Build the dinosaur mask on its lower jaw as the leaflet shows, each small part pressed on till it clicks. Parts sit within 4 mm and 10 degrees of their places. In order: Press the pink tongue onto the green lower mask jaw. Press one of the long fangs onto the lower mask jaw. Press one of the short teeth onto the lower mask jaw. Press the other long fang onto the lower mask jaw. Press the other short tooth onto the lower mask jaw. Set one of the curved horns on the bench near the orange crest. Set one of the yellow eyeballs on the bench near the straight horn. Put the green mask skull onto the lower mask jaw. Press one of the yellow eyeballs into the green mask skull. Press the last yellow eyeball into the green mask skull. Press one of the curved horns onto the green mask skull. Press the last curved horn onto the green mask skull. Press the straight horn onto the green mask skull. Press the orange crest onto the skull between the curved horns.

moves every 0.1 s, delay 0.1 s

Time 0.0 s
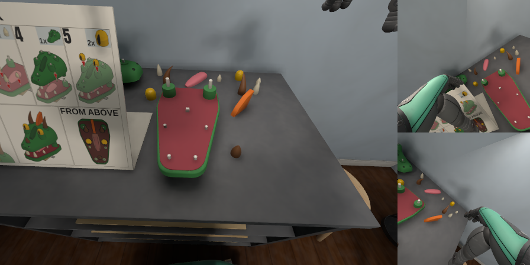C549 R561513321500600500492500600096t515488623i521606624m504606625r487607622l472604602e616491235 L471503304500600500509500400096t515512623i521394624m504394625r487393622l472396602e400490251 E495529

hold
B501504499
B504514495
B509528491
B513541487
R494499501 B515551484
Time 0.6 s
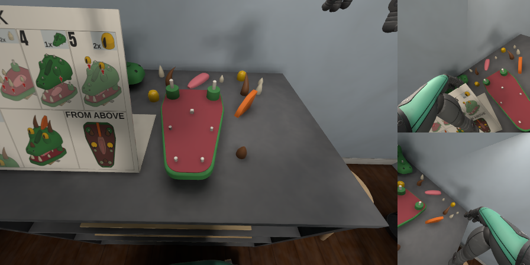C549 R561513321499600500492500600096t515488623i521606624m504606625r487607622l472604602e617491235 L471503304500600500509500400096t515512623i521394624m504394625r487393622l472396602e401490251 E495529

B517557482
L499499499 B518558482
B517554482
B514547484
B511537488
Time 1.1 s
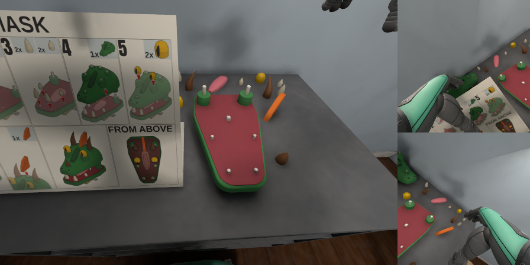C549 R561513321500600500492500600096t515488623i521606624m504606625r487607622l472604602e619491235 L470503304501600500509499400096t515512623i521394624m504394625r487393622l472396602e403490250 E495529

B508525492
B504512496
hold
hold
hold
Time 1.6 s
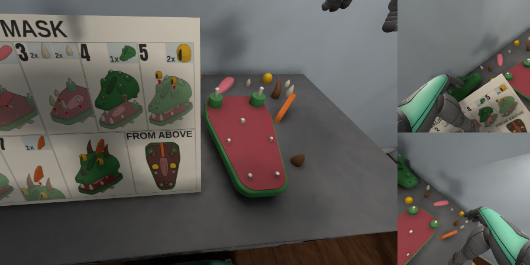C549 R561513321500600500492500600096t515488623i521606624m504606625r487607622l472604602e616491235 L470503304501600500509499400096t515512623i521394624m504394625r487393622l472396602e400490251 E495529

hold
hold
hold
hold
R500487499
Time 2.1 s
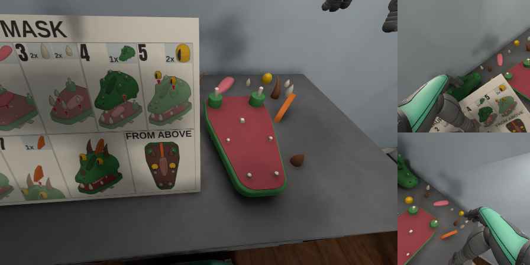C549 R561513321500600500492500600096t515488623i521606624m504606625r487607622l472604602e616491235 L470503304500600500509500400096t515512623i521394624m504394625r487393622l472396602e401490251 E495529

R500474500
R499463500
R499460499
R500466499
R500477500
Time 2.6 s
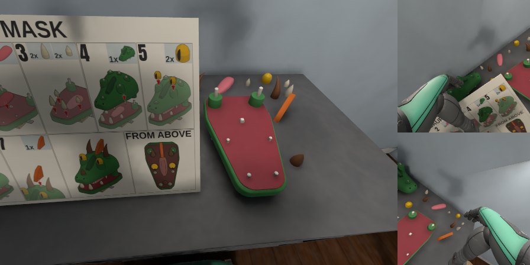C549 R561496321500600500492500600096t515488623i521606624m504606625r487607622l472604602e610483235 L470503304500600500509500400096t515512623i521394624m504394625r487393622l472396602e401490251 E495529

R500489500
hold
hold
hold
R502499499
R506499499
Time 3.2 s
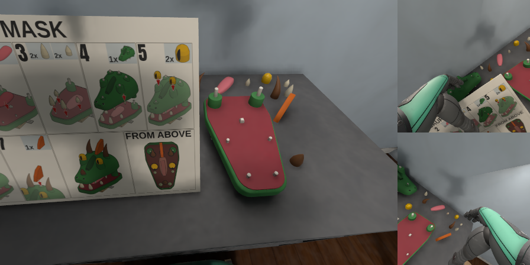C549 R561493321500600500492500600096t515488623i521606624m504606625r487607622l472604602e608482236 L470503304500600500509500400096t515512623i521394624m504394625r487393622l472396602e400490251 E495529

R512498499501501501500
R519497498501502502500e506504491
R525497496501503502500e507505487
R529498494501503502500e510508486
R534500494501503503500e512512486
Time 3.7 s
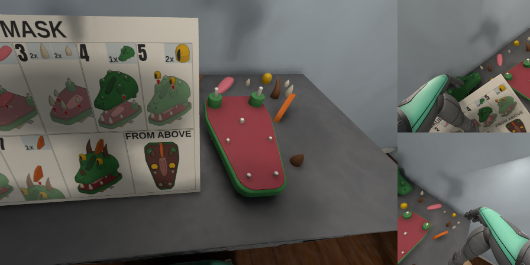C549 R570492320497600501496499600096t515488623i521606624m504606625r487607622l472604602e611484232 L470503304500600500509500400096t515512623i521394624m504394625r487393622l472396602e400490251 E495529

R538501493502503504500e513514484
R540503492501503505500e514518484
R541506491501503505500e515520484
R541510490501502506500e515523485
R539514491501500507500e515526487
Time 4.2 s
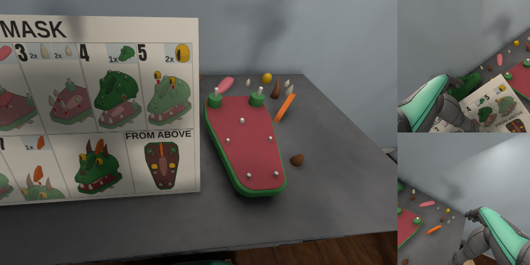C549 R592495315486599504501496600096t515488623i521606624m504606625r487607622l472604602e620496222 L470503304500600500509500400096t515512623i521394624m504394625r487393622l472396602e400490251 E495529

R535519493501498507500e514529491
R530523496500496507500e513531495
R523526498500494507500e512532499
R516527501500493507500e511531503
R507527505501491506500e509531508
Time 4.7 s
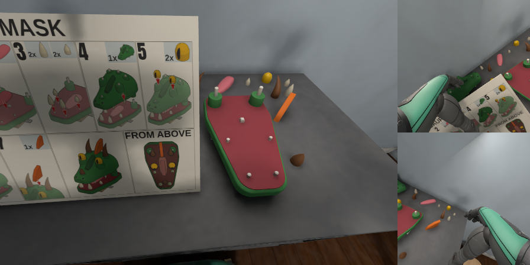C549 R605506313473596504495494600096t515488623i521606624m504606625r487607622l472604602e626509220 L470503304500600500509500400096t515512623i521394624m504394625r487393622l472396602e400490251 E495529

R499528509501488505500e507530514
R490527512501486504500e504527517
R482523514501485503500e503525522
R476521516502484502500e501520527
R470514517503483500500e498514528
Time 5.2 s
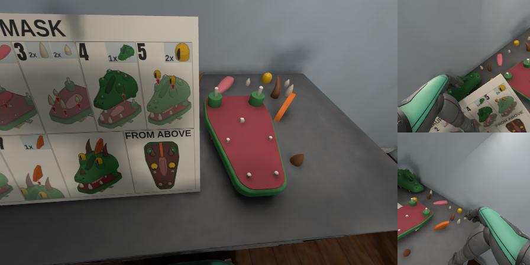C549 R600520319465594499471491595096t515488623i521606624m504606625r487607622l472604602e629525227 L470503304500600500509499400096t515512623i521394624m504394625r487393622l472396602e400490251 E495529

R466512515503483498500e496511530
R464508514503483496500e494505529 Le499500499
R463505513504483495500e494499528
R462501512504483494500e493494527
R463499509504484493500e491491526
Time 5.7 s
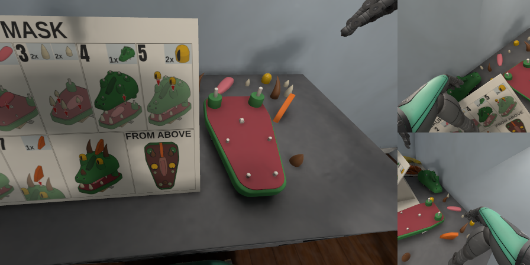C549 R582525327472596494442488581096t515488623i521606624m504606625r487607622l472604602e627529243 L470503304500600500509500400096t515512623i521394624m504394625r487393622l472396602e400490251 E495529

R467497507504486492500e492489521
R471497505504487492500e491489519
R474496504504489492500e492487516
R478497503504490492500e493486513
R482496501504491493500e494487510
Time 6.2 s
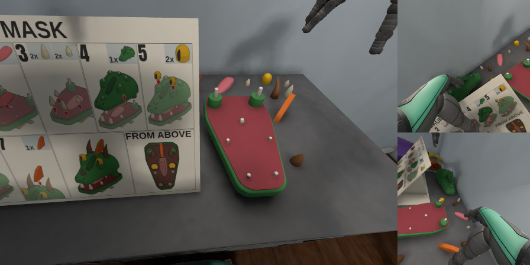C549 R567524330488599496423494563096t515488623i521606624m504606625r487607622l472604602e622524254 L470503304500600500509500400096t515512623i521394624m504394625r487393622l472396602e400490251 E495529

R485497500503493494500e494488507 Le499500499
R488497500502495495500e494489506
R491498501502496496500e495491505
R494497501501497497500
R497498500501499498500
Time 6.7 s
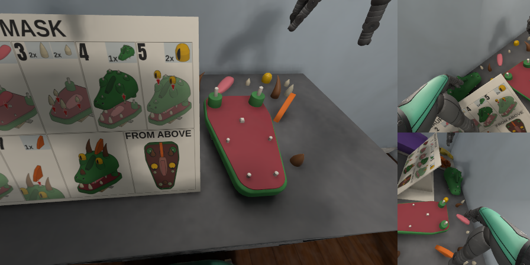C549 R560522331499600499416499554096t515488623i521606624m504606625r487607622l472604602e619517258 L470503304500600500509499400096t515512623i521394624m504394625r487393622l472396602e400490251 E495529

hold
R500500499
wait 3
Rr500499500
Ri501500500m501500500r500480501l501492504
Ri502500500m502500500r501448487l503463506
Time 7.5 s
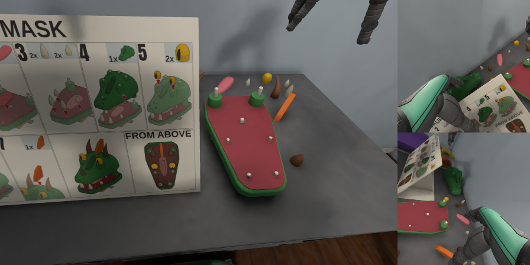C549 R560522331500600500416500554096t515488623i521606624m504606625r487606622l472604602e618517259 L470503304500600500509500400096t515512623i521394624m504394625r487393622l472396602e400490251 E495529

Ri502500500r502438457l507439486
Rr502459447l506447460
Rl504474456
Rr501499488l500497474
Rr500500498l500500492
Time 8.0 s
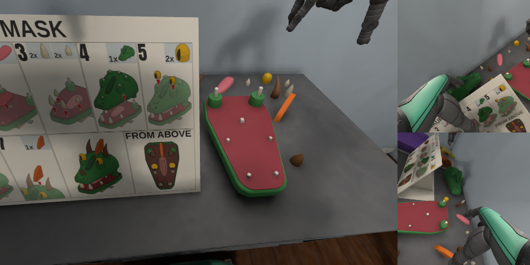C549 R560522331500600500416500554096t515488623i523606624m506606625r490540571l479538571e618517259 L470503304500600500509500400096t515512623i521394624m504394625r487393622l472396602e400490251 E495529

R499500501t500502501i500494501m500497500r500500497l501501495
R496501508t500508501i500489501m500492500
R491505516t500511501i501486501m500488500
R485516527t500512501i501488500m500488500l500500499
R481526535t500512500i500489500m500488500
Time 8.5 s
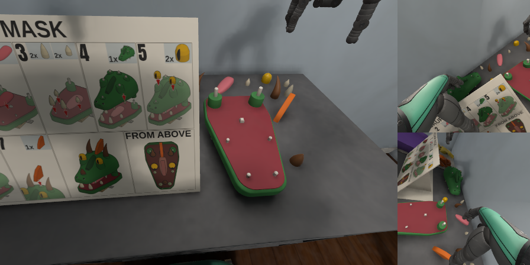C549 R558523334500600500416500554086t515495624i523594626m506598625r490540567l479539560e616516261 L470503304500600500509500400096t515512623i521394624m504394625r487393622l472396602e400490251 E495529

R479530538t500511500i500496500m500489500
R479531538t500505500i500496500m501495500e480501524
R479531538t500501500i500500499m501500500
R479531538t500514499i499492499m500494499r500501498l500500499
R479533538t500501500i500499500m500498500r500501500l501500500
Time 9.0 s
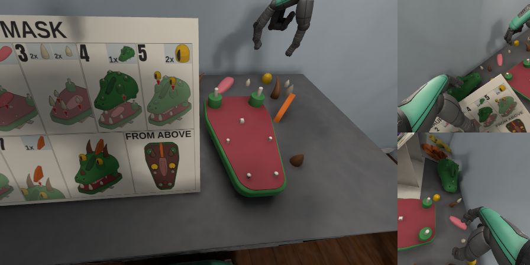C549 R546540356500600499416501554062t515508625i524584625m507586625r490540566l479539560e603519277 L470503304500600500509500400096t515512623i521394624m504394625r487393622l472396602e400490251 E495529

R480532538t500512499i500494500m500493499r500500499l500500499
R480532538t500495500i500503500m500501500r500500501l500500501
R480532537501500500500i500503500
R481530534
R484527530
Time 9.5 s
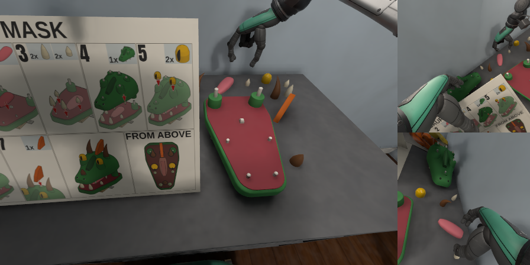C549 R537556374500600499416501554054t515513624i523582625m506582625r490540566l478539560e588523287 L470503304500600500509500400096t515512623i521394624m504394625r487393622l472396602e400490251 E495529

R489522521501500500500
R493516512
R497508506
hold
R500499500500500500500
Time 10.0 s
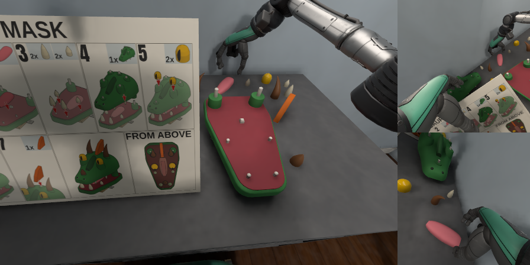C549 R531567384501600500415501553057t515510624i524583625m506583625r490540566l478539560e573527293 L470503304500600500509500400096t515512623i521394624m504394625r487393622l472396602e400490251 E495529

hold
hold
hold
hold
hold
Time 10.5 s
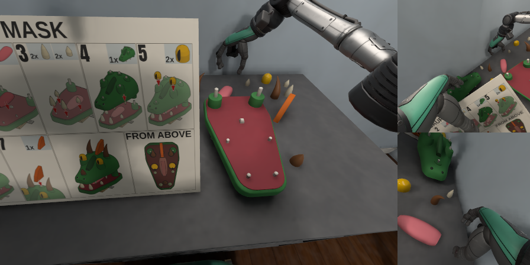C549 R531567384501600500415501553057t515510624i524583625m506583625r490540566l478539560e572527293 L470503304500600500509500400096t515512623i521394624m504394625r487393622l472396602e400490251 E495529

hold
hold
R500494491e518495495
R499490480500499500500e533493490
R496491467e543495485
R491494460500498501500e542497482
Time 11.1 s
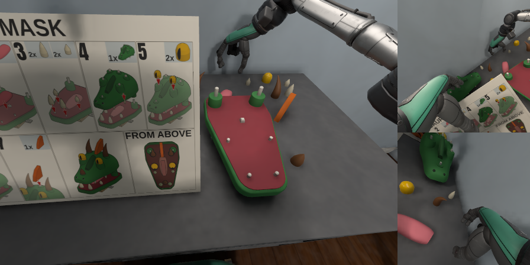C549 R531564380501600500415501553058t515510624i524583625m506583625r490540566l478539560e580525291 L470503304500600499509499400096t515512623i521394624m504394625r487393622l472396602e401490251 E495529

R489499458500498500500
R489502464500498500500
R492505475
R496507485
R498505493
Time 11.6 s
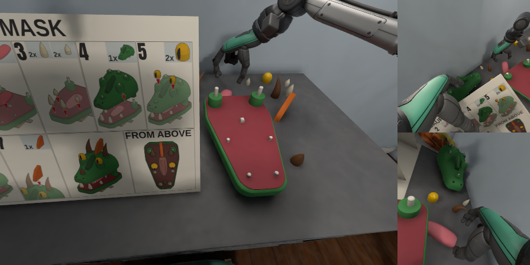C549 R527565361501600500414500551058t515510624i524583625m506583625r490540566l478539560e597525283 L470503304500600500509500400096t515512623i521394624m504394625r487393622l472396602e401490251 E495529

hold
hold
hold
R499507500
R499516501
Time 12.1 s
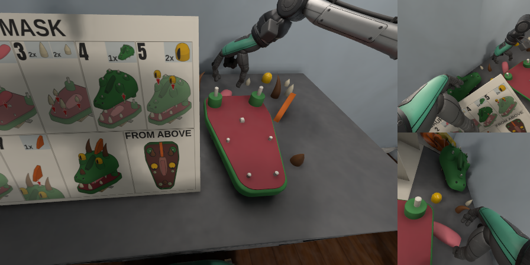C549 R526566360500600500414500551058t515510624i524583625m506583625r490540566l478539560e598525282 L470503304500600500509500400096t515512623i521394624m504394625r487393622l472396602e401490251 E495529

R500524500
R500525500e500507501
R500521500
R499513500
R500507499
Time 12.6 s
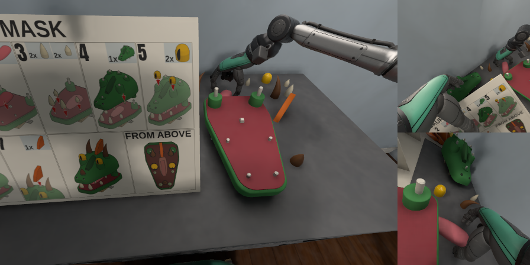C549 R526578360500600500414500551058t515510624i524583625m506583625r490540566l478539560e598530283 L470503304500600500509500400096t515512623i521394624m504394625r487393622l472396602e400490251 E495529

hold
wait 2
Rt500506500i500495500m500495500
hold
Ri500495500
Rt500504500i500495500m500496500
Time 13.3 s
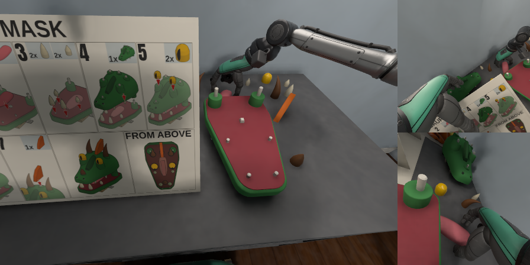C549 R526579360500600500414500551049t515515624i524579625m506579625r490540566l478539560e598530283 L470503304500600500509500400096t515512623i521394624m504394625r487393622l472396602e400490251 E495529

Rt500504500i500495500m500496500
Ri500496500m500496500
Rt500504500i500496500m500496500
Rt500504500i500496500m500496500
Rt500504500i500496500m500496500
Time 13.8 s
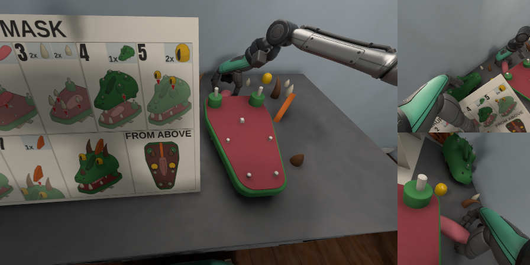C549 R526579360500600500414500551039t515520624i524573625m506573625r490540566l478539560e598530283 L470503304500600500509500400096t515512623i521394624m504394625r487393622l472396602e400490251 E495529

Rt500499500i500501500m500496500
Rt500510498i500496499m500497499r500500499l501500499
R500500500t501521495i499491498m500493497r500500497l501500497
Rt502530491i499486497m499489496
Rt503527492m499488496r500500497l501500497
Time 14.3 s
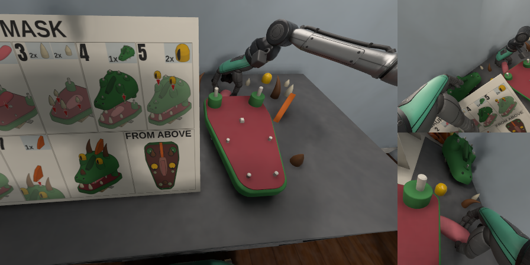C549 R526579360500600500414500551033t515522624i524571625m506571625r490540564l479539558e598530283 L470503304500600500509500400096t515512623i521394624m504394625r487393622l472396602e400490251 E495529

R500499500t503527492i498485497m499486496r500500497l501500497
R500497500r500500497
R500493500i498485496r500500497l500500498
R500487500t503528491r500500497l500500498
R500483500
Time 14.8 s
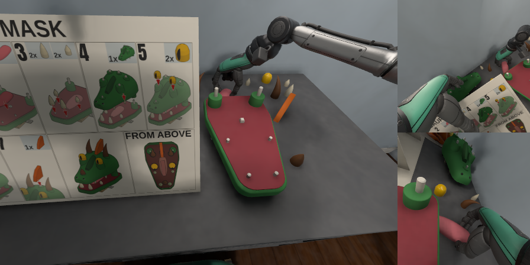C549 R526577360500600500414500551032t515523624i523570625m505570625r490540560l479539554e598530283 L470503304500600500509500400096t515512623i521394624m504394625r487393622l472396602e400490251 E495529

R500480499i499486496r500501498l500501498
R500481499
R500485499
R500490500r500501499l500501499
R500494500t503529491i498486496m500485495
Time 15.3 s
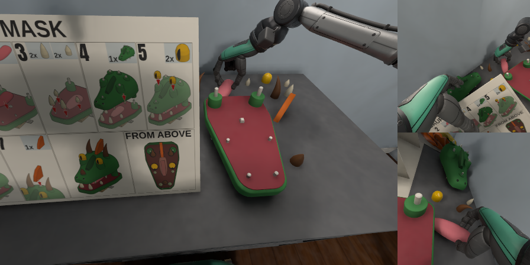C549 R526568360500600500414500551030t515524624i524569625m505570625r490541558l479540552e597527283 L470503304500600500509500400096t515512623i521394624m504394625r487393622l472396602e400490251 E495529

R500498500499499500500t502526492i498487497r499501499l500501499
Rt500508498i499494499m500494499r499501499
R500500500500500500500t498483507i501507503m501506504r500499509l501498508
Rt498486507i501503503m501503505
Rt499491505i501501502
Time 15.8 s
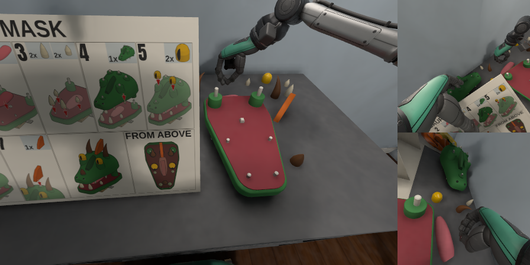C549 R526567360500600499413501550003t516541621i523560624m506558623r490541561l479540555e597527283 L470503304500600500509500400096t515512623i521394624m504394625r487393622l472396602e400490251 E495529

Rt499501502m500497501l500500502
Rt500504501i500495500m500495500
Rt500505500i500495500m500495500
Rt500506500i500495500m500495500
R500497499500503500500t500493500i500505500m500508500
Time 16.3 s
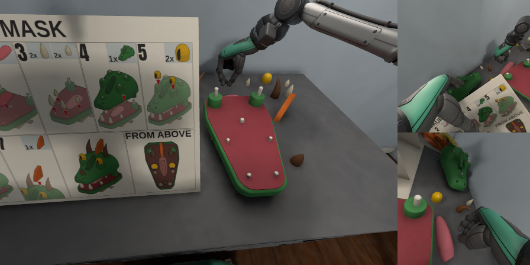C549 R526567360500600499413500550000t515540625i523556625m506554626r490541566l479539559e597527283 L470503304500600500509500400096t515512623i521394624m504394625r487393622l472396602e400490251 E495529

R501492499500507500500t500486500i500512500m500515500
R502490498500514499500t500481500i500518500m500519500
R503493497499522499500t500481500i500518500m500518500
R504496497499528499500t500481500i500518500m500517500
R505498497499529499500t500482500i500517500m500517500
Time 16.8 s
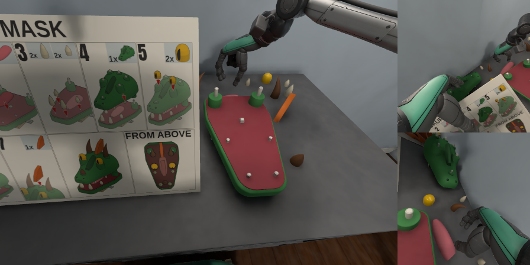C549 R527564359501600498429502570041t515519625i524575626m506575626r490541566l479539559e599524281 L470503304500600500509500400096t515512623i521394624m504394625r487393622l472396602e400490251 E495529

R504499497499528499500e502487496
R503499497499526499500
R503501497499520499500
R503506497499513500500
R502506499500507500500
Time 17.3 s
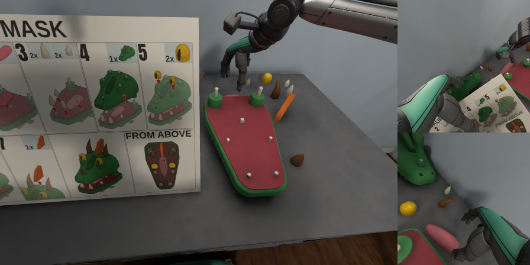C549 R529565358502600497466504594070t515504625i524589626m506589625r490541566l479539559e601519279 L470503304500600500509500400096t515512623i521394624m504394625r487393622l472396602e401490251 E495529

R501504499
hold
hold
hold
R500507501
R501515501
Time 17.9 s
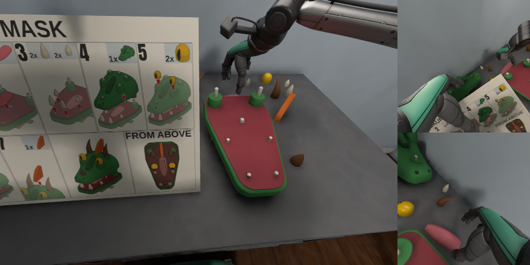C549 R530566358501600497470504595070t515504625i524589626m506589625r490541566l479539559e601519279 L470503304500600500509500400096t515512623i521394624m504394625r487393622l472396602e400490251 E495529

R501522501499500500500
R500524500
R500521500e500505501
R500513500e500501500
R500506499
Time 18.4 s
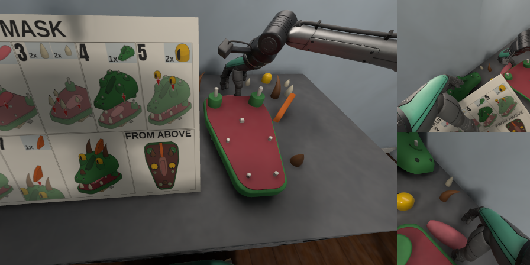C549 R530577358501600496470505595070t515504625i524589626m506589625r490541566l479539559e601523280 L470503304500600500509500400096t515512623i521394624m504394625r487393622l472396602e400490251 E495529

hold
hold
R500500500
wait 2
Rt500503500i500496500m500495500
hold
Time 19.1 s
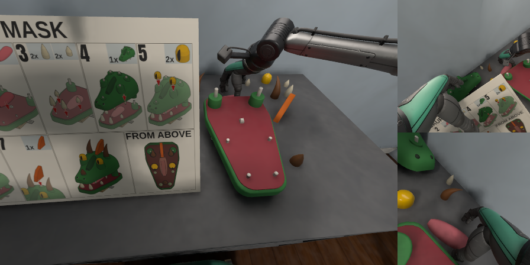C549 R530579358501600496470504595070t515504625i524589626m506590625r490541566l479539559e601523280 L470503304500600500509500400096t515512623i521394624m504394625r487393622l472396602e400490251 E495529

Ri500496500m500495500
Rt500503500i500496500m500495500
Ri500495500m500495500
Rm500495500
Rt500503500i500495500m500495500
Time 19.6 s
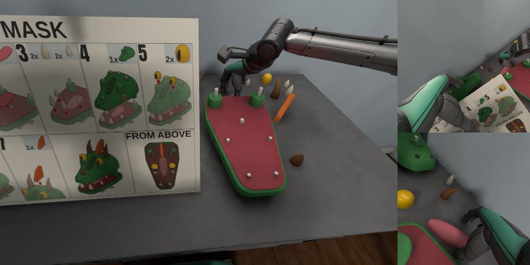C549 R530579358501600496470504595059t515508625i523583626m506582625r490541566l479539559e601523280 L470503304500600500509500400096t515512623i521394624m504394625r487393622l472396602e400490251 E495529

Ri500495500m500495500
Rt500503500i500495500m500495500
Rt500503500i500495500m500495500
Rt500504500i500494500m500495500
Rt500504500i500495500m500495500
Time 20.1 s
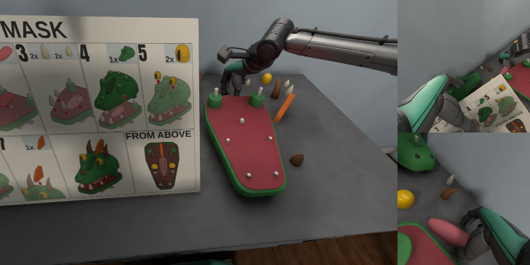C549 R530579358501600496470504595048t515512625i523575626m506574625r490541566l479539559e601523280 L470503304500600500509500400096t515512623i521394624m504394625r487393622l472396602e400490251 E495529

Rt500505500i500494500m500495500
Rt500505500i500494500m500495500
Rt500506500i500494500m500495500
Rt500501500i500497500m500499500
Rt501512498i499495498m500496498r500500499l500500499
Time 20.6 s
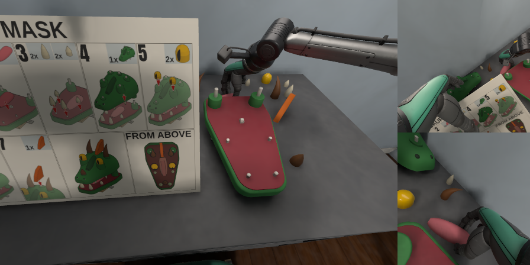C549 R530579358501600496470504595035t515517625i524567626m506567626r490541566l479539559e601523280 L470503304500600500509500400096t515512623i521394624m504394625r487393622l472396602e400490251 E495529

Rt502524495i499491497m500491496r500500497l500500497
Rt503532491i498486495m499487494
Rt503530492r500500497l501501497
R500499500t503530491i498484495m499485495r500500497l501501498
R500497500m500486495l501501498
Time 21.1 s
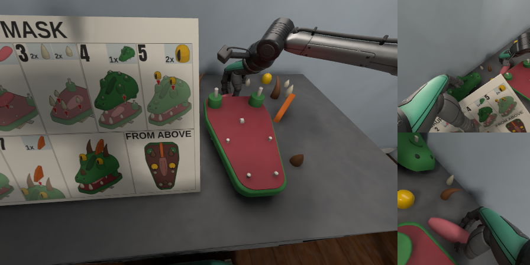C549 R530579358501600496470504595031t515520625i523566625m506566625r490541563l479539556e601523280 L470503304500600500509500400096t515512623i521394624m504394625r487393622l472396602e400490251 E495529

R500493500r500500497l500500498
R500487500
R500483500t502530491r500501497l500500498
R500480500
R500481499
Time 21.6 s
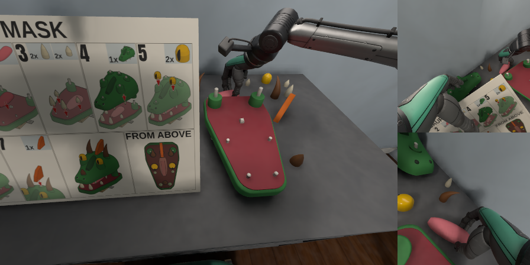C549 R530574358501600496470504595031t515520625i524566625m506566625r490541559l479540553e601522280 L470503304500600500509500400096t515512623i521394624m504394625r487393622l472396602e400490251 E495529

R500485499r499501498l500501499
R500490500500499500500
hold
hold
hold
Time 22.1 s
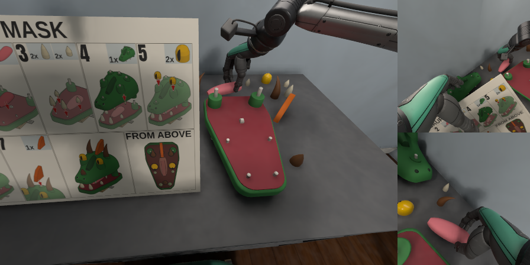C549 R530567358501600496469504595031t515520625i524566625m506566625r490542556l478541552e600520279 L470503304500600500509500400096t515512623i521394624m504394625r487393622l472396602e400490251 E495529

hold
R500488496500499500500
R500476492500497500500
R499463487500489499500e505488493
R499457483500481499500e506488492
R499453481500476500500e506489492
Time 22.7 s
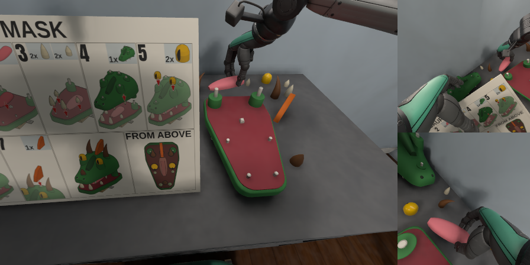C549 R530558355502600496463505593031t515520625i524566625m506566625r490542556l478541552e602517278 L470503304500600500509500400096t515512623i521394624m504394625r487393622l472396602e400490251 E495529

R500453479499474500500
R500453476500474499500
R499458473500474499500
R498469465499474499500
R498485458499473499500e510499490
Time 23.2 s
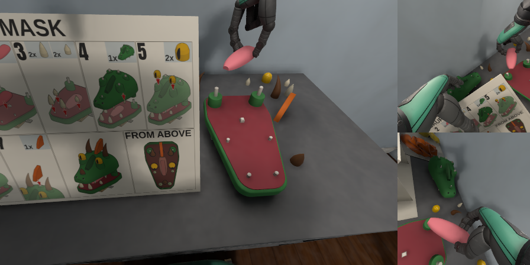C549 R529534343505600498425505566031t515520625i524566625m506566625r490542556l478541552e604512275 L470503304500600500509500400096t515512623i521394624m504394625r487393622l472396602e401490251 E495529

R499508459500473499500e514508490
R499528465500474499500e515516491
R499541471499474499500
R499545476499475500500
R499542479499480500500
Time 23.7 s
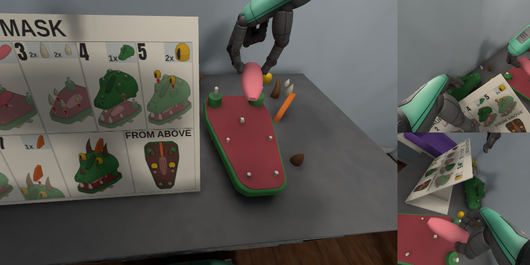C549 R528542322507600502402507519031t515520625i524566625m506566625r490542556l478541552e611520269 L470503304500600500509499400096t515512623i521394624m504394625r487393622l472396602e401490251 E495529

R499538482499486500500
R500529489500493500500
R500520495
R500510498e501499498
hold
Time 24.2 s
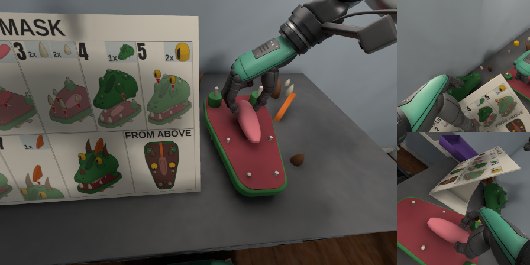C549 R528558316507600503400507501031t515520625i524566625m506566625r490542556l478541552e614525268 L470502304500600500509500400096t515512623i521394624m504394625r487393622l472396602e401490251 E495529

hold
hold
R500500500499500500500
R500502500498499500500
R500504501497499501500
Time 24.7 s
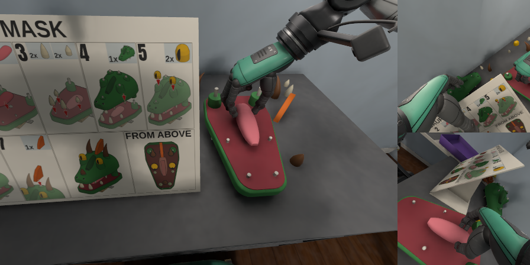C549 R528559316507600501400507501031t515520625i524566625m506566625r490542556l478541552e614525268 L470503304500600500509500400096t515512623i521394624m504394625r487393622l472396602e400490251 E495529

R500505501497499501500
R500505500
R500505499
R500505500
R500505500
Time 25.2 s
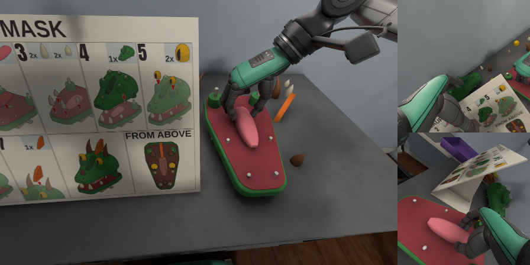C549 R528562316506600498400506500031t515520625i524566625m506566625r490542556l478541552e613526268 L470503304500600500509500400096t515512623i521394624m504394625r487393622l472396602e400490251 E495529

R500504500
R500503500
hold
hold
R500502500t504538486i497480493m499482492r500501500l500501499
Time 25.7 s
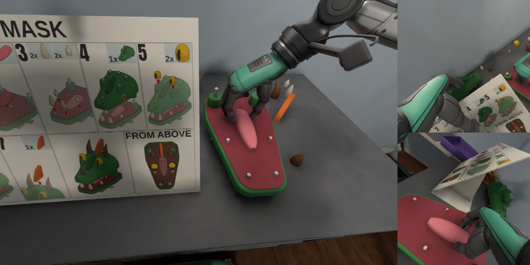C549 R528563317506600498400506500031t515520625i524566625m506566625r490542556l478541552e613526268 L470503304500600500509500400096t515512623i521394624m504394625r487393622l472396602e400490251 E495529

R500505500t504540485m499481492
R500507500i497479493
R500510500
R500513500
R501514500
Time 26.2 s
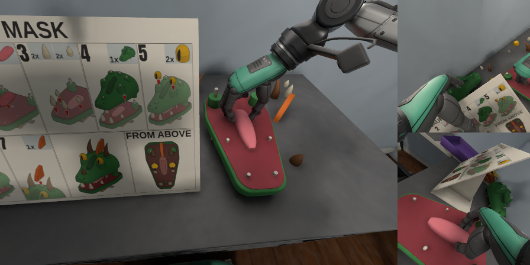C549 R528564317506600499400506500031t515519625i523565625m506565625r490543556l478542551e613527269 L470503304500600500509500400096t515512623i521394624m504394625r487393622l472396602e400490251 E495529

R501515501
hold
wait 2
R502504501t502523495i499490497m500491497
R502496501t500501500i500499500m500499500
R501494501t500499500i500501500m500501500
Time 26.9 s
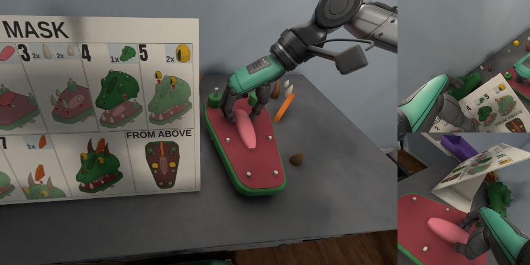C549 R528564317506600499400506500031t515518624i523565625m506565625r490543556l478542551e613527269 L470503304500600500509500400096t515512623i521394624m504394625r487393622l472396602e401490251 E495529

R501493500t500498500i500501500m500501500
R501491499t500497500i500502500m500502500
R500488499t500496500i500503500m500503500
R499484500t500495500i500510500m500510500r500499502l500498503
R500480500t500494500i500513500m500513500r500498506l501497505
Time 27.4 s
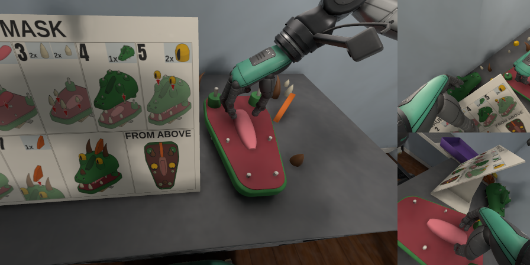C549 R528560316506600499400506500037t515515624i523568626m506567625r490543556l478542551e613526269 L471503304500600500509500400096t515512623i521394624m504394625r487393622l472396602e400490251 E495529

R500479500t500497500m500511500r500499504l500499503
R500482500t500499500l501499505
R500490500t500501500r500500502
R500497500l501499504
Rt500501500i501501500r500500502
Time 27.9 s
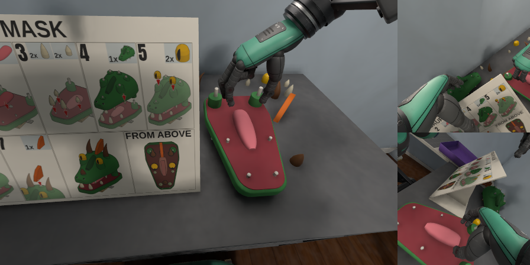C549 R528551317506600498400506500054t515511624i523580626m506581625r490541562l479539558e612523270 L470503304500600500509500400096t515512623i521394624m504394625r487393622l472396602e400490251 E495529

Rr500500502
Rr500500502
hold
Rr500499501
R500501500r500499501
hold
Rr500500501
hold
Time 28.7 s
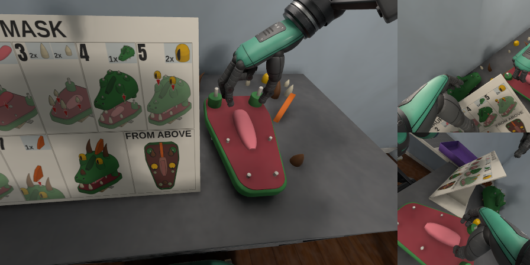C549 R528551317506600498400506500054t515512624i524581626m506581625r490540566l479539559e612523270 L470503304500600500509500400096t515512623i521394624m504394625r487393622l472396602e400490251 E495529

hold
R506493505500501500500t500505500i500495500m500496500e501495498
R514487512500503500500
R524485521500508500500t500505500i500495500m500495500
R533487528501514501500t500504500i500496500m500496501
R537490532501518501500t500501500i500499500m500500501
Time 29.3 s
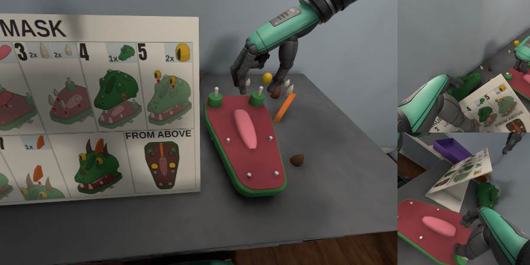C549 R538546325505600498401505512043t515518625i524575626m506576625r490540566l479539559e613522268 L470503304500600500509500400096t515512623i521394624m504394625r487393622l472396602e401490251 E495529

R538493532500520501500t501510498i499494499m500496499r500500499l500500499
R538497532501520501500t500502500i500499500m500498500r500499500l500500501e505497493
R538502532501520501500t500510498i499494499m500494498r500500499l500500499
R538506532501520500500t499497500i500502500m500500501r500500501l500500501
R537511532501520500500i500502500m500501500
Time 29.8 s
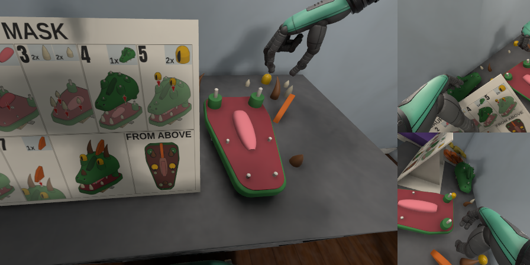C549 R558546343502600497412503547030t515525623i523570625m506571625r490540566l478539559e616523265 L470503304500600500509500400096t515512623i521394624m504394625r487393622l472396602e400490251 E495529

R536514532502520500500t500495501
R535517531502520500500m500501500
R534520530502520501500
R533523529502519501500
R530523526501516500500
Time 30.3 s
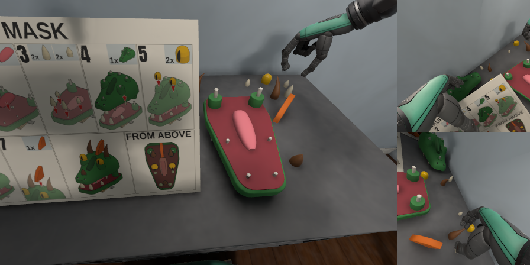C549 R575554358500600499432501573038t515520624i524573625m506573625r490540566l478539560e616525265 L470503304500600500509500400096t515512623i521394624m504394625r487393622l472396602e400490251 E495529

R525521523501512499500e497502504
R517518516501507499500e497501505
R510514509501503500500e499502502
R504507504
hold
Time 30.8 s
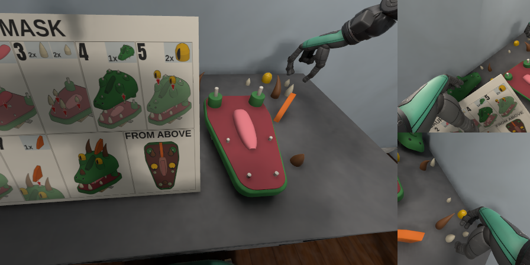C549 R585563366500600500444500583038t515520624i524573625m506573625r490540566l478539560e615526266 L470503304500600500509499400096t515512623i521394624m504394625r487393622l472396602e400490251 E495529

hold
hold
R499505498
R499511497
R499517497
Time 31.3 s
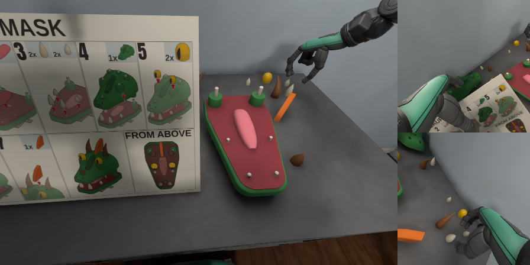C549 R585564366500600500444500583038t515520624i524573625m506573625r490540566l478539560e615526266 L470503304500600500509500400096t515512623i521394624m504394625r487393622l472396602e401490251 E495529

R499521498500499499500
R499522499
R499519499
R500514499
R500509500
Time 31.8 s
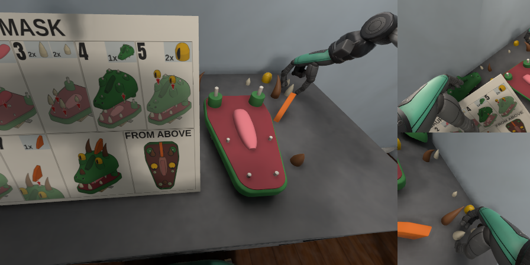C549 R585575365501600500443501582038t515520624i524573625m506573625r490540566l478539560e616530265 L470503304500600500509500400096t515512623i521394624m504394625r487393622l472396602e401490251 E495529

R500504500
hold
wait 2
Rt500505500i500496500m500495500
hold
Ri500496500m500495500
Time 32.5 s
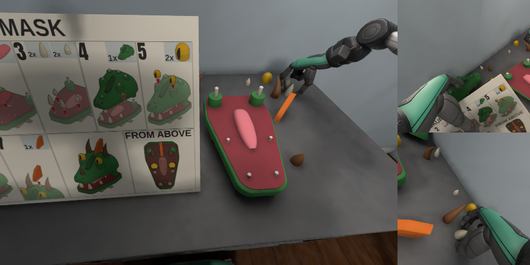C549 R585577365501600500443501582033t515523624i524571625m506571625r490540566l478539560e616531265 L470503304500600500509500400096t515512623i521394624m504394625r487393622l472396602e401490251 E495529

Rt500504500i500496500m500495500
Ri500496500m500495500
Rt500503500i500496500m500495500
Rt500504500i500496500m500495500
Ri500496500m500495500
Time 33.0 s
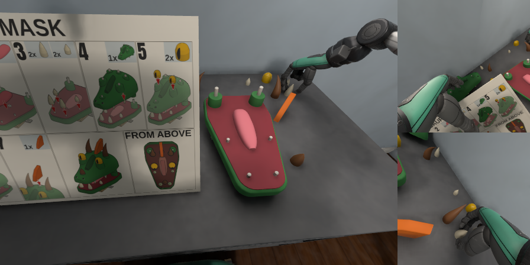C549 R585577365501600500443501582021t515528624i524565625m506563625r490540566l478539560e616531265 L470503304500600500509500400096t515512623i521394624m504394625r487393622l472396602e401490251 E495529

Rt500504500i500496500m500495500
Rt500504500i500496500m500495500
Rt500499500i500495500m500500499
Rt500504499i500499500m500497499l501500499
Rt501514496i499496498m500494497r500500498l501501498
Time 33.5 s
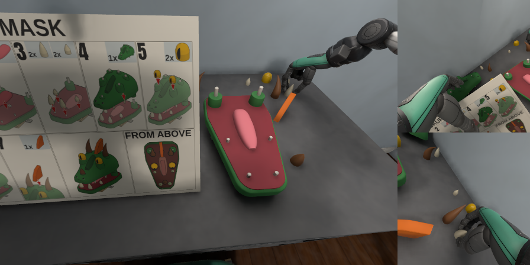C549 R585577365501600500443501582015t515529625i524560626m506559625r490540566l478539560e616531265 L470503304500600500509500400096t515512623i521394624m504394625r487393622l472396602e401490251 E495529

Rt501519494i499494497m500492496r500500497l501500497
R500499500t501517495r500500497l501500497
R500497500i499493498m499491496r500500497
R500493500r500500497l500500497
R500487500r500500497
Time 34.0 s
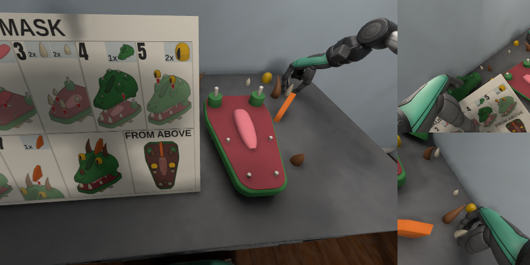C549 R585576365501600500443501582012t515532624i524560625m507559625r490540563l479539557e616531265 L470503304500600500509500400096t515512623i521394624m504394625r487393622l472396602e401490251 E495529

R500483500
R500480499r500500497l500501498
R500481499
R500485500
R500490500r500501498l500501498
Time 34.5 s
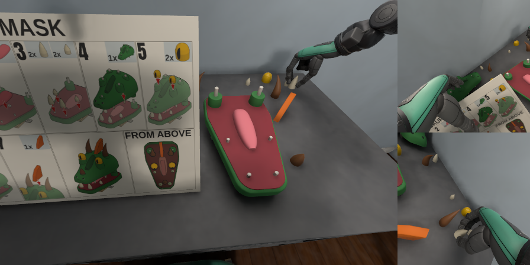C549 R585567365501600500443500582012t515532624i524560625m506558625r490540558l479540553e616528265 L470503304500600500509500400096t515512623i521394624m504394625r487393622l472396602e401490251 E495529

hold
hold
Ri498492497r499501499l500501499
hold
R500493499
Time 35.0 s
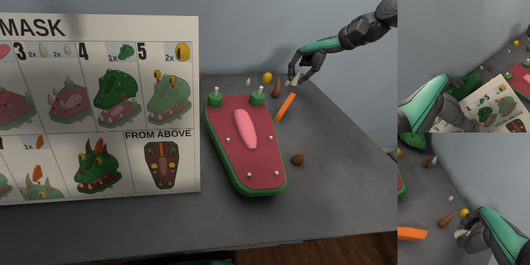C549 R585565365501600500443501582012t515532624i524560625m506558625r490541557l478541551e616528265 L470503304500600500509500400096t515512623i521394624m504394625r487393622l472396602e401490251 E495529

R499482499m500492497r500502500
R494474490500497500500e502490495
R487472475500492500500
R481478463500485500500
R477487458500479501500t501517494r500500499
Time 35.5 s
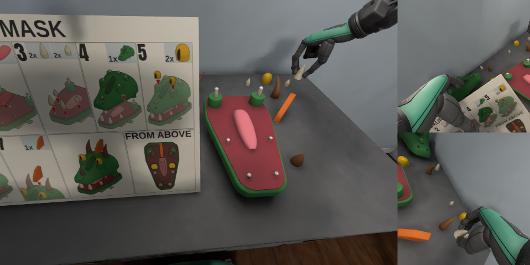C549 R582557361501600500439501579012t515532624i524560625m506558626r490543556l478542551e617525263 L470503304500600500509500400096t515512623i521394624m504394625r487393622l472396602e401490251 E495529

R475493456500474501500t502519494i498491497m500490496
R475497455499473501500t502521493i498490497m500489495
R475498455499472501500t502522492i498489496
R475498455499472501500
R476499454499472501500
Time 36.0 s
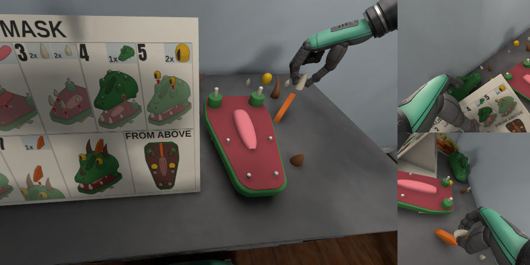C549 R569553338500600501411500545012t516532624i524560625m507558626r490543556l478542550e622527255 L470503304500600500509499400096t515512623i521394624m504394625r487393622l472396602e400490251 E495529

R475500454499472501500e504499492
R475500455499473501500
R475500455499473500500
R475501455499472500500
R475500455499472501500
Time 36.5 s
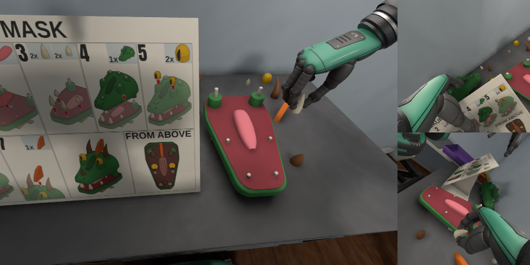C549 R555552312499600500400499492012t516532624i524560625m507558626r490543556l478542550e624528251 L470503304500600500509500400096t515512623i521394624m504394625r487393622l472396602e400490251 E495529

R475500455498473501500
R475501455498473501500
R476503457499476500500e497498507
R477505460499483500500e498497504
R482507469499490501500e500499500
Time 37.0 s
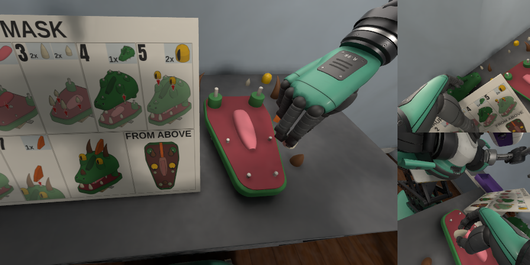C549 R542553288500600499414499448012t516532624i524560625m507558626r490543556l478542550e623527253 L470503304500600500509499400096t515512623i521394624m504394625r487393622l472396602e400490251 E495529

R490511481m498488494
R496510492t501518494i498491497m499490495
R499505497499500500500t501515495i498493497m499491495
R499501499m500492496
hold
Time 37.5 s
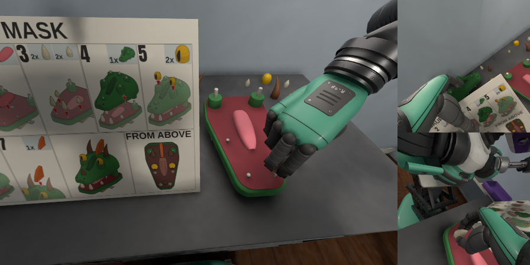C549 R538557281499600498418498443012t516532624i524560625m506558626r490543556l478542550e623528253 L470503304500600500509500400096t515512623i521394624m504394625r487393622l472396602e400490251 E495529

Rt500515495i499492498
R500501500501500501500
R501503500502500501500
R501505500502500501500
R500505500
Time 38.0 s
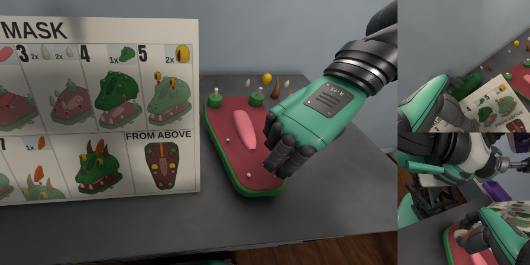C549 R538558281498600499418498443012t516532624i524561625m506558626r490543556l478542550e624528252 L470503304500600500509500400096t515512623i521394624m504394625r487393622l472396602e400490251 E495529

R500505500
R500505500
R500505500
R500505500
R500504500
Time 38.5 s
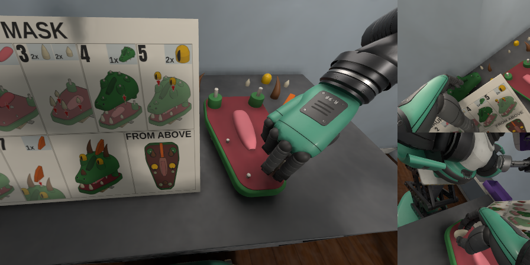C549 R538561281498600500418498443012t516532624i524561625m506558626r490543556l478542550e624529251 L470503304500600500509500400096t515512623i521394624m504394625r487393622l472396602e400490251 E495529

hold
R500500500501500500500
hold
hold
R500501500t500518494i498491497m499490495
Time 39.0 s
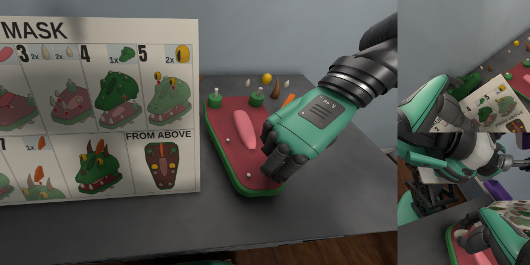C549 R538562281498600500418498443012t516532624i524561625m506558626r490543556l478542550e624529251 L470503304500600500509500400096t515512623i521394624m504394625r487393622l472396602e400490251 E495529

R500504500i498490497
R500507500t501520493i498489496m499489495
R500509501t501523491i498488495m500488494
R500510501t502525490i498487495m500487494
R500511501t502527489m500487494
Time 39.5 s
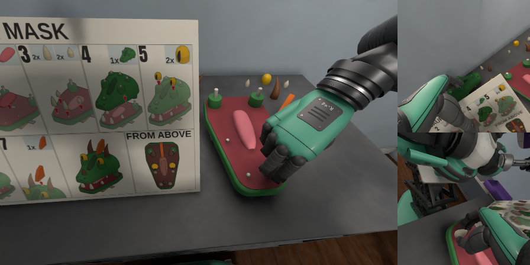C549 R538563282497600501418498443011t516532624i524560625m506557625r490543556l478542550e624530251 L470503304500600500509500400096t515512623i521394624m504394625r487393622l472396602e400490251 E495529

R500511501
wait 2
R500501501t501516495i498493498m500493497
R500493501t500501500i500499500m500499500
R499492500t500499500i500501500m500501500
R499491500t500498500i500501499
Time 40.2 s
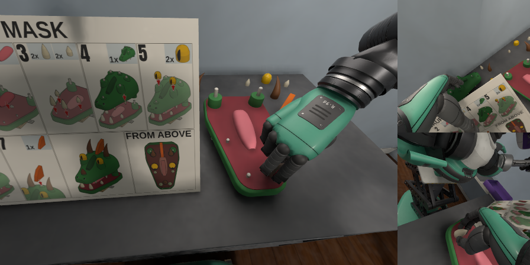C549 R538562281498600500418498443012t516532624i525561625m506558625r490543556l478542550e624529251 L470503304500600499509499400096t515512623i521394624m504394625r487393622l472396602e400490251 E495529

R500491499t500497500i500501499m500503500
R500489499t500496500i500503500m500505500r500500501l500500501
R500484500t499491500i500509501m500512500r500499504l500498504
R500480501t499493500i499508501m500511500l501497504
R500480500r500498506l500499504
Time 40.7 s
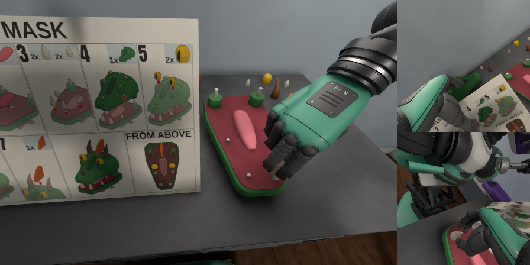C549 R538555282497600501418498443027t515525624i525568625m506566625r490542558l478540553e623528253 L470503304500600500509500400096t515512623i521394624m504394625r487393622l472396602e400490251 E495529

R500483499r500500504l501500502
R500489500i500501500r500500504
Rr500500502l500500502
Rr500500502l500500502
Rr500500502
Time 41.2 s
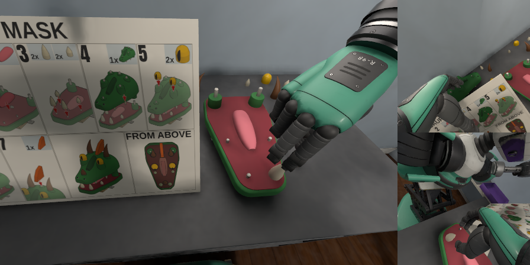C549 R538549282498600500418498443034t515522624i524571626m506571625r490541564l478540557e623527254 L470503304500600500509500400096t515512623i521394624m504394625r487393622l472396602e400490251 E495529

R500499501t500501500i500499500m500499500r500499502l501499503
R501496508500501500500t500506499i499496499m500497499r500499500l501499502
R503492519500503500500t500501500i500499500m500499500r500499500
R506493534500509500500
R508496546500515500500t500498501e495496509
R509498550500520500500
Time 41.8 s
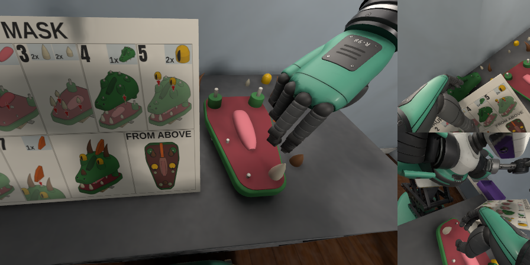C549 R540547290498600501414498448030t515524624i524570625m506570625r490540566l479539559e621526257 L470503304500600500509500400096t515512623i521394624m504394625r487393622l472396602e400490251 E495529

R509498551500522499500
R509499551500523499500
R509500551500524499500
R509501551500524500500
R509501552501524500500e491495512
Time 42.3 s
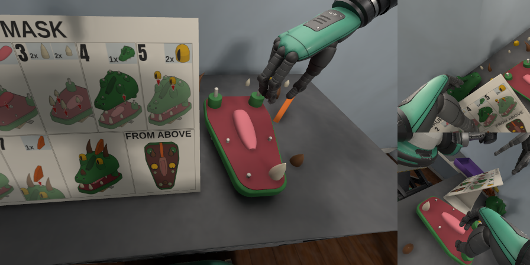C549 R544546317499600500401499486031t515523624i524570625m506570625r490540566l479539559e617525262 L470503304500600500509500400096t515512623i521394624m504394625r487393622l472396602e400490251 E495529

R508502552501524499500e490493512
R508502551500524499500
R507505551500524500500
R507508551501523500500
R506512551501523499500
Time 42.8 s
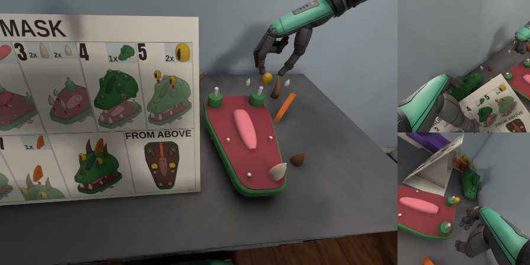C549 R549548347499600499406500533031t515523624i524570625m506570625r490540566l479539559e609523272 L470503304500600500509500400096t515512623i521394624m504394625r487393622l472396602e401490251 E495529

R505515550500523499500e481497517
R503520547500521500500e480498517
R502524545501517500500
R500528539501511500500
R499528533
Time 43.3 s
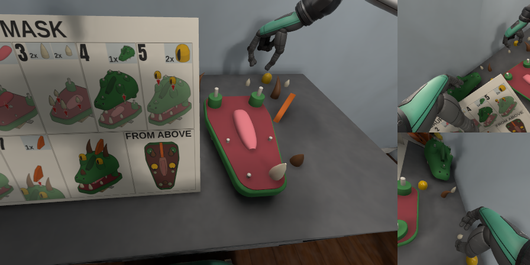C549 R551558372500600499423501564031t515524624i524570625m506570625r490540566l479539559e597524283 L470503304500600500509500400096t515512623i521394624m504394625r487393622l472396602e400490251 E495529

R499522525
R499515517
R500507508
R500502502
hold
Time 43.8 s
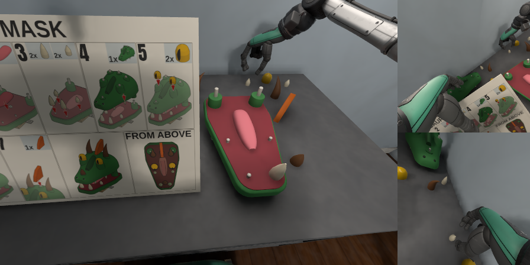C549 R551566382500600499424500565031t515524624i524570625m506570625r490540566l479539559e589527287 L470503304500600500509500400096t515512623i521394624m504394625r487393622l472396602e401490251 E495529

hold
R500507499500500499500
R500515498
R501521498
R501523499501500500500
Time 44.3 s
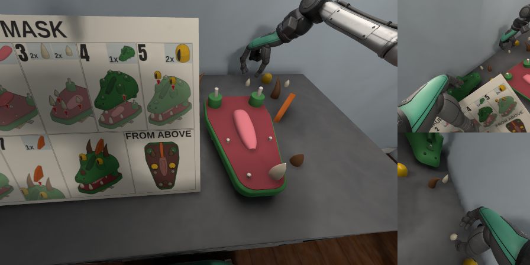C549 R551570381501600499424501565031t515524624i524570625m506570625r490540566l479539559e590528287 L470503304500600500509500400096t515512623i521394624m504394625r487393622l472396602e401490251 E495529

R500520499
R499513499
R500506500
hold
hold
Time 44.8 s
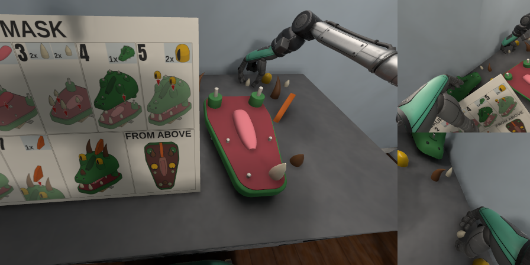C549 R551578381501600500424501565031t515524624i524570625m506570625r490540566l479539559e591532286 L470503304500600500509500400096t515512623i521394624m504394625r487393622l472396602e400490251 E495529

hold
Rt500506500i500495500m500495500
hold
Rt500505500i500494500m500495500
Rt500505500i500494500m500495500
Rt500504500i500494500m500495500
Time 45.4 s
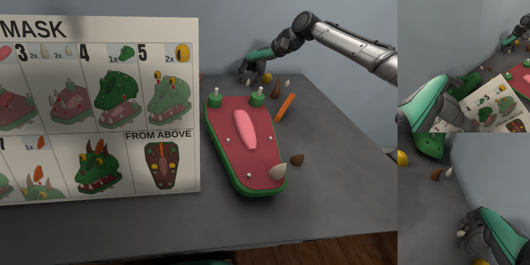C549 R551578381501600500424501565020t515529625i524564626m506564625r490540566l479539559e591532287 L470503304500600500509500400096t515512623i521394624m504394625r487393622l472396602e400490251 E495529

Rt500505500i500494500m500495500
Rt500505500i500494500m500495500
Rt500500499i500499500m501495500
Rt500500499m501498500
Rt501509497i499494498m500498498
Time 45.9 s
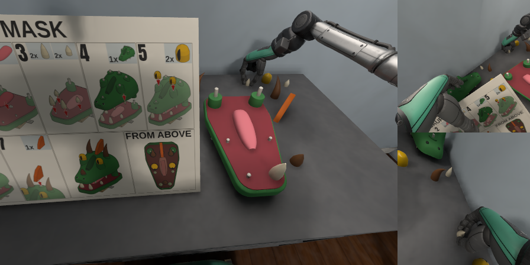C549 R551578381501600500424501565011t515532625i524559626m506558626r490540566l479539559e591532287 L470503304500600500509500400096t515512623i521394624m504394625r487393622l472396602e400490251 E495529

Rt501516496i498492498m499496498r500500497l500500498
Rt501516495i498491497m499495497l501500497
R500499499t502514496r500500497
R500497499r500500497l501501497
R500493500r500500497e500493500
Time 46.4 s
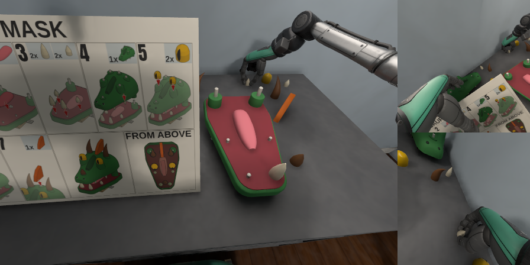C549 R551578381501600500424501565008t514534624i524558626m506558625r490540563l479539557e591532287 L470503304500600500509500400096t515512623i521394624m504394625r487393622l472396602e400490251 E495529

R500487500r500500497l500500498
R499482500t502514496r500500497l500500498
R499480500
R500482499
R500485499t502515495i498491497m500495498r500501498l500501498
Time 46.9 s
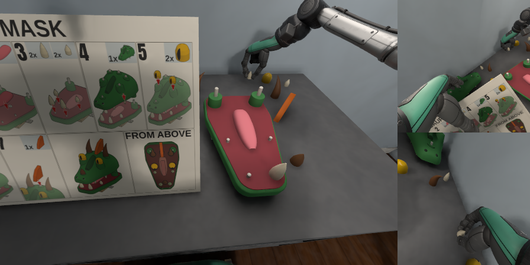C549 R551570381501600500424500565008t515534624i524558626m506557625r491540558l479540553e591528287 L470503304500600500509500400096t515512623i521394624m504394625r487393622l472396602e401490251 E495529

R500490500m500494498
R500495500t502516495i498490497
Ri498490496m500494497r499501499l500501499
hold
hold
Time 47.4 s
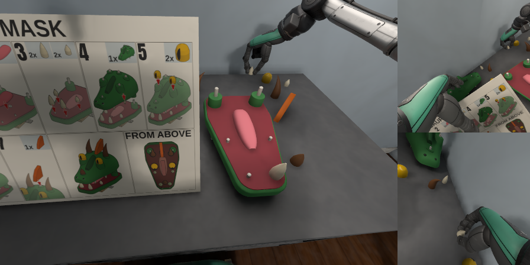C549 R551567381501600500424501565008t515534624i524558626m506557625r490541556l478541551e591527287 L470503304500600500509500400096t515512623i521394624m504394625r487393622l472396602e401490251 E495529

R499495489t503516495r500502500l500501500
R497488477500499500500
R494480466500498500500t503517494m500493497
R489475459500497500500t503519494i498489496r500501499e529489477
R486474456500496500500t503519493e525489479
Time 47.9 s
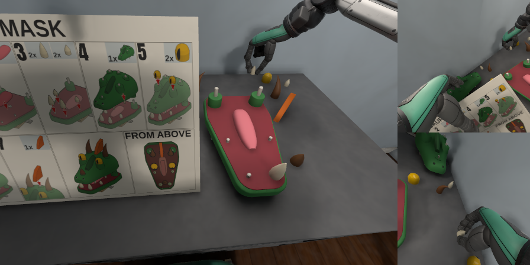C549 R549561370501600500423501564008t515534624i524558626m506557625r490543556l478542551e599525282 L470503304500600500509500400096t515512623i521394624m504394625r487393622l472396602e400490251 E495529

R484474456499495500500m499492496e519490482
R483474456499495501500e517492482
R482475456499495501500
R481480454499495501500
R480485453499495500500
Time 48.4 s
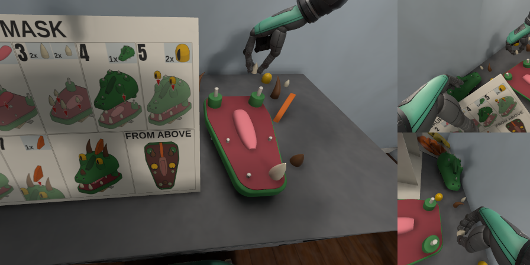C549 R540548347500600501418500557007t515535624i525558626m506557625r490543556l478542551e610521271 L470503304500600500509500400096t515512623i521394624m504394625r487393622l472396602e400490251 E495529

R480489452499495500500
R479494452499495501500e510498487
R479500452499494501500e509498487
R479506453499494501500e509500488
R479512454500495500500
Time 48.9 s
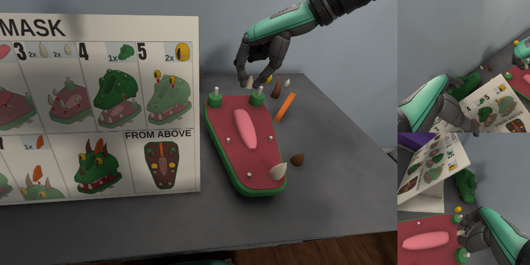C549 R528546319499600501412499548007t515535624i525558626m506557625r490543556l478542551e617520262 L470503304500600500509500400096t515512623i521394624m504394625r487393622l472396602e401490251 E495529

R479519456499496500500
R481520461499496501500
R484521467
R490519478
R495516489t503518494i497488496
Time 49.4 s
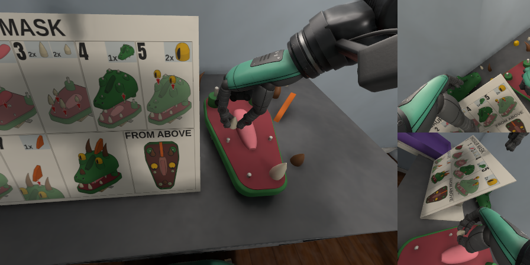C549 R519556300499600500410499544007t515535624i525558626m506557625r490543556l478542551e619522259 L470503304500600500509500400096t515512623i521394624m504394625r487393622l472396602e401490251 E495529

R498509497
R500503500
hold
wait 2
R501501500
R501503500
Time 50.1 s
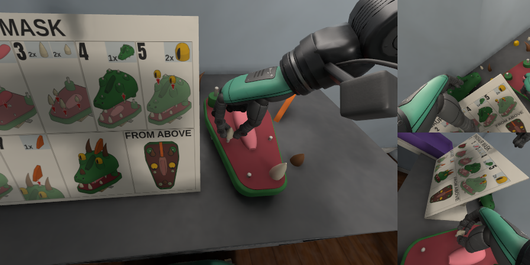C549 R519559299499600500410499543007t515535624i525558626m506557625r490543556l478542551e619523259 L470503304500600500509500400096t515512623i521394624m504394625r487393622l472396602e401490251 E495529

R501505500500499501500
R500505500
R500505500500500500500
R500505500
R500505500
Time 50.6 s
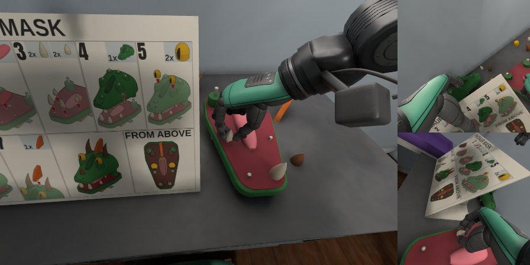C549 R519561300498600500410498543007t515535624i525558626m506557625r490543556l478542551e620524258 L470503304500600500509500400096t515512623i521394624m504394625r487393622l472396602e401490251 E495529

R500505500
Ri496487495m500493497
hold
hold
Rt501509497i499493497m500497498
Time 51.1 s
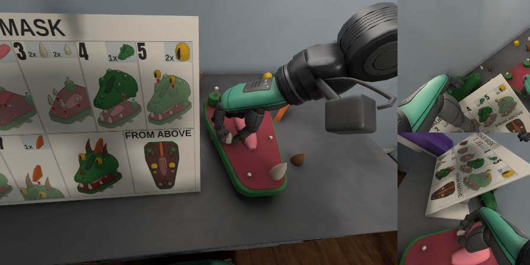C549 R519563300498600500410499543008t515535624i524558626m506557625r490543556l478542551e620525258 L470503304500600500509500400096t515512623i521394624m504394625r487393622l472396602e401490251 E495529

Rt500501500i501500500m499500500
Rt500499500i501501500m500501500
Rt500499500i500502500m500502500
Rt500498500i499502500m500502500
Rt500498500i499502500m500503500
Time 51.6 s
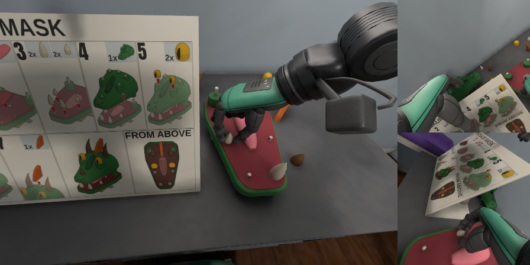C549 R519563300498600500410499543012t515533625i525560626m506559625r490543556l478542551e620525258 L470503304500600500509500400096t515512623i521394624m504394625r487393622l472396602e401490251 E495529

R500499499t500495499i499507499m500506500r500498504l501498502
Rt500496500i500505499m500505500l500499503
Ri500503499r500498507l501498506
Rr500500504l500499504
Ri500499500r500500504
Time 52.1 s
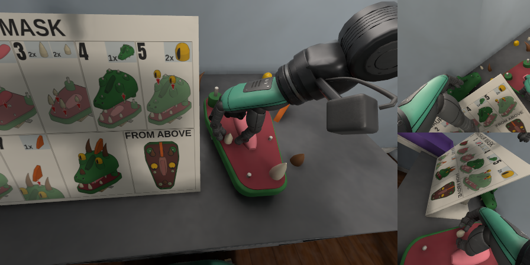C549 R519563299498600500410499543022t515528624i524566625m506565625r490541560l478540554e620525258 L470503304500600500509500400096t515512623i521394624m504394625r487393622l472396602e401490251 E495529

Rl500500502
R500497500r500500502
R500493500
R500492500r500499501l500500501
R500495499r500499501
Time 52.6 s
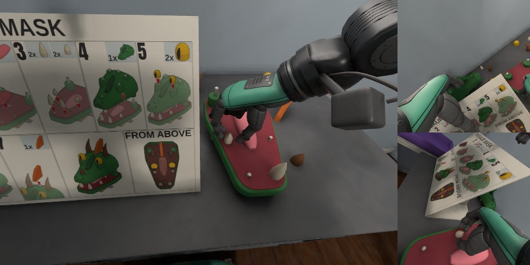C549 R519561299498600500410499543022t515528625i524565625m506565625r490541565l478540558e620524258 L470503304500600500509500400096t515512623i521394624m504394625r487393622l472396602e401490251 E495529

hold
Rr500500501
Rl501499501
Rt500506500i500496500m501496500
hold
Rt500506500i500495500m500496500
Rt500506500i500495500m500495500
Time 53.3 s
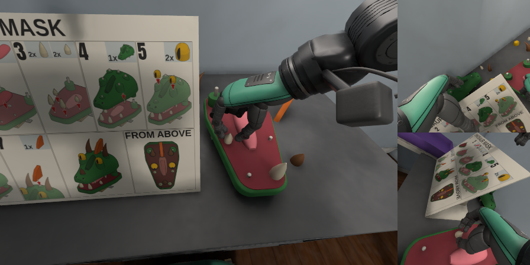C549 R519560299498600500410499543014t515533625i524562625m507562625r490540566l479539560e620524258 L470503304500600500509500400096t515512623i521394624m504394625r487393622l472396602e401490251 E495529

Rt500505500i500495500
Rt500505500i500495500m500495500
Rt500505500i499495500m500495500
R500501500t500501499i499495500m499500500
R500504500t500504499i499498500m500499500
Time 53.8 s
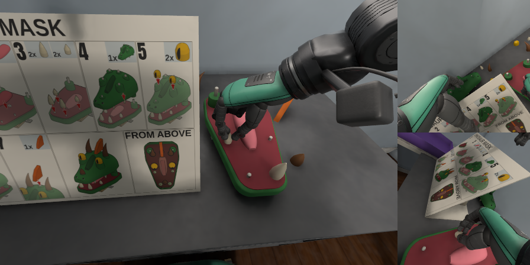C549 R519560299498600500410498543004t515538625i524556626m507557626r490540566l479539560e620524258 L470503304500600500509500400096t515512623i521394624m504394625r487393622l472396602e401490251 E495529

R500507500t501513496i499496498m500495498r500500498l500501499
R501509500t502522492i498492496m500491496r500500497l500500497
R501512500t503527488i498489495m499488494
R500513499t503524490i498490496r500500497l501500497
R500514499t502518493i498493497m499491496r500500497
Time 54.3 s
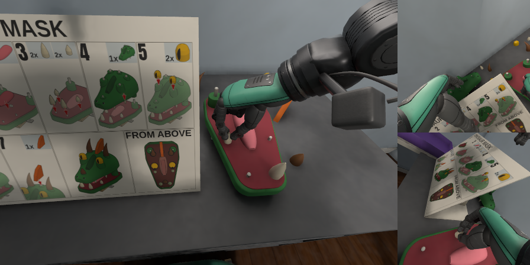C549 R519561300497600501410497543001t514540625i524554625m507558626r490540564l479539557e620525259 L470503304500600500509500400096t515512623i521394624m504394625r487393622l472396602e401490251 E495529

R500515500t502512496i498496498m500493497r500500497l501501498
Rt502508497i499498499m500495498r500501498l500501499
R501515500
Rt502511497i499497499m500494498r499501500
R500514501
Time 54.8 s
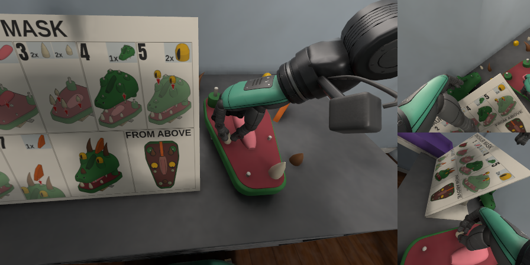C549 R519562300497600501410497543003t514538624i524554625m506558626r491541560l479540555e620525259 L470503304500600500509500400096t515512623i521394624m504394625r487393622l472396602e400490252 E495529

R500515501t502513496i499496499
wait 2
R500504501t501507498i499498499m500496498
R500495501t500499500i499500500m500499500
R500493501i500501500m500500499
R500493501t500498500i500502500m500502500
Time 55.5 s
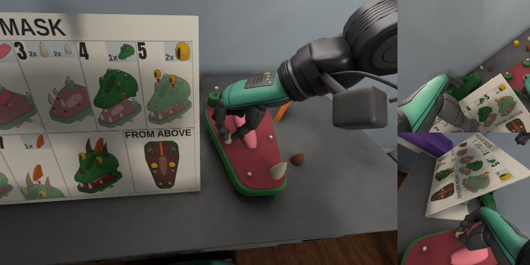C549 R519561299498600500410499543003t514538624i524554625m506558626r490541561l479540555e620525258 L470503304500600499509499400096t515512623i521394624m504394625r487393622l472396602e401490251 E495529

R500492499t500497500i500502500m500504500
R500489499t500493500i500507500m500506500r500500502l500500502
R500484500t501489500i500512500m500510499r500499503l500499502
R500480501m500507500r500499503l500499503
R500480500r500499503
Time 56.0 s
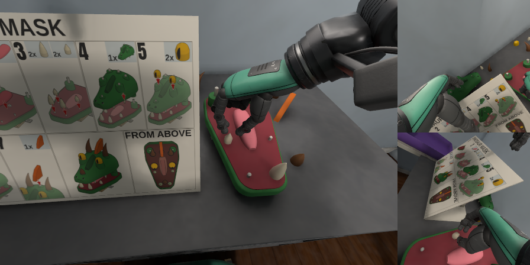C549 R519554300498600500410498543021t514529624i524564625m506567625r490541563l478540557e619523259 L471502304500600500509500400096t515512623i521394624m504394625r487393622l472396602e401490251 E495529

R499482500r500500502l500500502
R500490500r500500502
R500497500
R500500500l501500501
hold
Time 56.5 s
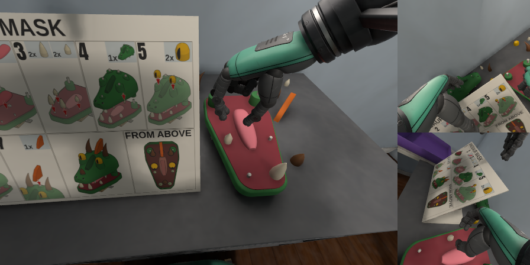C549 R519548300498600500410499543028t515525624i524568625m506568626r490540566l478539559e618521260 L470502304500600500509500400096t515512623i521394624m504394625r487393622l472396602e401490251 E495529

R500499501t500497500i500503501m500503500
R502495509t500495500i500505501m500505500e498496502
R505492520500502500500i500505500e496494504
R508493535500506500500
R510496547500511500500
R509498553500514500500
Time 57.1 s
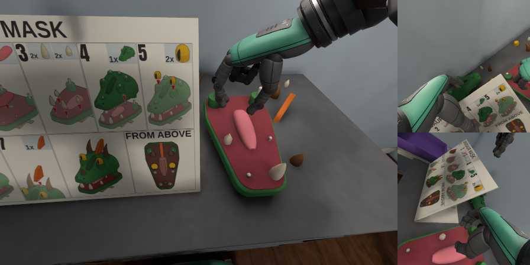C549 R521546308498600500411499547037t515521624i524573625m506573626r490540566l479539560e617520262 L470503304500600500509500400096t515512623i521394624m504394625r487393622l472396602e400490251 E495529

R505499554501515499500e485494518
R496500553501516499500e479491522
R488500552501516500500e472491527
R479499550500516500500e467489528
R473501547500516500500
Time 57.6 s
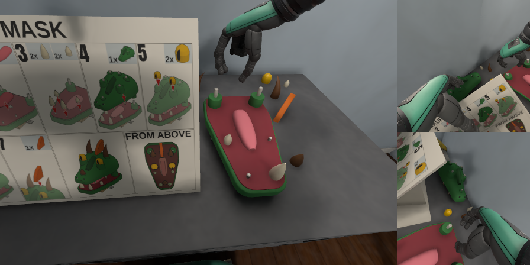C549 R521546337499600500427500569038t515520624i524573625m506573626r490540566l479539560e607517273 L470503304500600500509500400096t515512623i521394624m504394625r487393622l472396602e400490251 E495529

R466501543501516499500
R462504539501516499500
R461508538501516500500
R464513539501515500500
R469520540501514500500e449504516
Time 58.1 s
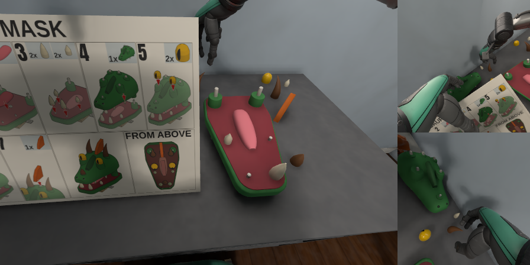C549 R504547359500600499450501587038t515520624i524574625m506573626r490540566l479539560e583513288 L470503304500600500509500400096t515512623i521394624m504394625r487393622l472396602e401490251 E495529

R473526540501513500500e449507512
R478527537501509500500
R483527532
R489521524
R493515516
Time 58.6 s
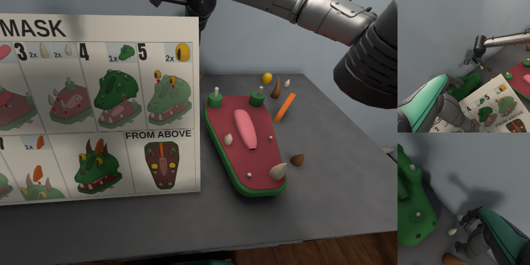C549 R492560379501600499466502594038t515520624i524574625m506573626r490540566l479539560e557518294 L470503304500600500509500400096t515512623i521394624m504394625r487393622l472396602e401490251 E495529

R496507508
hold
hold
hold
hold
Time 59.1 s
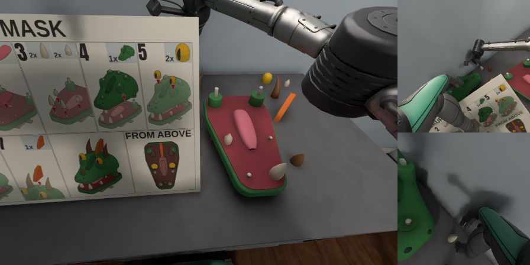C549 R490564384501600500466501594038t515520624i524574625m506573626r490540566l479539560e550522294 L470503304500600500509500400096t515512623i521394624m504394625r487393622l472396602e401490251 E495529

hold
R499499500
hold
R499499500
hold
hold
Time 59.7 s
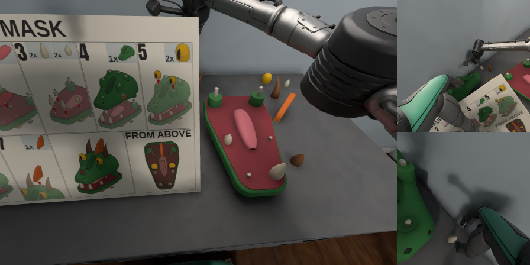C549 R489563384501600500466500594038t515520624i524574625m506573626r490540566l479539560e549522294 L470503304500600500509500400096t515512623i521394624m504394625r487393622l472396602e401490251 E495529

hold
R502504499
R503510499500501500500
R503516499
R502520499
R502521500
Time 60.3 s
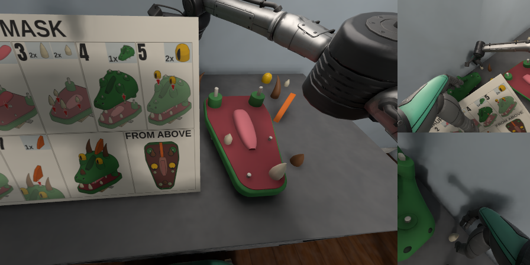C549 R490567384500600500467500594038t515520624i524574625m506573626r490540566l479539560e551523294 L470503304500600500509500400096t515512623i521394624m504394625r487393622l472396602e400490251 E495529

R501518500
R500514499
R500509499
R499504500
hold
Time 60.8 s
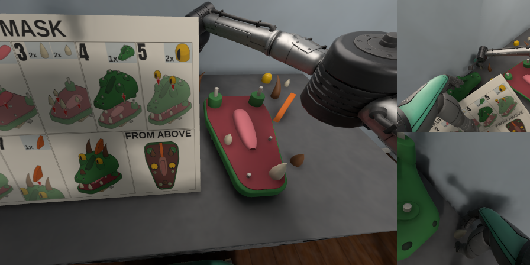C549 R491576383501600500467501594038t515520624i524574625m506573626r490540566l479539560e553527295 L470503304500600500509500400096t515512623i521394624m504394625r487393622l472396602e400490251 E495529

hold
hold
Rt500503500i500498500m500497500
Rt500506500i500496500m500494500
Ri500496500
Rt500505500i500496500m500494500
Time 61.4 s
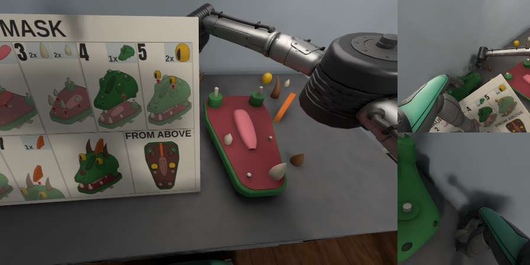C549 R490576384501600500467501594031t515524624i524571625m506569626r490540566l479539560e552527295 L470503304500600500509500400096t515512623i521394624m504394625r487393622l472396602e400490251 E495529

Rt500504500i500496500m500494500
Rt500504500i500496500m500494500
Rt500504500i500496500m500494500
Rt500504500i500496500m500494500
Rt500504500i500496500m500494499
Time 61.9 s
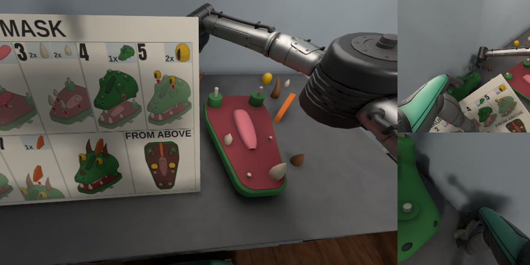C549 R490576384500600500467501594018t515530624i524565625m506561626r490540566l479539560e552527295 L470503304500600500509500400096t515512623i521394624m504394625r487393622l472396602e400490251 E495529

Rt500499500i500496500m500499499
Ri500495500
Rt500502499i500499500m500499499
Rt501512497i499498499m500495498r500500499l500500499
Rt502519495i498495498m500492497r500500497l500500497
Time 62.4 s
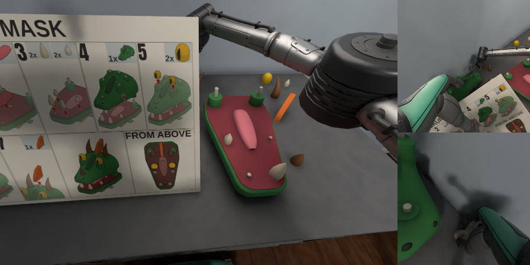C549 R490576384500600500467500594015t515529625i524560626m506559625r490540566l479539560e552527295 L470503304500600500509500400096t515512623i521394624m504394625r487393622l472396602e401490251 E495529

Rt501516496l501500497
R500498500t501516495i499492497m500491496r500500497
R500496500r500500497l501501498
R500490499l500500498
R501485499t502517494m499490495r500500497l500500498e501490499
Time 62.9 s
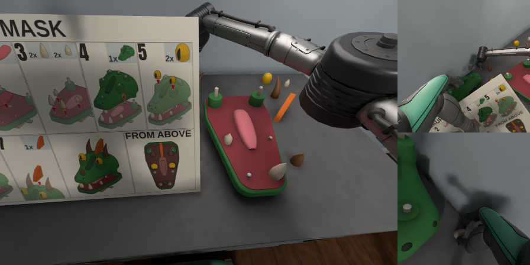C549 R490575384501600500467501594012t515533624i524561625m507559625r490540562l479540556e552527295 L470503304500600500509500400096t515512623i521394624m504394625r487393622l472396602e401490251 E495529

R501481499r500500497l500500498
R500480500m499489495l500501498
R500483500t502517494i498491497r500501497l500501498
R500487500i498490497l500501498
R500493500t502518494
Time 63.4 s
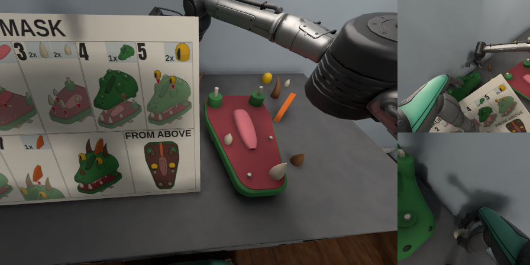C549 R490566383500600500467500594011t515533624i524562625m506558625r490540558l478541553e552522294 L470503304500600500509500400096t515512623i521394624m504394625r487393622l472396602e401490251 E495529

R500497500r500501499l500501499
Rt502519493m499490495
Ri497489496r500502499
Rm499489495
Rt502520493
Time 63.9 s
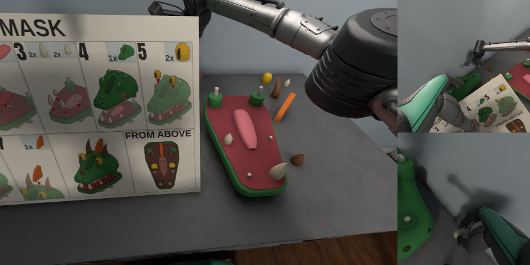C549 R490565383501600500467501594011t516534624i524562625m506557625r490542556l478542551e551522294 L470503304500600500509500400096t515512623i521394624m504394625r487393622l472396602e401490251 E495529

R502495495i498488496
R505487487
R509477478501499500500
R514470469501497500500
R518468463500491500500e546481490
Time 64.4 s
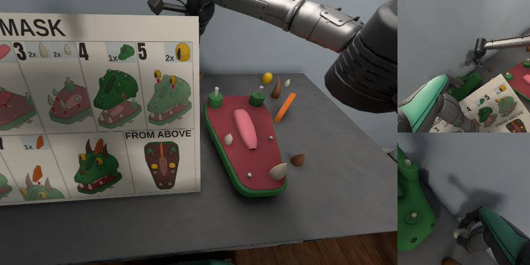C549 R492560378501600500467500594010t516534624i524562625m506557625r490543556l478542551e559519294 L470503304500600500509499400096t515512623i521394624m504394625r487393622l472396602e401490251 E495529

R521471461500483500500e548486487
R524477461500477500500
R527482461500474500500
R530487461500472500500
R532490461500472500500
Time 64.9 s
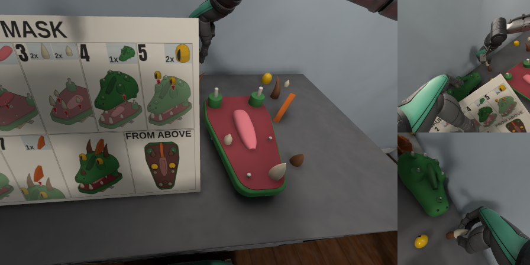C549 R504548359500600502439499580010t516534624i524562625m506557625r490543556l478542551e585514287 L470503304500600500509500400096t515512623i521394624m504394625r487393622l472396602e400490251 E495529

R532494460500472500500e538509479
R531497460500472500500
R529498459500472500500t501520493
R525500456499472500500
R521501454499472500500
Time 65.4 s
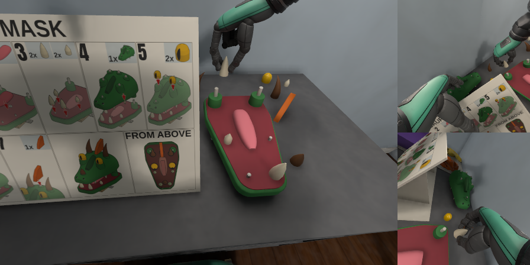C549 R520544338499600503408498540010t516534624i524562625m506557625r490543556l478542551e605520276 L470503304500600500509500400096t515512623i521394624m504394625r487393622l472396602e400490251 E495529

R517500452500472500500
R512500451500472500500e515506484
R508500450499471500500e511502487
R503500450499471500500
R498501450499472500500
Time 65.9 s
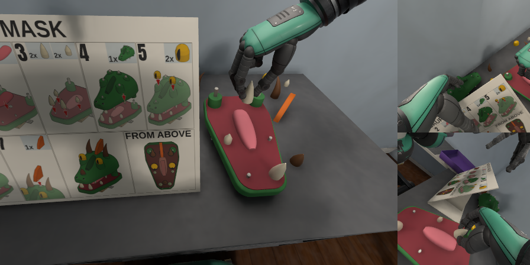C549 R528545310497600503401498485010t515534624i524562625m506557625r490543556l478542551e615525266 L470503304500600500509500400096t515512623i521394624m504394625r487393622l472396602e400490251 E495529

R495503450499473500500
R494506450499474501500
R494513455499480501500e504503495
R495522464499488500500
R496524477
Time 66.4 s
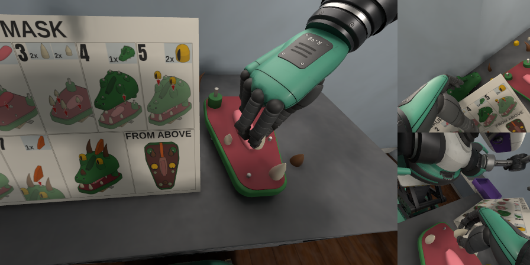C549 R526549284496600502416497446010t515534624i524562625m506557625r490543556l478542551e617527263 L470503304500600500509500400096t515512623i521394624m504394625r487393622l472396602e400490251 E495529

R498522490499498500500
R500515498
hold
R500501500
hold
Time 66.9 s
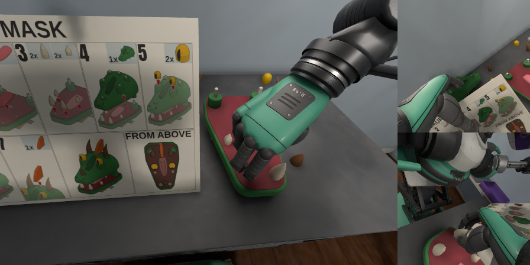C549 R525558280496600501417497444010t515534624i524562625m506557625r490543556l478542551e618529262 L470503304500600500509500400096t515512623i521394624m504394625r487393622l472396602e400490251 E495529

hold
R500500500501500502500t500520493m500489494
R502502501502500505500
R502504500502500505500
R501505500
R500505500500500501500t500513496i498491497m500492496
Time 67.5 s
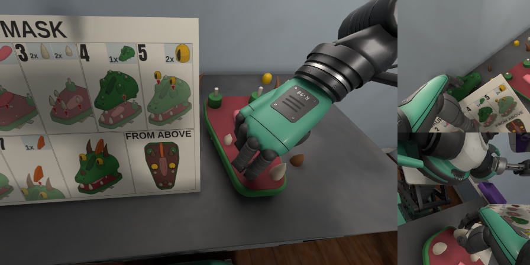C549 R525559281491600503418494444010t514534624i524561625m506557625r490543556l478542551e620530259 L470503304500600500509500400096t515512623i521394624m504394625r487393622l472396602e400490251 E495529

R500505500
R500505500
R500505500i499492497
hold
R500501500
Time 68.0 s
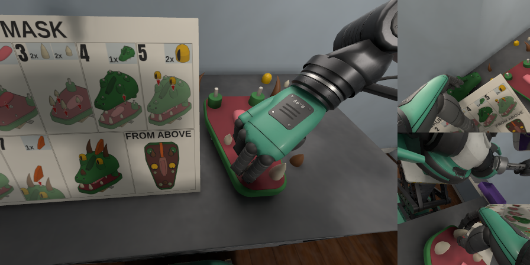C549 R525562281490599502418493443011t514533624i524561625m506557625r490543556l478542551e620531258 L470503304500600500509500400096t515512623i521394624m504394625r487393622l472396602e400490251 E495529

hold
hold
R500500500t501516495i498491497m499491495
R500503500t502518494m499490495
R500506500
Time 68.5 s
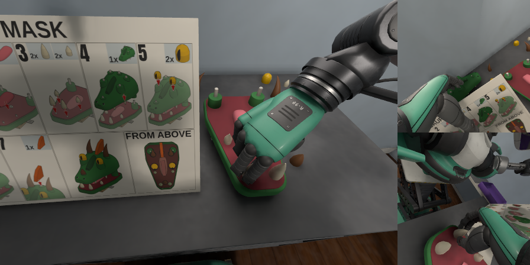C549 R525562281490599502418493444011t514533624i524561625m506556625r490543556l478542551e620531258 L470503304500600500509500400096t515512623i521394624m504394625r487393622l472396602e400490251 E495529

R500508500t502519494i497490497m499490495
R500510500t502522492i497488496m499489494
R500510500t503525490i497487495m499488493
R500510500t504527489m500490495
R500510500
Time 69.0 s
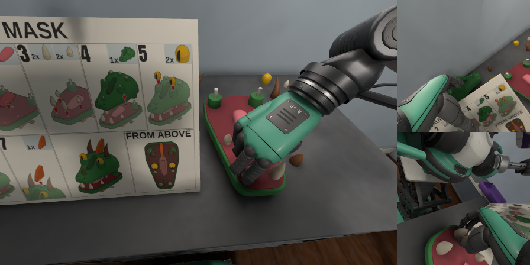C549 R525563281490599503418493444009t513534624i524562625m505554623r490543556l478542551e621532258 L470503304500600500509500400096t515512623i521394624m504394625r487393622l472396602e400490251 E495529

R500510500
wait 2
R500501500t502514496i499493498m500495498
R500493500t500499500i500499500m500499500
R500492500i500501500m500501499
R500492499t500498500i499501500m500502500
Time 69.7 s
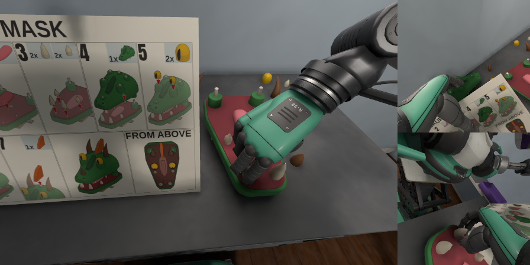C549 R525562281490599502418493443009t513534624i524563625m506554624r490543556l478542551e620532258 L470503304500600499509499400096t515512623i521394624m504394625r487393622l472396602e400490251 E495529

R500491499t500497500i500502500m500503500
R500489500t500495500i500504500m500507501r500499501l500499501
R500484500t501490500i500510500m500514501r500497503l500500503
R499480500i500508500r500498506l501498505
R499479500t502494500i500504500m501509501r500499504l500499503
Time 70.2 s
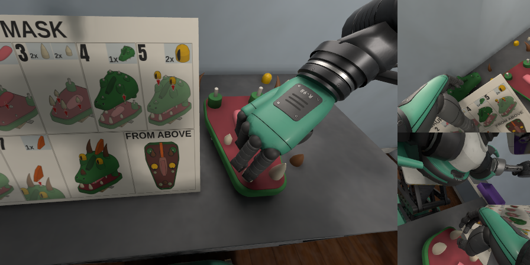C549 R525555281490599503418493443027t513526624i524570625m506565624r490541558l478541553e619530260 L470503304500600500509500400096t515512623i521394624m504394625r487393622l472396602e400490251 E495529

R500482499i500499501r500500503l501498504
R500490500t501499501r500500502
R500497500i500499500l501499503
Rr500500502
Rr500500502
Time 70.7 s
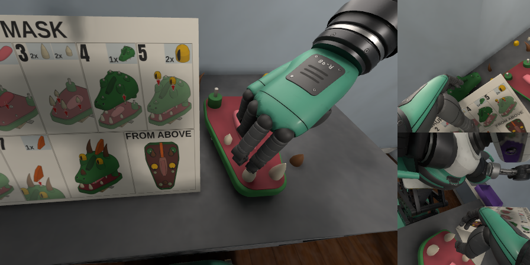C549 R525549281490599503418493444034t515522625i524571625m506571625r490540564l479539559e619529261 L470503304500600500509500400096t515512623i521394624m504394625r487393622l472396602e400490251 E495529

Rr500500502l500500501
hold
hold
R501501500r500500501
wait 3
R505494507t500501499i500499500m500499500
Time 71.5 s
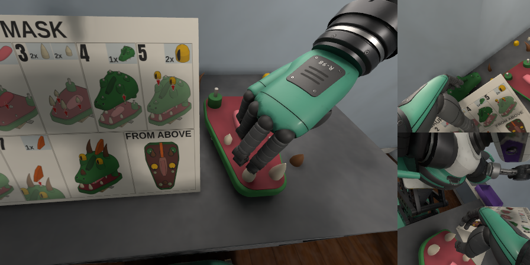C549 R526550281490599503418493444034t515522625i524571625m506571625r491540566l479539560e619529261 L470503304500600500509500400096t515512623i521394624m504394625r487393622l472396602e400490251 E495529

R512488517500502500500
R520486529500508499500t500501500
R527488539500514499500e505497492
R531490543500519499500e505497491
R531492544500522498500e504498493
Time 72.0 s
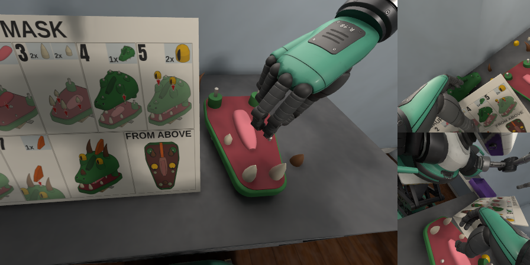C549 R535544295491600503410494456032t515523624i524570625m506570625r491540566l479539560e620528259 L470503304500600500509500400096t515512623i521394624m504394625r487393622l472396602e400490251 E495529

R531495544499523498500e502498496
R530497545499523499500e502498496
R530500546500523499500
R530503545500523498500
R530506545499524498500
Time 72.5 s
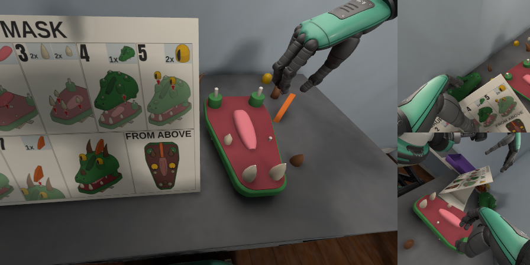C549 R553543321496600504400496501032t515523625i524570625m506570625r491540566l479539560e621527258 L470503304500600500509500400096t515512623i521394624m504394625r487393622l472396602e400490251 E495529

R530508546499524499500
R529511546499523499500
R528513545499523498500
R528516544500524498500e495499508
R527518544500523499500e494499509
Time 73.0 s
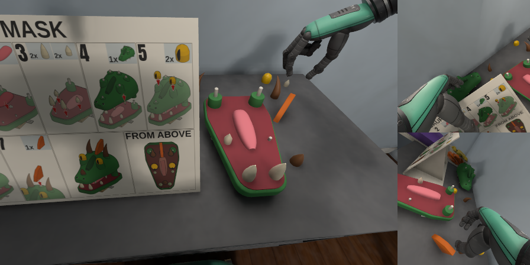C549 R569549345499600502410499543032t515523625i524570625m506570625r491540566l479539560e618528262 L470503304500600500509500400096t515512623i521394624m504394625r487393622l472396602e400490251 E495529

R527519544499523500500
R526521544499523500500
R526522544499523499500
R525521544500522499500
R522519541500518499500
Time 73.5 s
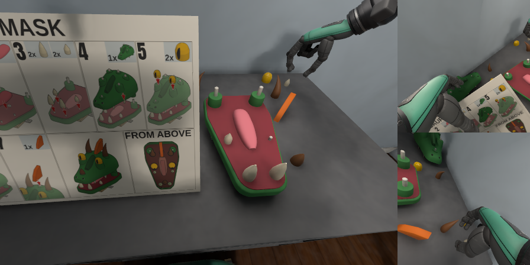C549 R582558366500600499431500573032t515523625i524570625m506570625r491540566l479539560e613528268 L470502304500600500509500400096t515512623i521394624m504394625r487393622l472396602e400490251 E495529

R518518537500512499500
R512514529500506500500
R506510521501502500500
R502504511
hold
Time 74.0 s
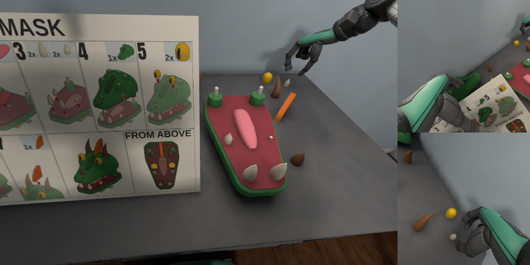C549 R590565381500600499443501582032t515523625i524570625m506570625r491540566l479539560e601529280 L470503304500600500509500400096t515512623i521394624m504394625r487393622l472396602e401490251 E495529

hold
hold
R499508500
R499516499500500499500
R499523499e505506496
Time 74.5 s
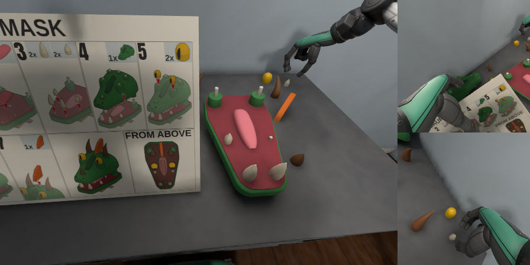C549 R590568381500600499443501582032t515523625i524570625m506570625r491540566l479539560e600530281 L470503304500600500509500400096t515512623i521394624m504394625r487393622l472396602e401490251 E495529

R500525499
R500520499
R500514500
R500507500
hold
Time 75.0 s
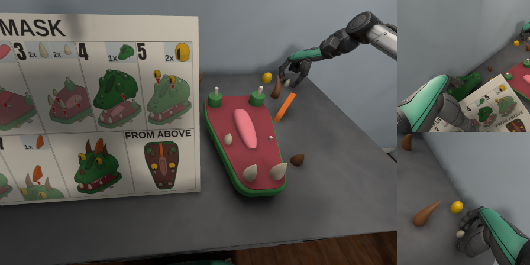C549 R589578381501600499443501582032t515523625i524570625m506570625r491540566l479539560e602534280 L470503304500600500509500400096t515512623i521394624m504394625r487393622l472396602e400490251 E495529

hold
Rt500503500i500497500m500498500
Rt500505500i500495500m500496500
Rt500505500m500496500
Rt500505500i500495500m500496500
Rt500505500i500495500m500496500
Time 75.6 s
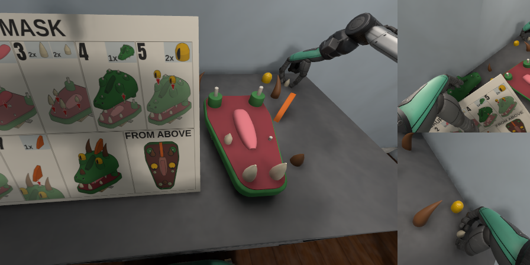C549 R589578381501600500443501582021t515529625i524565625m506566625r491540566l479539560e602534280 L470503304500600500509500400096t515512623i521394624m504394625r487393622l472396602e400490251 E495529

Rt500504500i500495500m500496500
Rt500505500i500495500m500496500
Rt500505500i500495500m500496500
Rt500503500m500496500
Rt500500499i499500499m500496500
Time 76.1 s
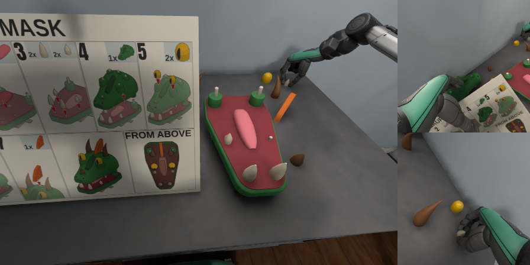C549 R589578381501600500443501582011t515533625i524559626m506560625r491540566l479539560e602534280 L470503304500600500509500400096t515512623i521394624m504394625r487393622l472396602e401490251 E495529

Rt500506498i499497499m500499499
Rt501514496i499494498m500497498r499501498l500501498
Rt501516495i499492498m499496498r500500497l501500497
Rm499495498r500500497l501500497
Rt502513496i498492497r500500497l501500497
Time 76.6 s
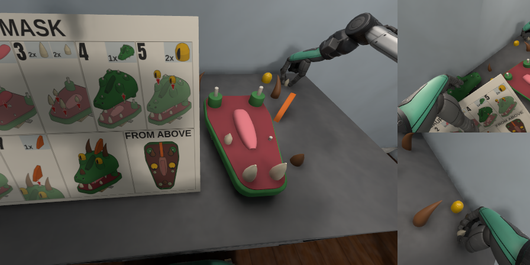C549 R589578381501600500443501582009t514535624i524559626m506560625r490540564l479539557e602534280 L470503304500600500509500400096t515512623i521394624m504394625r487393622l472396602e401490251 E495529

R500498500i498491497m500494497r500500497
R500495500r500500497l500500498
R500490500r500500497l500500498
R500485499
R500481499m500495498r500501497l500501498
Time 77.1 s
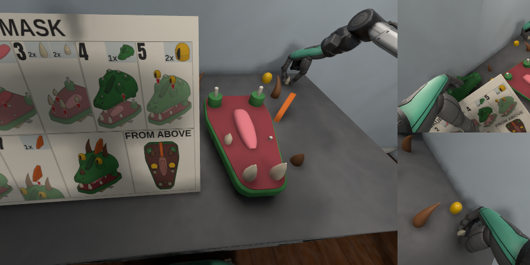C549 R589575381501600500443501582008t514535624i524558626m506559624r490540559l479539554e602533280 L470503304500600500509500400096t515512623i521394624m504394625r487393622l472396602e401490251 E495529

R500480500
R499483500
R500487500r499501499l500501499
R500493499
hold
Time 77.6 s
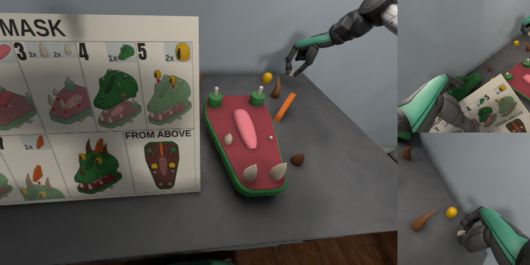C549 R589567381501600500443501582008t514535624i525558626m506559625r490541557l478541552e601530280 L470503304500600500509500400096t515512623i521394624m504394625r487393622l472396602e401490251 E495529

Rr500502499l500501499
hold
R500498498
R498493490
R496487479
R492480467500498500500
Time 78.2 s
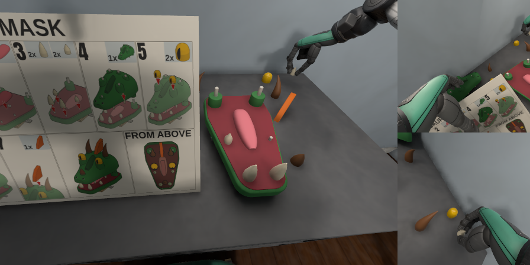C549 R589565378501600500443501582008t514535624i525558626m506559625r490543556l478542551e603529279 L470503304500600499509499400096t515512623i521394624m504394625r487393622l472396602e401490251 E495529

R489477458500495500500t503515496i498491497m500494498e530494468
R484480454500493500500t503516494i497490496m500493497e527495468
R480484453500491501500t504518494i497489496m500492497e523498469
R476489454499490501500
R474492454499489501500i498488496
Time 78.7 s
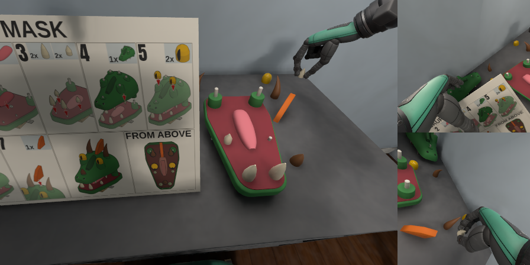C549 R581556356501600501435500576008t515536624i524559626m506559625r490543556l478542551e618528262 L470503304500600500509500400096t515512623i521394624m504394625r487393622l472396602e400490251 E495529

R472494455499489500500
R471496455499489500500
R469498456499489501500
R469499457499489501500
R469500457499489501500
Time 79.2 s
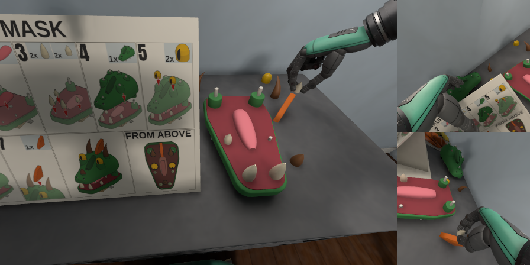C549 R566554332501600501421500562008t515535624i525558626m507559625r490543556l478542551e624529250 L470503304500600500509499400096t515512623i521394624m504394625r487393622l472396602e400490251 E495529

R469500457499490501500
R468501457499490501500
R469502458499490500500
R471504461499492500500
R475506466499494501500
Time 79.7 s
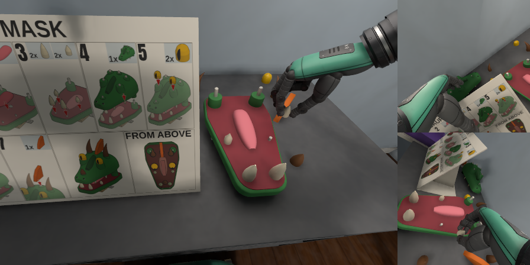C549 R549555310501600500411500546008t515535624i525558626m507559625r490543556l478542551e627530243 L470503304500600500509500400096t515512623i521394624m504394625r487393622l472396602e400490251 E495529

R484509477
R492511488t501512496i497491497m499495498
R497508496
hold
Rt502513496
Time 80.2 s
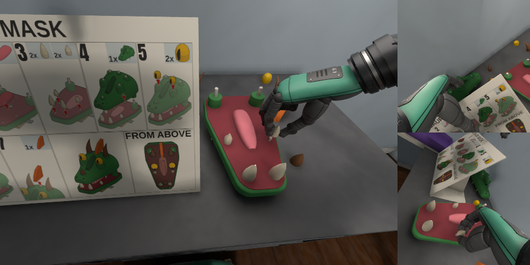C549 R543559301500600500410500543008t515535624i524559626m506559625r490543556l478542551e628530240 L470503304500600500509500400096t515512623i521394624m504394625r487393622l472396602e400490251 E495529

Rm500496498
hold
R500501500501500502500
R500502500503500505500
R501502499504500506500
R501502499503500506500
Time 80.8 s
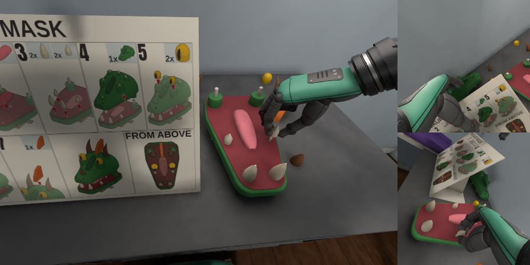C549 R543559301496600501410496543008t515535624i524559626m506559625r490543556l478542551e628530238 L470503304500600500509500400096t515512623i521394624m504394625r487393622l472396602e401490251 E495529

R500501500502500504500
hold
hold
hold
hold
R500501500498500500500
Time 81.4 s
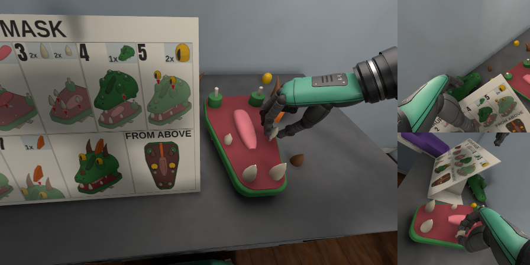C549 R543560302490599505410489543008t515535624i524559626m506559625r490543556l478542551e629531234 L470503304500600500509500400096t515512623i521394624m504394625r487393622l472396602e400490251 E495529

R500502500497499500500
R500503500
R500504499
R500505499
R500505500
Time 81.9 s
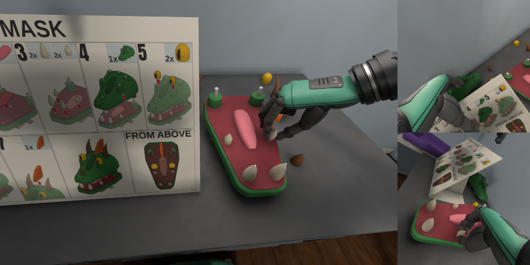C549 R543562301490600502410490542008t515535624i524559626m506559625r490543556l478542551e629531234 L470503304500600500509500400096t515512623i521394624m504394625r487393622l472396602e400490251 E495529

R500505500
R500506500t502514495i498490496m500495498
R500505500t502516495i498489496m500494498
Rt501513496i499491496m500496498
Rt501514496
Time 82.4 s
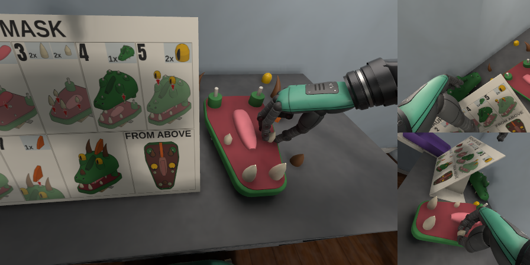C549 R543564301490600502410491542008t515535624i524558626m506558625r490543556l478542551e629531234 L470503304500600500509499400096t515512623i521394624m504394625r487393622l472396602e400490251 E495529

Ri498491497
Rt502511497i498494498m500497499
Rt501503499i499498500m500499500
R500499500t500499500i501500500m500501500
Rt500498500i500501500
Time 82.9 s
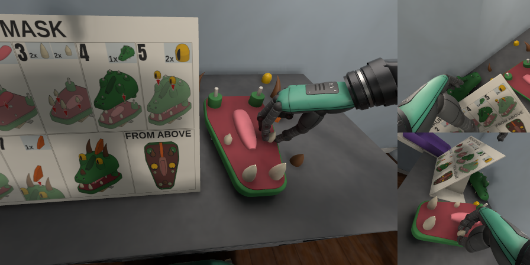C549 R543564301490600502410491542010t514534625i524559626m506559625r490543556l478542551e629531234 L470503304500600500509500400096t515512623i521394624m504394625r487393622l472396602e400490251 E495529

Rt500498500i500502500m500502500
Rt500498500i500502500m500502500
Rt501495500i500505500m500505500r500499501l500499501
Rr500499502
Rt501498500r500498506l501498505
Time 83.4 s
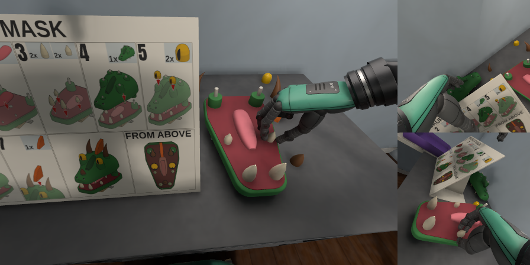C549 R543564301490600502410490542019t514529625i524563626m506563625r490543556l478541551e629531234 L470503304500600500509500400096t515512623i521394624m504394625r487393622l472396602e400490251 E495529

Rr500499504l501499504
Rr500499506l501499506
Rr500499505
R500499500r500499503l500499503
R500495500r500500502
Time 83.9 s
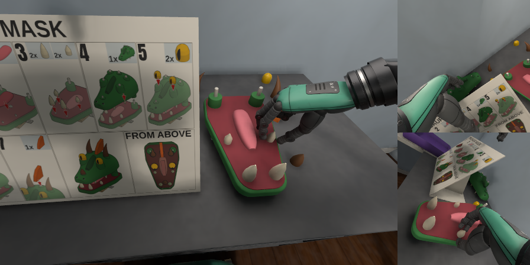C549 R543564301490600502410490542021t515528625i524565626m506565625r490540565l479539558e629531234 L470503304500600500509500400096t515512623i521394624m504394625r487393622l472396602e400490251 E495529

R500491500l500500501
R500493500
hold
hold
Rt500504500i499496500m501498501
Rt500506500i499493500m501496501
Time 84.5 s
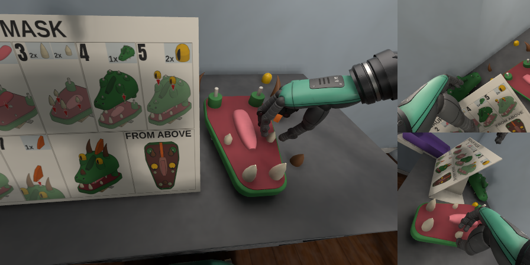C549 R543561301490600502410491542021t515529625i524565626m506565625r490541566l478539559e629531234 L470503304500600500509500400096t515512623i521394624m504394625r487393622l472396602e400490251 E495529

Rt500506499m500496500
Rt500506500i500493500m500494500
Rt500505500i500493500m500494500
Rt500504500i500493499m500495500
R500501499t500499500i500498499m500494500
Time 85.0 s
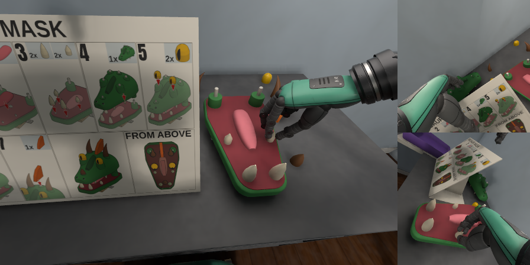C549 R543561301490600502410490542005t514536625i524555627m506557626r490541566l478539559e629531235 L470503304500600500509500400096t515512623i521394624m504394625r487393622l472396602e400490251 E495529

R500504499t501506498i499495498m500497498
R500507500t502511497i499494499m500496498r500500498l501500499
R501509500t502512496i499494498m499496497r500500497l501500498
R501511500l500500497
R500512500t502511497r500500497
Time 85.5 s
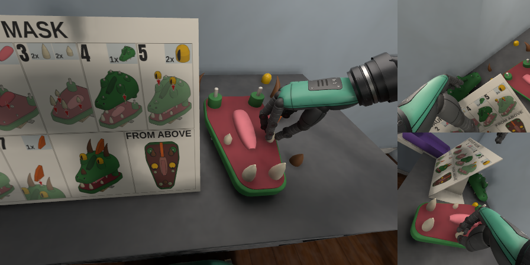C549 R543562302490599503410490542004t514536624i525554626m506557626r490541564l479539558e629531235 L470503304500600500509500400096t515512623i521394624m504394625r487393622l472396602e401490251 E495529

R500513500i498493498l500501498
R500513500
R500514500
R500514500498500499500
R500515500
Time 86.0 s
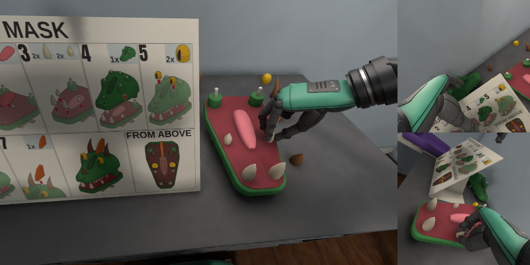C549 R543563302490599503410489542004t514536624i525553626m506557625r490541561l479540556e629531235 L470503304500600500509500400096t515512623i521394624m504394625r487393622l472396602e401490252 E495529

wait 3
R500515501
hold
hold
R500504500t501505499i499497499m500497499
R500495500t500499500i500499500m500499500
R500493501i500501500m500501500
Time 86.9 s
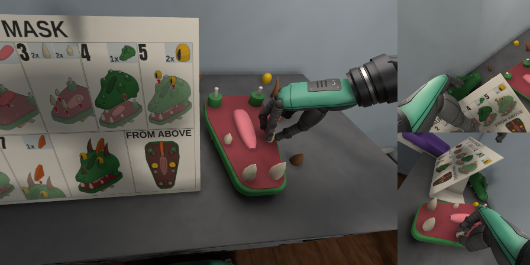C549 R543562301491600502410491543005t513536625i525554626m505558626r490541561l479540556e629531234 L470503304500600500509500400096t515512623i521394624m504394625r487393622l472396602e400490251 E495529

R500492500t500498500i500502500m500502500
R500491499t500498500i500503500m500503500
R500490499t500495500i499507500m500505500r500500501l500500501
R500485500t501491500i499513499m500510500r500500502l500500502
R500480501i499512499l500499503
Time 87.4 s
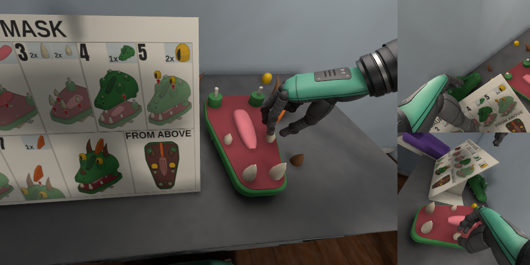C549 R543556301491600502410491543017t514530625i524561626m505564625r490541562l478540556e629530236 L470503304500600500509500400096t515512623i521394624m504394625r487393622l472396602e400490251 E495529

R500479500m501505500r500500502
R499482500i500503500r500500502
R499490500t501500500r500500502l501500501
hold
Ri500499500r500500501
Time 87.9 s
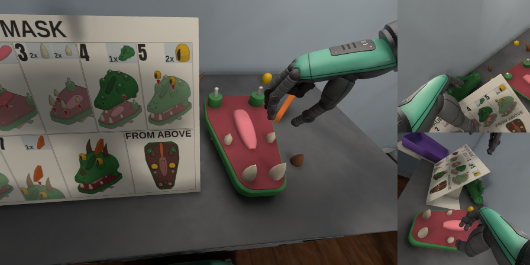C549 R543549301491600501410491543028t515525625i524569626m506569625r490540565l479539559e628529238 L470503304500600500509500400096t515512623i521394624m504394625r487393622l472396602e401490251 E495529

hold
R499499501t500498500i500502500m500502500
R496494507t500492500i500508500m500508500
R490488516500501500500
R482486528500503499500
R476487538500504499500
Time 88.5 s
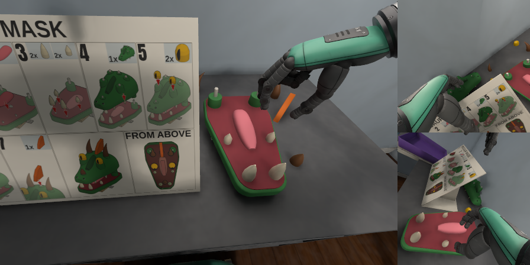C549 R540546306491600501410491544042t515519625i524575626m506576625r490540566l479539559e627529244 L470503304500600500509500400096t515512623i521394624m504394625r487393622l472396602e400490251 E495529

R473489543500505499500e476491547
R473492543500505498500
R473496543500506498500
R472501544500506498500
R472505545500506498500
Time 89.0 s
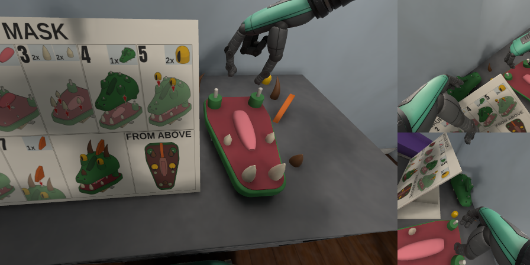C549 R524542331495600500415495552043t515518625i524576626m506577625r490540566l479539559e610526272 L470503304500600500509500400096t515512623i521394624m504394625r487393622l472396602e400490251 E495529

R472507544500506498500e467495530
R473511543500506499500e466495527
R474514543500506499500e465498524
R474517542501506498500
R475520540501506498500
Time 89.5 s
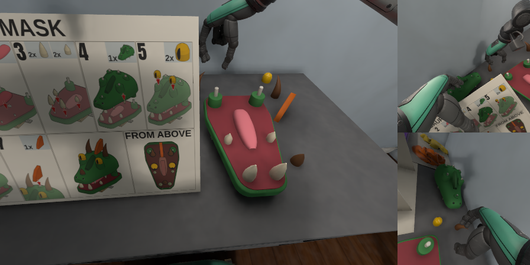C549 R511547352498600499420499560044t515518625i524576626m506577625r490540566l479539559e595524284 L470503304500600500509500400096t515512623i521394624m504394625r487393622l472396602e401490251 E495529

R477521537500505499500
R480520532500503499500
R486517523501502499500
R493514514
R498508506
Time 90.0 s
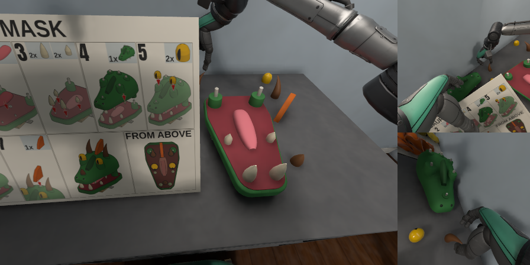C549 R501557368500600499424501565044t515518625i524576626m506577625r490540566l479539559e576526292 L470503304500600500509500400096t515512623i521394624m504394625r487393622l472396602e401490251 E495529

hold
hold
hold
R500506499
R501513499
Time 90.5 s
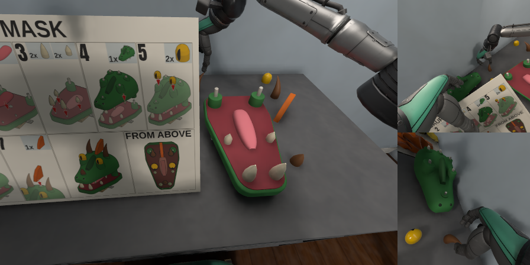C549 R501558369500600500424500565044t515518625i524576626m506577625r490540566l479539559e575527293 L470503304500600500509500400096t515512623i521394624m504394625r487393622l472396602e401490251 E495529

R501521499e505506499
R500525499
R500525499
R500523499
R500517500
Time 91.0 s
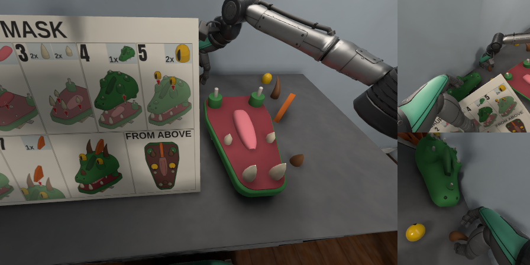C549 R501572368500600500424501565044t515518625i524576626m506577625r490540566l479539559e577532292 L470503304500600500509500400096t515512623i521394624m504394625r487393622l472396602e400490251 E495529

R501511500
R501505500
R500501499
hold
hold
Rt500505500i500496500m500497500
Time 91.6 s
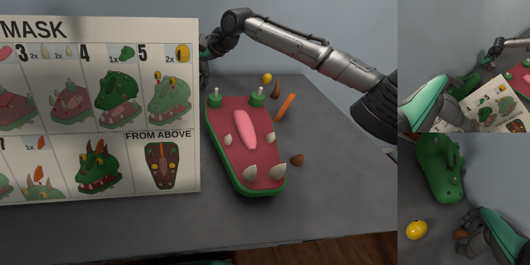C549 R501575368500600500424500565044t515518625i524576626m506577625r490540566l479539559e577533292 L470503304500600500509500400096t515512623i521394624m504394625r487393622l472396602e400490251 E495529

Rt500507500i500494500m500495500
Rm500495500
Rt500505500i500494500m500495500
Rt500505500i500494500m500495500
R500500500i500494500m500495500
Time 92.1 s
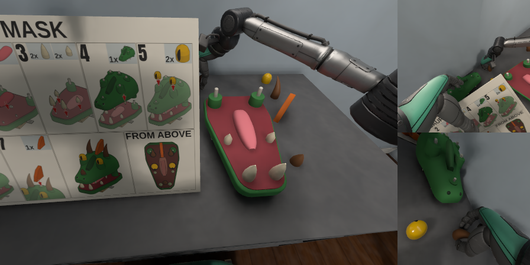C549 R501575368500600500424500565029t515525625i524568626m506570626r490540566l479539559e577533292 L470503304500600500509500400096t515512623i521394624m504394625r487393622l472396602e400490251 E495529

Rt500505500i500494500m500494500
Rt500505500i500494500m500494500
Rt500505500i500494500m500494500
Rt500500499i499499500m500494500
Rt501510497i499495498m500496498
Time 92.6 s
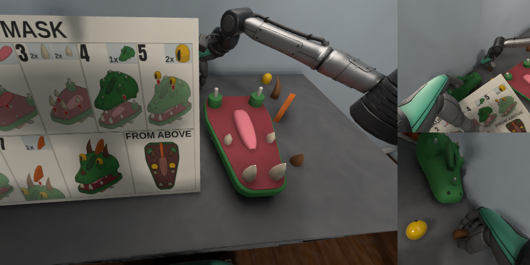C549 R501575369500600500424500565018t515529625i525562626m507563626r490540566l479539559e577534292 L470503304500600500509500400096t515512623i521394624m504394625r487393622l472396602e400490251 E495529

Rt502519494i498491497m499494496r500500497l500500498
Rt502520494
R500497500t501518495m500494497r500500497l501500497
R500495500m500493497r500500497
R500490500t501517495l501500498
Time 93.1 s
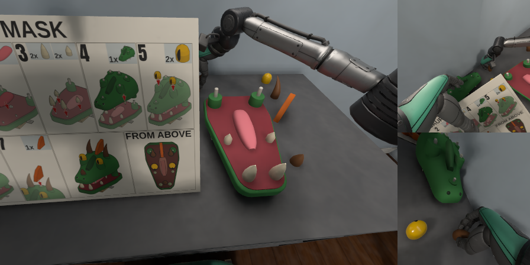C549 R501574369500600500424500565016t515531625i524561626m506562625r490540562l479539556e577533292 L470503304500600500509500400096t515512623i521394624m504394625r487393622l472396602e400490251 E495529

R500485500r500500497l500500498
R500481499
R500481499r499500497l500500498
R500483500
R500487500r500501498l500501498
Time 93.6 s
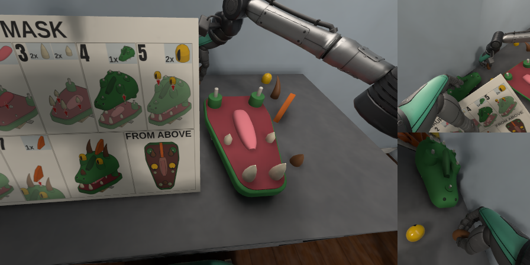C549 R501566369500600500424500565016t515531624i524561626m506562625r490540559l479539554e577531292 L470503304500600500509500400096t515512623i521394624m504394625r487393622l472396602e400490251 E495529

R500493499
hold
R500499500i498491497r499501499l500501499
hold
R500497499
R503488499r500501499l500501499e502491499
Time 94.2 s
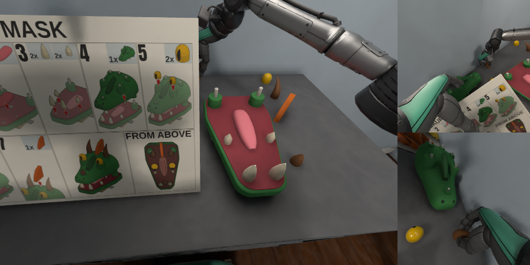C549 R501563368500600500424500565016t515531624i524561626m506562625r490542557l478541551e576529293 L470503304500600500509500400096t515512623i521394624m504394625r487393622l472396602e400490251 E495529

R509478498
R526477495
R543482492500501500500
R554489491500503500500m500492497r500501500
R556494490500503500500t502520493i498489496m500491496e541501480
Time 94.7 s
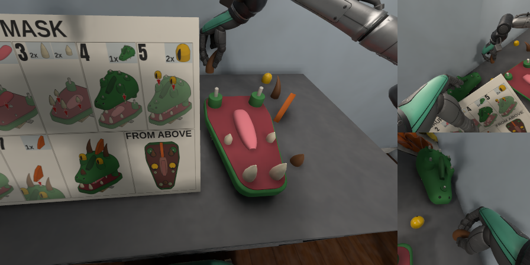C549 R514554366500600500425500566016t515531624i524561626m506562625r490543556l478542551e584526290 L470503304501600500509500400096t515512623i521394624m504394625r487393622l472396602e401490251 E495529

R555498488500503500500t503522493i498488496m500490496e540502477
R553499485500503500500t503523492e538503474
R552499480500504500500e537504471
R551500475500504500500i498488495m499489495e536504468
R548500472499503500500e535504463
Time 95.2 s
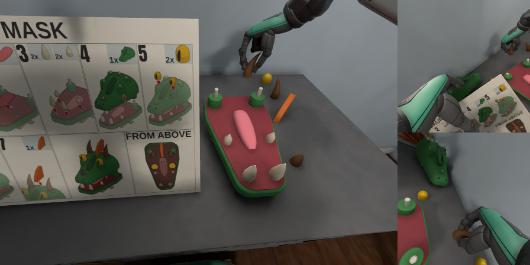C549 R543554358500600501430499571015t515532624i524561626m507563626r490543556l478542551e605527277 L470503304500600500509500400096t515512623i521394624m504394625r487393622l472396602e400490251 E495529

R546499469499503501500
R543499465500503500500
R540500461500503500500
R536501458499503500500
R534502455499503500500
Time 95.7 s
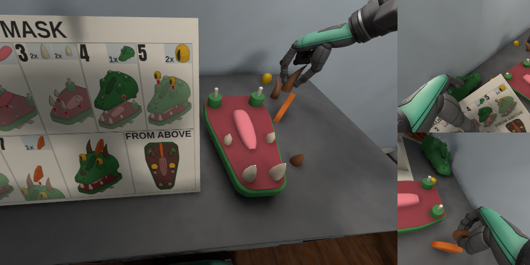C549 R566554340499600501434498575015t514532624i524560625m506563625r490543556l478542551e622530254 L470503304500600500509499400096t515512623i521394624m504394625r487393622l472396602e400490251 E495529

R532507455500503500500
R530513457500503500500
R523523467
R515531479
R507529490e501504483
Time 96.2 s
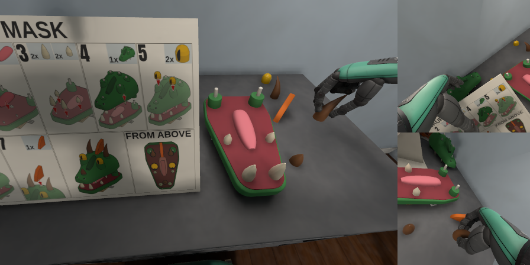C549 R581562319499600502438498578015t514532624i524560625m506563625r490543556l478542551e630530226 L470503304500600500509500400096t515512623i521394624m504394625r487393622l472396602e400490251 E495529

R502522497
R500511500
hold
hold
hold
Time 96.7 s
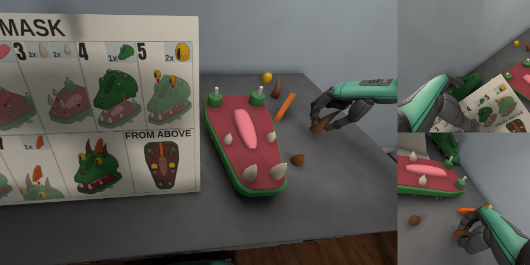C549 R583569317499600501438498578015t514532624i524560625m506563625r490543556l478542551e630531221 L470503304500600500509500400096t515512623i521394624m504394625r487393622l472396602e401490251 E495529

R500500500
R500502500500501502500
R500504499500502503500
R500505499500502502500
R499505500
R499505500
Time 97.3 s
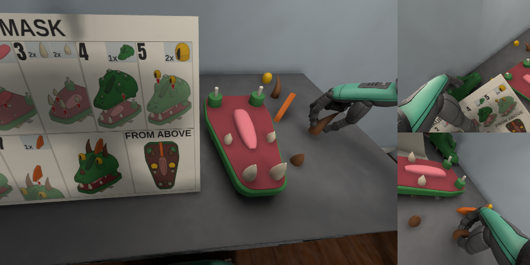C549 R582571317496600501439497579015t514532624i524560625m506563625r490543556l478542551e630531220 L470503304500600500509500400096t515512623i521394624m504394625r487393622l472396602e400490251 E495529

R500506500
R501506499
R500505499
R500505500
R500505500
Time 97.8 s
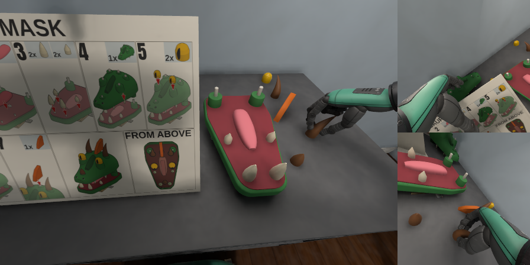C549 R582574317496600501439497580015t514532624i524560625m506563625r490543556l478542551e630531220 L470503304500600500509500400096t515512623i521394624m504394625r487393622l472396602e400490251 E495529

R500503500t505522492i498489497m500488495
R500499500
hold
R500500500
hold
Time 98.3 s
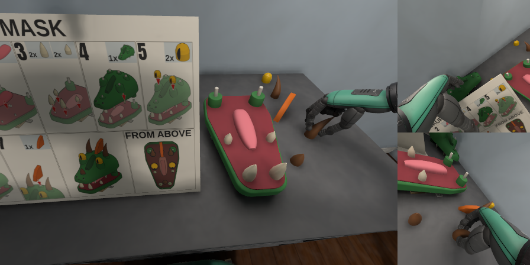C549 R582574317496600501439496580015t516532624i525560626m507562626r490543556l478542551e630531220 L470503304500600500509500400096t515512623i521394624m504394625r487393622l472396602e400490251 E495529

hold
hold
Rt501513496i498493498m499493497
Rt500502500i500499500m500499500
Rt500499500i500501500m500501500
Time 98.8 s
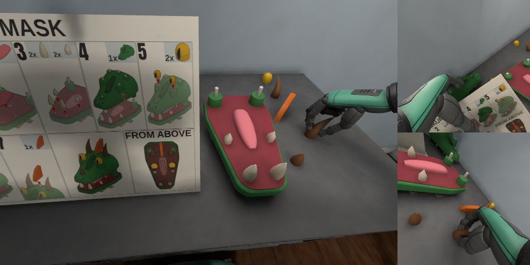C549 R582574317496600501439496580015t516531624i525561626m506563626r490543556l478542551e630531220 L470503304500600500509500400096t515512623i521394624m504394625r487393622l472396602e401490251 E495529

Rt500499500i500502500m500502500
Rt501499500i500502500m500502500
Rt501498500i500503500m500503500
Rt500493499i500509499m500507499r500498502l500499502
Rt499488499i499513499m500511499r500497504l500499503
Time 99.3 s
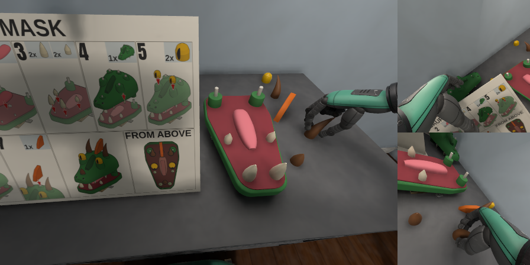C549 R582574317496600501439497580022t516528625i525564626m506566626r490543556l478542551e630531220 L470503304500600500509500400096t515512623i521394624m504394625r487393622l472396602e401490251 E495529

Rt499491500i499510500m500508500r500498507l501498506
Ri499505500l501499503
Rr500500503
Rr500500502l500500502
Rr500500502
Rr500500502
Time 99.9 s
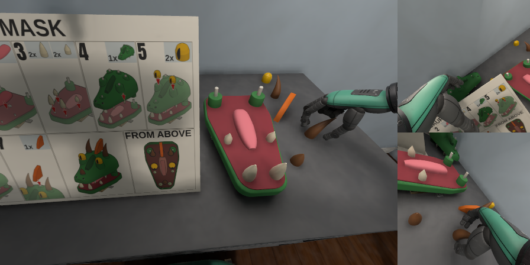C549 R582574317496600501439497580043t515518624i524576625m506575626r490540564l478540557e630531220 L470503304500600500509500400096t515512623i521394624m504394625r487393622l472396602e401490251 E495529

Rr500500502l500500502
R500499500
R500497500
R500492499l501499501
R500485499
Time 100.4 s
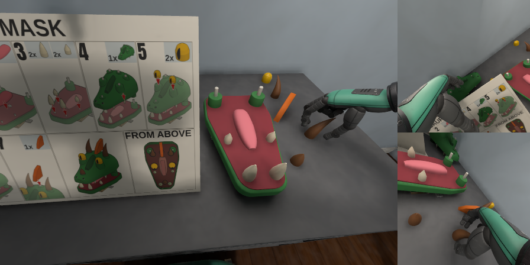C549 R582573317496600501439497580043t515518624i524576625m506575626r490540566l478540559e630531220 L470503304500600500509500400096t515512623i521394624m504394625r487393622l472396602e400490251 E495529

R500476500
R500470500
R500469500
R500474500
R500485500
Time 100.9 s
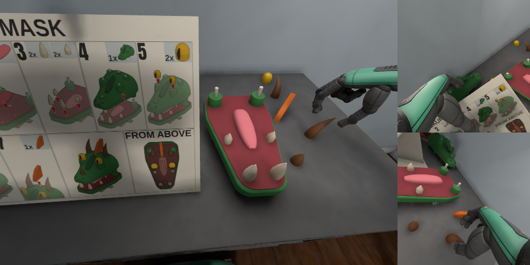C549 R582559317496600501439496580043t515518624i524576625m506575626r490540566l479539560e630530222 L470503304500600500509500400096t515512623i521394624m504394625r487393622l472396602e401490251 E495529

hold
hold
R493492502t500499500i500501500m500502500
R484483505500498500500t500494500i500506500m500506500
R472477509500495500500
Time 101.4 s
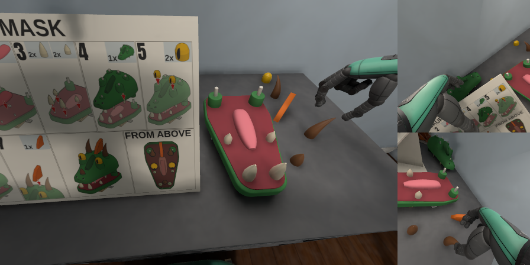C549 R580556318496600501439496579044t515517624i524576625m506577626r490540566l479539560e630530224 L470503304500600500509500400096t515512623i521394624m504394625r487393622l472396602e400490251 E495529

R463475512499491500500t500496500i500504500
R458474513499488500500
R456475513500486500500
R455478514501485500500e485492545
R454482514500485500500
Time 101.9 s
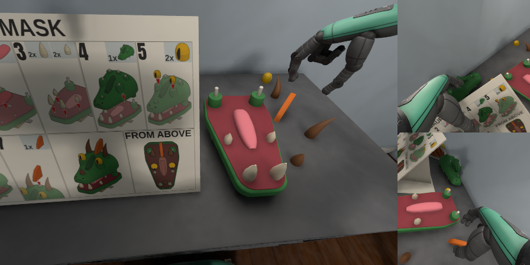C549 R560543324496600500425497566054t515512625i524581625m506581626r490540566l479539560e626529245 L470503304500600500509500400096t515512623i521394624m504394625r487393622l472396602e401490251 E495529

R452487514500486499500
R451494515500486499500
R451500515501486500500
R452505515501486500500
R453510515501486500500e469498532
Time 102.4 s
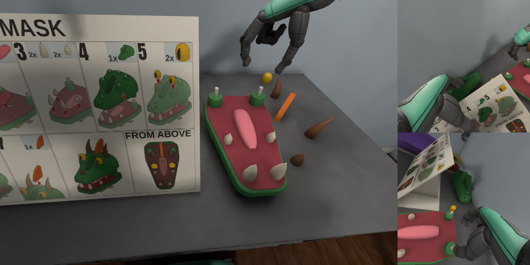C549 R534539332498600499410499543054t515512625i524581625m506581626r490540566l479539560e613525268 L470503304500600500509500400096t515512623i521394624m504394625r487393622l472396602e401490251 E495529

R453514514500486500500
R455520513500486500500
R457526513501485500500
R459528513501485500500
R460528512501487500500
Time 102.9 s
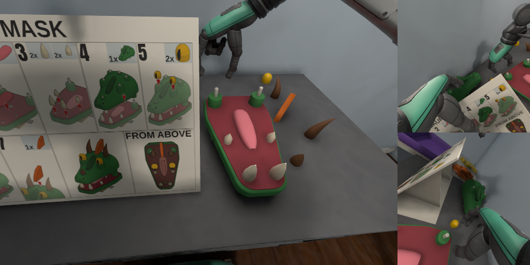C549 R510549340499600498401500517054t515512625i524581625m506581626r490540566l479539560e595527284 L470503304500600500509500400096t515512623i521394624m504394625r487393622l472396602e400490251 E495529

R463527511501490500500e467507515
R468524509501493500500e472506511
R478519506501496501500e481506507
R488515504
R495507502
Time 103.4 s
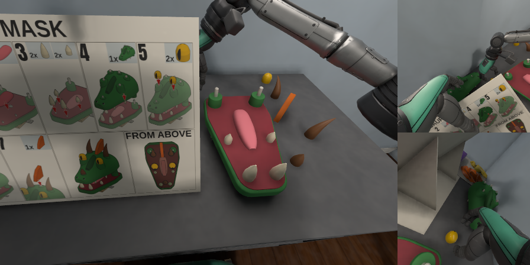C549 R494562344500600499400500503054t515512625i524581625m506581626r490540566l479539560e579532292 L470503304500600500509500400096t515512623i521394624m504394625r487393622l472396602e401490251 E495529

hold
R500500499500500500500
hold
R500501500
R500507499
R501515498500500499500
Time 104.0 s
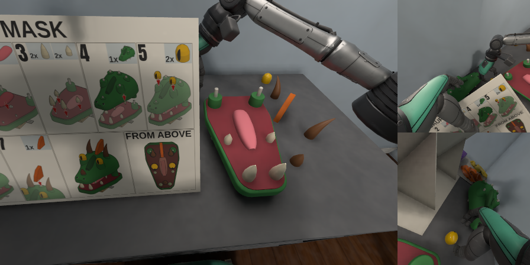C549 R493564345499600499400499503054t515512625i524581625m506581626r490540566l479539560e577533292 L470503304500600500509500400096t515512623i521394624m504394625r487393622l472396602e400490251 E495529

R501522498
R500525499501500499500
R500521500
R500514500
R500506499
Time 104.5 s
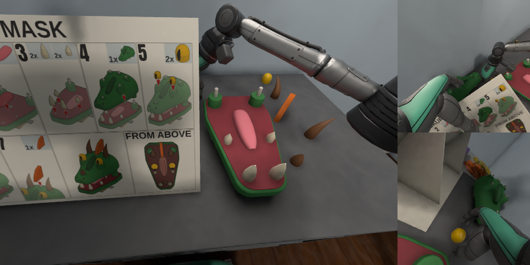C549 R493575344501600500400501503054t515512625i524581625m506581626r490540566l479539560e579538292 L470503304500600500509500400096t515512623i521394624m504394625r487393622l472396602e400490251 E495529

R500502499
hold
hold
Rt500506500i500495500m500495500
hold
Rt500506500i500495500m500494500
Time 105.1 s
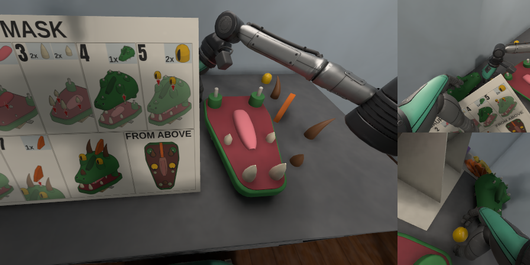C549 R493576344501600500400501503048t515515625i524579625m506579626r490540566l479539560e579539292 L470503304500600500509500400096t515512623i521394624m504394625r487393622l472396602e400490251 E495529

Rt500504500i500495500m500494500
Rt500504500i500495500m500494500
Rt500504500i500495500m500494500
Rt500504500i500495500m500494500
Rt500505500i500495500m500494500
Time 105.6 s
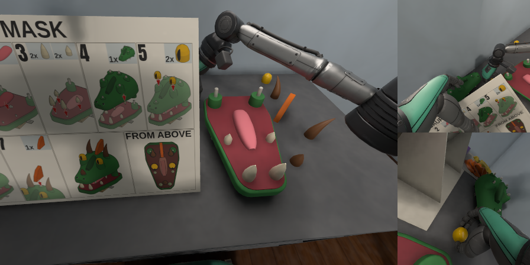C549 R493576344501600500400501503033t515522625i524570625m506569626r490540566l479539560e579539292 L470503304500600500509500400096t515512623i521394624m504394625r487393622l472396602e400490251 E495529

Rt500500499i500495500m500500499
Ri500495500
Rt501511498i499496499m500494498r500500499l500500499
Rt502522495i499493498m499489497r500500497l500500497
Rt501519496i499495498m500491498l501500497
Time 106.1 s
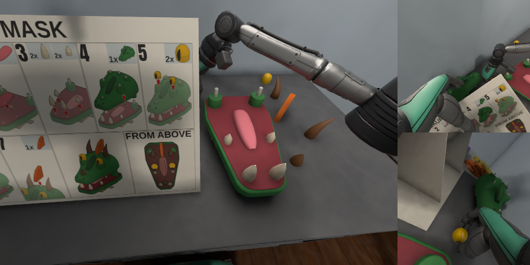C549 R493576344501600500400501503030t515522624i524567626m506567625r490540566l479539559e579539292 L470503304500600500509500400096t515512623i521394624m504394625r487393622l472396602e400490251 E495529

Rt501519496i499493498m500491497r500500497
R500499500i499492498m500490497r500500497l501501497
R500497500t501520495
R500493500i499491497m499489496r500500497l500500498
R500487499r500500497l500500498
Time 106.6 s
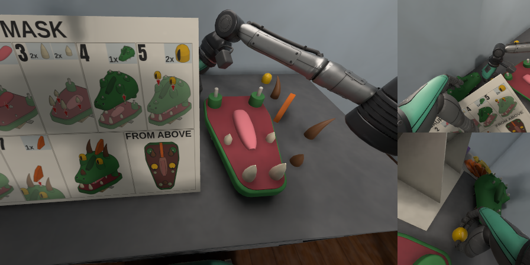C549 R493576344501600500400501503029t515524624i524567625m506567626r490540561l479540555e579538292 L470503304500600500509500400096t515512623i521394624m504394625r487393622l472396602e400490251 E495529

R500483499t501521494l500500498e500490501
R500481499t501522494m500489496r500501497l500501498e500488501
R501482500i498491498
R500484500i498490498m500488496l500501499
R500489500t501523494r499501499l500501499
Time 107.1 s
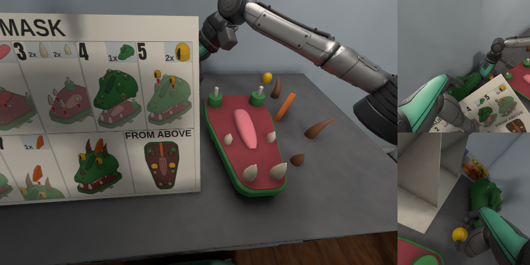C549 R493566344501600500400501503028t515524624i523567625m506567625r490541557l479541552e578533292 L470503304500600500509500400096t515512623i521394624m504394625r487393622l472396602e401490251 E495529

Rt501524493
Ri499489497m500488495r500501499
Rm500487495r500502499
hold
R502493500t502526492
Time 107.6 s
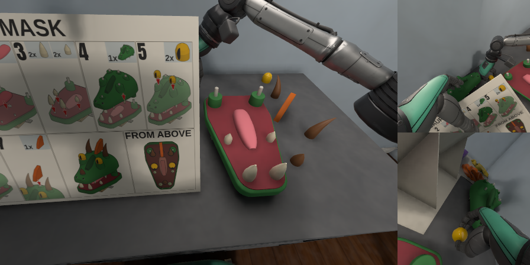C549 R493565344501600500400501503028t515524624i524567625m506567625r490543556l478542551e578533292 L470503304500600500509500400096t515512623i521394624m504394625r487393622l472396602e401490251 E495529

R505482500
R517476502m499486495
R536480506
R551487509e526496490
R557493509e528497488
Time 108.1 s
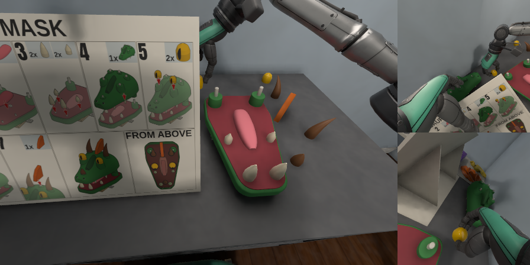C549 R507556347501600500400501503028t515524624i524567625m506567625r490543556l478542551e585530290 L470503304500600500509500400096t515512623i521394624m504394625r487393622l472396602e401490251 E495529

R557496508e527499487
R556498508500500499500
R556499507
R557500504
R557500497i498488496m500486494
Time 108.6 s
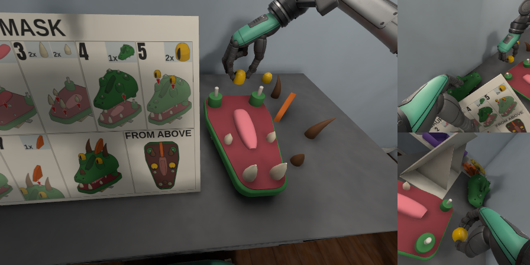C549 R537555350501600500400501503028t515524624i524567625m506567625r490543556l478542551e598531283 L470503304500600500509500400096t515512623i521394624m504394625r487393622l472396602e401490251 E495529

R555500489501500499500e528501479
R552499480e532499473
R549499473e533500467
R544499465
R538499459500499500500
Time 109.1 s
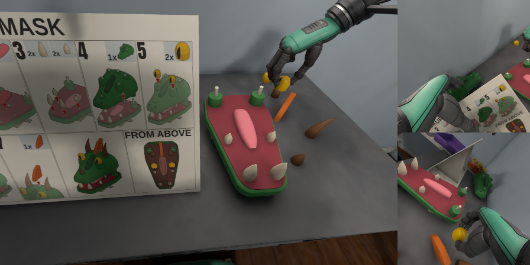C549 R565555339501600501400501503028t515524625i524566625m506566625r490543556l478542551e615531267 L470502304500600500509500400096t515512623i521394624m504394625r487393622l472396602e401490251 E495529

R533500454
R528500450
R524501448499500499500
R522502447
R521505447
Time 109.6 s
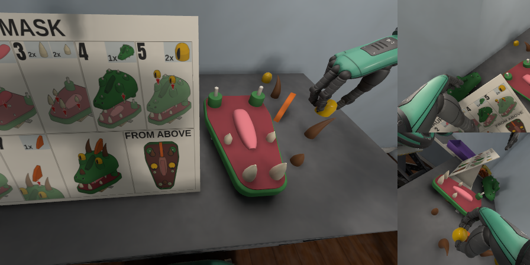C549 R579555316502600502400502502028t515524625i524566625m506566625r490543556l478542551e626531246 L470503304500600500509499400096t515512623i521394624m504394625r487393622l472396602e400490251 E495529

R521509448500500500500
R519517455e503495447
R514527467
R508530481
R503526493
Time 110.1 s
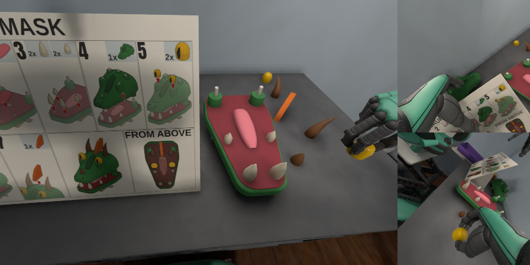C549 R588566293502600502400502503028t515524625i524566625m506566625r490543556l478542551e630528214 L470502304500600500509500400096t515512623i521394624m504394625r487393622l472396602e401490251 E495529

R500517499
R500508500
hold
hold
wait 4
R500499500
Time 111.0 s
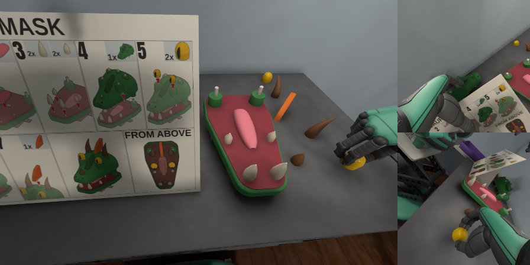C549 R589570292502600502400502502028t515524625i524566625m506566625r490543556l478542551e630528214 L470502304500600500509500400096t515512623i521394624m504394625r487393622l472396602e401490251 E495529

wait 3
R500501500500499500500
R500504500
R500506500
R500505500501500500500
R500505500
R500505500
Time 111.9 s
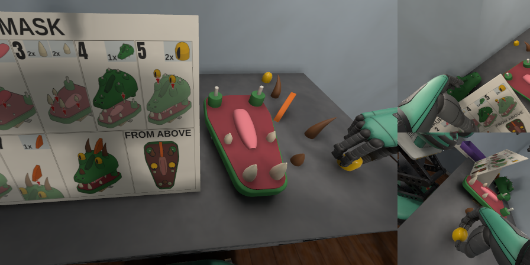C549 R589573292502600502400502501028t515524625i524566625m506566625r490543556l478542551e630528214 L470502304500600500509500400096t515512623i521394624m504394625r487393622l472396602e401490251 E495529

R500505499
R500505499
R500506500
R500505500
R500503500
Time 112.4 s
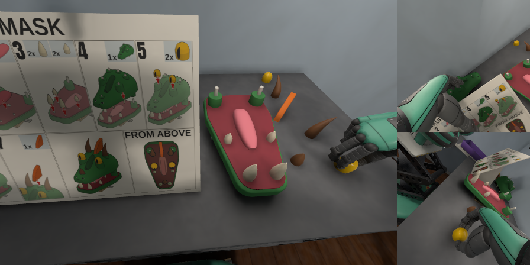C549 R589576292502600503400502502028t515524625i524566625m506566625r490543556l478542551e630527213 L470502304500600500509500400096t515512623i521394624m504394625r487393622l472396602e401490251 E495529

R500499500
hold
R500500500
hold
hold
hold
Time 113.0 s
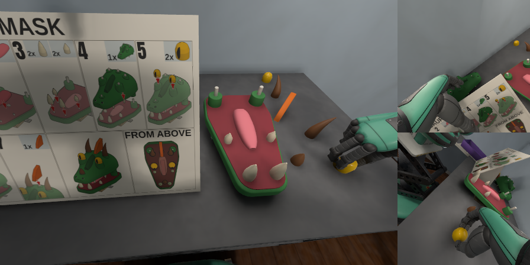C549 R589576292502600503400502502028t515524625i524566625m506566625r490543556l478542551e630527213 L470502304500600500509500400096t515512623i521394624m504394625r487393622l472396602e401490251 E495529

Rt501515497i499494499m500492497
Rt500501500i500499500m500499500
Rt500499500i500501500m500501500
Rt500499500i500501500m500501500
Rt500499500i500502500m500502500
Rt500498500i500503500m500502500
R500499500t500493500i500508500m500509500r500499502l500499502
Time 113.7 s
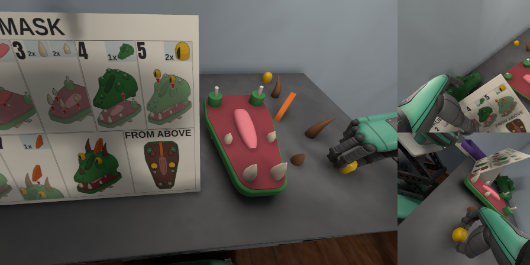C549 R589576292502600503400502502033t515521625i524568625m506569625r490543556l478542551e630527213 L470502304500600500509500400096t515512623i521394624m504394625r487393622l472396602e401490251 E495529

Rt500491500i500511500m500511500r500498506l500498505
Rt500494500r500499504l500499504
Rr500497504
Rr500498504l500500502
hold
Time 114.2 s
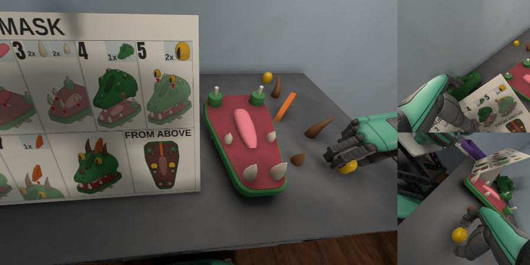C549 R589576292502600503400502502052t515513625i524580625m506580625r490541561l478540555e630527213 L470502304500600500509500400096t515512623i521394624m504394625r487393622l472396602e401490251 E495529

Rt500501500
Rr500500502l501500502
hold
Rr500501501
R500497500r500501501l500499501
R500492500
R500486499
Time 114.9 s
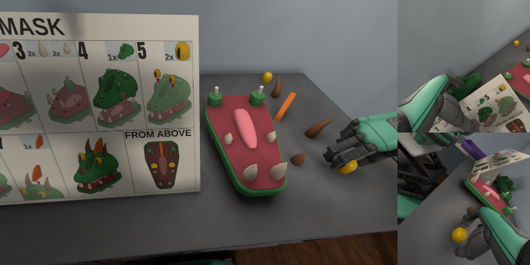C549 R589575292502600503400502502052t515513625i524580625m506580625r490540566l478539559e630527213 L470502304500600500509500400096t515512623i521394624m504394625r487393622l472396602e401490251 E495529

R500482499
R500479500
R500477500
R500481500
hold
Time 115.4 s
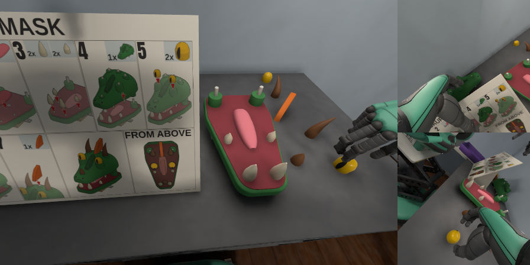C549 R589564292502600503400502502052t515513625i524580625m506580625r490540566l478539559e630527214 L470502304500600500509500400096t515512623i521394624m504394625r487393622l472396602e401490251 E495529

hold
hold
hold
R498488504500501501500
R496476509500504501500
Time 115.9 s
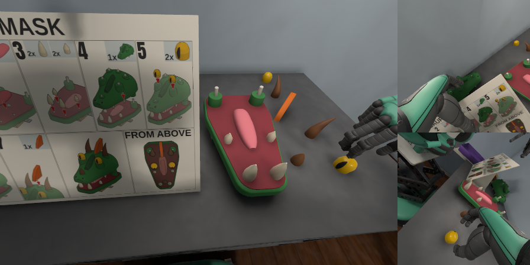C549 R589563293502600503400502502052t515513625i524580625m506580625r490540566l478539559e630527215 L470502304500600500509500400096t515512623i521394624m504394625r487393622l472396602e401490251 E495529

R495467516500513502500
R493463521500521504500
R492461523500525505500
R492462522501527505500
R493462522502527505500
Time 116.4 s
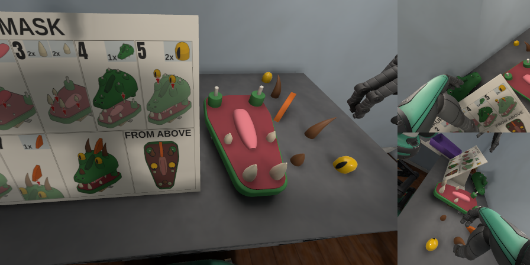C549 R585544303497600503406496533052t515513625i524580625m506580625r490540566l478539559e630528221 L470502304500600500509500400096t515512623i521394624m504394625r487393622l472396602e401490251 E495529

R492462522503527505500
R492462522503527505500
R492462522503527505500
R492463522504527504500
R491463522504527504500
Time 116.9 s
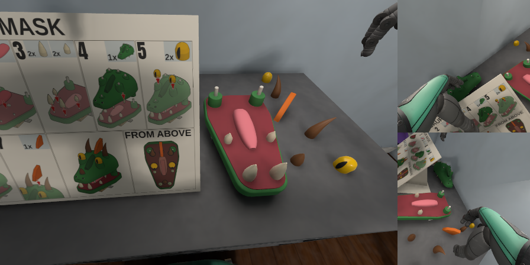C549 R581524315491599510434486574052t515513625i524580625m506580625r490540566l478539559e630528229 L470502304500600500509500400096t515512623i521394624m504394625r487393622l472396602e401490251 E495529

R491462521505527503500
R491463521505526503500e491493537
R491465521504524502500e488489537
R492467519504520501500
R494475515502512500500
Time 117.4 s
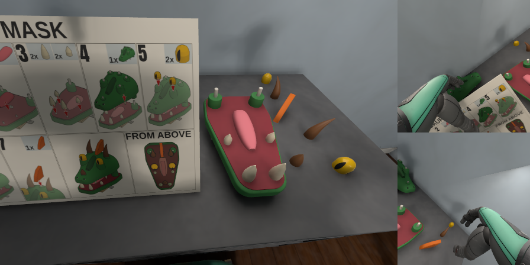C549 R576505327494597522474477594052t515513625i524580625m506580625r490540566l478539559e625526248 L471503304500600500509500400096t515512623i521394624m504394625r487393622l472396602e400490251 E495529

R496483511501506500500
R498492506
hold
R500499499
hold
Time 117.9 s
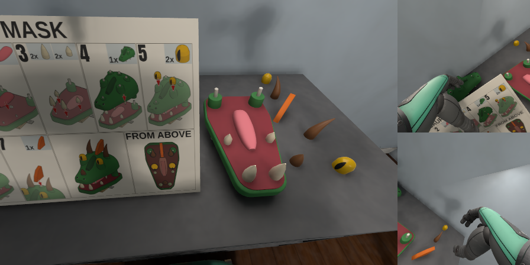C549 R575499331495597524483476595052t515513625i524580625m506580625r490540566l478539559e620522257 L470503304500600500509500400096t515512623i521394624m504394625r487393622l472396602e400490251 E495529

R500500500
R500501500 L500501500
Re503497495
R500501500e504494491 Le498496498
Re504492489 Le498492496
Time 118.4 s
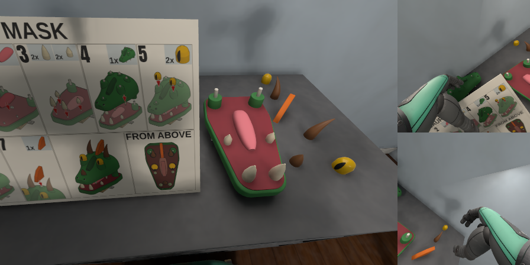C549 R575500332495597524482476595052t515513625i524580625m506580625r490540566l478539559e621523257 L470504305500600500509500400096t515512623i521394624m504394625r487393622l472396602e400491251 E495529

Re504490488 Le497490495
Re505488487 L500502500e496489495
Re505486485 Le496487494
Re505484483 Le496486494
Re505483483 Le496484494
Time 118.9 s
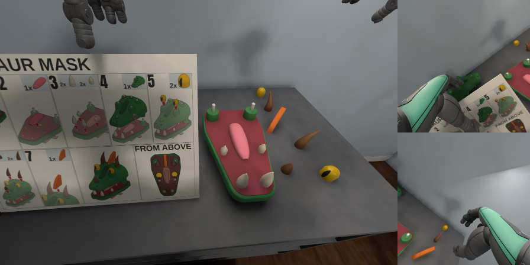C546 R574510337495597524482476595052t515513625i524580625m506580625r490540566l478539559e622527256 L470515310500600500510500400096t515512623i521394624m504394625r487393622l472396602e398496253 E495529

Re505481482 Le496483493
Re505480482 Le497483493
Re504481485 Le497484494
Re504480485 L500500500e498483494
Re503480486 Le498483494
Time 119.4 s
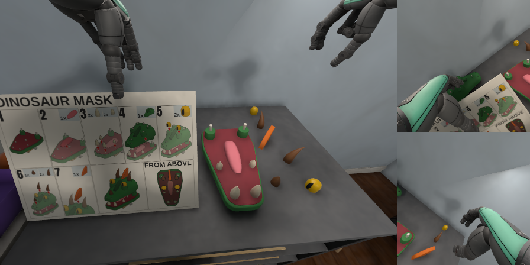C542 R573526344495597524482476595052t515513625i524580625m506580625r490540566l478539559e624533254 L469530317500600500510500400096t515512623i521394624m504394625r487393622l472396602e396502257 E495529

Re503481487 Le498484495
R500500500e502480488 L500499499e498483495
Re502478488 Le499482494
Re502481489 Le499484495
R500499499e502483491 L500500500e499485496
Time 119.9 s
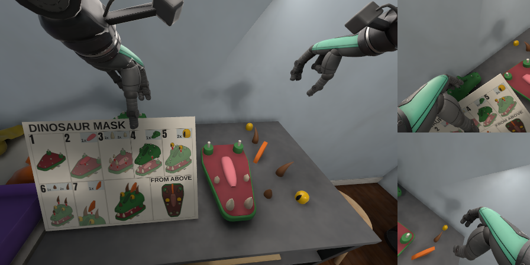C538 R573540351495597524482476595052t515513625i524580625m506580625r490540566l478539559e625536254 L469544324500600500510500400096t515512623i521394624m504394625r487393622l472396602e395507261 E495529

Re501482491 Le500484496
R500499500e501483492 Le500486497
Re501487495 L500499499e500489498
R500499500e500491496 Le500492498
Re500494497 Le500495499
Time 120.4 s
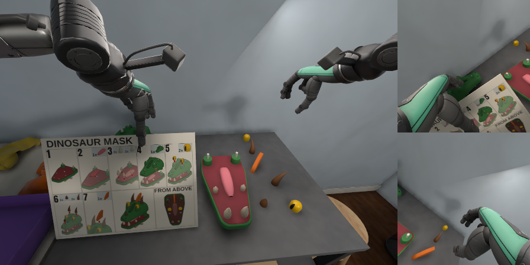C536 R572551356495597524482476595052t515513625i524580625m506580625r490540566l478539559e625538255 L468554328500600500510500400096t515512623i521394624m504394625r487393622l472396602e394510264 E495529

R500498500
hold
hold
hold
hold
hold
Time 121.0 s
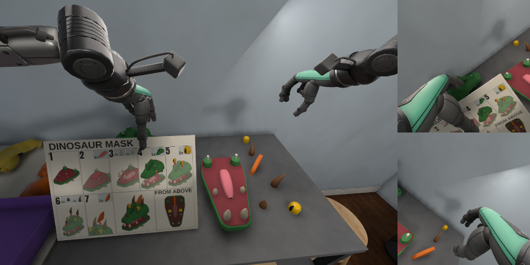C535 R572552356495597524482476595052t515513625i524580625m506580625r490540566l478539559e625538255 L468556329500600500510500401096t515512623i521394624m504394625r487393622l472396602e394510264 E495529

hold
Li501500500r500508501l500502501
Li502500500m501500500r500538496l502520507
Li502500500m502500500r502563471l505551498
Lr502553450l507561471
Lr502525452l505540452
Lr501504474l502514463
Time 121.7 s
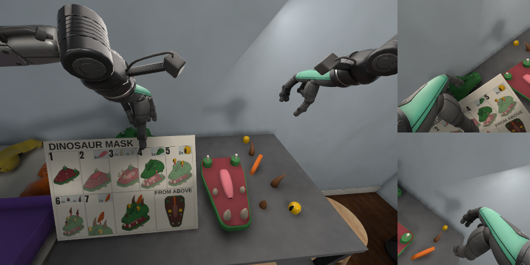C535 R572552356495597524482476595052t515513625i524580625m506580625r490540566l478539559e625537255 L468556329500600500510500401096t515512623i523394624m506394625r489460583l478458588e394510264 E495529

Ll500499485
Lr500500498l501500498
L497495504t500495501i501506501m500505500r500500498l500499497
L493489511
L485484522500499500500t500496501m500505500
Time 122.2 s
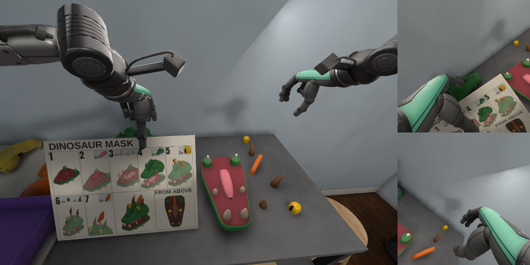C535 R572552356495597524482476595052t515513625i524580625m506580625r490540566l478539559e625537255 L467555330500600500510500400096t515509624i524398625m506397625r490460566l479461561e394510264 E495529

L477484534499497500500t500493501i500503500e502498502
L472492543498495499500t500498500i499500500m500502500e505501507
R500500500 L472505546499494500500e507506512
L474519544499494500500i500499500e508511515
L477527542499494500500e509511515
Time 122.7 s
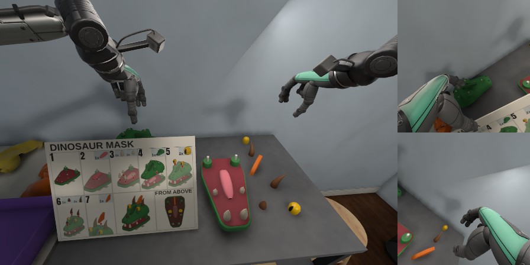C535 R572552357495597524482476595052t515513625i524580625m506580625r490540566l478539559e625538255 L456552348501600497516497401089t515505624i523401625m506400625r490460566l478461560e396512268 E495529

L480534540499494500500e511513517
L482538537500494500500e512515518
L483540535500494500500e512517517
L485542534499494500500e516518519
L486542535499494500500
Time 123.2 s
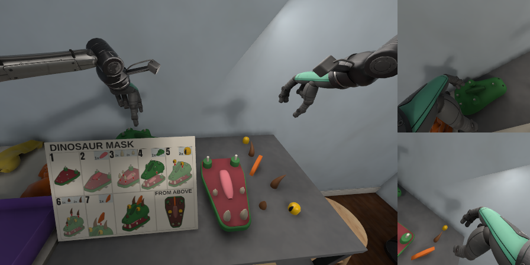C535 R572553357495597524482476595052t515513625i524580625m506580625r490540566l478539559e625538255 L445569368502600495527494404090t515505624i524401625m506401625r490460566l478461560e402519276 E495529

L487542536500494499500
L489537537500494499500
L491531537500495500500
L494521533
L498512526
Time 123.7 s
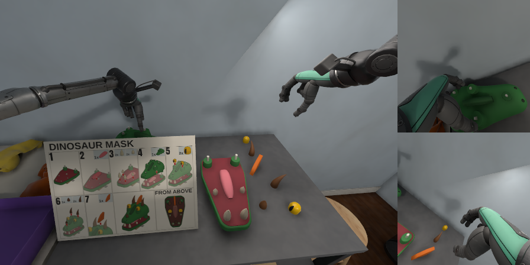C535 R572552356495597524482476595052t515513625i524580625m506580625r490540566l478539559e626538255 L438589387503600492536492407090t515505624i524401625m506401625r490460566l478461560e417531288 E495529

L500506517501499500500
hold
hold
hold
hold
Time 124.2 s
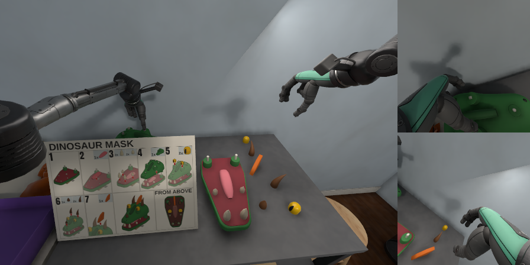C535 R572552356495597524482476595052t515513625i524580625m506580625r490540566l478539559e625538255 L437592395503600493537492408090t515505624i524401625m506401625r490460566l478461560e427536292 E495529

hold
L499505500
L498512499
L498519499500500501500
L498523499
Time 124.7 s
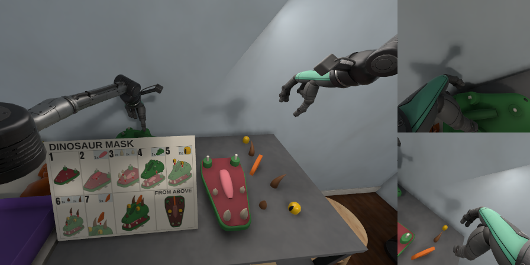C535 R572552356495597524482476595052t515513625i524580625m506580625r490540566l478539559e625538255 L437595395503600493537492408090t515505624i524401625m506401625r490460566l478461560e427538292 E495529

L499524500
L500521500
L501516499
L500510500e506503502
L500505500
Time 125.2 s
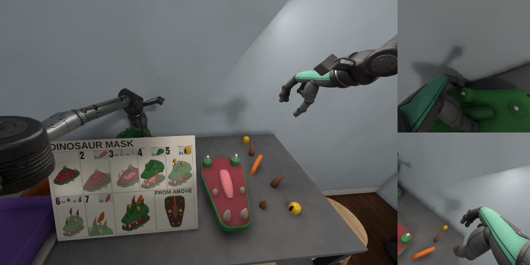C535 R572552356495597524482476595052t515513625i524580625m506580625r490540566l478539559e625538255 L436606395502600493537492408090t515505624i524401625m506401625r490460566l478461560e428543292 E495529

L501500500500500500500
L500500499
hold
hold
hold
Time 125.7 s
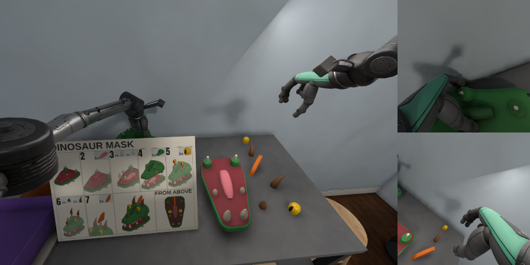C535 R572553357495597524482476595052t515513625i524580625m506580625r490540566l478539559e625538255 L436608395502600493537492408090t515505624i524401625m506401625r490460566l478461560e430544293 E495529

hold
hold
L500499500
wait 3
L500501500
L500503500
L500504499
L500504499
hold
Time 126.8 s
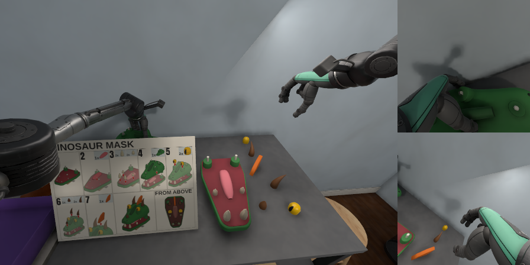C535 R572552357495597524482476595052t515513625i524580625m506580625r490540566l478539559e625538255 L436609395502600493537492408090t515505624i524401625m506401625r490460566l478461560e430544293 E495529

hold
hold
Lt500494500i500505500m500505500
hold
Lt500494500i500505500m501500500
Lt500499500i500505500
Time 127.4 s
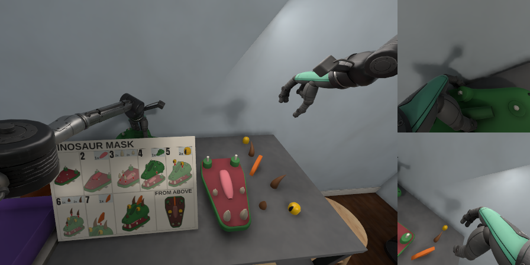C535 R572552357495597524482476595052t515513625i524580625m506580625r490540566l478539559e625538255 L436609395502600493537492408082t515501624i524406625m507402625r490460566l478461560e430544293 E495529

Lt500498500i500501500m500501500
Lt500480501i499508501m500510500r500500499l501500499
Lt502461497i499517501m499519499r500500497l501500497
Lt503449490i498525499m499525497
L500499500499500501500i498526499r500500497l501500497
L500498500498500502500i498527499m499526497r500500497l501500497
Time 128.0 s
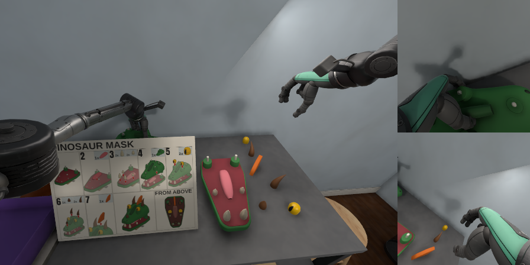C535 R572552357495597524482476595052t515513625i524580625m506580625r490540566l478539559e625538255 L436609395502600493537493407075t515495625i523406625m506404625r490460563l479461557e430544293 E495529

L500494500498500503500i499528499
L501488500498500505500r500500497l500500498
L501482500498500505500
L502479500498501504500r500499497l500500498
L500479499498500503500
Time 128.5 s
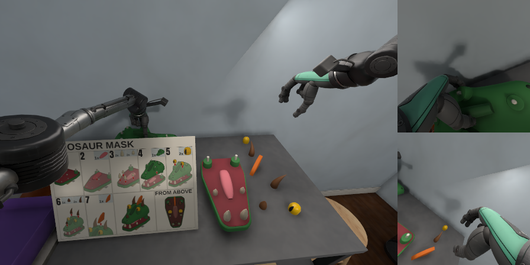C535 R572552357495597524482476595052t515513625i524580625m506580625r490540566l478539559e625538255 L436603395494599489537492408074t515495625i525407626m506406626r490460559l479461554e435542293 E495529

L501482499
L500488500r500499499l500499499
L500494499
hold
Li497528498r499499499l500499499
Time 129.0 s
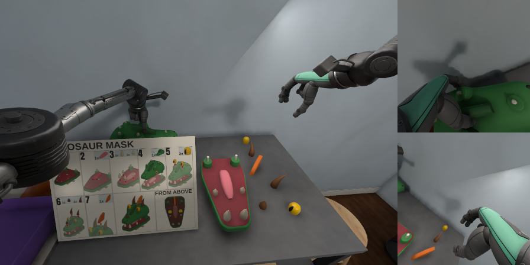C535 R572552357495597524482476595052t515513625i524580625m506580625r490540566l478539559e625538255 L436598395493599488538492408074t515495625i525407626m506406626r490459557l478460552e435540294 E495529

hold
L504496496500501501500
L512491489500502501500m501524496r500498499
L524487485500505500500
L537486484500511500500e487481496
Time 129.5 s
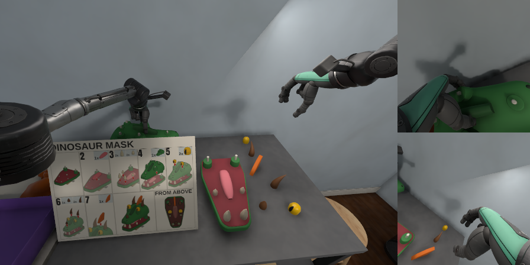C535 R572553357495597524482476595052t515513625i524580625m506580625r490540566l478539559e625538255 L440596392492599489536493407074t515496625i524407625m506406626r490457556l478459551e431538293 E495529

L544487485499516501500
L544489487499518501500
L542490490499519500500
L541490491500519500500
L541490489500519500500
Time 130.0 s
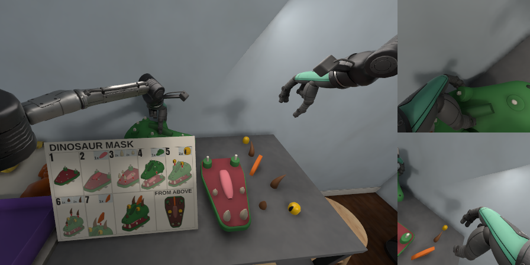C535 R572552356495597524482476595052t515513625i524580625m506580625r490540566l478539559e625538255 L462591386489599492506492400074t515496625i524407625m506406626r490457555l478459551e427531291 E495529

L541490487500519500500e505495501
L541490485500519501500e505495500
L540490484500519501500e505493499
L538490482500519500500
L536491480500518500500
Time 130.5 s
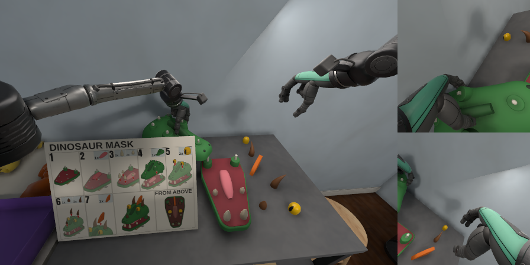C535 R572552356495597524482476595052t515513625i524580625m506580625r490540566l478539559e625538255 L483586379485599497471493404074t515496625i524407625m506406626r490457555l478459551e430529292 E495529

L536490478500518500500
L535490476500519501500
L534490475500519501500
L534490473500519500500e503497500
L532490472500519500500e504494500
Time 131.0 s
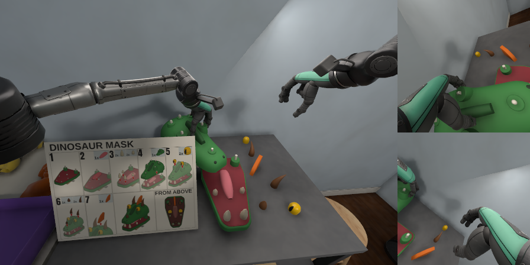C535 R572552356495597524482476595052t515513625i524580625m506580625r490540566l478539559e625538255 L504581366485599503438493422074t515496625i524407625m506406626r490457555l478459551e431527292 E495529

L530490470500519500500
L528491469500519500500
L527491467500518500500
L526491466500518500500
L527492466501519500500
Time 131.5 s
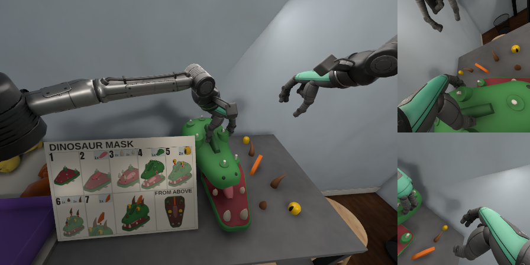C535 R572552356495597524482476595052t515513625i524580625m506580625r490540566l478539559e625538255 L519577351486599508417493445074t515496625i524407625m506406626r490457555l478459551e432526292 E495529

L527494465500517501500e507496500
L528495465500512501500
L523499471500507500500
L514506481
L506508491
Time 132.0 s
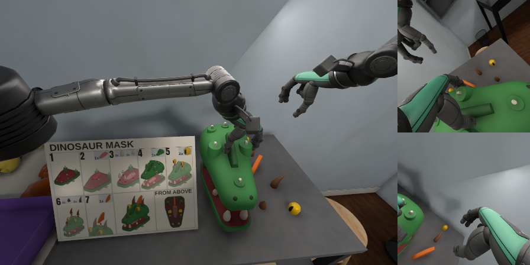C535 R572552357495597524482476595052t515513625i524580625m506580625r490540566l478539559e625538255 L532577334488599511406493466074t515496625i524407625m506406626r490457555l478459551e436526293 E495529

hold
hold
hold
hold
L501502500502500500500t502456491i497526499m501522497l500499500
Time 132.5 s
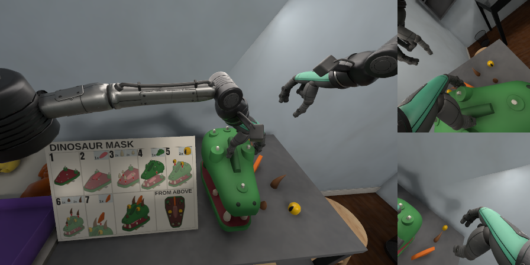C535 R572552357495597524482476595052t515513625i524580625m506580625r490540566l478539559e625538255 L533578334489599511406493466074t515496625i524407625m506406626r490457555l478459551e437526293 E495529

L501505500t502458492i497525499m501521497
L501504500t502459493i497524499m501520497
Lt501460494i497523500m501519498
Lt501461494
Lt501462494i497522500m501518498
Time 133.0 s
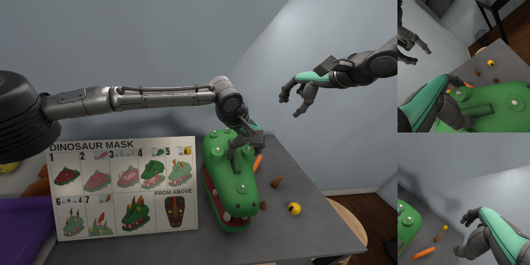C535 R572552357495597524482476595052t515513625i524580625m506580625r490540566l478539559e625538255 L533580334489599512406493466074t515496625i524407625m507406626r490457555l478458551e437527293 E495529

hold
L500500499501499500500t501463495
L500501499
L500503499501499500500
L499504500
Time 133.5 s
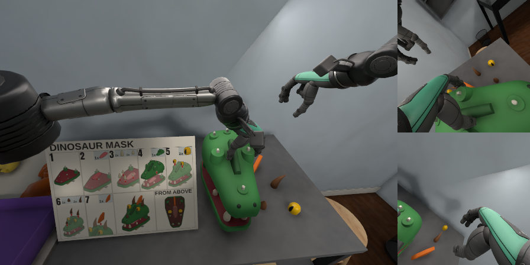C535 R572552357495597524482476595052t515513625i524580625m506580625r490540566l478539559e625538255 L534581334489599513407494465074t515496625i524407626m507406626r490457555l478458551e437527293 E495529

L499505500
L500504500
L500505499
L500505499
L500503499
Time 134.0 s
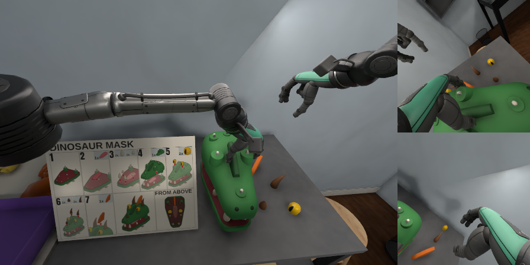C535 R572552357495597524482476595052t515513625i524580625m506580625r490540566l478539559e625538255 L533584334489599513407494464074t515496625i524407626m507406626r490457555l478458551e437528293 E495529

hold
L500499499
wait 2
L500499500t503463495
L500501500
L500503500499500500500
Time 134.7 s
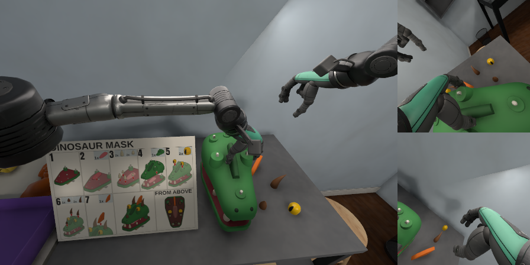C535 R572552357495597524482476595052t515513625i524580625m506580625r490540566l478539559e625538255 L533586334489599513407494464074t515496625i524407626m507406626r490457555l478458551e437529293 E495529

L499504501498500500500e501500500
L499503501
L500503500499500500500
L500503500499500500500
L500501500
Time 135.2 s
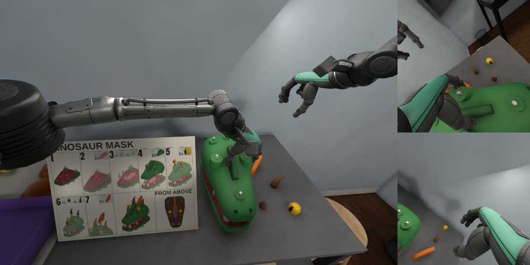C535 R572553357495597524482476595052t515513625i524580625m506580625r490540566l478539559e625538255 L533588335489599510407494465074t515496625i524407626m507406626r490457555l478458551e437530293 E495529

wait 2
Lt501479499i498512500m500510499
L500497499t500498500i500501500m500501500
L500495499t500501500i500499500m500499500
L500494499t500501500i500499500m500499500
L500493500t500501500i500498500m500498500
L499490500t500502500i500497500m500497500
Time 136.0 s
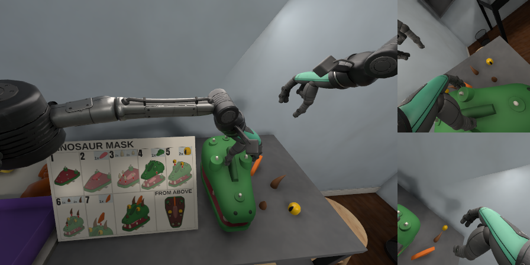C535 R572553357495597524482476595052t515513625i524580625m506580625r490540566l478539559e625538255 L533587335489599510407494465078t515498625i524406625m507405626r490457555l478458551e437530293 E495529

L499482500t500507500i500496500m500496500r500501502l500501501
L500476500t500505500m500498500r500502506l501502504
L500475500i499500500m500501500r500502504l501503504
L500479500r500503504l501501504
L500488500m499501500r500502504l500500503
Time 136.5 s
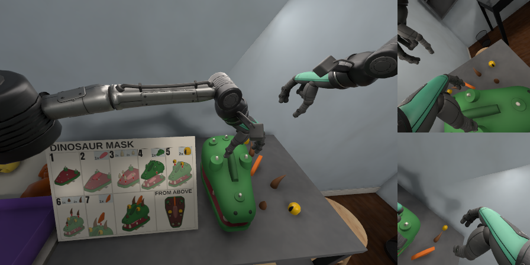C535 R572553357495597524482476595052t515513625i524580625m506580625r490540566l478539559e625538255 L533577335489599510407494465087t515504625i524402625m507402626r490459560l478460554e437526293 E495529

Ll500500503
hold
Lr500500502l501500502
hold
hold
L491492500r500499501l500501501e493494498
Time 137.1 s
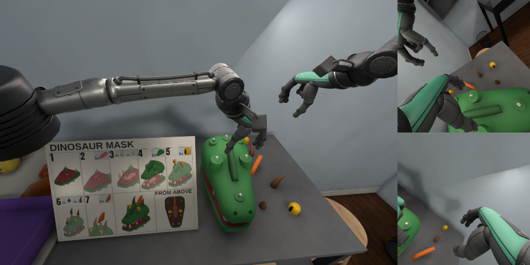C535 R572553357495597524482476595052t515513625i524580625m506580625r490540566l478539559e625538255 L533574335489599510407494465086t515504625i523403625m506403626r490461565l479460559e437525293 E495529

L481484501500498500500e482491495
L467479502500495498500e470490492
L457478503499491497500e461491488
L451478503500488497500e458490485
L451478503500485496500
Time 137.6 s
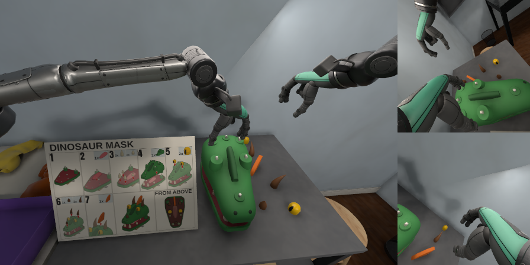C535 R572553357495597524482476595052t515513625i524580625m506580625r490540566l478539559e625538255 L518566336492599509410496456086t515504625i523403625m506403626r490460566l478461560e425522289 E495529

L451480503500484496500
L452479504500484496500
L451481503501485497500e464496475
L450482502501485496500e466497473
L449484502501484496500e469498472
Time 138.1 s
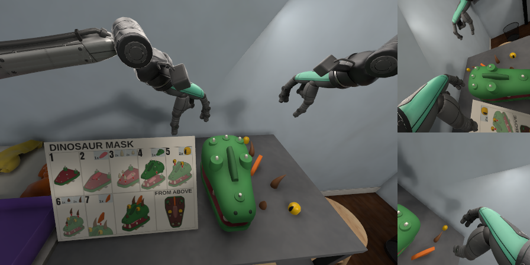C535 R572552357495597524482476595052t515513625i524580625m506580625r490540566l478539559e625538255 L492555337497600509427504432086t515504625i523403625m506403626r490460566l478461560e404519278 E495529

L449487503501484497500
L449489504502485497500
L449492503502485497500
L448494503503484497500
L447496503503484497500e479508469
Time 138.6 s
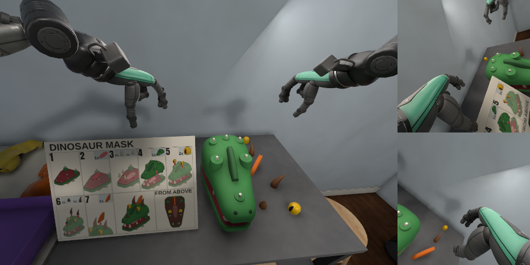C535 R572552356495597524482476595052t515513625i524580625m506580625r490540566l478539559e625538255 L465549338501599512450511414086t515504625i523403625m506403626r490460566l478461560e388521262 E495529

L447499502503485497500e481508468
L448501502503485497500
L448503503503484498500
L448504503503484498500
L449505503503485498500
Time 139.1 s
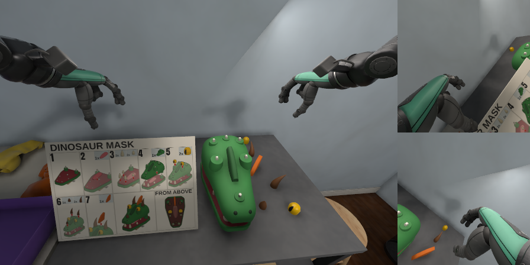C535 R572553357495597524482476595052t515513625i524580625m506580625r490540566l478539559e625538255 L436549340502598519477519404086t515504625i523403625m506403626r490460566l478461560e378527246 E495529

L449506502503486498500
L453505502503488499500
L458504502502491500500
L468503502
L478502502501498500500
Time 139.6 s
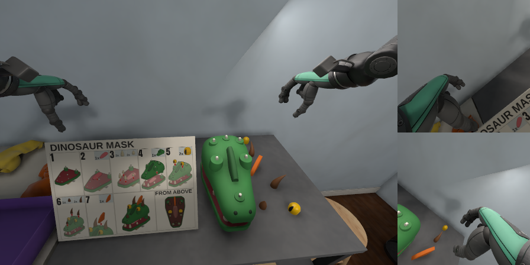C535 R572553357495597524482476595052t515513625i524580625m506580625r490540566l478539559e626538255 L412552341501597524499524403086t515504625i523403625m506403626r490460566l478461560e374533233 E495529

L490501501
L497500500
hold
hold
R502506494t500499500i500501500m500501500
R505514486499500500500
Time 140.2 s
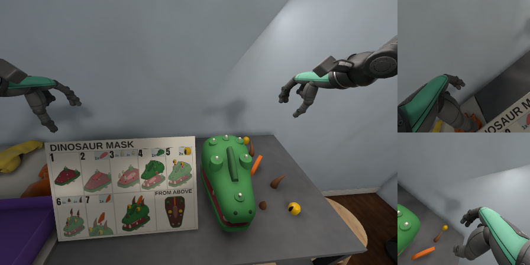C535 R572554356495597524482476595052t515513625i524580625m506581625r490540566l478539559e626538254 L407553342500597525499525403086t515504625i523403625m506403626r490460566l478461560e374534231 E495529

R508527479497499499500
R510539474496498499500
R510545473495498499500
R510546473494499499500
R510546473494499499500
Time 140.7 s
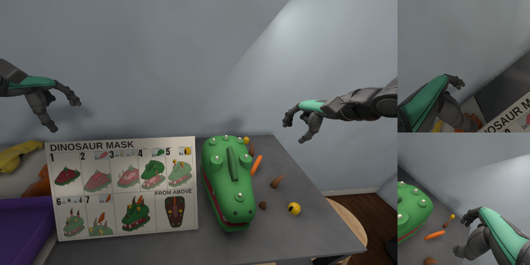C535 R577571344496598518480482596053t515513625i524581625m506581625r490540566l478539559e629538242 L407553342500597525499525403086t515504625i523403625m506403626r490460566l478461560e373534231 E495529

R510546473494498499500
R511546474494498498500
R511546474493499498500
R510546473493499499500
R510545474494498499500e499498489
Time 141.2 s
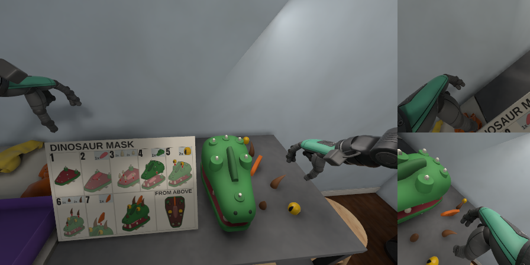C535 R582596329498600506477493597053t515513625i524581625m506581625r490540566l478539559e629535230 L408553342500597525499525403086t515504625i523403625m506403626r490460566l478461560e373534231 E495529

R509542476495498498500e500500490
R507537480497499499500
R505529486498500500500
R503521491
R501511496
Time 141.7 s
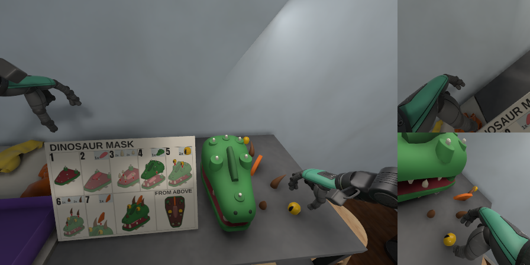C535 R586615318500600500475500597053t515513625i524581625m506581625r490540566l478539559e629534226 L408552342500597525499525403086t515504625i523403625m506403626r490460566l478461560e374534231 E495529

hold
hold
hold
R500507500
R501516501
R501523501
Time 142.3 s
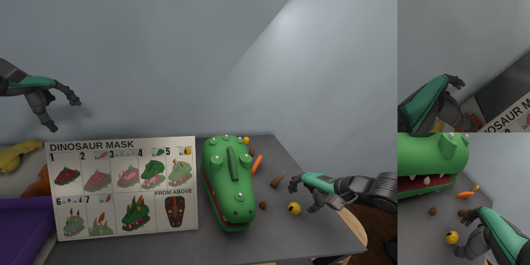C535 R586618318500600500475500597053t515513625i524581625m506581625r490540566l478539559e629534226 L408552342500597525499525403086t515504625i523403625m506403626r490460566l478461560e374534231 E495529

R500525500
R500520499500500499500
R500514499
R500507500
hold
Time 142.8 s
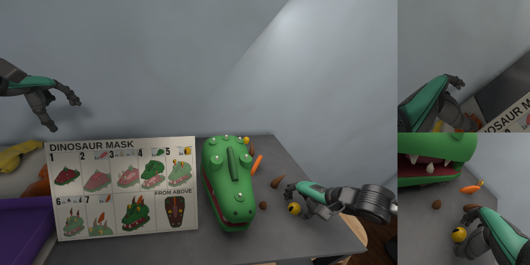C535 R587629318500600499475501597053t515513625i524581625m506581625r490540566l478539559e629537231 L408552342500597525499525403086t515504625i523403625m506403626r490460566l478461560e374534231 E495529

hold
hold
Rt500505500i500495500m500495500
hold
Ri500495500m500495500
Rt500505500i500495500m500495500
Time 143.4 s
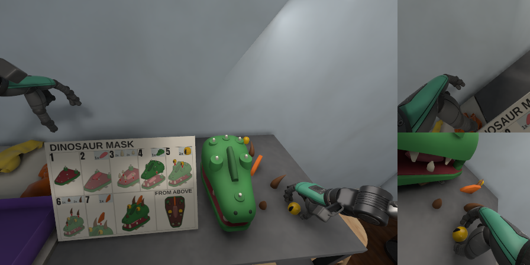C535 R587630318501600500475501597044t515517625i524576625m506576625r490540566l478539559e630537232 L408552342500597525499525403086t515504625i523403625m506403626r490460566l478461560e374534231 E495529

Ri500495500m500495500
Rt500505500i500495500m500495500
Rt500505500i500495500m500495500
Rt500506500i500495500m500495500
Rt500501500i500494500m500495500
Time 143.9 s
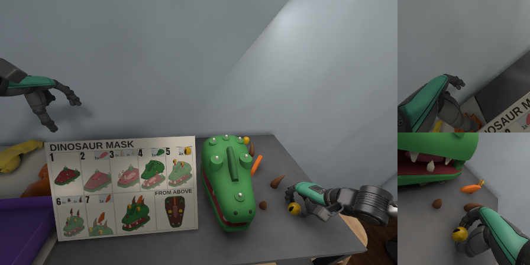C535 R587630318501600500475501597032t515522625i524570626m506569626r490540566l478539559e630537232 L408552342500597525499525403086t515504625i523403625m506403626r490460566l478461560e374534231 E495529

Rt500507498i499497499m500498499
Rt501517495i499494498m500494497r500500497l501501498
Rt503527492i498490497m500491496
R500498500t503527491i498487496m500488495r500500497l501501497
R500496500t503526492i498486496m500487495r500500497
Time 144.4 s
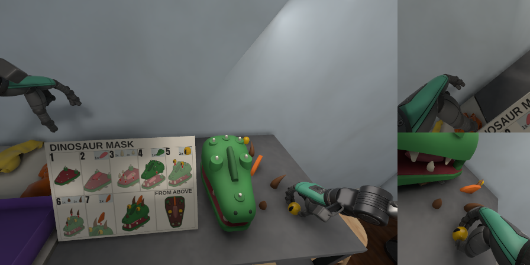C535 R587630318501600500475501597028t515525624i524569625m506568625r490540563l479540557e629537232 L408552342500597525499525403086t515504625i523403625m506403626r490460566l478461560e374534231 E495529

R500493500r500500497l500500498
R500488500r500500497l500500498
R500484500t502526492r500500497l500500498
R500481500
R500482500r500501497l500501498
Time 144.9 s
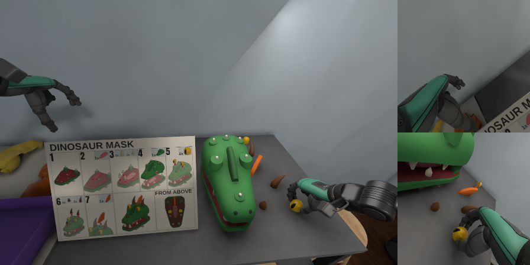C535 R587623318500600500475501597028t515525624i524568625m506568625r490540559l479540554e629535229 L408552342500597525499525403086t515504625i523403625m506403626r490460566l478461560e374534231 E495529

R500485500
R500490500
R500495500r499501499l500501498
hold
hold
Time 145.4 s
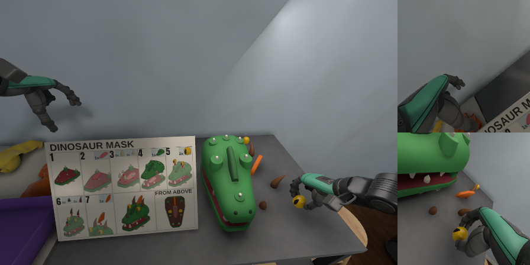C535 R587619318500600500475501597028t515525624i524568625m506568625r490541557l478542551e629534227 L408552342500597525499525403086t515504625i523403625m506403626r490460566l478461560e374534231 E495529

Rr500501499
hold
R496495499500499500500
R489486497500497500500
R480478493500491500500e499499494
R471474490500481500500e500499493
R465473489500474500500
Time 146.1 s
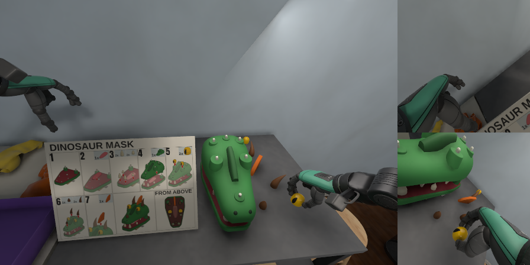C535 R579610315501600500461500592028t515525624i524568625m506568625r490542556l478542551e629533225 L408552342500597525499525403086t515504625i523403625m506403626r490460566l478461560e374534231 E495529

R464473490500472500500
R465473493500471501500
R466472498500471501500
R467472504500471501500
R468471510500471501500
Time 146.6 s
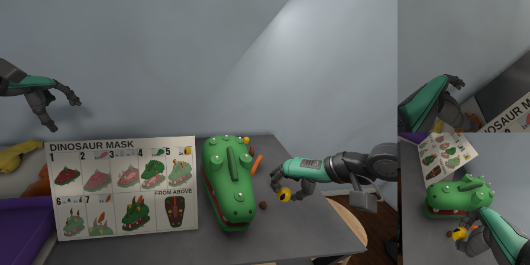C535 R562597313501600501424500565028t515525624i524568625m506568625r490542556l478542551e629535229 L408552342500597525499525403086t515504625i523403625m506403626r490460566l478461560e374534231 E495529

R470471515500471501500
R472471519500471500500
R475472524500471500500
R478474528500472501500
R480477531500475501500e475505555
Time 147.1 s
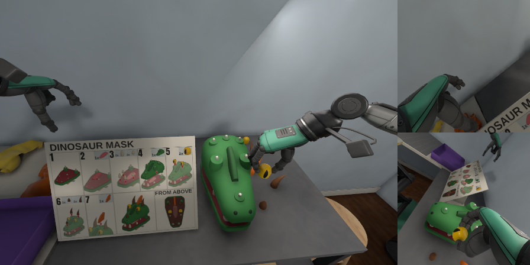C535 R546581324499600501401499511028t515525624i524568625m506568625r490542556l478542551e623543260 L408552341500597525499525403086t515504625i523403625m506403626r490460566l478461560e374534231 E495529

R481479532501479500500
R484486526501486500500
R490499516500494500500
R496505508
R499504502
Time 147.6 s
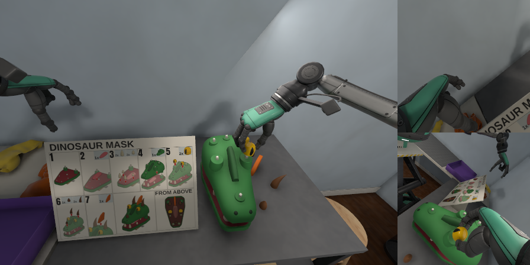C535 R540576335499600500401499489028t515525624i524568625m506568625r490542556l478542551e614543276 L408552341500597525499525403086t515504625i523403625m506403626r490460566l478461560e374534231 E495529

R500501500
hold
hold
R500501499501500501500
R501503499501501502500
R501505499501501502500
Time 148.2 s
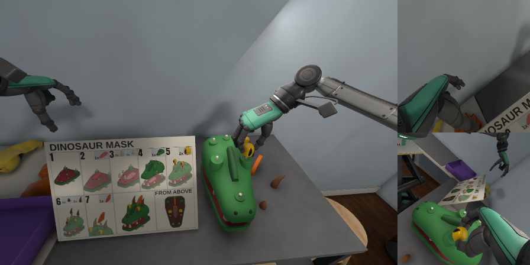C535 R539577336498600502401498489028t515525624i524568625m506568625r490542556l478542551e614544276 L408552341500597525499525403086t515504625i523403625m506403626r490460566l478461560e374534231 E495529

R501505499
R500505500
R500505500
R500505500
R500505500
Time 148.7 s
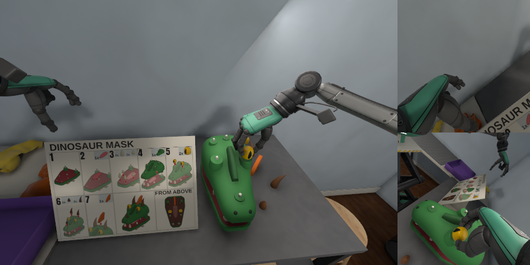C535 R540580335497600502401497490028t515525624i524568625m506568625r490542556l478542551e615545275 L408552341500597525499525403086t515504625i523403625m506403626r490460566l478461560e374534231 E495529

R500504500
hold
hold
hold
R500501500t503530489i498484495m499486495r500501500
R500503500t505537485i497481494m499483493
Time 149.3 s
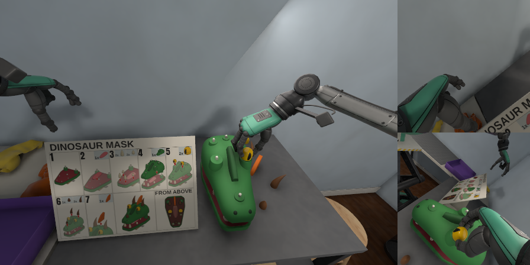C535 R539581335496600502401497490028t515525624i524568625m506568625r490542556l478542551e615545275 L408552341500597525499525403086t515504625i523403625m506403626r490460566l478461560e374534231 E495529

R500506500t505538484i497480493
R500508500t505538484i497479493m500481493
R500510501m500482493
R500512501
R501514501
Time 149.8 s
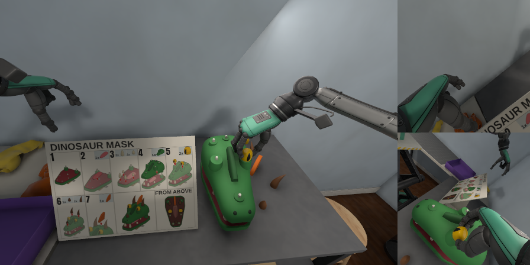C535 R539582336496600503401497490027t516526624i525568625m506567625r490543556l478542551e615546275 L408552342500597525499525403086t515504625i523403625m506403626r490460566l478461560e374534232 E495529

Rt504538483i496480493
hold
hold
R500504502t502520495i498490498m500490497
R500497502t500500501i501500500m500500501
R500496502t500499500i500501500m500501500
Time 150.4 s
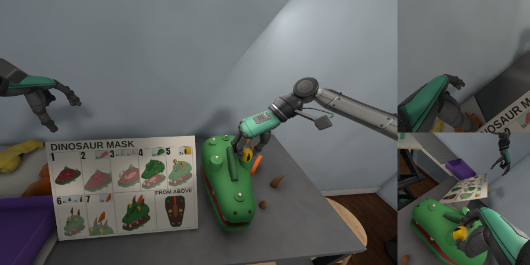C535 R539582336496600503401497490027t516526624i525568625m506568625r490543556l478542551e615546275 L408552342500597525499525403086t515504625i523403625m506403626r490460566l478461560e374534232 E495529

R500495501t500499500i500501500m500501500
R500492500t500499499i499501499m500501499
R500488499t500498500i500502500m500502500
R500483499t500492500i499508500m500508500r500498503l500499503
R500480500t499491500i499509500m500509500r500497504
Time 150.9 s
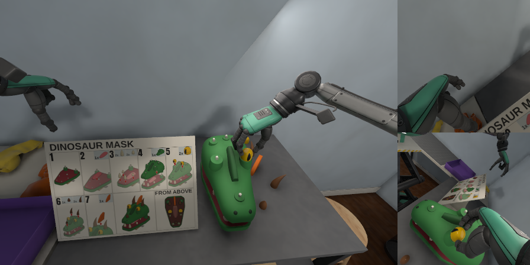C535 R539579336496600502401497490032t516523624i525571625m506570625r490543556l478542551e614545275 L408552341500597525499525403086t515504625i523403625m506403626r490460566l478461560e373534231 E495529

R500480500i499506500r500498507l501498506
R500482500l500499503
R500489500r500500504
Ri499500500r500500502l500500502
Rr500500502
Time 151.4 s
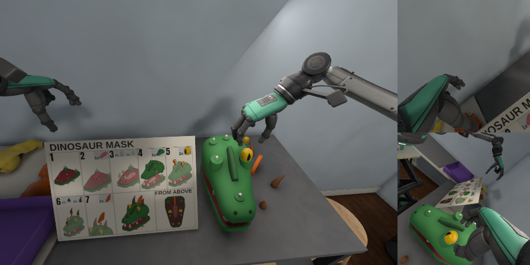C535 R539570336496600502401497490050t515514624i524579625m506579625r490540564l478540556e614543276 L408552341500597525499525403086t515504625i523403625m506403626r490460566l478461560e374534231 E495529

Rr500500502
Rl501500501
Rl501500501
R500499500 L500499500
Rl500499501
Re501501501 L500499500e500502501
R500499499e501505502 Le500506502
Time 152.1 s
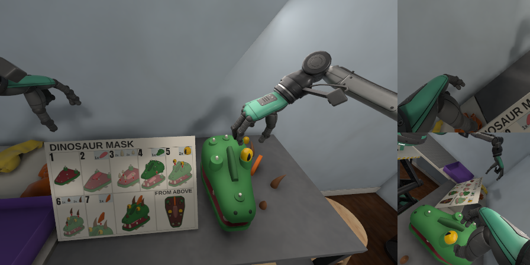C535 R539569336496600502401497490050t515514624i523579625m506579625r490540566l479539559e614542276 L408551341500597525499525403086t515504625i523403625m506403626r490460566l478461560e374533231 E495529

Re501509503 L500499500e500511504
Re500510504 Le500512505
Re500513505 Le500514506
Re499514506 L500498499e500516507
Re499516507 Le500518508
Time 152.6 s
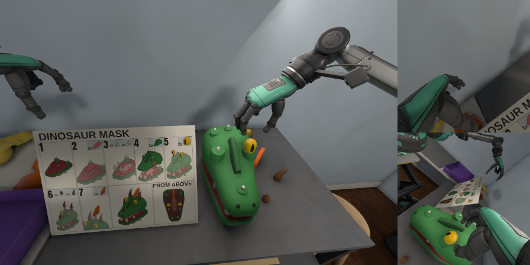C538 R540560331497600502401497490050t515514624i523579625m506579625r490540566l478539559e614539275 L408542337500597525499525403086t515504625i523403625m506403626r490460566l478461560e374531230 E495529

R500498500e499516508 Le500517508
Re499518509 Le500519510
Re498519510 Le500520512
Re498518510 Le500519512
Re498517510 Le501518512
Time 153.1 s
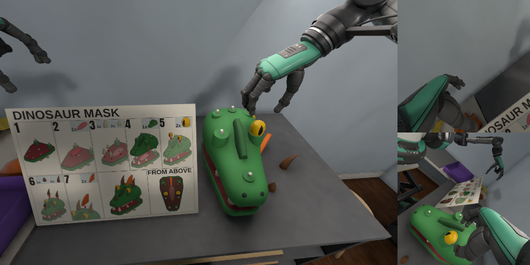C541 R540545325496600502401497490050t515514624i523579625m506579625r490540566l478539559e614534272 L409528331501597525499525403086t515504625i523403625m506403626r490460566l478461560e374527228 E495529

R500499499e497519511 Le501519513
Re497518511 Le501518513
Re497517511 Le501517513
R500500500e496518512 L500500500e501518514
Re496517512 Le502517514
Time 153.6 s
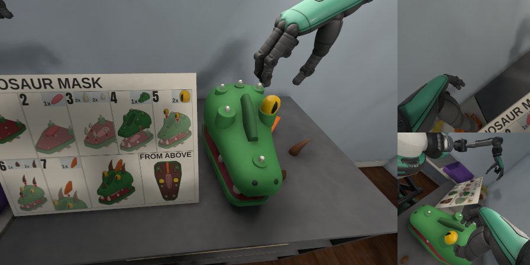C545 R541531318496600502401497490050t515514624i523579625m506579625r490540566l478539559e613528270 L409514324501597525499525403086t515504625i523403625m506403626r490460566l478461560e375521227 E495529

R500500500e497513510 L500500500e502513512
Re497511508 Le501512509
R500499499e497508506 L500500500e501508508
R500500499e498506504 Le501505505
R500502500e499505503
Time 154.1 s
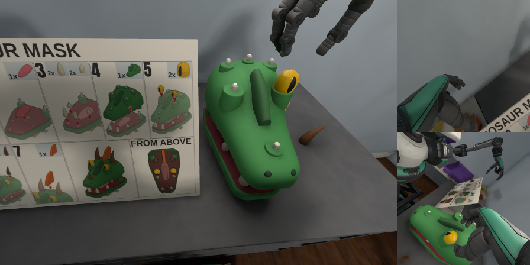C548 R542521313496600502401497490050t515514624i523579625m506579625r490540566l478539559e612525270 L410503319501597525499525403086t515504625i523403625m506403626r490460566l478461560e376518229 E495529

hold
R500501500
hold
hold
hold
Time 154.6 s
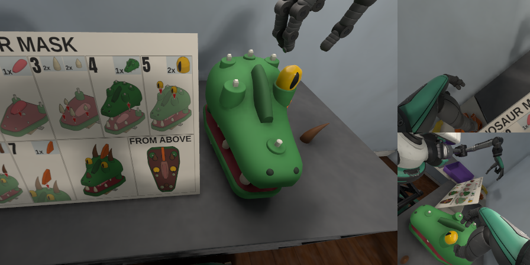C548 R542520312496600502401497490050t515514624i523579625m506579625r490540566l478539559e612525270 L410502319501597525499525403086t515504625i523403625m506403626r490460566l478461560e377517229 E495529

R506500509500502500500
R513499518500506500500
R518503525500515500500
R521509528500523499500
R521511528499528499500
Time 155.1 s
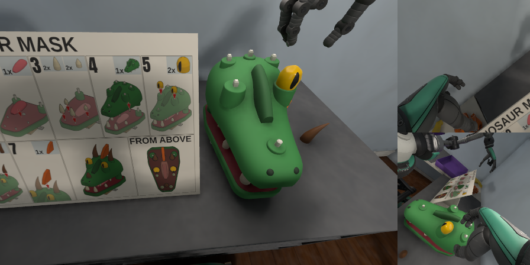C548 R547521320497600503400497506050t515514624i523579625m506579625r490540566l478539559e612525270 L410503319501597525499525403086t515504625i523403625m506403626r490460566l478461560e377517228 E495529

R519510526500529500500
R517511525500529500500
R516511525500529500500
R514511527500529499500e505499493
R512512528500529499500
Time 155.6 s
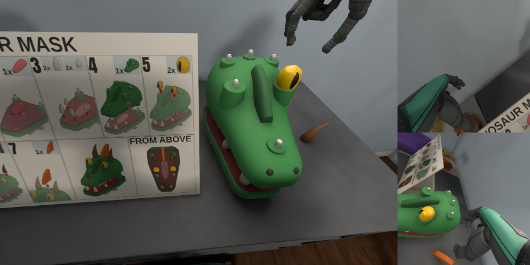C548 R557527335499600502417498556050t515514624i523579625m506579625r490540566l478539559e616526265 L410503319501597525499525403086t515504625i523403625m506403626r490460566l478461560e376517228 E495529

R510512529500530500500
R507511530500530500500
R505512530500529500500
R503512530500529500500
R501512531500529500500
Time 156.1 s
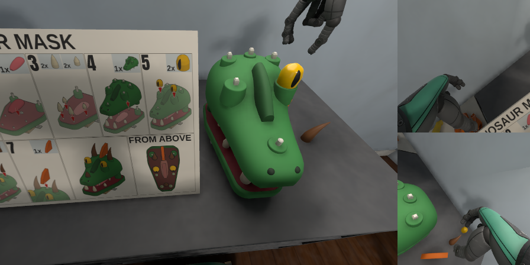C548 R562533350500600501458499591050t515514624i523579625m506579625r490540566l478539559e615525266 L410502318501597525499525403086t515504625i523403625m506403626r490460566l478461560e377517229 E495529

R499512531500529500500
R497512530500529500500e482494518
R495512530500529499500
R492511530500529499500
R490512530500529500500
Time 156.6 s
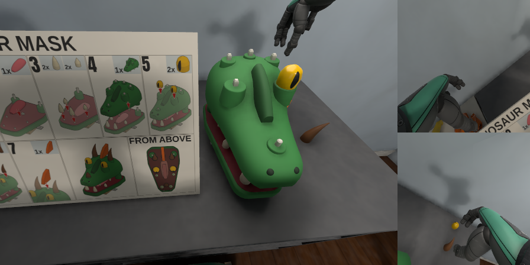C548 R561539367501600500510500600050t515514624i523579625m506579625r490540566l478539559e606524276 L410502319501597525499525403086t515504625i523403625m506403626r490460566l478461560e377517229 E495529

R490511531500530500500
R490511530500529500500
R489512530500527500500
R489512530500523500500
R490510525500515500500
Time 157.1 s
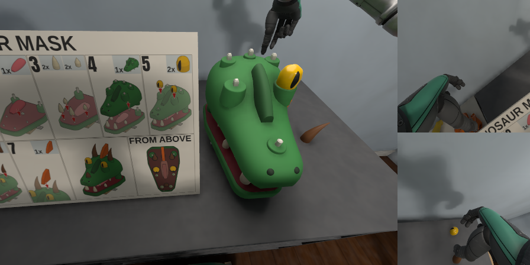C548 R556545383500600499558501582050t515514624i523579625m506579625r490540566l478539559e585521289 L410502319501597525499525403086t515504625i523403625m506403626r490460566l478461560e377517228 E495529

R492507519501507499500
R495504510
hold
R500500500500500500500
hold
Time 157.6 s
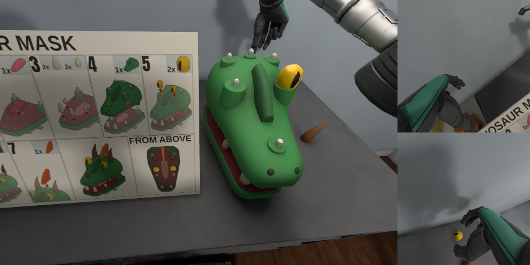C548 R554548390501600500566500576050t515514624i523579625m506579625r490540566l478539559e569521294 L410502319501597525499525403086t515504625i523403625m506403626r490460566l478461560e377517228 E495529

hold
R505501494t500498500i500502500m500502500
R513504490e525502495
R525517494
R532529501
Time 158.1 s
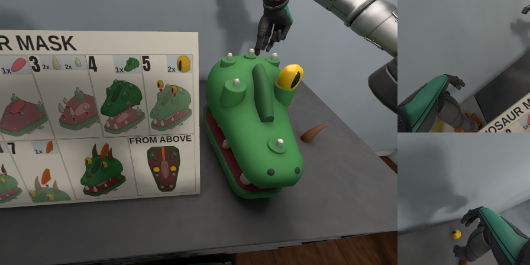C548 R557550387501600500566500576053t515512624i523581625m506581625r490540566l478539559e574521293 L410503319501597525499525403086t515504625i523403625m506403626r490460566l478461560e377517228 E495529

R532535505500499500500
R527531506
R518524504
R510517501
R504509500
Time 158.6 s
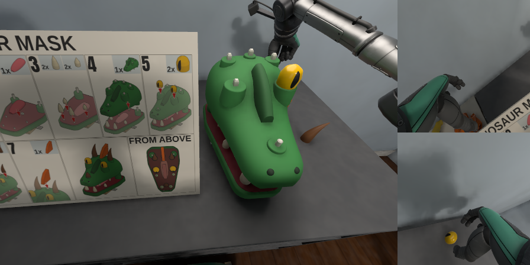C548 R571565389501600500565500576054t515512624i523581625m506581625r490540566l478539559e584529290 L410502319501597525499525403086t515504625i523403625m506403626r490460566l478461560e377517228 E495529

hold
hold
hold
R499507499
R499516499
R500523500
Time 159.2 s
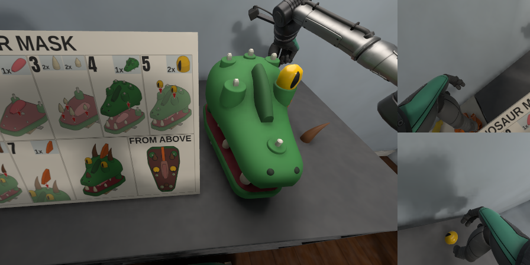C548 R571568390501600500565500576054t515512624i523581625m506581625r490540566l478539559e585531290 L410503319501597525499525403086t515504625i523403625m506403626r490460566l478461560e377517229 E495529

R501525500e502507499
R500521500
R500514499
hold
hold
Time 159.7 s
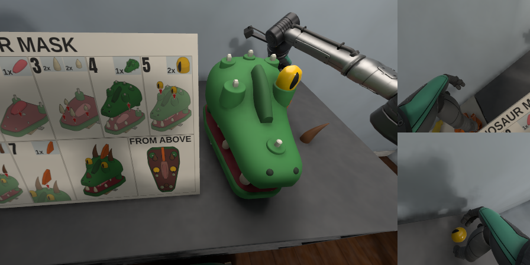C548 R571579390501600500565500576054t515512624i523581625m506581625r490540566l478539559e585535290 L410503319501597525499525403086t515504625i523403625m506403626r490460566l478461560e377518228 E495529

R500499500
hold
Rt500504500i500497500m500498500
Rt500506500i500495500m500495500
Ri500495500
Rt500504500i500495500m500495500
Rt500503500i500495500m500495500
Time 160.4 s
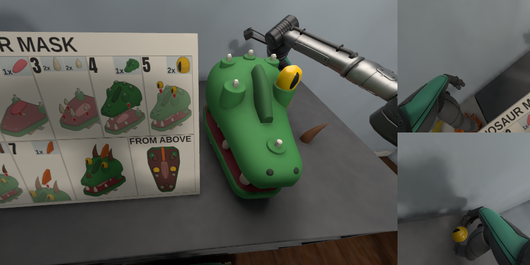C548 R571580390501600500565500576045t515517624i523577625m506577625r490540566l478539559e586535290 L410503319501597525499525403086t515504625i523403625m506403626r490460566l478461560e377518228 E495529

Rt500503500i500495500
Rt500503500i500495500m500495500
Rt500503500i500495500m500496500
Rt500503500i500495500m500496500
Rt500504500i500498500m500496500
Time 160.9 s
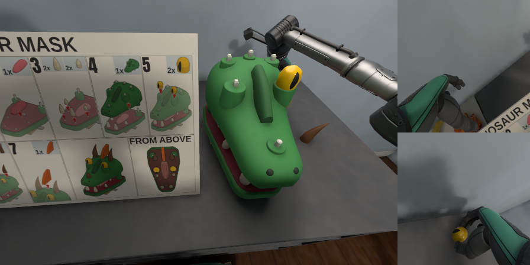C548 R571580390501600500565500576033t515521624i523569625m506570625r490540566l478539559e585535290 L410503319501597525499525403086t515504625i523403625m506403626r490460566l478461560e377518228 E495529

Rt500499500i500501500m500496500
Rt500501500i500498500m501500500
Rt501510498i499493498m500497498r500500499l500500499
Rt502520495i499489497m500493497r500500497l501500497
Rt502523494i499489497m500491497
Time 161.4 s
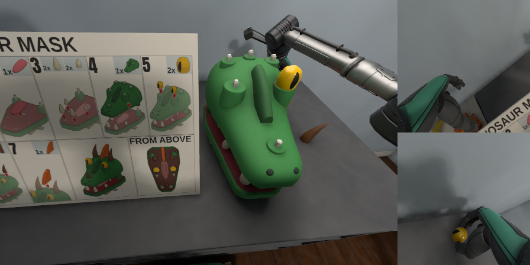C548 R571580390501600500565500576031t515521624i524567626m506567625r490540566l478539559e585535290 L410503319501597525499525403086t515504625i523403625m506403626r490460566l478461560e377518228 E495529

R500498500r500500497l501501497
R500495500t502522494i498488497m499490497r500500497l501501497
R500489500t502523494r500500497
R500485500r500500497l500500498
R500482499t503524493m500490496r500500497l500500498
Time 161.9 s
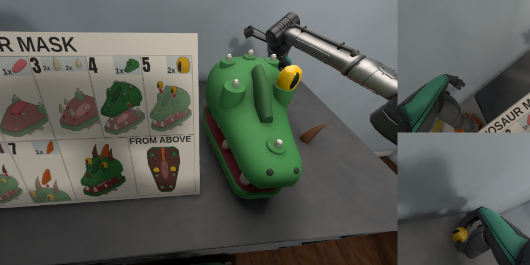C548 R571578390501600500565500576028t515523624i524567625m506566625r490540561l479540554e585534290 L410503319501597525499525403086t515504625i523403625m506403626r490460566l478461560e377518228 E495529

R500481499i499487496
R500483500t503525493r500501498l500501498
R500487500r500501498
R500493500
hold
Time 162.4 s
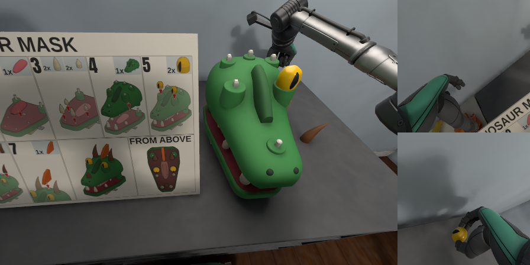C548 R571569390501600500565500576028t515523624i524566625m506566625r490541557l479541551e585531290 L410503319501597525499525403086t515504625i523403625m506403626r490460566l478461560e377518228 E495529

Rr499501499l500501500
hold
R500497499
R497489494500499500500r500502499
R493479489500496500500
R488469482500488500500
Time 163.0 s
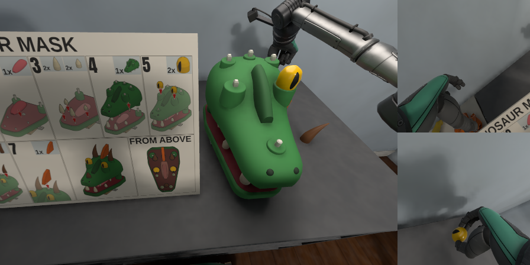C548 R570566388501600500564500577028t515523624i524566625m506566625r490543556l478542551e587529289 L410503319501597525499525403086t515504625i523403625m506403626r490460566l478461560e377517228 E495529

R484464476500480500500e526488486
R484464474500475500500
R484467475500473500500
R484469476500472500500
R484469476500472500500
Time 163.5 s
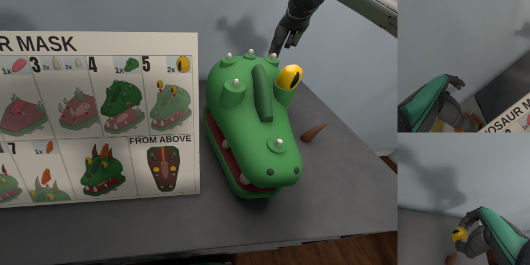C548 R562548376501600501529499596028t515523624i524566625m506566625r490543556l478542551e599525282 L410503319501597525499525403086t515504625i523403625m506403626r490460566l478461560e377517228 E495529

R484468476499472500500
R484469476499472500500
R484471475500472500500e508491492
R483472474500472500500
R482473473500472500500
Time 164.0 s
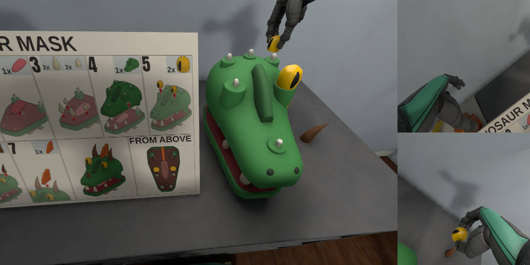C548 R553533363502600501478499598028t515523624i524566625m506566625r490543556l478542551e604521277 L410503319501597525499525403086t515504625i523403625m506403626r490460566l478461560e377517228 E495529

R480476472500472500500
R480479470500472500500
R479481469499472500500
R479484468499472500500
R478487467500472500500
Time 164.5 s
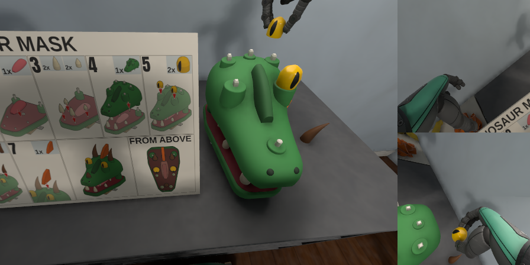C548 R544522349502600502436500577028t515523624i524566625m506566625r490543556l478542551e604520277 L410503319501597525499525403086t515504625i523403625m506403626r490460566l478461560e377517228 E495529

R477491467500473500500
R477494466500473500500e496500504
R477499466499472500500e496499503
R477504466499472500500
R476505465500472500500
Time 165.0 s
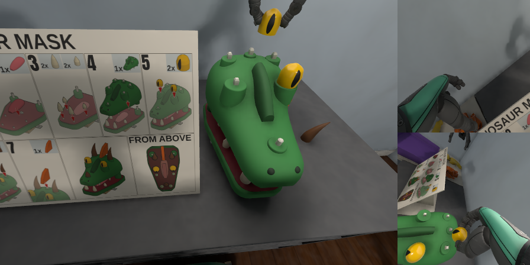C548 R532518331501600503407500536028t515523624i524566625m506566625r490543556l478542551e603520278 L410503319501597524499524403086t515504625i523403625m506403626r490460566l478461560e377517228 E495529

R476510465500474499500
R476511466499479500500
R477513468499486500500
R485514477499493500500
R493514488
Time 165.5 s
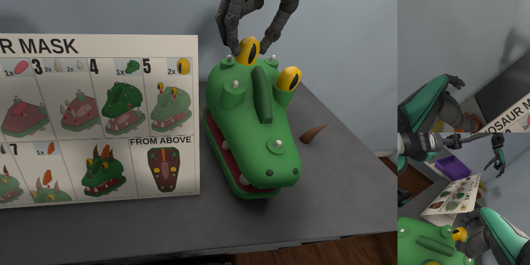C548 R519523313500600504400500495028t515523624i524566625m506566625r490543556l478542551e600525281 L410503319501597524499524403086t515504625i523403625m506403626r490460566l478461560e377518228 E495529

R498509496
Rt504526492i497487496
hold
hold
R500501500500503500500
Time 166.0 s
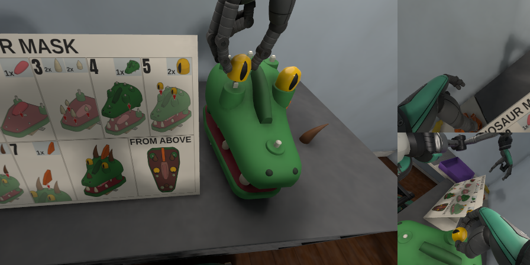C548 R517527310500600503400500493028t516523624i523567625m506566625r490543556l478542551e601527281 L410503319501597525499525403086t515504625i523403625m506403626r490460566l478461560e376518228 E495529

R500502501500506500500
R500503501500507500500
R500502500500507500500
R500501500
hold
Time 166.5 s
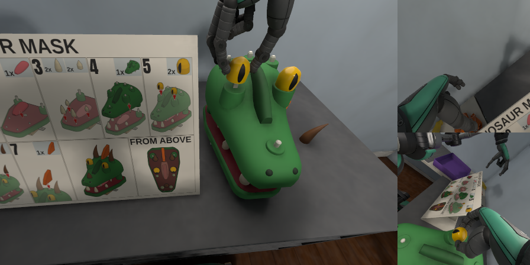C548 R517528311501600503400500502028t516523624i523567625m506566625r490543556l478542551e602527280 L410503319501597525499525403086t515504625i523403625m506403626r490460566l478461560e376518228 E495529

hold
Rt502525492
R500501500500499499500
R500502499500497498500e499496501
R500503499
R501503500
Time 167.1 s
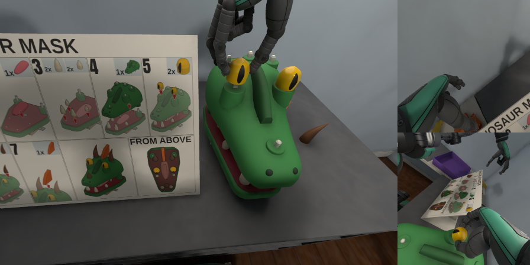C548 R517529310502600503400502501028t516523624i523567625m506566625r490543556l478542551e602526280 L410503319501597525499525403086t515504625i523403625m506403626r490460566l478461560e376518228 E495529

R500503500
R500504500
R500505500
R500505500
hold
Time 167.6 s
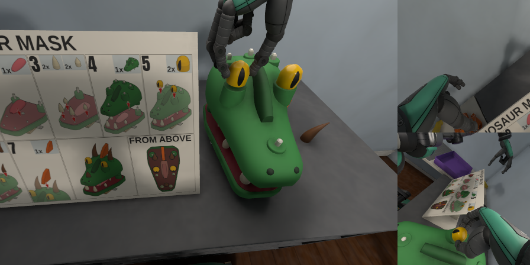C548 R518531310502600503400502501028t516523624i523567625m506566625r490543556l478542551e603527279 L410502319501597525499525403086t515504625i523403625m506403626r490460566l478461560e377517229 E495529

Rt501525492
hold
hold
R500501500t503535487i498482494m500485494
R500504500t503537485i498480493m500484493
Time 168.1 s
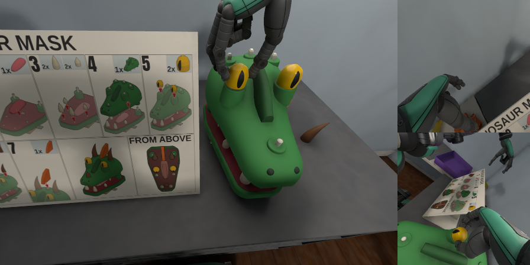C548 R518531310502600503400502501028t515523624i523567625m506566625r490543556l478542551e603527279 L410502319501597525499525403086t515504625i523403625m506403626r490460566l478461560e377517229 E495529

R500506500t503539484i498478493m499482493
R500509501
R500511501
R500513502
R500514502
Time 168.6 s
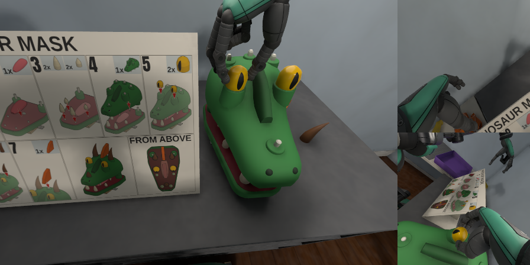C548 R517532310502600504400502501026t514524624i525566625m505565625r490543556l478542551e604528279 L410502319501597525499525403086t515504625i523403625m506403626r490460566l478461560e377518229 E495529

hold
hold
hold
R500515502
R500516502
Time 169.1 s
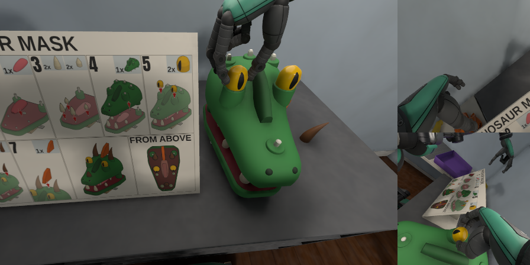C548 R517533311501600504400501501026t513524624i526565625m505564624r490543556l478542551e604528279 L410503319501597525499525403086t515504625i523403625m506403626r490460566l478461560e377518229 E495529

R500517502
hold
R500516502
R500517502
R500517502
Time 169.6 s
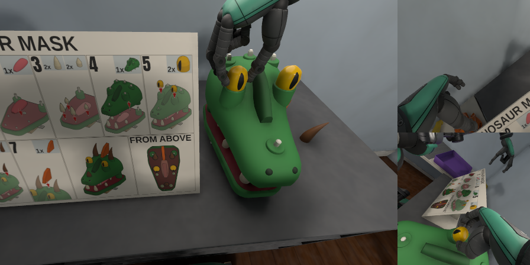C548 R517533311501600504400501501025t513524624i526565625m505564624r490543556l478542551e604529279 L410502319501597525499525403086t515504625i523403625m506403626r490460566l478461560e377518229 E495529

R500517502
hold
hold
R500505502t504530490i496485495m501487495
R500496502t501511498i498495499m500495499
R500494502t500499500i500501500m499500500
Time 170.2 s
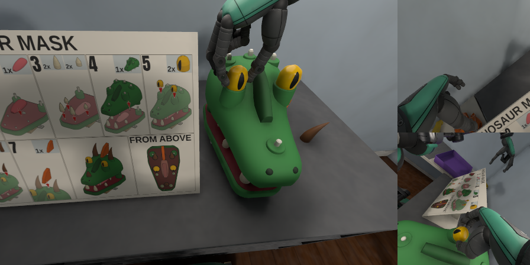C548 R518533310502600503400502501026t513524624i526565625m505564624r490543556l478542551e604528279 L410502319501597525499525403086t515504625i523403625m506403626r490460566l478461560e377517229 E495529

R500493500m499501500
R500491499t500499499i500501499m500502499
R500489499t500499499i500502499m500502499
R500485500t500495500i500506500m500506500r500499501l500499501
R499480500t501491500i499512500m501512501r500500503l500498504
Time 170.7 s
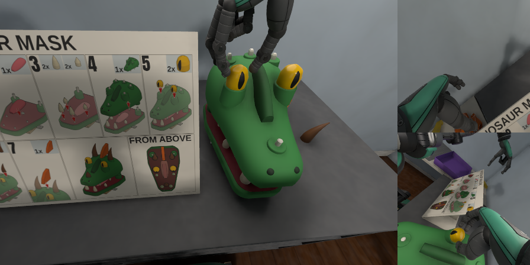C548 R518527310502600503400502501034t513520623i526570625m504568624r490543556l478541551e602526280 L410502319501597525499525403086t515504625i523403625m506403626r490460566l478461560e377517229 E495529

R499479500t501494501r500499504l500499503
R500483500t501497501i498506500m502507501r500497505l501499505
R500490500r500498506l501499504
Rt501500500r500500504l501499504
R500500500r500500502
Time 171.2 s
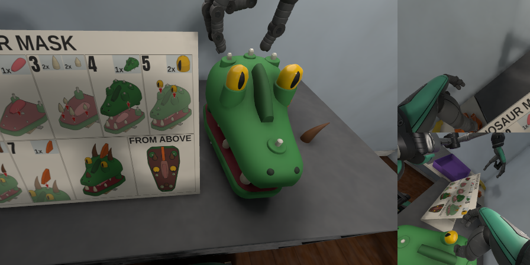C548 R517520311502600503400502501050t514514624i524580625m506579625r490540563l479539558e599522281 L410502319501597525499525403086t515504625i523403625m506403626r490460566l478461560e377517229 E495529

Rr500500502
Rl500500501
hold
hold
R501501500
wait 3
E491496
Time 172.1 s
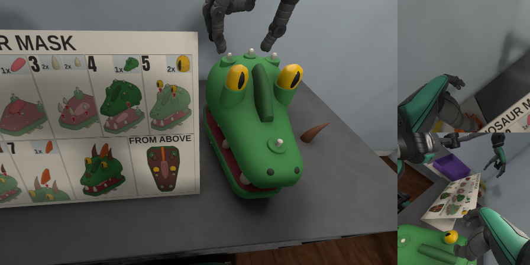C548 R518520311502600503400502501050t515514624i524580625m506579625r490541566l479539560e599522281 L410502319501597525499525403086t515504625i523403625m506403626r490460566l478461560e377517228 E495529

E468485
E438470
E414459
E410458
E430467
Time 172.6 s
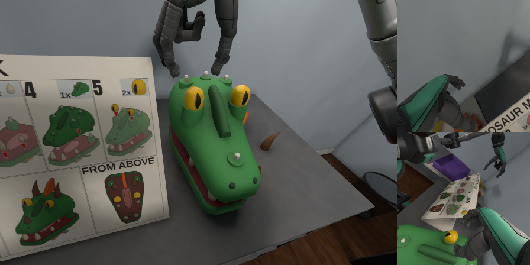C540 R497523311501600503403502477050t515514624i524580625m506579625r490541566l479539560e584525302 L391505293495597524522525406086t515504625i523403625m506403626r490460566l478461560e380520198 E480522

hold
hold
hold
hold
hold
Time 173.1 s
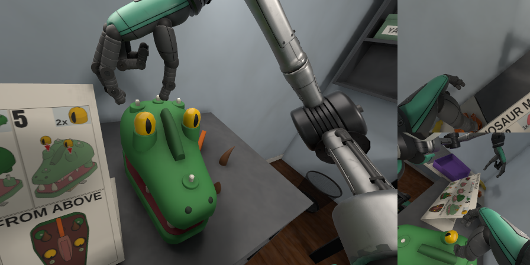C533 R482526308501600504409502460050t515514624i524580625m506579625r490541566l479539560e569528315 L381508271491597523539525411086t515504625i523403625m506403626r490460566l478461560e388522175 E469517

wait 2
R508493504t500501500m500499500e505495498
R517486510500502500500t501511499i499495500m500495499r500500499l500500499
R530483518500508500500t500502500i500498500m500498500r500499500l501500500
R540487524499513500500t500508499i500496499m500496499
R545495527499516500500t500497500i500499500m500501500r500500501
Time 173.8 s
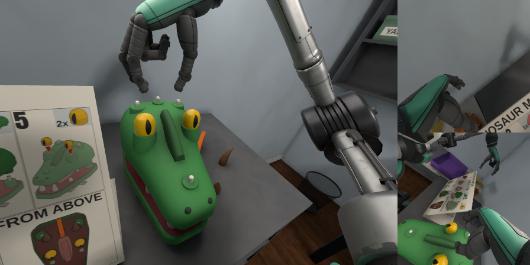C533 R491521314501600503406502467042t515519624i523577625m506576625r490540565l479539559e573526314 L381508271491597523539525411086t515504625i523403625m506403626r490460566l478461560e388523175 E469517

R546504527499517500500e540507485
R543516526500517499500t500496501e542509481
R540525525500517499500
R537532522499517500500
R534536521499518500500
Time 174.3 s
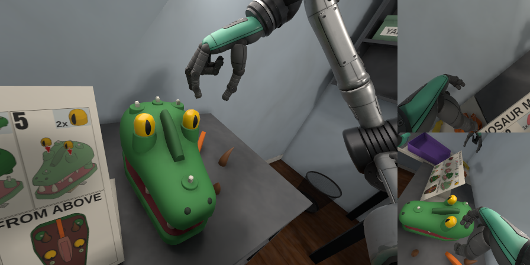C533 R514528328502600502400502497044t515517624i523576625m506576625r490540566l479539560e594531306 L381508271491597523539525411086t515504625i523403625m506403626r490460566l478461560e388523175 E469517

R531540519500518500500
R528543517500517500500
R526544515500517500500
R525544515500517500500
R523541514500514500500
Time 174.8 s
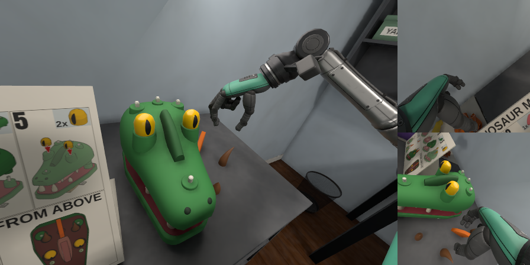C533 R530551338501600500404501530044t515517625i523576625m506576625r490540566l479539560e613535289 L381508271491597523539525411086t515504625i523403625m506403626r490460566l478461560e388523175 E469517

R520536512500510500500
R514528509500506500500
R508520505e506502491
R504510502
R501503500
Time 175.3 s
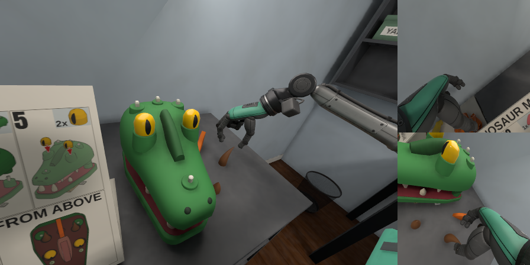C533 R538566342501600499409501542044t515517625i523576625m506576625r490540566l479539560e620534278 L381508271491597523539525411086t515504625i523403625m506403626r490460566l478461560e388523175 E469517

hold
hold
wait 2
R499506501
R499513501500500501500
R499521501
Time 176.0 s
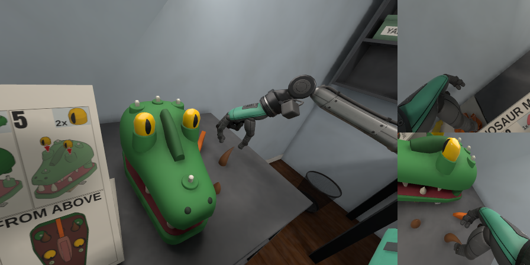C533 R538568343501600499409501542044t515517625i523576625m506576625r490540566l479539560e620534278 L381508271491597523539525411086t515504625i523403625m506403626r490460566l478461560e388523175 E469517

R500526501
R500527500
R500523500501501501500
R500517500
R500512500500500500500
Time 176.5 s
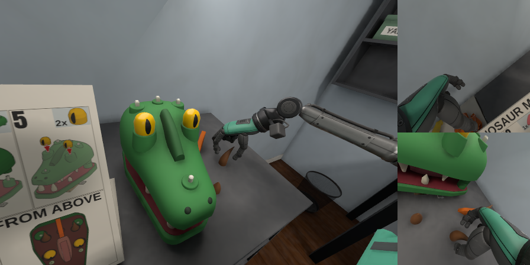C533 R538580343500600500409500542044t515517625i523576625m506576625r490540566l479539560e621534276 L381508271491597523539525411086t515504625i523403625m506403626r490460566l478461560e388523175 E469517

hold
R500501500
hold
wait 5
Rt500506500i500495500m500496500
hold
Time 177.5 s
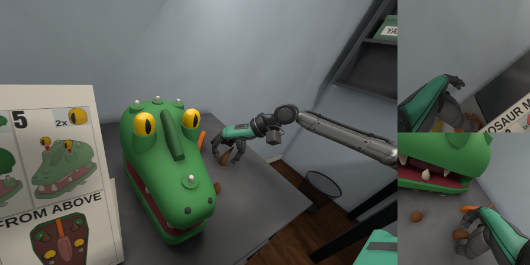C533 R538583343500600500409500542044t515517625i523576625m506576625r490540566l479539560e621534276 L381508271491597523539525411086t515504625i523403625m506403626r490460566l478461560e388523175 E469517

Rt500506500i500495500m500496500
Rt500505500i500495500m500496500
Rt500504500i500495500m500496500
Rt500504500i500495500m500496500
Rt500505500i500495500m500496501
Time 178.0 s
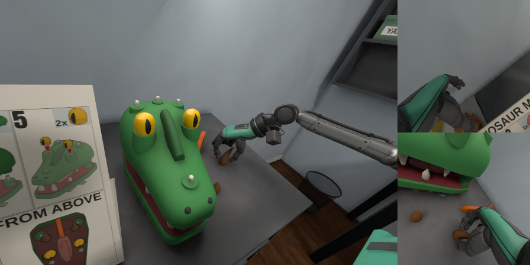C533 R538583343500600500409500542027t515526625i523567625m506569625r490540566l479539560e621534276 L381508271491597523539525411086t515504625i523403625m506403626r490460566l478461560e388523175 E469517

Rt500505500i500495500m500496501
Rt500505500i500495500m500495500
Rt500500499i500499500m500494500
Rm500494500
Rt500506499i500497499m500498499
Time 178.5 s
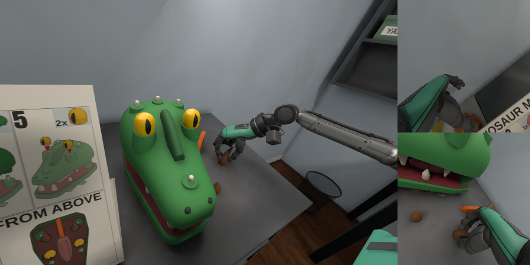C533 R538583343500600500409500542019t515528624i524562626m506562626r490540566l479539560e621534276 L381508271491597523539525411086t515504625i523403625m506403626r490460566l478461560e388523175 E469517

Rt501516496i499493498m500497497r500500498l500500498
Rt501517496i499493498m500497497r500500497l500500497
R500498500t502516495i499492498m500493497r500500497
R500496500t502516495i499491497r500500497l501500497
R500492500r500500497
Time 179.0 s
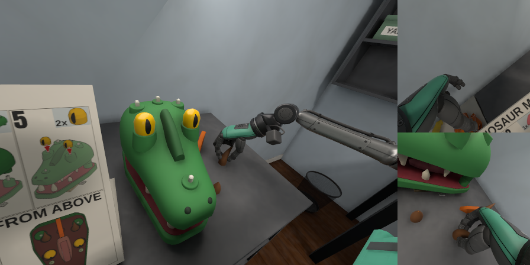C533 R538583343500600500409500542016t515532624i524561625m507563625r490540563l479539557e621534276 L381508271491597523539525411086t515504625i523403625m506403626r490460566l478461560e388523175 E469517

R500488499m499492497r500500497l501501498
R500484499r500500497l500500498
R500481500
R500482500r500501497l500500498
R500485500
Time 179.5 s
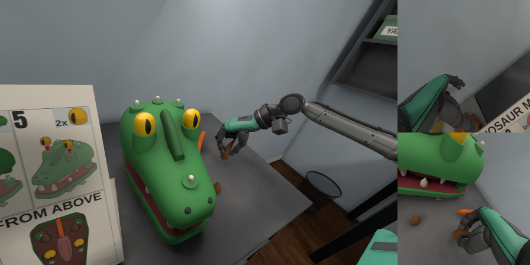C533 R538575343500600500409500542015t515532624i524561625m506563625r491540559l479539554e620534277 L381508271491597523539525411086t515504625i523403625m506403626r490460566l478461560e388523175 E469517

R500490500
R500495500r499501499l500501499
hold
hold
Rr500501499l500501499
R498494499
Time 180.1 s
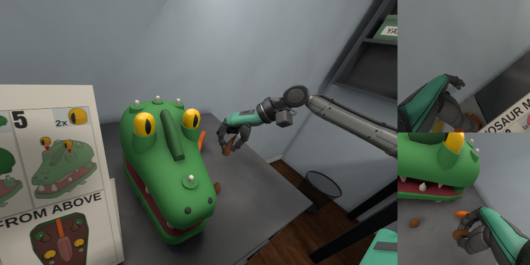C533 R538572343500600500409500542015t515532624i524561625m506563625r490542557l479541552e620534277 L381508271491597523539525411086t515504625i523403625m506403626r490460566l478461560e388523175 E469517

R494484497500499500500
R488471495500494500500
R481461494500486500500
R477456493501480500500
R475455492501477500500
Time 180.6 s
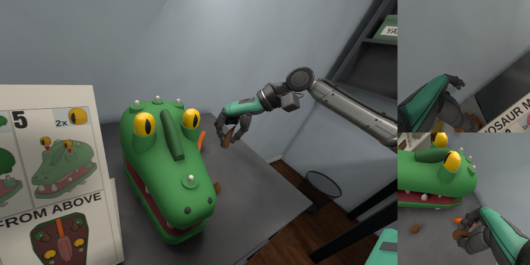C533 R531558341500600500404500529015t515532624i524561625m506563625r490542556l478541551e615536287 L381508271490597523539525411086t515504625i523403625m506403626r490460566l478461560e388523175 E469517

R475455492500476500500t503517495r500501500e469499538
R475455492500476501500t503518494i498491497m500491496
R473456491501476501500t503519494i498490497
R471458490500476500500t503520493m500490495
R468461490500476500500t503521492i498489496m500489495
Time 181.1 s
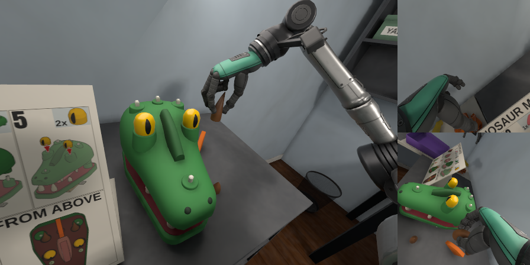C533 R517534336499600501401499485015t515532624i524561625m506563625r490543556l478541551e595533306 L381508271490597523539525411086t515504625i523403625m506403626r490460566l478461560e388523175 E469517

R464464489500476501500t504522492i497488496
R460469488501476501500
R457476487501476501500e446480515
R454487486500476500500e449483509
R452499485500476500500
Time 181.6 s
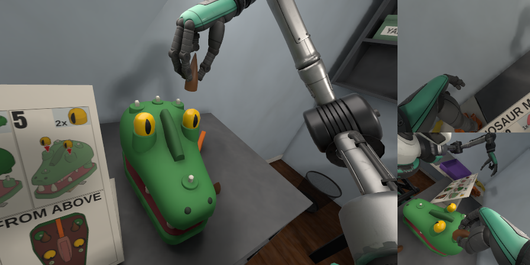C533 R499519331498600501415498448014t515532624i523561625m507563625r490543556l478541551e572526315 L381508271490597523539525411086t515504625i523403625m506403626r490460566l478461560e388523175 E469517

R454509486500479501500
R459513487500485501500
R470515490500492501500
R483516494
R494513498
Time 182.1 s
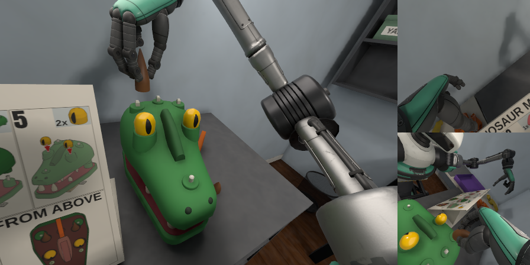C533 R476524324497600500436498423014t515532624i523561625m507563625r490543556l478541551e550525316 L381508271491597523539525411086t515504625i523403625m506403626r490460566l478461560e388522175 E469517

hold
hold
R500499500
hold
R500500500500498500500
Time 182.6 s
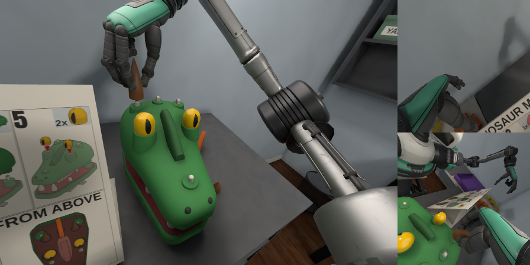C533 R475526324497600500436498423014t515532624i523561625m507563625r490543556l478541551e551526317 L381508271491597523539525411086t515504625i523403625m506403626r490460566l478461560e388523175 E469517

R500501501498495499500
R499502502497493499500
R499502502496492498500
R500502501497494499500
hold
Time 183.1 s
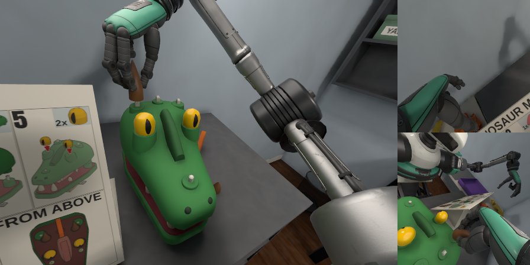C533 R475527324499600495444495417014t515532624i523561625m507563625r490543556l478541551e547526316 L381508271491597523539525411086t515504625i523403625m506403626r490460566l478461560e388523175 E469517

hold
hold
hold
R500500500500499500500e500496500
R500500500500497500500e501494499
R501501500500497501500e502494500
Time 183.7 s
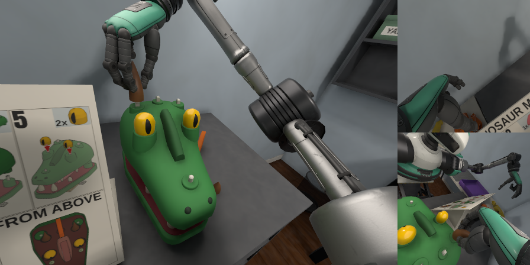C533 R475527324499600494446495416014t515532624i523561625m507563625r490543556l478541551e546526316 L381508271491597523539525411086t515504625i523403625m506403626r490460566l478461560e388523175 E469517

R501503500e502498501
R500504500e504500500
R500505500
R500504500
R500504500
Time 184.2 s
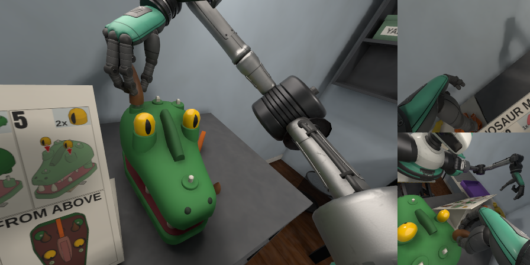C533 R475529324498600494448494415014t515532624i523561625m507563625r490543556l478541551e547525316 L381508271491597523539525411086t515504625i523403625m506403626r490460566l478461560e388523175 E469517

R500503500
hold
Rt503521493i498488495
hold
hold
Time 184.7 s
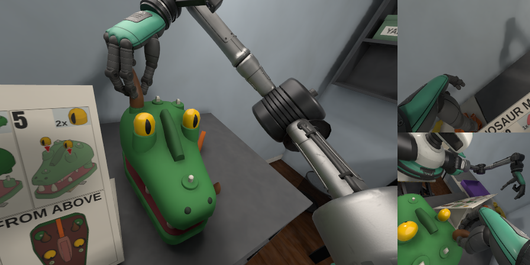C533 R475531325498600494448494415014t515532624i523560625m507563625r490543556l478541551e548526316 L381508271491597523539525411086t515504625i523403625m506403626r490460566l478461560e388523175 E469517

R500501500t504527489i498485494m499486493
R500504500t504529488m499485493
R501506500
R500509500i497484494
R500511501
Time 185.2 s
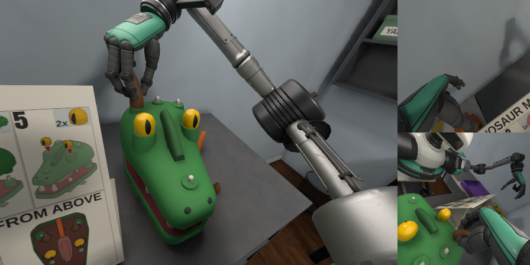C533 R475531325497600494448494415014t515533624i525560625m506563625r490543556l478541551e548526317 L381508271490597523539525411086t515504625i523403625m506403626r490460566l478461560e388523176 E469517

R500513501t503529488i496486495m499486494
R499514501
hold
hold
hold
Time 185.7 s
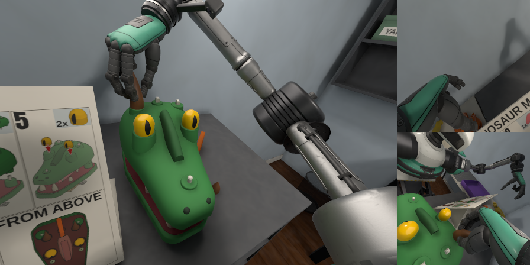C533 R475532325496600495448494415014t514533624i523560625m505563625r490543556l478541551e548527317 L381508271490597523539525411086t515504625i523403625m506403626r490460566l478461560e388523176 E469517

R498504502t502515495i499493498m500493497
R498496502t500501500i500499500m500499500
R498494501t500499500i500501500m500501500
R500493500t500499500i500501500m500502500
R501490499t500499500i500502500m500502500
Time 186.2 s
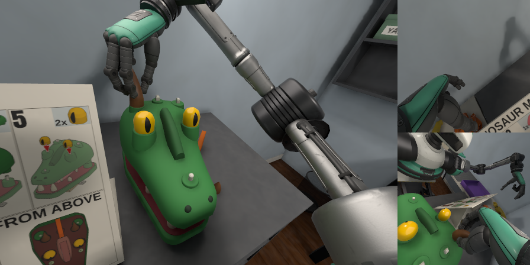C533 R475530324498600494448494415017t514531624i524562626m505564625r490543556l478541551e548526316 L381508271491597523539524411086t515504625i523403625m506403626r490460566l478461560e388522175 E469517

R500488499t500498500i500502500m500503500
R499482500t500491500i500509500m500508500r500498503l500500502
R499477500t500489500i500511500m501509500r500497504l500499503
R500476499t501491500m501506500r500498507l501498506
R500479499
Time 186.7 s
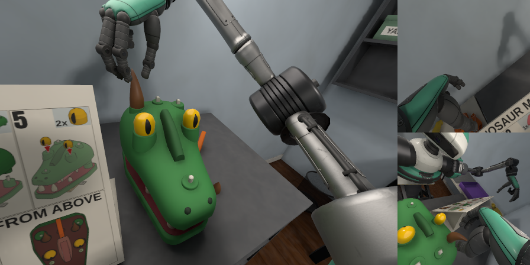C533 R474520324498600494448494415038t514521624i524573626m506574625r490540561l478540554e543520314 L381508271491597523539525411086t515504625i523403625m506403626r490460566l478461560e388523175 E469517

R500488500r500500504l500500503e497489496
Rr500500502l500500502
R501500501r500500502l500500502
hold
Rr500500501
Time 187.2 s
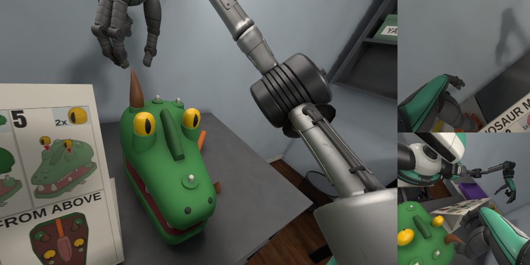C533 R475517325498600494448494415040t515519624i524574626m506574625r490540565l478539559e542517313 L381507271491597523539525411086t515504625i523403625m506403626r490460566l478461560e388522175 E469517

hold
R502497503t500498500i500502500m500502500e499493499
R506490510500501499500e502480493 Le500500499
R514485520500506500500e507474492
R522485532501514500500e511479493
R527490541501520500500e512488497
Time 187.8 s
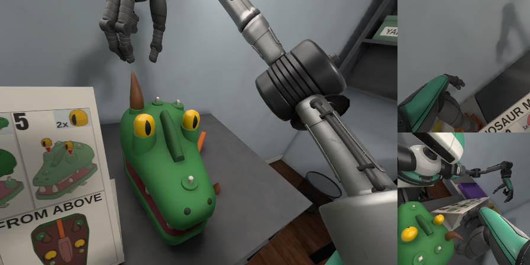C533 R477514329498600494445494417043t515518624i524576626m506576625r490540566l478539559e543511312 L381508271491597523539525411086t515504625i523403625m506403626r490460566l478461560e388523176 E469517

R528497543501523499500e515495499
R527509541501525499500e523502504
R525520538502526499500
R523529535502526499500
R522534533501526499500
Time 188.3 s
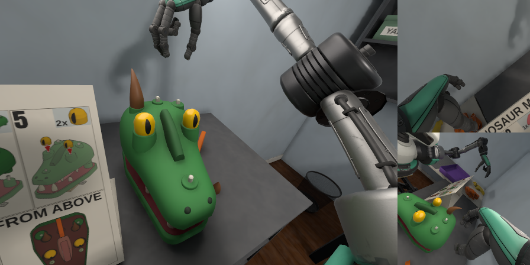C533 R491515351498600497415496447044t515517624i524576626m506576625r490540566l478539559e554509312 L381508271491597523539525411086t515504625i523403625m506403626r490460566l478461560e388523176 E469517

R520538529501525499500
R517541525501525499500
R515543523501526499500
R514544522501526499500e533516495
R514544521501525499500e529513493
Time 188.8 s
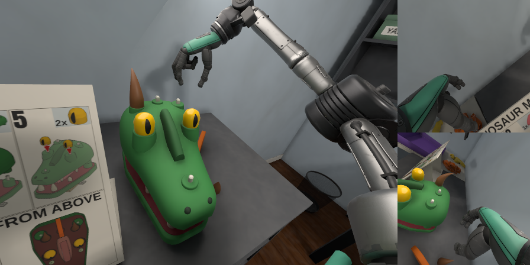C533 R501536366499600499400499492044t515517624i524576626m506576625r490540566l478539559e574520313 L381508271491597523539525411086t515504625i523403625m506403626r490460566l478461560e388523176 E469517

R514544521500525499500
R513543520500522499500
R512541518501517499500
R509533514501511500500
R506524509500505500500
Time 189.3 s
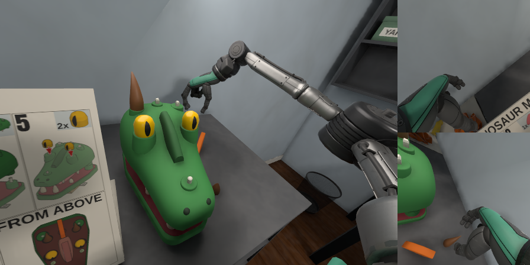C533 R508560378501600500406501533044t515517624i524576626m506576625r490540566l478539559e585529311 L381509272491597523539525411086t515504625i523403625m506403626r490460566l478461560e388523175 E469517

R503514504
R501505501
hold
hold
R499506500
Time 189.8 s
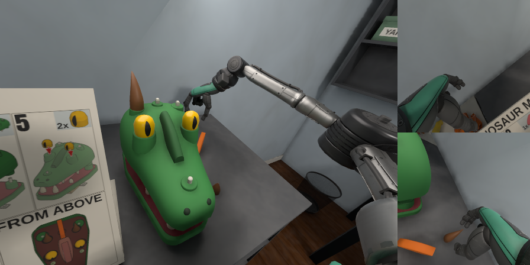C533 R510567380501600500407501537044t515517624i524576626m506576625r490540566l478539559e586531311 L381509272490597523539525411086t515504625i523403625m506403626r490460566l478461560e388523175 E469517

R498514500
R498522499e503504499
R499526500500501500500
R500526500
R500523500
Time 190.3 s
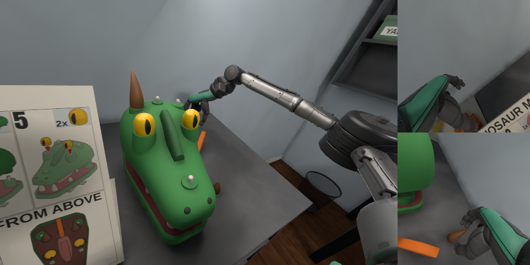C533 R510575380501600500407501537044t515517624i524576626m506576625r490540566l478539559e587532310 L381508271491597523539524411086t515504625i523403625m506403626r490460566l478461560e388523176 E469517

R500518499
R500512500
R500506500
hold
hold
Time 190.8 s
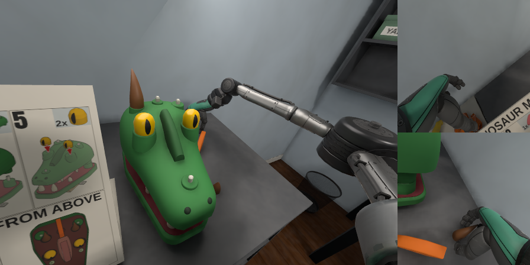C533 R509584380501600500407501538044t515517624i524576626m506576625r490540566l478539559e587535310 L381508271491597523539525411086t515504625i523403625m506403626r490460566l478461560e388523176 E469517

hold
Rt500505500i500494500m500495500
hold
Rt500505500i500494500m500495500
Rt500504500i500494500m500495500
Rt500504500i500494500m500495500
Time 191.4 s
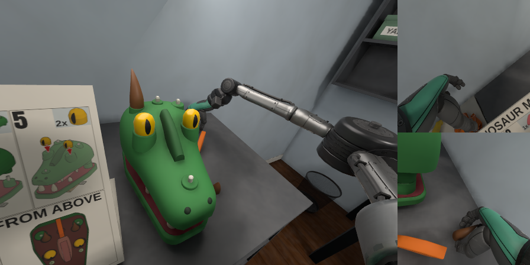C533 R509584380501600500407501538031t515523624i524569626m506570625r490540566l478539559e587535310 L381508271491597523539525411086t515504625i523403625m506403626r490460566l478461560e388523176 E469517

Rt500504500i500494500m500495500
Rt500504500i500494500m500495500
Rt500504500i500494500m500495500
Rt500504500i500494500m500495500
Rt500499500i500498500m500494500
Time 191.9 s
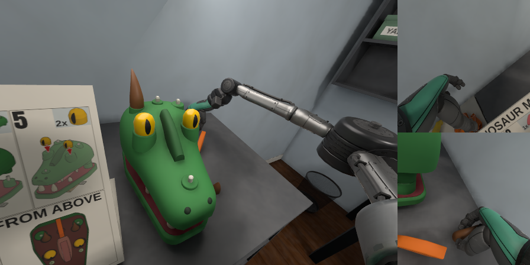C533 R509584380501600500407501538019t515527625i524560626m506563626r490540566l478539559e587535310 L381508271491597523539525411086t515504625i523403625m506403626r490460566l478461560e388523176 E469517

Rt500506499i499497499m500498499
Rt501515496i498493497m500495497r500500498l500500498
Rt502524492i498490496m499492495r500500497
Rt502524492i498489496l501501497
R500499500t503524492i498488496m499490496r500500497
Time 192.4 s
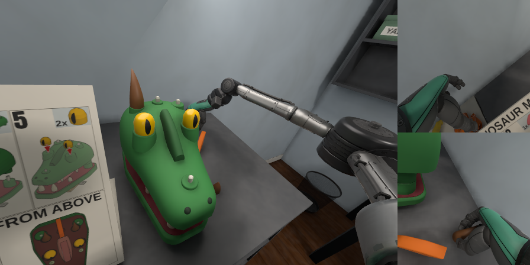C533 R509584380501600500407501538015t515529624i524559625m506561625r490540563l479540557e587535310 L381508271491597523539525411086t515504625i523403625m506403626r490460566l478461560e388523176 E469517

R500497500r500500497l501501498
R500493500l500500498
R500487500r500500497l500500498
R500483499
R500481499r500501497l500501498
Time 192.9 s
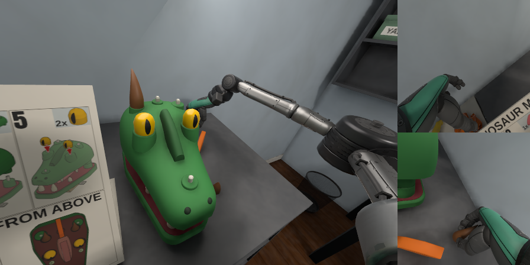C533 R509580380501600500407501538015t515530624i524559626m505561625r490540559l479540554e587535310 L381508271491597523539525411086t515504625i523403625m506403626r490460566l478461560e388523176 E469517

R500482500
R500484500
R501490500r499501499l500501498
hold
R500499499
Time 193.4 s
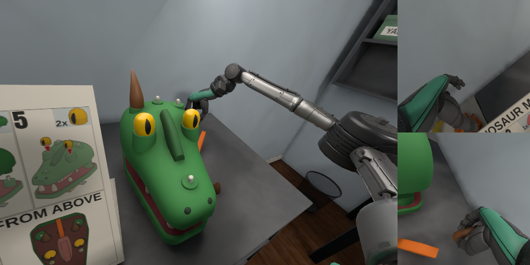C533 R510572380501600500407501538015t515530624i524559626m505561625r490542557l478542551e587532310 L381508271491597523539525411086t515504625i523403625m506403626r490460566l478461560e388523176 E469517

Rr500501499e501496499
R500499500
hold
hold
R503490493
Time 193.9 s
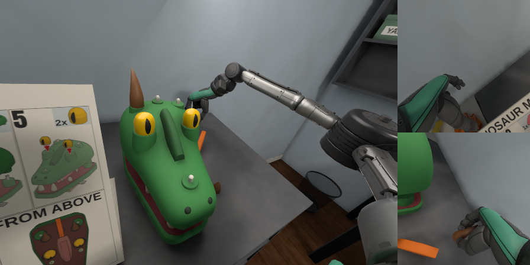C533 R510572380501600500407501538015t515530624i524559626m505561625r490543556l478542550e587531310 L381508271491597523539525411086t515504625i523403625m506403626r490460566l478461560e388523176 E469517

R506480485
R511471474501502501500
R514467465501503501500
R514465460501503500500
R510464460500503500500
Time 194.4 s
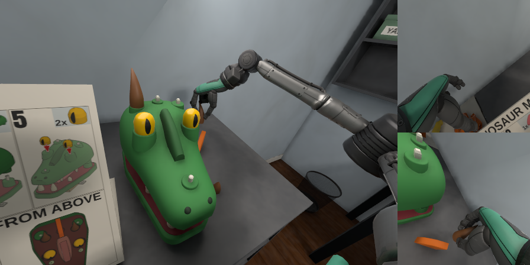C533 R514559367500600501408500540015t515530624i524559626m505561625r490543556l478542550e596530305 L381508271491597523539525411086t515504625i523403625m506403626r490460566l478461560e388523176 E469517

R503463461500503500500
R496462462500503500500
R488462464501503500500e501488496
R481462467500503501500
R473463471500502501500
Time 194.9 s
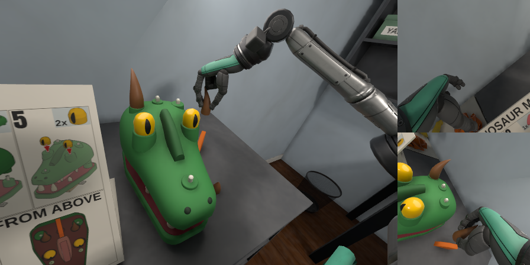C533 R513540348500600503411498546015t515530624i524559626m505561625r490543556l478542550e602527299 L381508271491597523539525411086t515504625i523403625m506403626r490460566l478461560e388523176 E469517

R467467475500502500500
R466471478500502500500
R469477481500502500500
R479490486e486486504
R489502492
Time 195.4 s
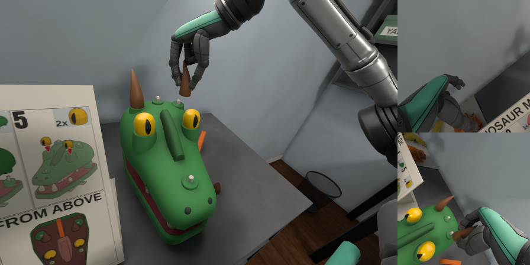C533 R496525336500600504413498549015t515530624i524559626m505561625r490543556l478542550e592517304 L381508271491597523539525411086t515504625i523403625m506403626r490460566l478461560e388523176 E469517

R496505497
R499502500500500501500
hold
hold
R500500499
R500502500499499500500
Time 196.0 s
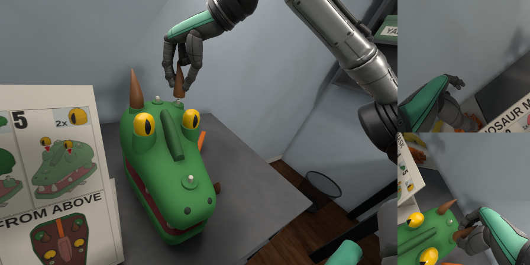C533 R494526335499600504413497549015t515530624i524559626m505561625r490543556l478542550e591516304 L381508271491597523539525411086t515504625i523403625m506403626r490460566l478461560e388523176 E469517

R499504502498499499500
R499505502498499499500
R499505501
R500505500
R500505500
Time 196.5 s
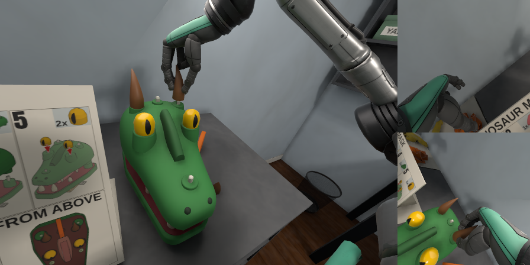C533 R494528335500600501412499548015t515530624i524559626m505561625r490543556l478542550e590517305 L381508271491597523539525411086t515504625i523403625m506403626r490460566l478461560e388523176 E469517

R500505500t502523492i498487495
R500505500
R500504500
R500502500
hold
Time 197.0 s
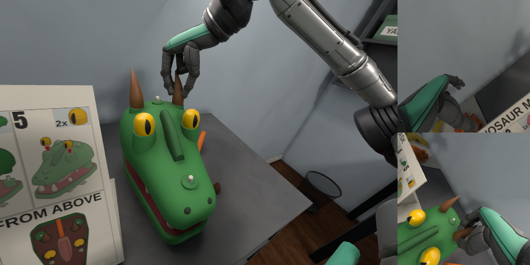C533 R494531335500600501412499548015t514530624i525558625m505561625r490543556l478542550e591518305 L381508271491597523539525411086t515504625i523403625m506403626r490460566l478461560e388523176 E469517

hold
R500501501t504529489i496485494m500487494
R500504501t504530488m500486494
R500507500i496484493
R500510500
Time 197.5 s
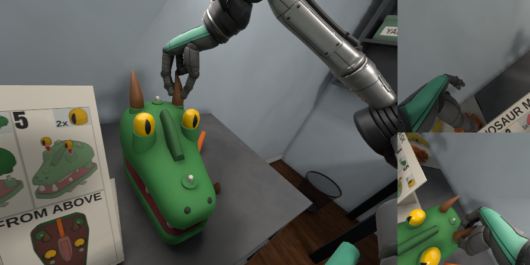C533 R494532335499600502412499548015t514530624i523558625m505561625r490543556l478542550e591518305 L381508271490597523539525411086t515504625i523403625m506403626r490460566l478461560e388523176 E469517

R500512501
R500515502
R500516502
hold
hold
R499506502t504525491i499487495m500488495
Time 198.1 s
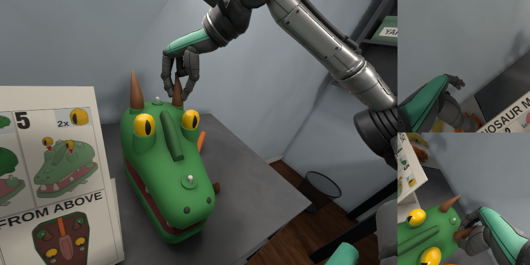C533 R494532336499600503412498548015t514530624i523558625m505561625r490543556l478542550e591519306 L381508271490597523539525411086t515504625i523403625m506403626r490460566l478461560e388523176 E469517

R499498502t501510497i500495498m500495498
R500496502t500499500i499501500m500501500
R500495500i499502500
R500491499t500499500i499502500m500502500
R500487499t500499500i500502500m500503500
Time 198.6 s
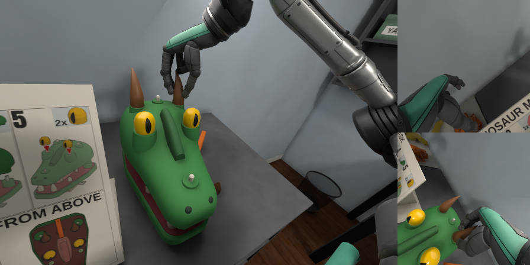C533 R494530335500600501412499548019t514527624i523560625m505562625r490543556l478542550e590517305 L381508271491597523539525411086t515504625i523403625m506403626r490460566l478461560e388523176 E469517

R500482500t500496500i500506500m500505500r500500501l500499501
R500477500t500491500i500513500m500510500r500500503l500498504
R500475500t501493500i500512500m501509500r500499503l501497504
R500479500m501506500r500498507l501498505
R500488500l500500503
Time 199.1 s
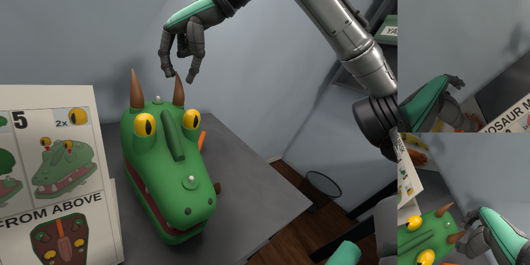C533 R494521335500600501412499548037t514520624i523572625m506573626r490542559l478540554e587514306 L381508271491597523539525411086t515504625i523403625m506403626r490460566l478461560e388523176 E469517

Rr500500504l500500503
Ri501500500r500500502l500500503
Rr500500502
R502499499t500499500i500501500m500501500
R509495495i500501500
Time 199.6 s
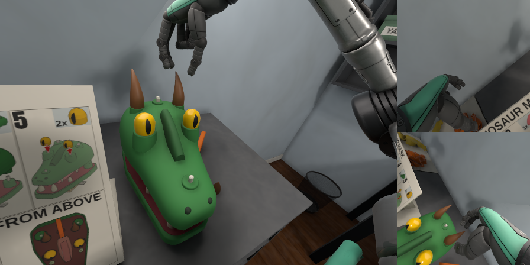C533 R494518335500600501412499548040t515519624i524574625m506575626r490541565l478539559e586513306 L381508271491597523539525411086t515504625i523403625m506403626r490460566l478461560e388523176 E469517

R519491489500499500500e514500492
R532492482500497500500e525505487
R543496477499495500500e533514484
R547502474499494500500e534518482
R546510475499493499500e535522479
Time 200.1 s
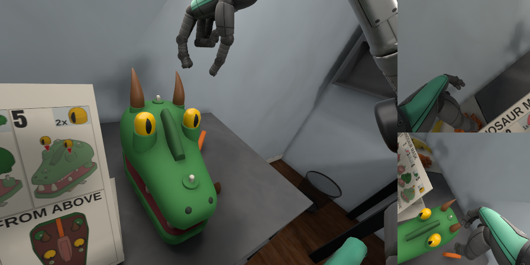C533 R506515328499600501410499545042t515518624i524575625m506575626r490541566l478539559e596515301 L381508271491597523539525411086t515504625i523403625m506403626r490460566l478461560e388523176 E469517

R540523478499493499500
R533536482499493499500
R525545487499494499500
R517549491499494499500
R510552494499495499500
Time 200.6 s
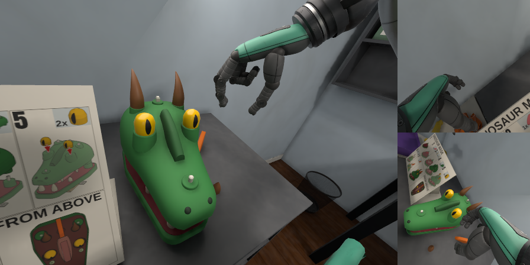C533 R526529318500600500406499533042t515518624i524575625m506575626r490541566l478539559e613530288 L381508271491597523539525411086t515504625i523403625m506403626r490460566l478461560e388523176 E469517

R506554496499496499500
R503554498
R501553499e511516478
R501549500e508514481 Le500499500
R500544500e506511484
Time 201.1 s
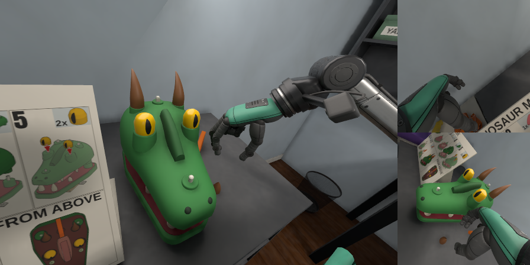C533 R529560315501600499404501528042t515518624i524575625m506575626r490541566l478539559e622541273 L381507271491597523539525411086t515504625i523403625m506403626r490460566l478461560e388522176 E469517

R500531500
R501523499
R500511500
hold
R500500500
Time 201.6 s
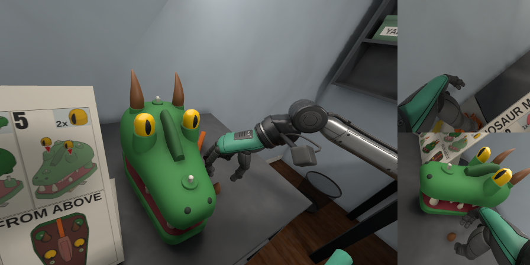C533 R529574316501600499404501528042t515518624i524575625m506575626r490541566l478539559e623543270 L381508271491597523539525411086t515504625i523403625m506403626r490460566l478461560e388523175 E469517

hold
R500501500
R500507499
R499515499
R499522499500500501500
R500524499
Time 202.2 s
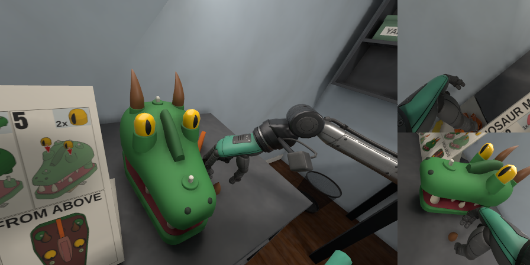C533 R529577316501600499404501528042t515518624i524575625m506575626r490541566l478539559e623543269 L381508271491597523539525411086t515504625i523403625m506403626r490460566l478461560e388523175 E469517

R500520499
R500514500
R500507500501500500500
hold
hold
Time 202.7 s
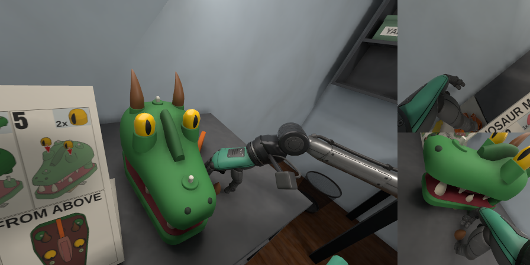C533 R529586315500600500404500528042t515518624i524575625m506575626r490541566l478539559e624543267 L381508271491597523539525411086t515504625i523403625m506403626r490460566l478461560e388523175 E469517

hold
Rt500505500i500495500m500494500
hold
Ri500495500m500494500
Rt500504500i500495500m500494500
Ri500495500m500494500
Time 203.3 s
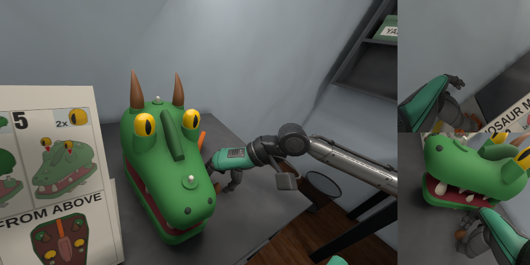C533 R529586315500600500404500528031t515523624i524570625m506569626r490541566l478539559e624543267 L381508271491597523539525411086t515504625i523403625m506403626r490460566l478461560e388523175 E469517

Rt500503500i500495500m500494500
Rt500504500i500495500m500494500
Ri500495500m500494500
Rt500504500i500495500m500494499
Rt500499500i500494500m500499499
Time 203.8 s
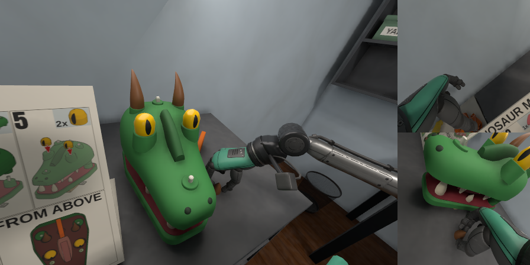C533 R529586315500600500404500528020t515527624i524562626m506561626r490541566l478539559e624543267 L381508271491597523539525411086t515504625i523403625m506403626r490460566l478461560e388523175 E469517

Ri500496500
Rt501510498i499497499m500495498r500500499
Rt502519495i498495497m499491497r500500497l501500497
Rt501513497i499497498m500494498
R500499500t501514497i499495498m500494498r500500497
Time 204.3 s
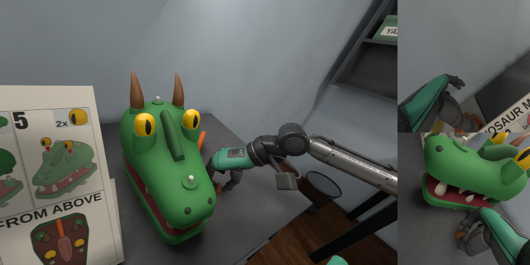C533 R529586315500600500404500528016t515528624i524560625m506559625r490541564l479539558e624544267 L381508271491597523539525411086t515504625i523403625m506403626r490460566l478461560e388523175 E469517

R500498500t501515496i499493498m500492497r500500497l501501498
R500493500t501516495m499491496l501501498
R500488500r500500497l500501498
R500484500l500500498
R500481500t501515496r500501497l500500498
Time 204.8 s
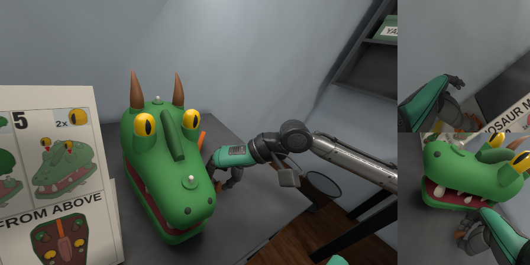C533 R529583315500600500404500528015t515529624i524560625m506559626r490541560l479540554e624543268 L381508271491597523539525411086t515504625i523403625m506403626r490460566l478461560e388523175 E469517

R501482500e499502503
R501485500r500501498l500501498e499502503
R500490500e499501502
Re499500502
Rr499501499l500501499
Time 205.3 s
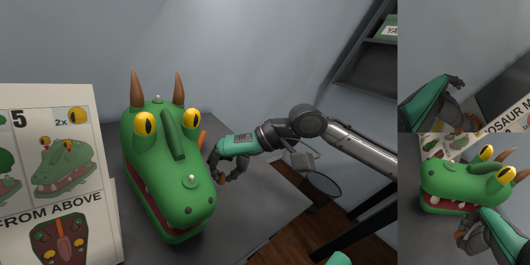C533 R529575315500600500404500528015t515529624i524560625m506559626r490542557l478541551e624543269 L381508271490597523539525411086t515504625i523403625m506403626r490460566l478461560e388523175 E469517

hold
R500499500
R500493499
R500482499
R500470500
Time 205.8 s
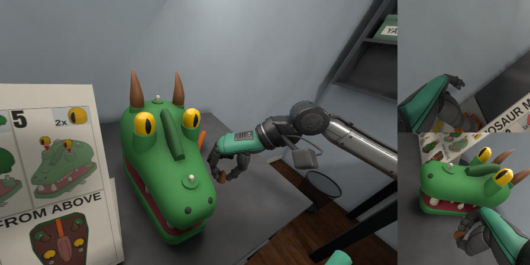C533 R529571315500600500404500528015t515529624i524560625m506559626r490542556l478542551e623543270 L381508271491597523539525411086t515504625i523403625m506403626r490460566l478461560e388523176 E469517

R500459500
R499453498500497500500
R497452496500491500500t501516495i498492497m500490495r500501500
R493455492500485500500t501518494i498491496m500489494
R488460487501479500500t501520493i498490496m499488493
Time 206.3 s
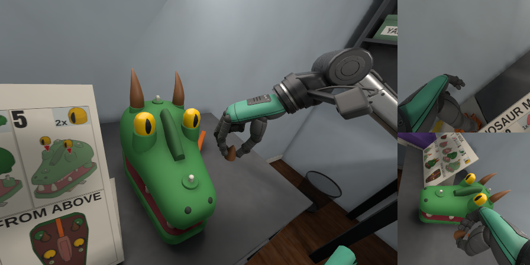C533 R528550314500600501402499520015t515529624i523559625m506559626r490543556l478542551e620539277 L381508271490597523539525411086t515504625i523403625m506403626r490460566l478461560e388523176 E469517

R482467480501475501500t501522493m499487494
R477475475501474501500
R474485471501475501500m500487494
R472494468501475501500e482483518
R472501468500477501500
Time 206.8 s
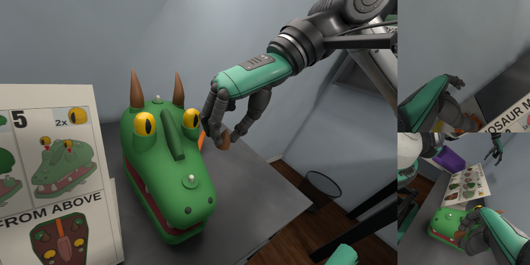C533 R517537302498600502403498475015t514529624i523559625m506559626r490543556l478542551e612530290 L381508271490597523539525411086t515504625i523403625m506403626r490460566l478461560e388523176 E469517

R474505471500480501500
R480509478500487501500
R488511487500494501500
R496510494
R499505498
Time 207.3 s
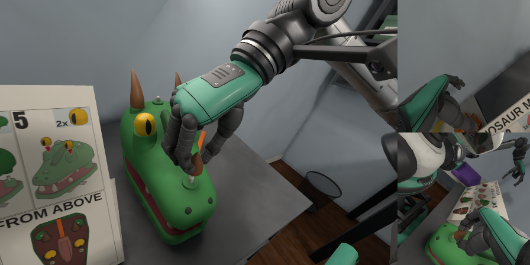C533 R506541290496600502413498451015t514529624i523559625m506559626r490543556l478542551e604525297 L381508271491597523539525411086t515504625i523403625m506403626r490460566l478461560e388523175 E469517

hold
R500500500
hold
R501501500t502521493i499491497m499486492
R501503500502501501500
R501505500503501501500
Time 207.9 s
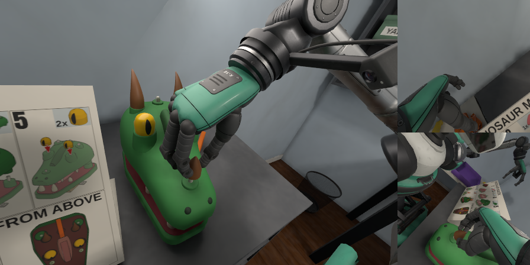C533 R506542290496600503413498451014t514529624i524558625m506559625r490543556l478542551e605526297 L381508271491597523539525411086t515504625i523403625m506403626r490460566l478461560e388523175 E469517

R500505500
R500505500501500501500
R500505500
R500505500
R500505500t502520494i498493498
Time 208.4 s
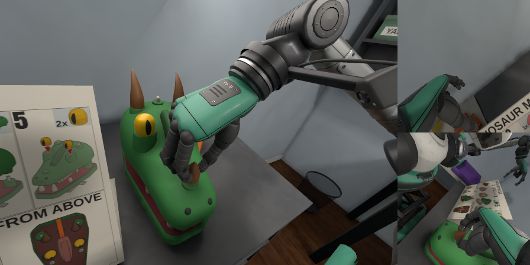C533 R506545290494600505412498452014t514529624i524558625m506559625r490543556l478542551e606527296 L381508271491597523539525411086t515504625i523403625m506403626r490460566l478461560e388523175 E469517

R500506501
R500504501t502515496i498495499m500489494r500500499
Ri499495498
Rt501515496
Rt501516495i499494498
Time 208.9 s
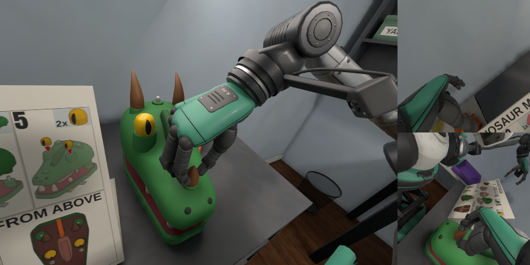C533 R506547290494600505412497452015t515528624i524559625m506559625r490543556l478542551e606528295 L381508271491597523539525411086t515504625i523403625m506403626r490460566l478461560e388523176 E469517

Rt501518495m499488494
R501502500t501522493i498492497m499486493
R501505500t502525492i498490497m499485492
R500508500t502527490i498489496m499483491
R500510500500500499500
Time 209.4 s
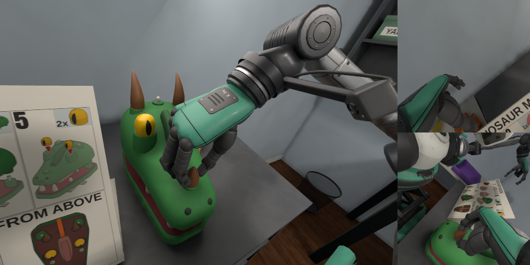C533 R506547291494600505412497452015t515529624i524559625m507559625r490543556l478542550e607529295 L381508271491597523539525411086t515504625i523403625m506403626r490460566l478461560e388523176 E469517

R501511500m497484491
R501512500t503528489i497488495m496486493
hold
hold
hold
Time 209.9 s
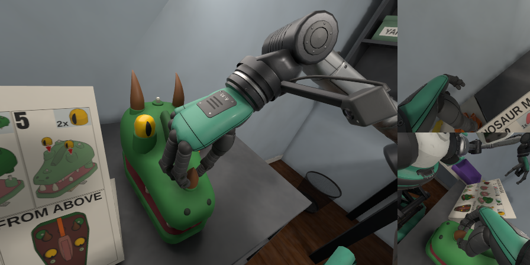C533 R506548291494600506412497452014t513529623i524558625m507559625r490543556l478542550e607529296 L381508271491597523539525411086t515504625i523403625m506403626r490460566l478461560e388523176 E469517

hold
hold
R501501501t504524492i497490496m498488495
R501493501t501510498i499496499m499495498
R500492501t500499500i501500500m501500500
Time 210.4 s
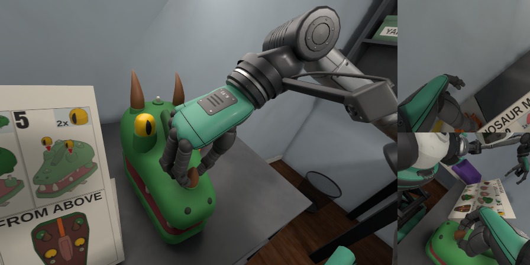C533 R506547290495600505412498452014t513529623i524559625m506559625r490543556l478542550e607528295 L381508271491597523539525411086t515504625i523403625m506403626r490460566l478461560e388523176 E469517

R500493500t500498500i501501500m501501500
R500492499t500498500i500501500m501502500
R500489499t500497500i500502500m500503500
R500484500t501493500i499510500m500511499r500498504l500498504
R500479500t502492501i499512501m499512500r500499503l500499503
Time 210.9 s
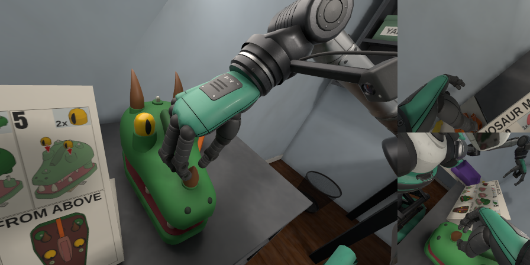C533 R506542290495600505412498452020t513526624i525561625m507562625r490543556l478542551e605527296 L381508271490597523539525411086t515504625i523403625m506403626r490460566l478461560e388523176 E469517

R500479500t502495500i499510500r500498506l501498505
R500482499t501498500i500505500l501499502
R500490500i500502500l500500502
Rm500501500r500500502l500500502
R500500500r500500502
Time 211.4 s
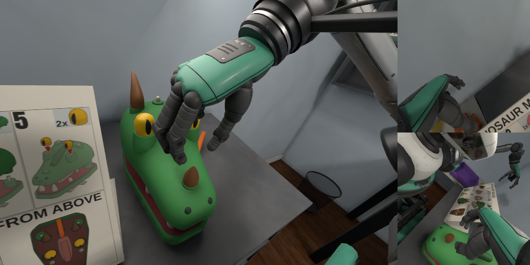C533 R506534290495600505412498452038t515520624i524573625m506573625r490540562l478540556e603524298 L381508271490597523539525411086t515504625i523403625m506403626r490460566l478461560e388523176 E469517

Rr500500502
R502499501t500502501i500497500m500497500r500500503l501499503
R509499505t501502500i500499500m500499500r500500502
R519499510500502500500t501511498i499494499m500495498r500500499l501500500
R532505517499505500500t500503500i500498500m500498500r500500501l500501500
R541511522499509500500t500508499i499496499m500496499r500500499l500501499
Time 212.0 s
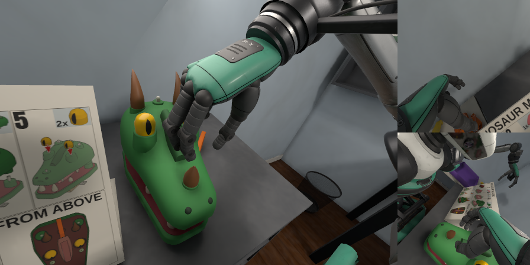C533 R510534293495600505412498453032t515524624i524570625m506571625r490540566l479539559e605526296 L381508271491597523539525411086t515504625i523403625m506403626r490460566l478461560e388523175 E469517

R546515525499512500500t500497501i500501500m500500501r500500501l500500501
R545516526498513500500t500506499i500496500m500497500r500500499l501500500
R541518529498514500500t500496501i501501501m500501501r500500501l500500501e521520469
R536520533499514500500e515517475
R527522538499513500500e509511484
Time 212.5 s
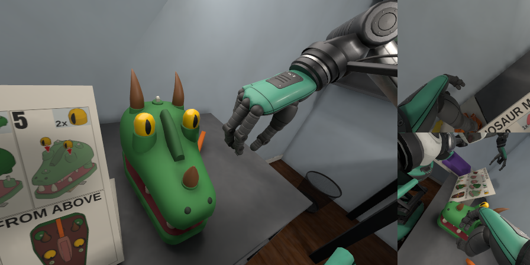C533 R532541306494600503404495473023t515529623i524567625m506567625r490540565l479539559e619537279 L381508271491597523539525411086t515504625i523403625m506403626r490460566l478461560e388523176 E469517

R517524543499513500500e503504494
R504525546499514500500i500501500e498499505
R492524547499514500500
R480521544499514501500
R470519541499514501500
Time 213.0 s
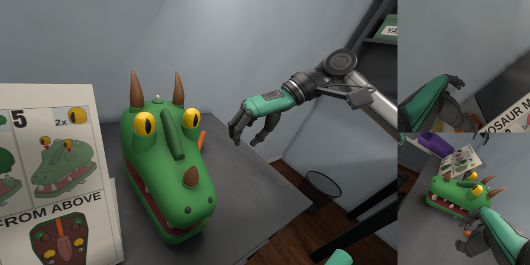C533 R539554329494600501400494498030t515524624i524569626m506569625r490540566l478539560e620539277 L381507271490597523539525411086t515504625i523403625m506403626r490460566l478461560e388523176 E469517

R465518539500513501500
R463517537500513501500
R465516534500511502500
R470515530500508502500
R478514521501504501500e485495517
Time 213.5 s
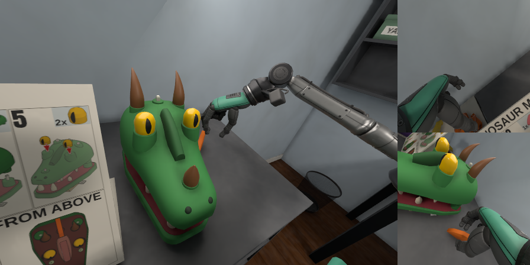C533 R523564349493600500402493521030t515524624i524569626m506569625r490540566l478539560e611535291 L381507271490597523539525411086t515504625i523403625m506403626r490460566l478461560e388523175 E469517

R485511512e490496510
R492505505e496497504
hold
hold
hold
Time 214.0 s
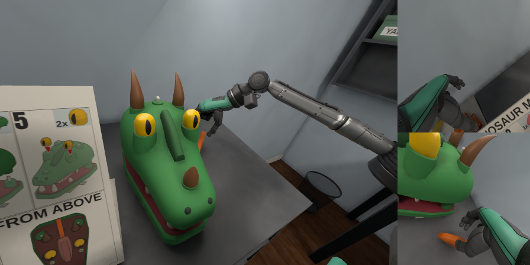C533 R516569356493600501403493524030t515524624i524569626m506569625r490540566l478539560e606534297 L381508271490597523539525411086t515504625i523403625m506403626r490460566l478461560e388523175 E469517

R499505499500501500500
R499511499
R500518499
R500521499
R500522499
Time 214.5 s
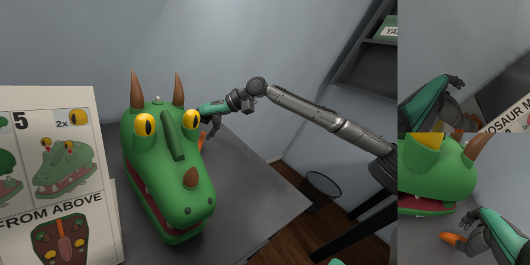C533 R516574356493600501404493525030t515524624i524569626m506569625r490540566l478539560e606535296 L381508271491597523539525411086t515504625i523403625m506403626r490460566l478461560e388523175 E469517

R500519499500501500500
R500515500
R500510500
hold
hold
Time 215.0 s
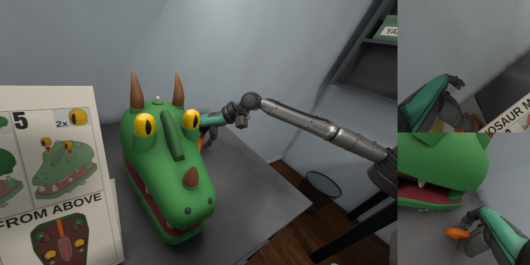C533 R516583355493600501404493526030t515524624i524569626m506569625r490540566l478539560e607537296 L381508271491597523539525411086t515504625i523403625m506403626r490460566l478461560e388523175 E469517

R500499500
hold
Rt500503500i500497500m500497500
Rt500505500i500494500m500495500
Rt500505500m500495500
Rt500505500i500494500m500495500
Rt500504500i500494500m500495500
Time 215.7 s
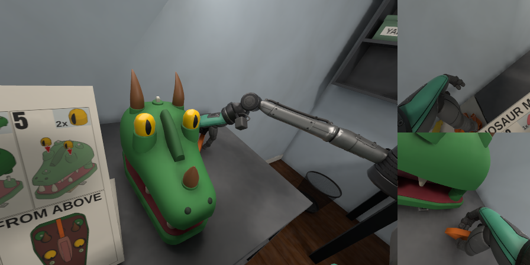C533 R516583355493600501404493526021t515528624i524564626m506565625r490540566l478539560e607537296 L381508271491597523539525411086t515504625i523403625m506403626r490460566l478461560e388523175 E469517

Rt500504500i500494500m500495500
Rt500504500i500494500m500495500
Rt500502499i499498499m500499499
Rt501511496i498494497m500496497r500500498l501500499
Rt502521492i498491496m499492495r500500497l501500497
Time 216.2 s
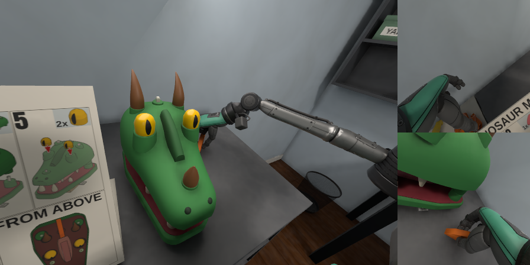C533 R516583355493600501404493526013t515531625i524558626m507560626r490540566l478539560e607537296 L381508271491597523539525411086t515504625i523403625m506403626r490460566l478461560e388523175 E469517

Rt503526490i498488495m499489495
R500498500r500500497l501500497
R500495500i497487495r500500497
R500489500r500500497l500500498
R500485500r500500497l500500498
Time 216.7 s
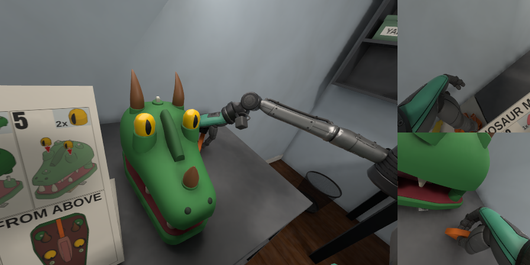C533 R516582355493600501404493526010t515533624i523558625m506559625r490540562l479540556e607536296 L381508271491597523539525411086t515504625i523403625m506403626r490460566l478461560e388523175 E469517

R500482499
R500481499r500501497l500501498
R501483500
R501487500
R500493500r499501498l500501498
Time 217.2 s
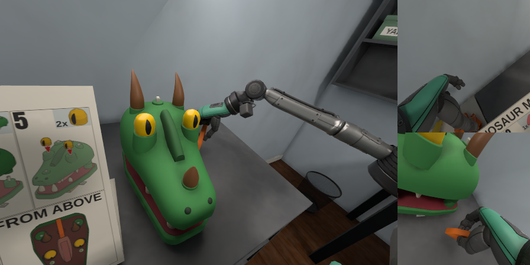C533 R516574355493600501404493526010t515533624i523558625m506559625r490541558l479540553e607535296 L381508271491597523539525411086t515504625i523403625m506403626r490460566l478461560e388523175 E469517

hold
hold
Rr500502499
R500497499
R500487499
R500475500
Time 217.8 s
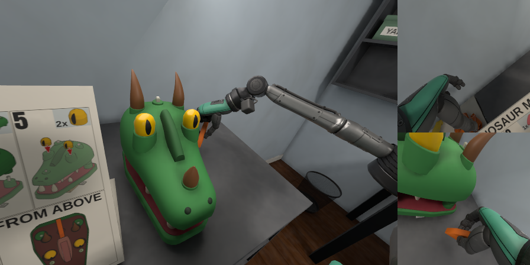C533 R516571355493600501404493526010t515533624i523558625m506559625r490543556l478541551e606535296 L381508271491597523539525411086t515504625i523403625m506403626r490460566l478461560e388523175 E469517

R500462500
R500452499
R500447499e492485506
R499448498500499500500e490483508
R497448498500494500500e485482510 Le501499499
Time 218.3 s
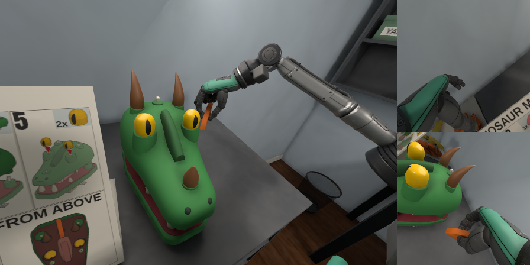C533 R516549355493600501404492526010t515533624i523558625m506559625r490543556l478541551e602529299 L381509272490597523539525411086t515504625i523403625m506403626r490460566l478461560e388523175 E469517

R495450496500489499500e479482513
R491449494501484499500e474479514
R486450490501480500500t502524491e470478514
R479456485501479500500e465476514
R472463481501479499500
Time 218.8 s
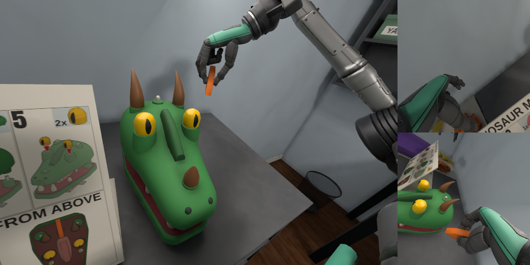C533 R512524352493600501400493504010t515533624i523558625m506559625r490543556l478541551e592520305 L381508271491597523539524411086t515504625i523403625m506403626r490460566l478461560e388522175 E469517

R465476477501479499500
R460487473501479499500
R459499471500479499500
R460507472500480500500e472497507
R467517478500486501500e484501505
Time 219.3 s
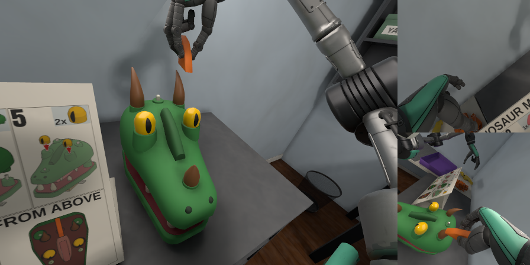C533 R492513338495600500408495462010t515533624i523558625m506559625r490543556l478541551e570511311 L381507271491597523539525411086t515504625i523403625m506403626r490460566l478461560e388522175 E469517

R477525484500492501500
R489525492
R497520498500499500500
R501511500
hold
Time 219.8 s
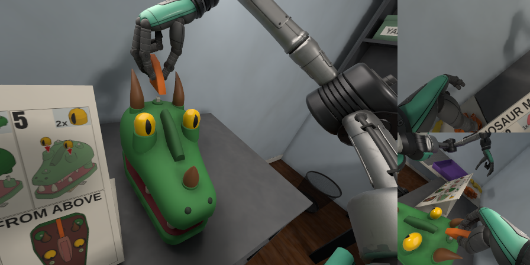C533 R483524332495600499413495451010t515533624i523558625m506559625r490543556l478541551e570516312 L381508271491597523539525411086t515504625i523403625m506403626r490460566l478461560e388522175 E469517

R500499499
hold
R500500500
R500502500501501501500
R500504500502502502500
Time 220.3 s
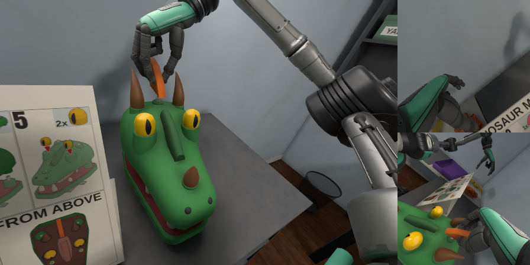C533 R483525332494600499413495452010t515533624i523558625m506559625r490543556l478541551e570516313 L381508271491597523539525411086t515504625i523403625m506403626r490460566l478461560e388522175 E469517

R500505500
R500505500501501501500
R500505500
R500505500
R500505500
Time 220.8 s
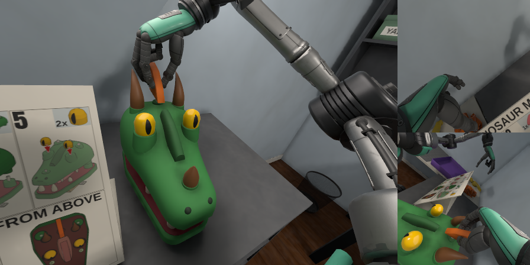C533 R483528333492600502412494453010t515533624i523558625m506559625r490543556l478541551e573518312 L381508271491597523539525411086t515504625i523403625m506403626r490460566l478461560e388522175 E469517

R500505500
R500504500
R500502500t502524491i499488496
hold
hold
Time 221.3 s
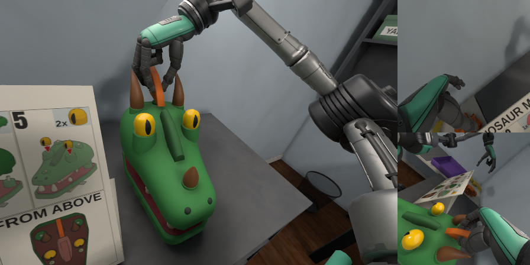C533 R483530333492600502412494453010t515533624i524558625m506559625r490543556l478541551e573519313 L381508271491597523539525411086t515504625i523403625m506403626r490460566l478461560e388522175 E469517

R500501500t503530486i497485493m499486493
R500504500t505537481i496481492m499482491
R500507500t505538480
R500508500t505539480i495481492m498480490
R500511500t505538480
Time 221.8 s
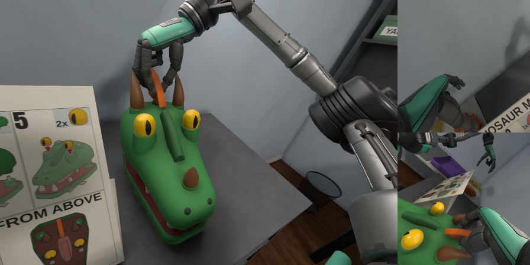C533 R483530333491600502412493454009t514534624i526557625m509559625r490543556l478541551e574519313 L381508271491597523539525411086t515504625i523403625m506403626r490460566l478461560e388522175 E469517

R500514500t506538480
R499515501i497479491
hold
hold
hold
R499506501t507535483i497481492m500482491
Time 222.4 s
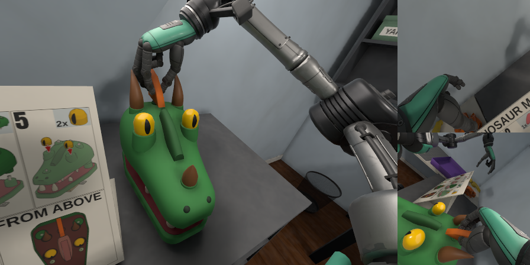C533 R483531333489599502412491453009t512534623i523558625m505559625r490543556l478541551e574520313 L381508271490597523539525411086t515504625i523403625m506403626r490460566l478461560e388522175 E469517

R498498501t503517494i499491497m500491496
R498496501t500499500i501500500m501500500
R499495500i500501500m502501500
R500492499t500499500i500501500m501501500
R500487500t500499499i499502499m500502499
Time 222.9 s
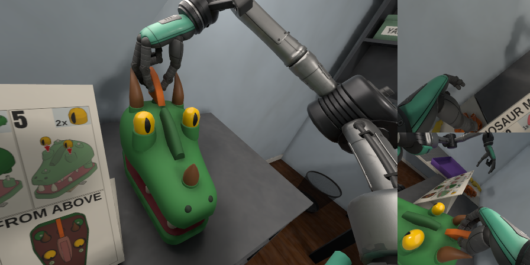C533 R483529333492600501412493453014t512532624i523560626m504561626r490543556l478541551e573519313 L381508271491597523539525411086t515504625i523403625m506403626r490460566l478461560e388522175 E469517

R500483500t500497499i500504499m500504499
R499479500t501497500i500505500m501504500r500498504l500500503
R499479500t502498501m501502500l500499503
R500482500i501502500m501500500r500498507l501498506
R500490500t502500501r500500504l500499503
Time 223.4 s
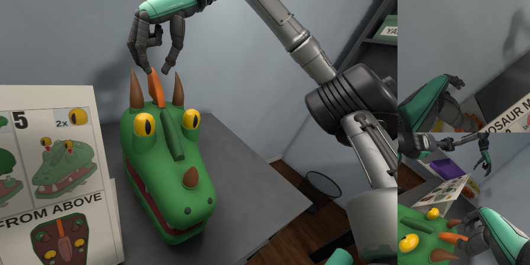C533 R482519333492600502412494453021t514528624i523565625m505565625r490541560l478540555e568515313 L381508271491597523539525411086t515504625i523403625m506403626r490460566l478461560e388522175 E469517

Rm501500500r500500502l500500503
Rr500500502l500500502
hold
R501499500r500500502
R505491501r500500502l501500501e501492497
R510484503e501490496
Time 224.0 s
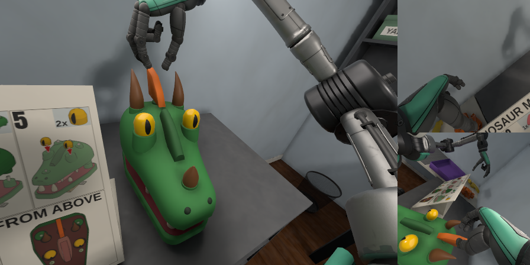C533 R483516333492600502412494453021t515528625i524565625m506565625r490541565l478540558e568513312 L381508271491597523539525411086t515504625i523403625m506403626r490460566l478461560e388522175 E469517

R523483508r500499501
R536487512l500499501
R544491515
R545494515
R544495515e517500495
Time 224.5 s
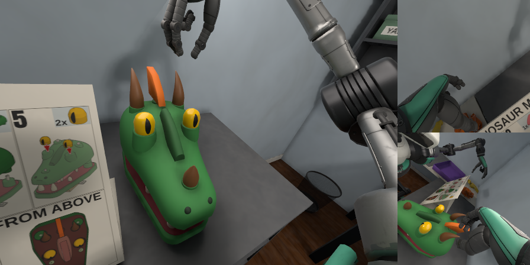C533 R499510338492600502412493453022t515528625i524565625m506565625r490540566l478539560e573512310 L381507271491597523539525411086t515504625i523403625m506403626r490460566l478461560e388522175 E469517

R543495515
R540496514
R535497512
R527498509
R518498506
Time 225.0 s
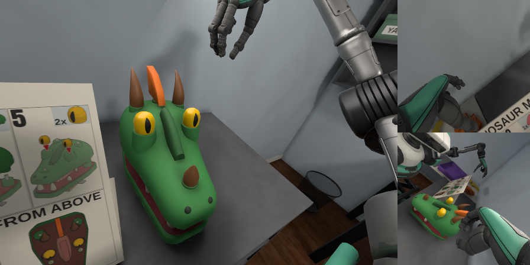C533 R520508346492600502412493453022t515528625i524565625m506565625r490540566l478539560e581513308 L381507271491597523539525411086t515504625i523403625m506403626r490460566l478461560e388522175 E469517

R509498503
hold
hold
hold
hold
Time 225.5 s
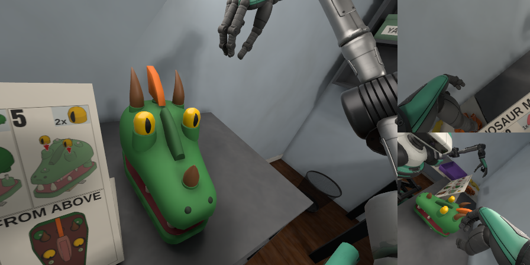C533 R523507347492600502412494453022t515528625i524565625m506565625r490540566l478539560e582513308 L381507271491597523539525411086t515504625i523403625m506403626r490460566l478461560e388522175 E469517

hold
hold
hold
hold
hold
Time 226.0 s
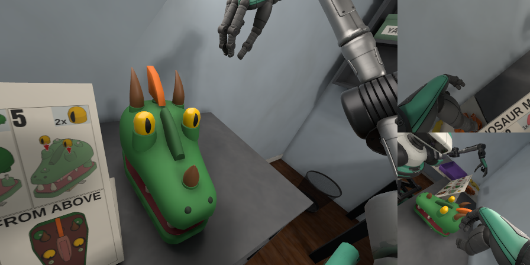C533 R523507347492600502412494453022t515528625i524565625m506565625r490540566l478539560e582513308 L381507271491597523539525411086t515504625i523403625m506403626r490460566l478461560e388522175 E469517

hold
hold
hold
hold
hold
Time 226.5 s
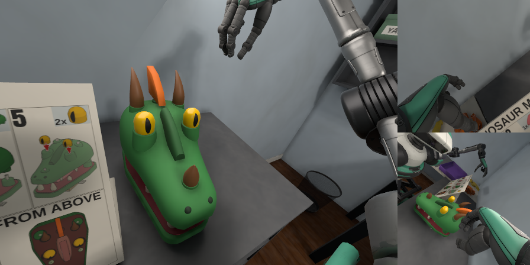C533 R523507347492600502412494453022t515528625i524565625m506565625r490540566l478539560e582513308 L381507271491597523539525411086t515504625i523403625m506403626r490460566l478461560e388522175 E469517

done
